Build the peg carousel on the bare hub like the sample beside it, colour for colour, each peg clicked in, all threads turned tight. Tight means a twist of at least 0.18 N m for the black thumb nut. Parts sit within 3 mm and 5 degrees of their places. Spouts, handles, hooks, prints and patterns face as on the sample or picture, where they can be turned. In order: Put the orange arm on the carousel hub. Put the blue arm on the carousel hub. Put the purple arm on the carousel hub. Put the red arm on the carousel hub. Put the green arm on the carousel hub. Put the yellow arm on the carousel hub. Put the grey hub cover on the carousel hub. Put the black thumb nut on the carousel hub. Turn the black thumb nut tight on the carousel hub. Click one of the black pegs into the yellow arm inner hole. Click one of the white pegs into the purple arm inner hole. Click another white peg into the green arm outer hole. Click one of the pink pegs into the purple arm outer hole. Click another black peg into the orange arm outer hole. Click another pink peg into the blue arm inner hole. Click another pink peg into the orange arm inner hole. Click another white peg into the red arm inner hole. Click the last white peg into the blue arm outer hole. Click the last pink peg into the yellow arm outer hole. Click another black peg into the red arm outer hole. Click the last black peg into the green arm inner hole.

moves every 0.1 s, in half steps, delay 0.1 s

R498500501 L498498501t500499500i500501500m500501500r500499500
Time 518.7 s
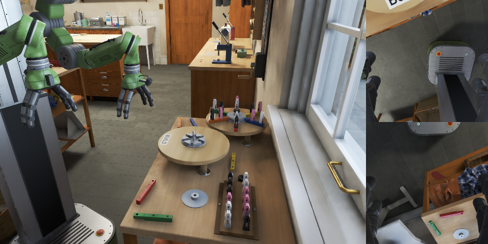C525 R393579448500600500556500583126t518426647i518574647m482574647r482426647e320538453 L452596500500600500445500417126t518574647i518426647m482426647r482574647e385549533

R498490501t500506500i500494500m500494500r500506500 Lt500494500i500506500m500506500r500494500
R498476501t500512500i500489500m500489500r500511500e504494500 Lt500488500i500512500m500512500r500488500
R498476501t500511500i500489500m500489500r500511500 Lt500489500i500512500m500512500r500488500
Rt500509499i500490499m500490499r500510499 Lt500491500i500511500m500511500r500489500
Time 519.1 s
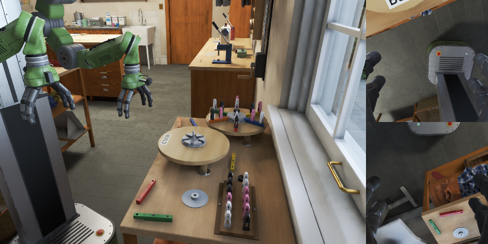C525 R393575448500600500556500583111t518437647i518563647m482563647r482437647e321537453 L452595500500600500445500417110t518563647i518437647m482437647r482563647e385549533

Rt500506500i500489500m500489500r500511500 Lt500494500i500511500m500511500r500489500
Rt500505500i500489500m500489500r500511500 Lt500495500i500511500m500511500r500489500
Rt500505500i500488500m500488500r500512500 Lt500495500i500511500m500511500r500489500
Rt500507500i500489500m500489500r500511500 Lt500493500i500511500m500511500r500489500
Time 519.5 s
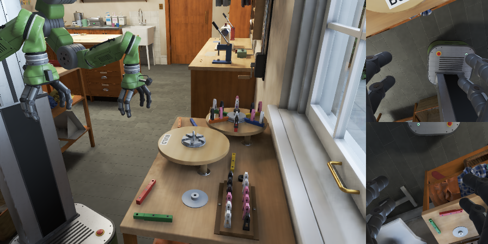C525 R393575448500600500556500583090t518444647i518550647m482550647r482450647e321537453 L452595500500600500445500417089t518555647i518450647m482450647r482550647e385549533

Rt500508500i500489500m500489500r500511500 Lt500492500i500511500m500511500r500489500
R496498502t500508500i500488500m500488500r500512500 Lt500491500i500512500m500512500r500488500
Rt500509500i500488500m500488500r500512500 Lt500491500i500512500m500512500r500488500
Rt500509500i500488500m500488500r500512500 Lt500491500i500512500m500512500r500488500
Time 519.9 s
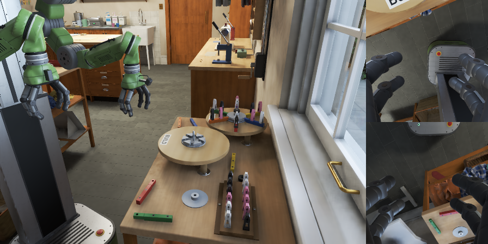C525 R393575449500600500556500583066t518455647i518536647m482536647r482464647e321537453 L452595500500600500445500417065t518545647i518464647m482464647r482536647e385549533

Rt500509500i500488500m500488500r500512500 Lt500492500i500512500m500512500r500488500
Rt500511500i500489500m500489500r500511500 Lt500489500i500511500m500511500r500489500
Rt500512500i500494500m500494500r500506500 Lt500488500i500506500m500506500r500494500
Rt500512500i500496500m500496500r500504500 Lt500488500i500504500m500504500r500496500
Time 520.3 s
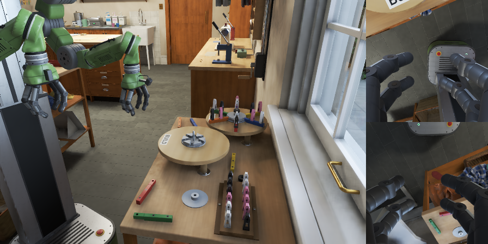C525 R393575449500600500556500583040t518468647i518524647m482524647r482476647e321537453 L452595500500600500445500417039t518532647i518476647m482476647r482523647e385549533

Rt500503499i500496499m500496499r500504499 Lt500498499i500504499m500504499r500496499
Rt500512496i500480493m500480493r500520493 Lt500488496i500521493m500521493r500479493
Rt500504500i500499500m500499500r500501500 Lt500495500i500501500m500501500r500499500e500506500
Lt500488497i500513495m500513495r500487495e500516500
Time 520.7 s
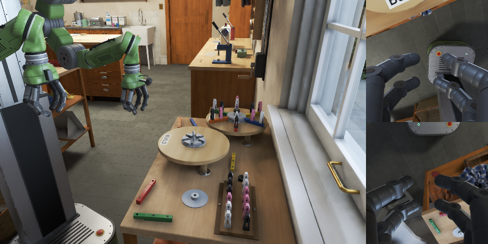C525 R393575449500600500556500583017t518479645i518512644m482512644r482488644e321537453 L452595500500600500445500417016t518520645i518489644m482489644r482511644e385549533

Rt500499502 Lt500501502i500490503m500490503r500510503
L498498501
hold
hold
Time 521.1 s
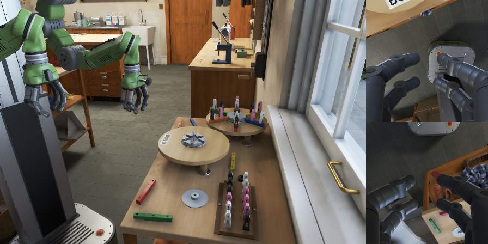C525 R393575449500600500556500583027t518478647i518521647m482521647r482479647e321537453 L452595500500600500445500417023t518521647i518481646m482481646r482519646e385550533

hold
hold
B504497505
B511491516
L499500498 B520484529
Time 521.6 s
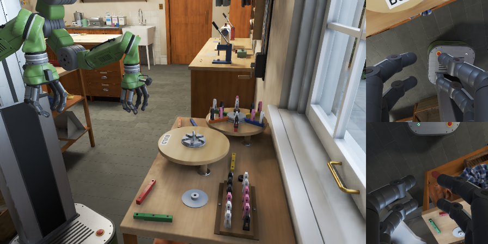C525 R394575449500600500555500583027t518478647i518521647m482521647r482479647e322537450 L452595501500600500445500416026t518521647i518479647m482479647r482521647e385550532

B529478541
B538472551
B545468560
B549464567
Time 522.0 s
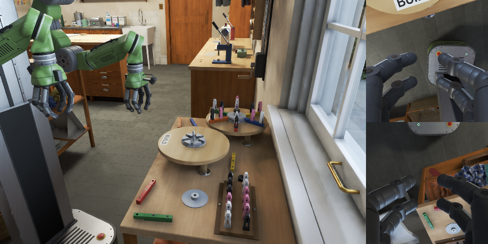C525 R406575441500600500544500590027t518478647i518521647m482521647r482479647e337537431 L457595500500600500457500410026t518521647i518479647m482479647r482521647e387550521

B553462573
R501500502 B555461576
B556462576
B555462575
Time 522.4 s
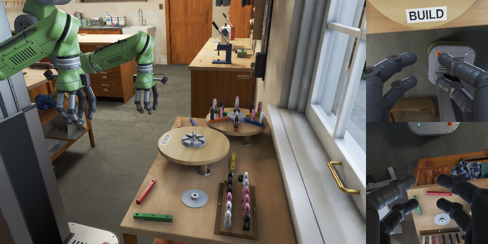C525 R430575430500600500523500597027t518478647i518521647m482521647r482479647e364537407 L467595499500600500477500403026t518521647i518479647m482479647r482521647e394550505

B552463572
B547466566
B542470558
B535474548
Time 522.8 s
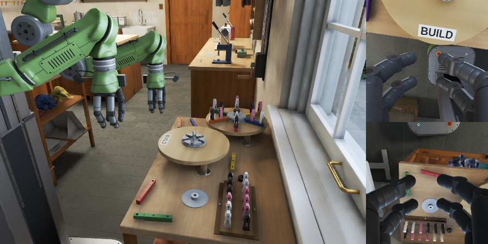C525 R454575426499600500503500600027t518478647i518521647m482521647r482479647e393537391 L476595502500600500498500400026t518521647i518479647m482479647r482521647e402550493

B527479537
B518486526
B509493514
hold
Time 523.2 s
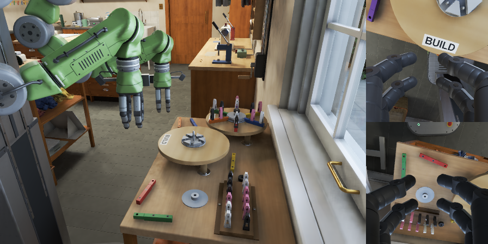C525 R466575426499600500493500600027t518478647i518521647m482521647r482479647e405537385 L480595503500600500508500400026t518521647i518479647m482479647r482521647e406550488

hold
hold
hold
hold
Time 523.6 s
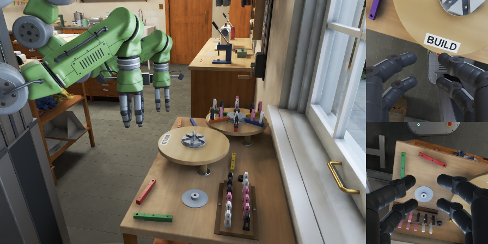C525 R465575427500600500493500600027t518478647i518521647m482521647r482479647e405537386 L479595504500600500508500400026t518521647i518479647m482479647r482521647e406550488

hold
hold
hold
hold
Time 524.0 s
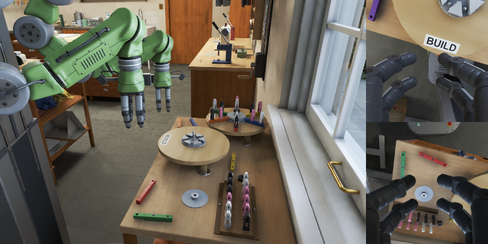C525 R466575427500600500493500600027t518478647i518521647m482521647r482479647e405537386 L480595504500600500508500400026t518521647i518479647m482479647r482521647e406550488

hold
R497504499 L497504499
R499516498e500518500 L500516500e500518500
R500532500e500534500 L500532500e500534500
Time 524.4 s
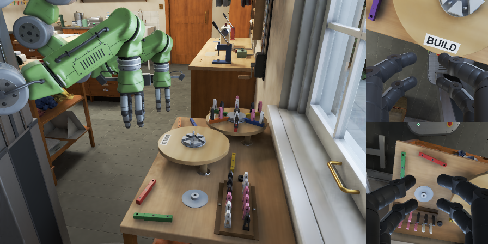C525 R465575427500600500493500600027t518478647i518521647m482521647r482479647e405537386 L480596504500600500508500400026t518521647i518479647m482479647r482521647e406550488

R500548500e500546500 L500546500e500544500
R500552500e500550500 L499552498e498546501
R497550499e500550500 L497550499e498548501
R497546499e499548498 L497546499e500548500
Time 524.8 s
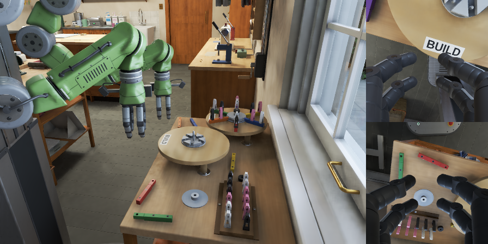C525 R466585427500600500493500600027t518478647i518521647m482521647r482479647e405546386 L480605504500600500508500400026t518521647i518479647m482479647r482521647e406559488

R497544499e500546500 L498544501e500546500
R497540499e500542500 L500540500e500544500
R498530501e500534500 L499530498e503538501
R500514500e501516502 Le502522499
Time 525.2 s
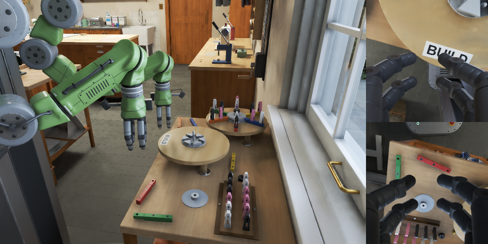C525 R465594427500600500493500600027t518478647i518521647m482521647r482479647e405556386 L480615504500600500508500400026t518521647i518479647m482479647r482521647e406569488

hold
hold
hold
R497500499
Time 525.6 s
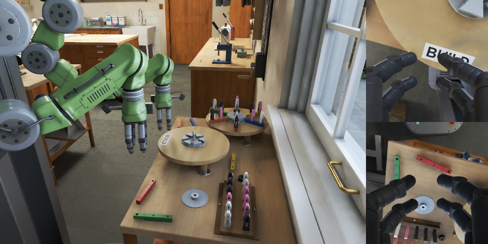C525 R466596427500600500493500600027t518478647i518521647m482521647r482479647e406558386 L480616504500600500508500400026t518521647i518479647m482479647r482521647e406572488

L501502502500502500500
L512504519500516500500
L527508540500534500500
L543512566500554500500
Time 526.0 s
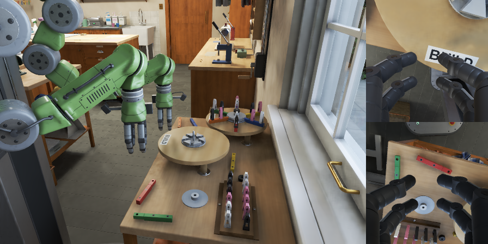C525 R465596427500600500493500600027t518478647i518521647m482521647r482479647e405558386 L482617507500600500500500400026t518521647i518479647m482479647r482521647e408572489

L550516585500570500500
L547518597500580500500
L542518604502582499500
L532518607501584497500
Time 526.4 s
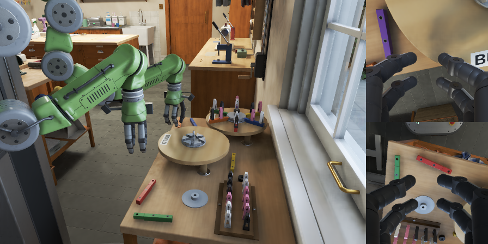C525 R466596427500600500493500600027t518478647i518521647m482521647r482479647e405558386 L492621525499600499450499413026t518521647i518479647m482479647r482521647e421574495

L522520608501584497500
L513522610502584499500
L505526610502582499500
L497532605502576499500
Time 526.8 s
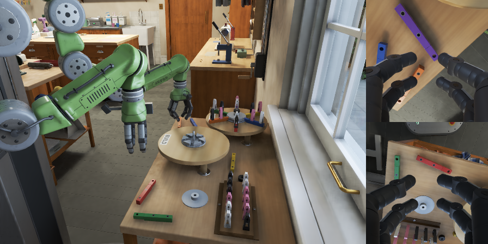C525 R465596427500600500493500600027t518478647i518521647m482521647r482479647e405558386 L496627551499600499407499464026t518521647i518479647m482479647r482521647e434575509

L490538595502568499500
L490540568504550498500e510508533
L491538539504530498500
L492524515502514499500
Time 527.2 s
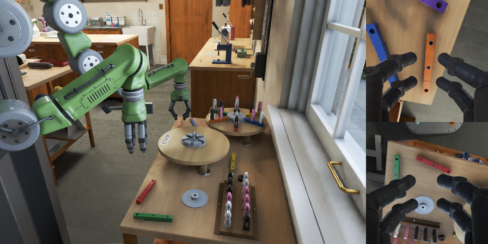C525 R466596427500600500493500600027t518478647i518521647m482521647r482479647e405558386 L495635566499600499400499501026t518521647i518479647m482479647r482521647e437575516

L497506504
L497500499502500499500
hold
L498500496
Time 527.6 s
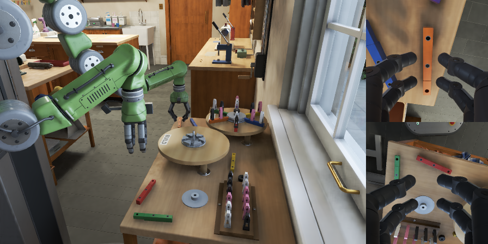C525 R465596427500600500493500600027t518478647i518521647m482521647r482479647e405558386 L494636567500600500400500503026t518521647i518479647m482479647r482521647e437575517

L499514498
L496532497
L496534497502498499500
L497524499
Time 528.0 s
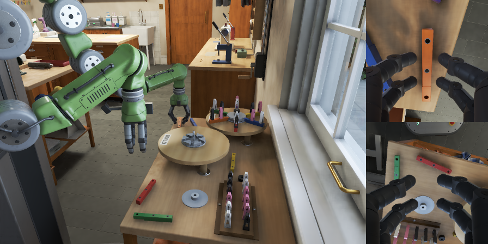C525 R466596427500600500493500600027t518478647i518521647m482521647r482479647e405558386 L494642567500600500400500502026t518521647i518479647m482479647r482521647e436576516

L497512499
hold
hold
hold
hold
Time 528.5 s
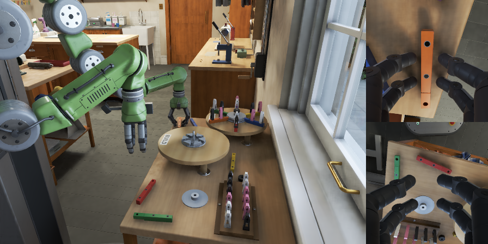C525 R465596427500600500493500600027t518478647i518521647m482521647r482479647e405558386 L494644567500600501400500502026t518521647i518479647m482479647r482521647e436577516

hold
L498498496
L500496496
hold
L499498498
hold
Lt500497500i500502500m500502500r500498500
Lt500494500i500505500m500505500r500495500
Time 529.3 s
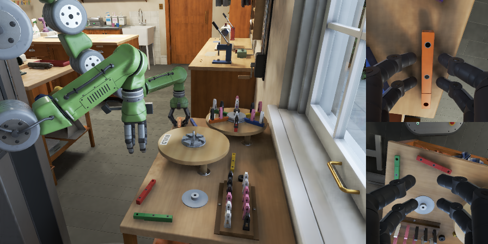C525 R465596427500600500493500600027t518478647i518521647m482521647r482479647e405558386 L494643567500600501400500502026t518521647i518479647m482479647r482521647e436577516

Li500505500m500505500r500495500
Lt500494500i500505500m500505500r500495500
L499498498502500499500t500494500i500505500m500505500r500495500
Lt500494500i500505500m500505500r500495500
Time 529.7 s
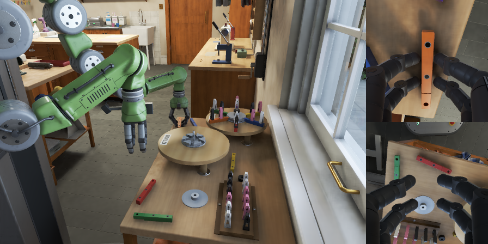C525 R465596427500600500493500600027t518478647i518521647m482521647r482479647e405558386 L494643567500600501400500502014t518514647i518484647m482484647r482516647e436577516

L498494496t500499500i500501500m500505500r500495500
L499476494498502501500t500494497i500509497m500508497r500492497
L502454486498506501500t500479489i500530484m500529484r500472484
L507438465500514500500t500467479i500545468m500544468r500457468
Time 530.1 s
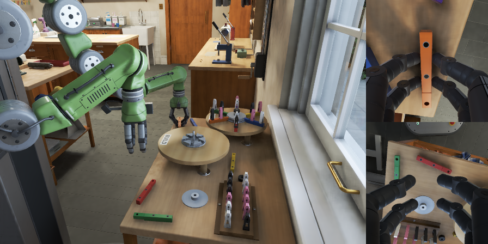C525 R466596427500600500493500600027t518478647i518521647m482521647r482479647e405558386 L494642567500600501400500502011t518512647i518485647m482487647r482513647e436577516

L512436440500522500500t500463474i500549460m500548460r500452461
L514440414500534500500r500453462
L515446393498544501500t500465475r500454463
L513454381498548501500
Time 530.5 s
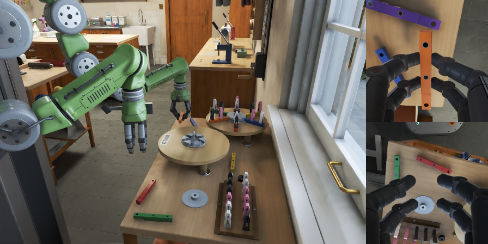C525 R465596427500600500493500600027t518478647i518521647m482521647r482479647e405558386 L497629555501600501402500518007t518509646i518487646m482488646r482511645e434577510

L509462376498548501500
L502470376498550501500
L497474376498552501500
L488478376498552501500
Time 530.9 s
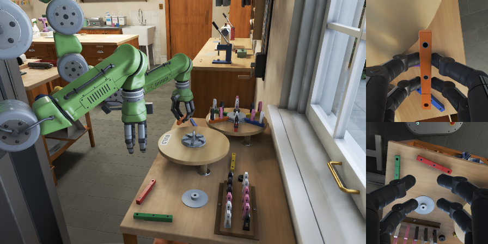C525 R466596427500600500493500600027t518478647i518521647m482521647r482479647e406558386 L499621530501600501414500551007t519509646i518487646m482488646r482511645e430577499

L481482375498552501500
L474486374498552501500
L470490376498550501500e462490470
L468498388498546501500
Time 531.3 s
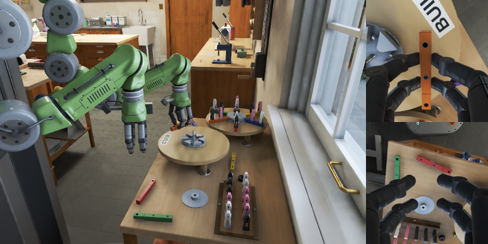C525 R465596427500600500493500600027t518478647i518521647m482521647r482479647e406558386 L496617504501600501439500580007t519509646i518487646m482488646r482511645e423577491

L467506405498540501500
L473518433496528502500
L484524459498516501500
L491520482498508501500
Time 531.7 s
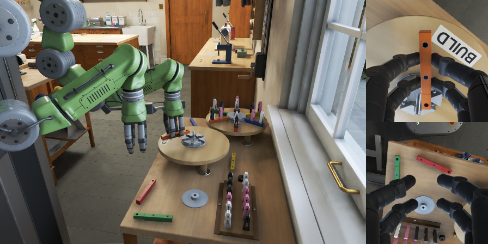C525 R465596427500600500493500600027t518478647i518521647m482521647r482479647e406558386 L490618484501600501464500593007t519509646i518487646m482488646r482511645e416577487

hold
hold
hold
L497498499
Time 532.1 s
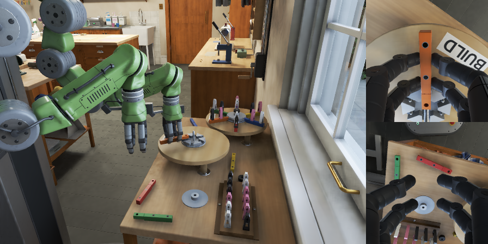C525 R466596427500600500493500600027t518478647i518521647m482521647r482479647e405558386 L489620482501600500467500594007t519509646i518487646m482488646r482511645e415578487

L497500499
L496508502500504500500
L497516504500508500500
L497522504
L498522501t500466476i500549459
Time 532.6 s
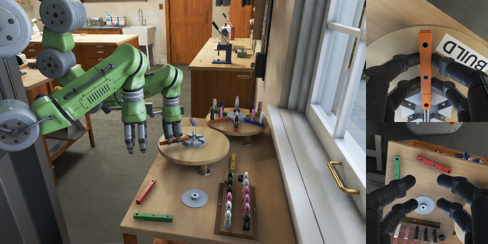C525 R465596427500600500493500600027t518478647i518521647m482521647r482479647e405558386 L489623482500600500470500596007t519509646i518487646m482488646r482511645e414580487

L497514499
L497504499
L497502499500502500500
hold
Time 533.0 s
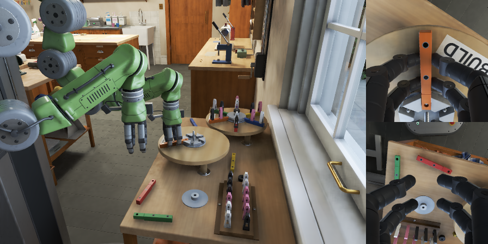C525 R465596427500600500493500600027t518478647i518521647m482521647r482479647e405558386 L489625482501600500471500596007t519510646i518487646m482488646r482511645e414580487

L497502499500500500500
hold
L497502504500506500500
L496500509500512500500
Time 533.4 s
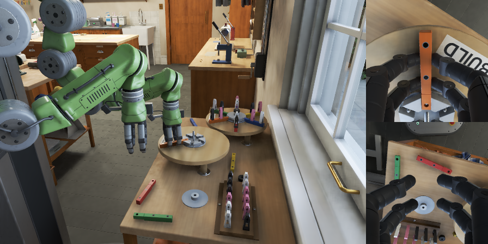C525 R465596427500600500493500600027t518478647i518521647m482521647r482479647e405558386 L489625482501600500471500596007t519510646i518487646m482488646r482511645e414580487

L495500512500516500500
L495500512500518500500
L496500509500514500500
L496500502500504500500
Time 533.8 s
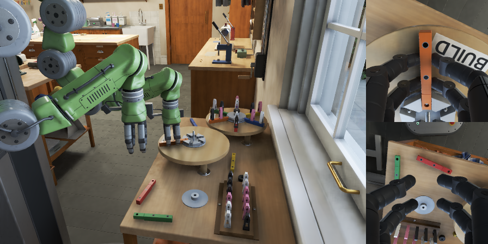C525 R466596427500600500493500600027t518478647i518521647m482521647r482479647e405558386 L488625484501600499483501599007t519509646i518487646m482488646r482511645e413581487

L499500498501494502500
L499500494501488502500
L499500494502490499500
hold
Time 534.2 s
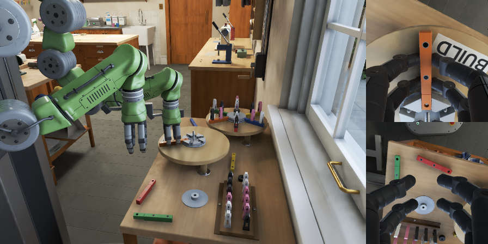C525 R465596427500600500493500600027t518478647i518521647m482521647r482479647e405558386 L488625484501600500477500597007t519510646i518487646m482488646r482511645e413580487

L499500498500498500500
hold
hold
L498500501t500471482i500542470m500541471r500461473
Lt500488495i500519492m500518492r500483493
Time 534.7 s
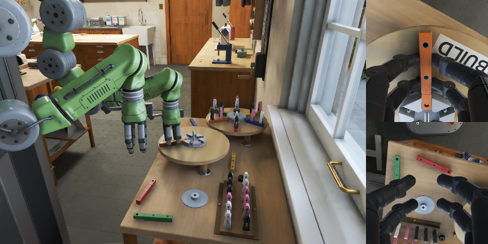C525 R465596427500600500493500600027t518478647i518521647m482521647r482479647e405558386 L488625484500600500477500597007t519510646i518487646m482488646r482511645e413580487

L498500501501500497500t500501500i500500501m500500501r500500501
Lt500501500i500499500m500499500r500501500
Lt500501499i500499499m500499499r500501499
L498500501t500501499i500498499m500499499r500501499
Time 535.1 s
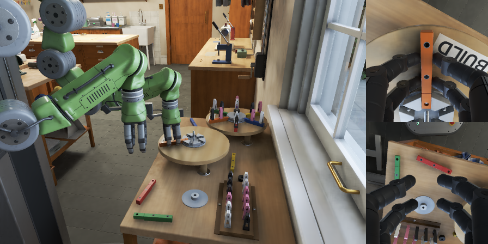C525 R465596427500600500493500600027t518478647i518521647m482521647r482479647e405558386 L488625484502600500477500597012t519513646i518485646m482486646r482514646e413581487

L499482503499500503500t500504500i500495500m500496500r500504500
L502462508499496503500t500509500i500492500m500492500r500508500
L508456525500486500500t500507500i500494500r500507500
L514462549500472500500t500504500i500497500m500496500
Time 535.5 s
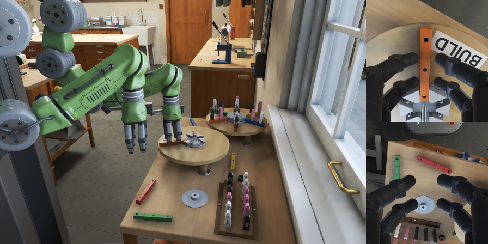C525 R466596427500600500493500600027t518478647i518521647m482521647r482479647e405558386 L489620485501600500474500597024t519519646i518480646m482481646r482519646e414579487

L522470579500456500500
L530476602500446500500r500500501
L533484613500440500500
L535490617502436499500
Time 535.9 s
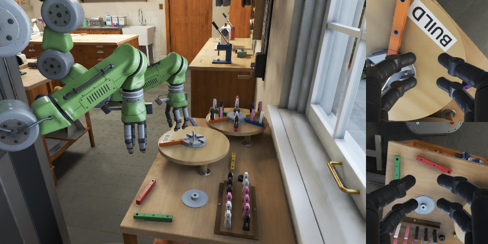C525 R465596427500600500493500600027t518478647i518521647m482521647r482479647e405558386 L495614506500600499439501580027t519521646i518478646m482478646r482522647e423573492

L533494618503436501500
L533496618502436499500
L533500618502436499500
L533506618502436499500
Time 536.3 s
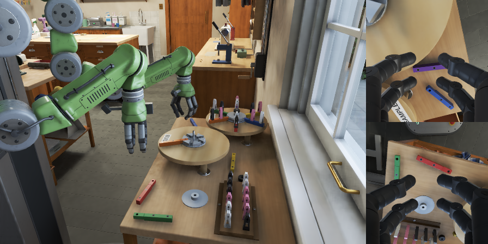C525 R466596427500600500493500600027t518478647i518521647m482521647r482479647e405558386 L502614528500600499413500548027t519521646i518478646m482478646r482521647e431570498

L534512615502436499500
L533520613504438498500
L531534605504442498500
L529546593504448498500
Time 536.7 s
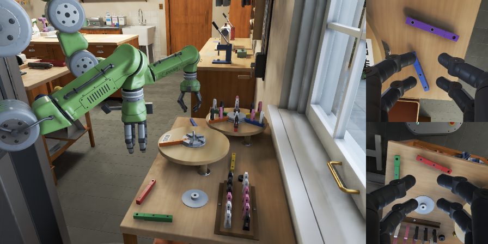C525 R466596427500600500493500600027t518478647i518521647m482521647r482479647e405558386 L509617552499600499400499505027t519521646i518478646m482478646r482521647e443564511

L522556570504460498500
L515562546504474498500
L506566524503486496500e514508518
L502560508e506512508
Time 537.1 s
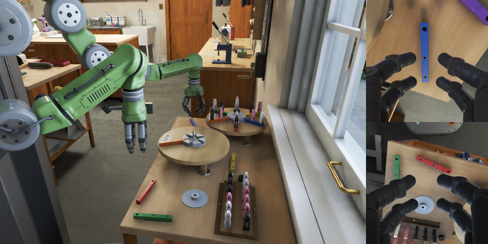C525 R466596427500600500493500600027t518478647i518521647m482521647r482479647e405558386 L513632567499600499403499477027t519521646i518478646m482478646r482521647e451561522

Re503498501 L499538498502500499500e503512501
L501510497502500499500
hold
L498498496
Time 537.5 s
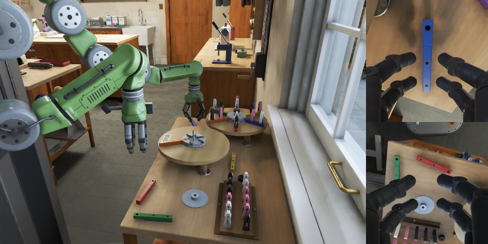C525 R466596427500600500493500600027t518478647i518521647m482521647r482479647e405558386 L513637567500600499403500477027t519521646i518478646m482478646r482521647e451562523

hold
L499502498
L499516498
L498530496
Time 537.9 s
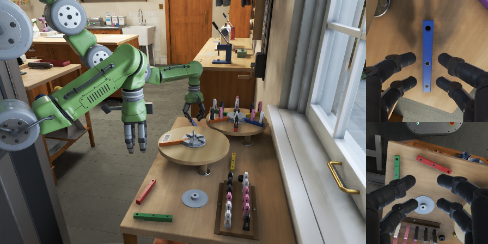C525 R465596427500600500493500600027t518478647i518521647m482521647r482479647e405558386 L513637567500600500403500477027t519521646i518478646m482478646r482521647e451562522

L496530497
L496522497
L499512498502500499500
L499502498
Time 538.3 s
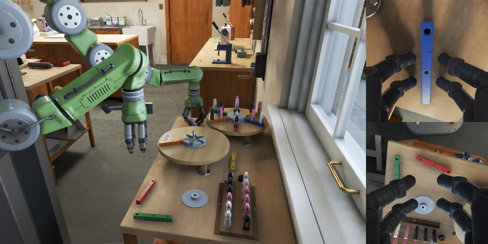C525 R466596427500600500493500600027t518478647i518521647m482521647r482479647e405558386 L513644567500600499403500477027t519521646i518478646m482478646r482521647e452563523

hold
hold
Lt500499501i500501501m500502501r500497500
Lt500496501i500504501m500504501r500495500
L499498498502500499500m500504500
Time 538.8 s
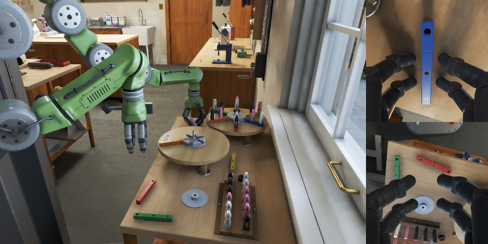C525 R465596427500600500493500600027t518478647i518521647m482521647r482479647e405558386 L513644567500600500403500477025t519520647i518479647m482480647r482519647e452563523

Lt500494500i500505500m500506500r500494500
Lt500494500i500506500m500506500r500495500
Lt500494500i500506500m500505500r500494500
L497500499498500501500t500494500i500506500m500506500r500494500
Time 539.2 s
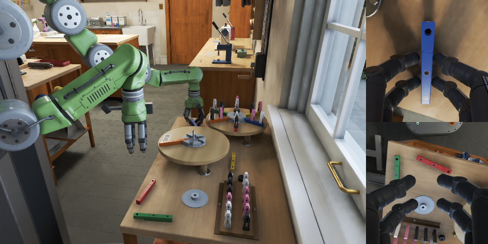C525 R465596427500600500493500600027t518478647i518521647m482521647r482479647e405558386 L513644567500600501403501477013t519513647i518484647m482485647r482513647e452563522

L498496496t500498499i500502499m500502499r500498499
L496476493500502500500t500485492i500522489m500522489r500479489
L494452488500508500500t500472482i500540474m500540473r500461473
L485438470500522500500t500464474i500549460m500549459r500451459
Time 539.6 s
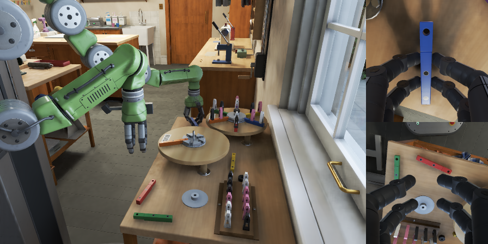C525 R466596427500600500493500600027t518478647i518521647m482521647r482479647e405558386 L513641566500600500402500478008t519511646i518486646m482487646r482511646e451563522

L476434449500536500500t500465475m500549460
L472434427500552500500t500466476m500548461r500453461
L468438411500566500500r500454462
L470448401499574503500
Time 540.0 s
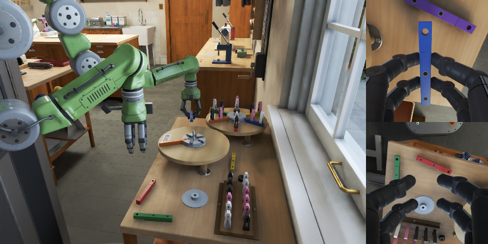C525 R465596427500600500493500600027t518478647i518521647m482521647r482479647e405558386 L508627554501600501400501508007t519509645i518486646m482487646r482510645e444567514

L476454400499576503500
L484460398499578503500
L490466397499580503500
L497470398498580501500
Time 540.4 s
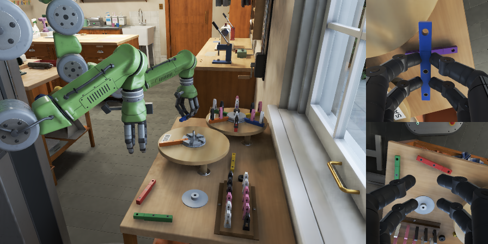C525 R465596427500600500493500600027t518478647i518521647m482521647r482479647e405558386 L504618533501600501420500560007t519509645i518486646m482487646r482510645e435570503

L503470400496580502500
L509472399499580503500
L516472400499580503500
L526476401498580501500
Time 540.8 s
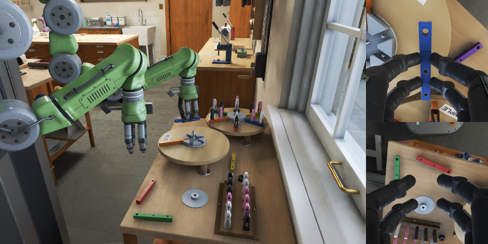C525 R465596427500600500493500600027t518478647i518521647m482521647r482479647e405558386 L505612512500600501466499594007t519509645i518486646m482487646r482510645e433570495

L533478402498580501500
L538484402498580501500
L546490405498580501500
L548502410498574501500
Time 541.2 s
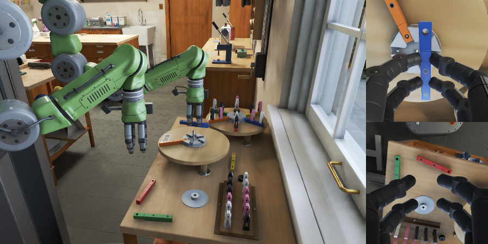C525 R466596427500600500493500600027t518478647i518521647m482521647r482479647e405558386 L513608492500600500524500597007t519509645i518486646m482487646r482510645e438568490

L548516419499568498500
L542530438499554498500
L532540457499538498500
L519546475499522498500
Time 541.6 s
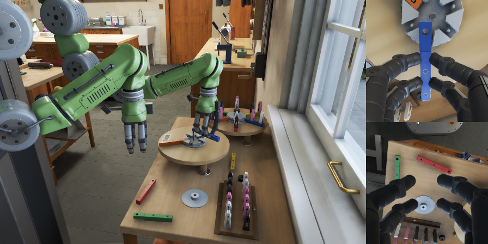C525 R466596427500600500493500600027t518478647i518521647m482521647r482479647e405558386 L523613476499600501565500576007t519509645i518486646m482487646r482510645e448568483

L507546487499512498500
L503530496t499467477
L500510500
hold
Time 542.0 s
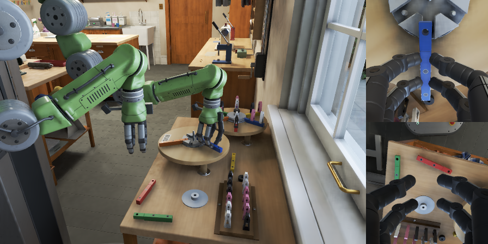C525 R465596427500600500493500600027t518478647i518521647m482521647r482479647e405558386 L526620473500600500571500570007t519509645i518486646m482487646r482510645e450570482

hold
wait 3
L496498502
hold
L498498501
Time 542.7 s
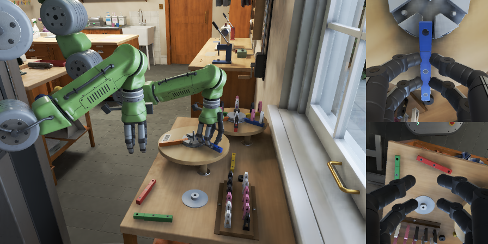C525 R466596427500600500493500600027t518478647i518521647m482521647r482479647e405558386 L525620474500600500571500571007t518509645i518486646m482487646r482510645e450570482

hold
hold
L498500501495502494500
L497500504489504492500
L497506504492504493500
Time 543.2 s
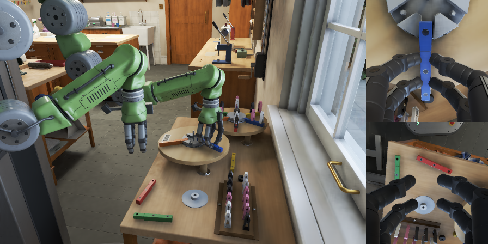C525 R466596427500600500493500600027t518478647i518521647m482521647r482479647e405558386 L525621474503600496572500570007t518509645i518486646m482487646r482510645e448572483

L498514501
L497518499
L497514499
hold
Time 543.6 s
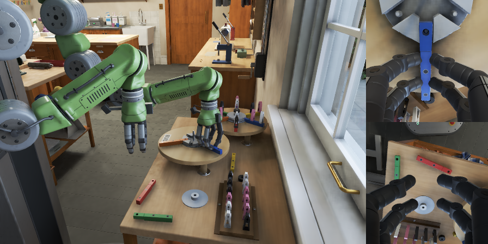C525 R466596427500600500493500600027t518478647i518521647m482521647r482479647e405558386 L525624474505600495572500569007t518509645i518487646m482487646r482510645e447573484

L497502499
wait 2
Lt500482491i500529485m500529485r500473485
Lt500501500i500501500m500501500r500499500
L497504499497500499500i500499500m500499500r500501500
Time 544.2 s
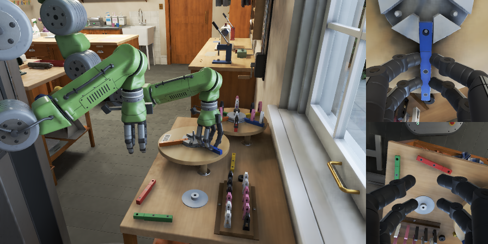C525 R465596427500600500493500600027t518478647i518521647m482521647r482479647e405558386 L525624474505600495572500569008t519510645i518486646m482487646r482511646e447573484

Lt500501500i500499500m500499500r500501500
Lt500501500i500499500m500499500
L498498501t500502500i500498500m500498500r500501500
L496480502503500501500t500510500i500491500m500491500r500510500
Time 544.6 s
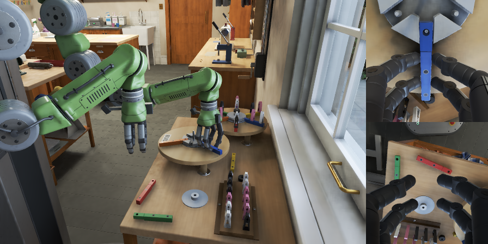C525 R465596427500600500493500600027t518478647i518521647m482521647r482479647e405558386 L525624474505600494572501569012t519512646i518484646m482485646r482513646e446574484

L496462505503496501500t500516500i500485500m500485500r500518500
L493452517501488502500t500518500i500483500m500483500r500519500
L487452536501476502500i500490500m500489500
L480454557501460502500r500506500
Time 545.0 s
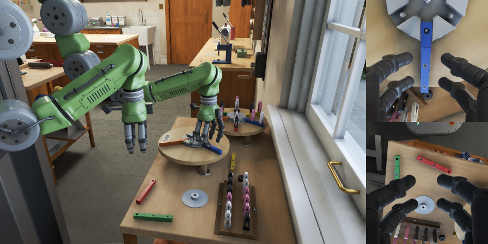C525 R466596427500600500493500600027t518478647i518521647m482521647r482479647e405558386 L525618476505600495569500572041t519528646i518471647m482472647r482528646e447572484

L473456574502448504500t500502501
L470462587502440504500
L469466592502436504500
L467470593503434505500
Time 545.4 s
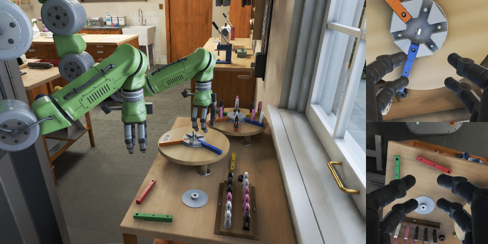C525 R465596427500600500493500600027t518478647i518521647m482521647r482479647e405558386 L520609490504600498540500592051t519534647i518467646m482467647r482533646e444568489

L469470592501434506500
L469474590500438504500e491466527
L473476583502442504500
L476480566502454504500
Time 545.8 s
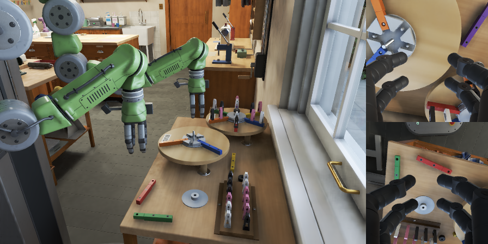C525 R466596427500600500493500600027t518478647i518521647m482521647r482479647e405557386 L513602513502600499488501599051t519534647i518467646m482466647r482533646e440561497

L482486548501466502500
L490490525501482502500
hold
hold
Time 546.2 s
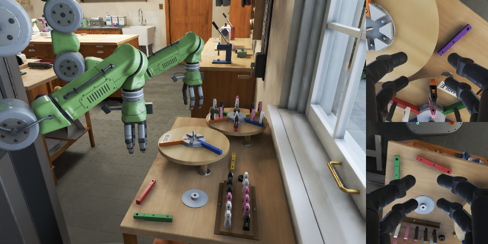C525 R465596427500600500493500600027t518478647i518521647m482521647r482479647e405558386 L510600521500600499467500594051t519534647i518467646m482466647r482533646e439559499

hold
hold
hold
L495514512500514500500
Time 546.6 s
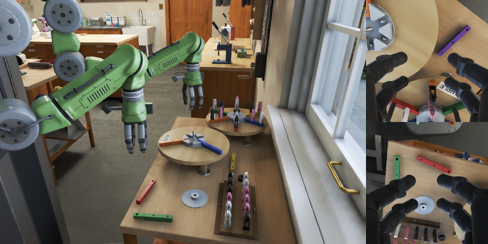C525 R466596427500600500493500600027t518478647i518521647m482521647r482479647e405558386 L510600521500600500468500595051t519534647i518467646m482466647r482533646e440559499

L490532528500528500500
L486552543500544500500
L484566553499554498500
L484576560499560498500
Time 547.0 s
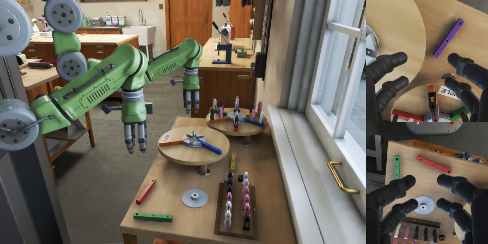C525 R465596427500600500493500600027t518478647i518521647m482521647r482479647e405558386 L507610529500600499497501600051t519534647i518467646m482466647r482533646e439566502

L483582558502560499500
L483588551502552499500
L487588540502542499500
L490576525502528499500
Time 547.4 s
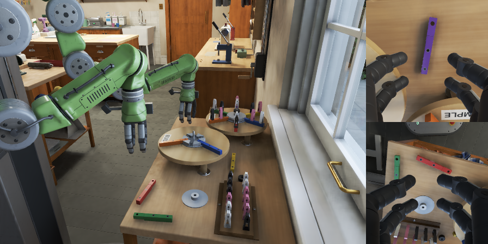C525 R465596427500600500493500600027t518478647i518521647m482521647r482479647e405558386 L505628541499600499534501594051t519534647i518467646m482466647r482533646e437574505

L495558512501514497500
L496532502
L497510499502502499500
hold
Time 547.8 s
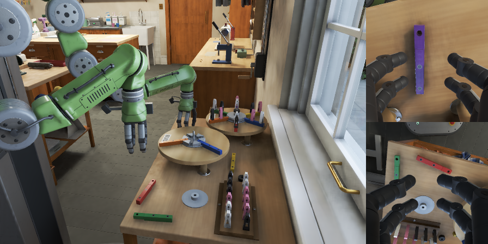C525 R466596427500600500493500600027t518478647i518521647m482521647r482479647e405558386 L504637542500600499540501591051t519534647i518467646m482466647r482533646e436576506

hold
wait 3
L499496498
hold
L498498496
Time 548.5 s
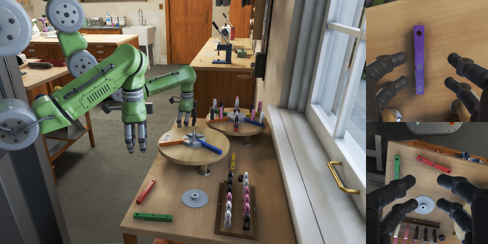C525 R466596427500600500493500600027t518478647i518521647m482521647r482479647e405558386 L504636542500600500540500591051t519534647i518467646m482466647r482533646e436576506

hold
L499498498
L500508500
L498524501
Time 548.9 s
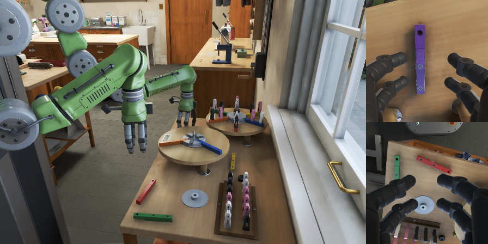C525 R465596427500600500493500600027t518478647i518521647m482521647r482479647e405558386 L504637542500600500540500591051t519534647i518467646m482466647r482533646e436576505

L497532499
L497528499
L499518498
hold
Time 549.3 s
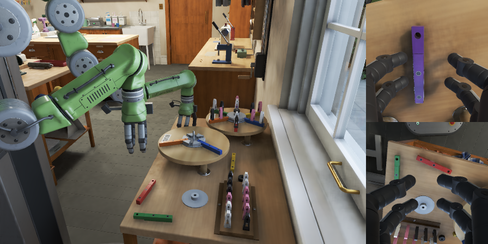C525 R466596427500600500493500600027t518478647i518521647m482521647r482479647e405558386 L504643542500600500541501591051t519534647i518467646m482466647r482533646e437577506

hold
hold
Lt500494500i500505500m500505500r500495500
L497498499499498498500
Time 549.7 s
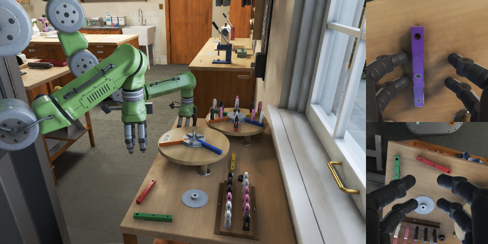C525 R465596427500600500493500600027t518478647i518521647m482521647r482479647e405558386 L504643542500600500540500591051t519534647i518467646m482467647r482533646e437577506

Lt500494500i500505500m500505500r500495500
L497498499499500498500t500494500i500505500m500505500r500495500
Lt500494500i500505500m500505500r500495500
Lt500494500i500505500m500505500r500495500
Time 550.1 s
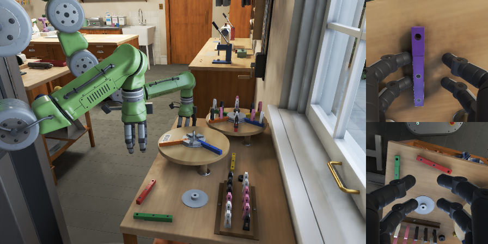C525 R465596427500600500493500600027t518478647i518521647m482521647r482479647e405558386 L504643542501600499540501592036t519525647i518473647m482473647r482527646e436577506

L500498500501500502500t500494500i500505500m500505500r500495500
Lt500494500i500505500m500505500r500495500
Lt500494500i500505500m500505500r500495500
Lt500494500i500505500m500505500r500495500
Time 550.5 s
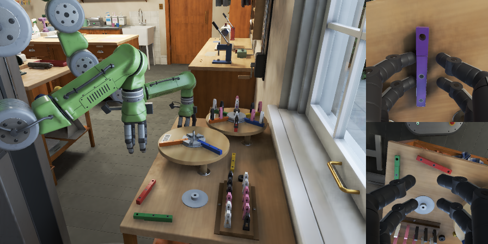C525 R466596427500600500493500600027t518478647i518521647m482521647r482479647e405558386 L504643542500600499540501592021t519517647i518480647m482479647r482520646e437577506

L497498499501500497500t500494500i500505500m500505500r500495500
Lt500494500i500505500m500505500r500495500
Lt500494500i500505500m500505500r500495500
L499498498t500499499i500501500m500505500r500495500
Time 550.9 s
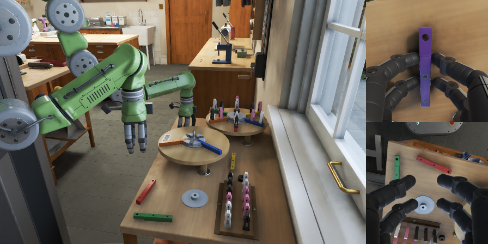C525 R465596427500600500493500600027t518478647i518521647m482521647r482479647e405558386 L504643542501600500540500592012t519511647i518483647m482484647r482515646e436578505

L499500498501500502500m500506500r500495500
L499496498t500496499i500503499m500502499r500499500
L500474496501496502500t500481492i500523490m500521490r500480490
L501450493500492500500t500469482i500541474m500539474r500462474
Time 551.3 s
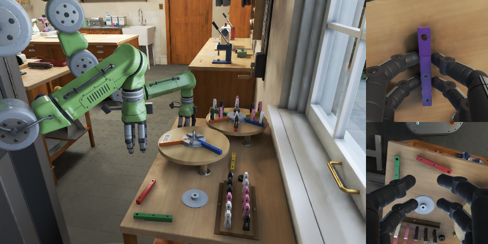C525 R466596427500600500493500600027t518478647i518521647m482521647r482479647e405558386 L504643542500600500540500592011t519510647i518484647m482486647r482513647e436577506

L503434485500480500500t500462472i500551459m500549460r500452460
L505432475500464500500r500454462
L509436461500444500500t499464474r500455464
L515440450498428501500
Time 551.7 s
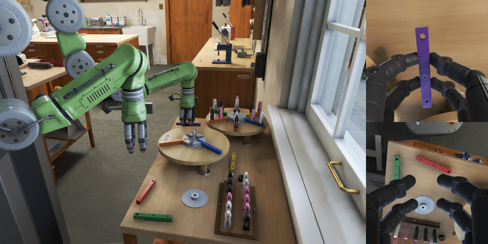C525 R465596427500600500493500600027t518478647i518521647m482521647r482479647e405558386 L505629539500600500521499598007t519507646i518485646m482487646r482510645e436575504

L518450443498420501500
L519460441498414501500
L518468439500412500500
L516472440500412500500
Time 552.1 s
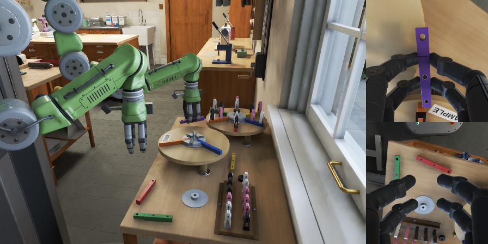C525 R466596427500600500493500600027t518478647i518521647m482521647r482479647e405558386 L510619525500600500455500589007t518507646i518485646m482487646r482510645e438569500

L516480440498410501500
L516486440498412501500
L516496447500422500500
L512504458499436498500
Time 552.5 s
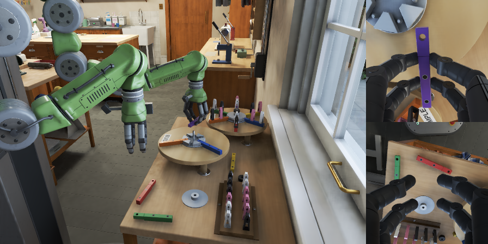C525 R465596427500600500493500600027t518478647i518521647m482521647r482479647e405558386 L513616514500600500414500552007t518507646i518485646m482487646r482510645e439565497

L508516471499456498500
L503522485500476500500
L499516494500490500500
hold
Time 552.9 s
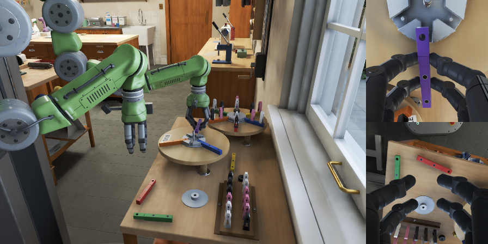C525 R466596427500600500493500600027t518478647i518521647m482521647r482479647e405558386 L515620509499600500403499526007t518507646i518485646m482487646r482510645e440564495

hold
hold
hold
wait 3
L496502500497508499500
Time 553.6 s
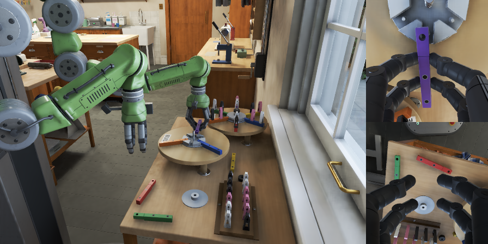C525 R466596427500600500493500600027t518478647i518521647m482521647r482479647e405558386 L515620509500600500403500526007t518507646i518485646m482487646r482510645e440565494

L494506501497516499500
L494504501498512501500
hold
hold
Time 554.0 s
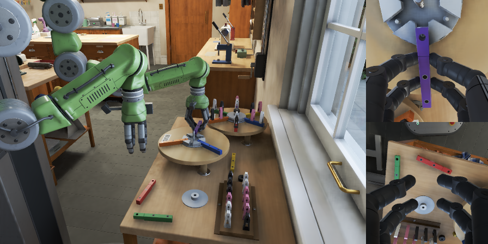C525 R465596427500600500493500600027t518478647i518521647m482521647r482479647e405558386 L515621509500600498406500533007t518507646i518485646m482487646r482510645e439565495

hold
L497506499502500499500
L497514499
L497520499t500465475i500551459
L500520500
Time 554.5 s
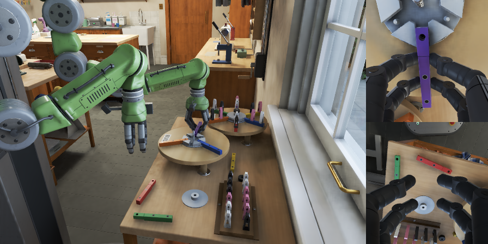C525 R465596427500600500493500600027t518478647i518521647m482521647r482479647e405558386 L514624509500600499406500533007t519507646i518485646m482487646r482510645e439566495

L500512500
hold
hold
R499516503500486500500e503518501 L497502499502502499500t500481489i500531484m500529484r500474486
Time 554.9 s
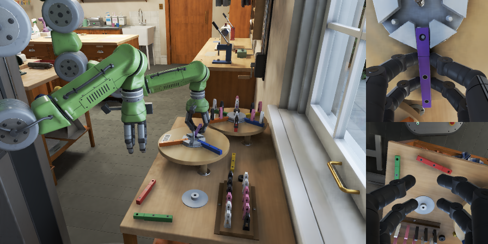C525 R465596427500600500493500600027t518478647i518521647m482521647r482479647e405558386 L515625509500600499406500533007t519507646i518485646m482487646r482510645e439567495

R500534504500472500500 Lt500501500i500501500m500501500r500499500
R500552504500458500500 Li500499500m500499500r500501500
R501562506500446500500 Lt500501500i500499500m500499500
R502574508500440500500 Lt500501500i500499500m500499500r500501500
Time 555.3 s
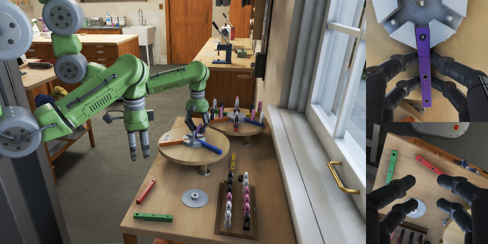C525 R466606428499600500464500593027t518478647i518521647m482521647r482479647e405564386 L515625509501600500406501534012t519510647i518483647m482485646r482513646e439568494

R502578508502438499500 L496500500t500502500i500498500m500498500r500501500
R502578508502436499500 L495484503t500511500i500492500m500492500r500509500
R500578509501436497500 L492464506t500512500i500490500m500491500r500511501
R499574507501438497500 L479456524t500508500i500494500m500495500r500508501
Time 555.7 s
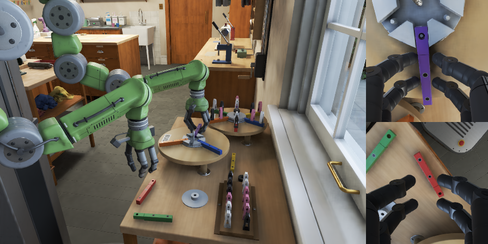C525 R467623430499600500426500567027t518478647i518521647m482521647r482479647e405570385 L514622510501600500406501534027t519519647i518476647m482479647r482519646e438567495

R499568507502442499500 L459462548i500500499m500499500r500502501
R500554504502454499500 L439468574i500504500r500499500
R500540504502468499500 L426472592i500504500m500501500
R499520503501482497500 L416480604
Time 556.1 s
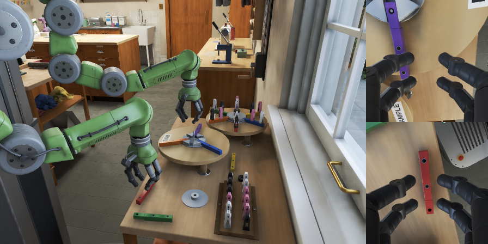C525 R467635431499600500408499540027t518478647i518521647m482521647r482479647e405573385 L505615521501600500406501534029t519522647i518476646m482478647r482522647e433566497

L413484607
L413486607
L415488606
L416492604
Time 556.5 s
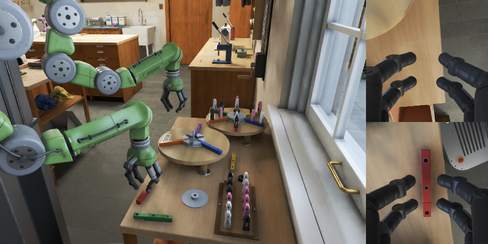C525 R467636432500600500406500535027t518478647i518521647m482521647r482479647e405574385 L485612547501600499406501534028t519522647i518478647m482478647r482522647e423566503

R499500498 L420490599
L435490580
L451492559
L473496532
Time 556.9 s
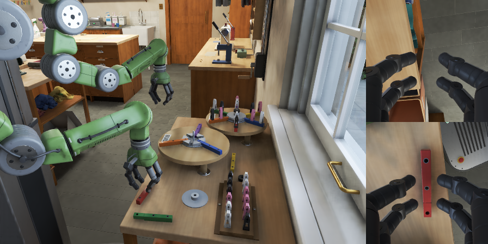C525 R467636432500600500406500535027t518478647i518521647m482521647r482479647e405574385 L472610563501600499406501534028t519522647i518478647m482478647r482522647e421566507

L489498510
hold
hold
hold
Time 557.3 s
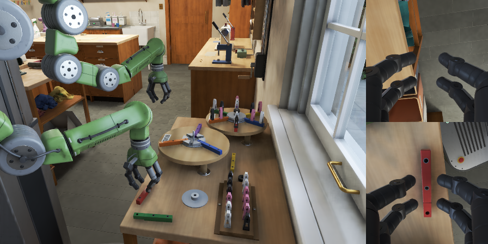C525 R467636432500600500406500535027t518478647i518521647m482521647r482479647e405574385 L470610565501600500406501534028t519522647i518478647m482478647r482522647e421566509

hold
R499516498
R499532498498500501500
R499534498 L499498498
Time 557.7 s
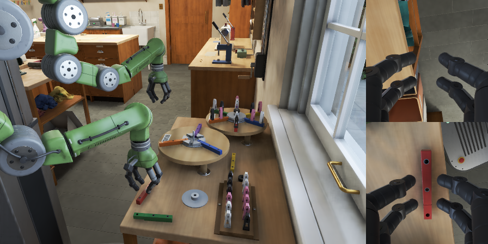C525 R467640431500600500407500535027t518478647i518521647m482521647r482479647e406575385 L470610565501600500406501534028t519522647i518478647m482478647r482522647e421566508

R499524498
R499512498
hold
R497500499
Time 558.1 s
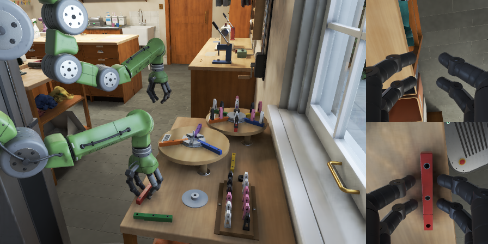C525 R467643432500600499406500535027t518478647i518521647m482521647r482479647e406576386 L470610565500600500406501534028t519522647i518478647m482478647r482522647e421566508

hold
Rt500503500i500497500m500497500r500503500
Rt500505500i500495500m500495500r500505500
Rt500505500i500495500m500495500r500505500
R499498498498500501500t500505500i500495500m500495500r500505500
Rt500505500i500495500m500495500r500505500
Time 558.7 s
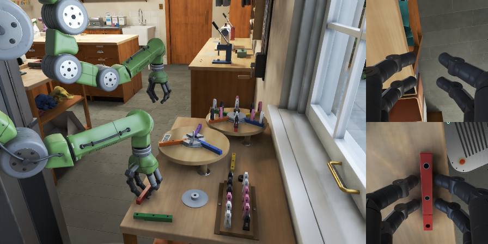C525 R467643432500600499406500535018t518483647i518517647m482517647r482483647e406576386 L470610565501600500406501534028t519522647i518478647m482478647r482522647e421566508

Rt500505500i500495500m500495500r500505500
R499496498502500499500t500505500i500495500m500495500r500505500
R500476500t500508497i500488495m500489495r500511495
R505452504t500522488i500468481m500469481r500531481
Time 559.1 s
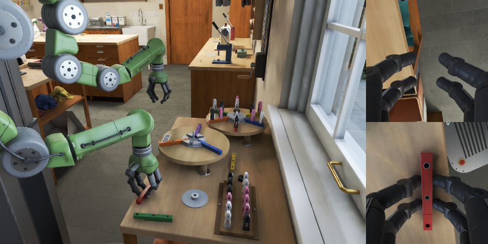C525 R467643432499600499406500535011t518487647i518514648m482514647r482486647e406576386 L470610565500600500406501534028t519522647i518478647m482478647r482522647e421566508

R517434516t500533477i500454463m500454464r500545464
R532430531500498500500t500535475i500452460m500452461r500547461
R550432549500496500500
R566438563500494500500r500546463
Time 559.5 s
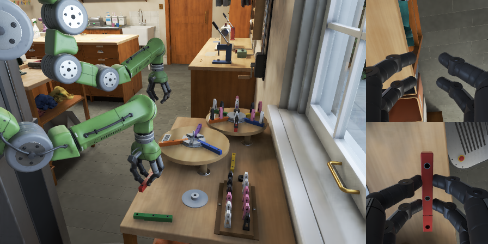C525 R472629436500600500406500535007t518490646i518512646m482512646r482489645e413572391 L470610565501600500406501534028t519522647i518478647m482478647r482522647e421566508

R578446573500494500500
R583456579500494500500
R584466581502494499500
R580474578502492499500
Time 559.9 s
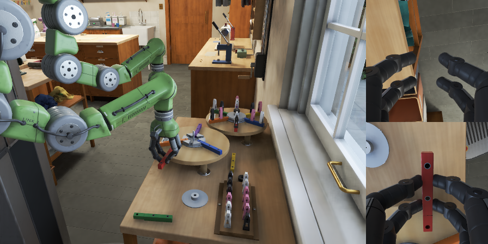C525 R487620450499600499405500531007t518490645i518512646m482512646r482489645e428568403 L470610565500600500406500534028t519522647i518478647m482478647r482522647e421566508

R569486564
R552500550502496499500
R534516532
R517524516
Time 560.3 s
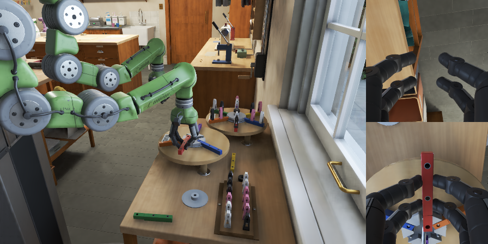C525 R502617465499600499404499527007t518490645i518512646m482512646r482489645e443562416 L470610566500600500406501534028t519522647i518478647m482478647r482522647e421566508

R505518504
hold
hold
hold
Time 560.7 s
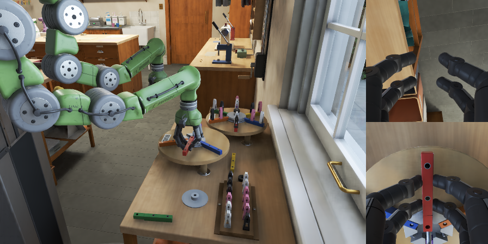C525 R504620468499600499404499526007t518490645i518512646m482512646r482489645e446562418 L470610565501600500406501534028t519522647i518478647m482478647r482522647e421566508

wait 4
R498498496
hold
hold
hold
R499504498497498499500
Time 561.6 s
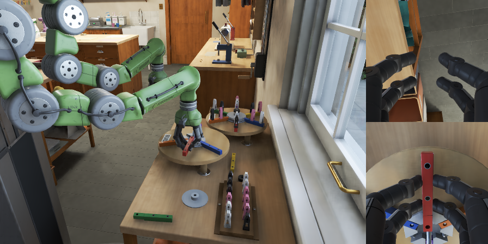C525 R504620467499600500404499527007t518490645i518512646m482512646r482489645e445562418 L470610565501600500406501534028t519522647i518478647m482478647r482522647e421566508

R497510499496496500500
R497514499496496500500
R497518499
R499516498
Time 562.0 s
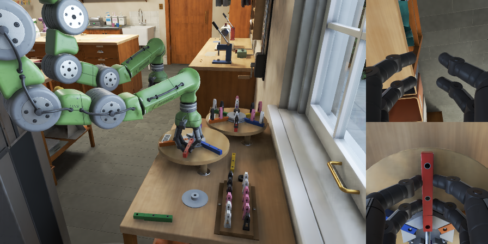C525 R504623467499600497403500524007t518490645i518512646m482512646r482489645e446562419 L470610565501600500406501534028t519522647i518478647m482478647r482522647e421566508

R499512498
R499506498
hold
hold
Rt500518490i500471484m500472485r500527486
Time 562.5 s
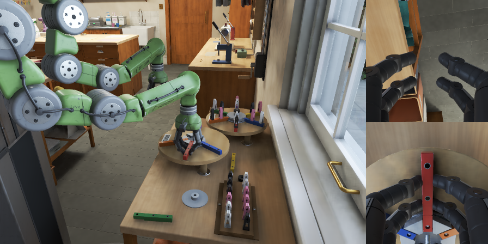C525 R504625468499600497403500524007t518490645i518512646m482512646r482489645e446563419 L470610565501600500406501534028t519522647i518478647m482478647r482522647e421566508

R498502496498500501500t500501500i500499500m500499500r500501500
Rt500499500i500501500m500501500r500499500
Rt500499500i500501500m500501500r500499500
Rt500499499i500501499m500501499r500499499
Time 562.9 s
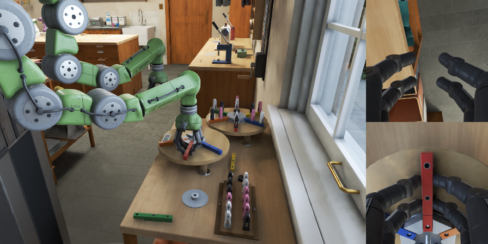C525 R504625468499600497403500524011t518487646i518514647m482514646r482487646e446563420 L470610565501600500406501534028t519522647i518478647m482478647r482522647e421566508

R496498497t500498500i500502500m500502500r500499500
R495480496502502499500t500493500i500507500m500507500r500493500
R495460491502504499500t500492500m500507500r500492500
R491456478502512499500t500494500m500505500r500494500
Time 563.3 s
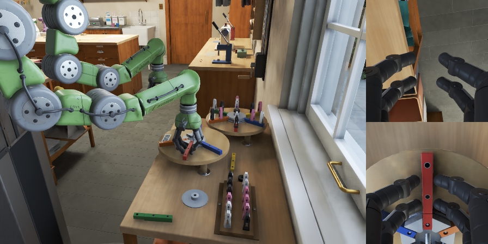C525 R504622467499600497403500525020t518482646i518518646m482518646r482483646e446563419 L470610565500600500406501534028t519522647i518478647m482478647r482522647e421566508

R483466462500524500500
R472484436500540500500t500500501r500499501e490500485 Le504510503
R464502413500554500500
R456518397502562499500
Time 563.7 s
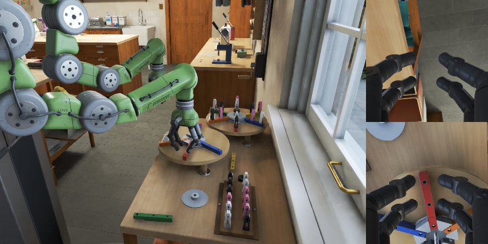C525 R499617455499600498414500551027t518479647i518522646m482521646r482478647e438564410 L470610565500600500406501534028t519522647i518478647m482478647r482522647e421567509

R453530390502566499500
R453538390500568500500
R453542391500570500500
R456544392500568500500
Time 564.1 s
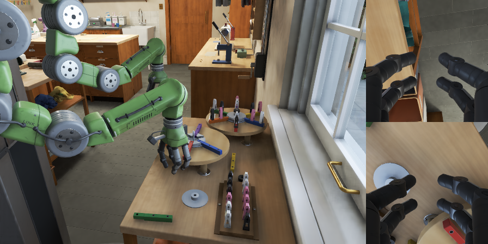C525 R491623435499600500443500582027t518479647i518522646m482521646r482478647e427571399 L470610565501600500406501534028t519522647i518478647m482478647r482522647e421567509

R454544393500566500500
R455542395498566501500
R457540403497562499500
R466532421497550499500
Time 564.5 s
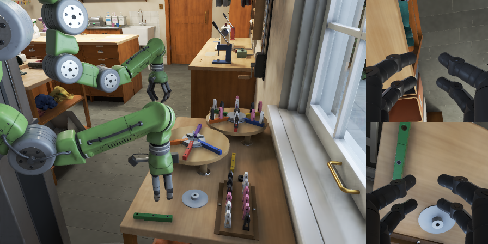C525 R481633410500600500493500600027t518479647i518522646m482521646r482478647e407577388 L470610565501600500406501534028t519522647i518478647m482478647r482522647e421567509

R474524441499536498500
R486512469500520500500
R495504489
hold
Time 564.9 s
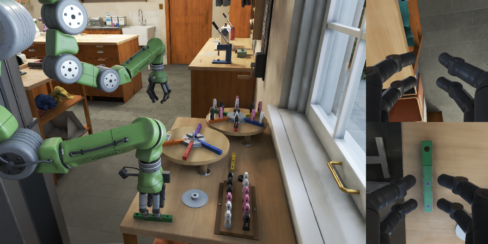C525 R478636403500600501511499599027t518479647i518522646m482521646r482478647e402578388 L470610565501600500406501534028t519522647i518478647m482478647r482522647e421567509

hold
R497516499
R497534499497500499500
R497534499
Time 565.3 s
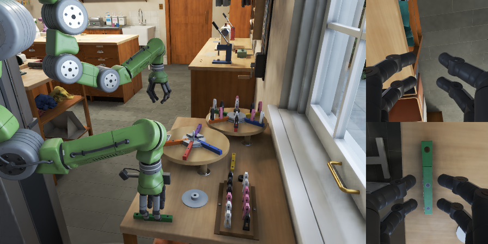C525 R478639403500600500510500599027t518479647i518522646m482521646r482478647e402578388 L470610565500600500406501534028t519522647i518478647m482478647r482522647e421567509

R497524499
R497512499
hold
R497500499
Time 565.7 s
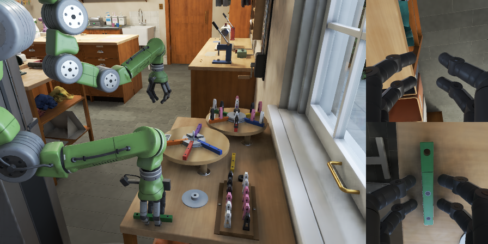C525 R478643403500600499511501599027t518479647i518522646m482521646r482478647e402580387 L470610565500600500406501534028t519522647i518478647m482478647r482522647e421567509

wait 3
Rt500506500i500495500m500496501r500505500
R499500498501500502500
Rt500506500i500495500m500496500r500505500
Rt500506500i500495500m500494500r500505500
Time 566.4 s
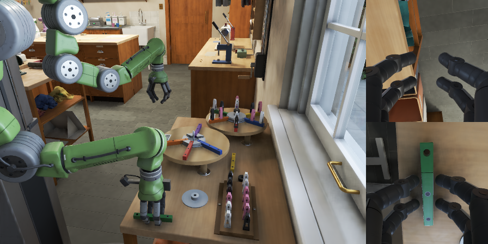C525 R478643403499600500511501599017t518485647i518517646m482518647r482483647e403580387 L470610565500600500406501534028t519522647i518478647m482478647r482522647e421567509

R497498499t500506500i500495500m500494500r500505500
R497494499500498500500t500506500i500495500m500495500r500505500
R498476505499496498500t500500499i500500499m500494500r500506500
R500458513501490497500t500509496i500488495m500489495r500511495
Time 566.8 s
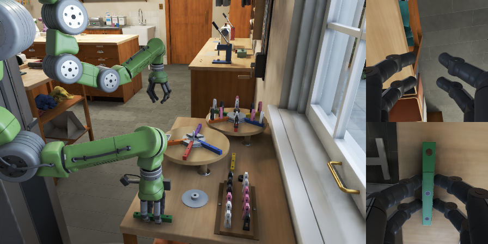C525 R477642403500600499509501600011t519488648i518516647m482514648r482487647e402579387 L470610565500600500406501534028t519522647i518478647m482478647r482522647e421567509

R505446536502476499500t500523487i500468482m500469482r500530482
R509444556500458500500t500535477i500454467m500454464r500545465
R512446581500442500500t500537474i500451461m500451460r500547461e543478509
R516452597501432502500m500452460e552476518
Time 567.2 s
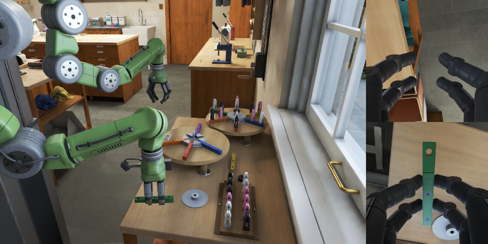C525 R479632412501600499487501599007t519491646i518514646m482512646r482489646e405577387 L470610565501600500406501534028t519522647i518478647m482478647r482522647e421567509

R518460605501426502500
R517468608500424500500r500546463
R518474610500424500500m500452461
R518474610503422501500
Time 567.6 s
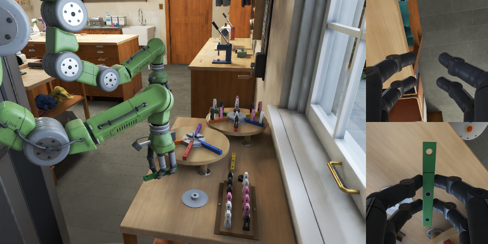C525 R483624435500600498438501578007t519491646i518514646m482512646r482489645e417573393 L470610565500600500406500534028t519522647i518478647m482478647r482522647e421566509

R518476610503422501500
R518476610503422501500
R518478610503422501500
R518478610502422499500
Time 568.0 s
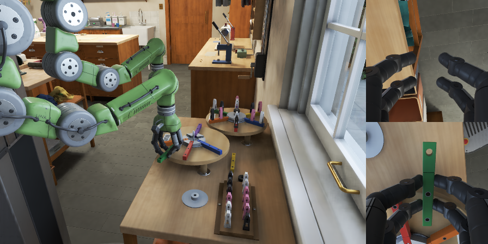C525 R487619459500600499405500532007t519491646i518514646m482512646r482489645e429568406 L470610565500600500406500534028t519522647i518478647m482478647r482522647e421566508

R520480609502422499500
R519484607503422501500
R518488610503422501500
R519492607502424499500
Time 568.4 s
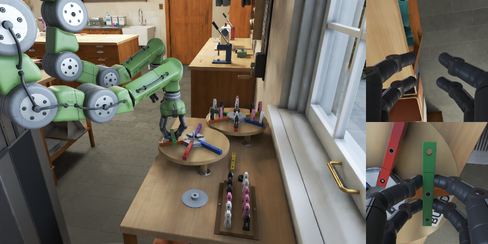C525 R491616485499600498405499468007t519491646i518514646m482512646r482489645e442557427 L470610565500600500406500534028t519522647i518478647m482478647r482522647e421566508

R518502596504432498500
R514512580504442500500
R509524552504460500500
R506528529504478498500
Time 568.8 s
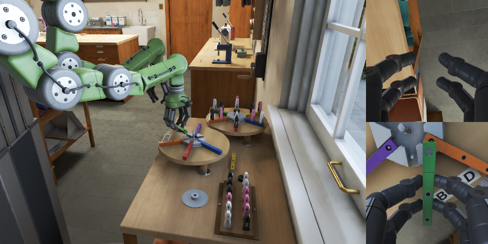C525 R494618503499600499427499432007t519491646i518514646m482512646r482489645e448549441 L470610566500600500406501534028t519522647i518478647m482478647r482522647e421566508

R502520508
R502504499502498499500
hold
R499500498
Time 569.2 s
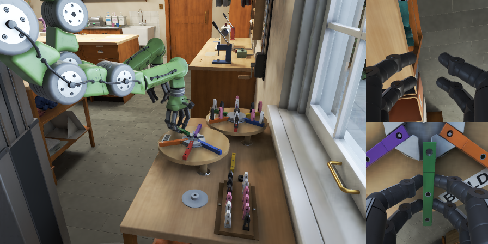C525 R494620504500600499430499429007t519491646i518514646m482512646r482489645e449549443 L470610565501600500406501534028t519522647i518478647m482478647r482522647e421566508

hold
hold
R501498497501496497500
R504498498501492497500
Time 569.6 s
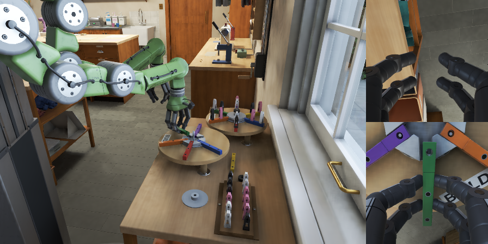C525 R495621505500600499430500428007t519491646i518514646m482512646r482489645e449549442 L470610566500600500406501534028t519522647i518478647m482478647r482522647e421566508

R502498499499494498500
hold
hold
hold
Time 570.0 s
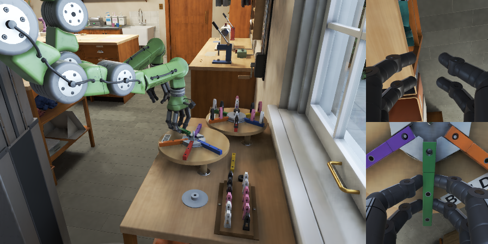C525 R495621505501600499432500426007t519491646i518514646m482512646r482489645e449548443 L470610565501600500406501534028t519522647i518478647m482478647r482522647e421566508

R496504497
R495512496
R498518496
R498518496
R498512496
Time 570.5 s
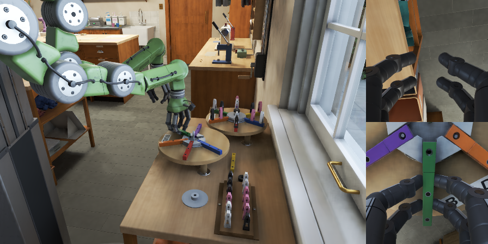C525 R495623505501600499432500426007t519491646i518514646m482512646r482489645e449549443 L470610565501600500406501534028t519522647i518478647m482478647r482522647e421566508

hold
hold
hold
Rt500519490i500471485m500471484r500527485 L471498506500490500500
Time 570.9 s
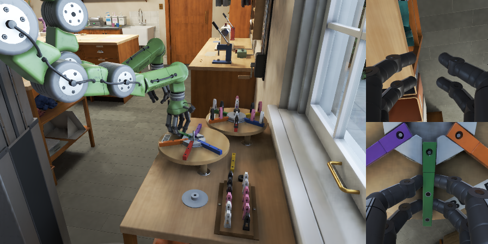C525 R495625505501600499432500426007t519491646i518514646m482512646r482489645e449549443 L470610565501600500406501534028t519522647i518478647m482478647r482522647e421566508

R499498498499500498500t501500500i500499500m500499500r500501500 L441498517500482500500e479510498
Rt500499500i500501500m500501500r500499500e501496506 L411498528500474500500
Rt500499500i500501500m500501500r500499500 L389498534500466500500
Rt500499499i500501499m500501499r500499499 L376498539501462502500
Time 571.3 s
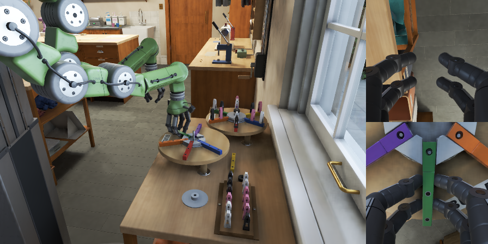C525 R495625505502600499432500426012t519488647i518516647m482514647r482487646e449549443 L456610570501600500402501519028t519522647i518478647m482478647r482522647e414567507

R498496496t500498499i500501499m500502499r500499499 L372500539501462502500
R499480494t500491500i500507500m500507500r500492500 L372500539501462502500
R499462489501500502500i500507500m500507500 L373498538501462502500
R502454470i500505501r500494501 L376498539501462502500e478506523
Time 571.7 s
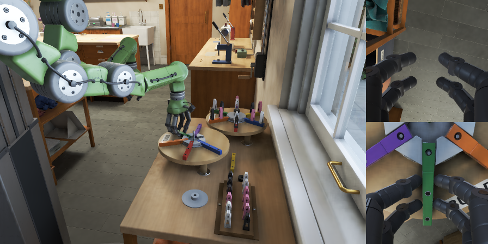C525 R495623504502600498432500426017t519485646i518518646m482517646r482484645e449549443 L433610577501600500400501495028t519522647i518478647m482478647r482522647e409567506

R505454444i500500501m500502500 L382498538501464502500
R507458413i500499500 L403498529501470502500
R512460391 L429498519501478502500
R514466374 L462498508
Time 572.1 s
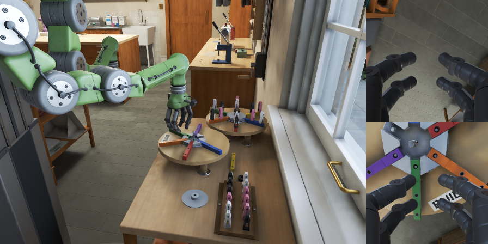C525 R497613491501600499432500426027t519479646i518522647m482522646r482479646e446553429 L407610586501600500405501468028t519522647i518478647m482478647r482522647e404567511

R515472371 L486498503501496502500
R515476371
R515478371
R514478369498502501500
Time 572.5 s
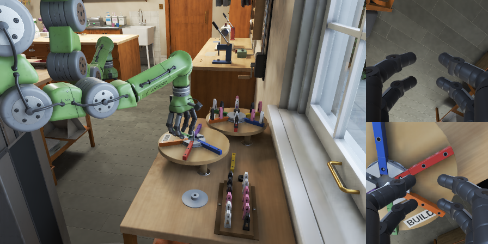C525 R500608468501600500432501426027t519479646i518521646m482522646r482479646e442555417 L404610586500600500406500465028t519522647i518478647m482478647r482522647e403567512

R514478369 L499498498
R513480372499500503500
R513482381e485500458
R511484402e492508471
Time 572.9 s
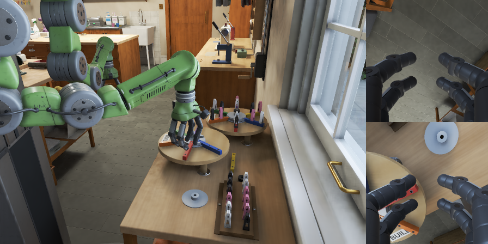C525 R503603438500600501432501427027t519479646i518521646m482522646r482479646e436555401 L404610586500600500406500465028t519522647i518478647m482478647r482522647e403567512

R508488428e496506479
R503494462e497500490
R500498487e501498497
R498500496
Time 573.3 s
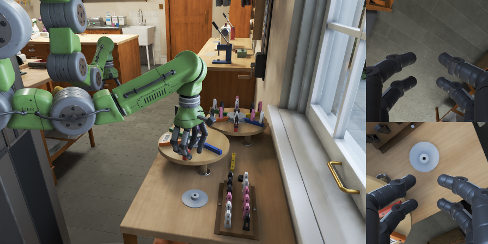C525 R505601426500600501432500427027t519479646i518522646m482522646r482479646e435555399 L404610586500600500406500465028t519522647i518478647m482478647r482522647e403568512

hold
hold
hold
L498498496
L498498496
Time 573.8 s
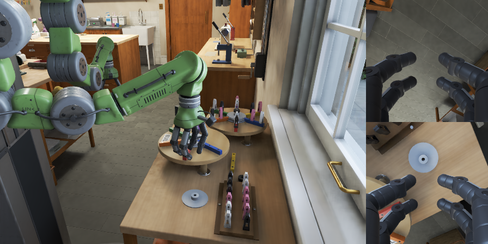C525 R505601426500600500432500427027t519479646i518521646m482522646r482479646e435555399 L404610587500600500406500465028t519522647i518478647m482478647r482522647e403568512

hold
hold
R498496496 L499496498
R498494496e500496500 L499492498e500492500
R498492496 L498490496
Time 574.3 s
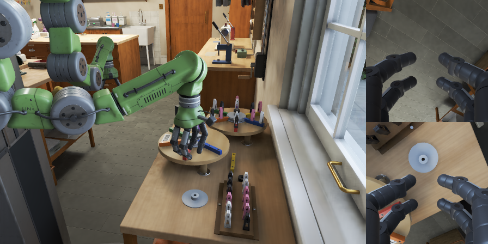C525 R505600426500600500432500427027t519479646i518521646m482522646r482479646e435555399 L404610586500600500406500465028t519522647i518478647m482478647r482522647e403567512

R499494498
hold
hold
hold
B501503499
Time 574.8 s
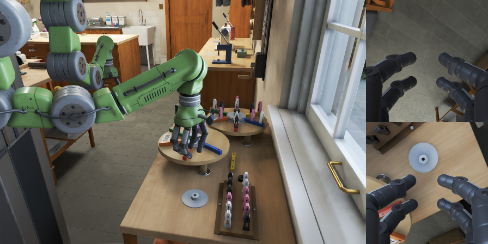C525 R505600426500600500432500427027t519479646i518521646m482522646r482479646e435555399 L404609586500600500406500465028t519522647i518478647m482478647r482522647e403567512

B502509497
B504519495
B506529492
B508538490
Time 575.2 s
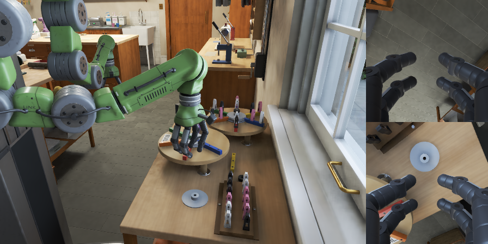C525 R506600428500600500431500427027t519479646i518521646m482522646r482479646e436555405 L406608590500600501406500466028t519522647i518478647m482478647r482522647e405567519

B509545488
B510550487
B512555485
B513557484
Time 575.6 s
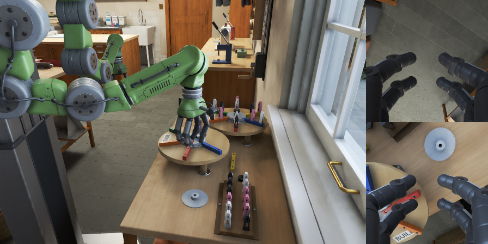C525 R508600443500600500429500430027t519479646i518522646m482522646r482479646e437555419 L413609608500600500405500469028t519522647i518478647m482478647r482522647e410567533

B513559483
B512558484
B512556485
B511552486
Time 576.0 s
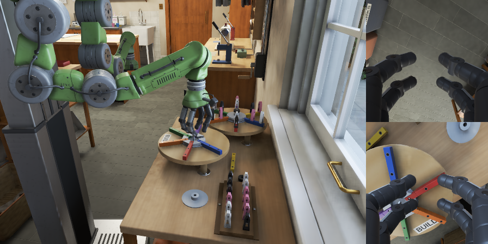C525 R512600462500600500426500433027t519479646i518522646m482522646r482479646e439555442 L426609631500600500404500473028t519522647i518478647m482478647r482522647e418567557

B510547487
B508540489
B507532491
B505524493
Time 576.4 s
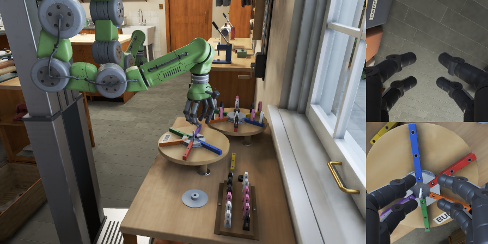C525 R516600480500600499423499436027t519479646i518521646m482522646r482479646e443555463 L437609652500600500403500477028t519522647i518478647m482478647r482522647e427566579

B503514496
hold
hold
hold
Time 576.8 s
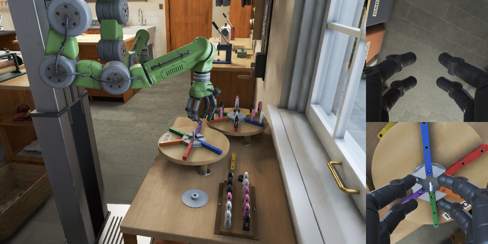C525 R517600484500600500422500437027t519479646i518521646m482522646r482479646e444555466 L440609657500600500402500478028t519522647i518478647m482478647r482522647e428566582

hold
hold
hold
hold
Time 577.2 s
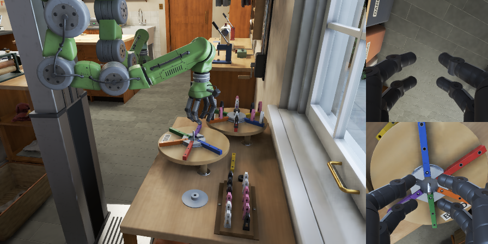C525 R517600483500600500422500437027t519479646i518521646m482522646r482479646e444555466 L439609656500600500402500478028t519522647i518478647m482478647r482522647e428567583

hold
hold
R506504495500518500500
R519510493500538500500
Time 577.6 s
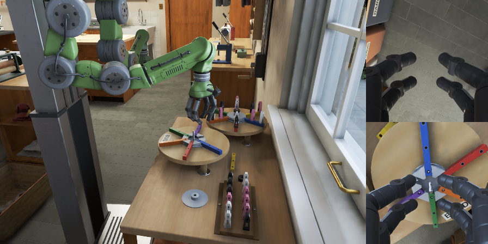C525 R517600483500600500422500437027t519479646i518521646m482522646r482479646e444555466 L440609656500600500402500478028t519522647i518478647m482478647r482522647e428566583

R529518492500560500500
R537522490500574500500 L500500500
R541524488501582497500
R542526485501586497500
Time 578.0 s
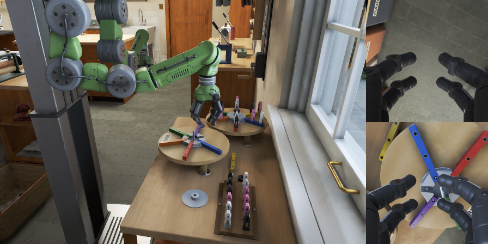C525 R523603482499600500404499472027t519479646i518521646m482522646r482479646e450558467 L440609656500600500402500478028t519522647i518478647m482478647r482522647e428567583

R541526484500588500500
R542524485500588500500
R543524487499588498500
R543524487499588498500
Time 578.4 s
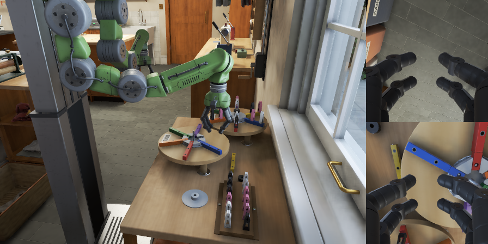C525 R532609479499600500406499535027t519479646i518521646m482522646r482479646e458562467 L440609656500600500402500478028t519522647i518478647m482478647r482522647e428567583

R542526485501588497500
R542526485501590497500
R542526485499590498500
R541528488499588498500
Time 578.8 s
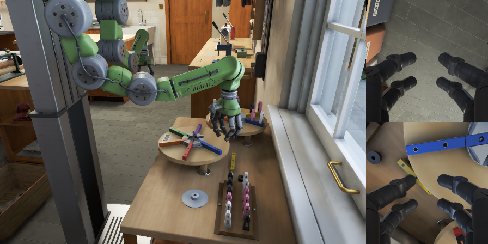C525 R542615477499600500447499585027t519479646i518521646m482522646r482479646e467564467 L440609656500600500402500478028t519522647i518478647m482478647r482522647e428567583

R539536489501582497500
R535542489501574497500
R526550489499558498500
R516554492499540498500
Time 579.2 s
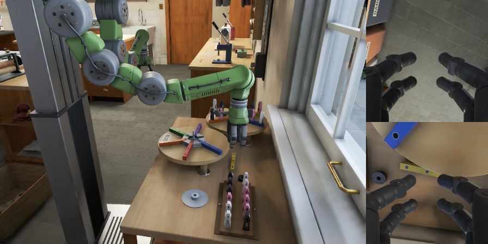C525 R552624474499600500510500600027t519479646i518522646m482522646r482479646e476563466 L440609656500600500402500478028t519522647i518478647m482478647r482522647e428567583

R507554496501522497500
R501550497
R499532498502502499500
hold
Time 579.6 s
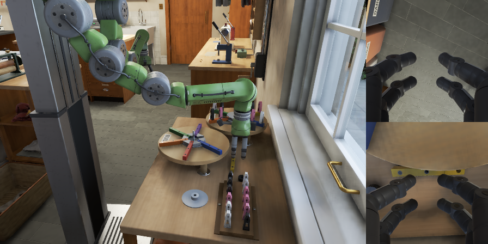C525 R553634474500600500524500597027t519479646i518522646m482522646r482479646e477564466 L440609656500600500402500478028t519522647i518478647m482478647r482522647e428567583

hold
hold
hold
R497512499
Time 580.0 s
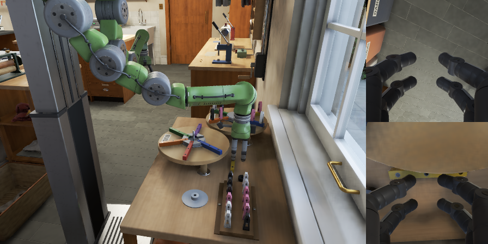C525 R554636474500600500524500597027t519479646i518521646m482522646r482479646e477564466 L440609656500600500402500478028t519522647i518478647m482478647r482522647e428567583

R496522500499498498500
R496522500
R497516499500498500500
R497508499
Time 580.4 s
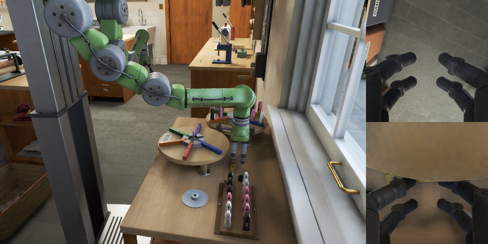C525 R553640474500600500523500597026t519479646i518521646m482522646r482479646e478564466 L440609656500600500402500478028t519522647i518478647m482478647r482522647e428566583

R498506496
R512506489i500501501
R528506479t499499501
R536506475
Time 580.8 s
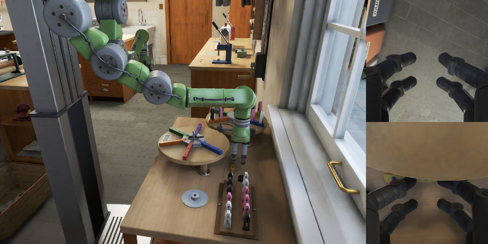C525 R555640473500600500523500597026t519479646i518521646m482522646r482479646e480562466 L439609656500600500402500478028t519522647i518478647m482478647r482522647e428567583

R535506476t499498501
R520506483
hold
R497506495499500498500t500497501i500501501
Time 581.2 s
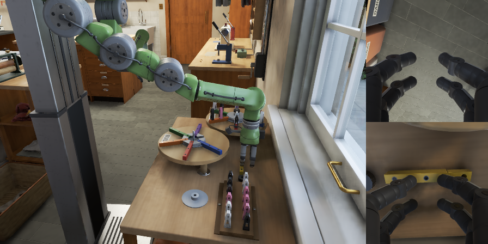C525 R562640470499600500523500597026t518480646i518521646m482522646r482479646e490551465 L440609656500600500402500478028t519522647i518478647m482478647r482522647e428567583

hold
hold
Ri500501501
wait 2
Ri500501502
hold
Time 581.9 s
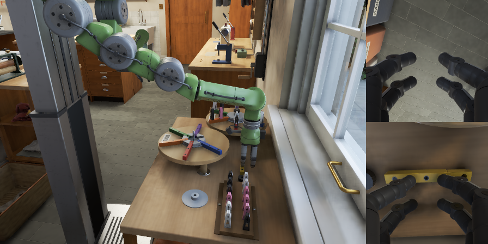C525 R562640469500600500523500597027t518478647i518521647m482522646r482479646e489552465 L440609656500600500402500478028t519522647i518478647m482478647r482522647e428567583

Ri500502502
Rt500497500i500503501m500501500r500499500
R495496496500498500500t501491500i500510501m500507500r500493500
R494482496500492500500t501485500i500517500m500512500r500488500
R496470497499480498500t500490500i500516500
R496470500499464498500t500497499i500506499
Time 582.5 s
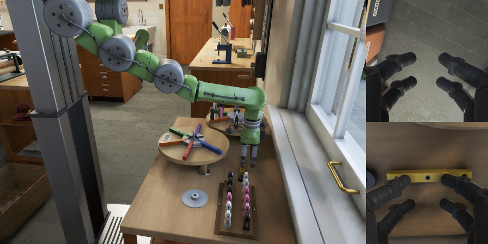C525 R562638469500600500520500598044t519469647i518529648m482527646r482473647e488554464 L440609656500600500402500478028t519522647i518478647m482478647r482522647e428567583

R493478499498444501500i500499499
R495486498498428501500t500502500
R494494496500420500500
R494502496500416500500
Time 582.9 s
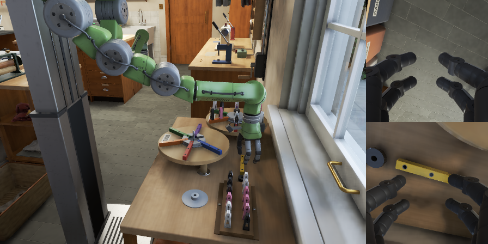C525 R561633469500600499475501597052t519466646i518534647m482534646r482467646e485556464 L440609656500600500402500478028t519522647i518478647m482478647r482522647e428567583

R494506496500414500500
R495506496500412500500
R494506496500416500500
R494506496500422500500
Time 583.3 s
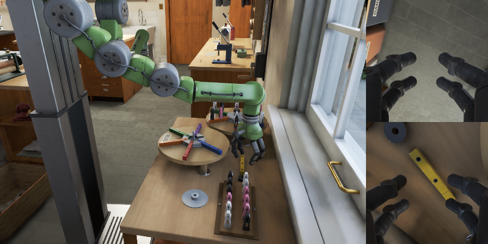C525 R560635469500600500428500569051t519467647i518534646m482534646r482467646e485556464 L440609656500600500402500478028t519522647i518478647m482478647r482522647e428567583

R495506498500434500500
R496504497500450500500
R496502497500470500500
R496500497500488500500
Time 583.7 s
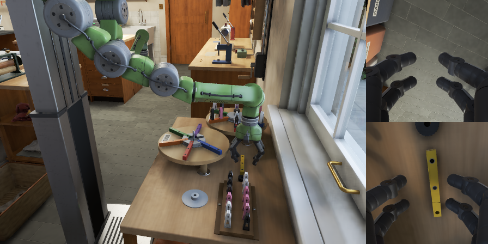C525 R560636468500600500404500527051t519467647i518534646m482534646r482467646e485555464 L440609656500600500402500478028t519522647i518478647m482478647r482522647e428567583

R497498499
hold
hold
hold
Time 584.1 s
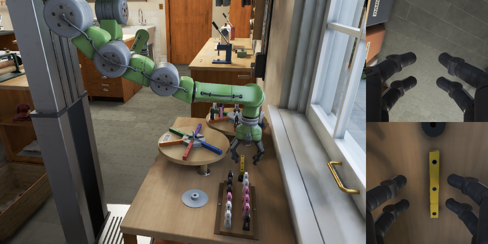C525 R560636468500600500402500522051t519467647i518534646m482534646r482467646e485555464 L440609656500600500402500478028t519522647i518478647m482478647r482522647e428567583

R497516499
R497532499
R497534499
R499524498
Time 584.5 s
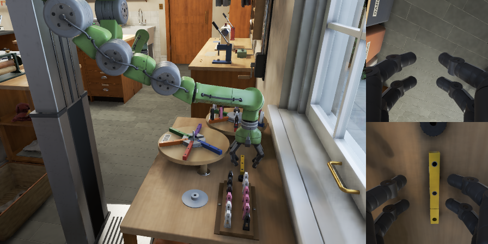C525 R560641469500600500402500522051t519467647i518534646m482534646r482467646e487554464 L440609656500600500402500478028t519522647i518478647m482478647r482522647e428567583

R499512498
hold
R497498499
hold
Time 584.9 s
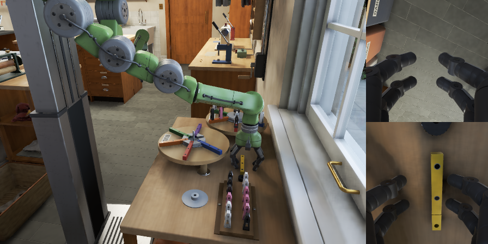C525 R560643469500600500402500522051t519467647i518534646m482534646r482467646e488553464 L440609656500600500402500478028t519522647i518478647m482478647r482522647e428567583

hold
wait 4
Rt500505500i500495500m500495500r500505500
R496498500
R496498500498498501500t500505500i500495500r500505500
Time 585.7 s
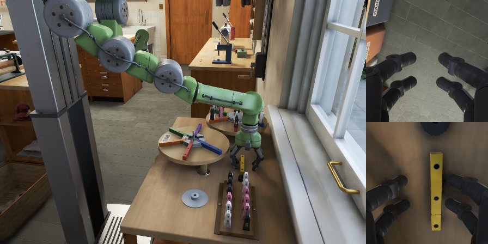C525 R560643469500600500402500522045t519470647i518531647m482531646r482470647e488553464 L440609656500600500402500478028t519522647i518478647m482478647r482522647e428567583

Rt500505500i500495500m500496500r500505500
R499496498t500505500i500495500m500496500r500505500
Rt500505500i500495500m500496500r500505500
R496498497502500499500t500505500i500495500m500496500r500505500
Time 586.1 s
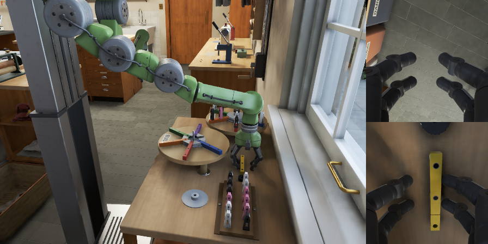C525 R560643469499600499402500521034t519476647i518526647m482527646r482474647e488552465 L440609656500600500402500478028t519522647i518478647m482478647r482522647e428567583

R496498497t500505500i500495500m500496500r500505500
Rt500505500i500495500m500496500r500505500
Rt500505500i500495500m500496500r500505500
Rt500505500i500495500m500496500r500505500
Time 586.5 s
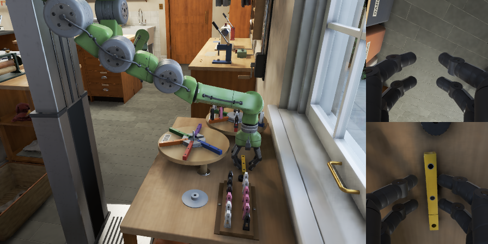C525 R560643469500600500402500521023t519482647i518520647m482522646r482480647e488553464 L440609656500600500402500478028t519522647i518478647m482478647r482522647e428567583

Rt500505500i500495500m500496500r500505500
Rt500505500i500495500m500496500r500505500
Rt500505500i500495500m500496500r500505500
Rt500501500i500499500m500496500r500505500
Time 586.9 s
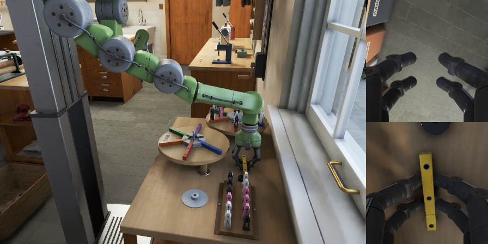C525 R560643469500600500402500521012t519488647i518515647m482518646r482486647e488553465 L440609656500600500402500478028t519522647i518478647m482478647r482522647e428567583

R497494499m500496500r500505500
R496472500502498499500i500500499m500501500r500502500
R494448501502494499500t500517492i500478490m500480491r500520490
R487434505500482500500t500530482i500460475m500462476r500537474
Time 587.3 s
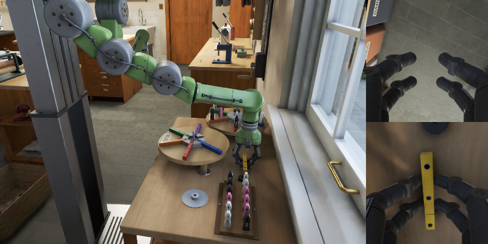C525 R560640469500600500402500520012t519488647i518515647m482517647r482489647e486554464 L440609656500600500402500478028t519522647i518478647m482478647r482522647e428567583

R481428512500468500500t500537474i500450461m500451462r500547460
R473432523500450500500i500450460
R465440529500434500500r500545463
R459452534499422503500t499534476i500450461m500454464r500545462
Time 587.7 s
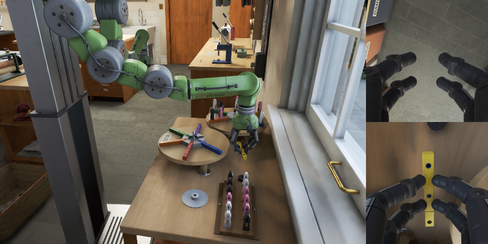C525 R555624473501600500401501485000t519498642i518506643m482507642r482498642e477558466 L440609656500600500402500478028t519522647i518478647m482478647r482522647e428567583

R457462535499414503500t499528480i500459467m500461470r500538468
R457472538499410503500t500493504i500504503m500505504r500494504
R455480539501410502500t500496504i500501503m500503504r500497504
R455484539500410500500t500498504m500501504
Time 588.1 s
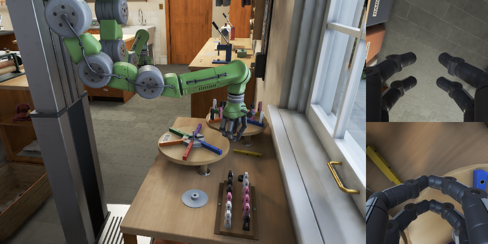C525 R546618482500600500429500429000t519494645i518508645m482510645r482495645e469559469 L440609656500600500402500478028t519522647i518478647m482478647r482522647e428567583

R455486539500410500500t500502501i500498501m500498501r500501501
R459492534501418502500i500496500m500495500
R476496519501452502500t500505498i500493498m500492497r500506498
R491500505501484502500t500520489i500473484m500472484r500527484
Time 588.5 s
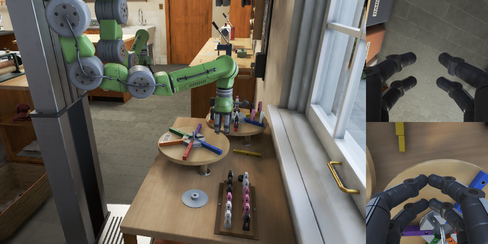C525 R538616488500600500474500403000t518494647i518508647m482508647r482495646e464559471 L440609656500600500402500478028t519522647i518478647m482478647r482522647e428567583

Rt500518490i500476486m500476486r500524486
R498500496500500500500t500510495i500486493m500487493r500513493
Rt500502499i500497499m500497499r500503499
Ri500497498m500497498r500502498
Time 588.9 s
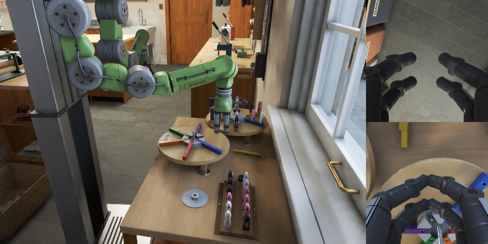C525 R538616488500600500477500403000t518496646i518507646m482507646r482496646e463559471 L440609656500600500402500478028t519522647i518478647m482478647r482522647e428567583

R500498496t500501498i500497498m500497498r500502498
R515504481t500496499i500502499m500502499r500497499
R537512463t500485501i500512501m500512501r500486501
R560520442t500478501i500520501m500519501r500478501
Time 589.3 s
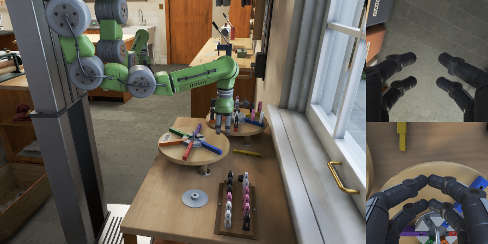C525 R542617485500600500477500403005t518490646i518511646m482511646r482491646e466558470 L439609656500600500402500478028t519522647i518478647m482478647r482522647e428567583

R575524430m500518501r500480501
R568520436m500511500r500488500
R552514449
R527506470m500501500r500499500
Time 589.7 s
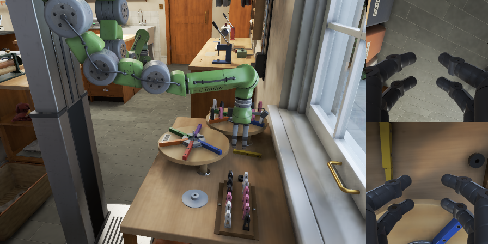C525 R555622473499600500477500403039t518473647i518527647m482527647r482473647e477554466 L440609656500600500402500478028t519522647i518478647m482478647r482522647e428567583

hold
Rt500501500i500499500m500499500r500501500
R497498499
R499498498t500502500i500497500m500497500r500502500
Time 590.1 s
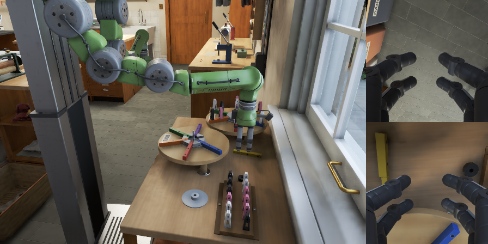C525 R557622471500600500477500403039t518473647i518528647m482528647r482473646e480552465 L439609656500600500402500478028t519522647i518478647m482478647r482522647e428567583

R503486501500508500500t500503499i500495499m500495499r500504499
R507472505501518502500t500515495i500478492m500478492r500522493
R512472510502534504500t500503500i500498500m500498500r500503500
R511484512503552505500t500512497i500483495m500484495r500516495
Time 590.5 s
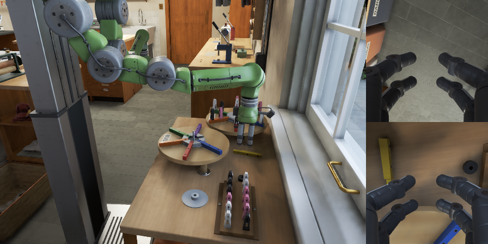C525 R559619472499600500468500405017t518482644i518515643m482515643r482484643e482551465 L440609656500600500402500478028t519522647i518478647m482478647r482522647e428567583

R511492512505560504500t500494502i500509503m500509503r500491503
R512494510505562504500t500495502
R511496508505562504500i500511503m500511503
R509498509505562504500
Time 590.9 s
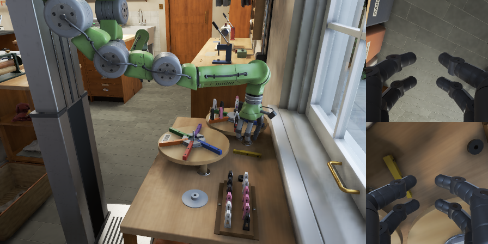C525 R561617475496600504431500428026t518478646i518520646m482520646r482479646e486547466 L440609656500600500402500478028t519522647i518478647m482478647r482522647e428567583

R508498507505562502500
R508496507505562502500
R505498506507562501500
R506498508507562501500
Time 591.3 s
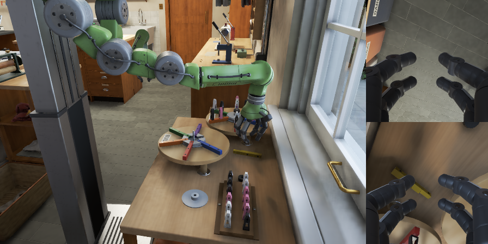C525 R564617478498599510404501471029t518477647i518523646m482523646r482477646e489547465 L440609656500600500402500478028t519522647i518478647m482478647r482522647e428567583

R505500506507562501500
R507496505506562499500
R505500506506562499500
R505498506506562499500
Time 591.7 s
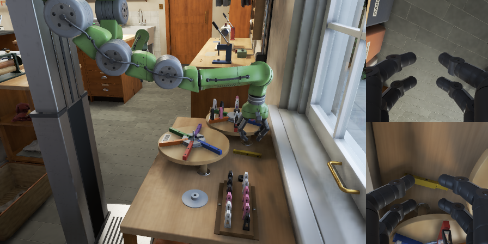C525 R566617479502599514401501511029t518477647i518523646m482523646r482477646e488550465 L440609656500600500402500478028t519522647i518478647m482478647r482522647e428567583

R505498506508562498500
R506498508507562496500
R506500508504562495500
R505498509504562495500
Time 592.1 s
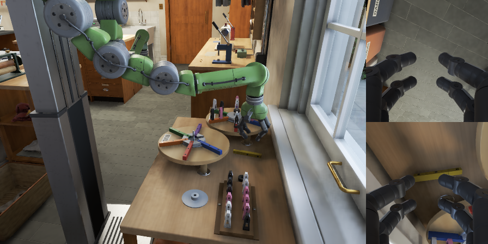C525 R568617481511598516416501554029t518477647i518523646m482523646r482477646e484554465 L440609656500600500402500478028t519522647i518478647m482478647r482522647e428567583

R506498508506562495500
R505498509506562495500
R506500508504562495500
R507498510504562494500
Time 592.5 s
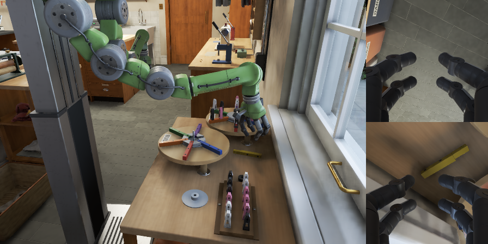C525 R570617483521597512449500586029t518477647i518523646m482523646r482477646e480559467 L440609656500600500402500478028t519522647i518478647m482478647r482522647e428567583

R507498510502562495500
R508498512502562495500
R511498512501562493500
R509500513501564493500
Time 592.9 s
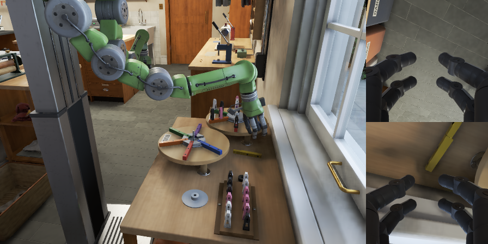C525 R573617486529596500497500600029t518477647i518523646m482523646r482477646e479561471 L440609656500600500402500478028t519522647i518478647m482478647r482522647e428567583

R512498514501562493500
R514496515499560494500
R510498511500538496500
R502498504499516498500
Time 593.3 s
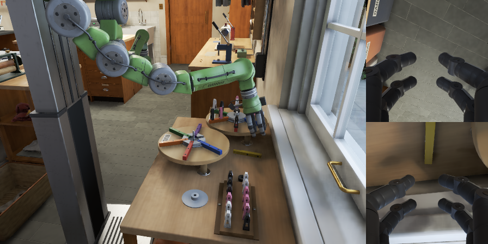C525 R575617488530595489534500594029t518477647i518523646m482523646r482477646e481558476 L440609656500600500402500478028t519522647i518478647m482478647r482522647e428567583

hold
hold
hold
hold
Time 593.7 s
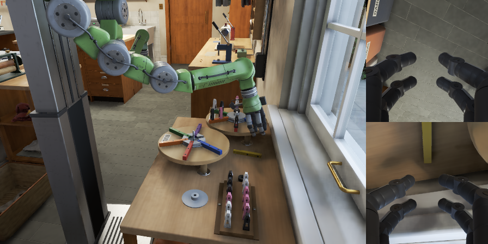C525 R575617489530595487537501593029t518477647i518523646m482523646r482477646e482557477 L440609656500600500402500478028t519522647i518478647m482478647r482522647e428567583

R497502499 L499502498
R497514499e500514500 L499514498e501516502
R499530498e500532500 L497530499e501532502
R498546496e500544500 L497544499e500546500
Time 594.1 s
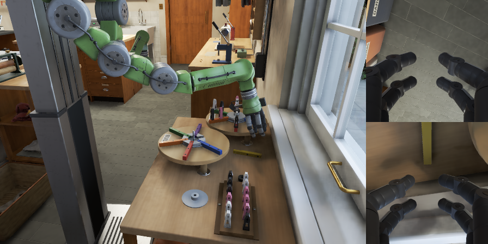C525 R575619489530595487537500593029t518477647i518523646m482523646r482477646e482558477 L440612656500600500402500478028t519522647i518478647m482478647r482522647e428568583

R499550498e500544500 L499552498e500550500
R497552499e500544500 L499552498e500550500
R497546499e500544500 L499546498e500546500
R497536499e500544500 L497536499e501540502
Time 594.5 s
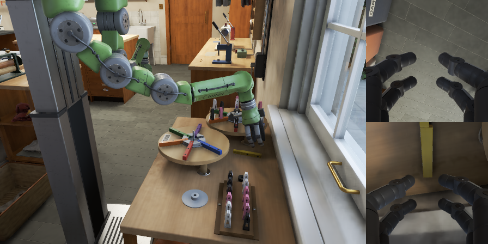C525 R576630489530595487537500593029t518477647i518523646m482523646r482477646e482568477 L440623656500600500402500478028t519522647i518478647m482478647r482522647e428578583

R498520496e500534500 L496522497e501530502
Re500514500
hold
hold
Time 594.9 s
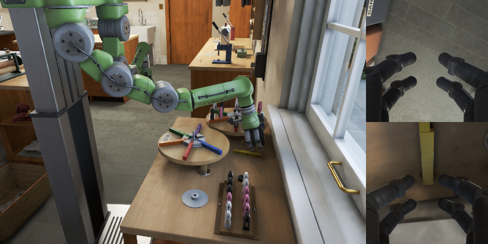C525 R576634488530594487537500593029t518477647i518523646m482523646r482477646e482575477 L440626656500600500402500478028t519522647i518478647m482478647r482522647e428584583

hold
hold
R504512498 L499498498
R510524497502500499500
R513530495
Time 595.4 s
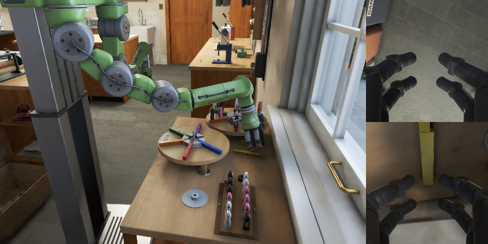C525 R576636488530595487537500593029t518477647i518523646m482523646r482477646e483574477 L440627656500600500402500478028t519522647i518478647m482478647r482522647e428584583

R513528495
R511524495
R507516496502498499500
R503508496
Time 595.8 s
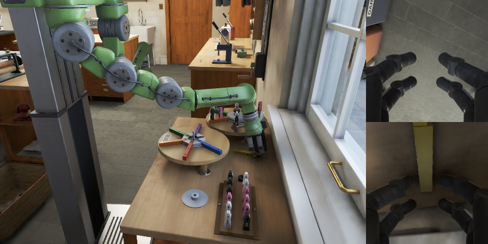C525 R579641488530595488537500593029t518477647i518523646m482523646r482477646e486571477 L440627656500600500402500478028t519522647i518478647m482478647r482522647e428584583

hold
R496500497500500500500
hold
Rt500503500i500498500m500498500r500502500
Rt500505500i500495500m500496500r500504500
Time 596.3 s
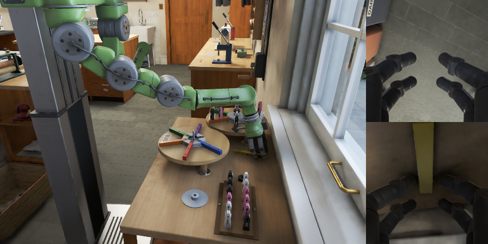C525 R580642488530595489537500593029t518478647i518523646m482523646r482477646e487570477 L440627656500600500402500478028t519522647i518478647m482478647r482522647e428584583

hold
Rt500505500i500495500m500496500r500504500
Rt500505500i500495500m500496500r500504500
Rt500505500i500495500m500496500r500504500
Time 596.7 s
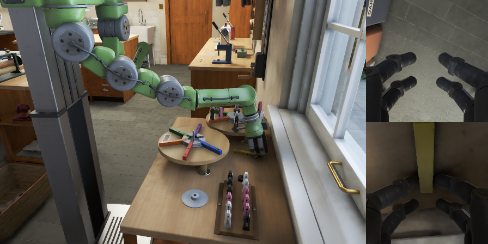C525 R580642487530595488537500593020t518482647i518518646m482519646r482481646e487570477 L440627656500600500402500478028t519522647i518478647m482478647r482522647e428584583

Rt500505500i500495500m500496500r500504500
Rt500500499i500501500m500496501r500504501
R497502499t500500499i500500499m500496500r500504500
Rm500495500r500505500
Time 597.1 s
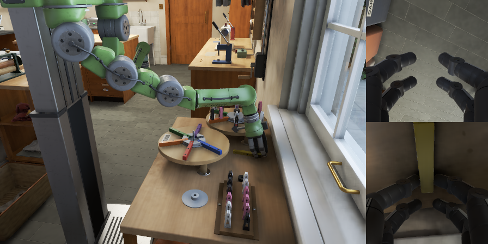C525 R580642487530595488537500593014t518485647i518515647m482515646r482485647e487570477 L440627656500600500402500478028t519522647i518478647m482478647r482522647e428584583

Rm500495500r500505500
Ri500501500m500495500r500505500
Rm500495500r500505500
Rm500495500r500505500
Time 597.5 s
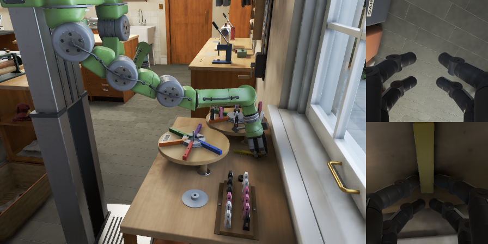C525 R580642488530595489537500593016t518485646i518516646m482509647r482491647e487570477 L440627656500600500402500478028t519522647i518478647m482478647r482522647e428584583

Rt500514495i500480492m500481490r500519490
Rt500527485i500462477m500464473r500536473
R497498499t500536476i500452463m500455458r500545458
R496492500i500454464
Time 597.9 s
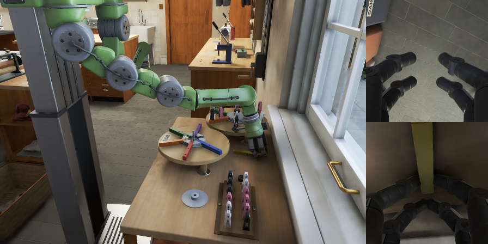C525 R580642488530595488537500593011t518487646i518514645m482505646r482495646e487570477 L440627656500600500402500478028t519522647i518478647m482478647r482522647e428584583

R494484501t501530482i500458472m500461468r500540468
R494478501t501524487i500465479m500467477r500533477
R491476500t500518491i500472486m500474484r500526484
R491474500t500516493i500476489m500477487r500523487
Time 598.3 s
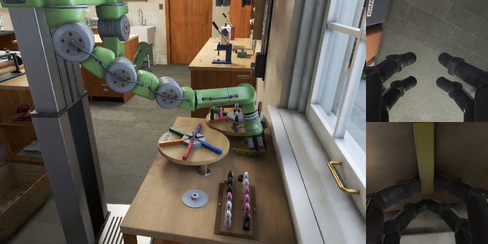C525 R579640488530595489537499593010t519488645i518514645m482504645r482495645e485572477 L440627656500600500402500478028t519522647i518478647m482478647r482522647e428584583

R489476501
hold
hold
hold
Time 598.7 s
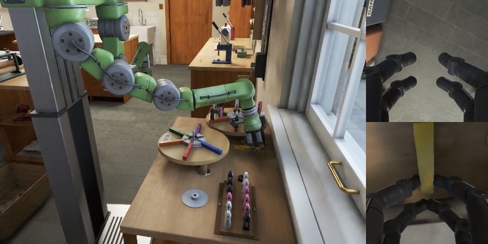C525 R577636488530595489537499593011t519487646i518514646m482505646r482495646e483573477 L440627656500600500402500478028t519522647i518478647m482478647r482522647e428584583

hold
hold
R495470503
R491442505
R482424496t500519491i500473486m500474484r500526484
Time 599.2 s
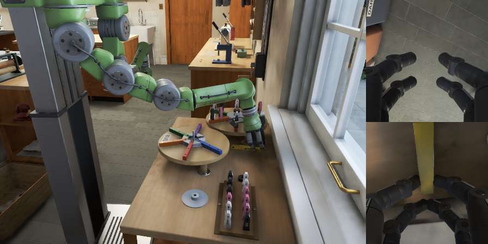C525 R577632489531594489537499593011t519487646i518514646m482505646r482495646e483573477 L440627656500600500402500478028t519522647i518478647m482478647r482522647e428584583

R474422480t500523488i500468482m500470479r500530479
R468422467t500526486i501464478m500466475r500535475
R462426461496496502500t500529483i501459473m500462470r500538470
R448436473491482505500t500532480i501456468m500459465r500542465
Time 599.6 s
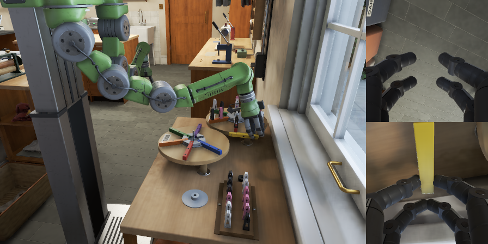C525 R573618486531594489537499593010t519487646i518514645m482505645r482495645e480575475 L440627656500600500402500478028t519522647i518478647m482478647r482522647e428584583

R436448494486470507500t500535477i501453463m500456460r500544460
R433468518480462510500
R436486533478458509500i501453463
R441496539477458507500t499534477i501453463
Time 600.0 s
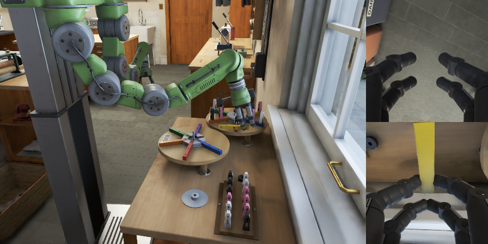C525 R561607484530594486518509598010t519488645i518514645m482504645r482495645e473577475 L440626656500600500402500478028t519522647i518478647m482478647r482522647e428584583

R446500539477458503500
R447500536478456500500
R448500534478456500500t501532480i501455467m500458464r500542464
R451498532477458498500t501532479i501454466m500458463r500543463
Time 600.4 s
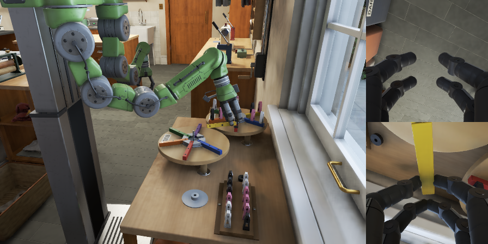C525 R548607493535592480483527595010t518488645i518514645m482504645r482495645e460582479 L440627656500600500402500478028t519522647i518478647m482478647r482522647e428584583

R454500533478458496500i501455467m500458464r500542464
R454500533479458495500t500527485i501461475m500464473r500537473
R455500530480458492500t500521489i501468482m500471480r500530480
R454500528481458489500t500515493i501475488m500478487r500523487e441520490
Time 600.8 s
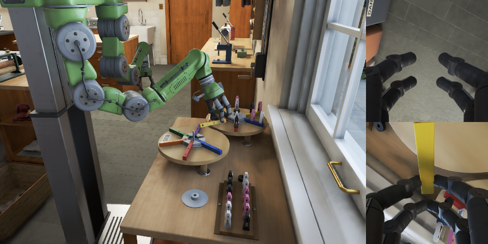C525 R540606499543587478459541582010t519488645i518514645m482504645r482495645e452585479 L440627656500600500402500478028t519522647i518478647m482478647r482522647e428584583

R454500528483458489500i501475488e441522485
R454498528484458486500i501475488e441524481
R456500527486458485500t500517492i501476488e440524475
R456500527487460484500i501476488
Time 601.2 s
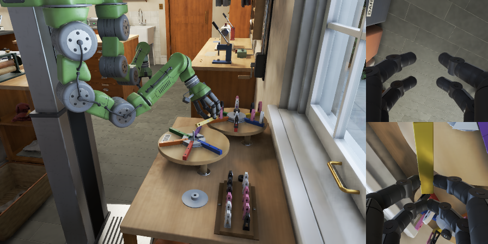C525 R530606507559579483440557556011t519487646i518514646m482505645r482495645e436591474 L440627656500600500402500478028t519522647i518478647m482478647r482522647e428584583

R456500527486458482500i501476488
R454500528488458481500i501476488
R454500528492458480500t500521489i501470484m500472482r500528482
R454500528494458479500t500517492i501476488m500477486r500523486
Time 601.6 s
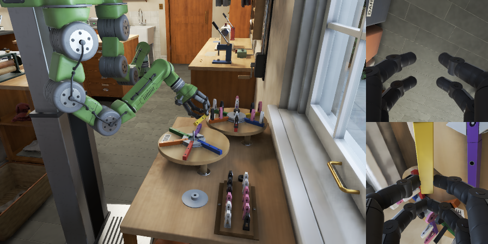C525 R521606513572569497435569531011t519487646i518514646m482505645r482495645e424596466 L440627656500600500402500478028t519522647i518478647m482478647r482522647e428584583

R452502529494458480500t500521489i501471484m500472482r500528482
R450506530496458479500t499524487i501466480m500468478r500532478
R451510532500458478500t499528484i501462476m500464473r500536473
R449520533502456477500t500531481i501458471m500460468r500540468
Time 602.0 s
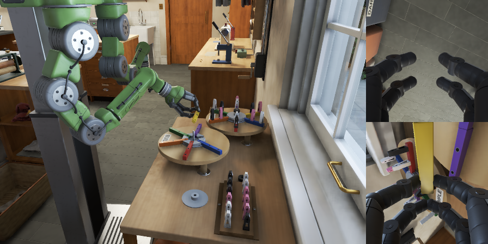C525 R512606520579559515439578511011t518487646i518514645m482505645r482495645e415598457 L440627656500600500402500478028t519522647i518478647m482478647r482522647e428584583

R448530535502456479500t501533478i501454466m500457463r500543463
R448544535503458480500t501534477i501453463m500456460r500544460
R452552534506462481500t500534477i501453463
R464548523506474486500i501453463
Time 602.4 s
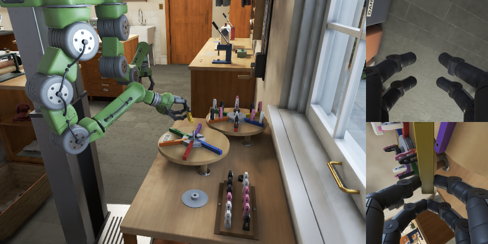C525 R500613529578545543453588493010t519488645i518514645m482504645r482496645e403598441 L439627656500600500402500478028t519522647i518478647m482478647r482522647e428584583

R480538510504486494500
R493528504t500532480i501455467m500458464r500542464
R498520501t500526485i501461475m500464473r500536473
R500512500t500521489i502468482m500471480r500530480
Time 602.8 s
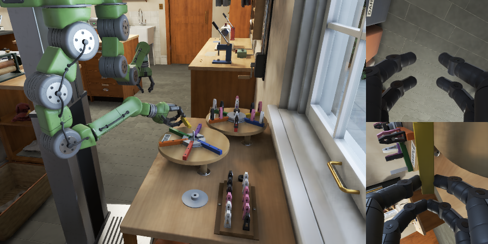C525 R496620532576541551458590491010t518488645i518514645m482504645r482495645e401599439 L440627656500600500402500478028t519522647i518478647m482478647r482522647e428584583

Rt500515493i502475488m500478487r500523487
Ri502475488
Ri502475488m500477487
Rt500517492i502475488
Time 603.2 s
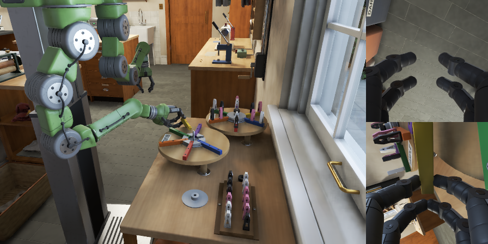C525 R496621532576541551458590491011t518487646i518514646m482505645r482495645e402599439 L440627656500600500402500478028t519522647i518478647m482478647r482522647e428584583

Ri502476488
R501500497i502475488
Ri502475488
Ri502475488
Ri502475488
Ri502475488
Ri502475488
R499504498i502475488
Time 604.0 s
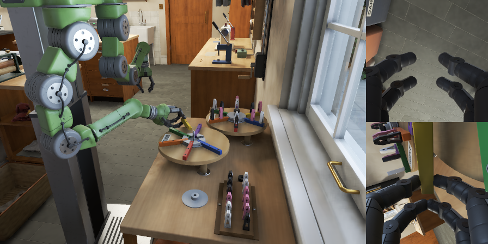C525 R496622532576541551458590491011t518487646i518514646m482505645r482495645e401599439 L440627656500600500402500478028t519522647i518478647m482478647r482522647e428584583

R499508498i502475488
R500512496i502475488
R500514496501498497500i502475488
R498510496i502475488
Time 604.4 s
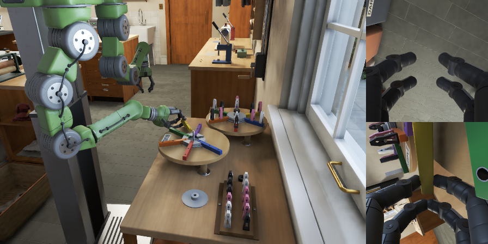C525 R496624532576541552458590491011t518487646i518514646m482505645r482495645e401599439 L440627656500600500402500478028t519522647i518478647m482478647r482522647e428584583

R499504498i502475488
Ri502475488
Ri502475488
Ri502475488
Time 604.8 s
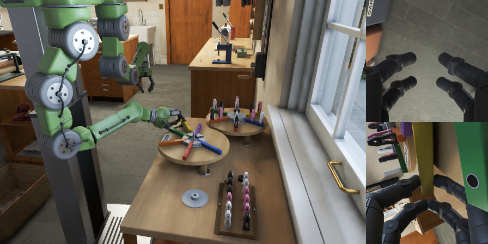C525 R496625532575540552459591491011t518487646i518514646m482505645r482495645e401599439 L440627656500600500402500478028t519522647i518478647m482478647r482522647e428584583

Rt500509497i501487495m500488494r500512494
Rt500499500i500499500m500499500r500501500
Ri500501500m500501500r500499500
Rt500499500i500501500m500501500r500499500
Rt500499499i500502499m500501499r500499499
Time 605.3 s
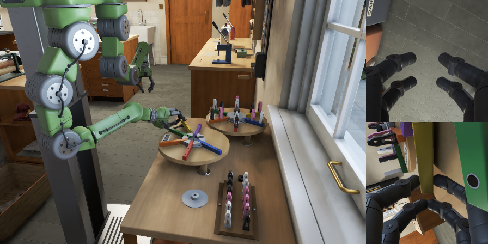C525 R496625532575540552459591491014t518485646i518515646m482507646r482493646e401599439 L440627656500600500402500478028t519522647i518478647m482478647r482522647e428584583

Rt500498499i500502499m500502499r500498499
Rt500491500i500509500m500513500r500487500
Rt500490501i500511501m500516501r500483501
Rt500493501m500514501
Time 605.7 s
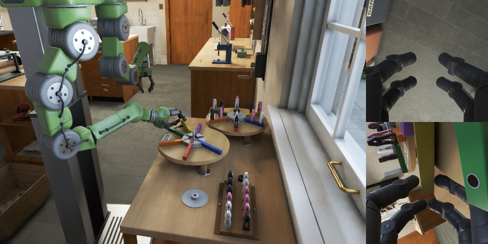C525 R496625532575540552459591491021t518481646i518519646m482511645r482490645e401599439 L440627656500600500402500478028t519522647i518478647m482478647r482522647e428584583

Rt500498501i500504501
Ri500500501
Ri500498500
R496500506m500501500
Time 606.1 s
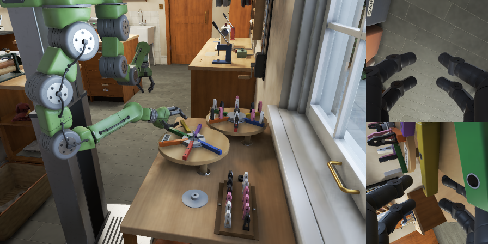C525 R496625532575540552459591491036t518475647i518527647m482524646r482476647e401599439 L440627656500600500402500478028t519522647i518478647m482478647r482522647e428584583

R493500522
R490500534
R491498539
R491498531
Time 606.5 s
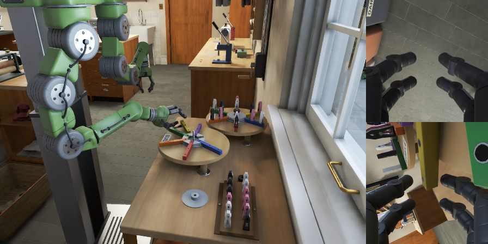C525 R495625537576540552459591491034t518475647i518525647m482525646r482475647e405600441 L440627656500600500402500478028t519522647i518478647m482478647r482522647e428584583

hold
hold
hold
R499498498
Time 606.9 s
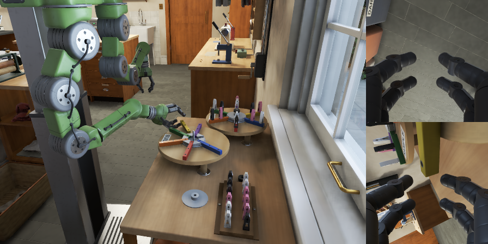C525 R494625540576540552459591491034t518475647i518525647m482525646r482475647e407601442 L440627656500600500402500478028t519522647i518478647m482478647r482522647e428584583

hold
R499490498e501490502 L499490498e500492500
R499474498e500474500 L499472498e500474500
R499456498e500460500 L499456498e500458500
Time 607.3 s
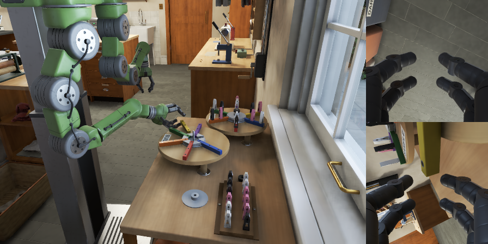C525 R494623540575540552459591491034t518475647i518525647m482525646r482475647e407598442 L440625656500600500402500478028t519522647i518478647m482478647r482522647e428582583

R499448498e501454502 L499446498e501450502
R499444498e501452502 L499444498e501448502
R499446498e501452502 L499446498e501450502
R499456498e500454500 L501456497e500456500
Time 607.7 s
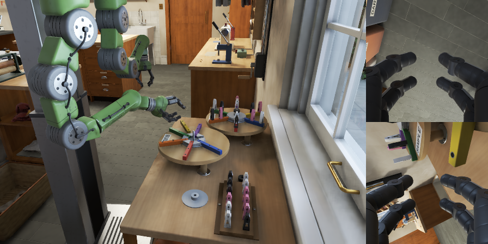C525 R494612540576540552459591491034t518475647i518525647m482525646r482475647e407588442 L439614656500600500402500478028t519522647i518478647m482478647r482522647e428571583

R499472498e500460500 L499470498e499466498
L499488498
hold
hold
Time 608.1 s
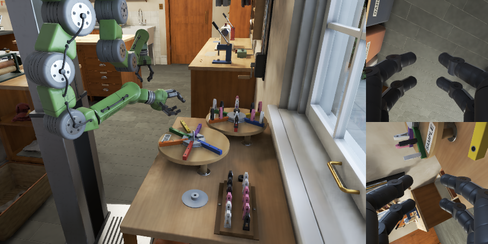C525 R494607540575540552459591491034t518475647i518525647m482525646r482475647e407583442 L439609656500600500402500478028t519522647i518478647m482478647r482522647e428566583

hold
hold
R508502480489504517500t500504499i500496500m500497500r500503500
R514506466477508534500t500510497i500488497m500488497r500512497
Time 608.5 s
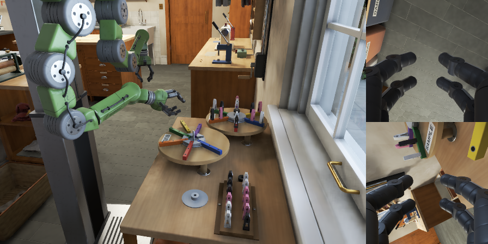C525 R495608539574545550455588489033t518476647i518524647m482525646r482476647e407583443 L440609656500600500402500478028t519522647i518478647m482478647r482522647e428567583

R513506464469508545500t500503500i500498500m500498500r500502500
R513506469466508549500t500506498i500491497m500491497r500509497
R514504470468510552500t500497501i500504501m500503501r500496501
R515504472469510554500i500503501
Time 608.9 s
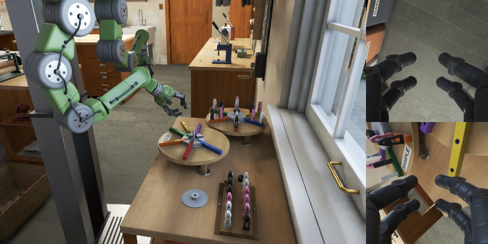C525 R497610532559573535431568476018t518482645i518517645m482517645r482483645e410582451 L439609656500600500402500478028t519522647i518478647m482478647r482522647e428567583

R515506472469510554500m500505502r500495502
R514506470469510554500
R515508468472510555500
R517512467474510554500
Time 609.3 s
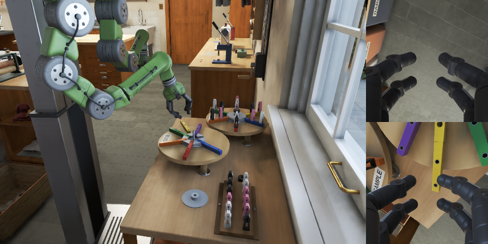C525 R499612526527595514409530470026t518479646i518521646m482521646r482479647e425577467 L440609656500600500402500478028t519522647i518478647m482478647r482522647e428567583

R516522469480508544500
R510528475488506529500
R503520483494502514500
hold
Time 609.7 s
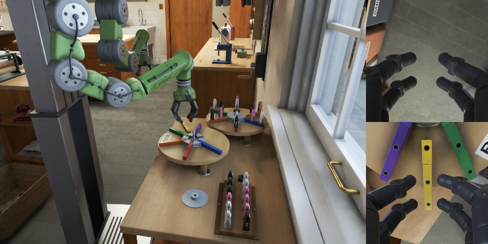C525 R502617520500600501404500473026t518479646i518521646m482521647r482479647e439570476 L440609656500600500402500478028t519522647i518478647m482478647r482522647e428567583

hold
hold
R499518498
R500534500499500498500
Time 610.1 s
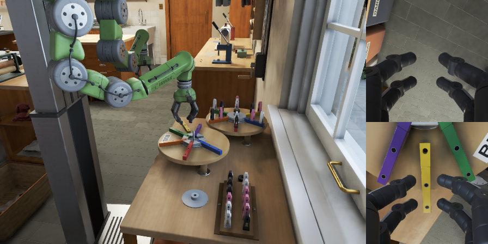C525 R501618520500600500404500473026t518479646i518521646m482521647r482479647e440570476 L439609656500600500402500478028t519522647i518478647m482478647r482522647e428567583

R497536499
R497524499
R497512499
hold
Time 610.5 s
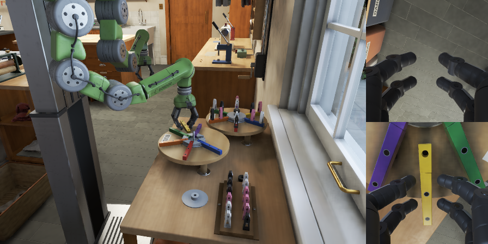C525 R501625520500600500404500473026t518479646i518521646m482521647r482479647e439573475 L440609656500600500402500478028t519522647i518478647m482478647r482522647e428567583

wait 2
Rt500502500i500498500m500497500r500503500
Rt500504500i500496500m500495500r500505500
R499498498497500499500t500504500i500496500r500505500
Rt500504500i500496500m500495500r500505500
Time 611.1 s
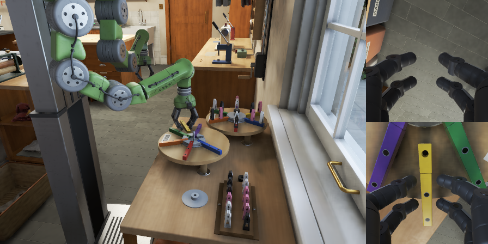C525 R501625520500600500404500473021t518482646i518519646m482518647r482482647e439573476 L440609656500600500402500478028t519522647i518478647m482478647r482522647e428567583

Rt500504500i500496500m500495500r500505500
Rt500504500i500496500m500495500r500505500
R498500496503500501500t500504500i500496500m500495500r500505500
R498496496t500504500i500495500m500500499r500501500
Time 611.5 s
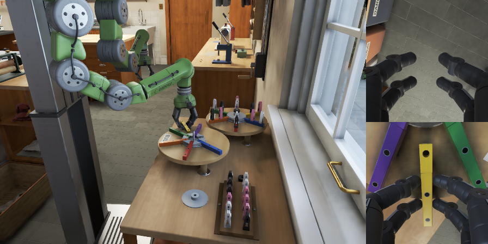C525 R501625520500600499404500473013t518486646i518515646m482514647r482486647e439573476 L440609656500600500402500478028t519522647i518478647m482478647r482522647e428567583

R500484496502504499500t500507497i500490496m500489495r500512495
R505468493500510500500t500521489i500470483m500468482r500532481
R515460486500526500500t500532478i500455466m500454466r500546465
R526458476500544500500t500535476i500453461m500452461r500548460
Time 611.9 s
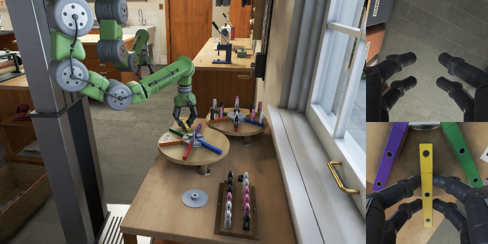C525 R502620519500600500402500478008t518489646i518512646m482512646r482488646e440571476 L440609656500600500402500478028t519522647i518478647m482478647r482522647e428567583

R538462465500562500500t500534476i500453462
R547466456500574500500t500533477r500547461
R551474451500580500500
R553478450500582500500r500547462
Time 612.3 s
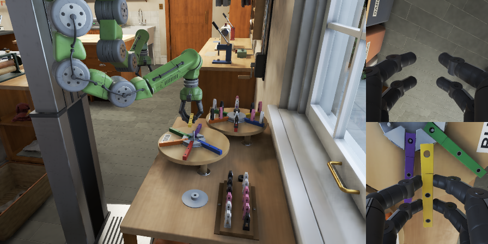C525 R511613511500600500403500525007t518490645i518512646m482512646r482489646e447569475 L440609656500600500402500478028t519522647i518478647m482478647r482522647e428567583

R551482451500584500500
R551488451499584498500
R549498455499580498500
R545510457500574500500
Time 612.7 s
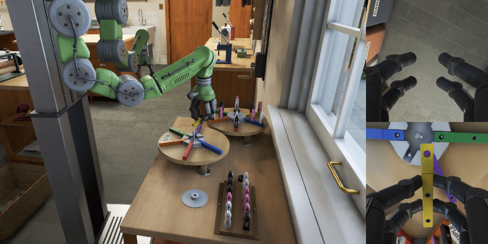C525 R521610503500600500430500572007t518490645i518512646m482512646r482489646e453568474 L440609656500600500402500478028t519522647i518478647m482478647r482522647e428567583

R536522466500558500500
R525530474499542498500
R514538484499526498500
R504540491500514500500
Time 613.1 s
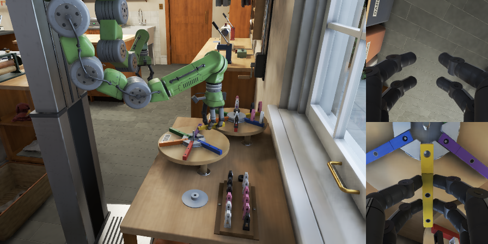C525 R530614495500600500468500595007t518490645i518512646m482512646r482489646e459570473 L440609656500600500402500478028t519522647i518478647m482478647r482522647e428567583

R500526496
R499508498501502497500
hold
hold
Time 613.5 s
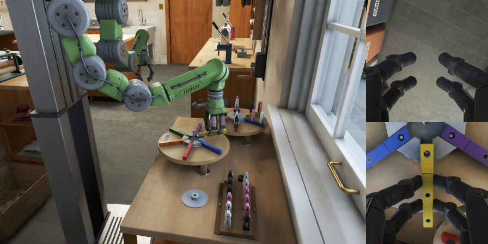C525 R531620494500600500474500597007t518490645i518512646m482512646r482489646e459572473 L440609656500600500402500478028t519522647i518478647m482478647r482522647e428567583

hold
hold
hold
R496498497
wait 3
R499508498499500503500
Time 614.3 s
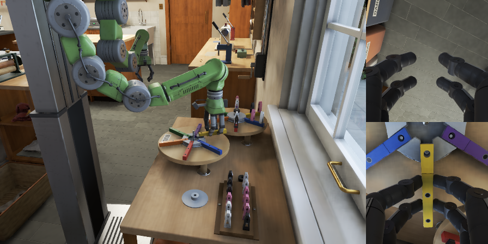C525 R531620494500600500474500597007t518490645i518512646m482512646r482489646e458572472 L440609656500600500402500478028t519522647i518478647m482478647r482522647e428567583

R499518498
R499524498499500503500
R496522497
R496512497
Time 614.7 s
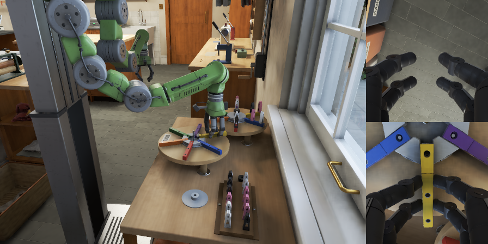C525 R531623494498600499474500597007t518490645i518512646m482512646r482489646e459573473 L440609656500600500402500478028t519522647i518478647m482478647r482522647e428567583

hold
hold
Rt500518491i500472485m500472485r500528485
Rt500499500i500499500m500499500r500501500
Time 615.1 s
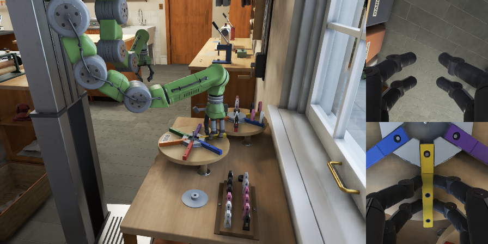C525 R531625494498600499474500597007t518490645i518512646m482512646r482489646e459573473 L440609656500600500402500478028t519522647i518478647m482478647r482522647e428567583

R499502498501498502500i500501500m500501500r500499500
R499502498t500499500i500501500m500501500r500499500
Rt500499500i500501500m500501500r500499500
R497498499t500498500i500502500m500502500r500499500
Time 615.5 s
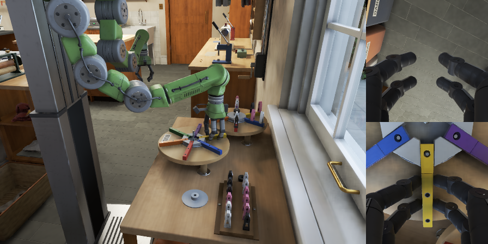C525 R531625494497600499473500596012t518487646i518515646m482515646r482487646e459573473 L440609656500600500402500478028t519522647i518478647m482478647r482522647e428567583

R496480497499502498500t500492500i500506500m500507500r500492500
R495460491i500507500m500507500r500490500
R490456471502504499500t500495501i500505500m500505500r500493500
R481466449502508499500i500502500r500498500
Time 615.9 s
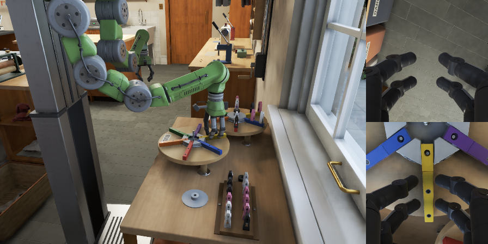C525 R530620493498600499475500597025t518480646i518521646m482521646r482479646e458572472 L440609656500600500402500478028t519522647i518478647m482478647r482522647e428566583

R472478420500514500500
R464490395500520500500
R458502378500522500500
R457512372498522501500
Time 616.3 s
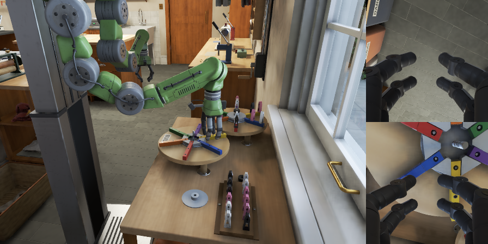C525 R524616475499600501486499599027t518479647i518522646m482522646r482479646e450574464 L440609656500600500402500478028t519522647i518478647m482478647r482522647e428566583

R456518370498522501500t500499500
R457524372498522501500
R458534373497524499500e465512471
R459542380497522499500e468512476
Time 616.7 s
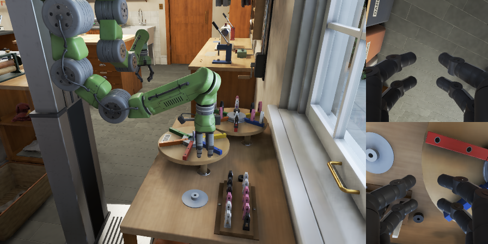C525 R516620448499600501502499600027t518478647i518522646m482522646r482479646e441577456 L440609656500600500402500478028t519522647i518478647m482478647r482522647e428566583

R462552396499518498500
R471558416500514500500
R481560445498510501500
R489554470497506499500
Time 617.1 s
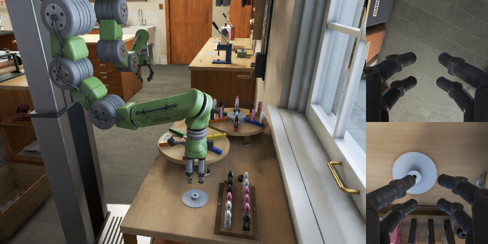C525 R509630429500600501514499599028t518478647i518522646m482522646r482479646e438580453 L440609656500600500402500478028t519522647i518478647m482478647r482522647e428566583

R496534488
R498510496
hold
hold
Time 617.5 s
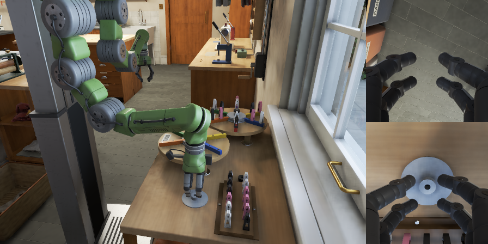C525 R509637425500600500516500599028t518478647i518522646m482522646r482479646e437582453 L440609656500600500402500478028t519522647i518478647m482478647r482522647e428566583

R499516498t500503500i500498500m500498500r500502500
R499530498t500504499i500495499m500495499r500505499
R500530500t500516494i500478491m500478491r500523491
R500520500t500502500i500498500m500498500r500502500
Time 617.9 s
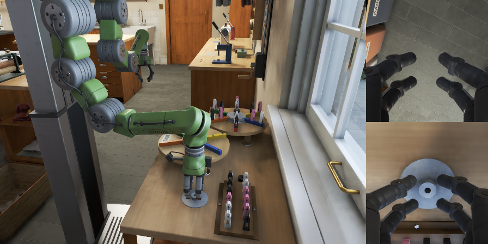C525 R508641425500600500516500599021t518482646i518518646m482518646r482482646e437583453 L440609656500600500402500478028t519522647i518478647m482478647r482522647e428567583

R498510501t500511497i500486495m500486495r500514495
Rt500494503i500509504m500509504r500490504
R497500499i500507503m500507503r500492503
hold
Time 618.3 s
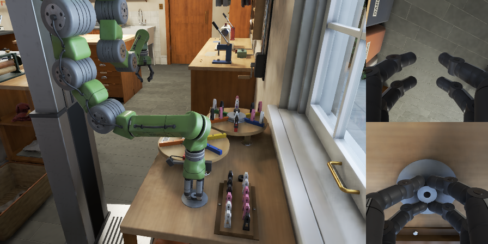C525 R509643426500600500516500599002t518490644i518508643m482508643r482492643e437583453 L440609656500600500402500478028t519522647i518478647m482478647r482522647e428567583

Rt500501501i500500502m500500502r500500502
Rt500504501i500497501m500497501r500503501
R499500498501500502500i500496500m500496500r500504500
Rt500505500i500495500m500495500r500506500
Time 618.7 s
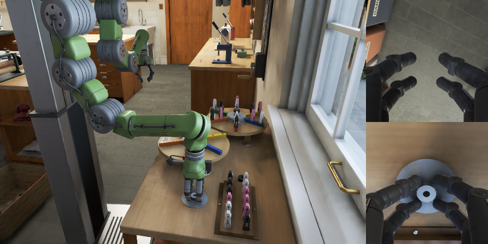C525 R509643426500600500516500599011t518487647i518514647m482514647r482486647e437583453 L440609656500600500402500478028t519522647i518478647m482478647r482522647e428567583

R499500498501500502500t500506500i500495500m500495500r500505500
R497500499i500495500m500495500r500505500
Rt500505500i500495500m500495500r500505500
R497500499499500498500i500495500m500495500r500505500
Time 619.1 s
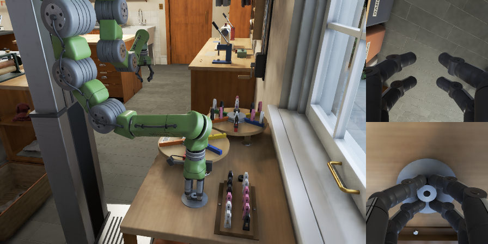C525 R509643425499600500516500599000t518493647i518509647m482509647r482491647e437583453 L440609656500600500402500478028t519522647i518478647m482478647r482522647e428567583

Rt500515492i500480489m500480489r500520489
Rt500529481i500461472m500462472r500538472
R500496500t500533476i500456464m500457464r500543464
R499474503t500526483i500465474m500466475r500534475
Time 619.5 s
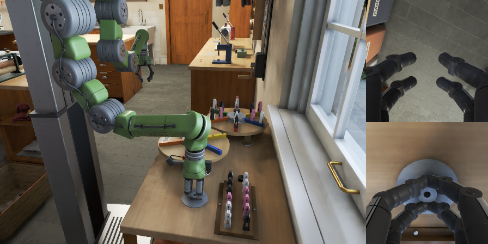C525 R508643425500600500516500599000t519497646i518504645m482503645r482497645e437583453 L440609656500600500402500478028t519522647i518478647m482478647r482522647e428567583

R498448505i500465475
R499426521500496500500
R499416538500492500500t499529480i500461470m500462471r500538471
R500416565500488500500t499532476i500458464m500459465r500541465
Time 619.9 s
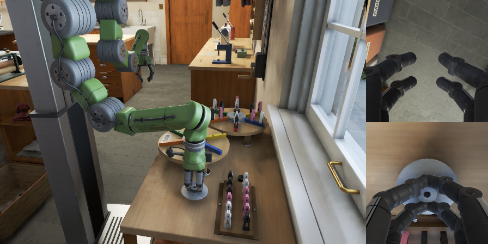C525 R509634427500600500515500599000t519497646i518504645m482503645r482497645e437581453 L440609656500600500402500478028t519522647i518478647m482478647r482522647e428567583

R501420585500484500500t499534473i500455459m500456460r500544460
R501430603503482501500
R501442612503480501500
R502452618501478502500t500534473
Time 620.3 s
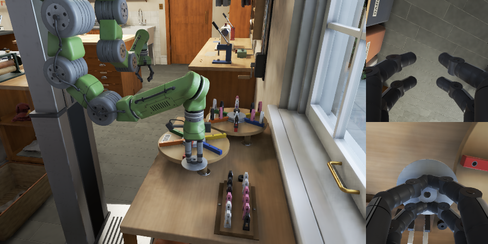C525 R509617444501600499505501600000t519498645i518504645m482503645r482497645e436576457 L440609656500600500402500478028t519522647i518478647m482478647r482522647e428567583

R501460621501478502500
R502466623503478501500
R502474618503478501500
R500486601503480501500
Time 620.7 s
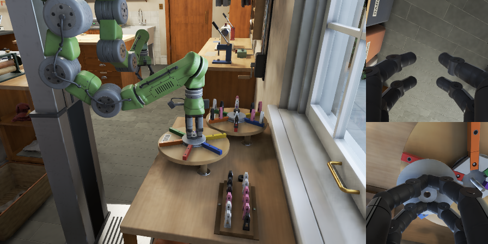C525 R510608470500600499489501599000t519498645i518504645m482503645r482497645e438572462 L440609656500600500402500478028t519522647i518478647m482478647r482522647e428567583

R499502581503484501500
R500516552502490499500
R498524528502494499500t499532476i500457463m500458464r500543463
R498516510t499529479i500460468m500462469r500539469
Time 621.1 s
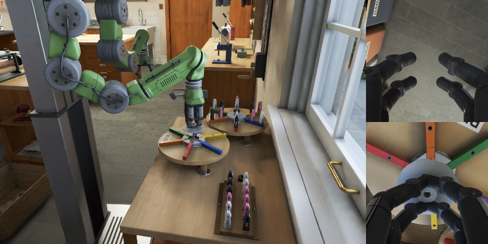C525 R510609488500600499477501597000t519498645i518504645m482503645r482497645e441573467 L440609656500600500402500478028t519522647i518478647m482478647r482522647e428567583

Rt499525484i500464475m500466476r500534476
Ri500464474r500534475
hold
R497500499
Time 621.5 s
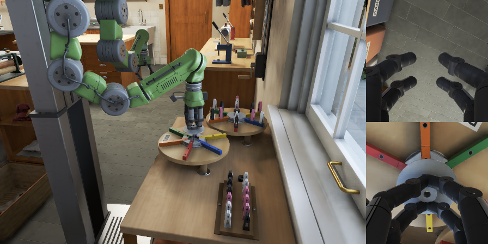C525 R510610489500600500476500597000t519498646i518505646m482503645r482496645e441573467 L440609656500600500402500478028t519522647i518478647m482478647r482522647e428567583

R499504498499500503500
R499506498
R499506498499500503500t499525483
R499506498e500496500
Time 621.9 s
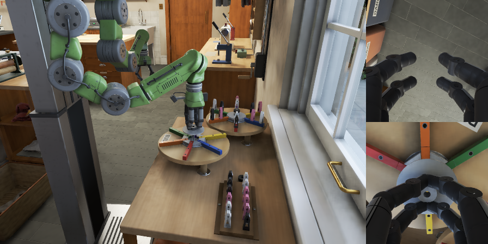C525 R510611489499600499477500597000t519498645i518504646m482503645r482496645e441573468 L440609656500600500402500478028t519522647i518478647m482478647r482522647e428567583

R499506498e497496499
R497508499e495498498
Re496502500
hold
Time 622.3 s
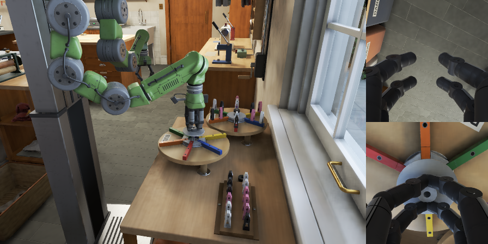C525 R510613489498600499476500597000t519498645i518505646m482503645r482496645e441573468 L440609656500600500402500478028t519522647i518478647m482478647r482522647e428566583

hold
hold
R498510496
R498520496
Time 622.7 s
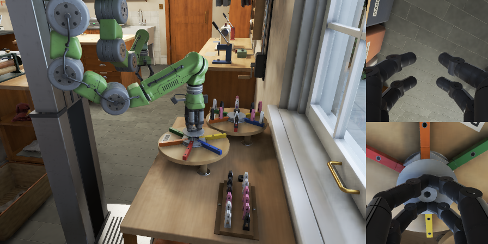C525 R510613489498600499476500597000t519498645i518505646m482503645r482497645e441573467 L440609656500600500402500478028t519522647i518478647m482478647r482522647e428566583

R499524498
R497524499
R497520499
R497514499
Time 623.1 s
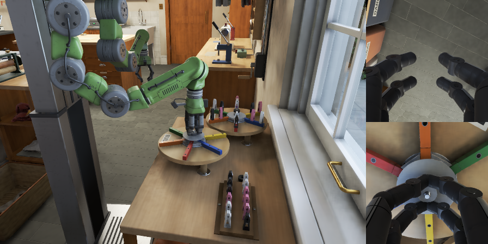C525 R510619489498600499477500597000t519498645i518505646m482503645r482497645e440576467 L440609656500600500402500478028t519522647i518478647m482478647r482522647e428566583

R497508499
hold
Rt499524484
hold
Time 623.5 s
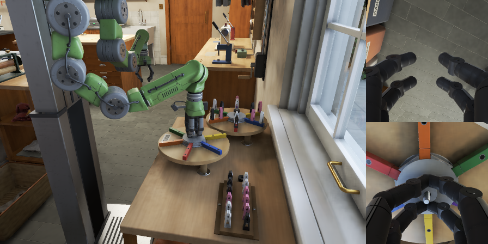C525 R510620489498600499476500597000t519498645i518505646m482503645r482496645e440576467 L440609656500600500402500478028t519522647i518478647m482478647r482522647e428566583

Rt499524484i500464474m500467476r500534475
Rt499513491i500476484m500479486r500522485
Rt499491499i500502496m500504498r500497497
Rt499475501i500521500m500523501r500477501
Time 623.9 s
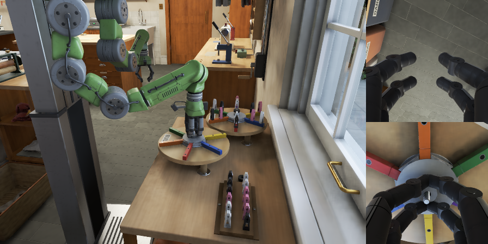C525 R510620489498600499476500597000t519499645i518505646m482503645r482496645e440576467 L440609656500600500402500478028t519522647i518478647m482478647r482522647e428566583

R499500498499500503500t500473503i500527503m500527503r500474503
Rt500479502i500526503m500524503r500475503
R499500498499500498500t500493501i500511501m500511501r500489501
R496500497501500497500i500502500m500507501r500494501
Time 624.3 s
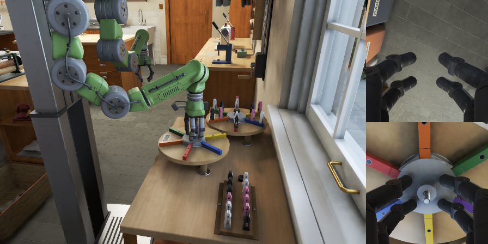C525 R510620489497600499477501597043t519470647i518529647m482526646r482473646e441576467 L440609656500600500402500478028t519522647i518478647m482478647r482522647e428566583

R496496497t500502500r500497500
R499476498t500501500r500499500
R505456497500496500500m500500501r500501500
R519452493500484500500m500498500r500502500
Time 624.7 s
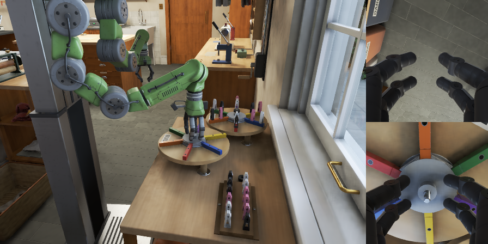C525 R510618489498600499477501597042t518471647i518529647m482531647r482469647e440576467 L440609656500600500402500478028t519522647i518478647m482478647r482522647e428566583

R537458488500472500500r500502500
R562474477502456499500
R581488465501440497500
R590504452501426497500
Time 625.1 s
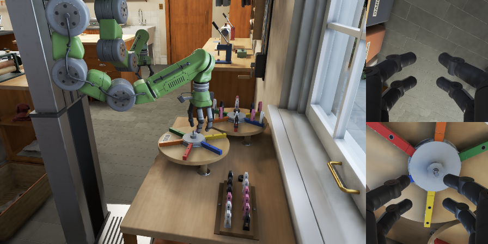C525 R520610486498600499453500588042t518471647i518529647m482529647r482471647e452568468 L439609656500600500402500478028t519522647i518478647m482478647r482522647e428566583

R591516440502420499500
R585528429502418499500
R575536423501420497500
R565546417502422495500
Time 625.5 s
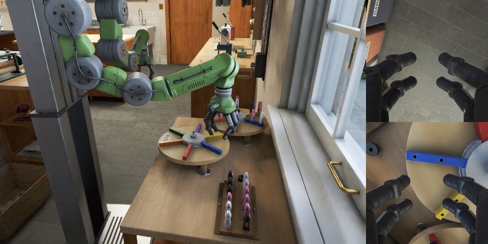C525 R537613475498600499416499554042t518471647i518529647m482529647r482471647e463564466 L440609656500600500402500478028t519522647i518478647m482478647r482522647e428566583

R555556414503426496500e542482467 Le500502500
R540566424501440497500
R527572439501454497500
R516572461500470496500
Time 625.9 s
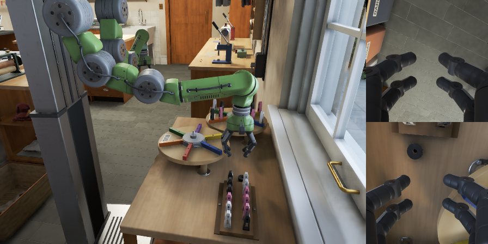C525 R550625459498600500400498505042t518471647i518529647m482529647r482471647e473560459 L440609656500600500402500478028t519522647i518478647m482478647r482522647e428566583

R507562478500486496500
R500538491499494498500
R498514496
hold
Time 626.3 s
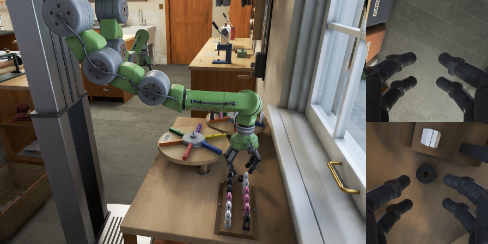C525 R552637453499600500401499490042t518471647i518529647m482529647r482471647e477560457 L440609656500600500402500478028t519522647i518478647m482478647r482522647e428566583

hold
R497514499501502497500
R497528499
R497528499
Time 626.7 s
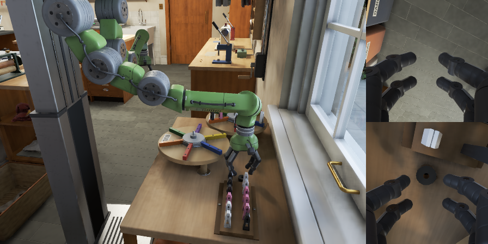C525 R552640453500600500400500491042t518471647i518529647m482529647r482471647e477561457 L440609656500600500402500478028t519522647i518478647m482478647r482522647e428566583

R499520498
hold
hold
hold
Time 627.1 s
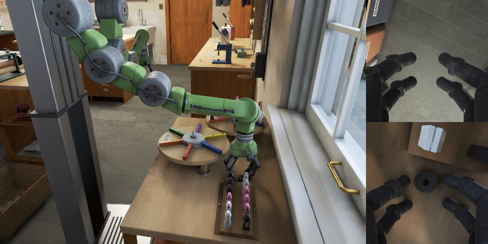C525 R552643453500600500400500491042t518471647i518529647m482529647r482471647e477561457 L440609656500600500402500478028t519522647i518478647m482478647r482522647e428566583

hold
Rt500503500i500497500m500497500r500503500
R499500498497500499500t500509500i500492500m500491500r500508500
Rt500504499i500495499m500494499r500505499
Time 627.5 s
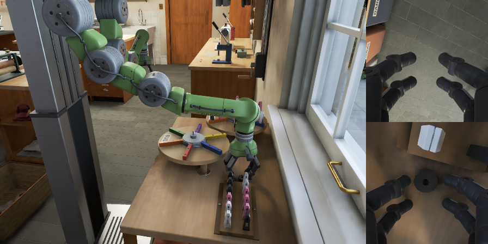C525 R552643453500600500400500491035t518475647i518526647m482526647r482474647e477561457 L440609656500600500402500478028t519522647i518478647m482478647r482522647e428566583

Rt500516494i500477492m500476491r500523492
Rt500504500i500497500m500496500r500503500
R497498499t500497502i500504502m500500502r500501502
Rt500511496i500483494m500491497r500510497
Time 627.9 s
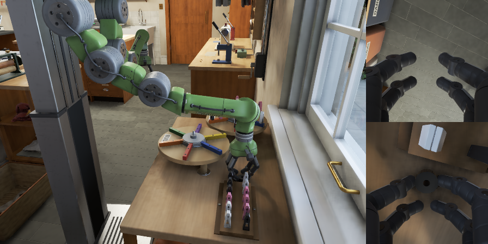C525 R552643453501600499400500491026t518479647i518521646m482516645r482483645e477562457 L440609656500600500402500478028t519522647i518478647m482478647r482522647e428566583

R497494499503500501500t500526487i500462479m500468481r500533481
R497472499t500535480i500453469m500458470r500542470
R497444499502498499500t500531484i500458475m500472482r500528482
R488426504500488500500t500528486i500461478m500475485r500524485
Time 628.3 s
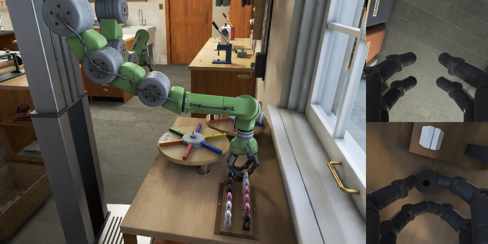C525 R552639453500600500400500491021t518481645i518518645m482505640r482495640e477561457 L440609656500600500402500478028t519522647i518478647m482478647r482522647e428566583

R478420514500476500500t500526488i500464481m500478488r500522488
R464420525500460500500t500525489i500466483m500480489r500520489
R450426534498444501500t500523490i500468485m500482490r500518490
R439436543499428503500t500521491i500470486m500484491r500516491
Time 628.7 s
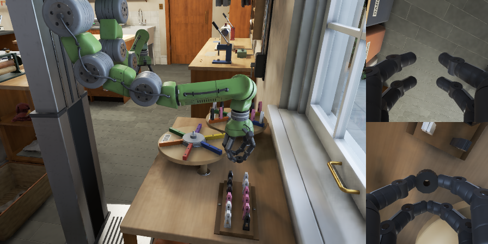C525 R545621458502600500407501464021t518482646i518519645m482505641r482495641e467561459 L440609656500600500402500478028t519522647i518478647m482478647r482522647e428566583

R431446549499418503500t500518493i500473489m500487494r500513494
R426458553499412503500t500516494i500475490m500490495r500510495
R424466554499410503500t500515494i500477491m500491496r500509496
R424472553499408503500t500513495i500480492m500493497r500506497
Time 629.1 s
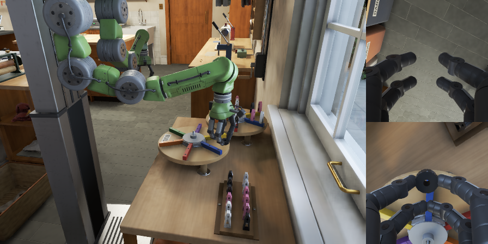C525 R531611469501600499445500416022t518481646i518519646m482505642r482494642e454561463 L440609656500600500402500478028t519522647i518478647m482478647r482522647e428566583

R424478553499408503500t500512496i500483494m500496498r500504498
R423484555501408502500t500511497i500484495m500497499r500503499
R424488554501410502500t500510496i500485495m500498499r500502499
R432496548499418503500t500510497i500487496m500499500r500501500
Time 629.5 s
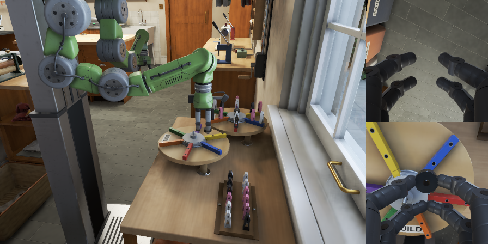C525 R517607479502600500500500400023t518480646i518519646m482506642r482493642e443559465 L440609656500600500402500478028t519522647i518478647m482478647r482522647e428566583

R443506538499432503500t500508498i500489497m500501501r500499501
R459520525501454502500t500506498i500491497m500503501r500498501e473512500
R476524515501472502500t500505498i500492498m500504501r500496501
R489518505t500504498i500494498m500505501r500495501
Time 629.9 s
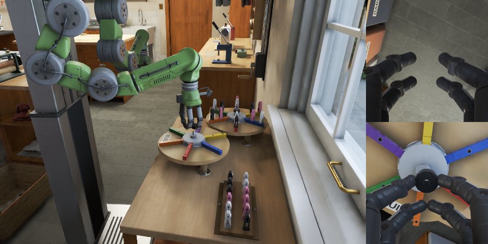C525 R506610487501600500542499409023t518480647i518519646m482508643r482492643e433559465 L439609656500600500402500478028t519522647i518478647m482478647r482522647e428567583

Rt500503499i500496499m500505502r500495502
Rt500506498i500492497m500500501r500500501
Rt500510496i500486495m500493497r500507497
Rt500515495i500480492m500486494r500514494
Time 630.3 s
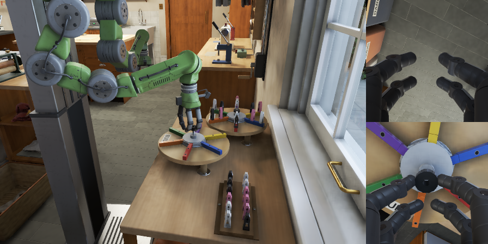C525 R506611487500600500545500411023t518480646i518519646m482510644r482489644e433560465 L440609656500600500402500478028t519522647i518478647m482478647r482522647e428567583

R497500499t500514495i500481493m500489495r500511495
R497502499503500501500m500494497r500506497
R498504496t500511497i500484495m500497499r500503499
R498506496t500509497i500487496m500500501r500501500
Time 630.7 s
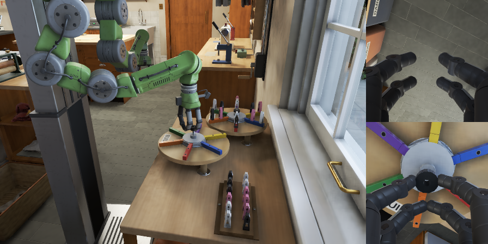C525 R506611487500600501545501411022t518481646i518519646m482506642r482494642e433561465 L440609656500600500402500478028t519522647i518478647m482478647r482522647e428567583

R499508498t500507498i500489497m500502501r500498501
R499510498t500505498i500491497m500504501r500496501
Rt500504499i500493498m500505501r500495502
R497502499t500503499i500494499m500505502r500495502
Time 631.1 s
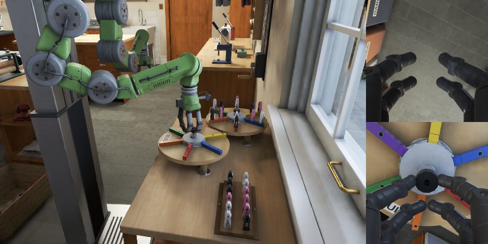C525 R506613487500600501545501411023t518480647i518520647m482509644r482491643e433561465 L440609656500600500402500478028t519522647i518478647m482478647r482522647e428567583

Rt500504499i500493498m500503501r500497501
Rt500506498i500492498m500499500r500501500
Rm500499500r500501500
R496504497
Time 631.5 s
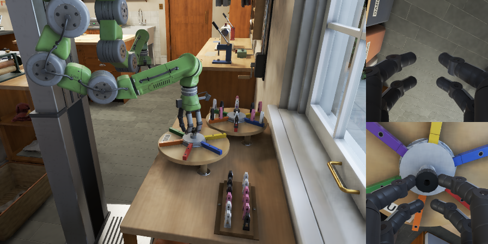C525 R506613487500600501545501411024t518480647i518520647m482512645r482488645e433562465 L440609656500600500402500478028t519522647i518478647m482478647r482522647e428567583

R498510496t500505499
R499510498t500504499i500493498m500501500r500499500
R497508499500502500500t500503499m500502500r500498500
R496504502500518500500t500503499i500495498m500503501r500497501
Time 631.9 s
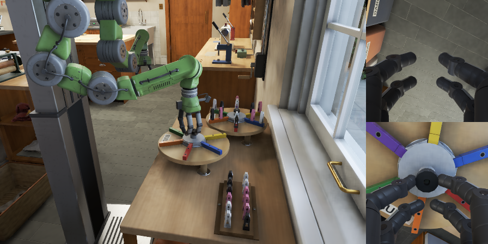C525 R506615487500600501544501410024t518480647i518520647m482512645r482488645e433562465 L440609656500600500402500478028t519522647i518478647m482478647r482522647e428567583

R494504505500542500500t500502499i500495499r500497501
R494502510500576500500t500504499i500492498m500499500r500501500
R496502513501604502500t500507498i500488497m500494498r500506498
R499502516501618502500t500509497i500485495m500491496r500509496
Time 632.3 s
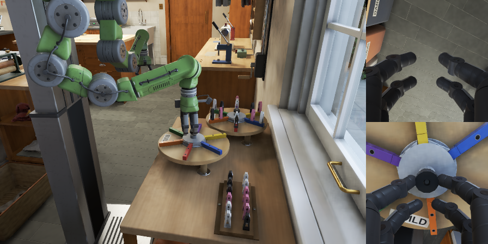C525 R506615489501600501506501400024t518480647i518520647m482513645r482486645e433564465 L440609656500600500402500478028t519522647i518478647m482478647r482522647e428567583

R502502517500620500500i500486495m500494497r500506497
R506502515500620500500t500507498i500489497m500499500r500501500
R509502513502622499500t500505499i500492498m500504502r500496502
R514502511503622501500
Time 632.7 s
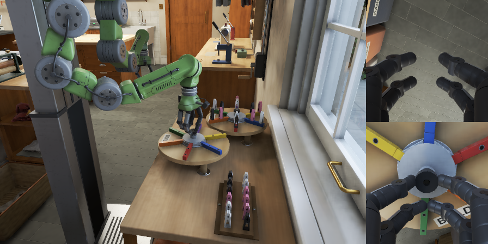C525 R507615493501600500420501440023t518480647i518520646m482508644r482491644e436569467 L440609656500600500402500478028t519522647i518478647m482478647r482522647e428567583

R514502506503620501500t500504499i500494498m500505501r500495501
R517502503500620500500t500503499i500495498m500504501r500496501
R517502498500620500500i500496499m500504501r500496501
R517502494502620499500t500504498i500493498m500500501r500500501
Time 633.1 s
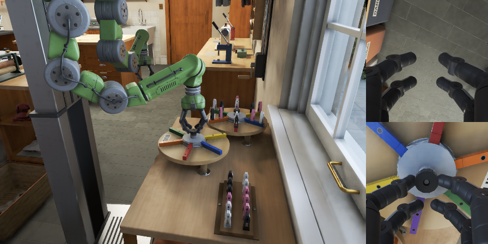C525 R511616493501600499401501512024t518480647i518520646m482513645r482487645e439572468 L440609656500600500402500478028t519522647i518478647m482478647r482522647e428567583

R515502490502622499500t500508497i500488496m500494498r500506498
R512500487503622501500t500512496i500482494m500488495r500512495
R510500484503620501500t500514496i500479493m500486494r500514494
R506500481500620500500t500514495i500481493m500492496r500508496
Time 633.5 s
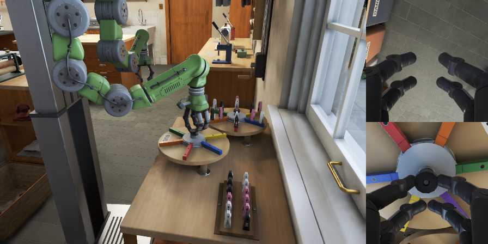C525 R514616492501600500446501584023t518480646i518519646m482506643r482493643e443575469 L440609656500600500402500478028t519522647i518478647m482478647r482522647e428567583

R503502480500620500500t500512496i500484494m500496498r500504498
R499502480500620500500t500508497i500488496m500501500r500500501e499508494
R494500480500620500500t500506498i500491497m500503501r500497501e494500492
R490502480500620500500t500505499i500493498m500504502r500495502e487496493 Le500500500
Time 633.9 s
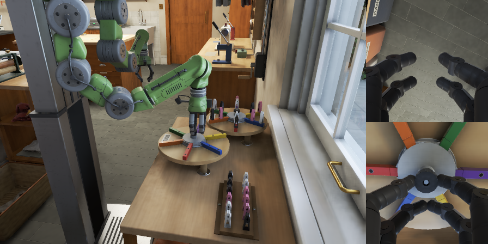C525 R514616488500600499530501595023t518480647i518519646m482507643r482493643e444577468 L440609656500600500402500478028t519522647i518478647m482478647r482522647e428567583

R486502482502620499500m500504502e485498492 Le500504500
R482500487500620500500t500507498i500491497m500501500r500499500
R481500489500620500500i500491498
R481502494500620500500t500506498i500491498
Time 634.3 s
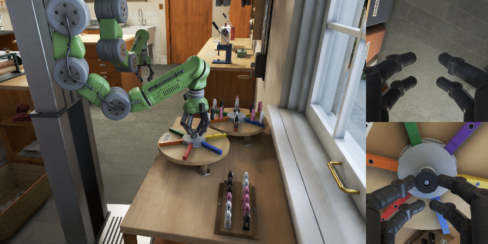C525 R512616485499600500593501538023t518480647i518520646m482510644r482489644e442577467 L440609656500600500402500478028t519522647i518478647m482478647r482522647e428567583

R479502498500620500500
R479502502500620500500
R482502505500612500500t500507498i500489497m500499500r500501500
R488500504500570500500r500502500
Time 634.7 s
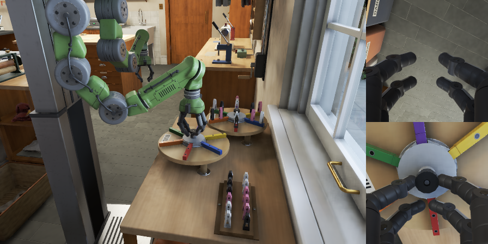C525 R507616485500600501583501445023t518480646i518520647m482509643r482490644e439581466 L440609656500600500402500478028t519522647i518478647m482478647r482522647e428567583

R494500501500528500500
hold
Rt500505499i500491497m500502501r500498501
Rt500503499i500494498
R496502497t500501499i500498499m500501500r500499500
Rt500500499i500501500m500499499r500501499
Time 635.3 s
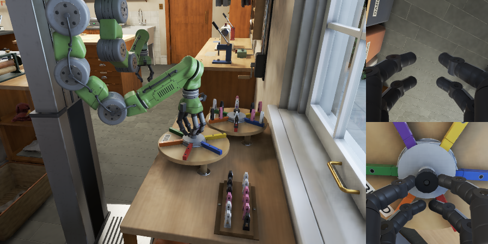C525 R507616486500600501576501435024t518480647i518520646m482510644r482490644e438581466 L440609656500600500402500478028t519522647i518478647m482478647r482522647e428567583

Rt500499500i500501500m500500499r500500499
R498500496502496499500t500498500i500502500m500502500r500498500
R501500497500480500500t500497500i500502500m500503500r500497500
R504498495498458501500t500494500i500505500m500509501r500491501
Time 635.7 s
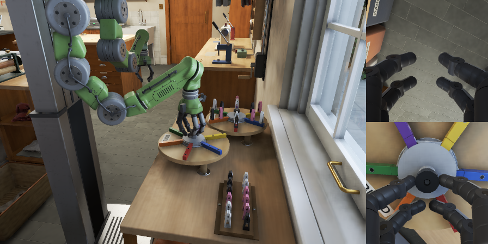C525 R507616485500600501580501439029t518478646i518523646m482511643r482489644e438581466 L440609656500600500402500478028t519522647i518478647m482478647r482522647e428567583

R508498494498426501500t500497500i500504500m500512502r500488502
R512498494500398500500i500502500m500511502r500489502
R518498495500384500500m500508502r500492502
R517498498500382500500
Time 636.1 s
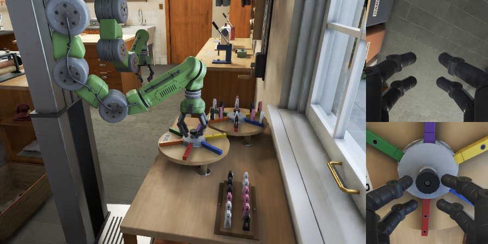C525 R509616485499600500600501491036t518475646i518526647m482522645r482478646e439579466 L440609656500600500402500478028t519522647i518478647m482478647r482522647e428567583

R514498502502382499500
R514500506502382499500
R512500510500382500500r500499500
R509498513500382500500
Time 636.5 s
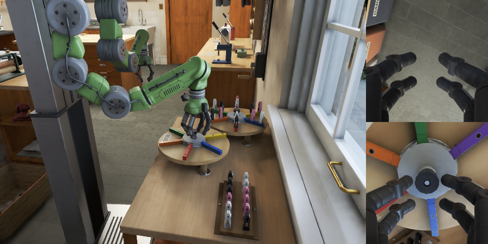C525 R513616486499600499563501578035t518475646i518526647m482525646r482475646e443575467 L440609656500600500402500478028t519522647i518478647m482478647r482522647e428567583

R506498515500384500500
R501498515502382499500
R497498515502382499500
R494498514500382500500
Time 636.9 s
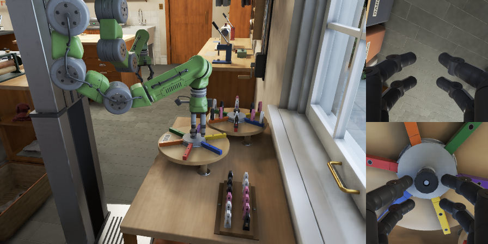C525 R514616489500600499492501600035t518475646i518526647m482525646r482475646e443572468 L440609656500600500402500478028t519522647i518478647m482478647r482522647e428567583

R492498515500384500500
R487500514500382500500
R485500510500382500500
R483498506500382500500
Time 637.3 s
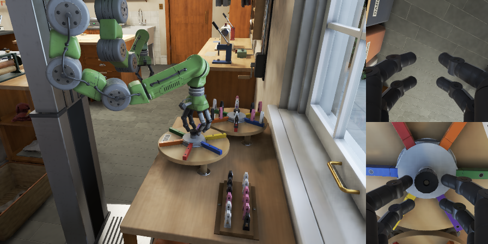C525 R513616493500600499419501558035t518475646i518526647m482525646r482475646e442569468 L440609656500600500402500478028t519522647i518478647m482478647r482522647e428567583

R481498503500384500500
R479500499501384502500
R479500495501382502500
R482498491500382500500
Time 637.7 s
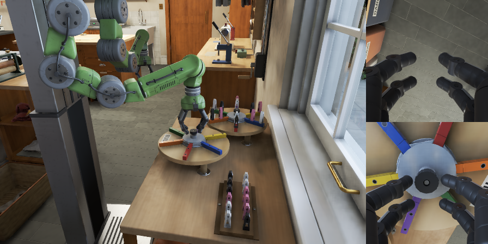C525 R509616493500600499403500477035t518475646i518526647m482525646r482475646e438567468 L440609656500600500402500478028t519522647i518478647m482478647r482522647e428567583

R485498488500382500500
R486500485500382500500
R489500483500382500500
R493498481501382502500
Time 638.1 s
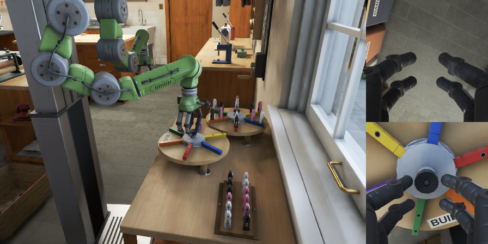C525 R506616491500600500465500406035t518475646i518526647m482525646r482475646e433563466 L440609656500600500402500478028t519522647i518478647m482478647r482522647e428567583

R496498479501382502500
R499500480500382500500
R504500482500382500500e501492497
R508498485500390500500e504498500
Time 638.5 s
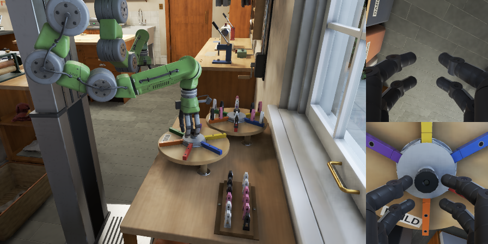C525 R506616487500600500548500412035t518475646i518526647m482525646r482475646e433559465 L440609656500600500402500478028t519522647i518478647m482478647r482522647e428567583

R505498488500430500500
R502498495500474500500 L499498498
hold
hold
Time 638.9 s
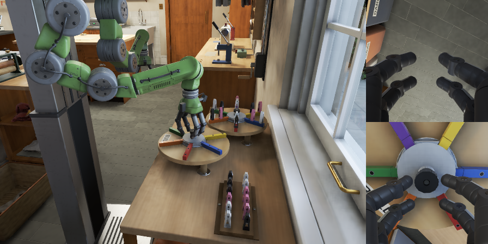C525 R507616486500600500573500432035t518475646i518526647m482525646r482475646e433559465 L440609656500600500402500478028t519522647i518478647m482478647r482522647e428567583

Rt500502500i500497500m500498500r500502500
R496500497501500497500t500504500i500495500m500496500r500505500
Rt500504500i500495500
R497500499502502499500t500504500i500495500m500496500r500505500
R496500502501518502500t501500500i500499500m500499500r500501500
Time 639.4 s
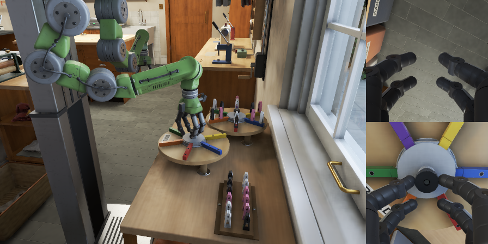C525 R507616486501600500573499431027t518479646i518522647m482521646r482479646e432559464 L440609656500600500402500478028t519522647i518478647m482478647r482522647e428567583

R495500503499542503500t500514494i500478491m500480492r500521491
R493500508500574500500t500528486i500460477m500462479r500538478
R491498513500602500500t500536478i500450464m500455467r500545467
R494498514500616500500t500534481i500453468m500469478r500530479
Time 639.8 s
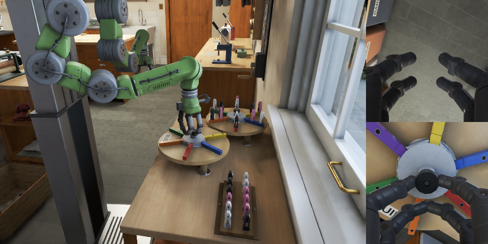C525 R506616488500600500530500405021t518482645i518519645m482505640r482496639e433562465 L440609656500600500402500478028t519522647i518478647m482478647r482522647e428567583

R497498517502618499500t500532483i500455472m500472482r500528482
R501498515502618499500t500530485i500458475m500474484r500525485
R506498515500618500500t500528486i500460477m500476486r500523486
R509498513500618500500t500526488i500462480m500478488r500521488
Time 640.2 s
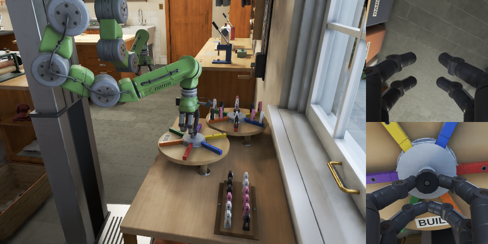C525 R506616491500600500447500415021t518482645i518519646m482505641r482496640e435566466 L440609656500600500402500478028t519522647i518478647m482478647r482522647e428567583

R510498511502618499500t500524489i500464481m500480489r500519489
R513498507502618499500t500523490i500466483m500482490r500517491
R515498503500618500500t500521491i500468485m500484491r500515492
R516498501500618500500t501520492i500470486m500486493r500513493
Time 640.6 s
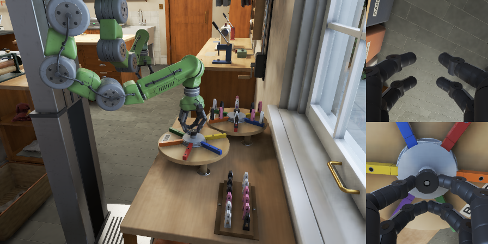C525 R509616493500600500403500475022t518481645i518519646m482505641r482495641e437569467 L440609656500600500402500478028t519522647i518478647m482478647r482522647e428567583

R516498496500618500500t501519493i500472488m500488494r500512494
R514498493499618498500t500518493i500474489m500489495r500511495
R512498489499618498500t500516494i500475490m500491496r500509496
R511498486502618499500t500514495i500479492m500494497r500506498
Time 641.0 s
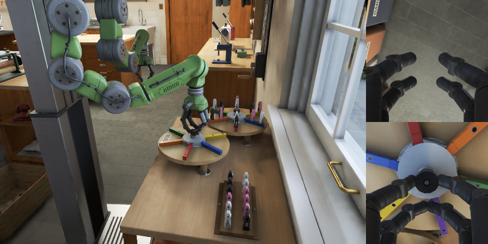C525 R513616493501600499418501557022t518481646i518519646m482506642r482495641e441572468 L440609656500600500402500478028t519522647i518478647m482478647r482522647e428567583

R510498484502618499500t500512495i500482493m500496498r500503498
R504500482500618500500t500511496i500484494m500499499r500501499
R502500481500618500500t500509497i500486495m500501500r500499500
R497498481500618500500i500487496
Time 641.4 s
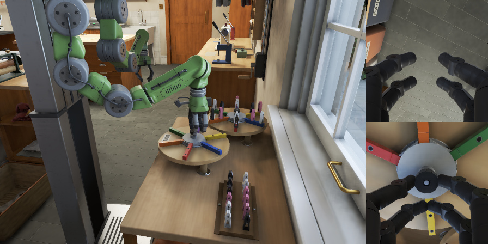C525 R514616489501600500490501600023t518480646i518519646m482507642r482494642e443575468 L440609656500600500402500478028t519522647i518478647m482478647r482522647e428567583

R493498481500618500500t500512496i500484494m500497499r500503499
R488500481502618499500i500483494r500504499e490508494
R486500485502618499500e487504493
R483500489500618500500i501484494r500502499e486498494
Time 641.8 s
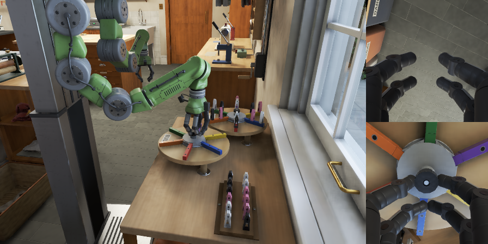C525 R513616486500600500577500564023t518480646i518519646m482507642r482494642e442578467 L440609656500600500402500478028t519522647i518478647m482478647r482522647e428567583

R482500491500618500500t500511496i501486495m500499499r500501499e484496495 Le500500500
R481500494500618500500t500509497i501487496m500499500r500499500e485500497
R479500499500618500500i501488496m500501500e487510496
R479500504500618500500i501487496m500499500e487512500
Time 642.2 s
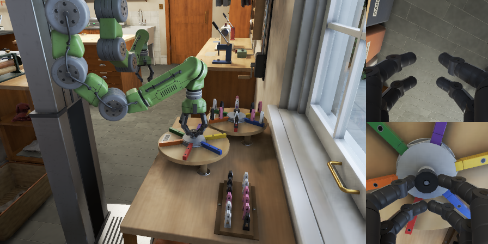C525 R510616485500600499600500493023t518480646i518519646m482507643r482493642e440577466 L440609656500600500402500478028t519522647i518478647m482478647r482522647e428567583

R482500505502610499500t500510497i501486495r500501500
R488500504502570499500i501486495
R496498500500526500500
Rt500508497i501487496m500501500r500499500
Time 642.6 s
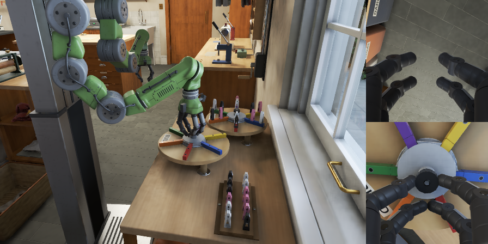C525 R507616486500600500577500436023t518481646i518520647m482507643r482493642e437580466 L440609656500600500402500478028t519522647i518478647m482478647r482522647e428567583

Ri501489497m500502501r500498501
Rt500505499i501492498
Rt500502499i500497499m500500501r500500501
Rt500499500i500501500m500499499r500501499
R497500499502500499500t500499500m500500499r500500499
R498500496501498497500t500498500i500502500m500502500r500498500
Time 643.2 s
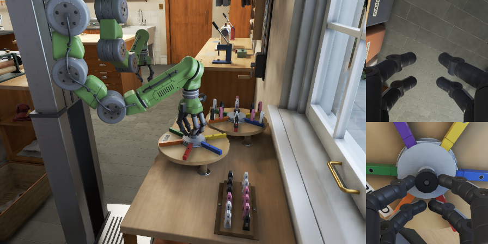C525 R507616486500600500576500436026t518479647i518521647m482508643r482492643e438580466 L440609656500600500402500478028t519522647i518478647m482478647r482522647e428567583

R500500496500482500500t500498500i500502500m500503500r500497500
R503500496498458501500t500495500i500505500m500509501r500491501
R509500495498426501500t500496500i500503500m500512503r500488503
R514498493500398500500t500498500m500512503r500488503
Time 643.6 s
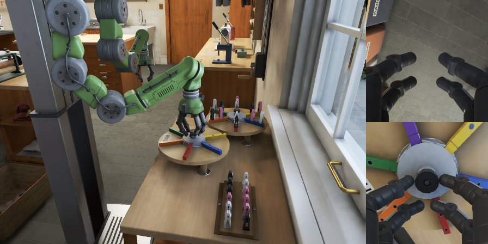C525 R508616485500600499588500453034t518475647i518525647m482514643r482486643e438580466 L440609656500600500402500478028t519522647i518478647m482478647r482522647e428567583

R515498494500384500500r500491503
R515498499500382500500m500505501
R514500502500384500500
R514498506500384500500
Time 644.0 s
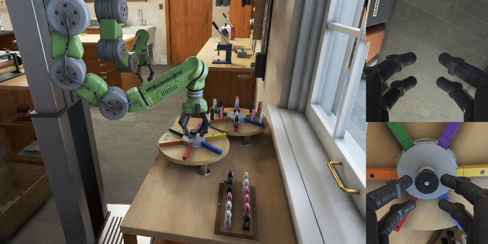C525 R512616485500600499590500544035t518474647i518525647m482524646r482476647e441576466 L440609656500600500402500478028t519522647i518478647m482478647r482522647e428567583

R512498510500382500500r500499500
R509498513500382500500
R505500513500382500500
R503498514500382500500e500478504 Le500502500
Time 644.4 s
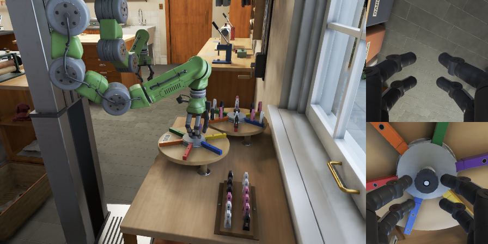C525 R514616488500600499535501594035t518474647i518525647m482525646r482475647e442573467 L440609656500600500402500478028t519522647i518478647m482478647r482522647e428567583

R498498514500382500500
R495498516500382500500
R489500514500382500500
R487498514502382499500
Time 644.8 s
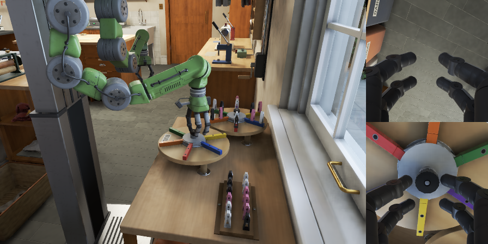C525 R514616491500600499451501587035t518474647i518525647m482525646r482475647e442569468 L440609656500600500402500478028t519522647i518478647m482478647r482522647e428568583

R485500510500384500500
R483500506500384500500
R481498503500382500500
R479498499500382500500
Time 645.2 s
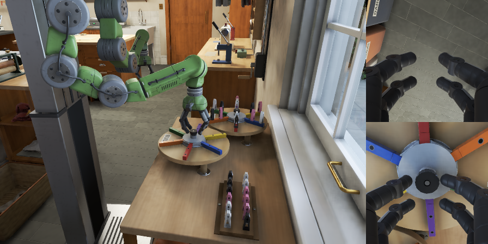C525 R510616493500600500400500509035t518474647i518525647m482525646r482475647e439566468 L440609656500600500402500478028t519522647i518478647m482478647r482522647e428568583

R479498495500382500500
R480500492500382500500
R483500489500382500500
R486500485500382500500
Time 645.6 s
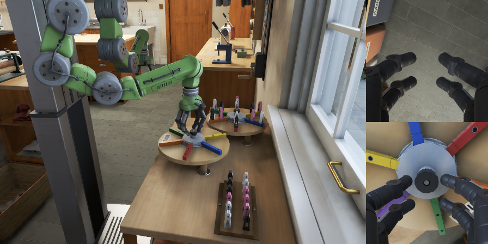C525 R507616492500600500429500430035t518474647i518525647m482525646r482475647e434563466 L440609656500600500402500478028t519522647i518478647m482478647r482522647e428568583

R491498482500382500500
R493498481498382501500
R497500481498382501500e495496496
R501500479500382500500e498500496
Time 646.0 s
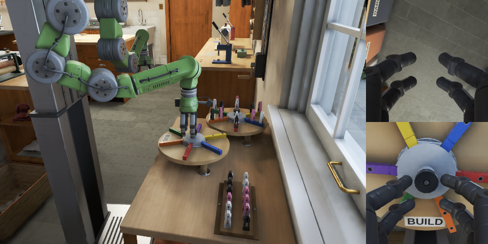C525 R505616489500600500497500400035t518474647i518525647m482525646r482475647e433560465 L440609656500600500402500478028t519522647i518478647m482478647r482522647e428568583

R503498480500382500500e501502497
R505498484500390500500
R506500490500430500500
R502498495500474500500
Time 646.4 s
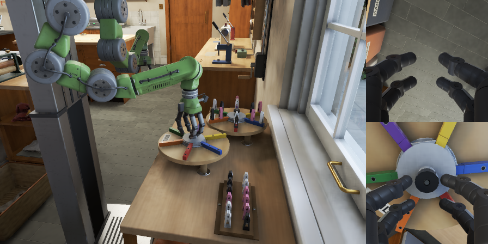C525 R507616486500600500572500430035t518474647i518525647m482525646r482475647e433559465 L440609656500600500402500478028t519522647i518478647m482478647r482522647e428568583

hold
hold
Rt500503500i500496500m500498501r500503500
R497500499502500499500t500505500i500494500m500496501r500505500
Rt500505500i500494500m500495500r500505500
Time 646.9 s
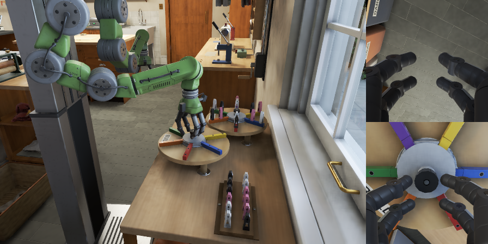C525 R507616486500600500573500432034t518475647i518525647m482524647r482475647e433559465 L440609656500600500402500478028t519522647i518478647m482478647r482522647e428568583

R498500496502504499500t500505500i500496500m500495500r500505500
R497500499500520500500t500509497i500485495m500486495r500513496
R495500503498542501500t500519492i500472487m500473488r500526488
R491500509498574501500t500522489i500468483m500472485r500528485
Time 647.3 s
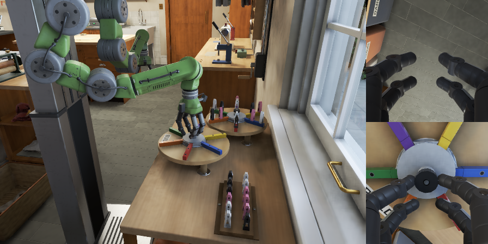C525 R507616486500600500569500428025t518479647i518520647m482517646r482483646e433560464 L440609656500600500402500478028t519522647i518478647m482478647r482522647e428568583

R491498513500602500500t500518492i500473487m500486493r500514493
R495498516502614499500t500518493i500473489m500489496r500511496
R497498517502618499500
R502498517500618500500t500519493i500472488m500488495r500512495
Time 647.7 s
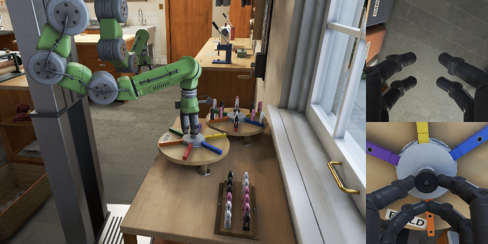C525 R505616489500600500499500400023t518481646i518519646m482505642r482494642e433564465 L440609656500600500402500478028t519522647i518478647m482478647r482522647e428568583

R506498515500618500500t500516494i500476490m500492496r500508496
R509498513502618499500t501512496i500481493m500497498r500503498
R513498512502618499500t501509497i500485495m500501500r500499500
R515498508500618500500t500507498i500488496m500503501r500497501
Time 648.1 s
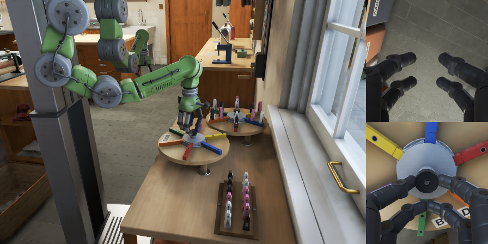C525 R507616492500600500430500428023t518481646i518519647m482506642r482494642e435567466 L440609656500600500402500478028t519522647i518478647m482478647r482522647e428568583

R516498505500618500500t500506498i500490497m500505502r500495502
R516500501500618500500t500505498i500491497m500505502r500495502
R518500495502618499500t500505499i500492498m500504502r500496502
R516498492501618497500t500506498i500491497m500501500r500499500
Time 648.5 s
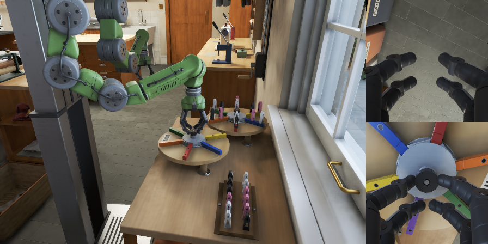C525 R510616494500600500400500507024t518480647i518520647m482510644r482489644e440570468 L440609656500600500402500478028t519522647i518478647m482478647r482522647e428568583

R514498488499618498500t500509497i500486495m500496498r500504498
R511500486500618500500i500486496r500504499
R509500482500618500500t500508497i500487496m500498499r500502499
R506500481502618499500
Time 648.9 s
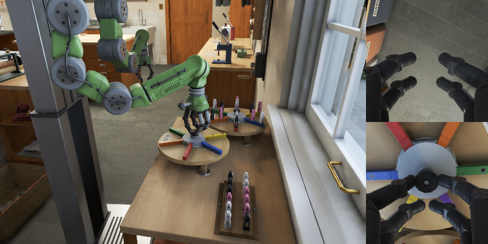C525 R514616492500600500441500580024t518480647i518520647m482509643r482490643e443573468 L440609656500600500402500478028t519522647i518478647m482478647r482522647e428568583

R502498481502618499500t500507498i500488497m500501501r500499501
R496498479500618500500i500489497m500502501
R493500481500618500500t500509497i500488496m500500501r500501500
R489500483500618500500t500508498i500489497m500501501r500499500
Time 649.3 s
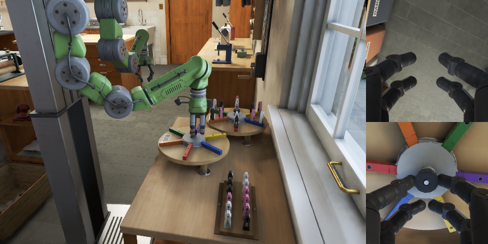C525 R514616488500600500533500594024t518480647i518520647m482509644r482490644e443577467 L440609656500600500402500478028t519522647i518478647m482478647r482522647e428568583

R486500485500618500500t500506498i500491497m500502500r500498500
R485500488500618500500t500505498i500493498m500504501r500496501
R482500491502618499500i500494498m500504501r500495501
R479500495502618499500t500505499r500497501
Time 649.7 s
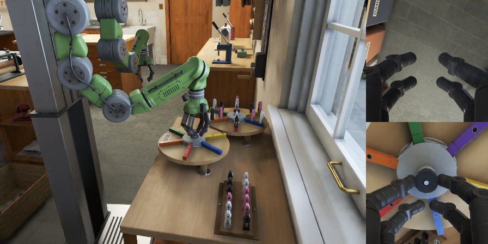C525 R512616485500600500589500546024t518479647i518520647m482511644r482489644e442580467 L440609656500600500402500478028t519522647i518478647m482478647r482522647e428568583

R479500499500618500500t500509497i500489496m500497499r500503499
R481500503500618500500t500513496i500482494m500490496r500510497
R482500505500610500500t500515495i500479492m500487495r500513495
R488498504502570499500t500513495i500482493m500492497r500508497
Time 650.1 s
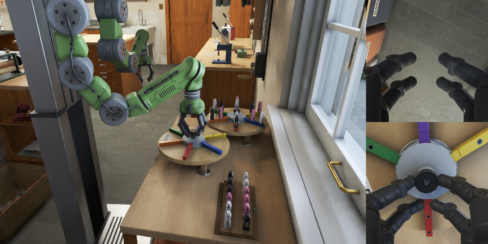C525 R508616485501600499588499452023t518480647i518519647m482507643r482492643e438582466 L440609656500600500402500478028t519522647i518478647m482478647r482522647e428568583

Rt500510497i500485495m500499500r500501500
R497500499500504500500t500508497i500488496m500503501r500497501
Rt500506498i500491497m500505502r500495502e497480499
Rt500505498i500493498m500506502r500494502
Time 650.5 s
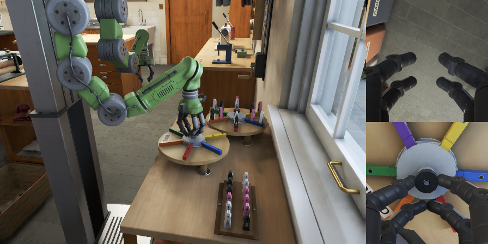C525 R507616486501600499576499435024t518480647i518520647m482507643r482492643e438582466 L440609656500600500402500478028t519522647i518478647m482478647r482522647e428568583

Rt500504499i500495499m500504501r500497501
Rt500501500i500498500m500499500r500501500
R498500496502500499500t500499500i500499500m500497499r500503499
Rt500499500i500501500m500498499r500502499
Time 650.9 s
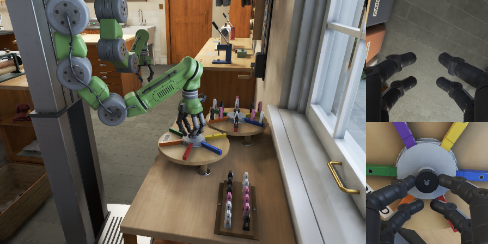C525 R507616486501600500576499435026t518479647i518521648m482511644r482489645e438582466 L440609656500600500402500478028t519522647i518478647m482478647r482522647e428568583

R498500496502496499500t500498500i500501500m500500499r500500499
R501498497500480500500t500498500i500502500m500502500r500498500
R504498495498458501500t500495500i500505499m500508501r500492501
R510498493498426501500t500497500i500504499m500512502r500488502
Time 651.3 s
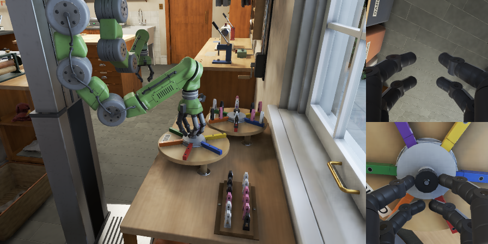C525 R507616485501600500582499443030t518477647i518522648m482510643r482489644e438582466 L440609656500600500402500478028t519522647i518478647m482478647r482522647e428568583

R512500494500400500500m500512502r500489502
R515500494500386500500m500509502r500492502
R517498498500382500500r500495501
R515498503500382500500m500503501
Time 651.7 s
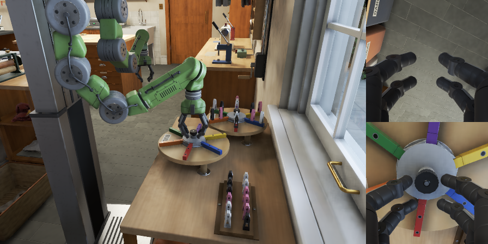C525 R511617485500600500599500513036t518474647i518526647m482523646r482477646e441579466 L440609656500600500402500478028t519522647i518478647m482478647r482522647e428568583

R513498507500382500500
R512498510500382500500
R508498512502382499500
R505500513502382499500
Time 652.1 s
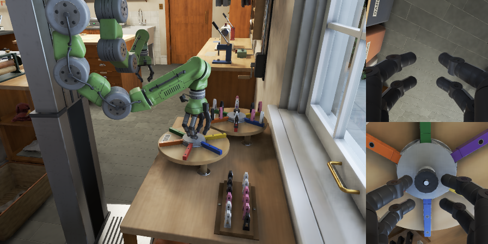C525 R514616486500600500563500578036t518474647i518526647m482525647r482475646e443576467 L440609656500600500402500478028t519522647i518478647m482478647r482522647e428568583

R501500515499382498500
R499498516499384498500
R495498516500384500500
R489498514500382500500
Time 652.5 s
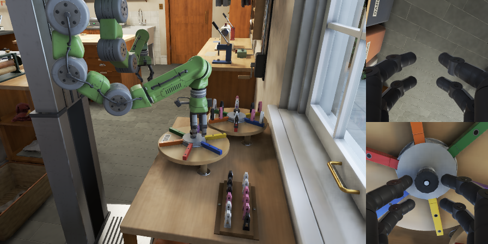C525 R514617490500600500482500598036t518474647i518526647m482525647r482475646e443573468 L440609656500600500402500478028t519522647i518478647m482478647r482522647e428568583

R487498514500382500500
R485500510500382500500
R483500506502382499500
R481498503502384499500
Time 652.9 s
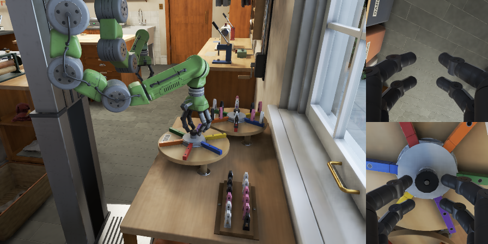C525 R512617493500600500408500540036t518474647i518526647m482525647r482475646e440570468 L440609656500600500402500478028t519522647i518478647m482478647r482522647e428568583

R479498499500384500500
R479498495500382500500
R480500492500382500500
R485500488500382500500
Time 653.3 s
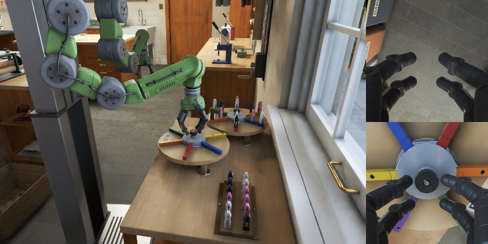C525 R508616493500600500406500466036t518474647i518526647m482525647r482475646e437568467 L440609656500600500402500478028t519522647i518478647m482478647r482522647e428568583

R487500484500382500500
R489498483500382500500
R493498481500382500500
R497498481500382500500
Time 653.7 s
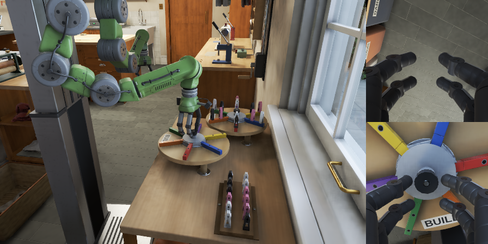C525 R506616490500600500475500403036t518474647i518526647m482525647r482475646e433563465 L440609656500600500402500478028t519522647i518478647m482478647r482522647e428568583

R501500479502382499500
R504500482502382499500
R507498483500390500500
R503498489500430500500
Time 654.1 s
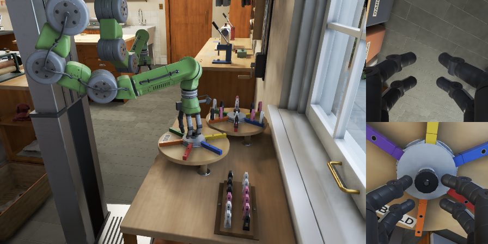C525 R506616487500600500557500418036t518474647i518526647m482525647r482475646e433559465 L440609656500600500402500478028t519522647i518478647m482478647r482522647e428568583

hold
hold
hold
Rt500506499i500495500m500495500r500505500
R499500498501500497500
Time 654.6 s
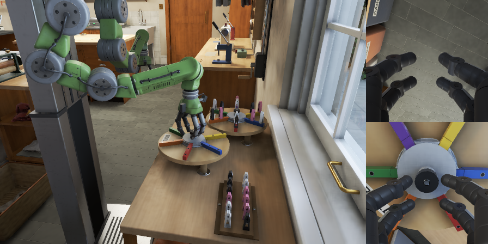C525 R507616486500600500573500431036t518474647i518526647m482525647r482475646e433559465 L440609656500600500402500478028t519522647i518478647m482478647r482522647e428568583

Rt500506500i500495500m500495500
R498500496502502499500t501500500i500498500m500499500r500501500
R497500499500520500500t500510496i500486495m500486495r500513495
R495500503498542501500t500522490i500469485m500470485r500530486
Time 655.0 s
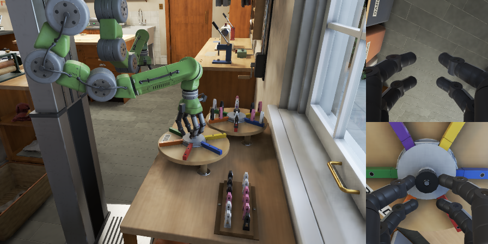C525 R507616486501600501573500431027t518479647i518522647m482520647r482479646e432559464 L440609656500600500402500478028t519522647i518478647m482478647r482522647e428568583

R493498508498574501500t500532483i500458474m500460475r500540475
R493498513500602500500t500528486i500462479m500475485r500525485
R495498516502614499500t500523490i500469485m500484492r500516492
R499498516502618499500t500522491i500470486m500486493r500515493
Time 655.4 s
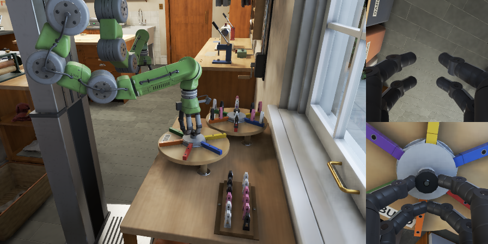C525 R506617488500600500520500402022t518481645i518519645m482505640r482495640e433563465 L440609656500600500402500478028t519522647i518478647m482478647r482522647e428568583

R502498517502618499500t500523490i500468485m500484492r500516492
R506498515502618499500i500467484m500483491r500518491
R509498513502618499500r500517491
R512498510500620500500t501521491i500470486m500486493r500514493
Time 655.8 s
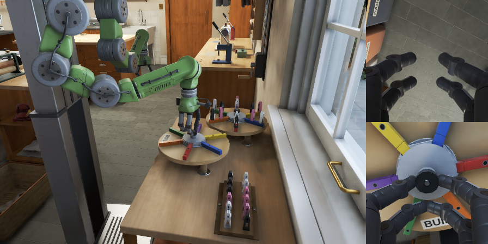C525 R506617491501600500447501415022t518481646i518520646m482505641r482495641e434566466 L440609656500600500402500478028t519522647i518478647m482478647r482522647e428568583

R514498506500618500500t501518492i500473488m500488494r500511494
R515498503502618499500t500517494i500475490m500491496r500509496
R518498500502618499500t500516495i500477491m500492497r500508497
R518498495500618500500t500515494i500478491m500493497r500507497
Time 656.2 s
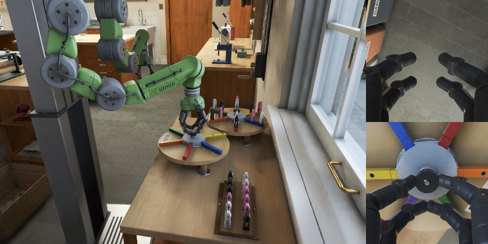C525 R510617494501600500400501496023t518481646i518520646m482505641r482494642e439570468 L440609656500600500402500478028t519522647i518478647m482478647r482522647e428568583

R516498492500618500500t500513495i500480493m500495498r500505498
R514500488499618498500t500510497i500485495m500499500r500501500
R511498486499618498500t500507497i500488496m500503501r500497501
R508498485500618500500t500505498i500491497m500505502r500495502
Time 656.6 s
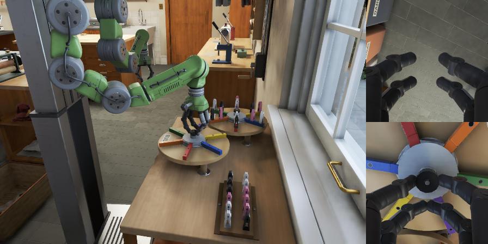C525 R513617492501600499425501566023t518481646i518520646m482506642r482494642e442572468 L440609656500600500402500478028t519522647i518478647m482478647r482522647e428568583

R504500482502618499500t500504498i500493498m500506502r500494502
R501500479502618499500t500506498i500492498m500504501r500496501
R496500479500618500500t500509497i500488496m500497499r500503499
R494500480500618500500t500514495i500481493m500490496r500510496
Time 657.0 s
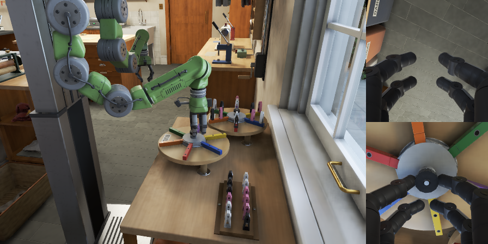C525 R514617489500600500501500600025t518480647i518520646m482512644r482488644e443575468 L440609656500600500402500478028t519522647i518478647m482478647r482522647e428568583

R491500482500618500500t500517494i501477491m500486494r500514494
R487498484500618500500t500515494i501479492m500491496r500509496e492508493
R485498488500618500500t500513495i501483493m500497498r500503498e487502493
R482500491500618500500t500510497i501487496m500501500r500499500e481496494 Le500500500
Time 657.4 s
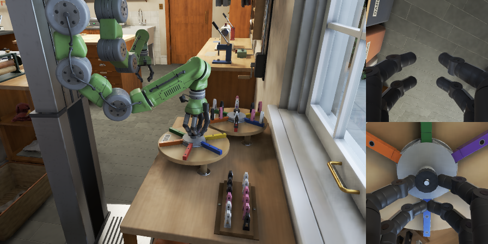C525 R513617485500600499577501564023t518481646i518520646m482506642r482494642e442578467 L440609656500600500402500478028t519522647i518478647m482478647r482522647e428568583

R480500497502618499500t500508497i501490497m500503501r500497501e484500495
R481500498502618499500i501491497m500503501r500497501e487508496
R481500503500618500500t500508497i501491497m500503501r500497501e488512499
R483498506500610500500t500509497i501489496m500500501r500499500
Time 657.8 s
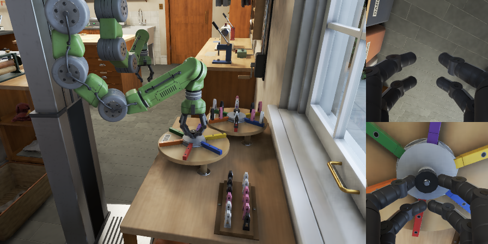C525 R509617485500600500596500472024t518480647i518520646m482509643r482491643e438579466 L440609656500600500402500478028t519522647i518478647m482478647r482522647e428568583

R488498504500570500500t500512495i501485494m500495498r500505498
R496500500500526500500t500514495i501481493m500491497r500509497
R499500498500504500500t500512496i501484495m500496498r500505499
Rt500510497i501487496m500501500r500500501
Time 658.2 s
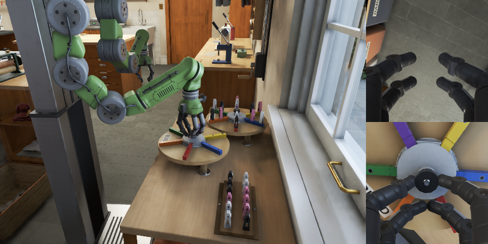C525 R507617486500600500576500435023t518480646i518520646m482506642r482493642e437580466 L440609656500600500402500478028t519522647i518478647m482478647r482522647e428568583

Rt500508498i501490497m500500499r500500499
Rt500503499i500496499m500499500r500500499
R499500498502500499500t500500499i500501500m500499500
Rt500499500m500501500r500499500
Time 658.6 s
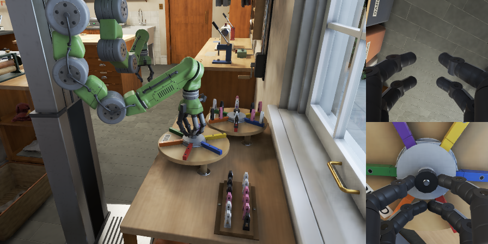C525 R507617486500600500576500435025t518479647i518520647m482507642r482493642e438580466 L440609656500600500402500478028t519522647i518478647m482478647r482522647e428568583

R497496499t500499500i500502500m500502500r500498500
R497482499t500498500i500502500m500503500r500497500
R496468497500494500500t500495500i500505500m500508502r500492502
R492468497498482501500t500494500i500506500m500514503r500486503
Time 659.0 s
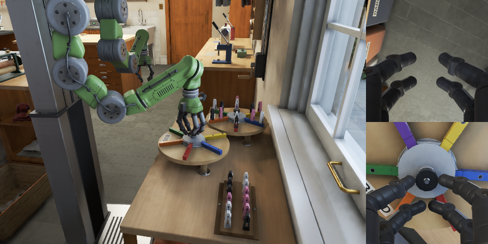C525 R507613486500600501577500437031t518476647i518523647m482511643r482489643e438579466 L440609656500600500402500478028t519522647i518478647m482478647r482522647e428568583

R485474497498466501500t500497500i500504500m500514503r500486503
R478482496500446500500m500511502r500490502
R472488494500430500500r500494502
R470494493500418500500m500504501
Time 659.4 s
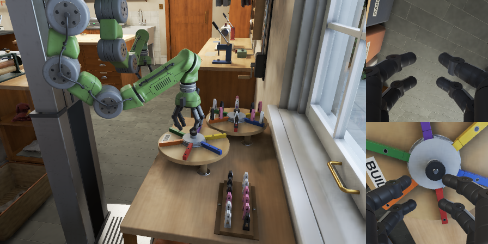C525 R504609485500600500592500462038t518473647i518527647m482524646r482476646e436575465 L440609656500600500402500478028t519522647i518478647m482478647r482522647e428568583

R468498494500412500500r500498501
R466502495500412500500
R466506495500412500500r500499500
R467508492500412500500
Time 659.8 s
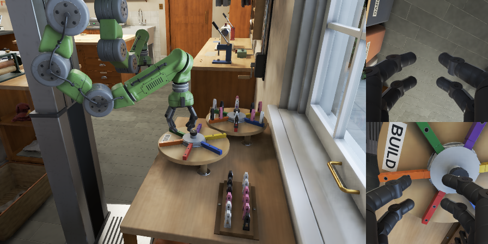C525 R497609484500600500597500525038t518473647i518527647m482527647r482474647e428573463 L440609656500600500402500478028t519522647i518478647m482478647r482522647e428568583

R467508492500410500500
R468508494498410501500
R468510494498412501500
R468514494500412500500
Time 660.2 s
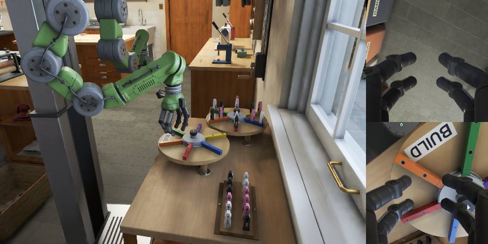C525 R490611483500600500561500579038t518473647i518527647m482527647r482473647e421571461 L440609656500600500402500478028t519522647i518478647m482478647r482522647e428568583

R468516494500412500500
R468520494500416500500
R470524495500424500500
R478528496500442500500
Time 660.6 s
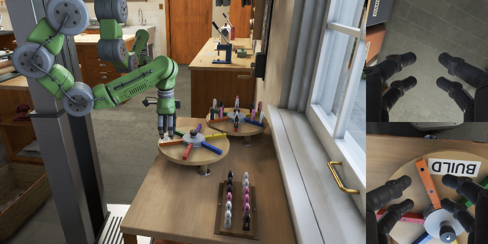C525 R484615482501600500503500600038t518473647i518527647m482527647r482473647e413570459 L440609656500600500402500478028t519522647i518478647m482478647r482522647e428568583

R487530496500460500500
R491534496500478500500
R496536497
R499524498500498500500
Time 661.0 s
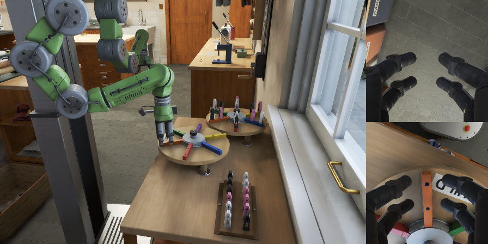C525 R481623482500600500477500597038t518473647i518527647m482527647r482473647e409572457 L440609656500600500402500478028t519522647i518478647m482478647r482522647e428568583

hold
hold
hold
R501498488500498500500
R502498479501496502500
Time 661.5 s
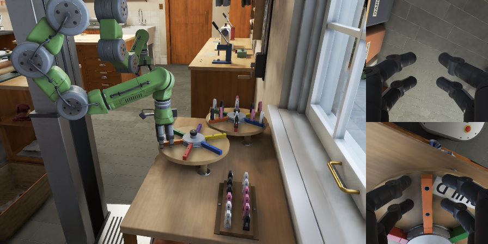C525 R481624482500600500477500597038t518473647i518527647m482527647r482473647e409572457 L440609656500600500402500478028t519522647i518478647m482478647r482522647e428568583

R502500481
R502500490
hold
hold
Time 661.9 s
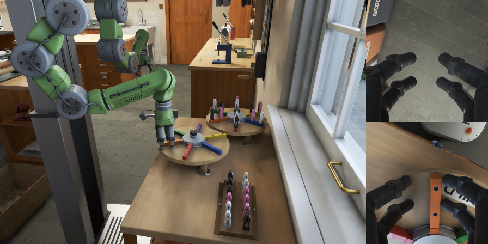C525 R482624479500600500475500597038t518473647i518527647m482527647r482473647e409572458 L440609656500600500402500478028t519522647i518478647m482478647r482522647e428568583

R498500501
R497500504
R497500504
hold
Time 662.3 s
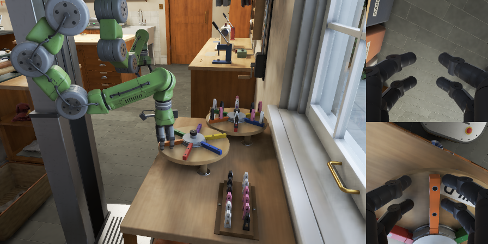C525 R482624479500600500475500597038t518473647i518527647m482527647r482473647e409572458 L440609656500600500402500478028t519522647i518478647m482478647r482522647e428568583

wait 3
R500500496
R501500493
hold
R500500496
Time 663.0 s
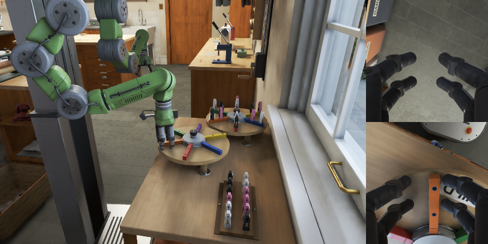C525 R482624479500600500475500597038t518473647i518527647m482527647r482473647e409572458 L440609656500600500402500478028t519522647i518478647m482478647r482522647e428568583

hold
hold
R498498501
R497498504
hold
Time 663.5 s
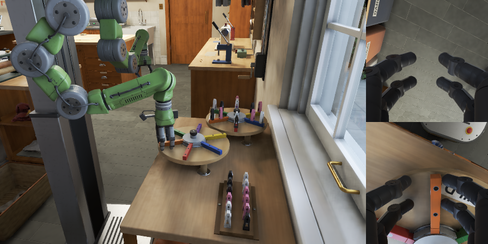C525 R482624479500600500475500597038t518473647i518527647m482527647r482473647e409572458 L440609656500600500402500478028t519522647i518478647m482478647r482522647e428568583

hold
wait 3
R499502498
hold
hold
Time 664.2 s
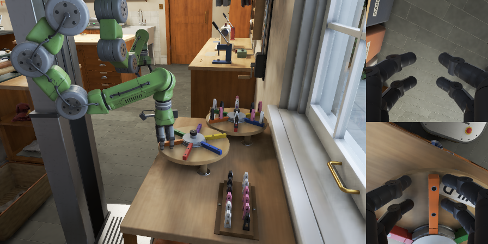C525 R482624479500600500475500597038t518473647i518527647m482527647r482473647e409572458 L440609656500600500402500478028t519522647i518478647m482478647r482522647e428568583

hold
R501482497499498498500
R502466499499494498500
R504462500500480500500
R507468501501464502500
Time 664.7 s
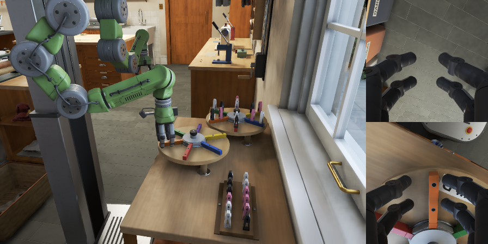C525 R482620479500600500471500596038t518473647i518527647m482527647r482473647e410570458 L440609656500600500402500478028t519522647i518478647m482478647r482522647e428568583

R513472503500444500500
R517474503500426500500
R520480503500416500500
R521482505500412500500
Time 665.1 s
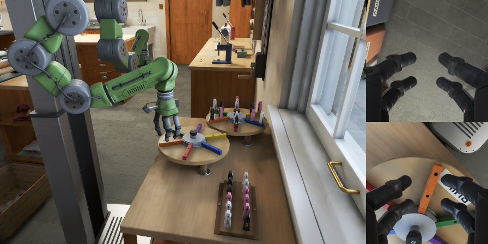C525 R485614480500600500439500579038t518473647i518527647m482527647r482473647e412567459 L440609656500600500402500478028t519522647i518478647m482478647r482522647e428568583

R521486505500410500500
R521488505500410500500
R522490504500408500500
R522490504501408497500e519490506
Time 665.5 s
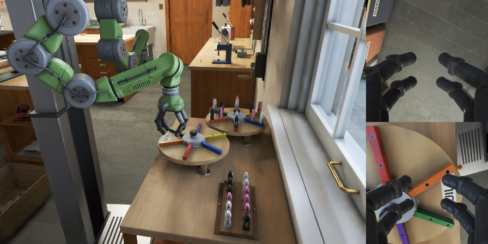C525 R490611482500600500401500517038t518473647i518527647m482527647r482473647e418561460 L440609656500600500402500478028t519522647i518478647m482478647r482522647e428568583

R520490503501410497500e519498506
R520490503500410500500e521498505
R521490505500410500500e523498506
R521492505500410500500e522500507
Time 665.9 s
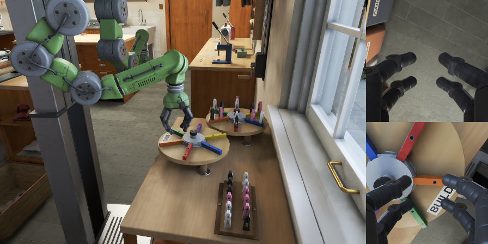C525 R495609483500600500412500452038t518473647i518527647m482527647r482473647e423561462 L440609656500600500402500478028t519522647i518478647m482478647r482522647e428568583

R521492505500408500500e522498507
R521490505500408500500e522498507
R520492503501410497500e521496505
R520496503501410497500e519498506
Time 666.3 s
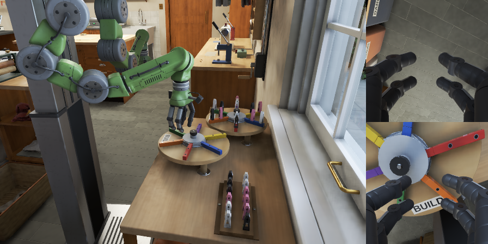C525 R499608485500600500453500412038t518473647i518527647m482527647r482473647e427560463 L440609656500600500402500478028t519522647i518478647m482478647r482522647e428568583

R520498503500410500500e522496507
R521500505500410500500
R520506503500418500500
R515512503500432500500
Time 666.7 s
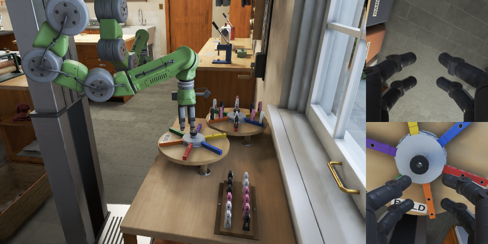C525 R503607486500600500518500402038t518473647i518527647m482527647r482473647e431559464 L440609656500600500402500478028t519522647i518478647m482478647r482522647e428568583

R510518502502452499500
R504522500501470497500
R501514497499486498500
hold
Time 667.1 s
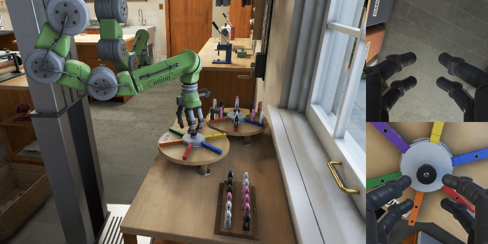C525 R506612487500600500554500416038t518473647i518527647m482527647r482473647e433559465 L440609656500600500402500478028t519522647i518478647m482478647r482522647e428568583

hold
hold
R499510498
R499520498
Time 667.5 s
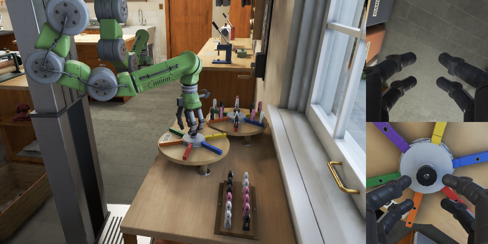C525 R506612487500600500555500416038t518473647i518527647m482527647r482473647e433559465 L440609656500600500402500478028t519522647i518478647m482478647r482522647e428568583

R498522496502502499500
R498520496
R496514497
hold
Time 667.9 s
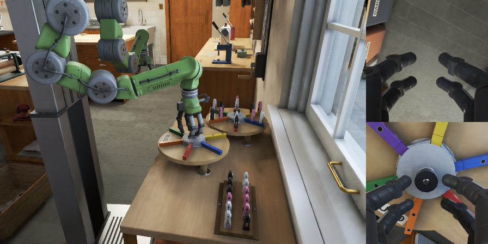C525 R506617487500600500554500416038t518473647i518527647m482527647r482473647e432561465 L440609656500600500402500478028t519522647i518478647m482478647r482522647e428568583

hold
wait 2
Rt500506500i500494500m500494500r500506500
Rt500511500i500489500m500489500r500512500
R499500498502500499500t500512500i500488500m500488500r500512500
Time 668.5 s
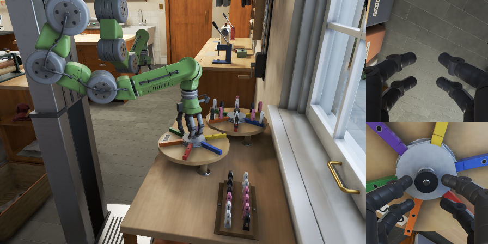C525 R506617487501600500554500416028t518478647i518523647m482522647r482478647e432561465 L440609656500600500402500478028t519522647i518478647m482478647r482522647e428568583

R497500499502502499500t500503499i500497499m500498499r500502499
R497500499500518500500t500514493i500479490m500482491r500518491
R497500504498538501500t500528484i500460476m500466478r500535478
R496498509498568501500t500532481i500456471m500463474r500538474
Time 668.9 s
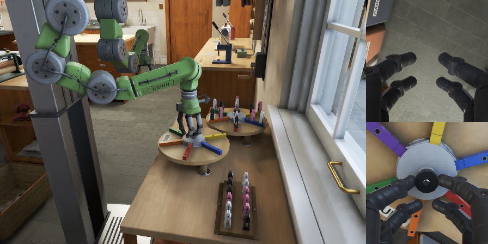C525 R506617487501600500546500411023t518480646i518519646m482509642r482491642e432562464 L440609656500600500402500478028t519522647i518478647m482478647r482522647e428568583

R496498513500594500500t501526487i500464480m500480488r500520488
R498496514502606499500t501519492i500472487m500488495r500512494
R500496513502608499500
R505498513500608500500t500523489i500466482m500482490r500518490
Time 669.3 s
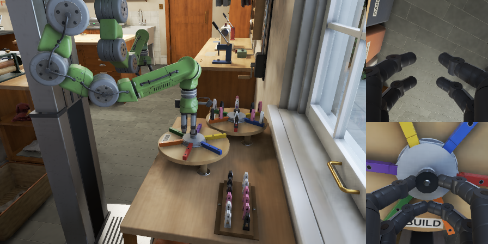C525 R506617490500600500471500404022t518481646i518519646m482506641r482495641e433565466 L440609656500600500402500478028t519522647i518478647m482478647r482522647e428568583

R509498513500610500500t500518492i500474488m500489494r500511494
R510498511500610500500t500516493i500477490m500492496r500508496
R511498508499608498500t501517493i500474489m500489495r500511495
R514498506499608498500t501521490i500469484m500484491r500516491
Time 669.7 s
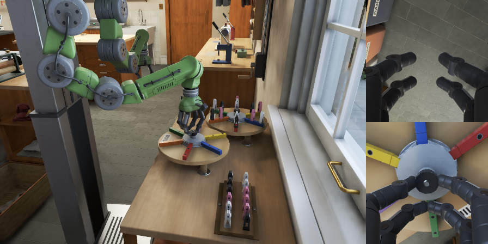C525 R508617493500600499411500454022t517481646i518519646m482506641r482495641e437569467 L440609656500600500402500478028t519522647i518478647m482478647r482522647e428568583

R515498503500610500500t502525487i500464480m500479487r500521487
R515498499502610499500t502528485i500460476m500475484r500525484
R513496495502602499500t502531482i500456471m500472480r500529479
R508498494500566500500t501534479i500452466m500468476r500532475
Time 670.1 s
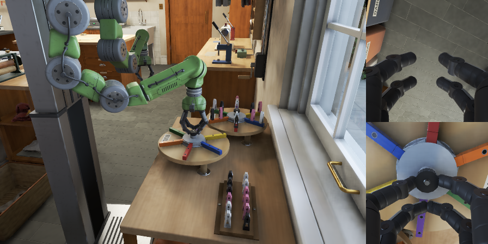C525 R511617494500600500402500520021t517482645i518519645m482505640r482495641e440571468 L440609656500600500402500478028t519522647i518478647m482478647r482522647e428568583

R503498496500528500500
hold
Rt502533480
hold
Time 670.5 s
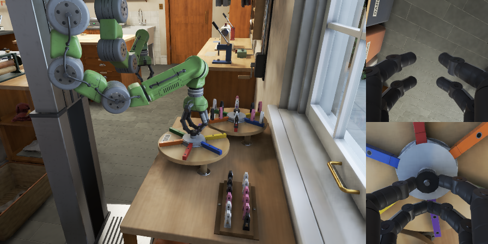C525 R512617493500600500408500539021t516483645i518519645m482505640r482495641e441572468 L440609656500600500402500478028t519522647i518478647m482478647r482522647e428568583

hold
R497496499
R497494499
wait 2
Ri499452466
Ri499452466
Rt501518492i499472487m500483490r500518490
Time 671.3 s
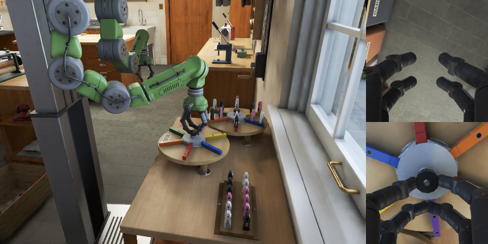C525 R512617493500600500408500538021t516482645i518519646m482505640r482495641e441572468 L440609656500600500402500478028t519522647i518478647m482478647r482522647e428568583

Rt499500500i500499500m500499500r500501500
R499496498497504499500t500499500i500501500m500501500r500499500
Rt501499500i500501500m500501500r500499500
R498498501498502501500t501499499i500501499m500501499r500499499
R497500499t500498500i500501500m500501500r500498500
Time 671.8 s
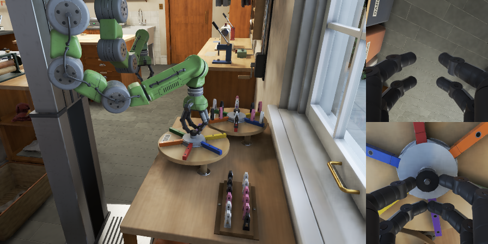C525 R512616493500600499408501540027t516480646i518522646m482507641r482493642e441572469 L440609656500600500402500478028t519522647i518478647m482478647r482522647e428568583

Rt501493501i500506500m500512503r500488503
R498500496502500499500t501493501m500515504r500485504
R498488496t502496501m500515504r500485504
R497470495i500501500m500510502
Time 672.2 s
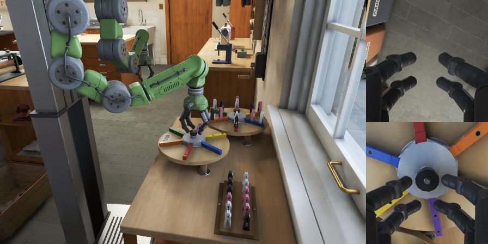C525 R512616493500600499408500540038t517473646i518527646m482518644r482481644e441572469 L440609656500600500402500478028t519522647i518478647m482478647r482522647e428568583

R503460487500498500500m500506502r500494501
R511466477r500497501
R521480458500496500500m500502501
R535494433500492500500
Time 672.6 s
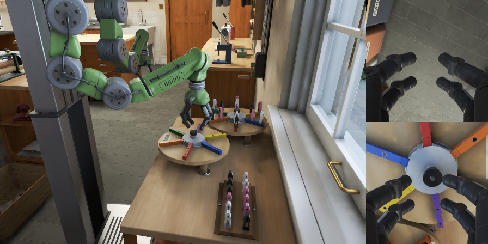C525 R515609488500600499408500538039t519473647i518528646m482526646r482474646e443568468 L440609656500600500402500478028t519522647i518478647m482478647r482522647e428568583

R546508414500490500500
R552522399500488500500
R555532393500488500500
R557538392499488498500
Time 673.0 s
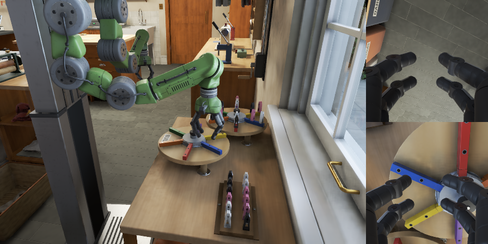C525 R526613469499600500405499530039t519473647i518528646m482527647r482473647e451567463 L440609656500600500402500478028t519522647i518478647m482478647r482522647e428568583

R555538396499488498500
R550538400499488498500
R544532415499490498500
R535526433498492496500
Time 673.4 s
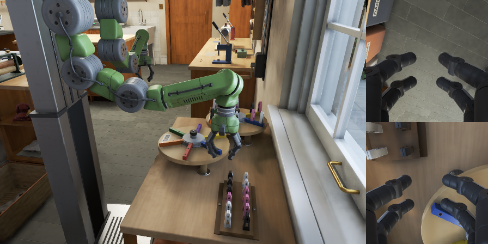C525 R536621450499600500403499523039t519473647i518528646m482527647r482473647e459566457 L440609656500600500402500478028t519522647i518478647m482478647r482522647e428568583

R523514457
R508506480
R500500496499500498500
hold
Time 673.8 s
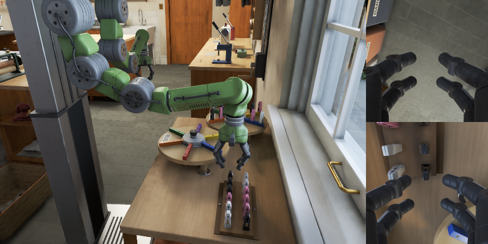C525 R540624443500600500402500520039t519473647i518528646m482527647r482473647e464565454 L440609656500600500402500478028t519522647i518478647m482478647r482522647e428568583

hold
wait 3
R497500499
hold
hold
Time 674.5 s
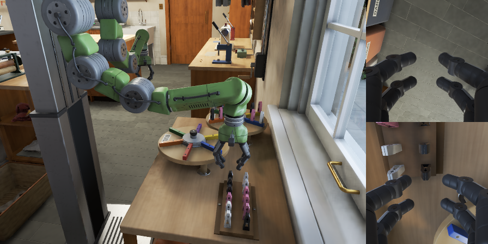C525 R540624443500600499402500520039t519473647i518528646m482527647r482473647e464565454 L440609656500600500402500478028t519522647i518478647m482478647r482522647e428568583

hold
R500514500500498500500t500505500i500495500m500495500r500505500
R500528500i500490500
R500530500t500505500i500496500m500495500r500505500
R499522498502500499500t500505500i500496500m500495500r500505500
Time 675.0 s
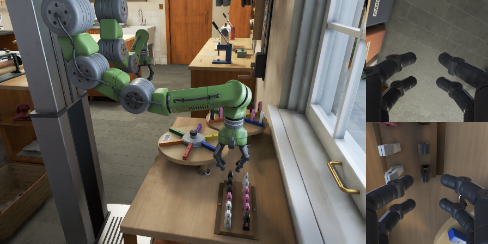C525 R540627443500600499402500520031t519477647i518523646m482523647r482477647e464566454 L440609656500600500402500478028t519522647i518478647m482478647r482522647e428568583

R497512499t500504499i500495499m500494499r500506499
Rt500516494i500476491m500477491r500524491
Rt500501500i500499500m500498500r500502500
Rt500510496i500487495m500486494r500514494
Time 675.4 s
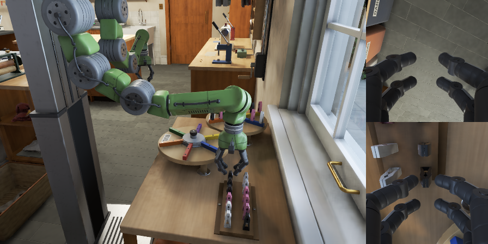C525 R540630443500600500402500520013t519485645i518514644m482514645r482487645e464567454 L440609656500600500402500478028t519522647i518478647m482478647r482522647e428568583

Rt500495502i500507503m500506504r500494504
Rm500502503r500499503
Rm500503504r500498504
Rm500498501r500502501
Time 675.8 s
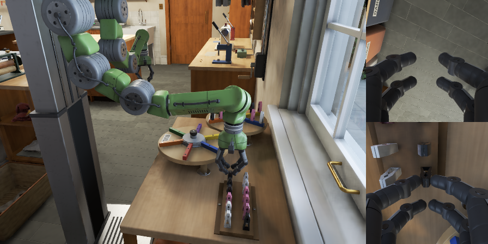C525 R540630443500600500402500520016t519483646i518515646m482511646r482489646e464567454 L440609656500600500402500478028t519522647i518478647m482478647r482522647e428568583

Rm500496500r500505500
Rm500495500r500505500
Rm500495500r500504500
Rt500506498i500492497m500492496r500509496
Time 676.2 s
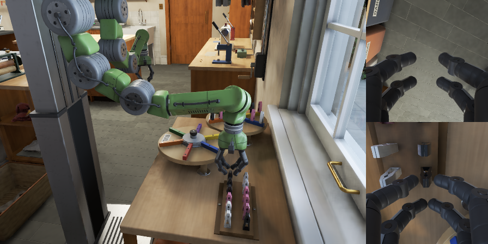C525 R540630443500600500402500520019t519482646i518517646m482508647r482493647e464567454 L440609656500600500402500478028t519522647i518478647m482478647r482522647e428568583

Rt500521490i500471485m500472482r500529481
Rt500503501i500497501m500497500r500502500
Rt500501500i500499500m500493497r500508496
Rt500515493i500479489m500473484r500528483
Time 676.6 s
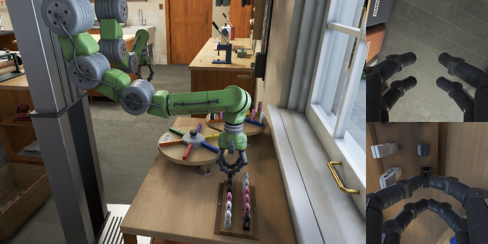C525 R540630443500600500402500520006t519488645i518510644m482506646r482495646e464567454 L440609656500600500402500478028t519522647i518478647m482478647r482522647e428568583

Rt500529481i500461471m500457464r500544463
Rt500531478i500458466m500454458r500547457
R499496498t500531479i500458467m500453458r500547457
R499480498t500530480
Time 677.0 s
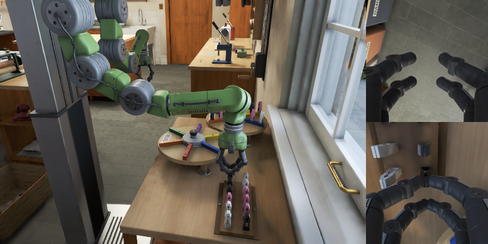C525 R540630443500600500402500520003t519490644i518509644m482505645r482496646e464567454 L440609656500600500402500478028t519522647i518478647m482478647r482522647e428568583

R501460502500502500500
R506446515500508500500i500458466
R511440530500518500500
R517442556500532500500
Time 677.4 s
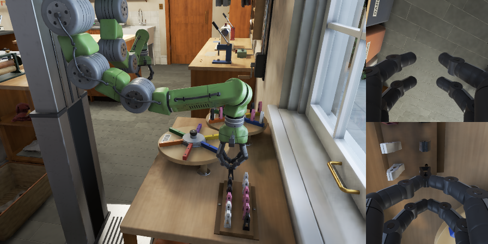C525 R541621445500600500403500524002t519490643i518509644m482505645r482496646e465564455 L440609656500600500402500478028t519522647i518478647m482478647r482522647e428568583

R522448579500546500500
R518458596500558500500
R510468607500564500500
R495478613502566499500
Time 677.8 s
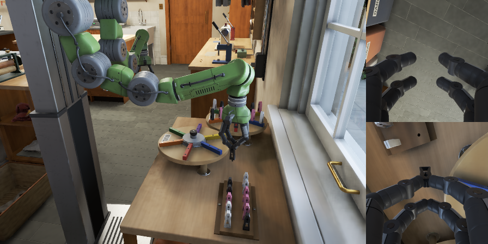C525 R545611463500600499417501556002t519490643i518509644m482505645r482496646e469561463 L440609656500600500402500478028t519522647i518478647m482478647r482522647e428568583

R482484610502568499500
R468488604502566499500
R461488594503562501500
R460490576501550502500
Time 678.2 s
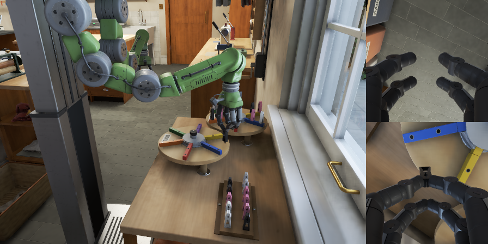C525 R542608483501600499448501586002t519490643i518509644m482505645r482496646e468562470 L440609656500600500402500478028t519522647i518478647m482478647r482522647e428568583

R469492554501536502500
R481496528502518499500
R492498506502506499500
hold
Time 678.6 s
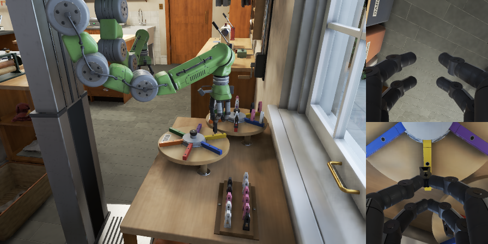C525 R536607496501600499474501597002t519490643i518509644m482505645r482496646e464564474 L440609656500600500402500478028t519522647i518478647m482478647r482522647e428568583

hold
hold
hold
R492500497505498502500
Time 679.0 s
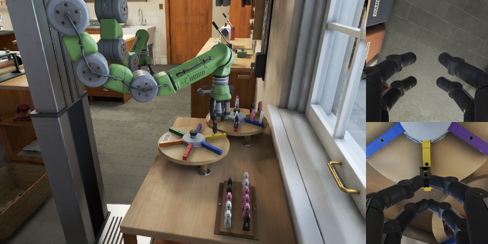C525 R536607496500600500474500597002t519490643i518509644m482505645r482496646e464564474 L440609656500600500402500478028t519522647i518478647m482478647r482522647e428568583

R488502495511498503500
R490502494
R495504496
R497504499
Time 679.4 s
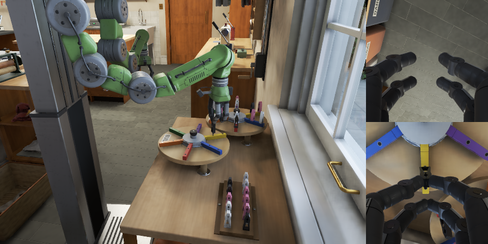C525 R534607496499600504473495596002t519490643i518509644m482505645r482496646e464565473 L440609656500600500402500478028t519522647i518478647m482478647r482522647e428568583

R497504499
R497506499
R496510497
R496514497
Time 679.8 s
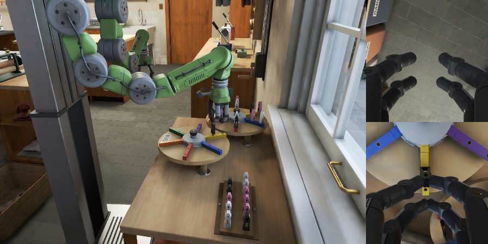C525 R534609496499600504473496596002t519490643i518509643m482505645r482496646e463566473 L440609656500600500402500478028t519522647i518478647m482478647r482522647e428568583

R494520496
R494524496
R491530496t500529481i500457465
R493528495
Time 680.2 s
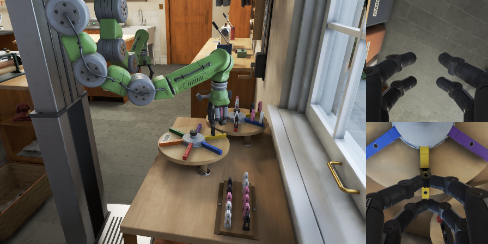C525 R534611496499600504473495596003t519490643i518509643m482505645r482496646e463567473 L439609656500600500402500478028t519522647i518478647m482478647r482522647e428568583

R490534494t500530480i500458467
R490538494
R488536495
R491526496
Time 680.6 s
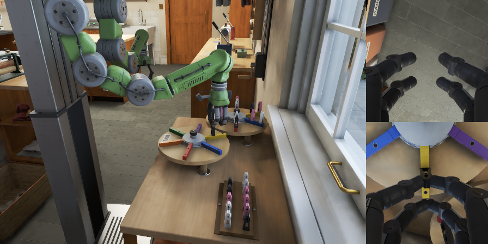C525 R534611496499600505473495596003t519491643i518510643m482505645r482496646e463567473 L439609656500600500402500478028t519522647i518478647m482478647r482522647e428568583

R496514497
R499504498
R501498497
R499498498
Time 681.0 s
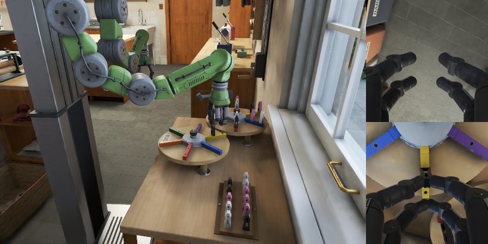C525 R534611496498600504473495596002t519491643i518509643m482505645r482496646e463567473 L440609656500600500402500478028t519522647i518478647m482478647r482522647e428568583

hold
hold
hold
Rt500523487i500465477m500462472r500538471
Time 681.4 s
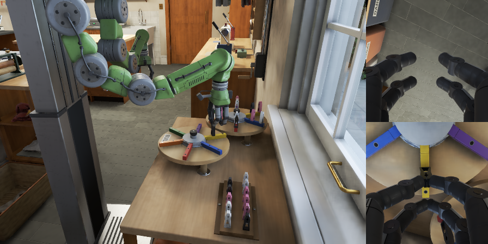C525 R534611496499600504473495596003t519491643i518509644m482505645r482496646e463567473 L440609656500600500402500478028t519522647i518478647m482478647r482522647e428568583

Rt500508496i500487494m500485492r500515492
R499498498501500502500t500499500i500500501m500500501r500500501
R499496498i500501500m500501500r500499500
R498482496t500499500i500502500m500501500r500499500
R499468494499498498500t500499499i500502499m500501499r500499499
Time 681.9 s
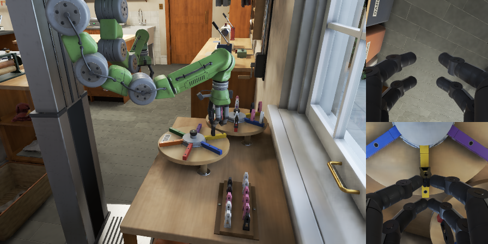C525 R534610496497600505473495596007t519488644i518511645m482507647r482494647e464566473 L440609656500600500402500478028t519522647i518478647m482478647r482522647e428568583

R503466483499490498500t500497500i500503500m500502499r500498499
R508476467499482498500t500495502i500504502m500509500r500492500
R517490444499470498500i500504502r500490500
R524504425500458500500t500497503i500503502m500507501
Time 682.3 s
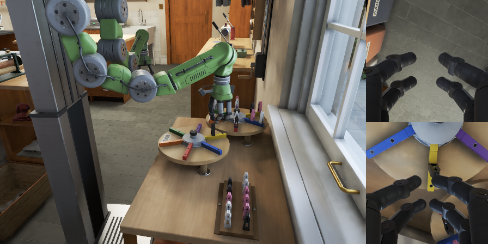C525 R536605491499600504464496593014t519485644i518515645m482512646r482489646e464563472 L440609656500600500402500478028t519522647i518478647m482478647r482522647e428568583

R530516409497448499500i500502501m500504500r500495500
R530524400497444499500t500499501m500502500
R530530397499442498500i500501500
R531534399498442496500i500501500
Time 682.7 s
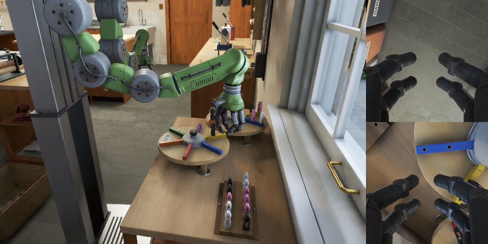C525 R543609471497600502432496573018t519483647i518517646m482518646r482483646e468561465 L440609656500600500402500478028t519522647i518478647m482478647r482522647e428568583

R530536401498442496500
R530540404498444496500
R528544409498448496500
R523546421498456496500
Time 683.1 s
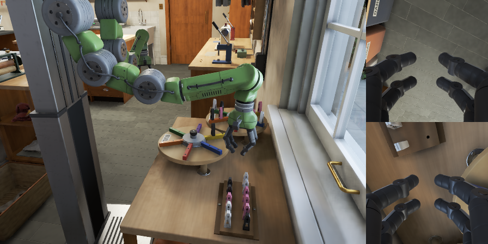C525 R550618449498600501406498535019t519482647i518518646m482518646r482482646e475559455 L440609656500600500402500478028t519522647i518478647m482478647r482522647e428568583

R517544444498468496500
R508542467498482496500
R502538486498492496500
R500532496
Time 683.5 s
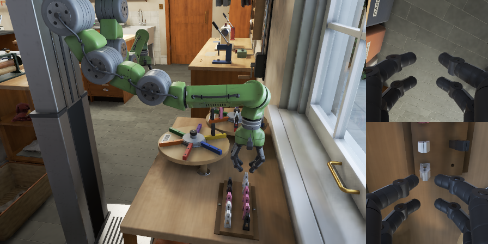C525 R553627440499600500402499520019t519482647i518518646m482518646r482482646e477558452 L440609656500600500402500478028t519522647i518478647m482478647r482522647e428568583

R500518500
hold
hold
hold
Rt500503500i500498500m500498500r500502500
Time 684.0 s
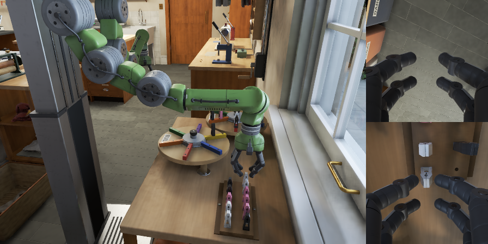C525 R553630440500600500402500519019t519482647i518518646m482518646r482482646e477559452 L440609656500600500402500478028t519522647i518478647m482478647r482522647e428568583

R497498499t500505500i500495500m500495500r500504500
Rt500505500r500504500
Rt500505500i500495500m500495500r500504500
Rt500505500i500495500m500495500r500504500
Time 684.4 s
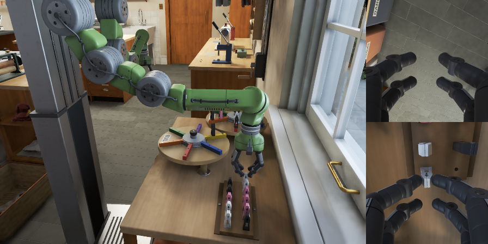C525 R553630440500600500402500519010t519488647i518513647m482513646r482486646e477559452 L440609656500600500402500478028t519522647i518478647m482478647r482522647e428568583

Rt499500500i500500499m500495500r500504500
Rt500499499i500500499m500495500r500504500
Rt500499499m500495500r500505500
Rm500495500r500505500
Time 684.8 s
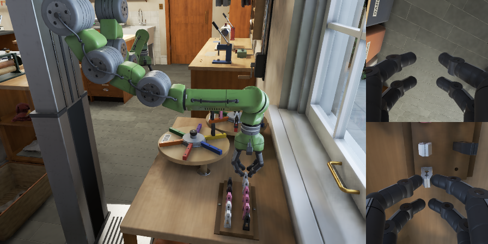C525 R553630440500600500402500519011t518487647i518514646m482508647r482490646e477559452 L440609656500600500402500478028t519522647i518478647m482478647r482522647e428568583

Rr500505500
Rt500508497i500489496m500489495r500510495
Rt500522489i500469483m500470480r500530481
Rt500533479i500455467m500456462r500543463
Rt500535475i500454462m500454457r500545458
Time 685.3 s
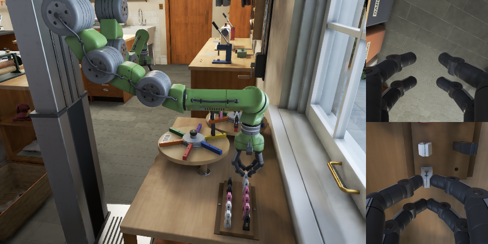C525 R553630440500600500402500519005t518490646i518511645m482504646r482495646e477559452 L440609656500600500402500478028t519522647i518478647m482478647r482522647e428568583

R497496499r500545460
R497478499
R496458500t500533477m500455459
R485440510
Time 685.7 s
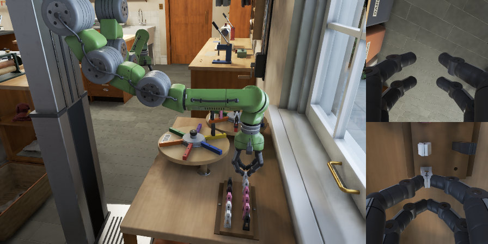C525 R553628441500600500402500519004t518491645i518510645m482504645r482495645e477559452 L440609656500600500402500478028t519522647i518478647m482478647r482522647e428568583

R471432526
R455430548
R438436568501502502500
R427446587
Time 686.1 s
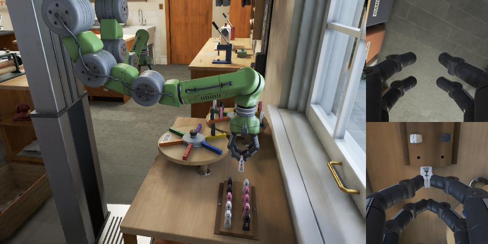C525 R548615446501600499402501519004t518491645i518510645m482504645r482495645e471560455 L440609656500600500402500478028t519522647i518478647m482478647r482522647e428568583

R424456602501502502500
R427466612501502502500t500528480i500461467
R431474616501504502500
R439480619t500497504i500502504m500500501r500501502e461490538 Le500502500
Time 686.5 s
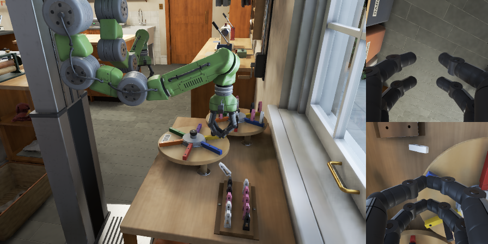C525 R531604469501600499402501521000t518496643i518505643m482504645r482495645e455563464 L440609656500600500402500478028t519522647i518478647m482478647r482522647e428568583

R447486624502502504500
R454490629502502504500t500498503i500501503
R460496628501504502500t500502500i500498500m500497499r500504498
R470504612t500516491i500477487m500474485r500526485
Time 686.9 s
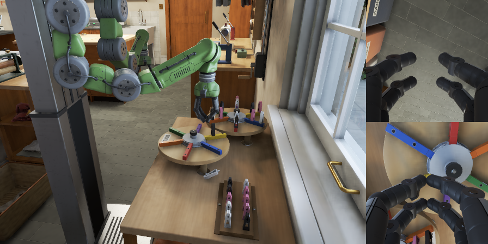C525 R522602493500600499403500523000t518492647i518507647m482507647r482493648e451561471 L440609656500600500402500478028t519522647i518478647m482478647r482522647e428568583

R484506565t500529481i500461471m500458468r500542468
Rt500529480i500461469m500457466r500542466
R497498499t500521487i500469479m500466476r500534476
Rt500514492i500478487m500474484r500525484
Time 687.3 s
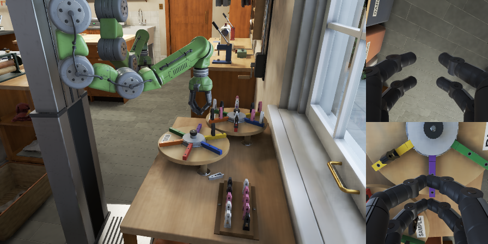C525 R518602508500600499403500524000t518495645i518505645m482505646r482496646e451562476 L440609657500600500402500478028t519522647i518478647m482478647r482522647e428568583

Rt500507496i500487493m500484491r500516491
R499500498t500500498i500497498m500494496r500505496
Rt500498500i500501500m500497498r500503498
Rm500497498r500503498
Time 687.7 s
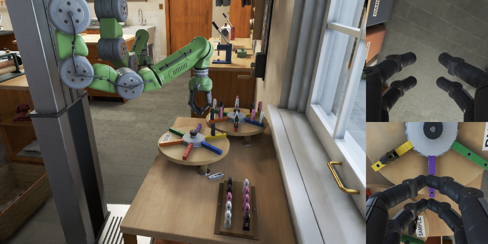C525 R518602508500600500403500524000t518493645i518505645m482506646r482495646e451562476 L440609656500600500402500478028t519522647i518478647m482478647r482522647e428568583

R507500483500490500500t500495501i500505501m500503500r500498500
R518504461500476500500t500482501i500519502m500518501r500482501
R533506438500458500500t500471501i500530502m500532501r500468501
R546510418500446500500t500474500i500529500m500531500r500469500
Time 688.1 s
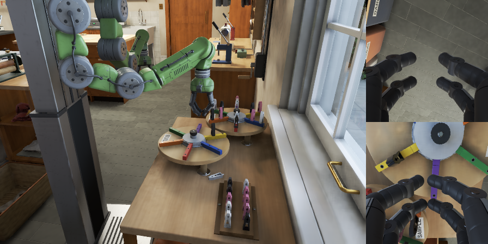C525 R521603503500600499401500513020t518481647i518516647m482515647r482485647e453561474 L440609656500600500402500478028t519522647i518478647m482478647r482522647e428568583

R555510405502438499500i500518499m500519499
R557512401501434497500t500495500r500492499
R557514401499432498500i500502500r500498500
R557516401499432498500t500501500m500500499
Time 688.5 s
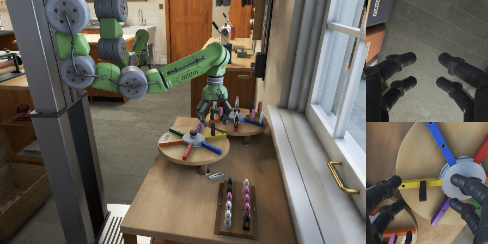C525 R533606483500600500406500467063t518460647i518539647m482540647r482460647e460558468 L440609656500600500402500478028t519522647i518478647m482478647r482522647e428568583

R557520401499434498500m500499500r500501500
R555530402499434498500i500499500
R548540415499442498500
R538550433499454498500r500501500
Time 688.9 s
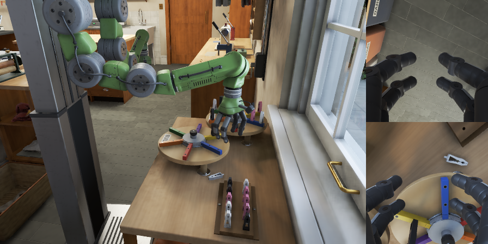C525 R544610465499600500428499431062t518461646i518539647m482539646r482460647e468555462 L440609656500600500402500478028t519522647i518478647m482478647r482522647e428568583

R525554456499470498500t500501500m500499500r500501500
R514552475501482497500
R503536489r500501500
R498516496499498498500
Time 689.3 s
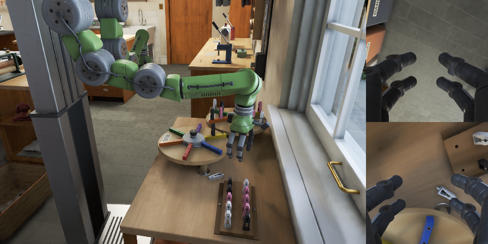C525 R550621455499600501447500415061t518462646i518539647m482539647r482461647e474555458 L440609656500600500402500478028t519522647i518478647m482478647r482522647e428568583

hold
R497498499499500498500
hold
R497500499t500501500i500499500m500499500r500501500
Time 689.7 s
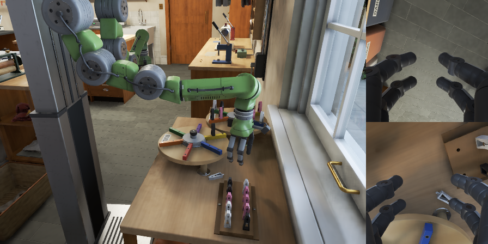C525 R550623455500600500448500414061t518462647i518539647m482539647r482462647e473556458 L440609656500600500402500478028t519522647i518478647m482478647r482522647e428568583

R489506497500508500500t500507500i500493500m500493500r500507500
R473516491500522500500t500512500i500488500m500488500r500512500
R455526487500536500500t500512500i500488500m500488500r500512500
R442534483500548500500t500512500i500487500m500488500r500512500
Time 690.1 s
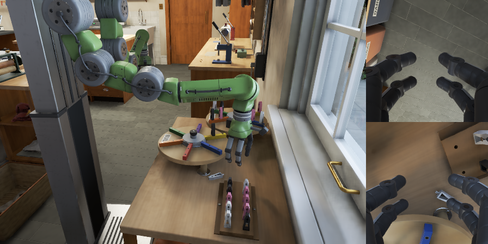C525 R547626454500600500439500420044t518470647i518531647m482531647r482469647e468560457 L440609656500600500402500478028t519522647i518478647m482478647r482522647e428568583

R435540479500554500500t500512500i500487500m500488500r500512500
R435540479500554500500t500508500
R446534483500546500500t500512496i500482494m500482494r500518494
R459526485500536500500t500502500i500497500m500498500r500503500
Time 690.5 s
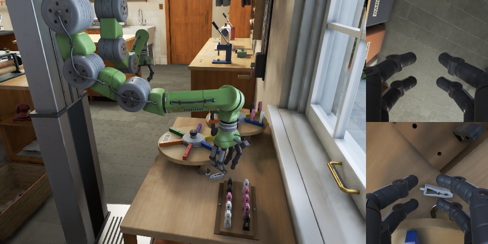C525 R536633450500600500416500445020t518483647i518518647m482519647r482481647e459567457 L440609656500600500402500478028t519522647i518478647m482478647r482522647e428568583

R476516492500520500500t500506498i500491497m500492497r500508497
R487508497500508500500t500516493i500477488m500478489r500522489
Rt500498501i500504501m500502501r500497501
Ri500510504m500508504r500492504
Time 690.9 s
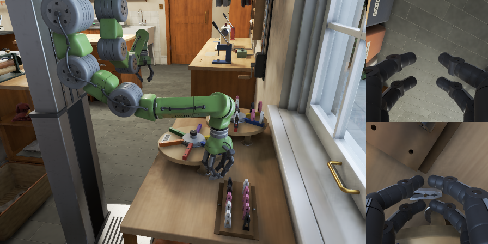C525 R530637448500600500408500461000t518493643i518504642m482506642r482495642e453570457 L440609656500600500402500478028t519522647i518478647m482478647r482522647e428568583

Rt500495503i500507504m500507504r500493504
R499506498t500502501i500499502m500499502r500501502
R497516499
R495520498t500505500i500495500m500495500r500505500
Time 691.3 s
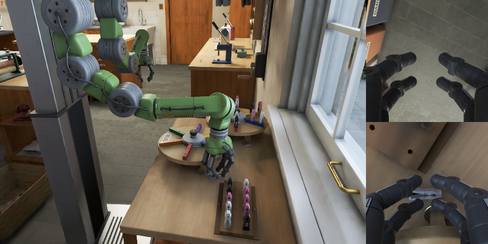C525 R530638448500600500408500461008t518488647i518512647m482513646r482488647e453570457 L440609656500600500402500478028t519522647i518478647m482478647r482522647e428568583

R495518498t500505500i500494500m500495500r500505500
R495516498t500505500m500495500r500505500
R495512498t500502500i500497499m500497499r500503499
R495514498t500511495i500484492m500485493r500515493
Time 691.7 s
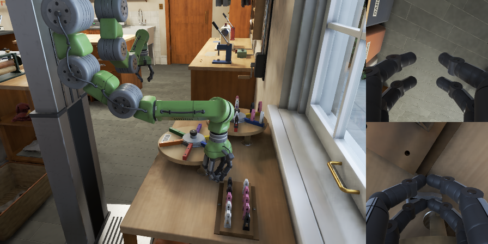C525 R529641448501600500408501461000t518493647i518507648m482507646r482494646e453571456 L440609656500600500402500478028t519522647i518478647m482478647r482522647e428568583

Rt500504498i500493497m500494498r500506498
Rm500495499
Rm500496499r500504499
hold
R495510498i500495498m500497499
R495508498t500503498r500503499
R485506492
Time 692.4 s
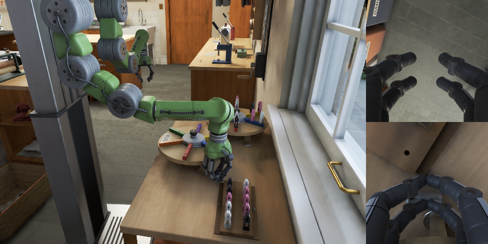C525 R529641448501600500408501461000t518494647i518506647m482506645r482494646e453571456 L440609656500600500402500478028t519522647i518478647m482478647r482522647e428568583

R471506483498502501500m500497499
R461506477498512501500m500498499r500503499
R457506477501522502500
R459506476501528502500t500503499
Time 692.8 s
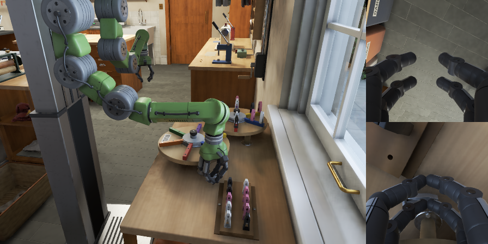C525 R523641445500600500405500468000t518493646i518506647m482506645r482494646e447573456 L440609656500600500402500478028t519522647i518478647m482478647r482522647e428568583

R464506473498530501500
R468506473498530501500
R471506474498530501500r500502499
R474506475498530501500
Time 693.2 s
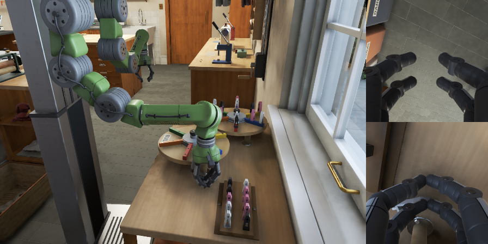C525 R518641440500600500401500487000t518493646i518506647m482507646r482494645e443574455 L440609656500600500402500478028t519522647i518478647m482478647r482522647e428568583

R477504473500532500500i500496498
R479504472500532500500
R483500475500530500500
R483498475498530501500t500502498
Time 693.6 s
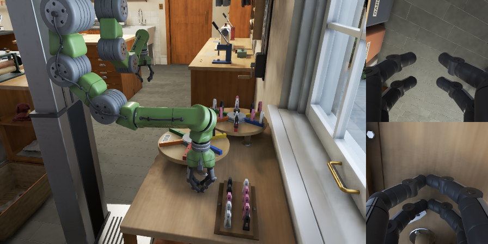C525 R514642435500600500400500509000t518493646i518506647m482507646r482494645e439575455 L440609656500600500402500478028t519522647i518478647m482478647r482522647e428568583

R483498475498530501500i500496498
R483498475500532500500
R483500475500532500500
R482500473500530500500t500503499
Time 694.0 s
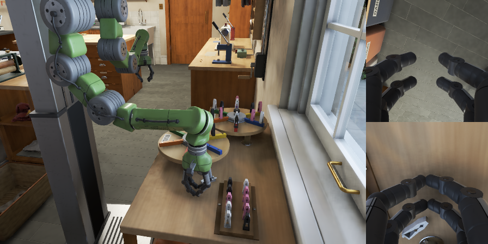C525 R510642430500600500405500532000t518492646i518505646m482507646r482494645e437576454 L440609656500600500402500478028t519522647i518478647m482478647r482522647e428568583

R482500473500530500500r500503499
R482500473500530500500
R481500472500530500500
R477500469500530500500
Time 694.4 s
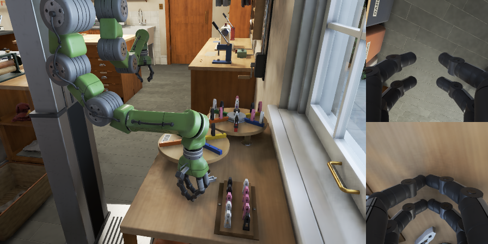C525 R506642424500600500416500555000t518493646i518505646m482507646r482494645e435577453 L440609656500600500402500478028t519522647i518478647m482478647r482522647e428568583

R477500469500530500500
R478498466500526500500
R479498468500522500500
R485500479498514501500
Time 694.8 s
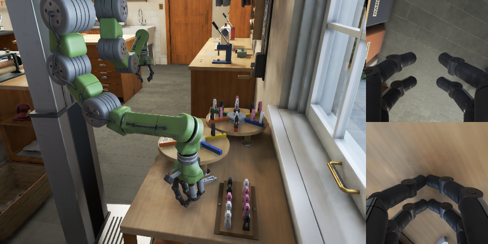C525 R503642418500600500427500569000t518493646i518505646m482507646r482494645e434577452 L440609656500600500402500478028t519522647i518478647m482478647r482522647e428568583

R493500490498506501500m500496499
hold
hold
R507486510502494499500t500502499
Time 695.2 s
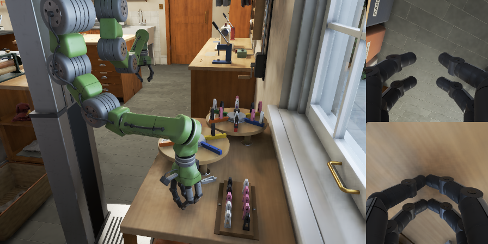C525 R501642416500600499431500572000t518493646i518505646m482507646r482494645e433577452 L440609656500600500402500478028t519522647i518478647m482478647r482522647e428568583

R516474519502484499500t500500499i500499499m500499499r500501500
R527476531504466498500t500494500i500506500m500505500r500494501
R534488541505452497500t500490501i500512501m500511501r500489501
R535496543505444497500t500490501i500512501m500511501r500489501
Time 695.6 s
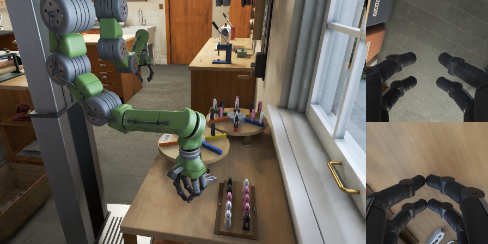C525 R506638421501600501419500559003t518489646i518508646m482509646r482491646e435576452 L440609656500600500402500478028t519522647i518478647m482478647r482522647e428568583

R533500537505444497500t500494500
R531500534507444496500t500498500m500503500r500497500
R531500534507442496500i500501500
R532498535508442498500t500501500
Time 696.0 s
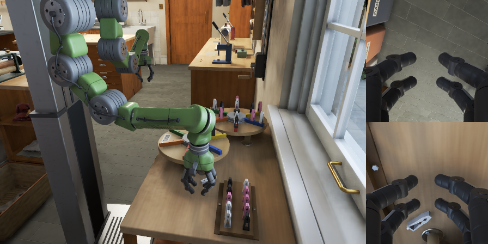C525 R514638430501600507401500515021t518481646i518518647m482518647r482482647e441574452 L440609656500600500402500478028t519522647i518478647m482478647r482522647e428568583

R530498536506444499500
R533498544506444499500m500499500
R532498549506448499500t500501500i500499500r500501500
R518498549504464500500
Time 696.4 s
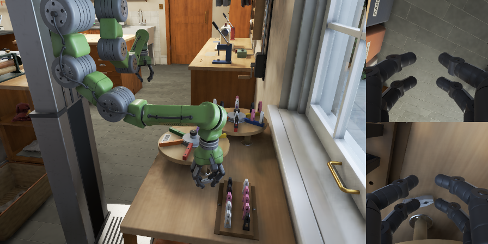C525 R520638439497599510402500479020t518482646i518518647m482518647r482482647e446572452 L440609656500600500402500478028t519522647i518478647m482478647r482522647e428568583

R502498544503482501500
R493498526
hold
R497500499
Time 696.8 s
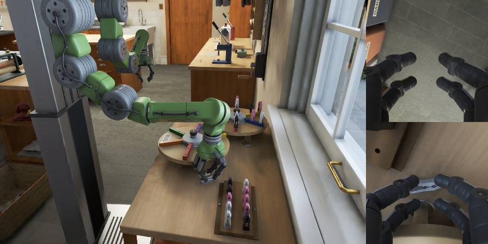C525 R521638446495599511406499467018t518483646i518517647m482517647r482483646e449571454 L440609656500600500402500478028t519522647i518478647m482478647r482522647e428568583

hold
hold
hold
R496508502
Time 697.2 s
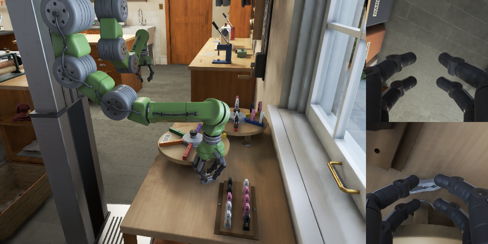C525 R521638446496599511406500467018t518483646i518517647m482517647r482483646e449571454 L440609656500600500402500478028t519522647i518478647m482478647r482522647e428568583

R494516505
R494520505
R496516502499498498500
R498514501
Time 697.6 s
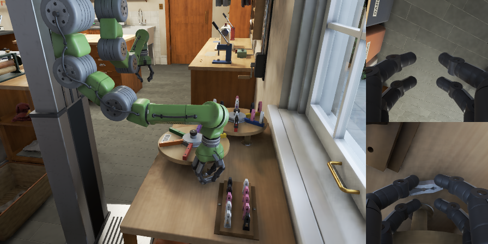C525 R521641447496599511406500466018t518483646i518517647m482517647r482483646e448573455 L440609656500600500402500478028t519522647i518478647m482478647r482522647e428568583

R500510500
R500506500
R497502499
hold
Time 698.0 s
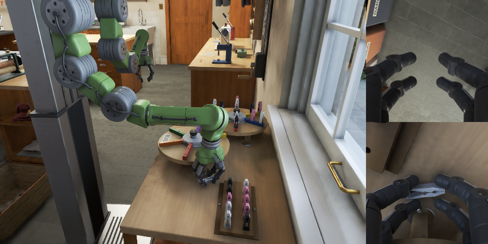C525 R521643447496599511406500466018t518483646i518517647m482517647r482483646e448573455 L440609656500600500402500478028t519522647i518478647m482478647r482522647e428568583

hold
R497500495500502500500
R500500491499504498500
R500500487497508499500
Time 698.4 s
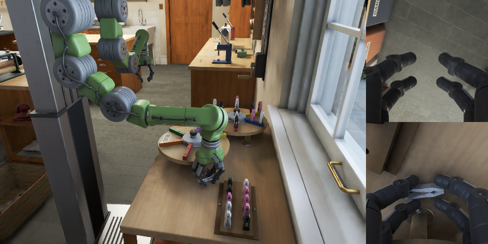C525 R521643447496599511406500467018t518483646i518517647m482517647r482483646e448573455 L440609656500600500402500478028t519522647i518478647m482478647r482522647e428568583

R498500483496510500500
R496500479495512498500
R496500475494512496500
R493500470492516497500
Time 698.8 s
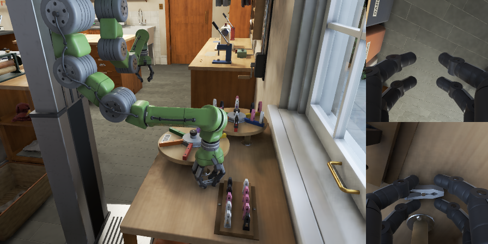C525 R521643443498600508403500474018t518483646i518517647m482517647r482483646e447573454 L440609656500600500402500478028t519522647i518478647m482478647r482522647e428568583

R492500466490518498500
R490500467490518498500
R488502468493518499500
R486502469496524500500
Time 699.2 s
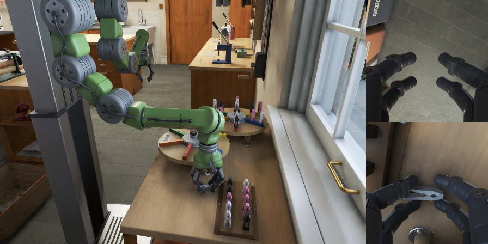C525 R519644436500600501401500487018t518483646i518517647m482517647r482483646e445574454 L440609656500600500402500478028t519522647i518478647m482478647r482522647e428568583

R485500467497530499500
R482498469499532498500
R481498472500532500500
R479498472500532500500
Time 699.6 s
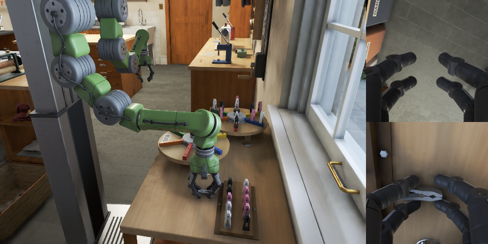C525 R516644429500600500401500511018t518483646i518517647m482517647r482483646e442575452 L440609656500600500402500478028t519522647i518478647m482478647r482522647e428568583

R477500473500532500500
R477500476500532500500
R475498477500532500500
R473500478500532500500
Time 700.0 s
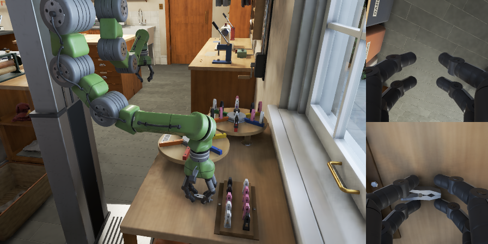C525 R512644424500600500405500532018t518483646i518517647m482517647r482483646e440576452 L440609656500600500402500478028t519522647i518478647m482478647r482522647e428568583

R471500479500532500500
R475500481500530500500
R477500485500526500500
R481498489500520500500
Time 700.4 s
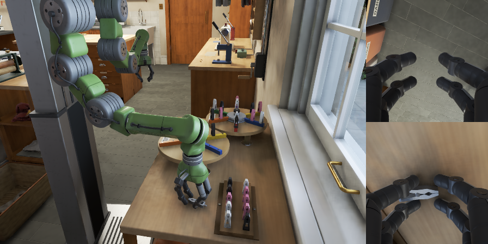C525 R507644420501600500415500552018t518483646i518517647m482517647r482483646e436577452 L440609656500600500402500478028t519522647i518478647m482478647r482522647e428568583

R482498491501516502500
R486500494501512502500
R489500497498510501500
hold
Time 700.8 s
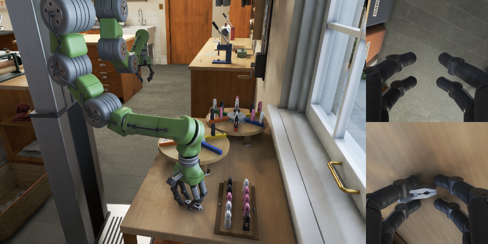C525 R503644419500600500422500563018t518483646i518517647m482517647r482483646e434577452 L440609656500600500402500478028t519522647i518478647m482478647r482522647e428568583

hold
R499500498
hold
R499500498502498499500
R505498493502492499500
R512498489500484500500
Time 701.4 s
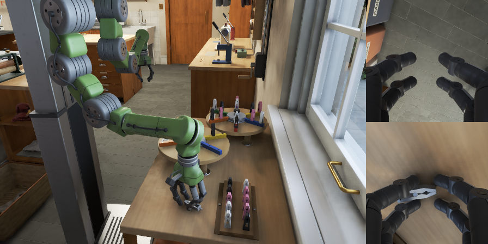C525 R503644419500600500422500562018t518483646i518517647m482517647r482483646e435577452 L440609656500600500402500478028t519522647i518478647m482478647r482522647e428568583

R518500486500480500500
R516500487500484500500
R509498491499502498500
R501500497500520500500
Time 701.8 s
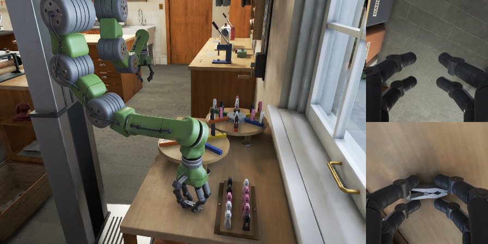C525 R507644416500600500415500553018t518483646i518517647m482517647r482483646e438576450 L440609656500600500402500478028t519522647i518478647m482478647r482522647e428568583

R497500499500530500500
R497498499500532500500
R497498499500532500500
R499498498500530500500
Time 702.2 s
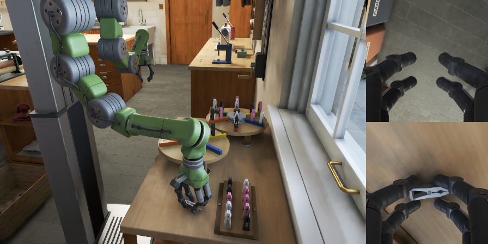C525 R507644416500600500426500567018t518483646i518517647m482517647r482483646e438577450 L440609656500600500402500478028t519522647i518478647m482478647r482522647e428568583

R499500498500518500500
hold
hold
hold
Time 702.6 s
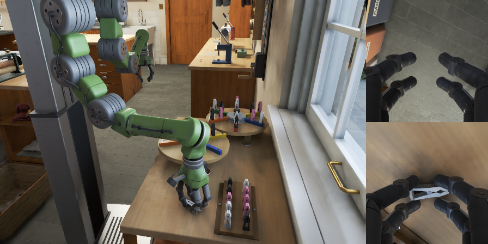C525 R507644416500600500436500577018t518483646i518517647m482517647r482483646e438577450 L440609656500600500402500478028t519522647i518478647m482478647r482522647e428568583

R498494501500494500500t500494500i500506500m500506500r500494500
R498486501500488500500t500493500i500507500m500507500r500493500e498490501
R497472499499488498500
R497462499500492500500
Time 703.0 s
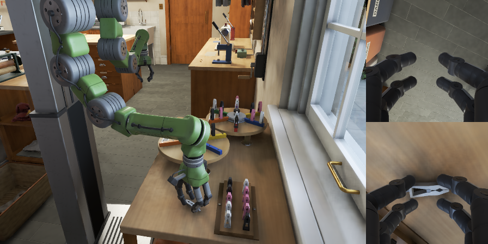C525 R507641416500600500432500573030t518477646i518523647m482523647r482477647e438575450 L440609656500600500402500478028t519522647i518478647m482478647r482522647e428568583

R493462504497490504500
R491466509493484508500
R490480512483470515500
R491490513474458520500
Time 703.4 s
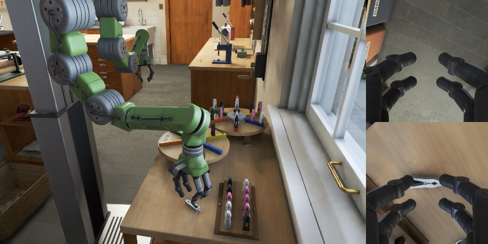C525 R506634417496600495425500566032t518476646i518524647m482524647r482476647e438574451 L440609656500600500402500478028t519522647i518478647m482478647r482522647e428568583

R489500514468452521500
R490500512467452519500
R490502512465452516500
R489502510463450512500
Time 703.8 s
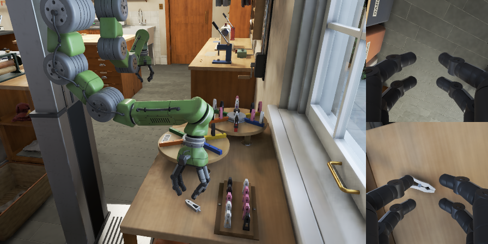C525 R504634419489593466405500532032t518476646i518524647m482524647r482476647e435574457 L440609656500600500402500478028t519522647i518478647m482478647r482522647e428568583

R488504511462450508500
R488504511462450504500
R487504509462452499500
R488504508462452497500
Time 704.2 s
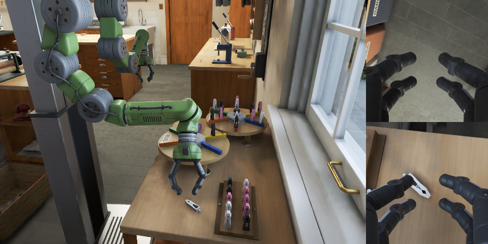C525 R502634421503579439400500496032t518476646i518524647m482524647r482476647e423576460 L440609656500600500402500478028t519522647i518478647m482478647r482522647e428568583

R487506509463452494500
R486506507464450491500
R485506506464450487500
R485508506464450482500
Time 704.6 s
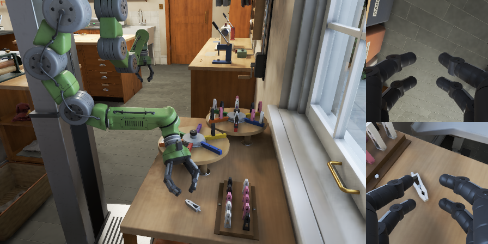C525 R500635422532560426408500461032t518476646i518524647m482524647r482476647e406578459 L440609656500600500402500478028t519522647i518478647m482478647r482522647e428568583

R485508506465452480500
R485510506469454480500
R493516499478464484500
R502518495487476488500
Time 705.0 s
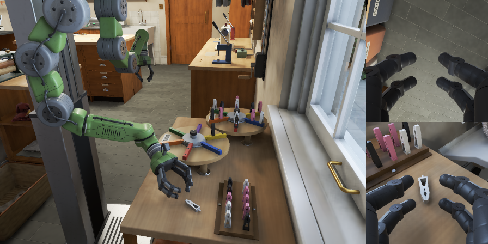C525 R498636424559539430424500435032t518476646i518524647m482524647r482476647e394578456 L439609656500600500402500478028t519522647i518478647m482478647r482522647e428568583

R504514494
hold
hold
hold
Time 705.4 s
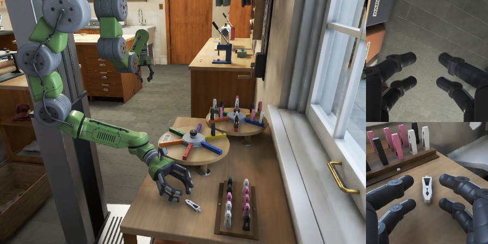C525 R499638423566535433429500430032t518476646i518524647m482524647r482476647e392578457 L440609656500600500402500478028t519522647i518478647m482478647r482522647e428568583

R506504490
R515508481499498498500
R518510477
R518510477
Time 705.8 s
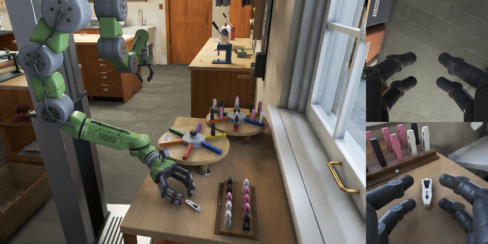C525 R502639420566534433429500429032t518476646i518524647m482524647r482476647e394579459 L439609656500600500402500478028t519522647i518478647m482478647r482522647e428568583

R514508484
R510504488
R504502494
hold
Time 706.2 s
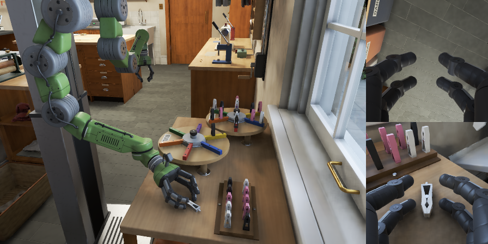C525 R504640418566534433429500430032t518476646i518524647m482524647r482476647e396580461 L440609656500600500402500478028t519522647i518478647m482478647r482522647e428568583

hold
Rt500502500i500496500m500497500r500503500
Rt500504500i500494500m500495500r500505500
Rt500504500m500495500
Rt500504500i500494500m500495500r500505500
Rt500504500i500494500m500495500r500505500
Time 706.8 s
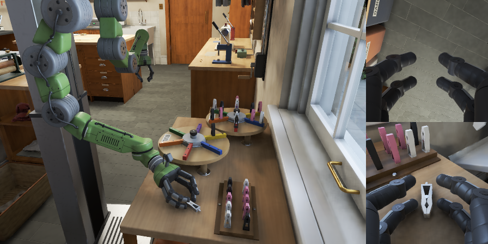C525 R504640418566534433429500430023t518480646i518519647m482520647r482480647e396580461 L440609656500600500402500478028t519522647i518478647m482478647r482522647e428568583

Rt500504500i500494500m500495500r500505500
Rt500504500i500494500m500495500r500505500
Rt500504500i500494500m500495500r500505500
Rt500504501i500494500m500499500r500501500
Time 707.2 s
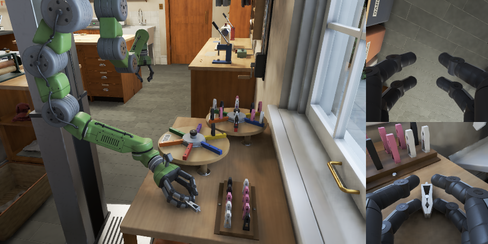C525 R504640418566534433429500430011t518485646i518512647m482515647r482485647e396580461 L440609656500600500402500478028t519522647i518478647m482478647r482522647e428568583

Rt500504500i500494499r500500499
Rt500505500i500495499r500500499
Rt500506500
Rt500505500i500498500
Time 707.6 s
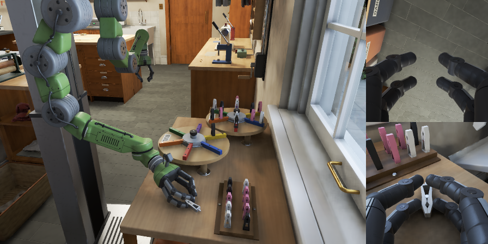C525 R504640418566534433429500430000t518490647i518505646m482515647r482484647e396580461 L440609656500600500402500478028t519522647i518478647m482478647r482522647e428568583

Ri500499500m500498499
R499498498t500503498i500494497m500493497r500506498
R499488498i500494497
R499476498t500504498i500493497m500492498r500507498
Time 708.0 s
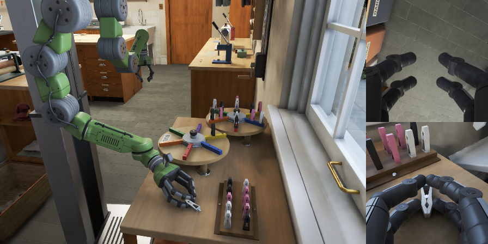C525 R504640418566534433429500430000t518493647i518506647m482514647r482485647e396580461 L440609656500600500402500478028t519522647i518478647m482478647r482522647e428568583

R499470498
R500472500i500494498m500493498
R500482500
hold
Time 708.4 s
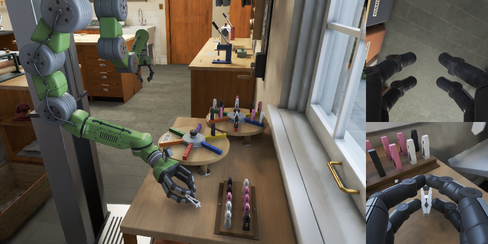C525 R504635418566534433429500429000t518493647i518505646m482513647r482485647e394578461 L440609656500600500402500478028t519522647i518478647m482478647r482522647e428568583

hold
hold
Rt500503498
Rt500489500i500511500
Rt500480500i500510499
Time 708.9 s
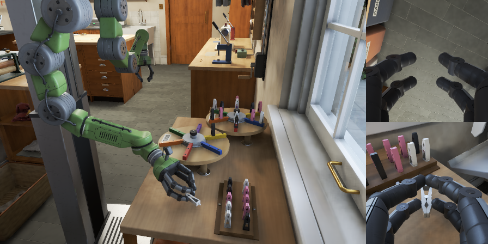C525 R504634418566534433429500430000t518490646i518506646m482513647r482485647e394578461 L440609656500600500402500478028t519522647i518478647m482478647r482522647e428568583

Rt500478500i500510499
Rt500485500i500513500
Ri500515501
Rt500497500i500515501
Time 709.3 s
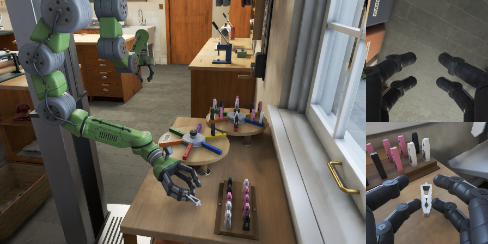C525 R504634418566534433429500430037t518468647i518521646m482513647r482485647e394578461 L440609656500600500402500478028t519522647i518478647m482478647r482522647e428568583

Ri500511501
hold
hold
hold
R501482497504514503500
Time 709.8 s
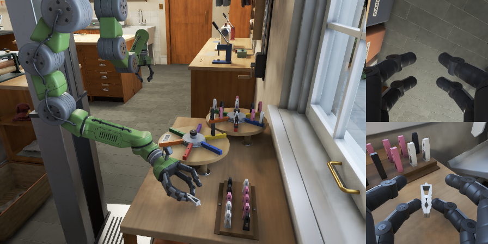C525 R504634418566534433429500430049t518467647i518532647m482513647r482485647e394578461 L440609656500600500402500478028t519522647i518478647m482478647r482522647e428568583

R504464498510532506500
R512464505514546511500
R519474511518554513500
R525482514522560511500
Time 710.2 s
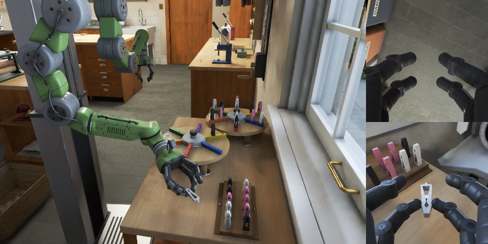C525 R504629418551540424417501445049t518467647i518532647m482513647r482485647e400578459 L439609656500600500402500478028t519522647i518478647m482478647r482522647e428568583

R528488515522562509500
R528492515523560506500
R526494516524560503500
R524496512525562501500
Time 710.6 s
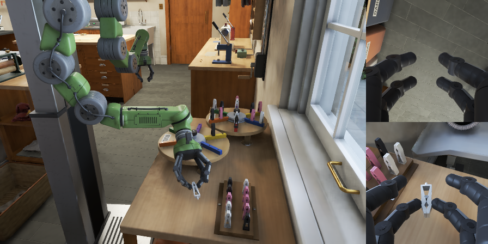C525 R509627421509556418401500490049t518467647i518532647m482513647r482485647e432577462 L440609656500600500402500478028t519522647i518478647m482478647r482522647e428568583

R523494511524560499500
R522496507525560496500
R520496508523560493500
R519496506521560489500
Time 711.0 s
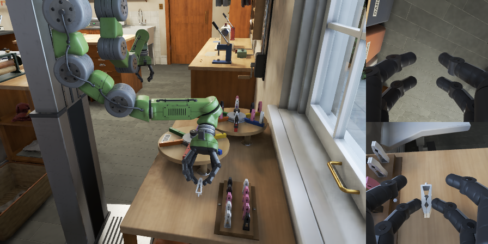C525 R513626424476570432406500534049t518467647i518532647m482513647r482485647e455570462 L440609656500600500402500478028t519522647i518478647m482478647r482522647e428568583

R517496507521558489500
R517496507520558487500
R516496505517558485500
R513498504514558484500
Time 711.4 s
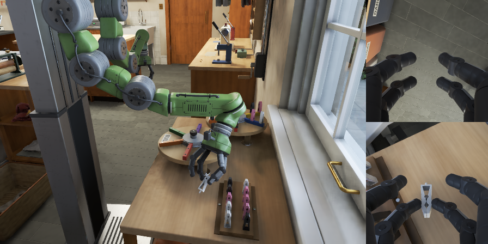C525 R517626427458580458429500570049t518467647i518532647m482513647r482485647e468563457 L440609656500600500402500478028t519522647i518478647m482478647r482522647e428568583

R513498504513558482500
R514496506511560478500
R513496507509560478500
R511498508507558478500
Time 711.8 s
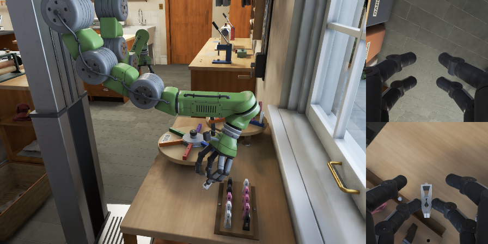C525 R520626429457588481460500592049t518467647i518532647m482513647r482485647e471562452 L440609656500600500402500478028t519522647i518478647m482478647r482522647e428568583

R513498507504558478500
R513498507502558477500
R511498508500558478500
R511498508497558477500
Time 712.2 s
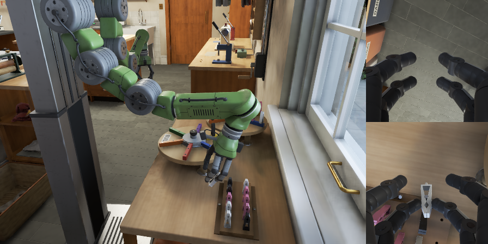C525 R523626431468595501503500600049t518467647i518532647m482513647r482485647e468566448 L440609656500600500402500478028t519522647i518478647m482478647r482522647e428568583

R511498508495560478500
R510498511494560479500
R513498512490558480500
R514498513488558481500
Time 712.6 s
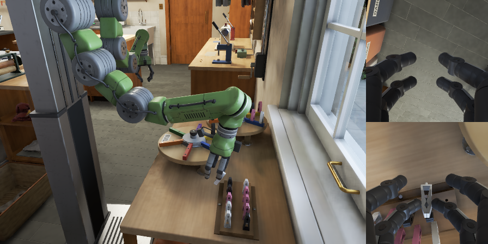C525 R527626434486599508545500589049t518467647i518532647m482513647r482485647e462572449 L440609656500600500402500478028t519522647i518478647m482478647r482522647e428568583

R514498513486560482500
R514498513484560486500
R516498514482560487500
R517498516480560488500
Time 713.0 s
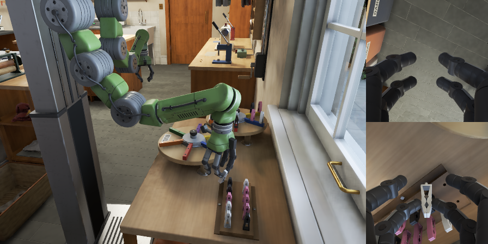C525 R530626437500600500578500562049t518467647i518532647m482513647r482485647e456577452 L440609656500600500402500478028t519522647i518478647m482478647r482522647e428568583

R517500516481560489500
R520498517480558492500
R521500519479558495500
R526502520478560496500
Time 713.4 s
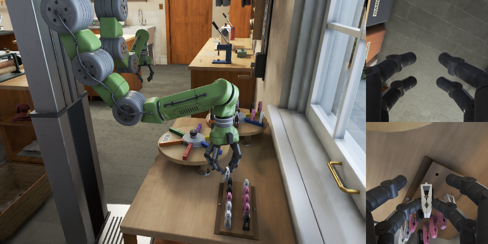C525 R535626440504599484597500524049t518467647i518532647m482513647r482485647e457577457 L440609656500600500402500478028t519522647i518478647m482478647r482522647e428568583

R526506520479556498500
R522518516484542499500
R514528511491526500500
R507520505496512502500
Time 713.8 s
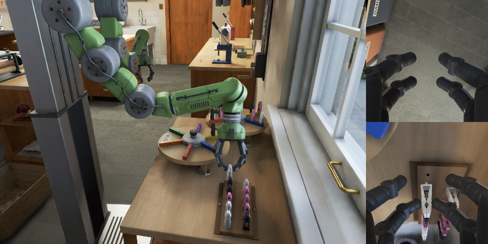C525 R540628443496595469599499485049t518467647i518532647m482513647r482485647e465573461 L440609656500600500402500478028t519522647i518478647m482478647r482522647e428568583

hold
hold
hold
hold
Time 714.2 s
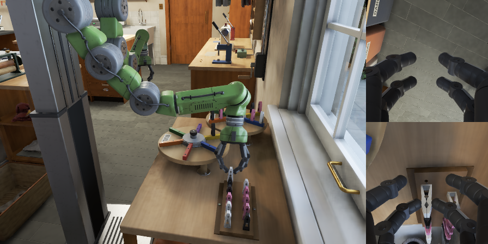C525 R541630444494594468598500480049t518467647i518532647m482513647r482485647e468571462 L440609656500600500402500478028t519522647i518478647m482478647r482522647e428568583

hold
R499502498
R498504496501500497500
R496504497
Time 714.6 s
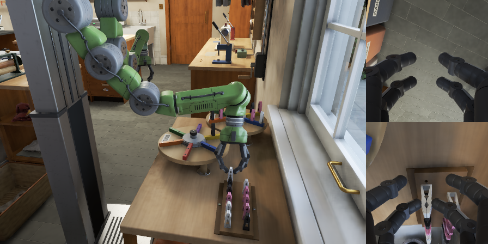C525 R541631444494595468598499480049t518467647i518532647m482513647r482485647e468571462 L440609656500600500402500478028t519522647i518478647m482478647r482522647e428568583

R497504499
R499504498
R499506498
R497508499
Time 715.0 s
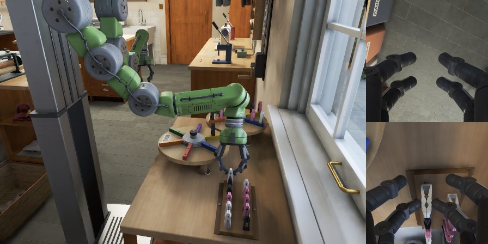C525 R541632444495595468598499480049t518467647i518532647m482513647r482485647e467572462 L440609656500600500402500478028t519522647i518478647m482478647r482522647e428568583

R497510499
R497508499
R499504498
hold
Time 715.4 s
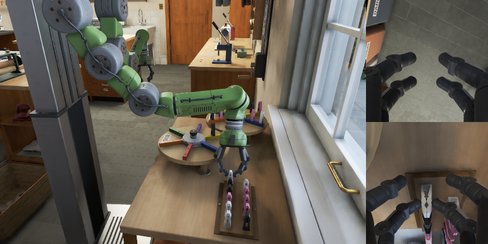C525 R541634444495595468598499480049t518467647i518532647m482513647r482485647e467572462 L440609656500600500402500478028t519522647i518478647m482478647r482522647e428568583

hold
R496500497
hold
Rt500503500i500496500m500499500r500501500
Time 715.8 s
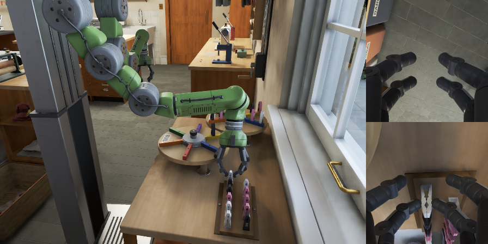C525 R541634444495595468598499480049t518467647i518532647m482513647r482485647e467572462 L440609656500600500402500478028t519522647i518478647m482478647r482522647e428568583

Rt500505500i500494500
Rt500505500r500501500
Rt500505500i500494499
R498496501t500505500
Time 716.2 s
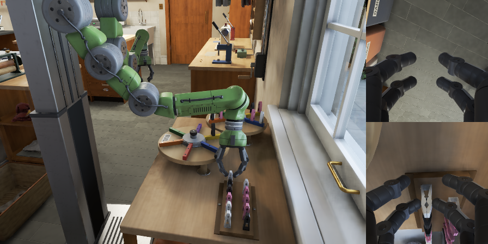C525 R541634444495595468598499480038t518473647i518526647m482514647r482484647e467572462 L440609656500600500402500478028t519522647i518478647m482478647r482522647e428568583

R500474504t500504500i500497500m500510499r500492499
R499454507500496500500m500512499r500491499
R498456505502478499500
R496474502504456500500m500504500r500497500
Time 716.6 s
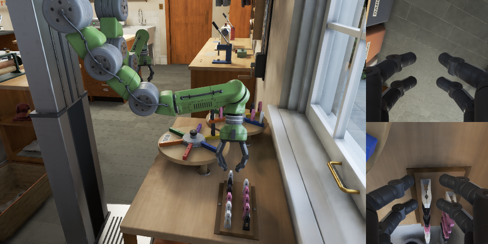C525 R542628445496595468599498483031t518476647i518523647m482522646r482478646e467572462 L440609656500600500402500478028t519522647i518478647m482478647r482522647e428568583

R495486498507442501500m500499500
R496492497507438501500r500501500
R496494497505438502500m500499500
R498494496505436502500
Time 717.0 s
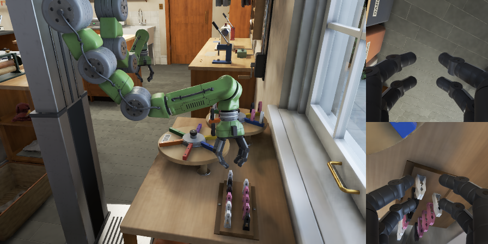C525 R541625446509596474595499530031t518477647i518523647m482523646r482476646e459576461 L440609656500600500402500478028t519522647i518478647m482478647r482522647e428568583

R498494496506436504500
R498494496505436504500
R496496497505436504500
R495496496505436504500
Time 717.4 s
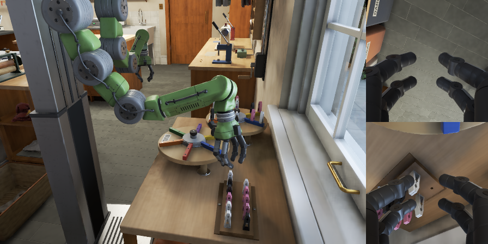C525 R541624446516597484571499571031t518477647i518523647m482523646r482477646e455578459 L440609656500600500402500478028t519522647i518478647m482478647r482522647e428568583

R498496496505436504500
R498494496503436505500
R498496496503436505500
R498496496501436506500
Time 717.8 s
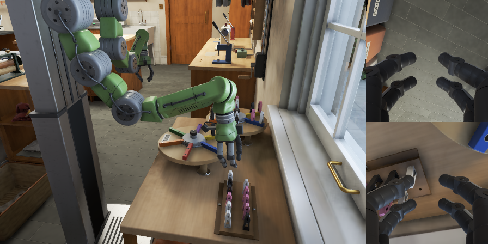C525 R541623446518598494536499593031t518477647i518523647m482523646r482477646e455577457 L440609656500600500402500478028t519522647i518478647m482478647r482522647e428568583

R498496496501436506500
R498494496499436507500
R498494496499436507500
R498496496499436507500
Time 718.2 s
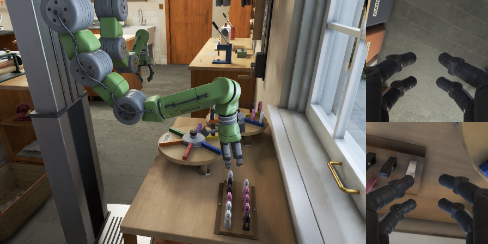C525 R541622445514599501490500600031t518477647i518523647m482523646r482477646e457576455 L440609656500600500402500478028t519522647i518478647m482478647r482522647e428568583

R498496496498436505500
R500496496496436506500
R498496496496436506500
R497494495496436505500
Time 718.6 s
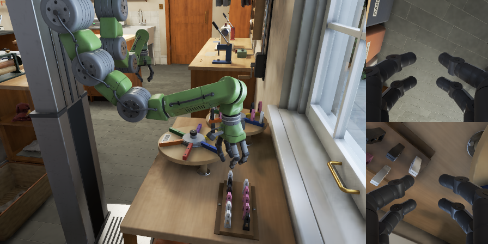C525 R541622445507600505446500584031t518477647i518523647m482523646r482477646e461573454 L440609656500600500402500478028t519522647i518478647m482478647r482522647e428568583

R497496495495436503500
R497496495493436504500
R497498495493436504500
R497500495495438503500
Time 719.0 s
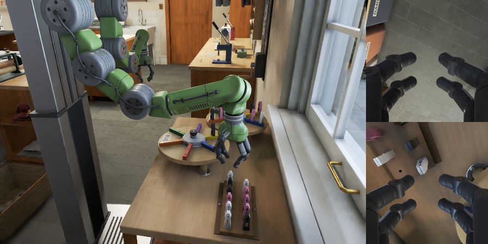C525 R541621444502600503411500545031t518477647i518523647m482523646r482477646e464570453 L440609656500600500402500478028t519522647i518478647m482478647r482522647e428568583

R497510495496450502500
R497518495496466500500
R497514495497482499500
hold
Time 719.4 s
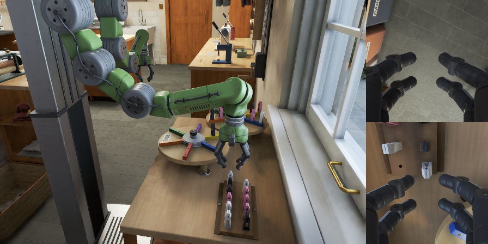C525 R541624443501600500402501520031t518477647i518523647m482523646r482477646e465570454 L440609656500600500402500478028t519522647i518478647m482478647r482522647e428568583

R497498499500500500500
hold
R497500499t500503500i500497500m500498500r500502500
R497510499t500505500i500495500m500496500r500504500
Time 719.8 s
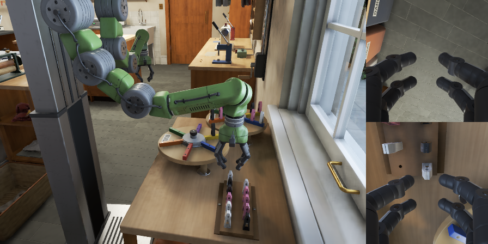C525 R541624443500600500402500519031t518477647i518523647m482523646r482477646e464570454 L440609656500600500402500478028t519522647i518478647m482478647r482522647e428568583

R497520499m500496500r500504500
R499526498t500501500i500498499m500499500r500501500
R497526499500502500500t500509497i500487495m500487496r500512496
R497516499t500501500i500499500m500498500r500501500
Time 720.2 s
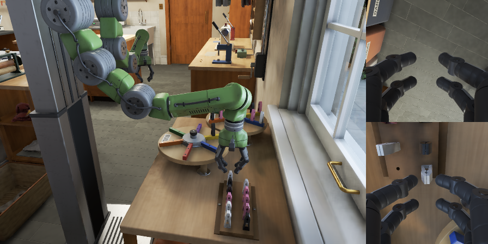C525 R541629443500600500402500519021t518481646i518518646m482519646r482480646e464570454 L440609656500600500402500478028t519522647i518478647m482478647r482522647e428568583

R497506499500500500500t500505498i500493498m500493498r500507498
Rt500496501i500505502m500505502r500496502
Rt500497501
Ri500505502
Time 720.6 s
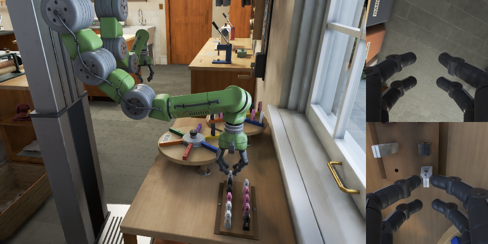C525 R541630443500600500402500520014t518484645i518514645m482515646r482485645e464571454 L440609656500600500402500478028t519522647i518478647m482478647r482522647e428568583

Rt500501501i500499501m500499501r500501501
Rt500504500i500496500m500496500r500504500
Rt500505500i500495500m500495500r500505500
Rt500505500i500495500m500495500r500505500
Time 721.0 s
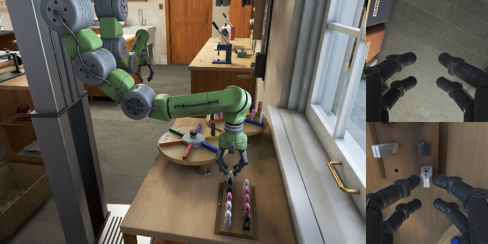C525 R541630443500600500402500520012t518486646i518514646m482514647r482486646e464571454 L440609656500600500402500478028t519522647i518478647m482478647r482522647e428568583

Rt500504500i500495500m500495500r500505500
Rt500499500i500499500m500495500r500505500
Rt500499500m500495500r500505500
Rm500495500r500505500
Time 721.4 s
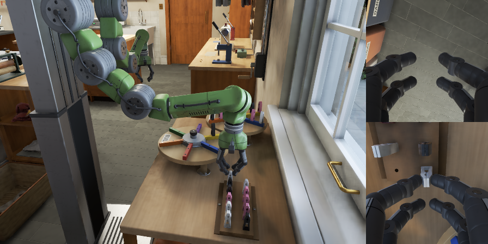C525 R540630443500600500402500520010t518486647i518512647m482510647r482490647e464571454 L440609656500600500402500478028t519522647i518478647m482478647r482522647e428568583

Rt500502499i500498499m500499499r500501499
Rt500516493i500478489m500480489r500519489
Rt500529483i500460474m500463473r500536473
Rt500536475i500452460m500455460r500545460
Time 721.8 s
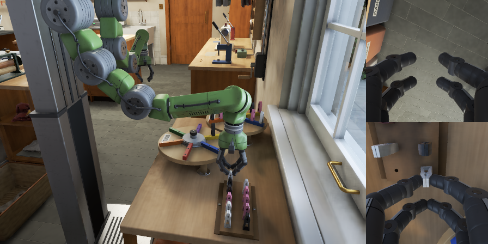C525 R540630443500600500402500520006t518488646i518510646m482505645r482495645e464571454 L440609656500600500402500478028t519522647i518478647m482478647r482522647e428568583

R497496499r500544461
R497480499t500534476r500543462
R498460501
R496440509t500533477
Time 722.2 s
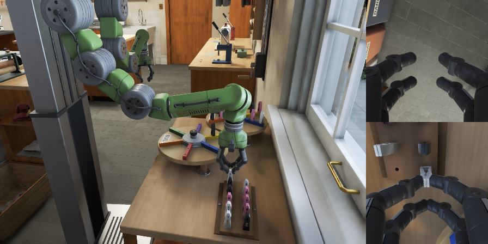C525 R540626443500600500402500520004t518490645i518510646m482504645r482496644e464570454 L440609656500600500402500478028t519522647i518478647m482478647r482522647e428568583

R489430523
R483428545
R477434565501502502500
R471442589
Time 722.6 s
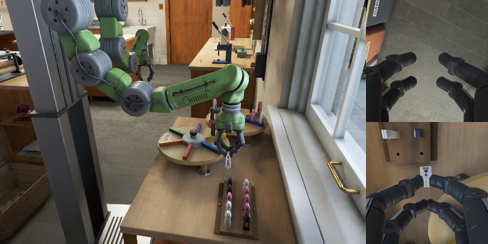C525 R537612452501600500402501520004t518490645i518510646m482504645r482496644e463568457 L440609656500600500402500478028t519522647i518478647m482478647r482522647e428568583

R464452606500502500500
R461464617500504500500
R458474620
R459482622501502502500
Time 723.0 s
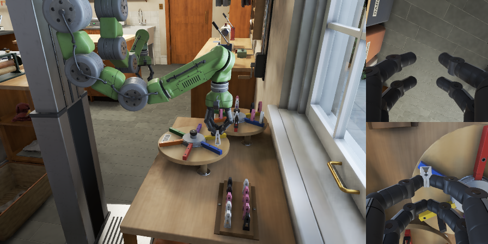C525 R530604476501600499403501522004t518490645i518510646m482504645r482496644e457567466 L440609656500600500402500478028t519522647i518478647m482478647r482522647e428568583

R459488622501502502500
R458494620
R461498617503502501500
R465504603503504501500
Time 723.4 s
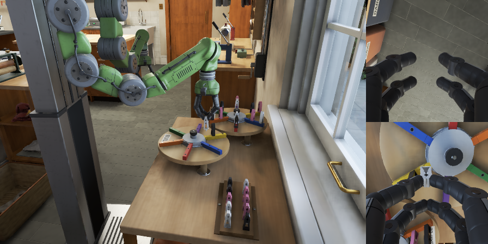C525 R521602502501600499403501524004t518490645i518510646m482504645r482496644e454567475 L440609656500600500402500478028t519522647i518478647m482478647r482522647e428568583

R470512583
R479522556
R487526531
R494516510
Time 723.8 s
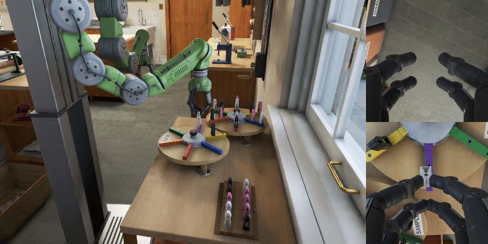C525 R517606515500600499403500525004t518490645i518510646m482504645r482496644e454570480 L440609656500600500402500478028t519522647i518478647m482478647r482522647e428568583

hold
hold
R497500499
hold
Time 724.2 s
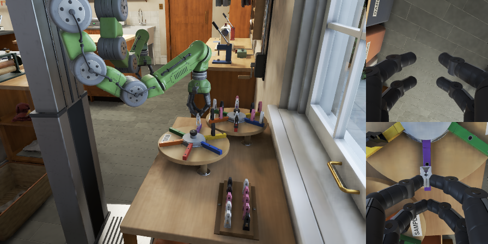C525 R517607515500600500403500525004t518490645i518510646m482504645r482496644e453571480 L440609656500600500402500478028t519522647i518478647m482478647r482522647e428568583

hold
R498498492501502502500
R495500487502502504500
R496502488502500504500
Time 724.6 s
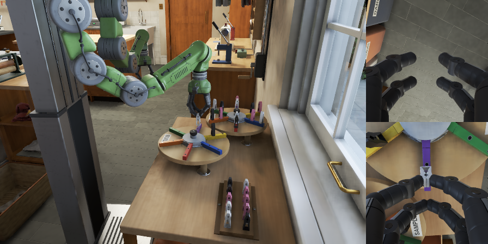C525 R517607515499600500403499526004t518490645i518510646m482504645r482496644e454571480 L440609656500600500402500478028t519522647i518478647m482478647r482522647e428568583

R497502495501500502500
Re500492500
R497502499
R497504499
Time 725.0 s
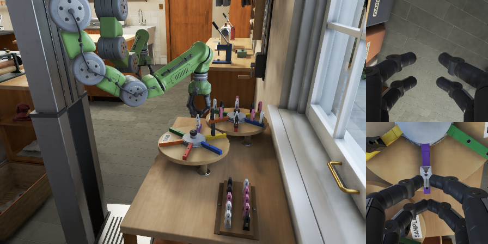C525 R517608514498600501403498526004t518490645i518510646m482504645r482496644e453570479 L440609656500600500402500478028t519522647i518478647m482478647r482522647e428567583

R497506499
R499506498
R496510497
R496514497
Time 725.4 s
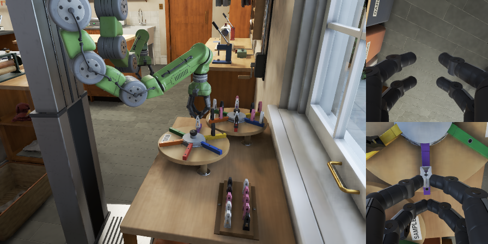C525 R517609514498600501403498526004t518490645i518510646m482504645r482496644e453571479 L440609656500600500402500478028t519522647i518478647m482478647r482522647e428568583

R494520496
R493526495
R492530493
R492532493
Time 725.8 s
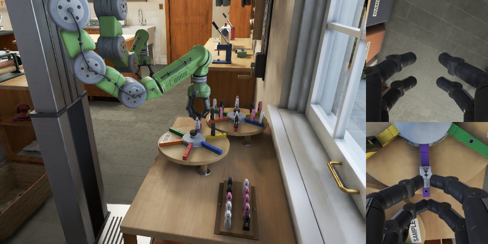C525 R516611514499600501403499526004t518490645i518510645m482504645r482496644e453571479 L439609656500600500402500478028t519522647i518478647m482478647r482522647e428568583

R490534494
R489536492
hold
R495524494
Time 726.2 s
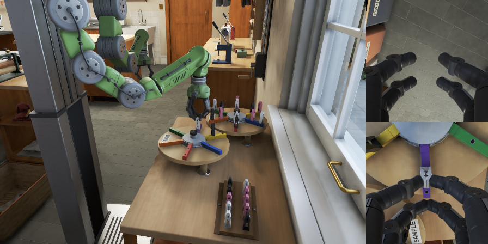C525 R516612514500600500403499526004t518490644i518510645m482504645r482496644e452572479 L439609656500600500402500478028t519522647i518478647m482478647r482522647e428568583

R497512495
R498504496
R501498497
R501496497
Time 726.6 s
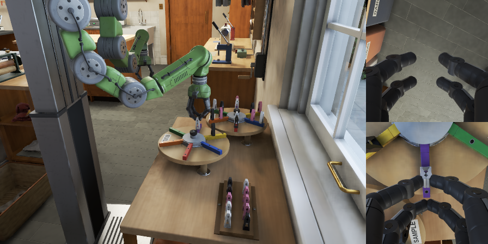C525 R516611514498600500403498526004t518490644i518510645m482504645r482496644e453571479 L440609656500600500402500478028t519522647i518478647m482478647r482522647e428568583

hold
hold
hold
hold
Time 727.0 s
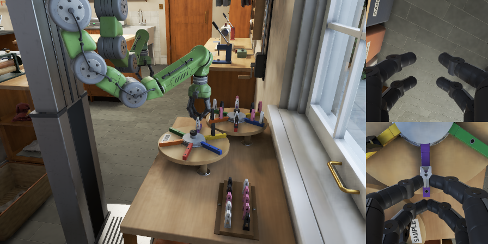C525 R517611514498600501403498526004t518490644i518510645m482504645r482496644e453571479 L440609656500600500402500478028t519522647i518478647m482478647r482522647e428568583

Rt500518491i500472485m500474484r500525485
Rt500499500i500499500m500499500r500501500
R497500499498500501500i500501500m500501500r500499500
R497496499t500499500i500501500m500501500
R498480496500500500500t500499499i500501499m500501499r500499499
R500462491502500499500t500498499i500502499m500501499r500499499
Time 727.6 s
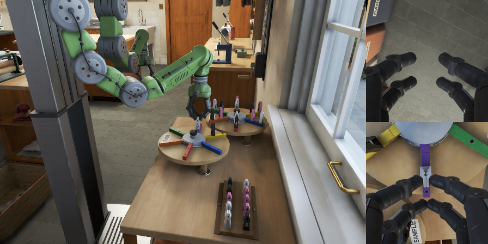C525 R517611514497600500403497526009t518487645i518512646m482507646r482493645e453571479 L440609656500600500402500478028t519522647i518478647m482478647r482522647e428568583

R508460476t500497500i500504500m500505500r500494500
R516468456502498499500t500497501i500505501m500509501r500492501
R527480426t500498502i500504501m500509501r500492502
R538490399499498498500t500498502i500503501m500506501r500494502
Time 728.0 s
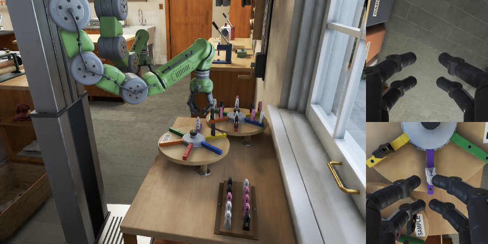C525 R519603508498600501403498525016t518484645i518516646m482513646r482487645e455567476 L440609656500600500402500478028t519522647i518478647m482478647r482522647e428568583

R545504382
R547514377499498498500
R549520376499496498500m500501500r500499500
R547524377
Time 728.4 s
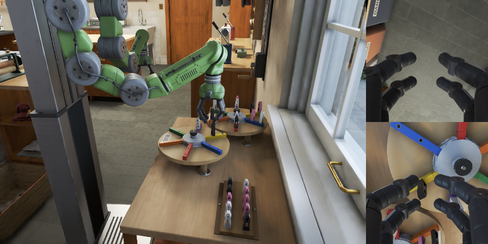C525 R529605483498600501403498524019t518483647i518517646m482517646r482483647e459566467 L440609656500600500402500478028t519522647i518478647m482478647r482522647e428568583

R548528379497498499500
R547530377496496497500
R548534379
R546538380
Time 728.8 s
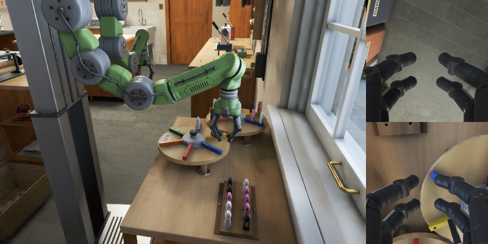C525 R540611457499600500402499521019t518482647i518518646m482518646r482482647e467565458 L440609656500600500402500478028t519522647i518478647m482478647r482522647e428568583

R544544388499498498500
R538548399
R528550427498498496500
R517550455
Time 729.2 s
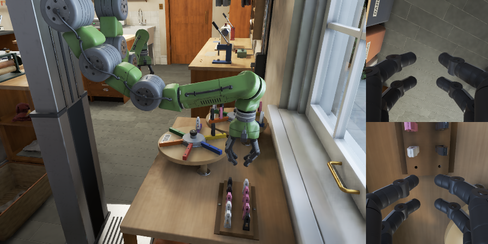C525 R549619437498600501402498520019t518482647i518518646m482518646r482482647e474562450 L440609656500600500402500478028t519522647i518478647m482478647r482522647e428568583

R508544480
R502536495
R498522501
hold
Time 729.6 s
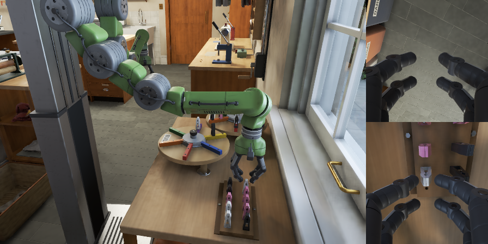C525 R551630431499600500402499520019t518482647i518518646m482518646r482482647e476560447 L440609656500600500402500478028t519522647i518478647m482478647r482522647e428568583

R498500501
hold
Rt500503500i500498500m500498500r500503500
Rt500505500i500495500m500496500r500505500
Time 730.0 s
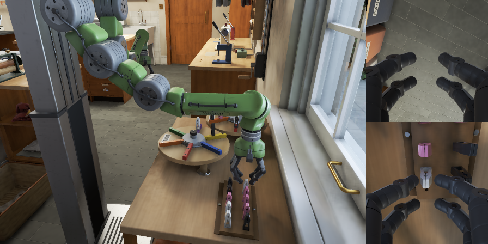C525 R551630431500600500402500520019t518483647i518518646m482518646r482482647e476561447 L440609656500600500402500478028t519522647i518478647m482478647r482522647e428568583

Rt500505500m500496500r500505500
Rt500505500i500495500m500496500r500505500
Rt500505500i500495500m500496500r500505500
Rt500500499i500499500m500496500r500505500
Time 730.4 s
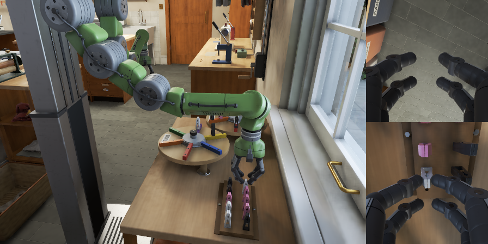C525 R551630431500600500402500520010t518488647i518513647m482513646r482488647e476561448 L440609656500600500402500478028t519522647i518478647m482478647r482522647e428568583

Rt500499499i500500499m500496500r500505499
Ri500500499m500495500r500506499
Rr500504500
Rm500495500
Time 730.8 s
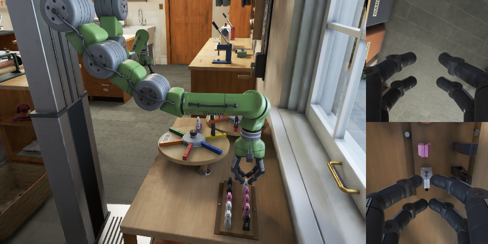C525 R551630431500600500402500520011t518487646i518514647m482509647r482494646e476561448 L440609656500600500402500478028t519522647i518478647m482478647r482522647e428568583

Rt500507497i500489496m500490495r500509495
Rt500521489i500469483m500471481r500529481
Rt500532479i500456467m500457464r500543463
Rt500535476i500454462m500455460r500545459
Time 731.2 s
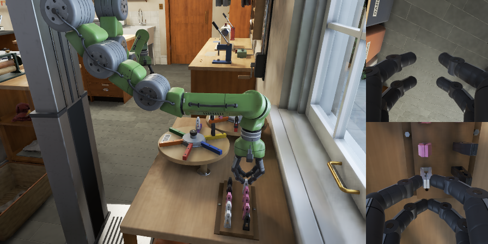C525 R551630431500600500402500520005t518490645i518510645m482505645r482496645e476561448 L440609656500600500402500478028t519522647i518478647m482478647r482522647e428568583

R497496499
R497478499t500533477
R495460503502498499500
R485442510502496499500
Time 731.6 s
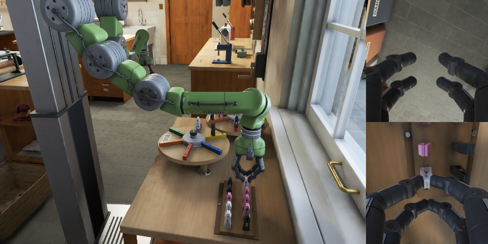C525 R551626431500600500402500519004t518491645i518510645m482505645r482496645e475561448 L440609656500600500402500478028t519522647i518478647m482478647r482522647e428568583

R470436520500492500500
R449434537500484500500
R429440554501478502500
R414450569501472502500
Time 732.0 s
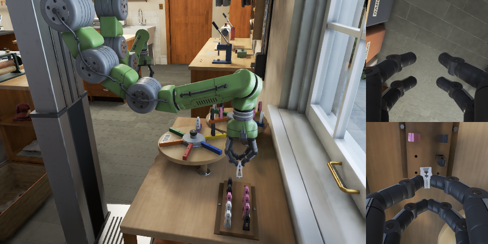C525 R544614437501600500401501511000t518494643i518506644m482505645r482496645e470564450 L440609656500600500402500478028t519522647i518478647m482478647r482522647e428568583

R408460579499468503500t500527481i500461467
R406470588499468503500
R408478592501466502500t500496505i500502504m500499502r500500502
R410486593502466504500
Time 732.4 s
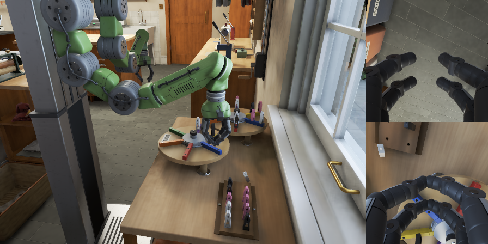C525 R522605456502600499401502486000t518495643i518505644m482506646r482496645e449569459 L440609656500600500402500478028t519522647i518478647m482478647r482522647e428568583

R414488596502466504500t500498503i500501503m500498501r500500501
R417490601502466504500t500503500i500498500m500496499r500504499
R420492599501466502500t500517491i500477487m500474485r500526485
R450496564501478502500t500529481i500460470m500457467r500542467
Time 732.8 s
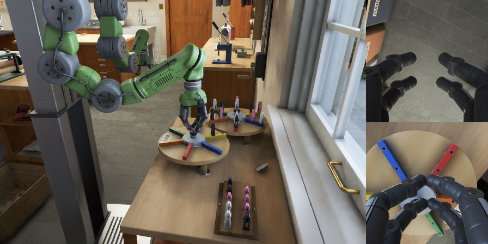C525 R507603475501600499406501465000t518493647i518506647m482507648r482494647e437568463 L440609656500600500402500478028t519522647i518478647m482478647r482522647e428568583

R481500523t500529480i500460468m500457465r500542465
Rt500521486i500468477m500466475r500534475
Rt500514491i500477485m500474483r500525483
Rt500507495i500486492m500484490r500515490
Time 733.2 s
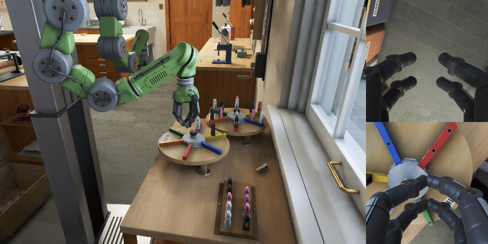C525 R503603480501600500409500459000t518495645i518505645m482505647r482496646e433568464 L440609656500600500402500478028t519522647i518478647m482478647r482522647e428568583

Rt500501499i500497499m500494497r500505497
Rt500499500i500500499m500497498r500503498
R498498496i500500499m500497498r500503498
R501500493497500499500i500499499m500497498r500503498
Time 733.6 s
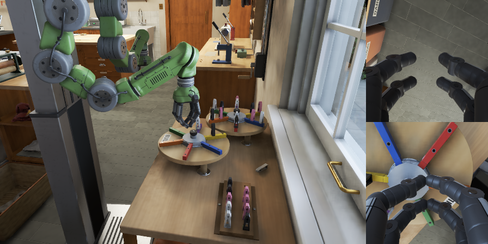C525 R503603480500600500409500459000t518492645i518506645m482506646r482494646e433568464 L440609656500600500402500478028t519522647i518478647m482478647r482522647e428568583

R503502485494498496500
R508504476488498495500t500510495i500486493m500484491r500516491
R512502467485498492500t500498501i500503502m500503501r500497501
R516500461481496489500t500498501i500502502m500503501r500497501
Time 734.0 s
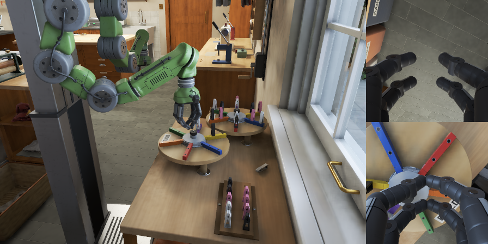C525 R504604476503600494409500458000t518493645i518505645m482506645r482494645e433568464 L440609656500600500402500478028t519522647i518478647m482478647r482522647e428568583

R521500453476494488500e496504500
R527498448472492485500t500501501i500500501m500500501e494502501
R532492443469492482500i500499500r500500501e493502499
R536486439465492480500t500502500i500498500m500498500r500501501e493504499
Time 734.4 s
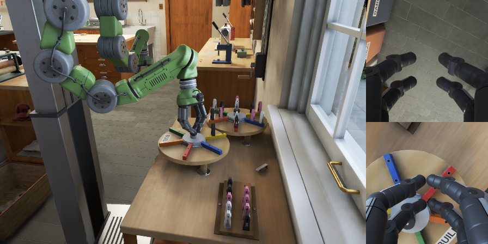C525 R510603466513596477411501454000t518492646i518507647m482508647r482491646e432569464 L440609656500600500402500478028t519522647i518478647m482478647r482522647e428567583

R541478436461490477500t500508495i500487493m500488493r500511494e493506499
R547470438459486476500t500522486i500467478m500469479r500531479e491508500
R552460440457484473500t500531478i500457463m500459465r500541465e491506500
R556450447455482469500t500524485i500465474m500467476r500533476
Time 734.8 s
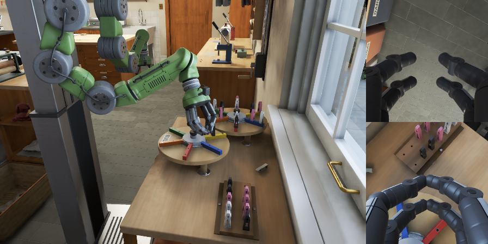C525 R520598453531583453416501446000t518495645i518504645m482504644r482495644e431570464 L440609656500600500402500478028t519522647i518478647m482478647r482522647e428568583

R560440456454480467500t500517489i500473482m500476484r500524484
R564430467451476466500t500510494i500482490m500485491r500515491
R565420482452472464500t500503498i500492496m500494497r500505497
R563414499451468462500t500497500i500500499m500502501r500497501e485508497
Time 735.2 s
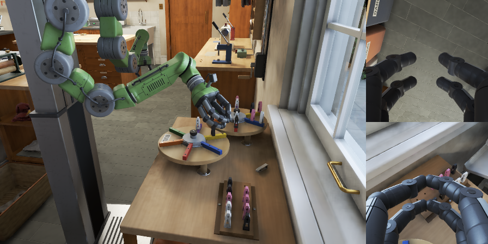C525 R535584444555554437425499434000t518494645i518504645m482505644r482494644e430573463 L440609656500600500402500478028t519522647i518478647m482478647r482522647e428568583

R561408518451466462500i500501500e483504497
R555410537452462464500m500502500r500499500
R552408545459462460500t500502499i500497499m500498499r500502499
R550406537474464453500t500516491i500477485m500477486r500523486e495504496
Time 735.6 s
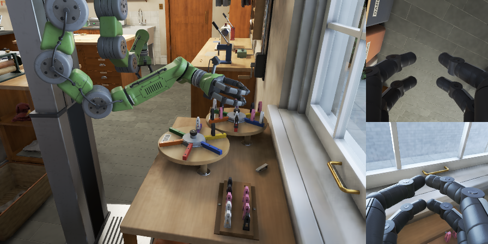C525 R548564449580515442443491419000t518491645i518506645m482507645r482491645e427574463 L440609656500600500402500478028t519522647i518478647m482478647r482522647e428568583

R549410529487464448500t500528480i500462467m500462469r500538469e500494496 Le500500500
R546424533494460454500t500527480i500463467m500463468r500537469
R541440544499454462500t500520486i500471477m500471478r500529478
R534456554499450471500t500514492i500479486m500480487r500521487
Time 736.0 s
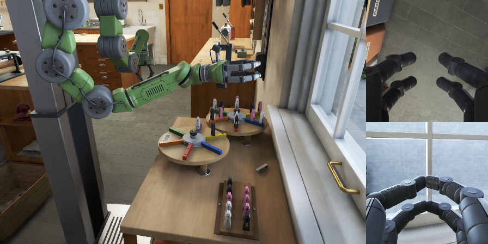C525 R559546458592482465464499407000t518494642i518503643m482503642r482494642e428574463 L440609656500600500402500478028t519522647i518478647m482478647r482522647e428568583

R526476556500448482500t500507496i500488493m500488493r500512493
R519494546500448491500t500500499i500497499m500498499r500503499
R515510537498450501500t500495501i500504502m500505502r500495502
R512526537489454510500t500496501m500505502e503472492
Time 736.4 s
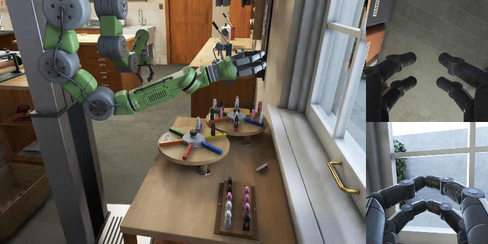C525 R565542470596472499500502400000t518492643i518504644m482505643r482493643e430575462 L440609656500600500402500478028t519522647i518478647m482478647r482522647e428568583

R507540539484458517500t500499500i500501500m500501500r500499500e508488494
R506564538481460528500t500516492i500478486m500479486r500522487e511498495
R502572526482466531500t500529482i500462469m500462470r500539471e510498493
R495570516484470531500t500530479i500461464m500461466r500539466e510496493
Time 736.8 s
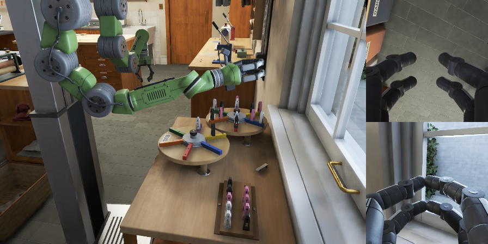C525 R567554479594489532531492405000t518493642i518503642m482504641r482495642e432571460 L440609656500600500402500478028t519522647i518478647m482478647r482522647e428568583

R490572507485474532500t500523485i500468474m500468476r500532476e510494493 Le500502500
R483574497486480534500t500516490i500475482m500476484r500524484e508498494
R479572490488484533500t500510494i500483490m500484491r500516491
R479570486488488533500t500503498i500492496m500493497r500507497
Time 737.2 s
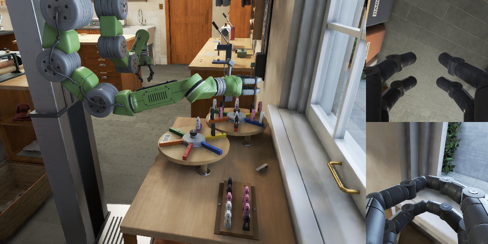C525 R564570480588515546547493412000t518494642i518504643m482504641r482494642e433571459 L440609656500600500402500478028t519522647i518478647m482478647r482522647e428568583

R480564483490490532500t500497501i500501501m500502501r500498501
R478556480490492530500t500495502i500505503m500505503r500495503e506500495
R478548480490494525500e506504495
R479542481493498522500t500508497i500489494m500489495r500511495e504502495
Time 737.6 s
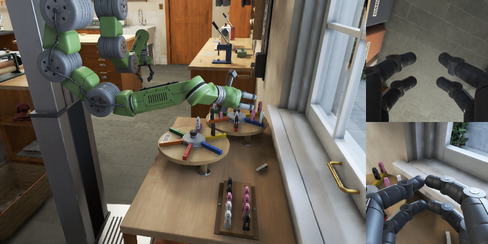C525 R560582477580534549553497415001t518489643i518506645m482508643r482491644e434570458 L440609656500600500402500478028t519522647i518478647m482478647r482522647e428568583

R482530482494498519500t500524487i500468478m500469479r500532479
R486524485496498513500t500533477i500457461m500459463r500542463
R490516489497500508500t500527481i500463468m500465470r500536470
R493508495498500505500t500520487i500470478m500472480r500528480
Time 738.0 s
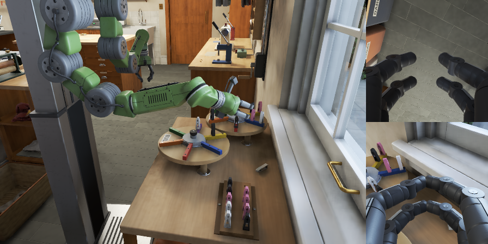C525 R557589474575545548554500416000t518494642i518503643m482504641r482495642e435570457 L440609656500600500402500478028t519522647i518478647m482478647r482522647e428568583

Rt500514492i500477486m500480488r500520487
Rt500507496i500486492m500489494r500512493
Rt500500499i500495498m500498499r500503499
Rt500495502i500505503m500506503r500495503
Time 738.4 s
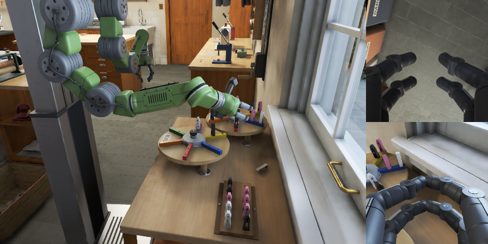C525 R557590474574547548554500416000t518493642i518504643m482504641r482494642e435570457 L440609656500600500402500478028t519522647i518478647m482478647r482522647e428568583

hold
Ri500504502
Rt500511495i500485492m500486493r500514493
Rt500525485i500466475m500466477r500534477
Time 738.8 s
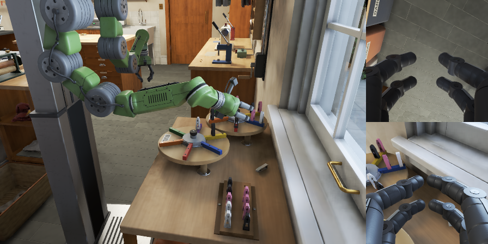C525 R557590474574547548554500416002t518489644i518507645m482509644r482490645e435570457 L440609656500600500402500478028t519522647i518478647m482478647r482522647e428568583

Rt500532477i500458461m500458463r500542463
Rt500526482i500464469m500465471r500535471
Rt500519488i500471478m500473481r500528480
Rt500512492i500479486m500481488r500520487
Rt500506496i500487493m500490494r500511494
Rt500499500i500497499m500499500r500502499
Rt500495502i500505502m500506503r500495502
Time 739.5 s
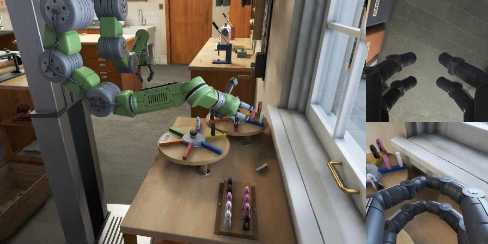C525 R557590474574547548554500416000t518493642i518504643m482504641r482493642e435570457 L440609656500600500402500478028t519522647i518478647m482478647r482522647e428568583

Ri500504502r500495502
Ri500503502r500497502
Rt500511496i500485493m500486493r500515494
Rt500525486i500466476m500466477r500534478
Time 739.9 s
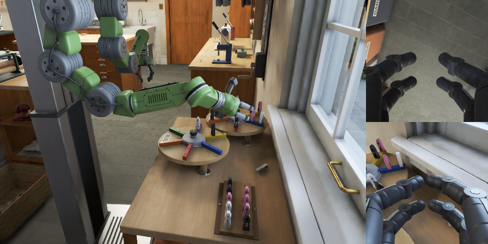C525 R557590474574547548554500416003t518489643i518507645m482509644r482489644e435570457 L440609656500600500402500478028t519522647i518478647m482478647r482522647e428568583

Rt500532477i500458461m500459463r500542463
Rt500526482i500464469m500465471r500535471
Rt500519488i500471478m500473481r500528480
Rt500512492i500479485m500481488r500520487
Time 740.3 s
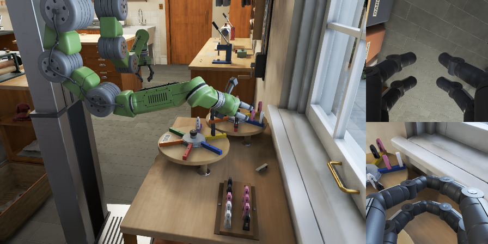C525 R557590474574547548554500416000t518494641i518504643m482504641r482494642e435570457 L440609656500600500402500478028t519522647i518478647m482478647r482522647e428568583

Rt500506496i500487492m500490494r500511493
Rt500499500i500496499m500499500r500502499
Rt500494502i500504503m500506503r500495503
hold
Rt500501500i500499499m500499500r500501500
Rt500518491i500476484m500477486r500524485
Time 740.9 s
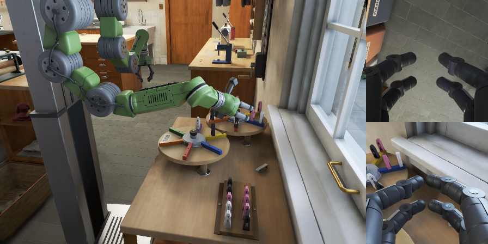C525 R557590474574547548554500416002t518489643i518506645m482508644r482490644e435570457 L440609656500600500402500478028t519522647i518478647m482478647r482522647e428568583

Rt500530481i500461466m500461468r500540468
Rt500529480i500462465m500462467r500538467
Rt500522486i500468475m500470477r500531477
Rt500515490i500475483m500477485r500523485
Rt500509495i500483490m500486492r500515492
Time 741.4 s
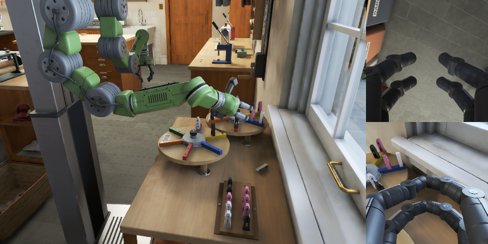C525 R557590474574547548554500416000t518494641i518503643m482504641r482494642e435570457 L440609656500600500402500478028t519522647i518478647m482478647r482522647e428568583

Rt500502498i500492496m500494497r500506497
Rt500497501i500502501m500503502r500497502
Rt500495502i500505503m500506503r500495503
Rm500505503
Rt500502500i500497499m500497500r500503499
Rt500519491i500474484m500475485r500525485
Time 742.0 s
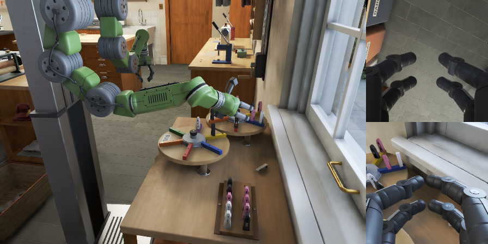C525 R557590474574547548554500416003t518489643i518507645m482509644r482490644e435570457 L440609656500600500402500478028t519522647i518478647m482478647r482522647e428568583

Rt500531481i500459466m500459468r500541469
Rt500529481i500462467m500463469r500538470
Rt500521486i500469476m500470478r500530479
Rt500514491i500476484m500478486r500522487
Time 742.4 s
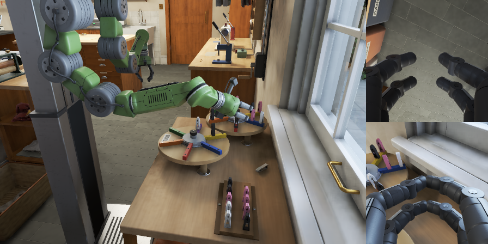C525 R557590474574547548554500416000t518494642i518504643m482504642r482494642e435570457 L440609656500600500402500478028t519522647i518478647m482478647r482522647e428568583

Rt500508495i500485491m500486492r500513493
Rt500501499i500494497m500496498r500504498
Rt500495502i500504503m500505503r500494503
Ri500504502
Rt500497501r500496502
Rt500510495i500486491m500486492r500514492
Rt500525485i500466475m500467476r500534476
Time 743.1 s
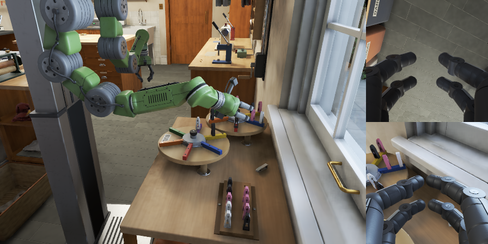C525 R557590474574547548554500416002t518489644i518507645m482509645r482489645e435570457 L440609656500600500402500478028t519522647i518478647m482478647r482522647e428568583

Rt500532477i500459461m500459462r500542463
Rt500524484i500466473m500467474r500533475
Rt500517489i500473481m500475483r500525483
Rt500510494i500481489m500483490r500517491
Rt500504497i500490495m500492496r500508496
Rt500498501i500500501m500501501r500499501
Rt500495502i500505503m500505503r500494503
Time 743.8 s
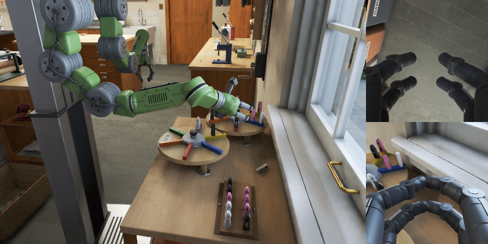C525 R557590474574547548554500416000t518492642i518503643m482505642r482494642e435570457 L440609656500600500402500478028t519522647i518478647m482478647r482522647e428568583

hold
Rt500500501i500501501m500501501r500499501
Rt500517492i500478486m500478487r500522487
Rt500530481i500461468m500461470r500539470
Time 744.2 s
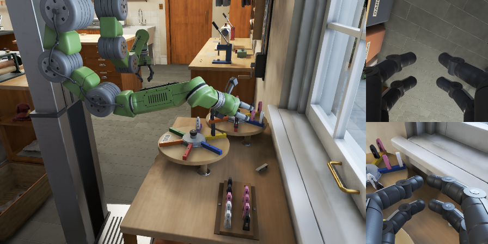C525 R557590474574547548554500416003t518489644i518507645m482509644r482489644e435570457 L440609656500600500402500478028t519522647i518478647m482478647r482522647e428568583

Rt500530478i500461464m500462466r500539467
Rt500522485i500468474m500469476r500531477
Rt500516490i500475483m500477485r500523485
Rt500509495i500483490m500485492r500515492
Rt500502498i500492496m500494497r500506497
Rt500496501i500502501m500503502r500497502
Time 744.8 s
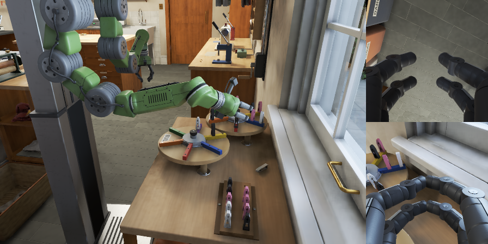C525 R557590474574547548554500416000t518493642i518503643m482504642r482494642e435570457 L440609656500600500402500478028t519522647i518478647m482478647r482522647e428568583

Rt500495502i500505503m500506503r500495503
Rt500497502
Rt500506498i500493497m500493497r500507497
Rt500522489i500471481m500471482r500529483
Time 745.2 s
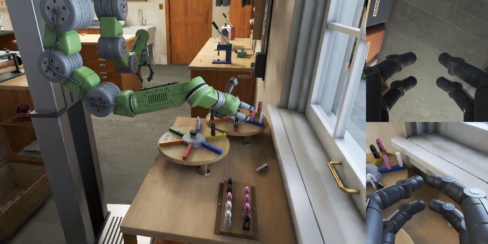C525 R557590474574547548554500416000t518490643i518506645m482508644r482491644e435570457 L440609656500600500402500478028t519522647i518478647m482478647r482522647e428568583

Rt500532479i500458463m500458465r500542466
R499506494t500527481i500461464m500462466r500538467
R502526486t500513491i500478483m500479484r500521485
R507546478t500490501i500507500m500507501r500494501
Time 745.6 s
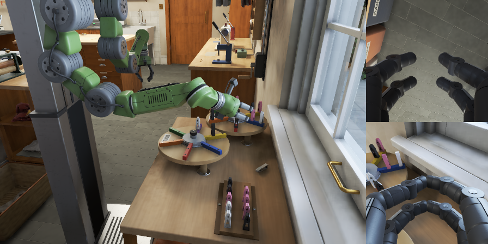C525 R557591473574547548554500416000t518495642i518504643m482504642r482495641e435570457 L440609656500600500402500478028t519522647i518478647m482478647r482522647e428568583

R509558478t500478504i500523505m500523505r500478505
R510560475i500524505m500523505r500478505
R509562473t500488503i500517504m500516504r500484504
R509562473t500498501i500505501m500505501r500495501
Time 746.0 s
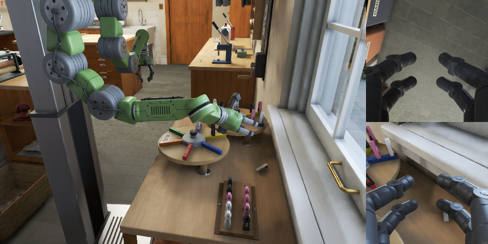C525 R559603468574547548555500416033t518475645i518523647m482523646r482476646e437572456 L440609656500600500402500478028t519522647i518478647m482478647r482522647e428568583

R508562476t500502501m500500501r500501501
R508560476i500498499m500498500r500502500
R509560473t500502500i500498499r500503500
R509560473t500502500i500498500m500498500
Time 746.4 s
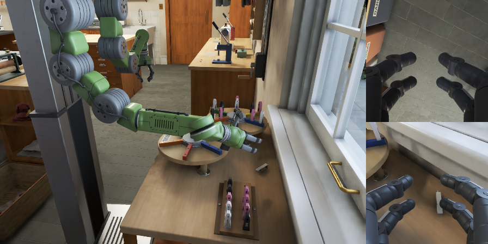C525 R562618463574547548555500416033t518476646i518524647m482525647r482476647e443574453 L440609656500600500402500478028t519522647i518478647m482478647r482522647e428568583

R510562475i500498500m500498500r500502500
R510560479m500498500
R514556488t500501500r500501500
R517550498m500499500r500501500
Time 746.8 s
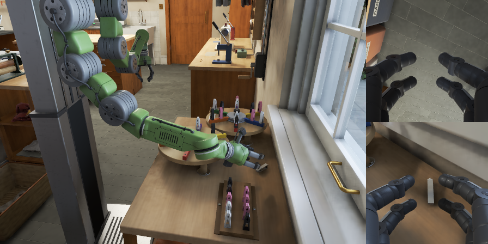C525 R564630459574547548555500416030t518477646i518523647m482523647r482477647e448575451 L440609656500600500402500478028t519522647i518478647m482478647r482522647e428568583

R515536503t500501500i500499500m500499500
R511520503i500498500m500499500r500501500
R504506503m500499500r500501500
hold
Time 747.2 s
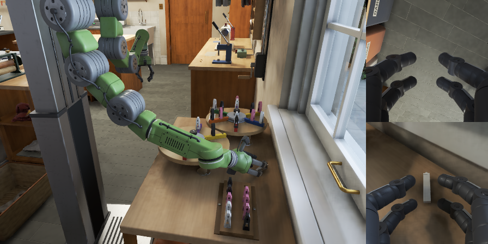C525 R568637459574547548555500416027t518478646i518521647m482522647r482478647e454574449 L440609656500600500402500478028t519522647i518478647m482478647r482522647e428568583

Rt500501500
hold
R503500501
R510506506
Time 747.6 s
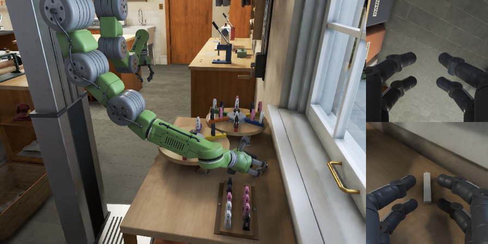C525 R567637459574547548554500416026t518479646i518521647m482521647r482479647e454574449 L440609656500600500402500478028t519522647i518478647m482478647r482522647e428568583

R516510510
R517512511
R516508510
R511506508
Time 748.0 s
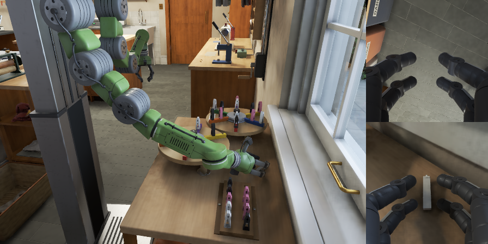C525 R571639462574547548554500416026t518479646i518521647m482521647r482479647e459573449 L440609656500600500402500478028t519522647i518478647m482478647r482522647e428568583

R507502505
R501502502
hold
hold
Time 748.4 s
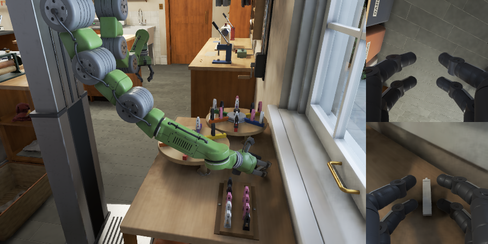C525 R573640463574547548554500416026t518479646i518521647m482521647r482479647e462571449 L440609656500600500402500478028t519522647i518478647m482478647r482522647e428568583

hold
Rt500504501i500495500m500495500r500504500
Ri500494500r500505500
Rt500505500i500494500m500495500r500505500
Rt500506500i500494500m500495500r500505500
Rt500506500i500494500m500495500r500505500
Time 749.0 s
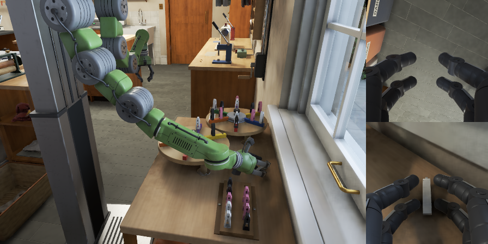C525 R573640463574547548554500416016t518483647i518516647m482517647r482483647e462572449 L440609656500600500402500478028t519522647i518478647m482478647r482522647e428568583

Rt500506500i500494500m500495500r500505500
Rt500506500i500494500m500495500r500505500
Rt500506500i500494500m500499500r500501500
Rt500502499i500496498m500495498r500504498
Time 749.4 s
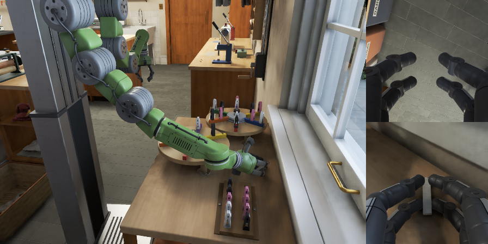C525 R573640463574547548554500416000t518492647i518508647m482513647r482487647e462572449 L440609656500600500402500478028t519522647i518478647m482478647r482522647e428568583

Rt500512493i500482490m500480490r500520490
R496494497t500524484i500465475m500463476r500537476
R489482492t500522486i500468478m500465478r500535478
R483472489t500514491i500477486m500474486r500526486
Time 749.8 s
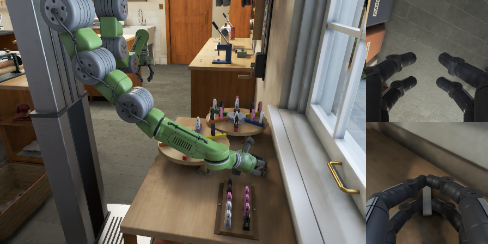C525 R573640463574547548554500416000t518495645i518505645m482511646r482489646e461572449 L440609656500600500402500478028t519522647i518478647m482478647r482522647e428568583

R480470488t500507496i500487493m500483493r500517493
R484474490t500500499i500497498m500493497r500507498
R490484494t500498500i500501500m500495499r500505499
Rm500495498
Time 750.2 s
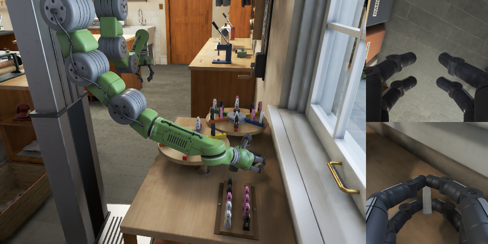C525 R569634461574547548554500416000t518493645i518505645m482511646r482488646e455573450 L440609656500600500402500478028t519522647i518478647m482478647r482522647e428568583

Rm500494498
Rt500511494i500484491m500479490r500521490
Rt500524484i500467475m500461474r500539474
Rt500522486i500468476m500453462r500547462
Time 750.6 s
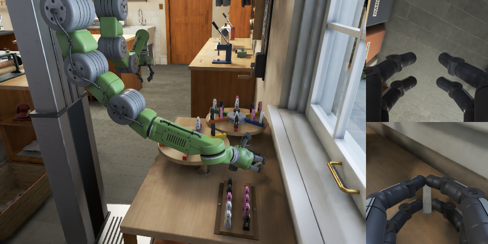C525 R569634460574547548554500416000t518493645i518505645m482511647r482488647e455573450 L440609656500600500402500478028t519522647i518478647m482478647r482522647e428568583

Rt500486501i500506500
Rt500473503i500515503
Rt500474503
Ri500516503
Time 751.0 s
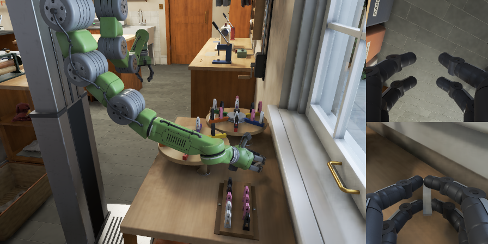C525 R569634460574547548554500416019t518476646i518511645m482510646r482490646e455573450 L440609656500600500402500478028t519522647i518478647m482478647r482522647e428568583

Rt500495500i500516501
Ri500515500
Rt500501500
hold
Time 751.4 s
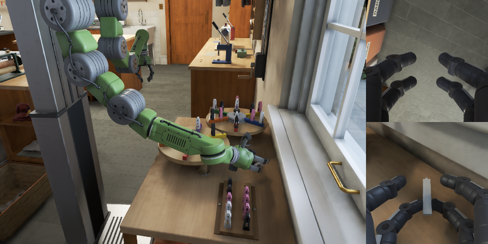C525 R569634460574547548554500416045t518467646i518527646m482510646r482490646e455573450 L440609656500600500402500478028t519522647i518478647m482478647r482522647e428568583

hold
R487488493497496504500
R477476489493492508500
R474476489488486515500
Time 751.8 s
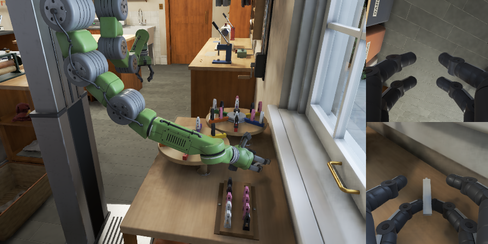C525 R568633460573548548555500417049t518468646i518532646m482510646r482490646e454573450 L440609656500600500402500478028t519522647i518478647m482478647r482522647e428568583

R480482488484482522500
R486486487481480523500
R488488486481478523500
R489490488479478524500
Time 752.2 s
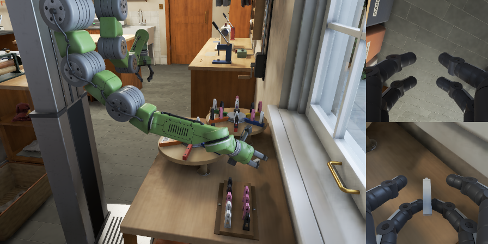C525 R564630458560563550565499424049t518468646i518533646m482510646r482490646e455570448 L440609656500600500402500478028t519522647i518478647m482478647r482522647e428568583

R489492488478480523500
R489492488477480521500
R490492489477478521500
R493492490474478520500
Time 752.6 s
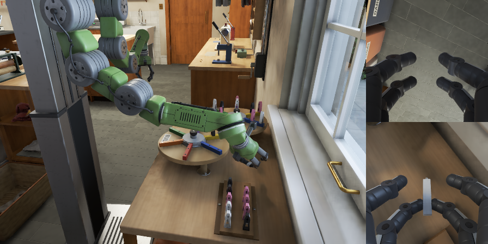C525 R561629455541579546576499435049t518468646i518533646m482510646r482490646e463564447 L440609656500600500402500478028t519522647i518478647m482478647r482522647e428568583

R493492490474480520500
R492494488473480518500
R490494489472480516500
R491494491472478516500
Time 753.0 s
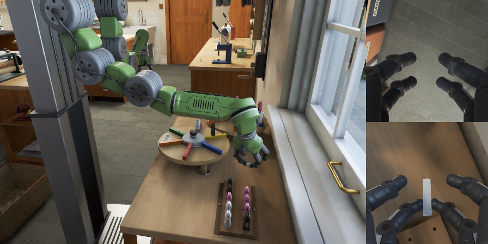C525 R559628452523591535585499447049t518468646i518533646m482510646r482490646e471557448 L440609656500600500402500478028t519522647i518478647m482478647r482522647e428568583

R491492491473478514500
R491494491472480512500
R489496492471480513500
R489494492470480511500
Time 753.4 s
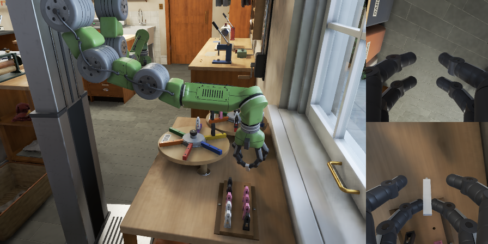C525 R557627450507598516593499463049t518468646i518533646m482510646r482490646e478552452 L440609656500600500402500478028t519522647i518478647m482478647r482522647e428568583

R491494491471480508500
R489494492471480508500
R488494490471480508500
R488496490470480507500
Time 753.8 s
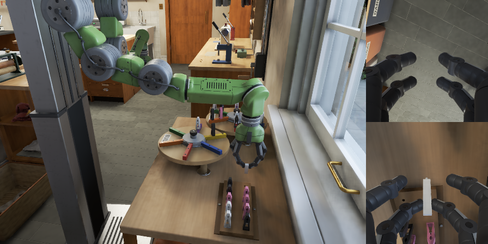C525 R555626447500600494597499478049t518468646i518533646m482510646r482490646e479551457 L440609656500600500402500478028t519522647i518478647m482478647r482522647e428568583

R488496490469478505500
R487498488468478503500
R488498486468480503500
R489504483469480500500
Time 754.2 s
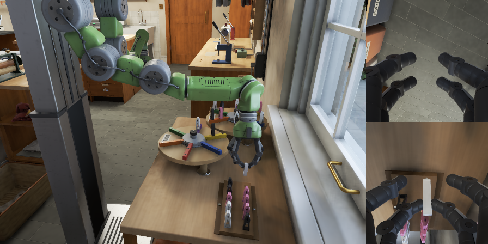C525 R553626445499597475600499492049t518468646i518533646m482510646r482490646e477553461 L440609656500600500402500478028t519522647i518478647m482478647r482522647e428568583

R494510483470480499500
R496524484478486500500
R499532489487492500500
R499524494493496499500
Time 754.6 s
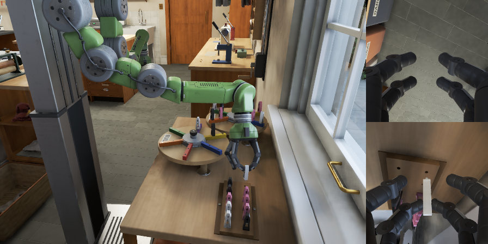C525 R552629441503589455600499506049t518468646i518533646m482510646r482490646e475557464 L440609656500600500402500478028t519522647i518478647m482478647r482522647e428568583

R498508496
hold
hold
R497500499
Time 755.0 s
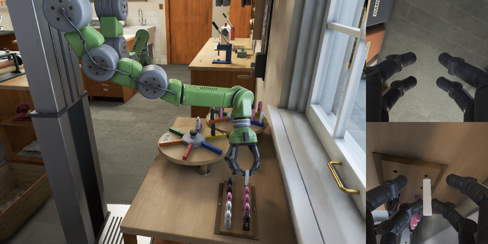C525 R552631441504588453600499507049t518468646i518533646m482510646r482490646e475558465 L440609656500600500402500478028t519522647i518478647m482478647r482522647e428568583

R497502499
R497504499
R497504499
R497504499
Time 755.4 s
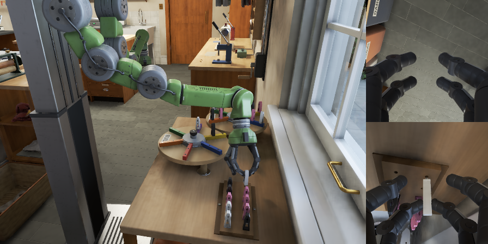C525 R552632441504588453600499507049t518468646i518533646m482510646r482490646e475558465 L440609656500600500402500478028t519522647i518478647m482478647r482522647e428568583

R497506499
R497508499
R497510499
R497508499
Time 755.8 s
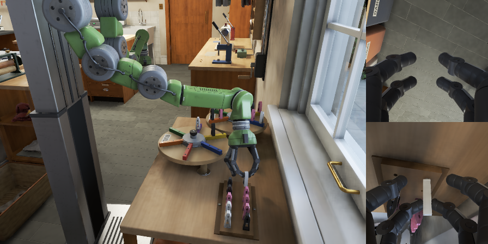C525 R552634441504588453600499507049t518468646i518533646m482510646r482490646e475558465 L440609656500600500402500478028t519522647i518478647m482478647r482522647e428568583

R499504498
hold
hold
Rt500502500i500498500m500470483r500530483
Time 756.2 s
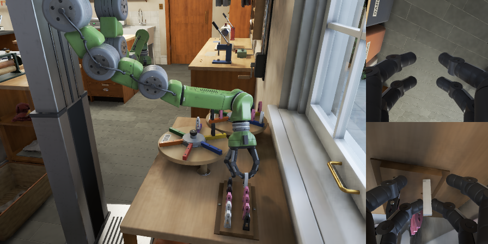C525 R552634441504588453600499507049t518468646i518533646m482510646r482490646e475558465 L440609656500600500402500478028t519522647i518478647m482478647r482522647e428568583

Rt500508500i500492500m500501501r500499501
Rt500512500i500489500
Rt500502500i500499500m500498500r500501500
Rt500504498i500491497m500485494r500514494
Rt500503500i500495500m500509499r500492499
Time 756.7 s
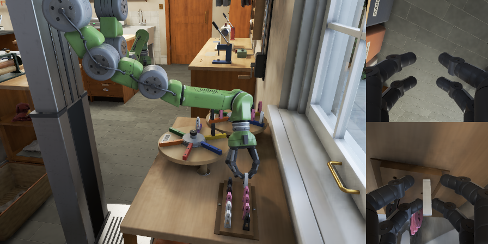C525 R552635441504588453600499507032t518477646i518525646m482513647r482487647e475558465 L440609656500600500402500478028t519522647i518478647m482478647r482522647e428568583

R497496499i500495501m500511499r500489500
R497476504m500512500r500488500
R498458510502496499500m500505500r500495500
R499458507507480501500m500500501r500501500
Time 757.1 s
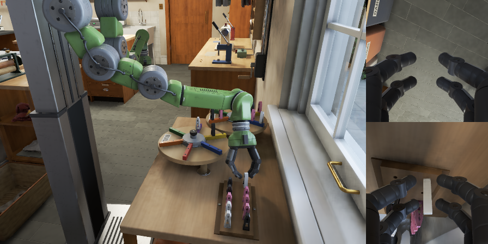C525 R552633441504588453600499507025t518480646i518520646m482521646r482479646e475558465 L440609656500600500402500478028t519522647i518478647m482478647r482522647e428568583

R497470499513462503500m500498500
R499480494515450503500
R500486491516444505500e467520479
R502490490515444508500m500499500e477514478
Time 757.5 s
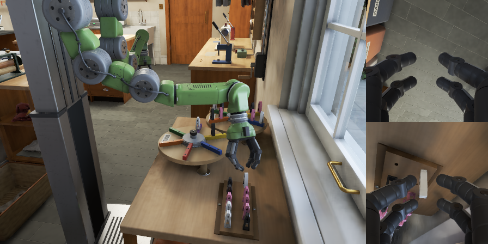C525 R553626442515592464593499536024t518480646i518520647m482521646r482480646e466562461 L440609656500600500402500478028t519522647i518478647m482478647r482522647e428568583

R503492489514444511500e489506479
R503492489514444511500e500500478 Le501492497
R503492489513442512500
R503494489511442512500
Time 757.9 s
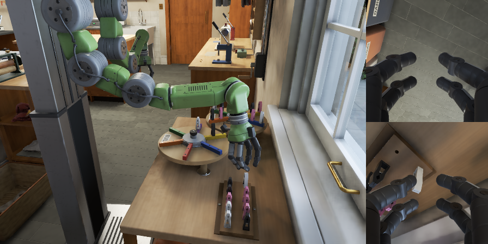C525 R554624441519596482571499570024t518480646i518520647m482520646r482480646e465562457 L440609656500600500402500478028t519522647i518478647m482478647r482522647e428567583

R503496489510444515500
R505494488508444516500
R505494488506442517500
R505496488506444517500
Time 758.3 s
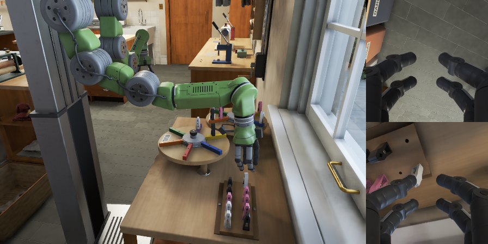C525 R555623439513599495536500593024t518480646i518520647m482520646r482480646e471558452 L440609656500600500402500478028t519522647i518478647m482478647r482522647e428567583

R507496487504446516500
R507500487501452515500
R507504487499462512500
R503504492501478506500
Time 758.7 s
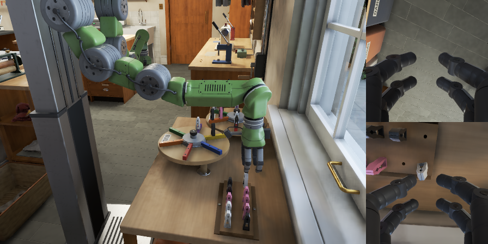C525 R556624437502600500500500600024t518480646i518520647m482520646r482480646e480551449 L440609656500600500402500478028t519522647i518478647m482478647r482522647e428568583

hold
hold
R497510499497500499500t500502500i500498500m500498500r500502500
R498522496t500507498i500489497m500490497r500510497
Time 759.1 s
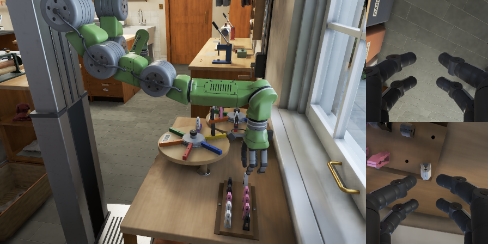C525 R557624436500600501493499600024t518480646i518520647m482520646r482480646e481550449 L440609656500600500402500478028t519522647i518478647m482478647r482522647e428568583

R499528498t500502500i500498500m500498500r500501500
R499526498t500507497i500489496m500489496r500511496
R497516499t500498501i500504501m500504501r500497501
hold
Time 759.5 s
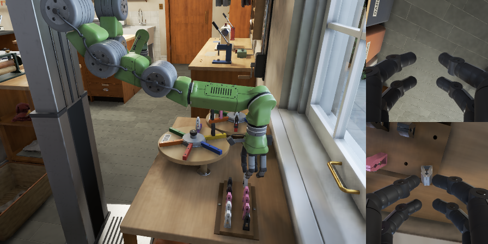C525 R557629436500600500493500600013t518485645i518514645m482514645r482485645e482551449 L440609656500600500402500478028t519522647i518478647m482478647r482522647e428568583

Rt500496502i500507502
Rm500503501r500497501
Rt500502501i500498501m500499501r500501501
Rt500505500i500496501m500496501r500503501
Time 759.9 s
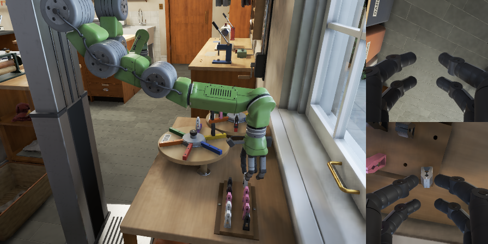C525 R557630436501600500493500600020t518482647i518518646m482518646r482483646e482551449 L440609656500600500402500478028t519522647i518478647m482478647r482522647e428568583

Rt500506500i500495500r500504500
Rt500506500i500494500m500495500r500505500
Rt500505500i500494500m500494500r500505500
Rt500500499i500499499m500494499r500505500
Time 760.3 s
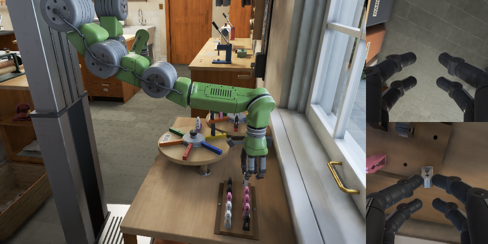C525 R557630436501600500493500600010t518488647i518514647m482513647r482487647e482551449 L440609656500600500402500478028t519522647i518478647m482478647r482522647e428568583

Rt500500499m500494500r500505500
Rm500494500r500505500
Rr500505500
Rt500508497i500488496m500490495r500510495
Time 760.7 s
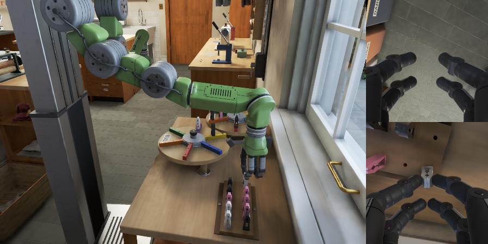C525 R557630436500600500493500600011t518487647i518514647m482507647r482492647e482551449 L440609656500600500402500478028t519522647i518478647m482478647r482522647e428568583

Rt500523488i500468482m500471480r500529480
Rt500534478i500454466m500457463r500543464
R497496499t500536475i500452461m500456459r500545460
R497480499m500456459
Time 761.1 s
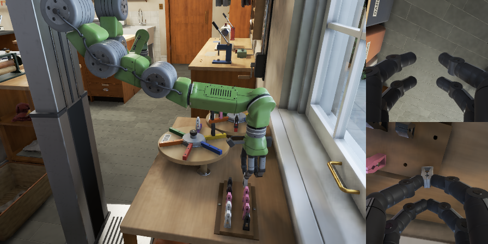C525 R557630436501600500493500600005t518490646i518511646m482504645r482495645e482551449 L440609656500600500402500478028t519522647i518478647m482478647r482522647e428568583

R495464503500498500500m500456460
R483452511500488500500
R465450520500478500500
R444450535500462500500
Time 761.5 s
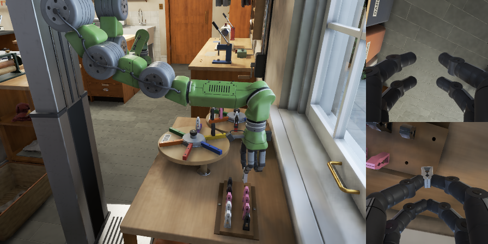C525 R555623438501600500487501599004t518491645i518511646m482504645r482495645e477553451 L440609656500600500402500478028t519522647i518478647m482478647r482522647e428568583

R426452549501448502500
R416458559501440502500
R412466565501434502500
R410472571499432503500e424528528
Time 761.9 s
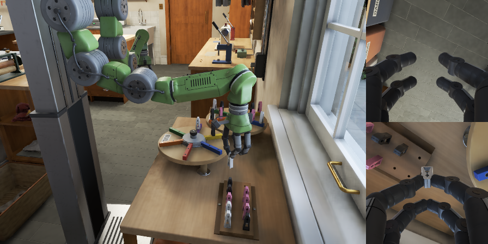C525 R539613448502600500452501588004t518491645i518511646m482504645r482495645e460560457 L440609656500600500402500478028t519522647i518478647m482478647r482522647e428568583

R412476574501432502500e428524526
R415480575502432504500e431518524
R417482576502430504500
R421484579501430502500
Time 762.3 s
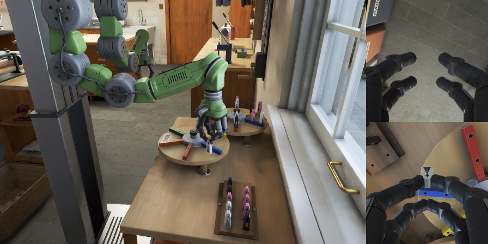C525 R521608464501600500416501554004t518491645i518511646m482504645r482495645e444564462 L440609656500600500402500478028t519522647i518478647m482478647r482522647e428567583

R423484582501430502500
R425484586502430504500e447490511 Le500502500
R427484589502430504500
R429486590501430502500
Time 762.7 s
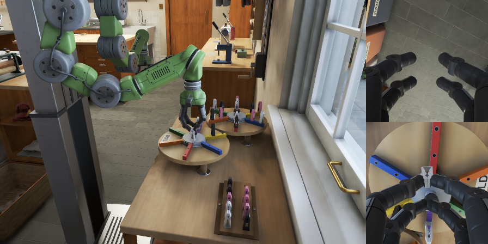C525 R507605479501600500401501512004t518491645i518511646m482504645r482495645e435564464 L440609656500600500402500478028t519522647i518478647m482478647r482522647e428568583

R432488591501430502500
R436492594501430502500
R439498596502432504500
R445506586502440504500
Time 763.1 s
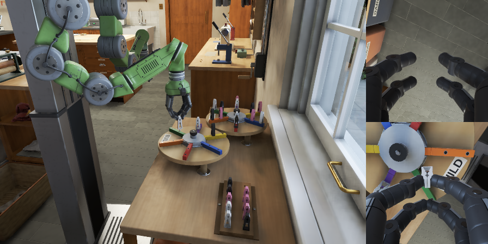C525 R493602499501600500407501463004t518491645i518511646m482504645r482495645e428563465 L440609656500600500402500478028t519522647i518478647m482478647r482522647e428568583

R456514572503450501500
R469524549503466501500
R483526529503480501500
R492518511
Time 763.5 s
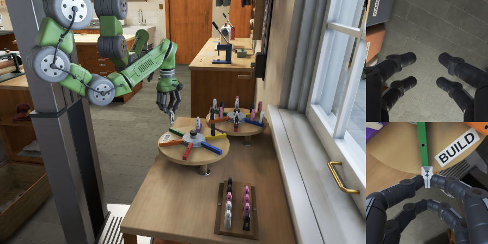C525 R484605514500600500427500432004t518491645i518511646m482504645r482495645e427565468 L440609656500600500402500478028t519522647i518478647m482478647r482522647e428568583

hold
hold
hold
R504502494501500502500
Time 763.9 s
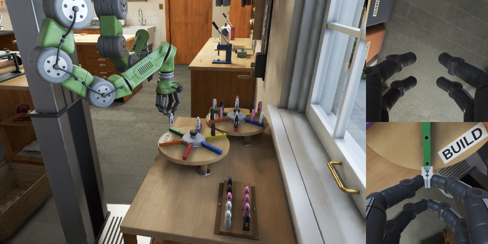C525 R483607516500600501429500430004t518491645i518511646m482504645r482495645e427567468 L440609656500600500402500478028t519522647i518478647m482478647r482522647e428568583

R507504492
R505504493e503496501
R503504496
R499504498500500500500
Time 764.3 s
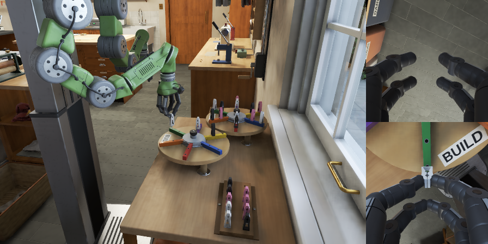C525 R485608515499600501429500429004t518491645i518511646m482504645r482495645e427566468 L440609656500600500402500478028t519522647i518478647m482478647r482522647e428567583

R497504499
R497506499
R498510496
R498514496
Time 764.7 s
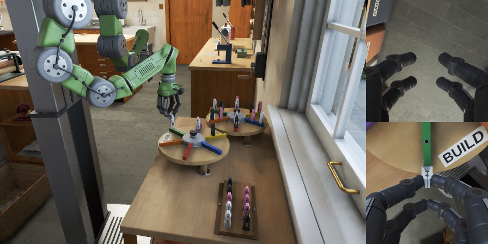C525 R484609515499600501429500429004t518491645i518511646m482504645r482495645e427567468 L440609656500600500402500478028t519522647i518478647m482478647r482522647e428567583

R495520496
R495528494
R493532495
R492536493
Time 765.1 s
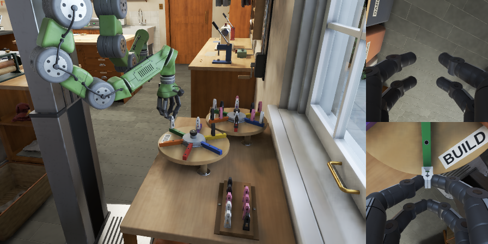C525 R484611515500600501429501430004t518491645i518512646m482504645r482495645e427569467 L439609656500600500402500478028t519522647i518478647m482478647r482522647e428567583

R494534492
R492536493
hold
R495524494
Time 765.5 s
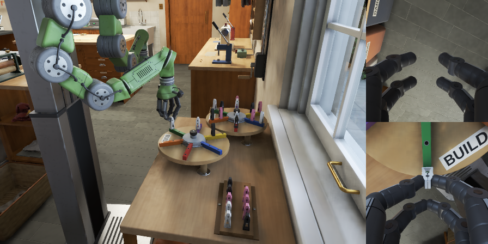C525 R484612515501600501429502430005t518491645i518512645m482504645r482495645e426569467 L439609656500600500402500478028t519522647i518478647m482478647r482522647e428567583

R495512496
R499504498
R500498500
R499498498
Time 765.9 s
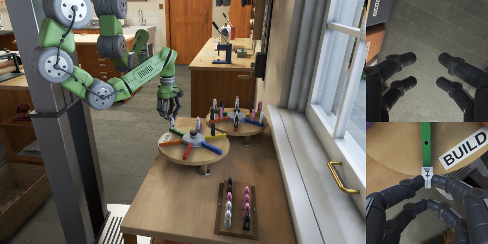C525 R485611515500600500429500429004t518491645i518512645m482504645r482495645e427568468 L440609656500600500402500478028t519522647i518478647m482478647r482522647e428567583

R499498498
hold
hold
Rt500519490i500472485m500474484r500526484
Rt500499500i500499500m500499500r500501500
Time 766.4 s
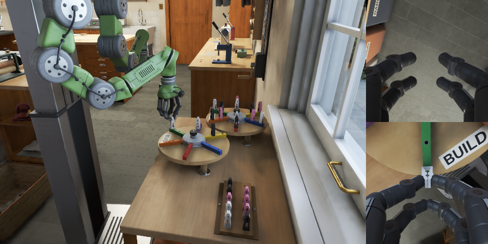C525 R485611515499600501429500430004t518491645i518512645m482504645r482495645e427568468 L440609656500600500402500478028t519522647i518478647m482478647r482522647e428567583

R497500499499500498500i500501500m500501500r500499500
R497498499t500499500i500501500r500499500
R501482497t500499499i500501499m500501499r500499499
R504468491501502502500t500498499i500502499m500501499r500499499
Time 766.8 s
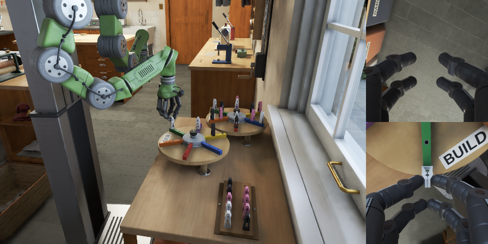C525 R484611515499600500429500429010t518489646i518514646m482507646r482492646e427568468 L440609656500600500402500478028t519522647i518478647m482478647r482522647e428567583

R513466478501506502500t500494500i500505500m500509500r500492500
R526476458500512500500t500495501i500504501m500510501r500491501
R542486433500518500500i500502501r500492501
R557496415500524500500t500498501m500505501
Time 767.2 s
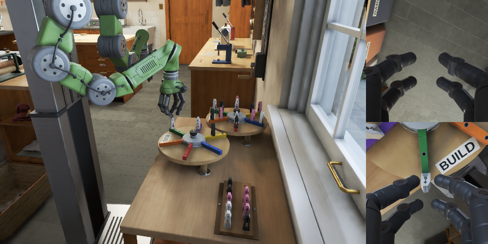C525 R489605509499600501425500434018t518484645i518518646m482514646r482485646e428565467 L440609656500600500402500478028t519522647i518478647m482478647r482522647e428567583

R566504401499530498500t500499501
R570510395499532498500
R572514394497532499500
R572516394497532499500
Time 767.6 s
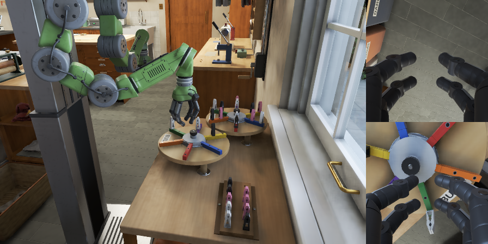C525 R505606486499600501411499454020t518482646i518518646m482518647r482483646e435565465 L440609656500600500402500478028t519522647i518478647m482478647r482522647e428567583

R572518394499530498500
R571520392499530498500r500499500
R571520392496532497500
R572520394496532497500
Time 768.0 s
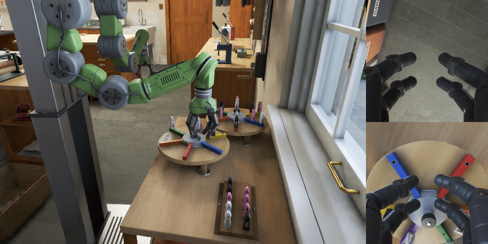C525 R519610466498600502404499473020t518482647i518518646m482518647r482482646e443565462 L440609656500600500402500478028t519522647i518478647m482478647r482522647e428567583

R570520395498532496500
R570522395498532496500
R570526395496530497500
R569530397497530499500
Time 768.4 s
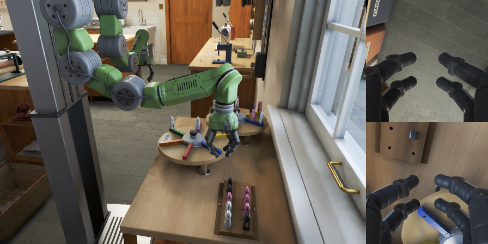C525 R536616441499600501400499498020t518482647i518518646m482518647r482482646e461563453 L440609656500600500402500478028t519522647i518478647m482478647r482522647e428567583

R565534404499528498500
R557536415498526496500
R541536439496518497500
R526536462496512497500
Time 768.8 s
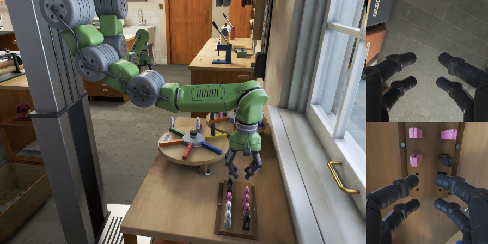C525 R548624424498600501401498516019t518482647i518518646m482518647r482482646e475556444 L440609656500600500402500478028t519522647i518478647m482478647r482522647e428567583

R511536483
R502532495
R498520501
hold
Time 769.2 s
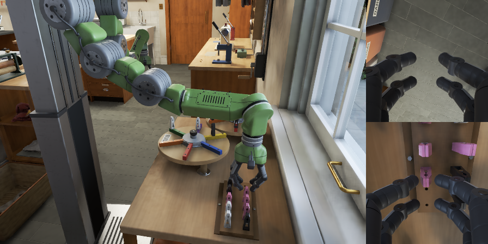C525 R549630422499600500402499519019t518482647i518518646m482518647r482482646e477555443 L440609656500600500402500478028t519522647i518478647m482478647r482522647e428567583

hold
hold
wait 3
R498500501
hold
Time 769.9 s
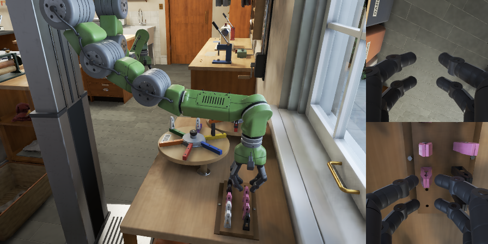C525 R550630422499600500402499519019t518482647i518518646m482518647r482482646e477556443 L440609656500600500402500478028t519522647i518478647m482478647r482522647e428567583

hold
R499498498
Rt500503500i500498500m500497500r500502500
Rt500505500i500496500m500495500r500504500
Rt500505500i500496500
Rt500505500i500495500m500495500r500504500
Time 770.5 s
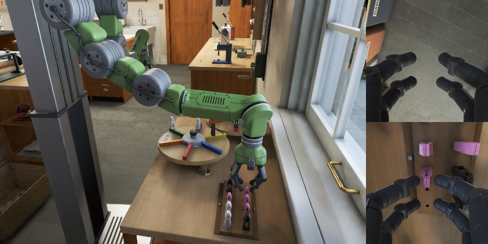C525 R550630422499600500402499519015t518485647i518516646m482516647r482483646e477555443 L440609656500600500402500478028t519522647i518478647m482478647r482522647e428567583

Rt500505500i500495500m500495500r500504500
Rt500499500i500501500m500495500r500504500
Rt500499500i500501500m500495500r500504501
Rm500495500r500504500
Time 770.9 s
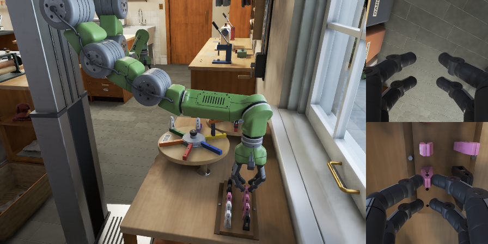C525 R550630422499600500402499519010t518488647i518514647m482510647r482488646e477555443 L440609656500600500402500478028t519522647i518478647m482478647r482522647e428567583

Rm500496500r500505500
Rm500497500r500506500
Rt500508497i500488496m500490495r500510496
Rt500523488i500468482m500470480r500529481
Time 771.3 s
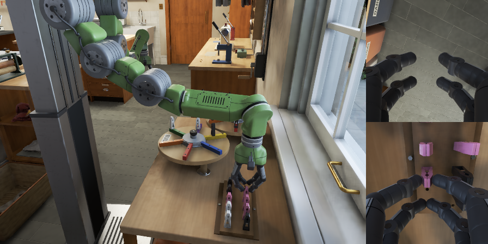C525 R550630422499600500402499519012t518487647i518515647m482506647r482492647e477555443 L440609656500600500402500478028t519522647i518478647m482478647r482522647e428567583

Rt500534478i500455466m500456462r500543463
Rt500536474i500453461m500454457r500545458
R497496499t500535475m500454458r500544460
R498482501t500534476
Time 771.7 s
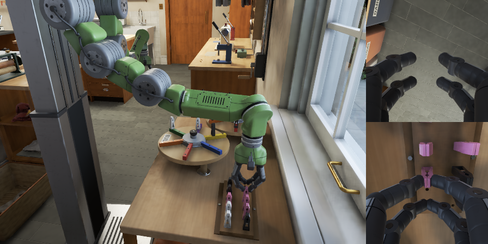C525 R550630422499600500402499519004t518491645i518511646m482504645r482495645e477555443 L440609656500600500402500478028t519522647i518478647m482478647r482522647e428567583

R498466505
R504454525
R507450548
R511450582500502500500
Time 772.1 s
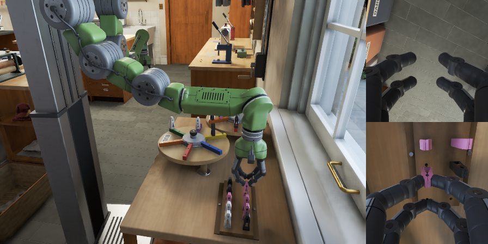C525 R551623425500600500402500519004t518491645i518511646m482504645r482495645e476555446 L440609656500600500402500478028t519522647i518478647m482478647r482522647e428567583

R513450608
R509454623500502500500
R502460627
R494464629503502501500
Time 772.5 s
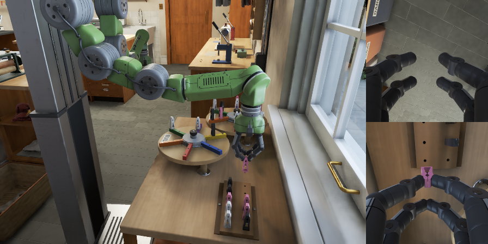C525 R553614445500600499402500520004t518491645i518511646m482504645r482495645e476554454 L440609656500600500402500478028t519522647i518478647m482478647r482522647e428567583

R488466625503502501500
R478470624503502501500
R470472621
R460472619500502500500
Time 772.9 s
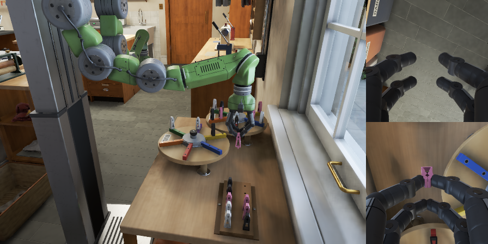C525 R550606476500600500402500522004t518491645i518511646m482504645r482495645e472552468 L440609656500600500402500478028t519522647i518478647m482478647r482522647e428567583

R453474618500504500500
R443478617
R434482612503502501500
R426488610503502501500
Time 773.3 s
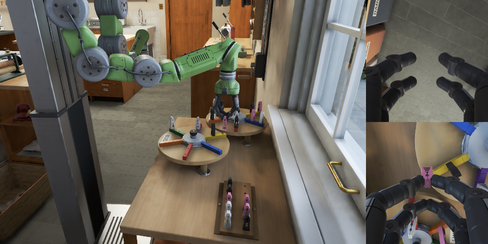C525 R541602498501600499403501523004t518491645i518511646m482504645r482495645e467551476 L440609656500600500402500478028t519522647i518478647m482478647r482522647e428567583

R422496603
R429510586501502502500
R441520564
R460530541
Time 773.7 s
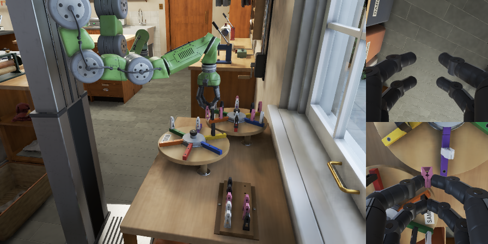C525 R525601520501600499403501525004t518491645i518511646m482504645r482495645e459551483 L440609656500600500402500478028t519522647i518478647m482478647r482522647e428567583

R477532521
R490522507
hold
hold
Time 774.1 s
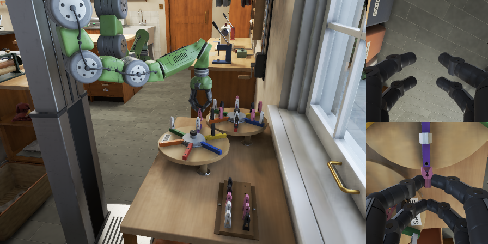C525 R520607526500600499403500525004t518491645i518511646m482504645r482495645e455554485 L440609656500600500402500478028t519522647i518478647m482478647r482522647e428567583

hold
hold
hold
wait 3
R497502490502502504500
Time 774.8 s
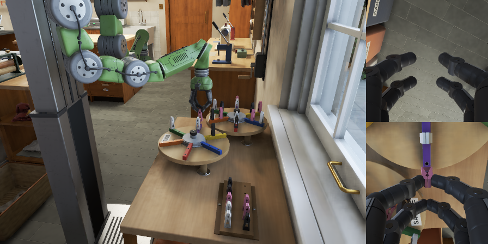C525 R520607526500600500403500525004t518491645i518511646m482504645r482495645e455554484 L440609656500600500402500478028t519522647i518478647m482478647r482522647e428567583

R497504486503502505500
R499504489
R500502496
R498504496
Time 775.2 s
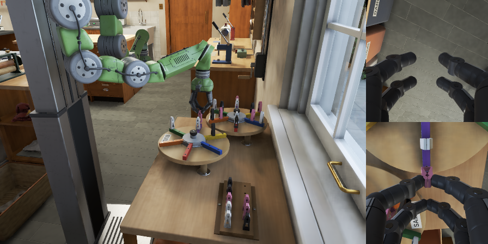C525 R520608524498600501403498526004t518491645i518511646m482504645r482495645e456554484 L440609656500600500402500478028t519522647i518478647m482478647r482522647e428567583

R497504499
R497508499t500533477i500453460
R496510497
R495514496
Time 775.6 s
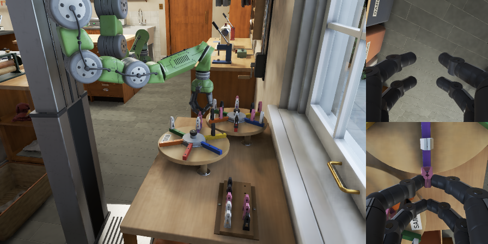C525 R520609524498600501403498526004t518491645i518511645m482504645r482495645e456555483 L440609656500600500402500478028t519522647i518478647m482478647r482522647e428567583

R495520496
R493528495
R492532493
R490536494t500534476i500453462
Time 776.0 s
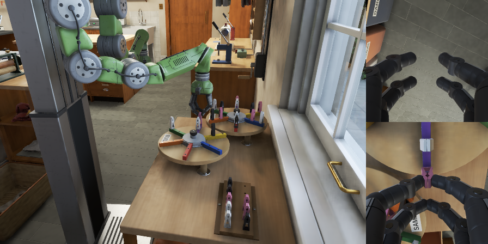C525 R520611524499600501403498526004t518491645i518512645m482504645r482495645e456555483 L439609656500600500402500478028t519522647i518478647m482478647r482522647e428567583

R490540494
R490536494
hold
R492524493
R495514496
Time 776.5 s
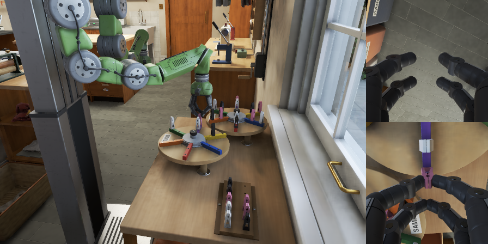C525 R519612524499600500403499526005t518492644i518512645m482504645r482495645e455556483 L439609656500600500402500478028t519522647i518478647m482478647r482522647e428567583

R498504496
R499498498
R499498498
hold
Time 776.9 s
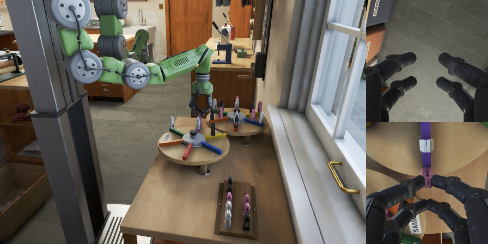C525 R520612524498600500403498526004t518492644i518512645m482504645r482495645e456556484 L440609656500600500402500478028t519522647i518478647m482478647r482522647e428567583

hold
Rt500526484i500461475m500462472r500536473
Rt500510496i500485494m500485493r500514493
R499498498498500501500t500499500i500500501m500500501r500500501
R499496498i500501500m500501500r500499500
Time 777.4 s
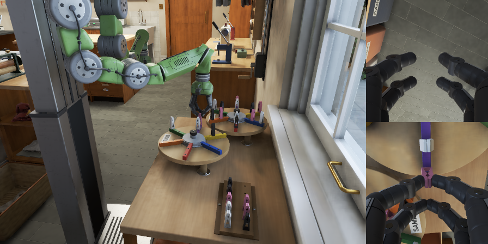C525 R520611524498600501403498526005t518491645i518512646m482504646r482495645e456556483 L440609656500600500402500478028t519522647i518478647m482478647r482522647e428567583

R498482496500502500500t500499499i500501499m500501499r500499499e501500502
R498464492502504499500t500499499i500501499m500501499r500499499
R501458475502514499500t500495500i500505499m500506499r500494499
R504466455502528499500t500494501i500504500m500510500r500491500
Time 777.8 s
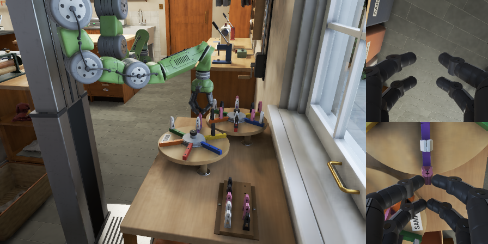C525 R520608524497600500404497527009t518489645i518514645m482507646r482492646e456555483 L440609656500600500402500478028t519522647i518478647m482478647r482522647e428568583

R507478427500544500500t500495502i500502501m500510501r500492501
R512486404500558500500
R516498391500568500500i500500501r500497501
R516504386498572501500t500499500
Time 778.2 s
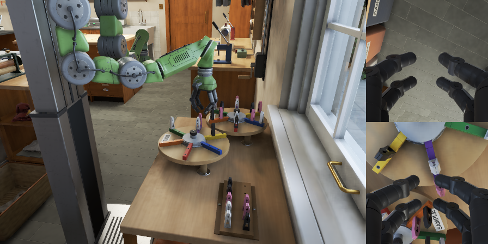C525 R522602507499600502420498560019t518483646i518518646m482517647r482483646e453553474 L440609656500600500402500478028t519522647i518478647m482478647r482522647e428567583

R515508384498572501500m500501500
R515512384497572499500
R515516384497572499500
R515516384497572499500
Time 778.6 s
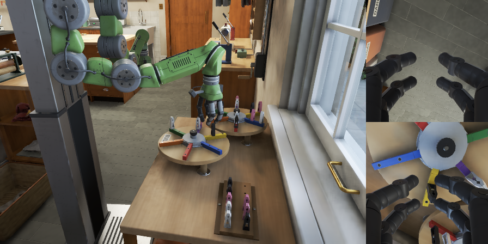C525 R526604483499600502462498592020t518482646i518518647m482518647r482482647e452553466 L440609656500600500402500478028t519522647i518478647m482478647r482522647e428568583

R515516384500572500500
R515516384500572500500
R516514386497572499500
R516516386497572499500e518502466
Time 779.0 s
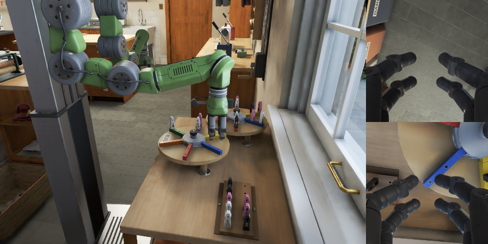C525 R530608461500600502508498600020t518482646i518518647m482518647r482482647e453553460 L440609656500600500402500478028t519522647i518478647m482478647r482522647e428568583

R516514386497572499500e523500461
R515516384497572499500e526496460
R515514384497572499500e529492456 Le500498500
R515516384497572499500
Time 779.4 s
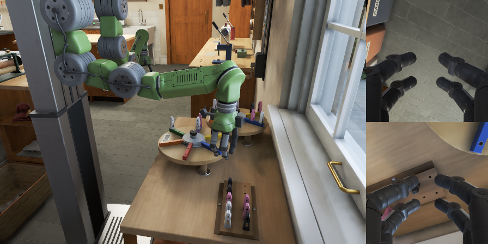C525 R534611437500600501558499581020t518482646i518518647m482518647r482482647e458552452 L440609656500600500402500478028t519522647i518478647m482478647r482522647e428568583

R518516385499570498500
R516518386499570498500
R516520386498572501500
R517524388498570501500
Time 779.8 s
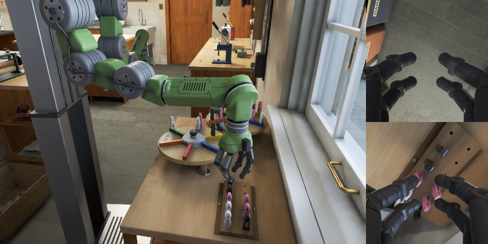C525 R537615413500600501591499541020t518482646i518518647m482518647r482482647e466549441 L440609656500600500402500478028t519522647i518478647m482478647r482522647e428568583

R517528397497566499500
R513534408497558499500
R510536432499544498500
R508536458498528496500
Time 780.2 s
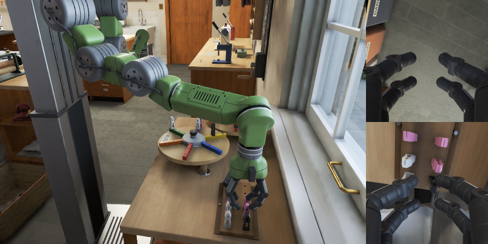C525 R541622390499600501600501493020t518482646i518518647m482518647r482482647e476542427 L440609656500600500402500478028t519522647i518478647m482478647r482522647e428568583

R504536482
R501532497497502499500
R499518503e504510500 Le500498500
R499506503
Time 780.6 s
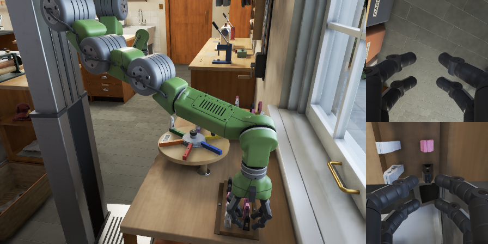C525 R542629384499600500598501480020t518482646i518518647m482518647r482482647e480540422 L440609656500600500402500478028t519522647i518478647m482478647r482522647e428568583

hold
hold
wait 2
R499498503
hold
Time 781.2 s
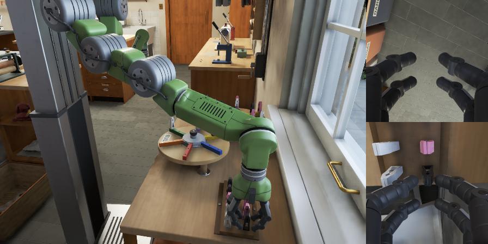C525 R542630385500600500598500480020t518482646i518518647m482518647r482482647e480541422 L440609656500600500402500478028t519522647i518478647m482478647r482522647e428567583

hold
hold
Rt500504500i500495500m500495500r500505500
hold
Rt500504500i500495500m500495500r500505500
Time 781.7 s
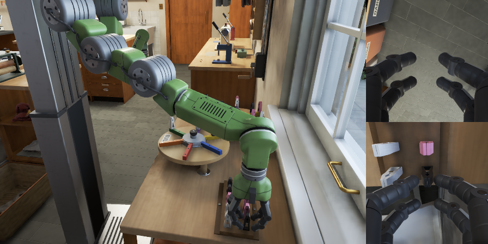C525 R542630385500600500598500480016t518484646i518516647m482516647r482484647e480541422 L440609656500600500402500478028t519522647i518478647m482478647r482522647e428567583

Rt500504500i500495500m500495500r500505500
Rt500504500i500495500m500495500r500505500
Rt500499500i500500499m500495500r500505500
Ri500500499m500495500r500505500
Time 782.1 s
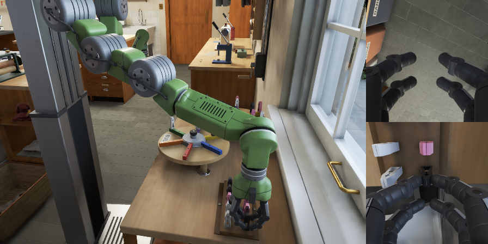C525 R542630385500600500598500480010t518487647i518513647m482509647r482491647e480541422 L440609656500600500402500478028t519522647i518478647m482478647r482522647e428567583

Rm500495500r500505500
Rt500516494i500478490m500481490r500519490
R498498501t500530484i500460474m500464473r500536473
Rt500537475i500451460m500455458r500545458
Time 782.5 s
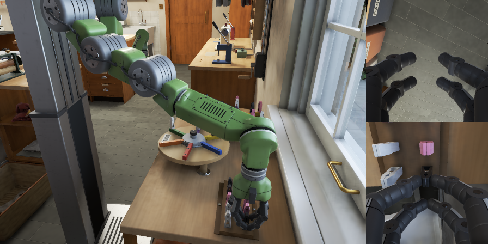C525 R542630385500600500598500480007t518488646i518511646m482505646r482495646e480541422 L440609656500600500402500478028t519522647i518478647m482478647r482522647e428567583

hold
R498488501m500456460r500544460
R498468501
R496444502i500452460
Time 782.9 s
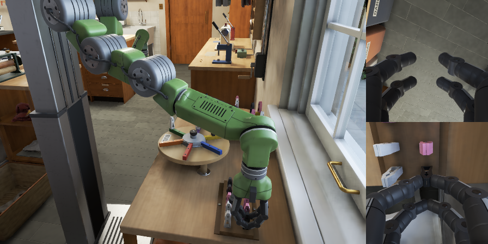C525 R542628385500600500598500480005t518490645i518510646m482504645r482496645e479541423 L440609656500600500402500478028t519522647i518478647m482478647r482522647e428567583

R494424505500498500500e481494512
R490420516500492500500e478502518
R488428533500484500500
R480440557501472502500 Le501508502
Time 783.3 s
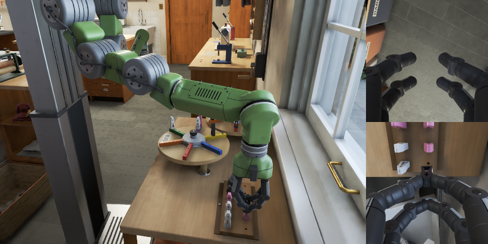C525 R541612388501600500599499486005t518490645i518510646m482504645r482496645e474541427 L440609656500600500402500478028t519522647i518478647m482478647r482522647e428566583

R472448582501458502500
R464460601501446502500
R458474611501440502500
R453488614501438502500
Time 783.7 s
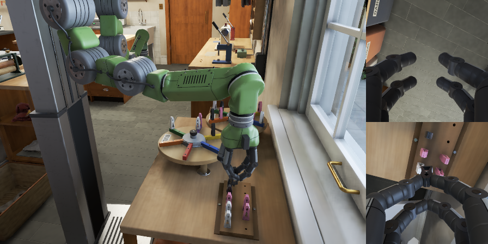C525 R535604405501600499599500517005t518490645i518510646m482504645r482496645e467545436 L440609656500600500402500478028t519522647i518478647m482478647r482522647e428568583

R449496616501436502500
R446504613501436502500
R444508610501436502500
R439510610503436501500
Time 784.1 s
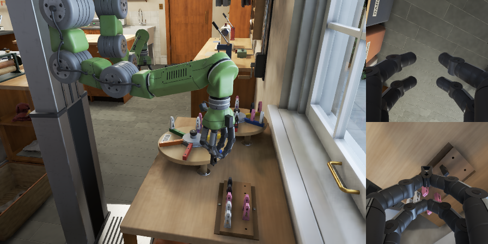C525 R525603429501600498581500559005t518490645i518510646m482504645r482496645e453551450 L440609656500600500402500478028t519522647i518478647m482478647r482522647e428568583

R436508607501436502500
R432510604502436504500
R429510603502436504500
R426510601501436502500
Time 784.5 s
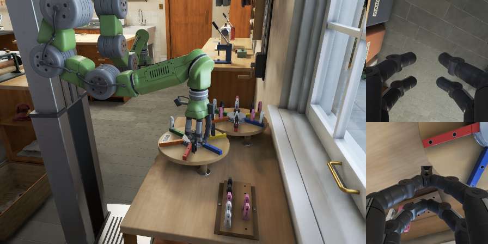C525 R509605454501600499541501591005t518490645i518510646m482504645r482496645e433556459 L440609656500600500402500478028t519522647i518478647m482478647r482522647e428568583

R422510598503436501500
R422510594503436501500
R422510589501438502500
R429508577501448502500
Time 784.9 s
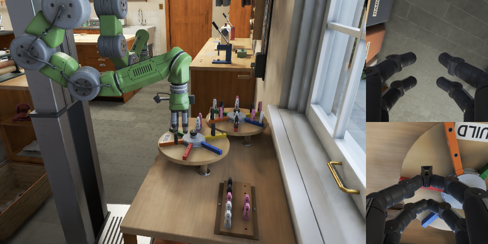C525 R493606475502600499496501600005t518490645i518510646m482504645r482496645e418557460 L440609656500600500402500478028t519522647i518478647m482478647r482522647e428568583

R444508558502460504500
R464506534502474504500
R482504514
hold
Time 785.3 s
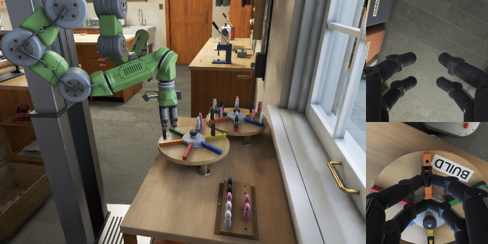C525 R485607483501600499476501597005t518490645i518510646m482504645r482496645e413557459 L440609656500600500402500478028t519522647i518478647m482478647r482522647e428568583

hold
hold
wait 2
R499502498
hold
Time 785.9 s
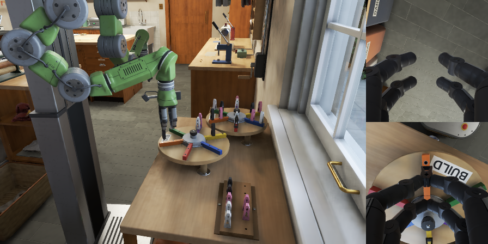C525 R485607483501600500476501597005t518490645i518510646m482504645r482496645e413557459 L440609656500600500402500478028t519522647i518478647m482478647r482522647e428568583

hold
hold
R493502495
R487504493499500498500
R490504494e489510497
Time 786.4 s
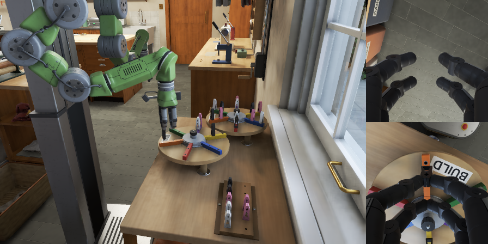C525 R485608483501600500476500597005t518490645i518510646m482504645r482496645e412558458 L440609656500600500402500478028t519522647i518478647m482478647r482522647e428568583

hold
R499504498
R501504497
R499508498
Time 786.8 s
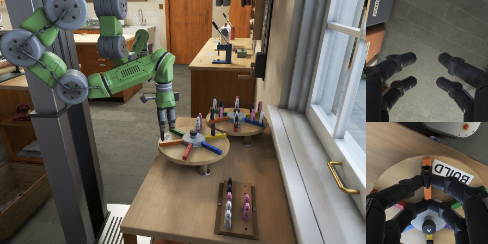C525 R484608482502600499476501597005t518490645i518510646m482504645r482496645e411559458 L439609656500600500402500478028t519522647i518478647m482478647r482522647e428568583

R497512499
R496516497
R495520496
R494526496
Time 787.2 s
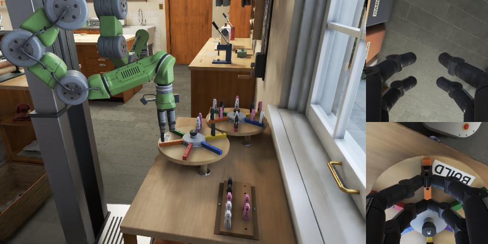C525 R484610482502600499476501597005t518490645i518510646m482504645r482496645e411560458 L440609656500600500402500478028t519522647i518478647m482478647r482522647e428568583

R491532496
R493532495
R490534494
R490536494
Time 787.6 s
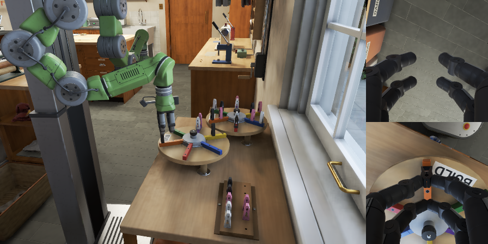C525 R483612482502600499476501597005t518490645i518511645m482504645r482496645e411560458 L439609656500600500402500478028t519522647i518478647m482478647r482522647e428568583

hold
R493526495
R495514496
R498504496
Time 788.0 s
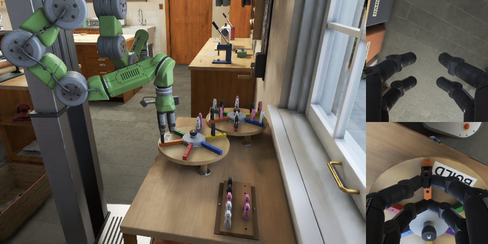C525 R484612482502600499476501597005t518490645i518510645m482504645r482496645e411560458 L439609656500600500402500478028t519522647i518478647m482478647r482522647e428568583

R499498498
R499498498
hold
hold
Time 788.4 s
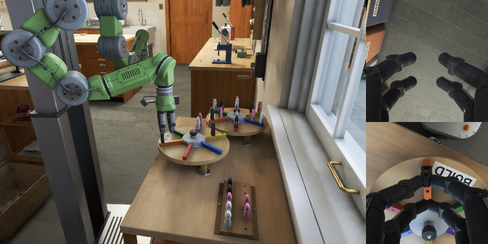C525 R484612482501600499476501597005t518490645i518510645m482504645r482496645e411560458 L440609656500600500402500478028t519522647i518478647m482478647r482522647e428568583

R499500498500500500500t500519491i500472485m500474484r500526484
Rt500501500i500499500m500499500r500501500
Rt500499500i500501500m500501500r500499500
R501498497501500502500t500499500i500501500m500501500r500499500
R501484497500500500500t500499499i500501499m500501499r500499499
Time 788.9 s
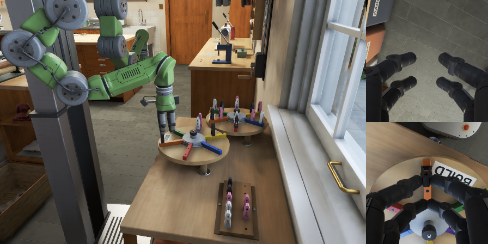C525 R484611482501600499476501597009t518487646i518512646m482506646r482494646e411560458 L440609656500600500402500478028t519522647i518478647m482478647r482522647e428568583

R504470494499504498500t500498499i500501499m500501499r500499499
R518470482501514497500t500495500i500504500m500508500r500492500
R535478467502524499500t500496501i500505501m500509501r500491501
R556488447501540502500m500508501r500492501
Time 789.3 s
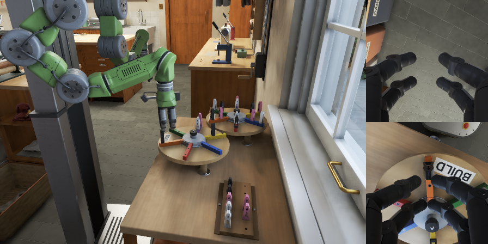C525 R485607481502600499481501598013t518485645i518514645m482509645r482491645e412558458 L440609656500600500402500478028t519522647i518478647m482478647r482522647e428568583

R572498430501552502500m500505501r500495501
R582504418500560500500
R583510412499564498500
R579514408499564498500t500500501
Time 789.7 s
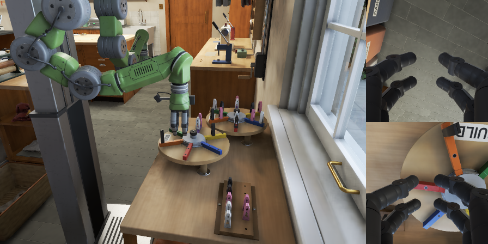C525 R500606468500600500516500599019t518482646i518517646m482517647r482483647e424556461 L440609656500600500402500478028t519522647i518478647m482478647r482522647e428568583

R575516405499564498500
R572516405499564498500
R569518402499564498500
R565518399499564498500e572498465 Le500498500
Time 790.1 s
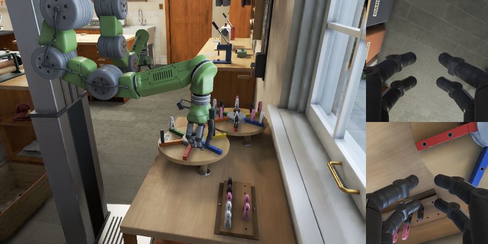C525 R516609448499600500559500581019t518482647i518517646m482517647r482483647e441555457 L440609656500600500402500478028t519522647i518478647m482478647r482522647e428568583

R563518398499564498500
R559520396499564498500
R555522396498564496500
R551526393496564497500
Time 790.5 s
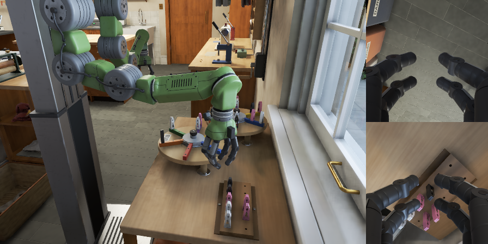C525 R531614424499600501591500540019t518482647i518517646m482518647r482483647e460552446 L440609656500600500402500478028t519522647i518478647m482478647r482522647e428568583

R548528392497564499500
R544532397499560498500
R536536408498552496500
R525538431498538496500
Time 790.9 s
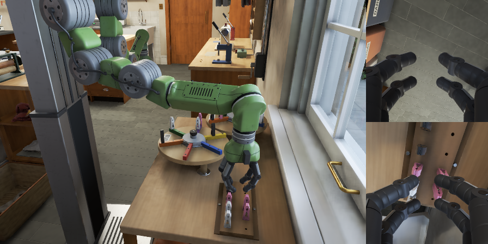C525 R540619405499600501600501501019t518482647i518517646m482518647r482483647e472546436 L440609656500600500402500478028t519522647i518478647m482478647r482522647e428568583

R515538459498524496500
R506538481
R502534495
R500520500
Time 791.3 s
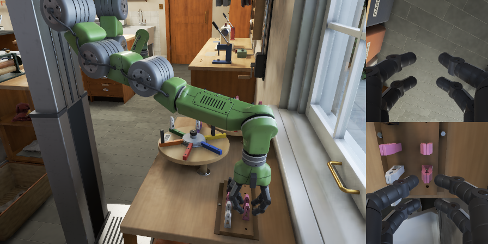C525 R544628394500600501598500482019t518482647i518517646m482518647r482483647e479543428 L440609656500600500402500478028t519522647i518478647m482478647r482522647e428568583

hold
hold
hold
R498498501500502500500
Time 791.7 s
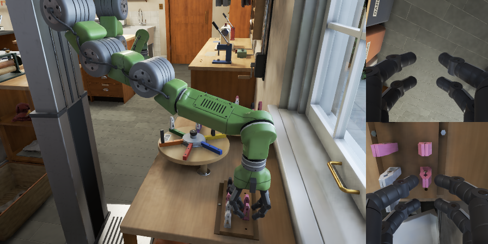C525 R545630394500600501598500482019t518482647i518517646m482518647r482483647e479544428 L440609656500600500402500478028t519522647i518478647m482478647r482522647e428568583

hold
Rt500506500i500496500m500495500r500505500
hold
Rt500506500i500496500m500495500r500505500
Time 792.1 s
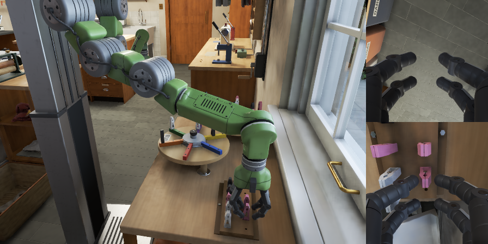C525 R545630394500600500598500481017t518484647i518517646m482517647r482483647e479543428 L440609656500600500402500478028t519522647i518478647m482478647r482522647e428568583

Rt500506500i500496500m500495500r500506500
Rt500501500i500501500m500495500r500505500
Rm500494500r500506500
Rm500494500r500506500
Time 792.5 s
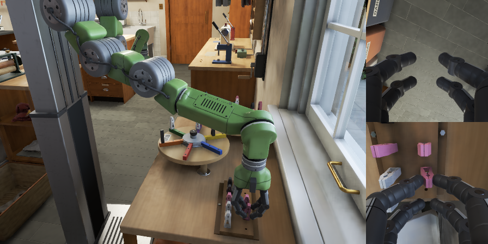C525 R545630394500600501598500481010t518489648i518515647m482510647r482490647e479543428 L440609656500600500402500478028t519522647i518478647m482478647r482522647e428568583

Rt500508497i500490497m500491496r500509496
Rt500523488i500469484m500472482r500528482
Rt500534478i500455468m500458465r500542465
R496488500t500536473i500452461m500456459r500544459
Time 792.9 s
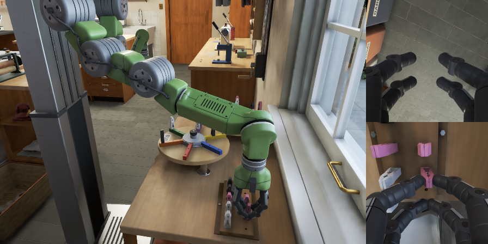C525 R545630394500600501598500481007t518491647i518514646m482505646r482495646e479543428 L440609656500600500402500478028t519522647i518478647m482478647r482522647e428568583

R496470500i500452461m500456460r500544460
R496450506500498500500t500533476i500454463
R496432513500494500500t501532478
R493424530500488500500
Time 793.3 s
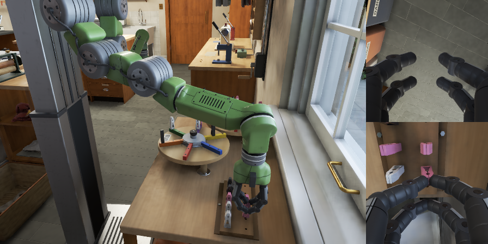C525 R544625395500600500598500482000t518495644i518511645m482504645r482496645e478543429 L440609656500600500402500478028t519522647i518478647m482478647r482522647e428568583

R487428554500482500500e473502536
R481438577500472500500
R477448599501464502500
R476462616501458502500
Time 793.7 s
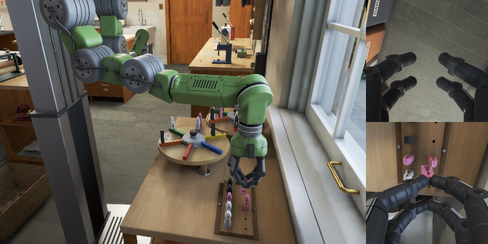C525 R542610405501600500600499495000t519495645i518511645m482504645r482496645e471543437 L440609656500600500402500478028t519522647i518478647m482478647r482522647e428567583

R475472623501456502500
R474484625501454502500
R474490625501454502500
R474496625501454502500
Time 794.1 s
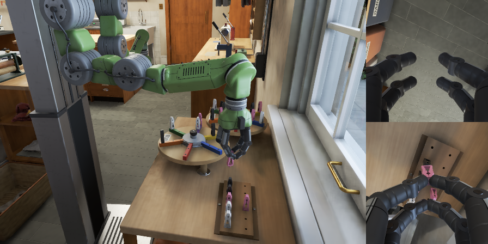C525 R537603434501600499595499530000t519495645i518511645m482504645r482496645e460546452 L440609656500600500402500478028t519522647i518478647m482478647r482522647e428568583

R474498625501454502500
R475504618501456502500
R478510606503460501500e482514534
R481516582503468501500e486516525
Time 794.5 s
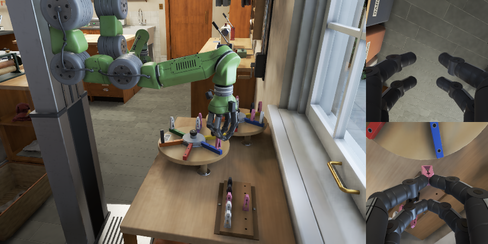C525 R532603457501600499583500556000t519495645i518511645m482504645r482496645e455547459 L440609656500600500402500478028t519522647i518478647m482478647r482522647e428568583

R487520554501480502500e493516517 Le500500500
R492518529501490502500
R496510509502496499500
hold
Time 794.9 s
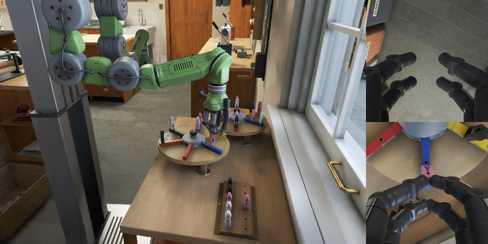C525 R530607470500600499573500569000t519495645i518511645m482504645r482496645e453550463 L440609656500600500402500478028t519522647i518478647m482478647r482522647e428568583

hold
hold
hold
R493502499504498498500
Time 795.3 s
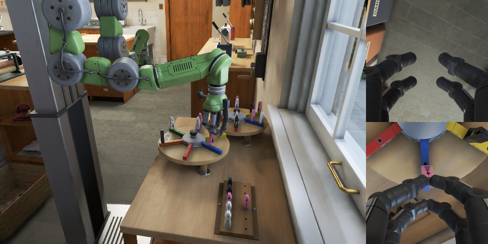C525 R529607470501600500572499569000t519495645i518511645m482504645r482496645e452551463 L440609656500600500402500478028t519522647i518478647m482478647r482522647e428568583

R490502498507498496500
R490502498
R495504498
R497504499t499531478i501454463
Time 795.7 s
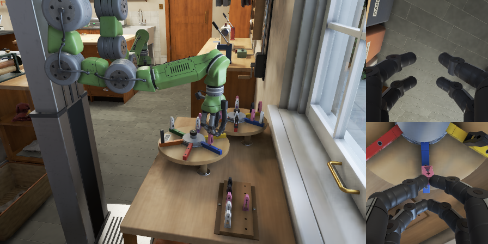C525 R528608470502600503572496570000t519495645i518511645m482504645r482496645e450552463 L440609656500600500402500478028t519522647i518478647m482478647r482522647e428568583

R499508498
R496512497
R495518496
R494524496
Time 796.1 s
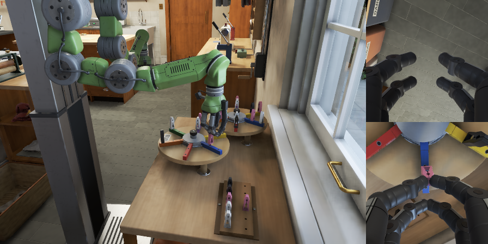C525 R528608470503600503572496570000t518495644i518511645m482504645r482496645e450552463 L440609656500600500402500478028t519522647i518478647m482478647r482522647e428568583

R494532496
R491540496t501532477i500454464
R488548495
R487554496
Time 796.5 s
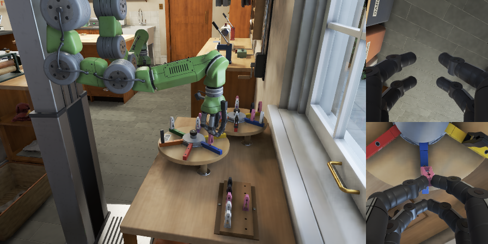C525 R528608470504600504572494570001t518496643i518513644m482504645r482496645e450552462 L439609656501600500402500478028t519522647i518478647m482478647r482522647e428568583

R487558496
R487560493
Rt500528481i500451465
R491546491
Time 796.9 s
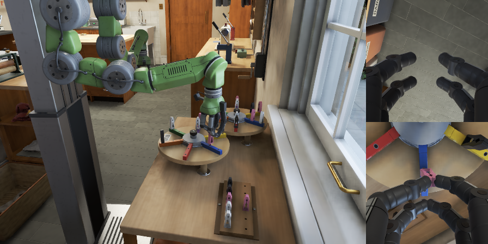C525 R528609471505600506571493570001t519499641i518516644m482504645r482496645e450553462 L439609657501600500402501478028t519522647i518478647m482478647r482522647e428568583

R495534491
R498526492
R499520494
R495518496
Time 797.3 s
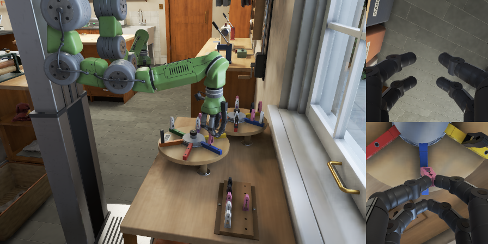C525 R529609470503600505572494570001t519499642i518515644m482504645r482496645e450553462 L439609656500600500402500478028t519522647i518478647m482478647r482522647e428568583

R494520496
hold
R494520496
R494518496
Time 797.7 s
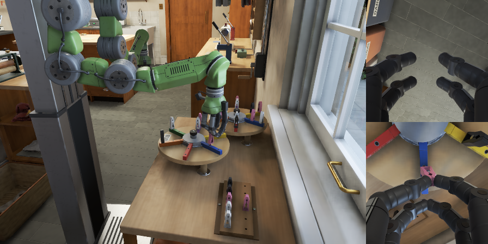C525 R529609470503600504572495570001t519499642i518515644m482504645r482496645e451552462 L439609656500600500402500478028t519522647i518478647m482478647r482522647e428568583

R495508496
R495498494497500499500
R494494488507498492500
R493492481516496483500t500530478
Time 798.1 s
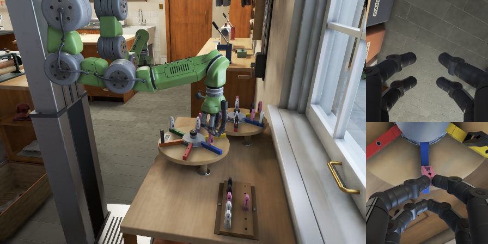C525 R528608470505600506571492570000t519497643i518513645m482504645r482496645e448553462 L440609656500600500402500478028t519522647i518478647m482478647r482522647e428568583

R493492486513498486500
hold
hold
hold
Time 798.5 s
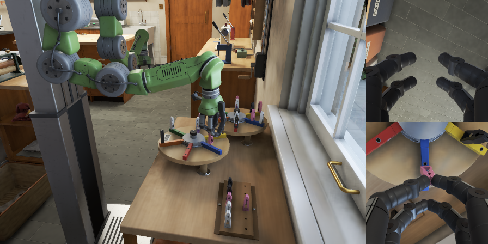C525 R528607468511599512570484570000t519497643i518513645m482504645r482496645e445554460 L439609656500600500402500478028t519522647i518478647m482478647r482522647e428568583

R498502505496498505500
R497502511494498505500
R497502508496500505500
R496502502
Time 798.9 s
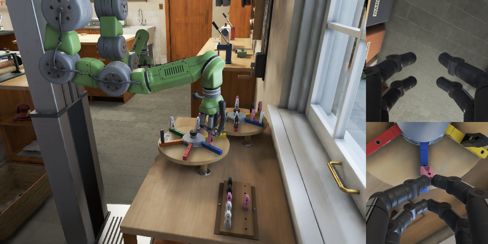C525 R528607470508599509570488571000t519497643i518513645m482504645r482496645e446553461 L440609656500600500402500478028t519522647i518478647m482478647r482522647e428568583

R496504497
R496506497
R496508497
R497512499
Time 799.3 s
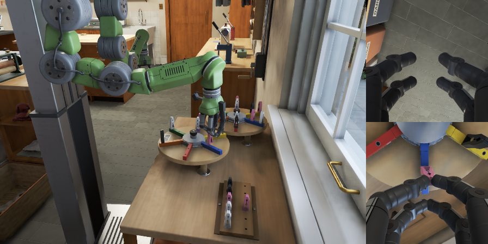C525 R527608470507599509570488571000t519497643i518513645m482504645r482496645e446553461 L440609656500600500402500478028t519522647i518478647m482478647r482522647e428568583

R496518497
R495522498
R492528497
R489534497
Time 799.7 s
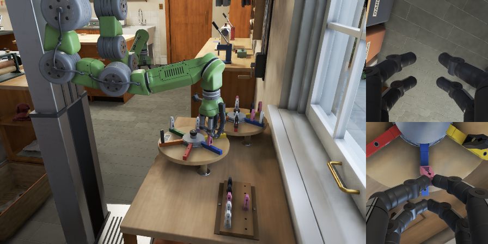C525 R527609470508599510570488571000t519497643i518514645m482504645r482496645e446554461 L439609656500600500402500478028t519522647i518478647m482478647r482522647e428568583

R489540497
R492538497
R490540498
Rt500528479i500451463
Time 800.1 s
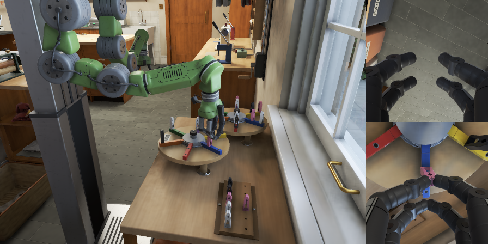C525 R527611470509599511570486570001t519498642i518514645m482504645r482496645e445555461 L439609656500600500402500478028t519522647i518478647m482478647r482522647e428568583

R495528498
R497516499
R502508499
R502502499
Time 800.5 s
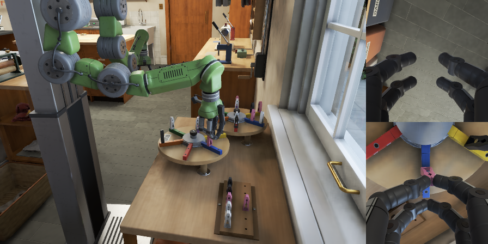C525 R527611470508599510570487571000t519498642i518514645m482504645r482496645e446555461 L440609656500600500402500478028t519522647i518478647m482478647r482522647e428568583

R500500500
R499502498
hold
hold
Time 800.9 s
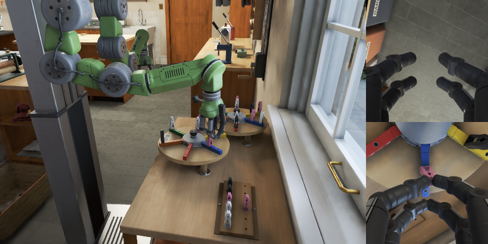C525 R527610470507599510570488571000t519497643i518513645m482504645r482496645e446554461 L440609656500600500402500478028t519522647i518478647m482478647r482522647e428568583

R499502498500500500500t500516491i500472486m500474484r500526484
Rt500499500i500499500m500499500r500501500
Ri500501500m500501500r500499500
R499500498501500502500t500499500i500501500m500501500r500499500
R498486496500500500500t500499499i500501499m500501499r500499499
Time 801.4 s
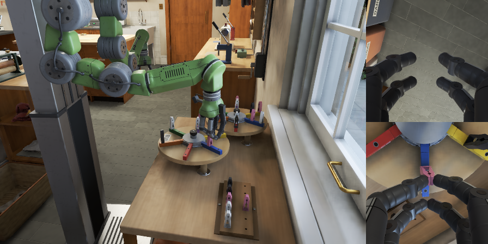C525 R527610470507599510570488571005t519495644i518516646m482507646r482493646e447554461 L440609656500600500402500478028t519522647i518478647m482478647r482522647e428568583

R500472491499502498500t500498499i500502499m500501499r500499499
R504472478497510499500t500492501i500506500m500508500r500491500
R509484455498518501500t500491503i500505501m500509501r500491501
R517496428496530502500t500492503i500502501m500508501r500492501
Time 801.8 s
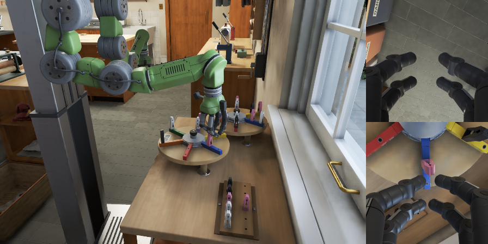C525 R528606467507599508573489567014t519490644i518519645m482511645r482489645e447552461 L440609656500600500402500478028t519522647i518478647m482478647r482522647e428568583

R526508406497540504500t500495502i500499501m500505501r500495501
R529518391497546504500i500497501
R528526384496548505500
R530528383496550505500t500499500
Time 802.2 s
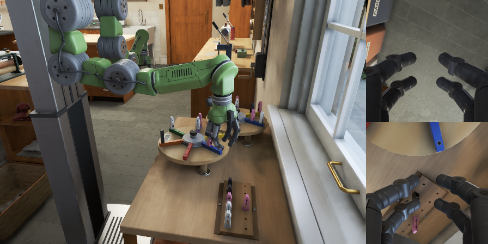C525 R535609443506600504592493539019t519483646i518519647m482517646r482482647e455550454 L440609656500600500402500478028t519522647i518478647m482478647r482522647e428568583

R530530383496550505500
R530534383496550505500
R529538386497548504500
R528540396497544504500
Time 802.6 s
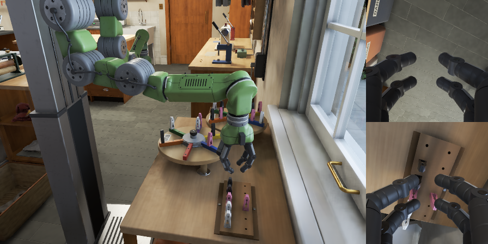C525 R542617419502600501600498504019t519483646i518518647m482518646r482482647e468547443 L440609656500600500402500478028t519522647i518478647m482478647r482522647e428568583

R524544407497538504500
R517544433498528501500
R509542460497518499500
R503540483
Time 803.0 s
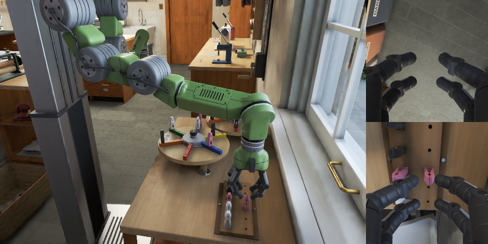C525 R546626404499600500598501482019t519483646i518518647m482518646r482482647e478544434 L440609656500600500402500478028t519522647i518478647m482478647r482522647e428568583

R500534496
R498520501499500498500
hold
hold
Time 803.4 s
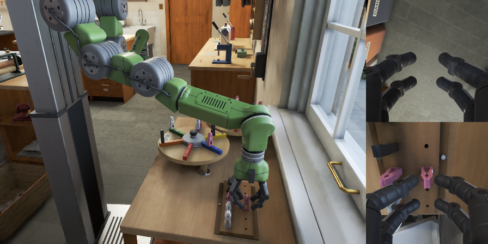C525 R546631404500600500598500481019t519483646i518518647m482518646r482482647e479545433 L440609656500600500402500478028t519522647i518478647m482478647r482522647e428568583

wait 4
R498498501
hold
hold
hold
Rt500504500i500494500m500495500r500505500
hold
Rt500504501i500494500m500495500r500505500
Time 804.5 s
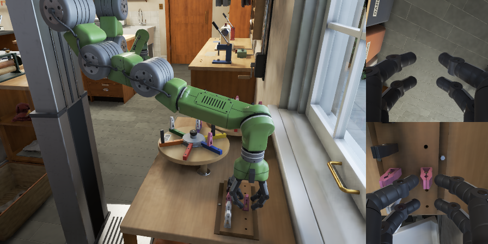C525 R546631404500600500598500481018t519483646i518517647m482517647r482483647e479545434 L440609656500600500402500478028t519522647i518478647m482478647r482522647e428568583

Rt500504500i500494499m500495500r500505500
Rt500499500i500499499m500495500r500505500
Rm500495500r500505500
Rm500495500r500505500
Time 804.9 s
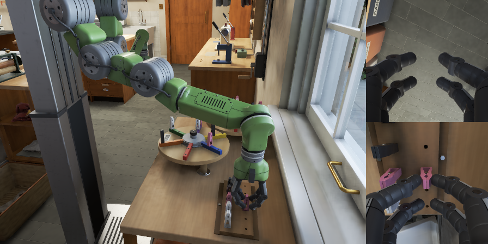C525 R546631404500600500598500481011t519486647i518513647m482511647r482489647e479545434 L440609656500600500402500478028t519522647i518478647m482478647r482522647e428568583

Rm500495500r500505500
Rt500515494i500480491m500482490r500519490
Rt500528485i500462476m500465474r500536474
Rt500537475i500452460m500455458r500545457
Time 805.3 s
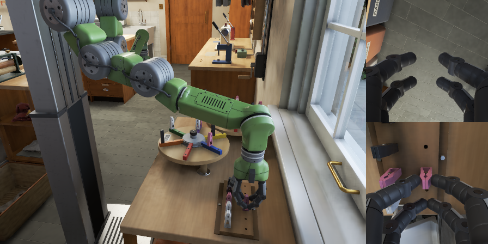C525 R546631404500600500598500481008t519487646i518511646m482505646r482495646e479545434 L440609656500600500402500478028t519522647i518478647m482478647r482522647e428568583

Ri500454461m500456460r500544459
R497494499i500453461r500544460
R497488499t499534477
R498484501
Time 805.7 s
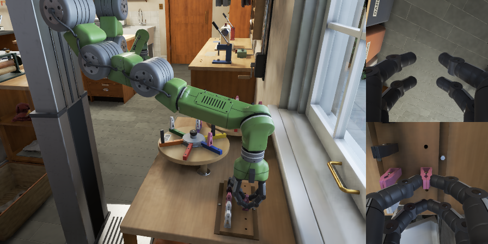C525 R546630404500600500598500481005t519489645i518510645m482504645r482496645e479545434 L440609656500600500402500478028t519522647i518478647m482478647r482522647e428568583

R498480501
R497482499
R497490499
hold
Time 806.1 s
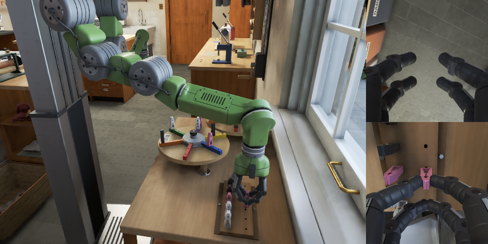C525 R546627404500600500598500481005t518489645i518510645m482504645r482496645e478544434 L440609656500600500402500478028t519522647i518478647m482478647r482522647e428568583

hold
R496480505500496500500
R494458514500492500500
R489446535500480500500e477502525
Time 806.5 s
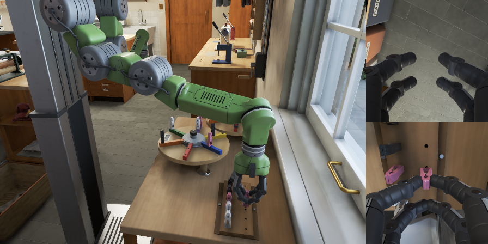C525 R546625404500600500598500482005t518489645i518510645m482504645r482496645e477544434 L440609656500600500402500478028t519522647i518478647m482478647r482522647e428568583

R480444557500466500500e467514537
R470448583500450500500
R462454601501438502500
R454464609501432502500
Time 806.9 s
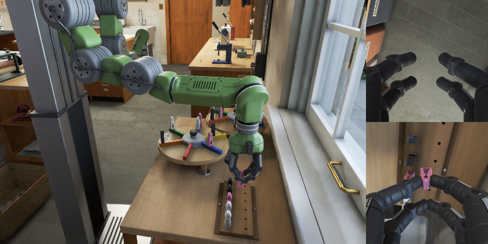C525 R542613418501600499599499512005t518489645i518510645m482504645r482496645e466547445 L440609656500600500402500478028t519522647i518478647m482478647r482522647e428567583

R453472610501430502500
R447480608501428502500
R442484606502428504500
R436486603502428504500
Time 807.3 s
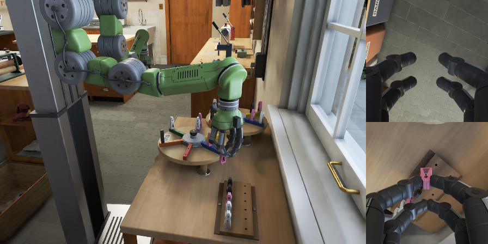C525 R533607438501600499584500553005t518489645i518510645m482504645r482496645e456550453 L440609656500600500402500478028t519522647i518478647m482478647r482522647e428567583

R434488599503428501500
R428490597503426501500
R425490595502426504500e438522523
R421494592502428504500e438522516
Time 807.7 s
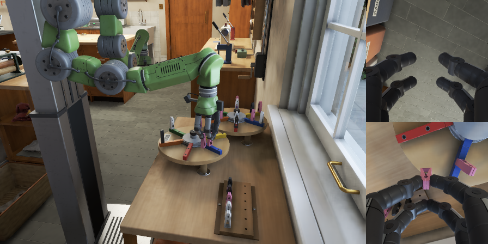C525 R519604460502600499546500589005t518489645i518510645m482504645r482496645e442552460 L440609656500600500402500478028t519522647i518478647m482478647r482522647e428567583

R419498588501428502500e437516509 Le500500500
R422504580501434502500e439508504
R428512566502444504500e450512499 Le500496500
R447520545502460504500
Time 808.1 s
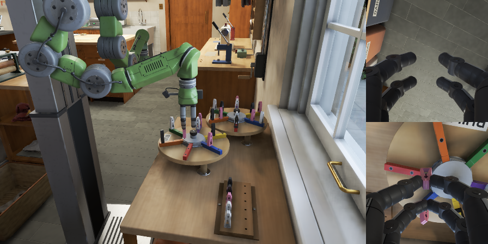C525 R503604478501600499497501600005t518489645i518510645m482504645r482496645e428556463 L440609656500600500402500478028t519522647i518478647m482478647r482522647e428567583

R468524525501476502500
R485518510503488501500t501534478i499453461
R495506503i499453461
Ri499453460
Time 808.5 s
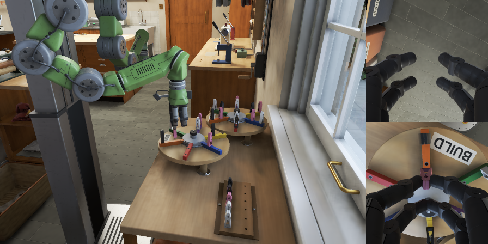C525 R495607485501600500476500597005t518489645i518510645m482504645r482496645e423559462 L440609656500600500402500478028t519522647i518478647m482478647r482522647e428567583

hold
hold
hold
R498500496
R498502496
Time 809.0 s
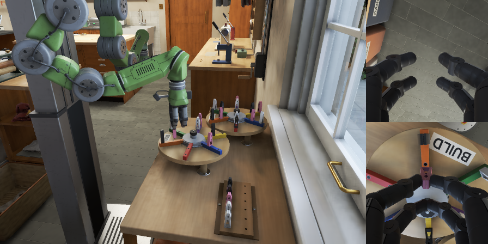C525 R495607485500600501476499597005t519489645i518510645m482504645r482496645e423559462 L440609656500600500402500478028t519522647i518478647m482478647r482522647e428567583

hold
hold
hold
R494500496
R488502495
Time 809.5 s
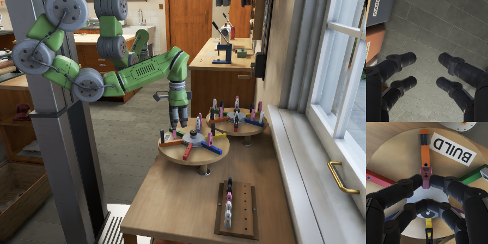C525 R495608485500600501476499597005t519489645i518510645m482504645r482496645e423559462 L440609656500600500402500478028t519522647i518478647m482478647r482522647e428567583

R491504496
R495504498
R499504498
R499506498
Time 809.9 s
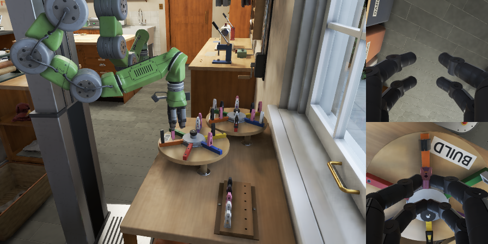C525 R494609485500600501476500597005t519489645i518510645m482504645r482496645e421559461 L440609656500600500402500478028t519522647i518478647m482478647r482522647e428567583

R499508498
R497510499499498498500
R496514497
R494520496
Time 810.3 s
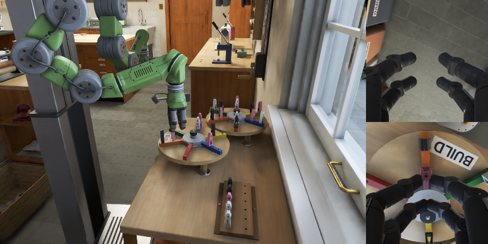C525 R494610485501600500475500597005t519489645i518510645m482504645r482496645e421560461 L440609656500600500402500478028t519522647i518478647m482478647r482522647e428567583

R493526495
R493532495
R493536495t499535477i500453462
R493534495
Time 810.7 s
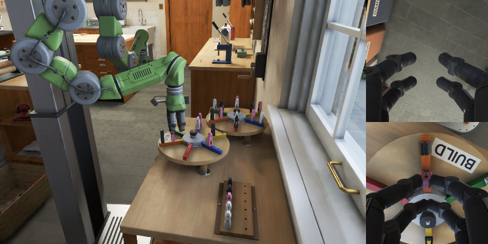C525 R493612485501600500475500597006t519489645i518510645m482504645r482496645e420561461 L439609656500600500402500478028t519522647i518478647m482478647r482522647e428567583

R491536496
hold
R494524496
R498512496
R501504497
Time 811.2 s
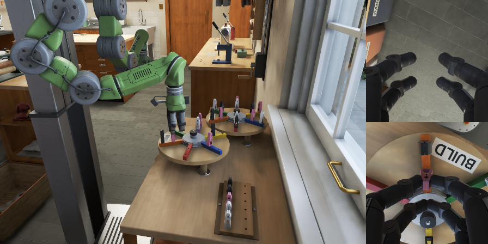C525 R493612485501600500475500597005t519489645i518510645m482504645r482496645e421561461 L439609656500600500402500478028t519522647i518478647m482478647r482522647e428567583

R502498499
R502498499
hold
hold
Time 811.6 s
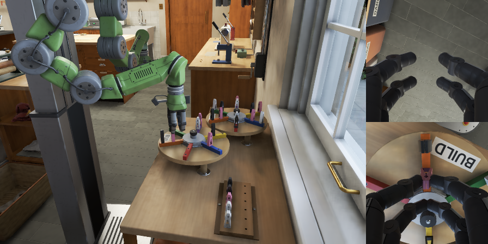C525 R494612485500600500475500597005t519489645i518510645m482504645r482496645e421560461 L440609656500600500402500478028t519522647i518478647m482478647r482522647e428567583

R499498498500500500500
hold
R499500498
Rt500527484i500462474m500464473r500536473
Rt500510496i500485494m500486493r500514493
Rt500499500i500500501m500500501r500500501
R499500498501500502500t500499500i500501500m500501500r500499500
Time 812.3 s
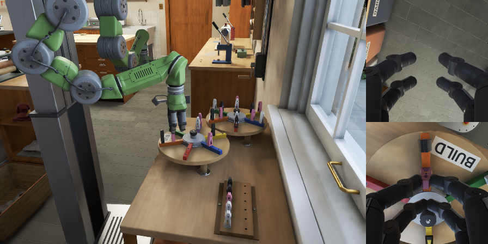C525 R494612485500600500475500597007t519488646i518511646m482505645r482495646e421560461 L440609656500600500402500478028t519522647i518478647m482478647r482522647e428567583

R499498498t500499499i500501499m500501499r500499499
R500482496500502500500t500499499i500502499m500501499r500499499
R503466492499504498500t500496500i500504500m500505500r500495500
R511464478499514498500t500495501i500505501m500509501r500491501
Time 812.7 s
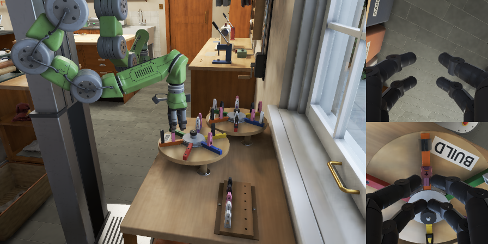C525 R494608484500600500477500597013t519485645i518514646m482508645r482492646e422559461 L440609656500600500402500478028t519522647i518478647m482478647r482522647e428567583

R523474461500524500500t500497501m500509501r500491501
R540484437500540500500t500500501
R554494416500552500500
R558502403500560500500i500501500m500502500
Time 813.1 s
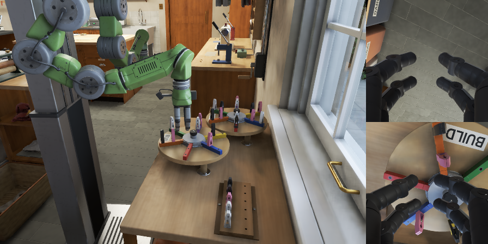C525 R502604472500600500504500600019t519482646i518517647m482517646r482483647e427556462 L440609656500600500402500478028t519522647i518478647m482478647r482522647e428567583

R556510395500564500500r500499500
R553514392499566498500
R550516391497566499500t499499500
R546518391497566499500
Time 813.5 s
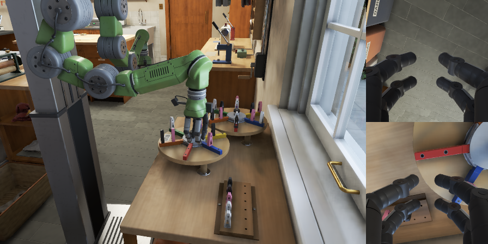C525 R514607450499600500549500587019t519482647i518518647m482518646r482482647e438555458 L440609656500600500402500478028t519522647i518478647m482478647r482522647e428567583

R542520389499566498500
R537522389498564496500
R535522388496564497500
R529522386497566499500
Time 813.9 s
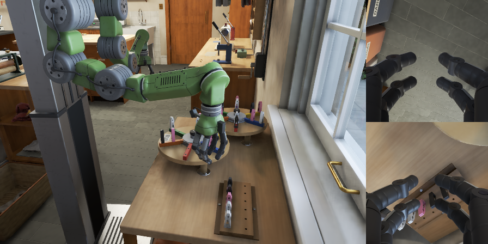C525 R523611427499600500583500555020t518482647i518518647m482518646r482482647e450553450 L440609656500600500402500478028t519522647i518478647m482478647r482522647e428567583

R525524386499566498500
R521528384499564498500
R520530384497562499500
R514534392496560497500
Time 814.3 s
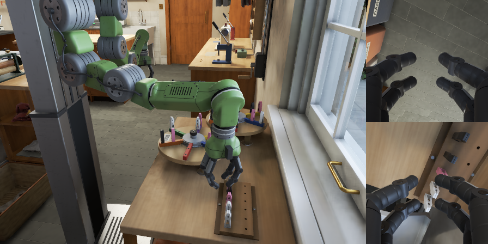C525 R527616406499600501599501517020t518482647i518518647m482518646r482482647e458551441 L440609656500600500402500478028t519522647i518478647m482478647r482522647e428567583

R510538405496552497500
R504542433499536498500
R502540461499522498500
R500540482
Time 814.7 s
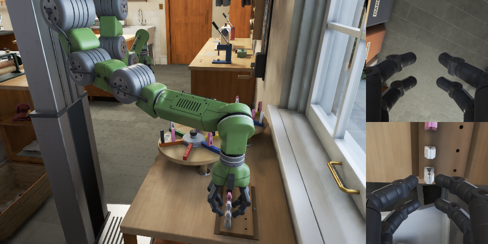C525 R529626388499600501598501482020t518482647i518518647m482518646r482482647e466549429 L440609656500600500402500478028t519522647i518478647m482478647r482522647e428567583

R500534496496504497500
R498520501
hold
hold
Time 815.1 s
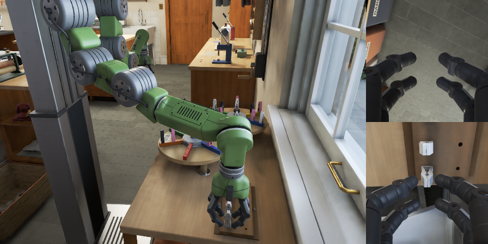C525 R529631387500600500598500481020t518482647i518518647m482518646r482482647e467550428 L440609656500600500402500478028t519522647i518478647m482478647r482522647e428567583

hold
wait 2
R499498503
hold
hold
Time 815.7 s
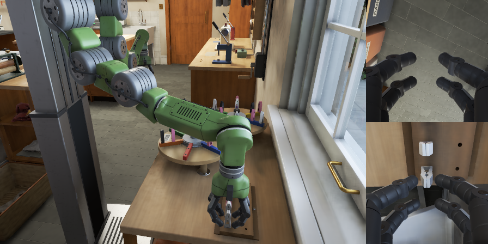C525 R530631388500600500598500481020t518482647i518518647m482518646r482482647e466550429 L440609656500600500402500478028t519522647i518478647m482478647r482522647e428567583

hold
Rt500505500i500495500m500496500r500505500
hold
Rt500505500i500495500m500496500r500505500
Rt500505500i500495500m500495500r500505500
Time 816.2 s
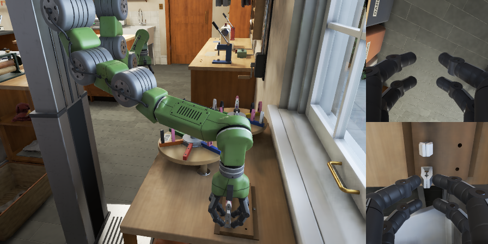C525 R530631388500600500598500481012t518486647i518514647m482515646r482486647e466550429 L440609656500600500402500478028t519522647i518478647m482478647r482522647e428567583

Rt500503500i500498500r500505500
Rt500499500i500500499m500495500r500505500
Ri500500499m500495500r500506499
Rm500495500
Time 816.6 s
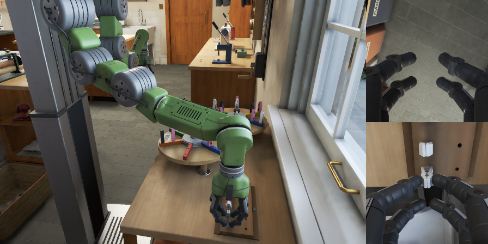C525 R530630388500600500598500481012t518486647i518514647m482509647r482492647e466550429 L440609656500600500402500478028t519522647i518478647m482478647r482522647e428567583

Rm500495500r500504500
Rt500509497i500489496m500490496r500510496
Rt500523488i500469483m500471481r500529481
Rt500534478i500455467m500457463r500543463
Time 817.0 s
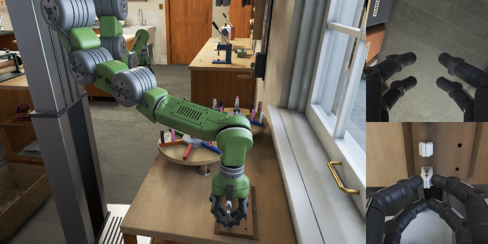C525 R530631388500600500598500481007t518489646i518512646m482506646r482495646e466550429 L440609656500600500402500478028t519522647i518478647m482478647r482522647e428567583

R498496501t501536475i500453461m500455458r500545458
R498490501m500455460
R497484499t500534477
R499478498r500544460e500500500 Le500498500
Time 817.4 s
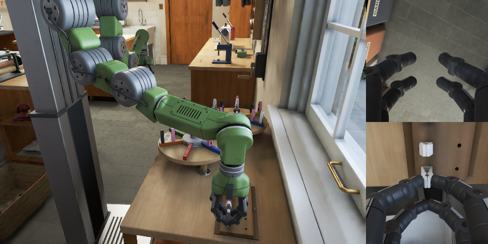C525 R530629388500600500598500481005t519490645i518511645m482505645r482496645e466550429 L440609656500600500402500478028t519522647i518478647m482478647r482522647e428567583

R497482499
R498490501
hold
hold
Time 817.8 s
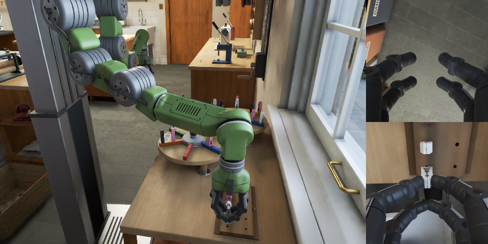C525 R530627388500600500598500481005t518490645i518511645m482505645r482496645e466550429 L440609656500600500402500478028t519522647i518478647m482478647r482522647e428567583

hold
R498482501
R497462504
R498444514
R497438529
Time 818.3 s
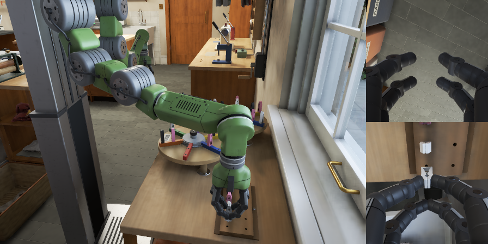C525 R530621388500600499598500481005t518490645i518511645m482505645r482496645e465548430 L440609656500600500402500478028t519522647i518478647m482478647r482522647e428567583

R496440549
R494448568501502502500
R491458592501504502500
R484468609
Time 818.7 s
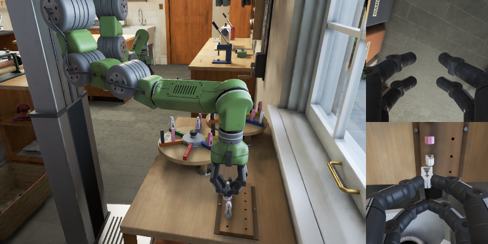C525 R529611398500600499598499480005t518490645i518511645m482505645r482496645e462546436 L440609656500600500402500478028t519522647i518478647m482478647r482522647e428567583

R476480620502504499500e456508559
R470490621502504499500e450510557
R462498618501504502500e446510552 Le500504500
R454504616501504502500
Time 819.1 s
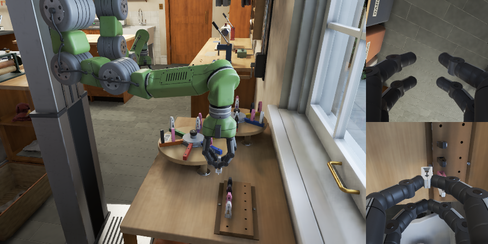C525 R524606425501600499597498477005t518490645i518511645m482505645r482496645e449548451 L440609656500600500402500478028t519522647i518478647m482478647r482522647e428567583

R446506615503506501500
R442506611
R436506603503504501500
R436506591503504501500
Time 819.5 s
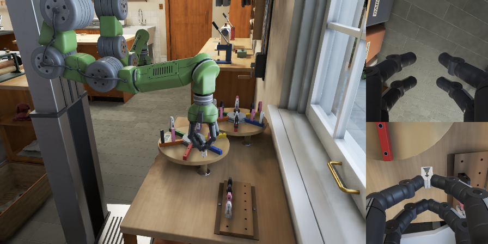C525 R515606446501600499597498475005t518490645i518511645m482505645r482496645e438549457 L440609656500600500402500478028t519522647i518478647m482478647r482522647e428567583

R446504570
R458504550501502502500
R475504526
hold
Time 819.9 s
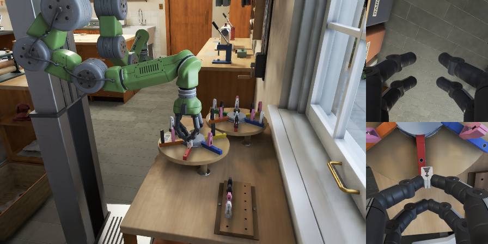C525 R503607462501600498596498473005t518490645i518511645m482505645r482496645e426551460 L440609656500600500402500478028t519522647i518478647m482478647r482522647e428567583

hold
R499500498
hold
R500502504e503508501
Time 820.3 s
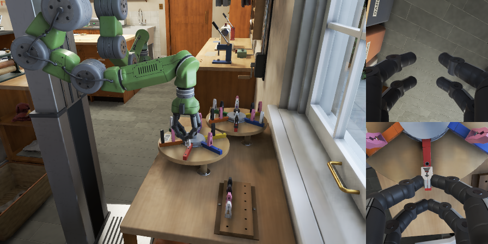C525 R502607463501600499596499472005t518490645i518511645m482505645r482496645e425551461 L440609656500600500402500478028t519522647i518478647m482478647r482522647e428567583

R502504508502502499500e504516500 Le500500500
R503504505e503516501 Le500496500
R501504502e503510501 Le500494500
R500506500e500510500 Le500496500
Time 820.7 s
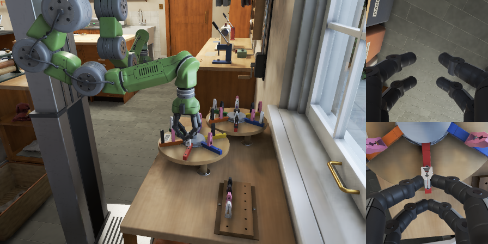C525 R503608464501600499596499471005t518490645i518511645m482505645r482496645e426554461 L440609656500600500402500478028t519522647i518478647m482478647r482522647e428567583

R497506499
R496508497
R496512497
R497514499
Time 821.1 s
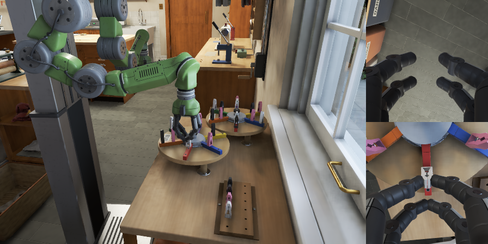C525 R503610464501600500596499472005t518490645i518511645m482505645r482496645e426555461 L440609656500600500402500478028t519522647i518478647m482478647r482522647e428567583

R495520498
R494528496
R492532497
R489536497
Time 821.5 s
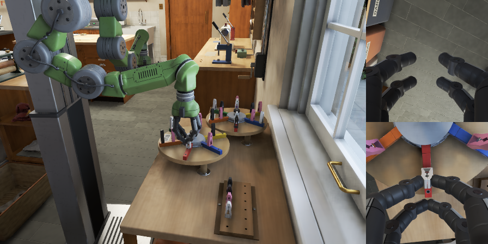C525 R503611465502600500596498472005t518490645i518511645m482505645r482496645e425556461 L439609656500600500402500478028t519522647i518478647m482478647r482522647e428567583

R488540495
R489536497
hold
R495524498
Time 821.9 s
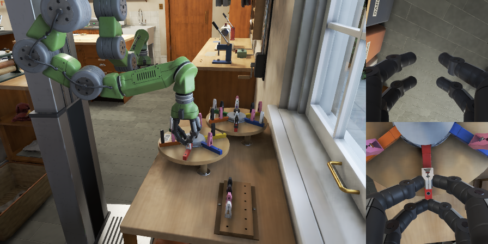C525 R502612464504600501596497471005t518492644i518513644m482505645r482496645e424557461 L439609656500600500402500478028t519522647i518478647m482478647r482522647e428567583

R496510497
R501502497
R502498499
R502496499
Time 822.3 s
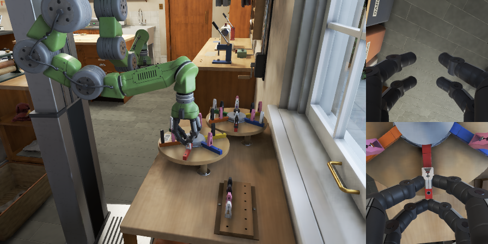C525 R503612464502600500596498471005t518491644i518512645m482505645r482496645e425556461 L440609656500600500402500478028t519522647i518478647m482478647r482522647e428567583

Rt501533477i500453463
R499498498
hold
Rt500526484i500462475m500464473r500537472
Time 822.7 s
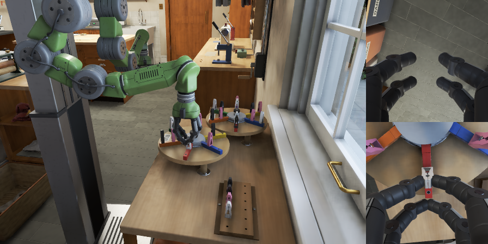C525 R503612464501600500596499472005t518491644i518512645m482505645r482496645e426556461 L440609656500600500402500478028t519522647i518478647m482478647r482522647e428567583

Rt500509496i500485494m500486493r500514493
R499500498502500499500t500499500i500500501m500500501r500500501
Rt500499500i500501500m500501500r500499500
R497498499t500499499i500501499m500501499r500499499
R498484496t500499499i500502499m500501499r500499499
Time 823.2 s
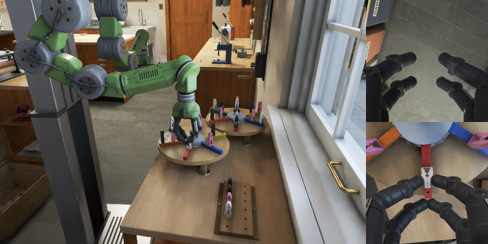C525 R503612464501600500596499472010t518488645i518514646m482508646r482494646e426556461 L440609656500600500402500478028t519522647i518478647m482478647r482522647e428567583

R501468493498500501500t500496500i500504500m500505500r500494500
R508468476498498501500t500495502i500505501m500509501r500490501
R517480455i500503501
R530496426500498500500t500498501i500501501r500493500
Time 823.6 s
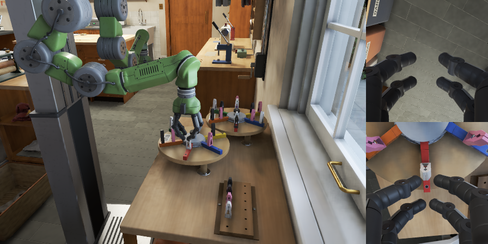C525 R504607462501600499596499472016t518485645i518517645m482512646r482489646e427554461 L440609656500600500402500478028t519522647i518478647m482478647r482522647e428567583

R538508402500496500500t500499500m500503500r500497500
R544518388500496500500t500499500r500498500
R547524382500494500500
R548528379
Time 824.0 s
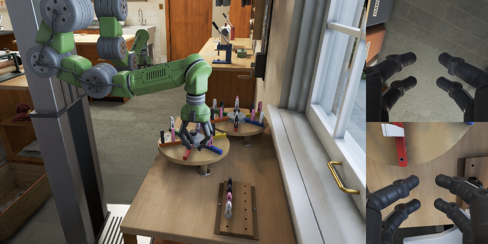C525 R513608441500600500597500475020t518483646i518518646m482518646r482483646e440555455 L440609656500600500402500478028t519522647i518478647m482478647r482522647e428567583

R548530379499496498500
R549534381499494498500
R548538383499494498500
R543542390497496499500
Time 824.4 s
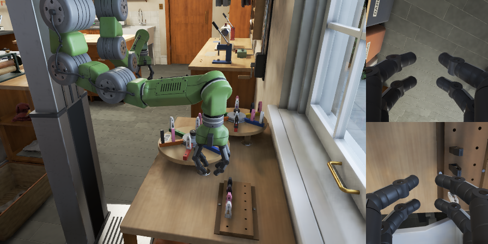C525 R522614419500600501598501478020t518482646i518518646m482518646r482482646e451555447 L440609656500600500402500478028t519522647i518478647m482478647r482522647e428567583

R537544405497496499500
R526544433
R515542459498498496500
R504540482
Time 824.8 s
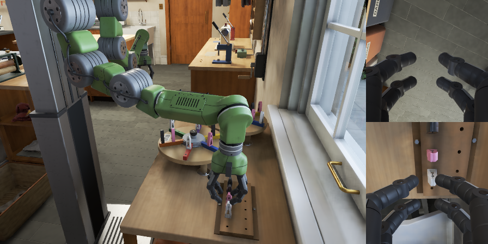C525 R530624399499600502598502481020t518482646i518518646m482518646r482482646e464553435 L440609656500600500402500478028t519522647i518478647m482478647r482522647e428567583

R501534497
R499520503
hold
hold
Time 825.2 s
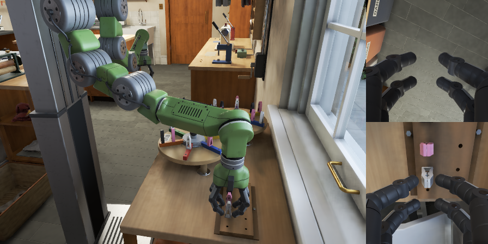C525 R531631397500600501598500481020t518482646i518518646m482518646r482482646e465555434 L440609656500600500402500478028t519522647i518478647m482478647r482522647e428567583

R499500498
hold
hold
Rt500502500i500498500m500497500r500502500
Rt500504500i500495500m500495500r500504500
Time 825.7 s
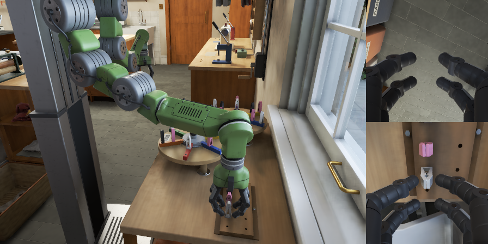C525 R532631397500600501598500481020t518482646i518518646m482518646r482482646e465555434 L440609656500600500402500478028t519522647i518478647m482478647r482522647e428567583

Rt500504500r500504500
Rt500504500i500495500m500495500r500504500
Rt500504500i500495500m500495500r500504500
Rt500499500i500499500m500495500r500504500
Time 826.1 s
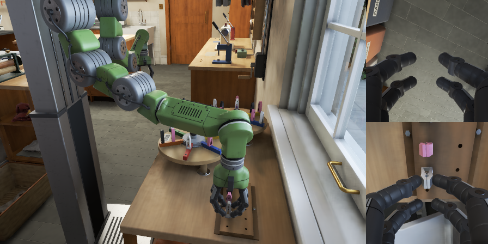C525 R532631397500600501598500481012t518487647i518514647m482512647r482487646e465555434 L440609656500600500402500478028t519522647i518478647m482478647r482522647e428567583

Rt500499500i500500499m500495500r500504500
R498500501m500495500r500504500
Rm500495500r500504500
Rr500505500
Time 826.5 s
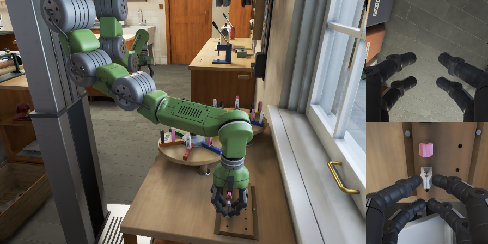C525 R532631397500600501598500481013t518486647i518514646m482506647r482491647e465555434 L440609656500600500402500478028t519522647i518478647m482478647r482522647e428567583

Rt500507497i500491497m500491495r500509496
Rt500521489i500471485m500471481r500528482
Rt500533480i500456469m500457464r500542465
Rt500535476i500453462m500454457r500545459
Rm500455458r500544460
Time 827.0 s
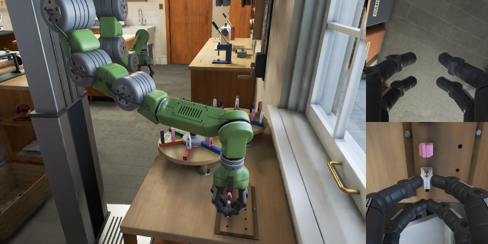C525 R532631397500600501598500481006t518489645i518511645m482504645r482495645e465555434 L440609656500600500402500478028t519522647i518478647m482478647r482522647e428567583

R497492499r500544461
R497486499t500533478
R498480501m500455459
R498480501
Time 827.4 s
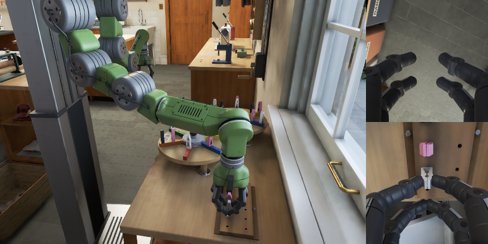C525 R531630397500600501598500481006t518490645i518511645m482503645r482495645e465555434 L440609656500600500402500478028t519522647i518478647m482478647r482522647e428567583

R498486501
R499494498
hold
hold
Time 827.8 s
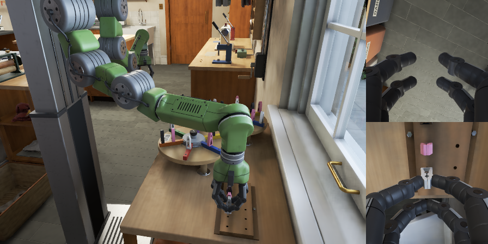C525 R532627397500600501598500481006t518490645i518511645m482503645r482495645e465554434 L440609656500600500402500478028t519522647i518478647m482478647r482522647e428567583

R491484509500496500500
R482466523500490500500
R465458550500480500500
R451458576500472500500
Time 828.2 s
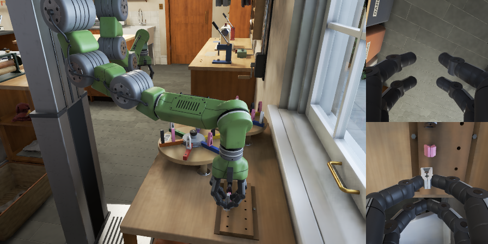C525 R530624399500600501599500485006t518490645i518511645m482503645r482495645e462554436 L440609656500600500402500478028t519522647i518478647m482478647r482522647e428567583

R448462601500462500500
R457466614500454500500
R473474619500450500500
R493478618501450502500
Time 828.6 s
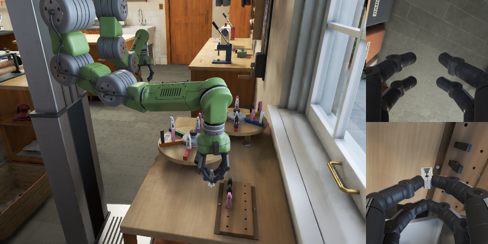C525 R520615422501600499599499515006t518490645i518511645m482503645r482495645e446557450 L439609656500600500402500478028t519522647i518478647m482478647r482522647e428567583

R515480618503450501500
R534482615503450501500
R554482610503452501500
R564482600503456501500
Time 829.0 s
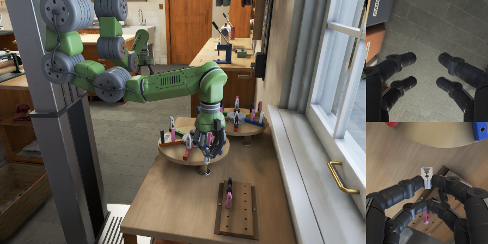C525 R523611443501600500589499545006t518490645i518511645m482503645r482495645e446556456 L440609656500600500402500478028t519522647i518478647m482478647r482522647e428567583

R560484577502464499500e557492520 Le500498500
R546490555502474499500
R525494528
R506494508
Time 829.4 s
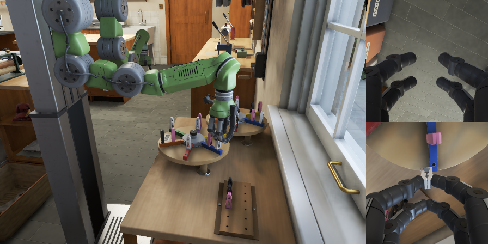C525 R535609461500600500574499567006t518490645i518511645m482503645r482495645e458554460 L440609656500600500402500478028t519522647i518478647m482478647r482522647e428566583

hold
R496498497501500497500
R499500498i500453461
hold
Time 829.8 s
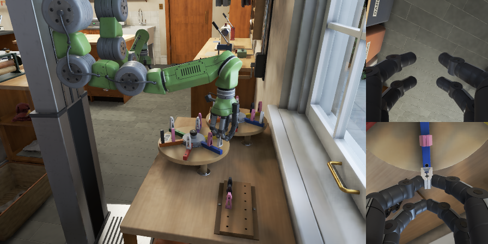C525 R536608462501600501573499568006t518490645i518511645m482503645r482495645e459553461 L440609656500600500402500478028t519522647i518478647m482478647r482522647e428566583

hold
hold
hold
R497500495
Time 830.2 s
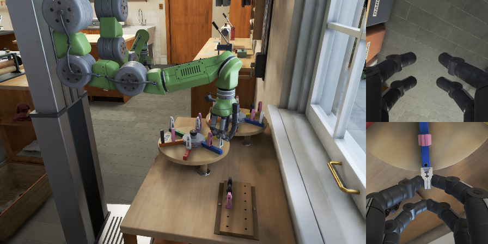C525 R537608462502600501573498568006t518490645i518511645m482503645r482495645e459554461 L440609656500600500402500478028t519522647i518478647m482478647r482522647e428566583

hold
hold
hold
R495500503
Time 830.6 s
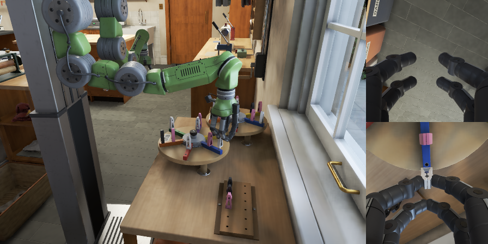C525 R536608462502600501573498568006t518490645i518511645m482503645r482495645e459554461 L440609656500600500402500478028t519522647i518478647m482478647r482522647e428566583

R490502507501500502500
hold
R496502502
R499504498t501532479i499453461
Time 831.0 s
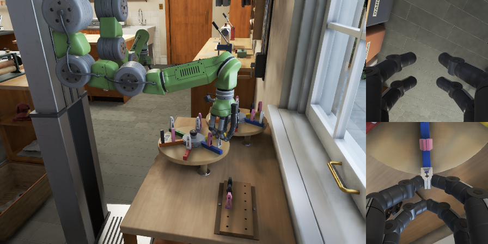C525 R535609463501600501573499568006t518490645i518511645m482503645r482495645e458554461 L440609656500600500402500478028t519522647i518478647m482478647r482522647e428566583

R499506498
R496508497
R495510498
R495514498
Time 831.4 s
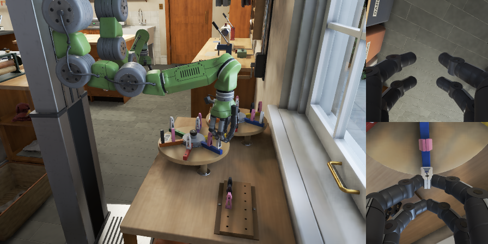C525 R535610463501600501573498568006t519490645i518511645m482503645r482495645e458554461 L440609656500600500402500478028t519522647i518478647m482478647r482522647e428566583

R495520498
R494528496
R492532497
R490536498t499534477i500454464
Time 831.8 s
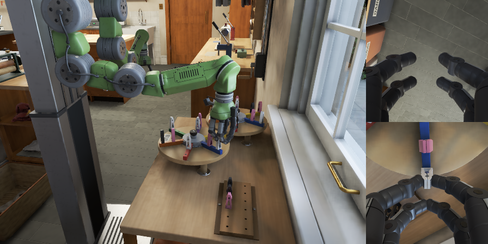C525 R535612463502600502573498568006t519490645i518511645m482503645r482495645e458555461 L439609656500600500402500478028t519522647i518478647m482478647r482522647e428566583

R489536497
R487538497
hold
R492526497499498503500
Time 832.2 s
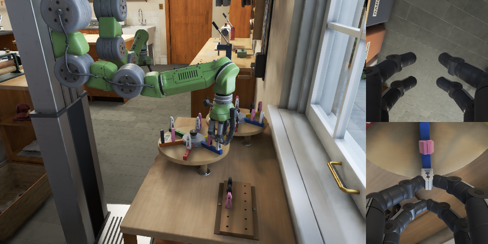C525 R535613463502600502573497568006t518491644i518513645m482503645r482495645e457556461 L439609656500600500402500478028t519522647i518478647m482478647r482522647e428566583

R496514497
R499506498
R501500497
R499498498
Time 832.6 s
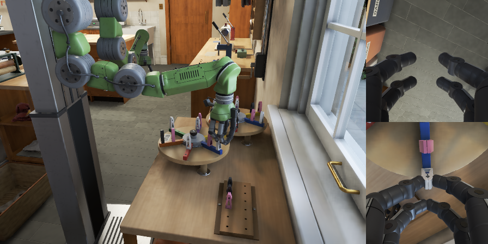C525 R535612463501600502573498569006t518491644i518512645m482503645r482495645e458555461 L440609656500600500402500478028t519522647i518478647m482478647r482522647e428566583

hold
hold
hold
Rt501526485i500462475m500463472r500536473
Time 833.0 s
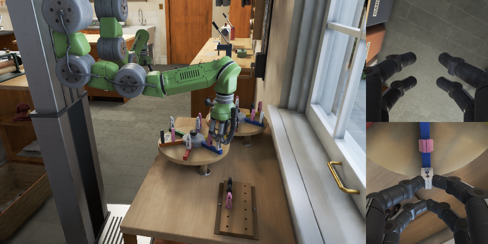C525 R535612463501600502572498569006t518491644i518512645m482503645r482495645e458555461 L440609656500600500402500478028t519522647i518478647m482478647r482522647e428566583

Rt500509496i500485494m500485493r500514493
Rt500499500i500500501m500500501r500500501
R499498498501500502500i500501500m500501500r500499500
R498482496500502500500t500499499i500501499m500501499r500499499
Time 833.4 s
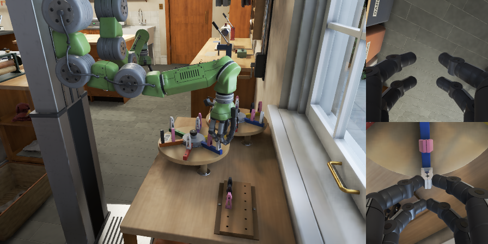C525 R535612463500600502572498569010t518488645i518514646m482506647r482492646e458555461 L440609656500600500402500478028t519522647i518478647m482478647r482522647e428566583

R497466490499504498500t500499499i500502499m500501499r500499499
R496466475499510498500t500496500i500504500m500504499r500497499
R497478454500520500500t500496501i500503501m500510500r500492500
R496496426500534500500t500497502m500510501r500492501
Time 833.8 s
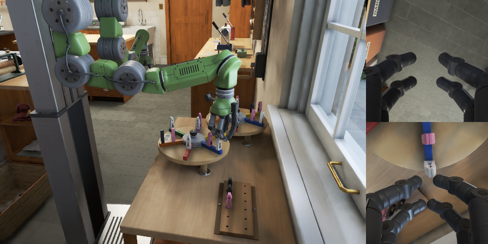C525 R535606460502600501576498565015t518486645i518516645m482508646r482490645e458553460 L440609656500600500402500478028t519522647i518478647m482478647r482522647e428566583

R495510402498546501500t500498502i500501501m500508501
R494524386499554503500t500498501r500496501
R493532380500556500500
R492538378500556500500m500501500
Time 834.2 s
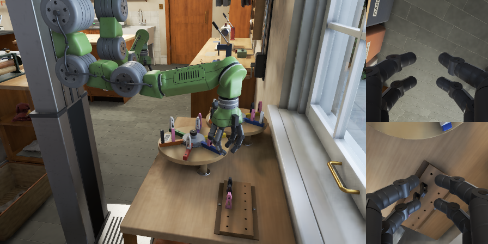C525 R535609439500600501594499535019t518483646i518518646m482517646r482483646e459552454 L440609656500600500402500478028t519522647i518478647m482478647r482522647e428566583

R494542382498556501500
R495548388498552501500
R494552400497546499500
R494550427497534499500
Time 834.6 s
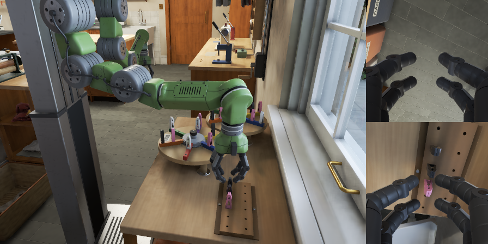C525 R534619415499600501600501496020t518482646i518518647m482518647r482482646e462552444 L440609656500600500402500478028t519522647i518478647m482478647r482522647e428566583

R498548456497522499500
R499542480497510499500
R497536495
R498522501499500498500
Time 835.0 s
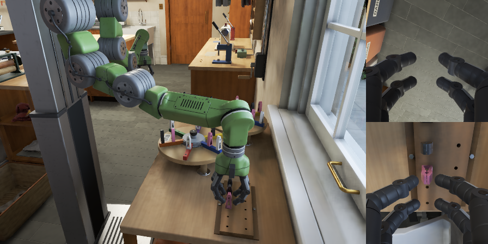C525 R533629406499600500598501482020t518482646i518518647m482518647r482482646e465554438 L440609656500600500402500478028t519522647i518478647m482478647r482522647e428566583

hold
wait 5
R498498501
hold
hold
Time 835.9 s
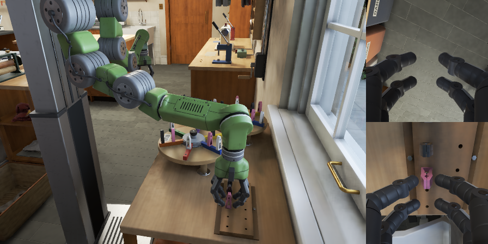C525 R533631406500600500598500482020t518482646i518518647m482518647r482482646e464555438 L440609656500600500402500478028t519522647i518478647m482478647r482522647e428566583

hold
Rt500504500i500495500m500495500r500504500
hold
Rt500504500i500495500m500495500r500505500
Rt500504500i500495500m500495500r500505500
Rt501500500i500499500m500495500r500505500
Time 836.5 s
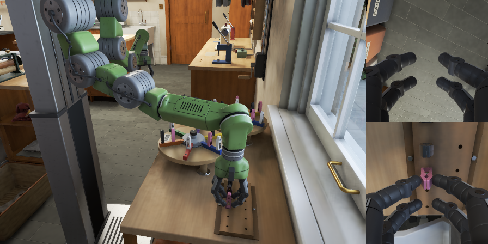C525 R533631406500600500598500482012t518486646i518514647m482513647r482486646e464555439 L440609656500600500402500478028t519522647i518478647m482478647r482522647e428566583

Rt500499500m500495500r500505500
Ri500500499m500495500r500505500
Rm500495500r500505500
Rt500501500i500498500m500499500r500501500
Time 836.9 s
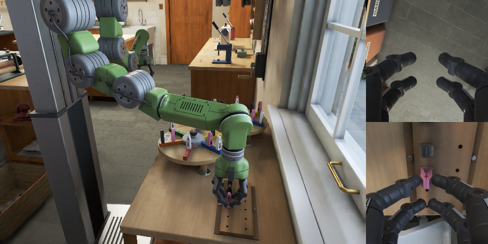C525 R533631406500600500598500482013t518485647i518514647m482507647r482492647e464555439 L440609656500600500402500478028t519522647i518478647m482478647r482522647e428566583

Rt500515493i500478490m500480489r500520489
Rt500529484i500460475m500463472r500537473
Rt500536475i500452460m500455458r500545459
R497496499i500454461
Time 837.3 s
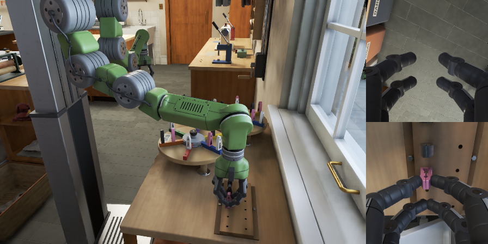C525 R533631406500600500598500482007t518488646i518511646m482505645r482495645e464555439 L440609656500600500402500478028t519522647i518478647m482478647r482522647e428566583

R497490499i500453461m500456460r500544461
R498484501t500534477
R498480501
R497482499
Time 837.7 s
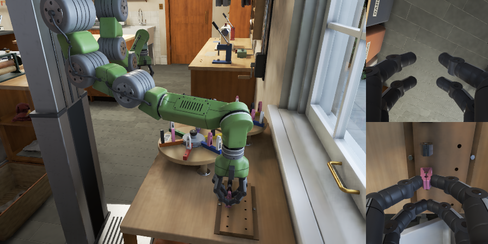C525 R533629406500600500598500482005t518489645i518510646m482504645r482495645e464555439 L440609656500600500402500478028t519522647i518478647m482478647r482522647e428566583

R497490499
hold
hold
R498480501e500498500
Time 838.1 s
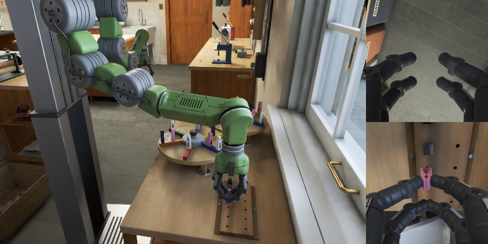C525 R533627406500600500598500482005t518489645i518510646m482504645r482495645e464554439 L440609656500600500402500478028t519522647i518478647m482478647r482522647e428566583

R499460503500498500500e499492503
R503444510500494500500e500486504
R508440520500486500500
R516440539500474500500
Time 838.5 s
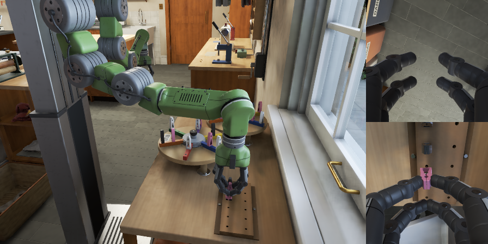C525 R534618408500600500599500485005t518489645i518510646m482504645r482495645e464552440 L440609656500600500402500478028t519522647i518478647m482478647r482522647e428566583

R522446556500464500500
R530456577500450500500
R534466593500440500500
R533478600500436500500
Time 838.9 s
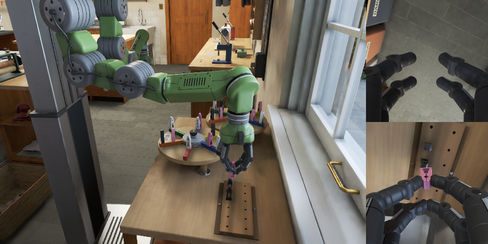C525 R539609419501600500599500510005t518489645i518510646m482504645r482495645e465549444 L440609656500600500402500478028t519522647i518478647m482478647r482522647e428566583

R530486602502434499500
R524494604502434499500
R521498606502434499500
R516502606502432499500
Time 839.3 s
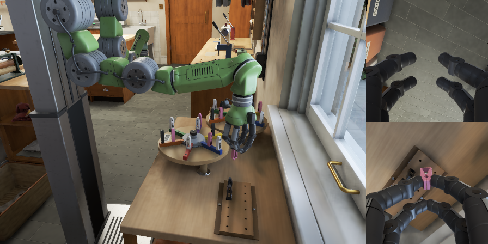C525 R546606444501600500580499560005t518489645i518510646m482504645r482495645e469548455 L440609656500600500402500478028t519522647i518478647m482478647r482522647e428566583

R513502605502432499500
R507504606502434499500
R505502606502434499500e510510542 Le500498500
R498504606502434499500
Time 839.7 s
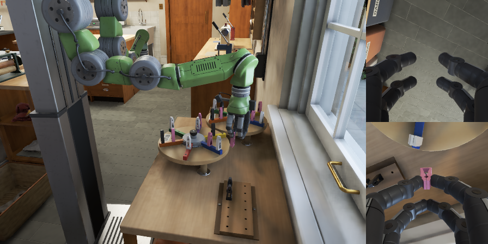C525 R549606467501600501541499591005t518489645i518510646m482504645r482495645e471550464 L440609656500600500402500478028t519522647i518478647m482478647r482522647e428566583

R496502606502434499500
R492502603502436499500t501533478i499453460
R489502593502442499500
R489502575503454501500
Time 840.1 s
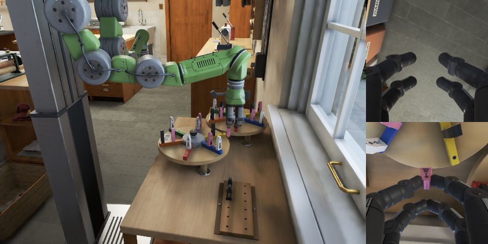C525 R548607487501600501500499600005t518489645i518510646m482504645r482495645e472550471 L440609656500600500402500478028t519522647i518478647m482478647r482522647e428566583

R491500552503468501500
R493500526502484499500
R496500506500494500500
hold
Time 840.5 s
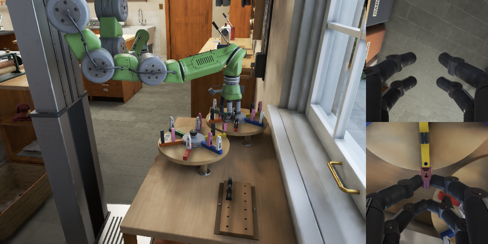C525 R546608499500600502474498597005t519489645i518510646m482504645r482495645e472550476 L440609656500600500402500478028t519522647i518478647m482478647r482522647e428566583

hold
hold
hold
R492500497501500497500
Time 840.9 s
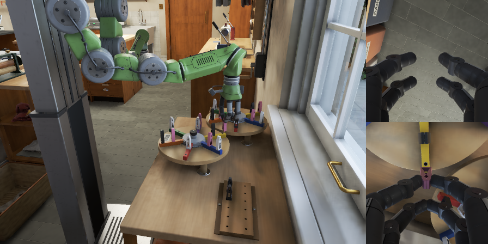C525 R546608499500600502474498597005t519489645i518510646m482504645r482495645e473550476 L440609656500600500402500478028t519522647i518478647m482478647r482522647e428566583

R487502496
R487502496
R494502496
R497504499
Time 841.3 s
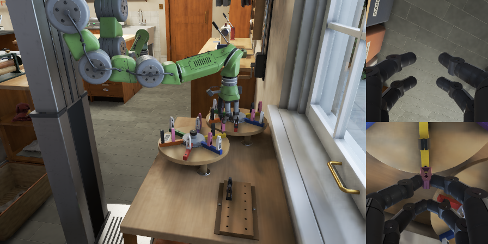C525 R545608499501600502474498597005t519489645i518510646m482504645r482495645e470552476 L440609656500600500402500478028t519522647i518478647m482478647r482522647e428566583

R499504498
R499508498
R496510497
R495512498
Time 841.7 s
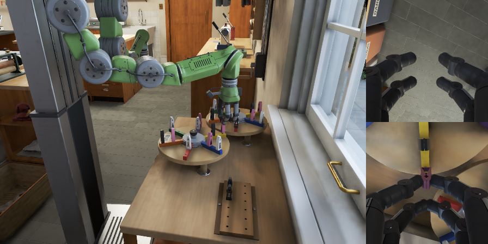C525 R545610499501600502474498596006t519489645i518510646m482504645r482495645e470552476 L440609656500600500402500478028t519522647i518478647m482478647r482522647e428566583

R494520496
R494526496
R493532495
R491536496
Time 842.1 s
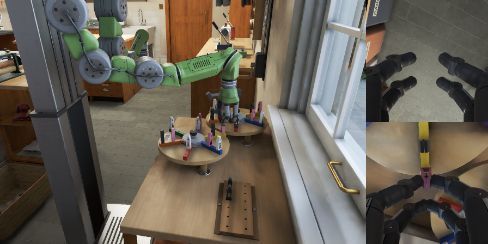C525 R544611499501600502474498596006t519489645i518511645m482504645r482495645e470553476 L439609656500600500402500478028t519522647i518478647m482478647r482522647e428566583

R491538496t500534477i500453461
R489536497
R489534497
R492524497
R495512498
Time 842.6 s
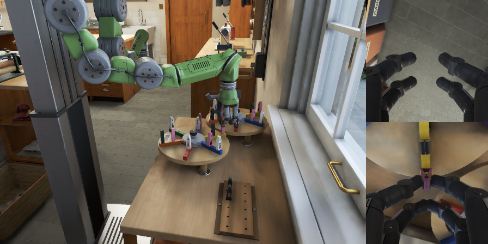C525 R544612499501600502474498596006t519489644i518511645m482504645r482495645e470553475 L439609656500600500402500478028t519522647i518478647m482478647r482522647e428566583

R499504498
R500498500
R500496500
hold
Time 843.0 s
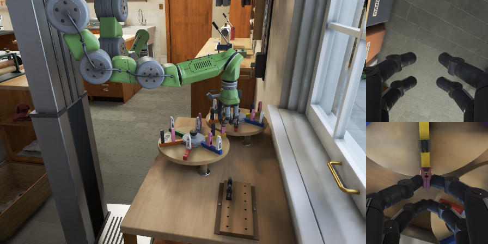C525 R545612499500600502474498596005t519489645i518510645m482504645r482495645e470553476 L440609656500600500402500478028t519522647i518478647m482478647r482522647e428566583

hold
hold
hold
hold
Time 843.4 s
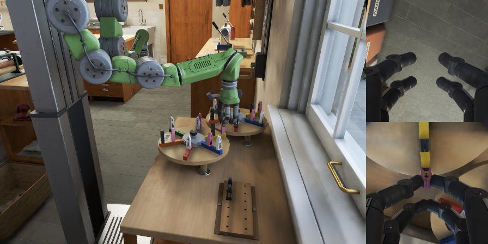C525 R545612499501600502474498597006t519489645i518511646m482504645r482495645e470553476 L440609656500600500402500478028t519522647i518478647m482478647r482522647e428566583

Rt500518491i500472485m500474484r500526484
Rt500499500i500499500m500499500r500501500
R498498496501500502500i500501500m500501500r500499500
R498496496499500503500t500499500r500499500
R498480496500502500500t500499499i500501499m500501499r500499499
R496460493501504497500t500498499i500501499m500501499r500499499
R494456479499512498500t500497500i500503500m500505500r500495500
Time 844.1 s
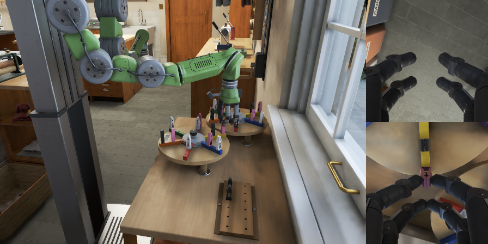C525 R545610499500600502474498597010t519487645i518513646m482507645r482492645e471552476 L440609656500600500402500478028t519522647i518478647m482478647r482522647e428566583

R492462462500524500500t500497501i500504501m500509501r500492501
R489474438501542502500t500498502m500509501r500492501
R489484416500558500500i500503501r500494501
R487498399498570501500t500499501m500504501
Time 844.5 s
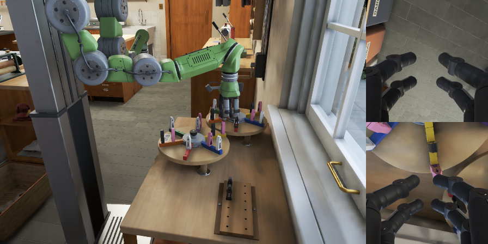C525 R544602491501600502492498600017t519483645i518516646m482514646r482486646e468549472 L440609656500600500402500478028t519522647i518478647m482478647r482522647e428566583

R485506391499576503500e481508458
R484514389501576502500e484510459
R485520391498576501500e484510461
R485522391498576501500e485508463
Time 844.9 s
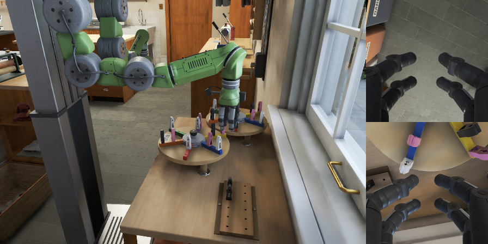C525 R541603469501600502544498590019t519482646i518518647m482518647r482483646e464551463 L440609656500600500402500478028t519522647i518478647m482478647r482522647e428566583

R485526391498576501500
R486528393500574500500
R484532394500574500500
R484536394500574500500
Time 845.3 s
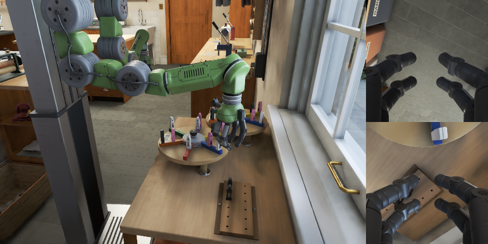C525 R539609446501600501585499552019t519482646i518518647m482518647r482483646e462552455 L440609656500600500402500478028t519522647i518478647m482478647r482522647e428566583

R485538395498572501500
R487544404498566501500
R489550416500558500500
R491552439500542500500
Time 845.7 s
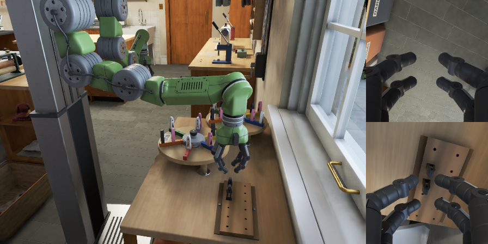C525 R536617425500600500600500502019t519482646i518518647m482518647r482483646e462553447 L440609656500600500402500478028t519522647i518478647m482478647r482522647e428566583

R495550464499524498500
R497544486497510499500
R496536497
R498520501
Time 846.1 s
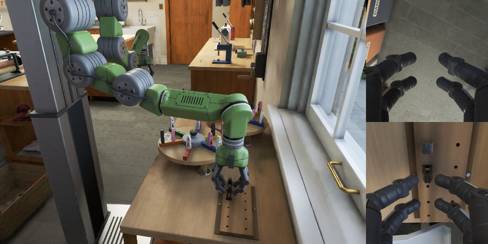C525 R535628415500600501598500480019t519482646i518518647m482518647r482483646e464555443 L440609656500600500402500478028t519522647i518478647m482478647r482522647e428566583

hold
hold
hold
Rt500505500i500495500m500495500r500504500
hold
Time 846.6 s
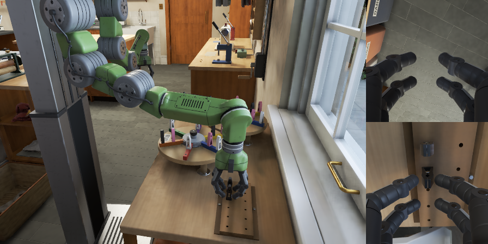C525 R535631416500600500598500480019t519483646i518518647m482518647r482483646e464556443 L440609656500600500402500478028t519522647i518478647m482478647r482522647e428566583

Rt499505500i500495500m500494500r500504500
Rt499505500i500494500m500494500r500504500
Rt500499500i500499500m500494500r500504500
Rt500499500i500500499m500494500r500504500
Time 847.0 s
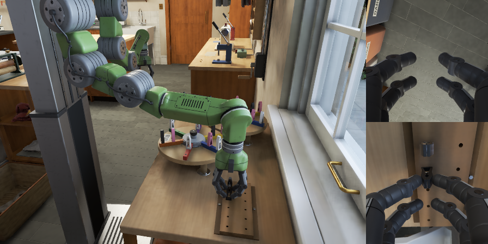C525 R535631416500600500598500480011t518487647i518514647m482512647r482487646e464556443 L440609656500600500402500478028t519522647i518478647m482478647r482522647e428566583

Rm500494500r500505500
Rr500505500
Rr500505500
Rt500508497i500489496m500489495r500510496
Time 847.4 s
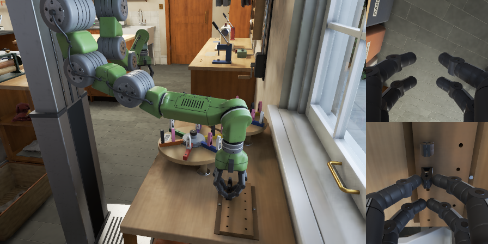C525 R535631416500600500598500480013t518486647i518515647m482506647r482492647e464556443 L440609656500600500402500478028t519522647i518478647m482478647r482522647e428566583

Rt500523489i500469484m500469480r500529482
Rt500534478i500455467m500455461r500543464
R497496499t500536475i500453461m500453455r500545458
R497490499i500452461m500453456r500546459
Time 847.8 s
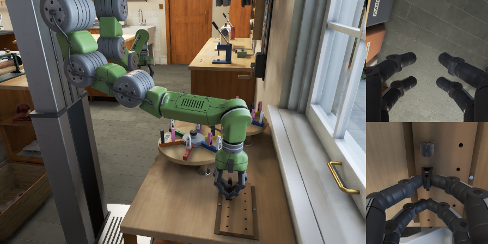C525 R535631416500600500598500481007t518489646i518512646m482504646r482494646e464556443 L440609656500600500402500478028t519522647i518478647m482478647r482522647e428566583

R500484500r500545460
R500478500
R497480499
R497490499
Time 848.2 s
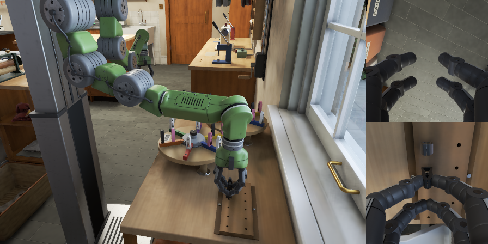C525 R535628416500600500598500481006t518490645i518512646m482503646r482495645e463555443 L440609656500600500402500478028t519522647i518478647m482478647r482522647e428566583

hold
hold
R496478502
R495456507
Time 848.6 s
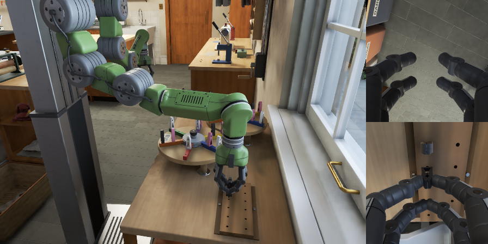C525 R535625416500600500598500481006t518490645i518512646m482503646r482495645e463554443 L440609656500600500402500478028t519522647i518478647m482478647r482522647e428566583

R492440524502502499500
R484434544
R472438568500504500500e465494533
R457452587 Le501506502
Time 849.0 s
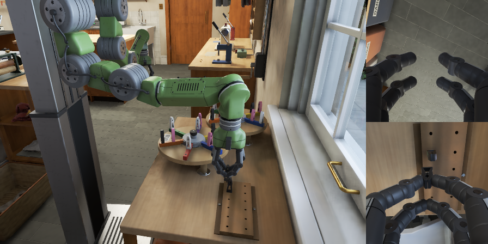C525 R533614422501600500598499479006t518490645i518512646m482503646r482495645e460552446 L440609656500600500402500478028t519522647i518478647m482478647r482522647e428566583

R436470600500506500500
R417484601501506502500
R400492589501506502500e400522538 Le500498500
R393496573501506502500
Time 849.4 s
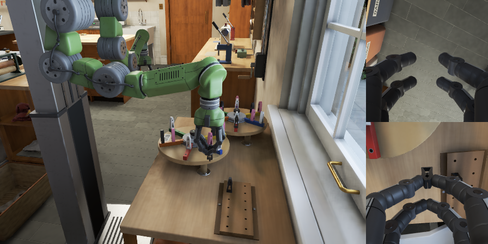C525 R518608443501600499597498476006t518490645i518512646m482503646r482495645e445553455 L440609656500600500402500478028t519522647i518478647m482478647r482522647e428566583

R404500549501506502500
R426500531
R458500515
R484500504
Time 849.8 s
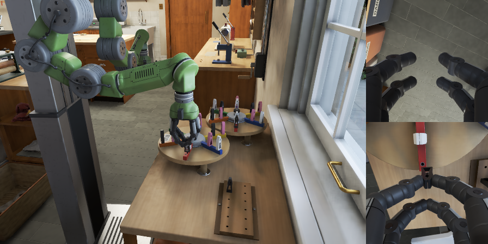C525 R500607453502600498596498473006t518490645i518512646m482503646r482495645e423555460 L439609656500600500402500478028t519522647i518478647m482478647r482522647e428566583

hold
hold
hold
hold
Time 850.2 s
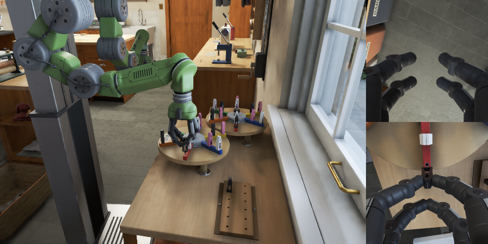C525 R500607453501600499596499473006t518490645i518512646m482503646r482495645e423555460 L440609656500600500402500478028t519522647i518478647m482478647r482522647e428566583

hold
R498502496
hold
hold
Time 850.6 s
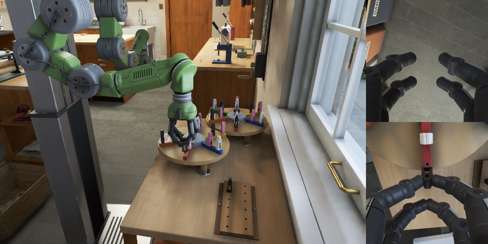C525 R500608452501600499596499473006t518490645i518512646m482503646r482495645e423555460 L440609656500600500402500478028t519522647i518478647m482478647r482522647e428566583

Rt500533477i500452460
hold
R499500503
R500502509500502500500
R502504508e503508501
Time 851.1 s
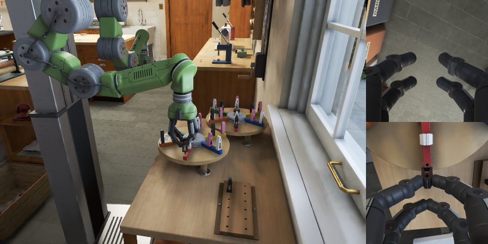C525 R500608453501600499596499472006t518490645i518512646m482503646r482495645e423555460 L440609656500600500402500478028t519522647i518478647m482478647r482522647e428566583

R502504504e503514501 Le500500500
R500504500e500516500 Le500496500
R499504498
R497506499
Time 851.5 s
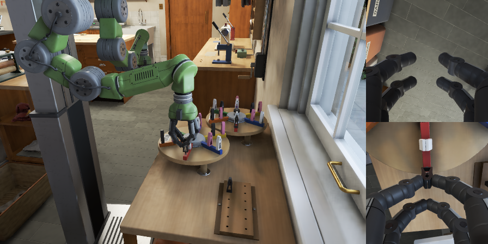C525 R500609454501600499596499472006t518490645i518512646m482503646r482495645e424557460 L440609656500600500402500478028t519522647i518478647m482478647r482522647e428566583

R496510497
R496514497
R497516499
R496522500
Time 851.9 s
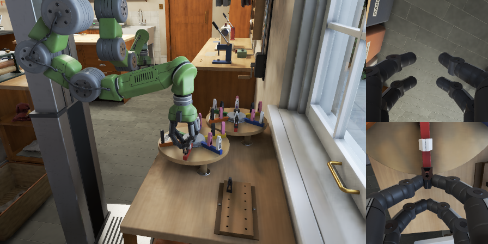C525 R500610454501600499596499472006t518490645i518512646m482503646r482495645e424558460 L440609656500600500402500478028t519522647i518478647m482478647r482522647e428566583

R493528499
R490532498
R489532497
R487536497t500534477i500452462
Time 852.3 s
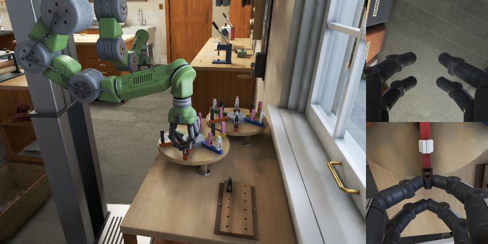C525 R500612454502600499596497472006t518491645i518513645m482503646r482495645e423559460 L439609656500600500402500478028t519522647i518478647m482478647r482522647e428566583

R488536499
R490530498
R495516498
R499508498
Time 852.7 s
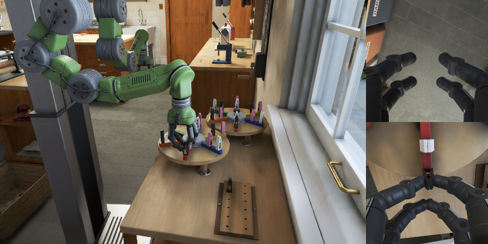C525 R500612454503600500596497471006t518492644i518514645m482503646r482495645e422559460 L439609656500600500402500478028t519522647i518478647m482478647r482522647e428566583

R502500499
R499496498
R499498498
hold
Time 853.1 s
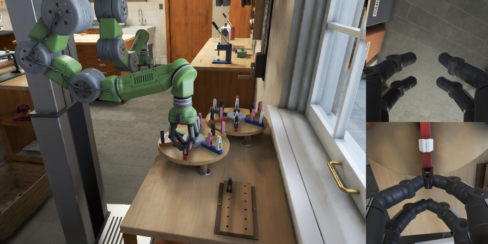C525 R500612454501600499596499472006t518491645i518513645m482503646r482495645e423558460 L440609656500600500402500478028t519522647i518478647m482478647r482522647e428566583

hold
Rt500527484i500461475m500461470r500537473
R499500498502500499500t500510496i500485494m500485493r500515493
Rt500499500i500500501m500500501r500500501
R499496498502500499500i500501500m500501500r500499500
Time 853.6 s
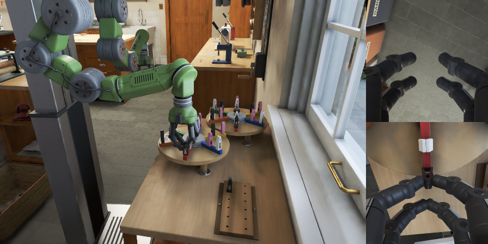C525 R500612454501600500596499472007t518490645i518513646m482504647r482494646e423558460 L440609656500600500402500478028t519522647i518478647m482478647r482522647e428566583

R499482498500500500500t500499499i500501499m500501499r500499499
R503466496t500499499i500501499m500501499r500499499
R511464490t500495500i500505500m500506499r500494499
R521472480498498501500t500495501i500504501m500511500r500491500
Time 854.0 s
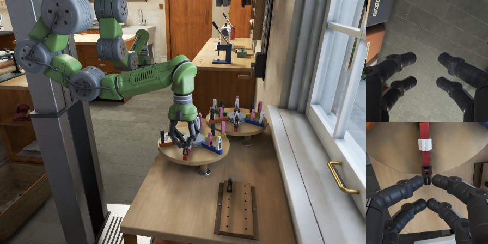C525 R501608454501600500596499472010t518488645i518514645m482507647r482492646e424557460 L440609656500600500402500478028t519522647i518478647m482478647r482522647e428566583

R540488464500496500500i500502501
R558504450500496500500t500498501r500495501
R574520438500496500500m500503500
R583532430500494500500t500499501
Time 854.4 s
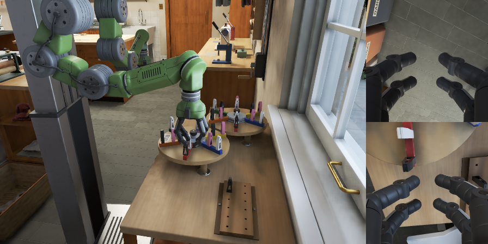C525 R509605447501600500596499474019t518484646i518518646m482516647r482484646e433555458 L439609656500600500402500478028t519522647i518478647m482478647r482522647e428566583

R587542429500494500500r500499500
R585548429499494498500
R574554438501494497500
R561558448
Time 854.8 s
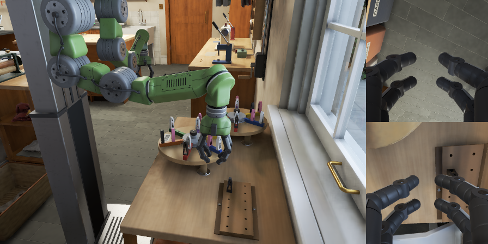C525 R529615431499600500598501478019t518483647i518518647m482518647r482482646e457556450 L440609656500600500402500478028t519522647i518478647m482478647r482522647e428566583

R541558466498496496500
R521554480
R507546492
R499536498
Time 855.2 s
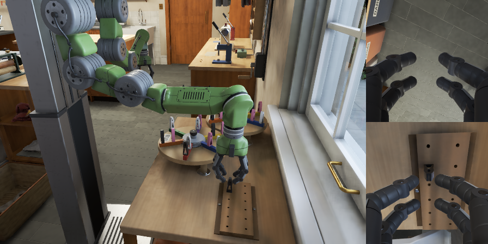C525 R537627425499600500598501480019t518483647i518518647m482518647r482482646e464558447 L440609656500600500402500478028t519522647i518478647m482478647r482522647e428566583

R497520499
R498508501
hold
hold
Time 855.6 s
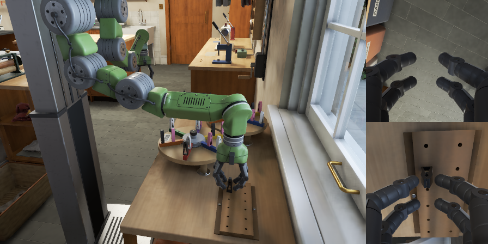C525 R537631425500600500598500480019t518483647i518518647m482518647r482482646e463559447 L440609656500600500402500478028t519522647i518478647m482478647r482522647e428566583

Rt501503500i500497500m500497500r500502500
Rt501505500i500495500m500495500r500504500
Rt500505500i500495500r500504500
Rt500505500i500495500m500495500r500504500
Rt499500500i500499500m500495500r500504500
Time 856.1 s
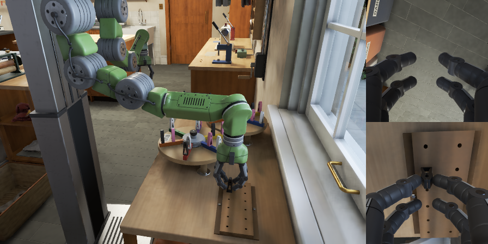C525 R537631425500600500598500480012t519487647i518514647m482514647r482485646e463559447 L440609656500600500402500478028t519522647i518478647m482478647r482522647e428566583

Rm500495500r500504500
R497500499t500500499i500500499m500495500r500504500
Rm500495500r500504500
Rm500496500r500504500
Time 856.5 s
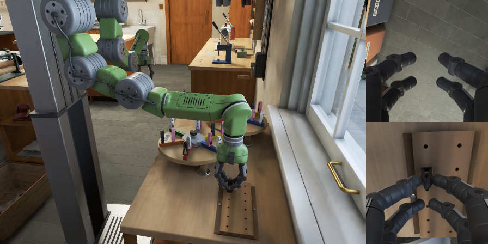C525 R537631425500600500598500480012t518486647i518514647m482508647r482490646e463559447 L440609656500600500402500478028t519522647i518478647m482478647r482522647e428566583

Rm500497500r500505500
Ri500499500m500498499r500501500
Rt500515493i500478490m500478487r500520488
Rt500528484i500461475m500461471r500537472
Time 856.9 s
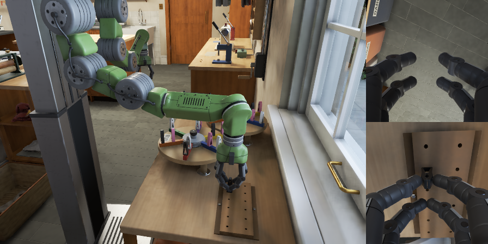C525 R537631425500600500598500480012t518487646i518515647m482506647r482492647e463559447 L440609656500600500402500478028t519522647i518478647m482478647r482522647e428566583

Rt500535476i500453462m500454457r500546459
hold
R497492499i500454463
R497486499
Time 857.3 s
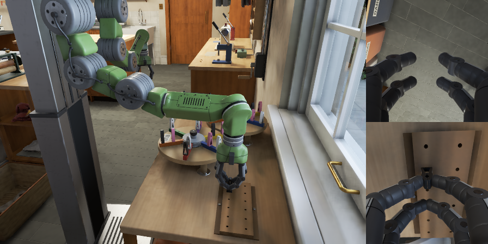C525 R537631425500600500598500480006t518490645i518512645m482503645r482495645e463559447 L440609656500600500402500478028t519522647i518478647m482478647r482522647e428566583

R499480498m500455459
R499480498
R497486499
R497494499
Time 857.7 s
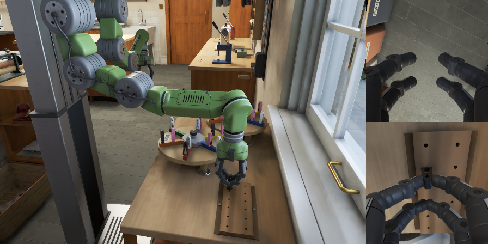C525 R537627425500600500598500480006t518490645i518512645m482503645r482495645e463558447 L440609656500600500402500478028t519522647i518478647m482478647r482522647e428566583

hold
hold
R495482507500498500500
R489462519500492500500
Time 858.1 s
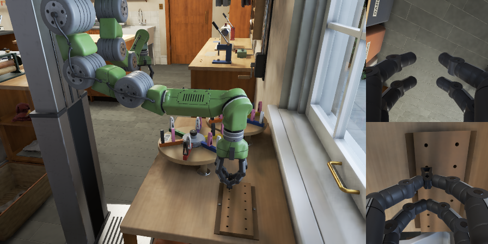C525 R537626425500600500598500481006t518490645i518512645m482503645r482495645e463558447 L440609656500600500402500478028t519522647i518478647m482478647r482522647e428566583

R477446543500484500500
R462442567500476500500
R452440587502466499500
R446444602502462499500
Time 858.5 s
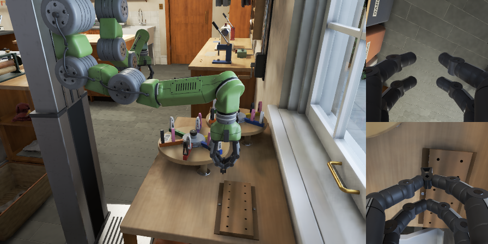C525 R531615436501600499600499494006t518490645i518512645m482503645r482495645e457557451 L440609656500600500402500478028t519522647i518478647m482478647r482522647e428566583

R443450608500460500500
R444456610501458502500
R444460610501458502500e452496529
R444464610501458502500e456504525
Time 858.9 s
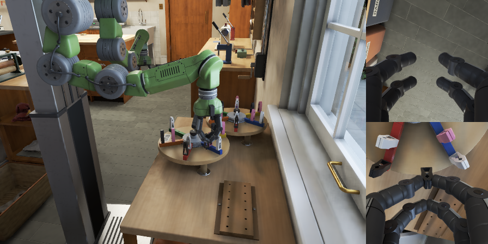C525 R520605458502600499597498524006t518490645i518512645m482503645r482495645e444555459 L440609656500600500402500478028t519522647i518478647m482478647r482522647e428566583

R440468611503456501500
R440472611503456501500
R441484609503458501500
R446498602503462501500
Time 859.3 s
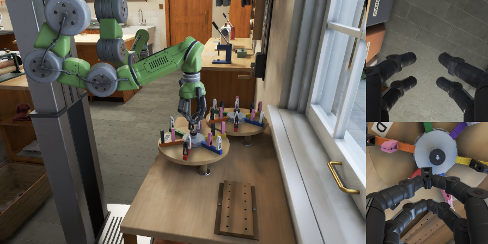C525 R506598485503600500583497556006t518490645i518512645m482503645r482495645e432555464 L440609656500600500402500478028t519522647i518478647m482478647r482522647e428566583

R456516581503468501500
R467530559503476501500
R481542537501486502500
R489544519501494502500
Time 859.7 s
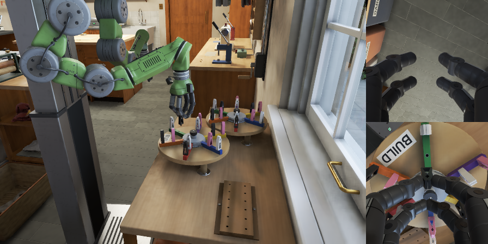C525 R500602498503600501572497569006t518490645i518512645m482503645r482495645e430556465 L440609656500600500402500478028t519522647i518478647m482478647r482522647e428566583

R495530507
R497510499502498499500
R499500498
Re500520500
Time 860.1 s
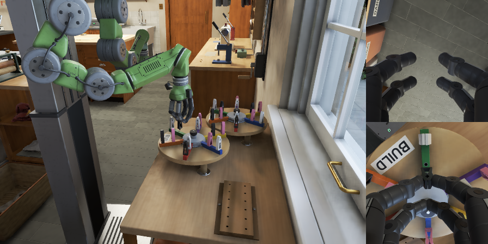C525 R499607500503600501571497571006t518490645i518512645m482503645r482495645e429559466 L440609656500600500402500478028t519522647i518478647m482478647r482522647e428566583

Re503518501 Le500498500
hold
hold
R495500503
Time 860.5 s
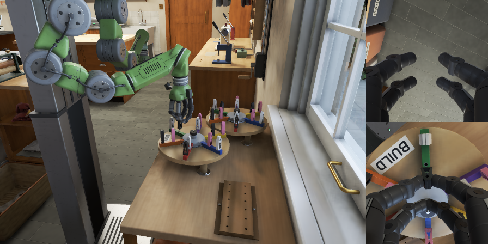C525 R499608500503600502571497571006t518490645i518512645m482503645r482495645e429561466 L440609656500600500402500478028t519522647i518478647m482478647r482522647e428566583

R489504505
R491504505
R496504500
R499504498
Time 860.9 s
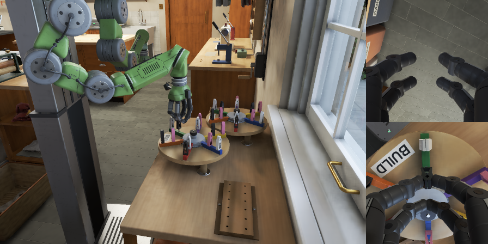C525 R498608501503600502571497571006t518490645i518512645m482503645r482495645e429562466 L440609656500600500402500478028t519522647i518478647m482478647r482522647e428566583

R498506496t500532479i500454462
R496508497
R496512497
R496514497
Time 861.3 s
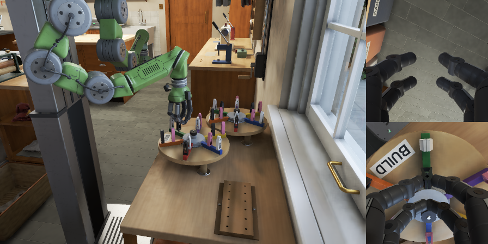C525 R498610501503600502571497571006t518490645i518512645m482503645r482495645e428562465 L440609656500600500402500478028t519522647i518478647m482478647r482522647e428566583

R496518497
R494524496
R493530495
R492534493t500533478i500454464
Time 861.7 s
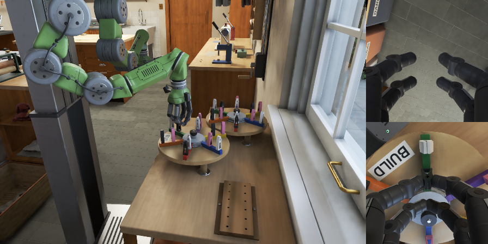C525 R497611501503600502571496571006t518490645i518512645m482503645r482495645e428563465 L439609656500600500402500478028t519522647i518478647m482478647r482522647e428566583

R495532494
R492534493
hold
R495522494
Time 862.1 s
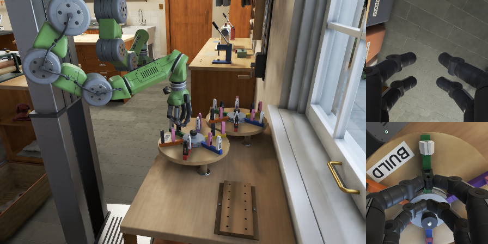C525 R497613501504600503571495571006t518492644i518513645m482503645r482495645e427564465 L439609656500600500402500478028t519522647i518478647m482478647r482522647e428566583

R498510496
R501502497
R501496497
R501496497
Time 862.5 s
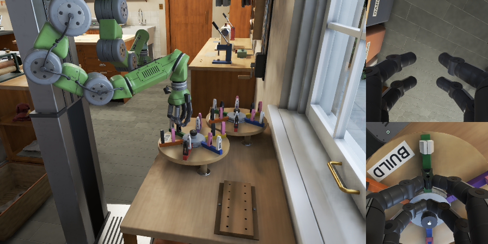C525 R497612501502600502571497571005t518491644i518512645m482503645r482495645e428563465 L440609656500600500402500478028t519522647i518478647m482478647r482522647e428566583

hold
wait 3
Rt500526485i500462476m500463472r500537473
Rt500509496i500485494m500485493r500514493
R499498498501500502500t500499500i500500501m500500501r500500501
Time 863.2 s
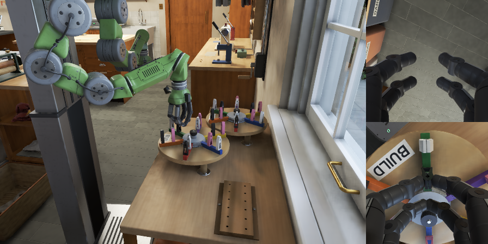C525 R498612500503600501571497571007t518490645i518513645m482504646r482494645e428563465 L440609656500600500402500478028t519522647i518478647m482478647r482522647e428566583

R499496498i500501500m500501500r500499500
R497478499t500499499i500501499m500501499r500499499
R491460500499500498500t500499499i500501499m500501499r500499499
R473454500t500494501i500506500m500506500r500494500
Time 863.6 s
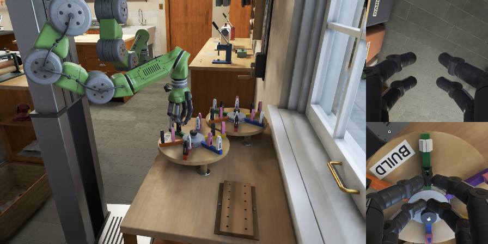C525 R497608501502600502571497571010t518488644i518514645m482506646r482491646e428561465 L440609656500600500402500478028t519522647i518478647m482478647r482522647e428566583

R448460500t500489502i500510501m500516500r500487501e469490487 Le500498500
R415472501499500503500t500491502i500508501r500487501e449502475 Le500496500
R389482503i500504501
R376492503500500504500
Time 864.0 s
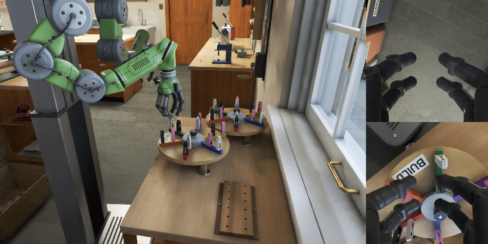C525 R481601501503600501571497571029t518478646i518523646m482521646r482479647e417559460 L440609656500600500402500478028t519522647i518478647m482478647r482522647e428565583

R376496503498500505500
R396498504t500499500m500501500
R425500502
R459502499
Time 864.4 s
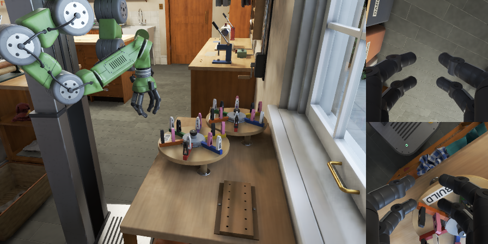C525 R461600502502600500571499571030t518477646i518523647m482522646r482477647e408557451 L439609656500600500402500478028t519522647i518478647m482478647r482522647e428565583

R486502498
hold
hold
hold
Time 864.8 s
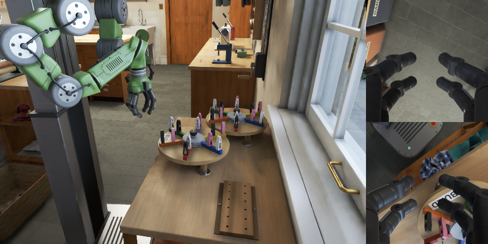C525 R458600502501600500571500571030t518477646i518523647m482522646r482477647e406558448 L440609656500600500402500478028t519522647i518478647m482478647r482522647e428565583

hold
hold
hold
hold
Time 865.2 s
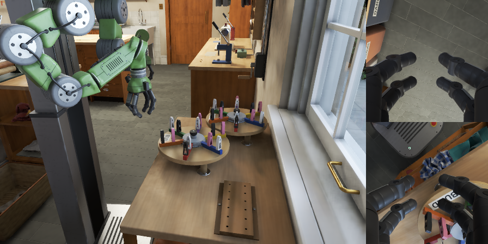C525 R458600502500600500571500571030t518477646i518523647m482522646r482477647e406558448 L440609656500600500402500478028t519522647i518478647m482478647r482522647e428565583

hold
hold
hold
hold
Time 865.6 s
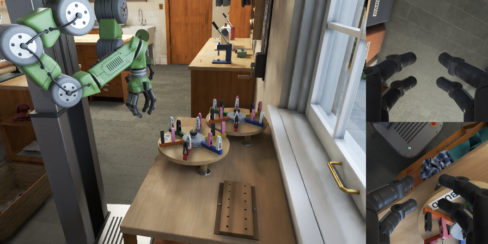C525 R458600502500600500571500571030t518477646i518523647m482522646r482477647e406558448 L440609656500600500402500478028t519522647i518478647m482478647r482522647e428565583

done
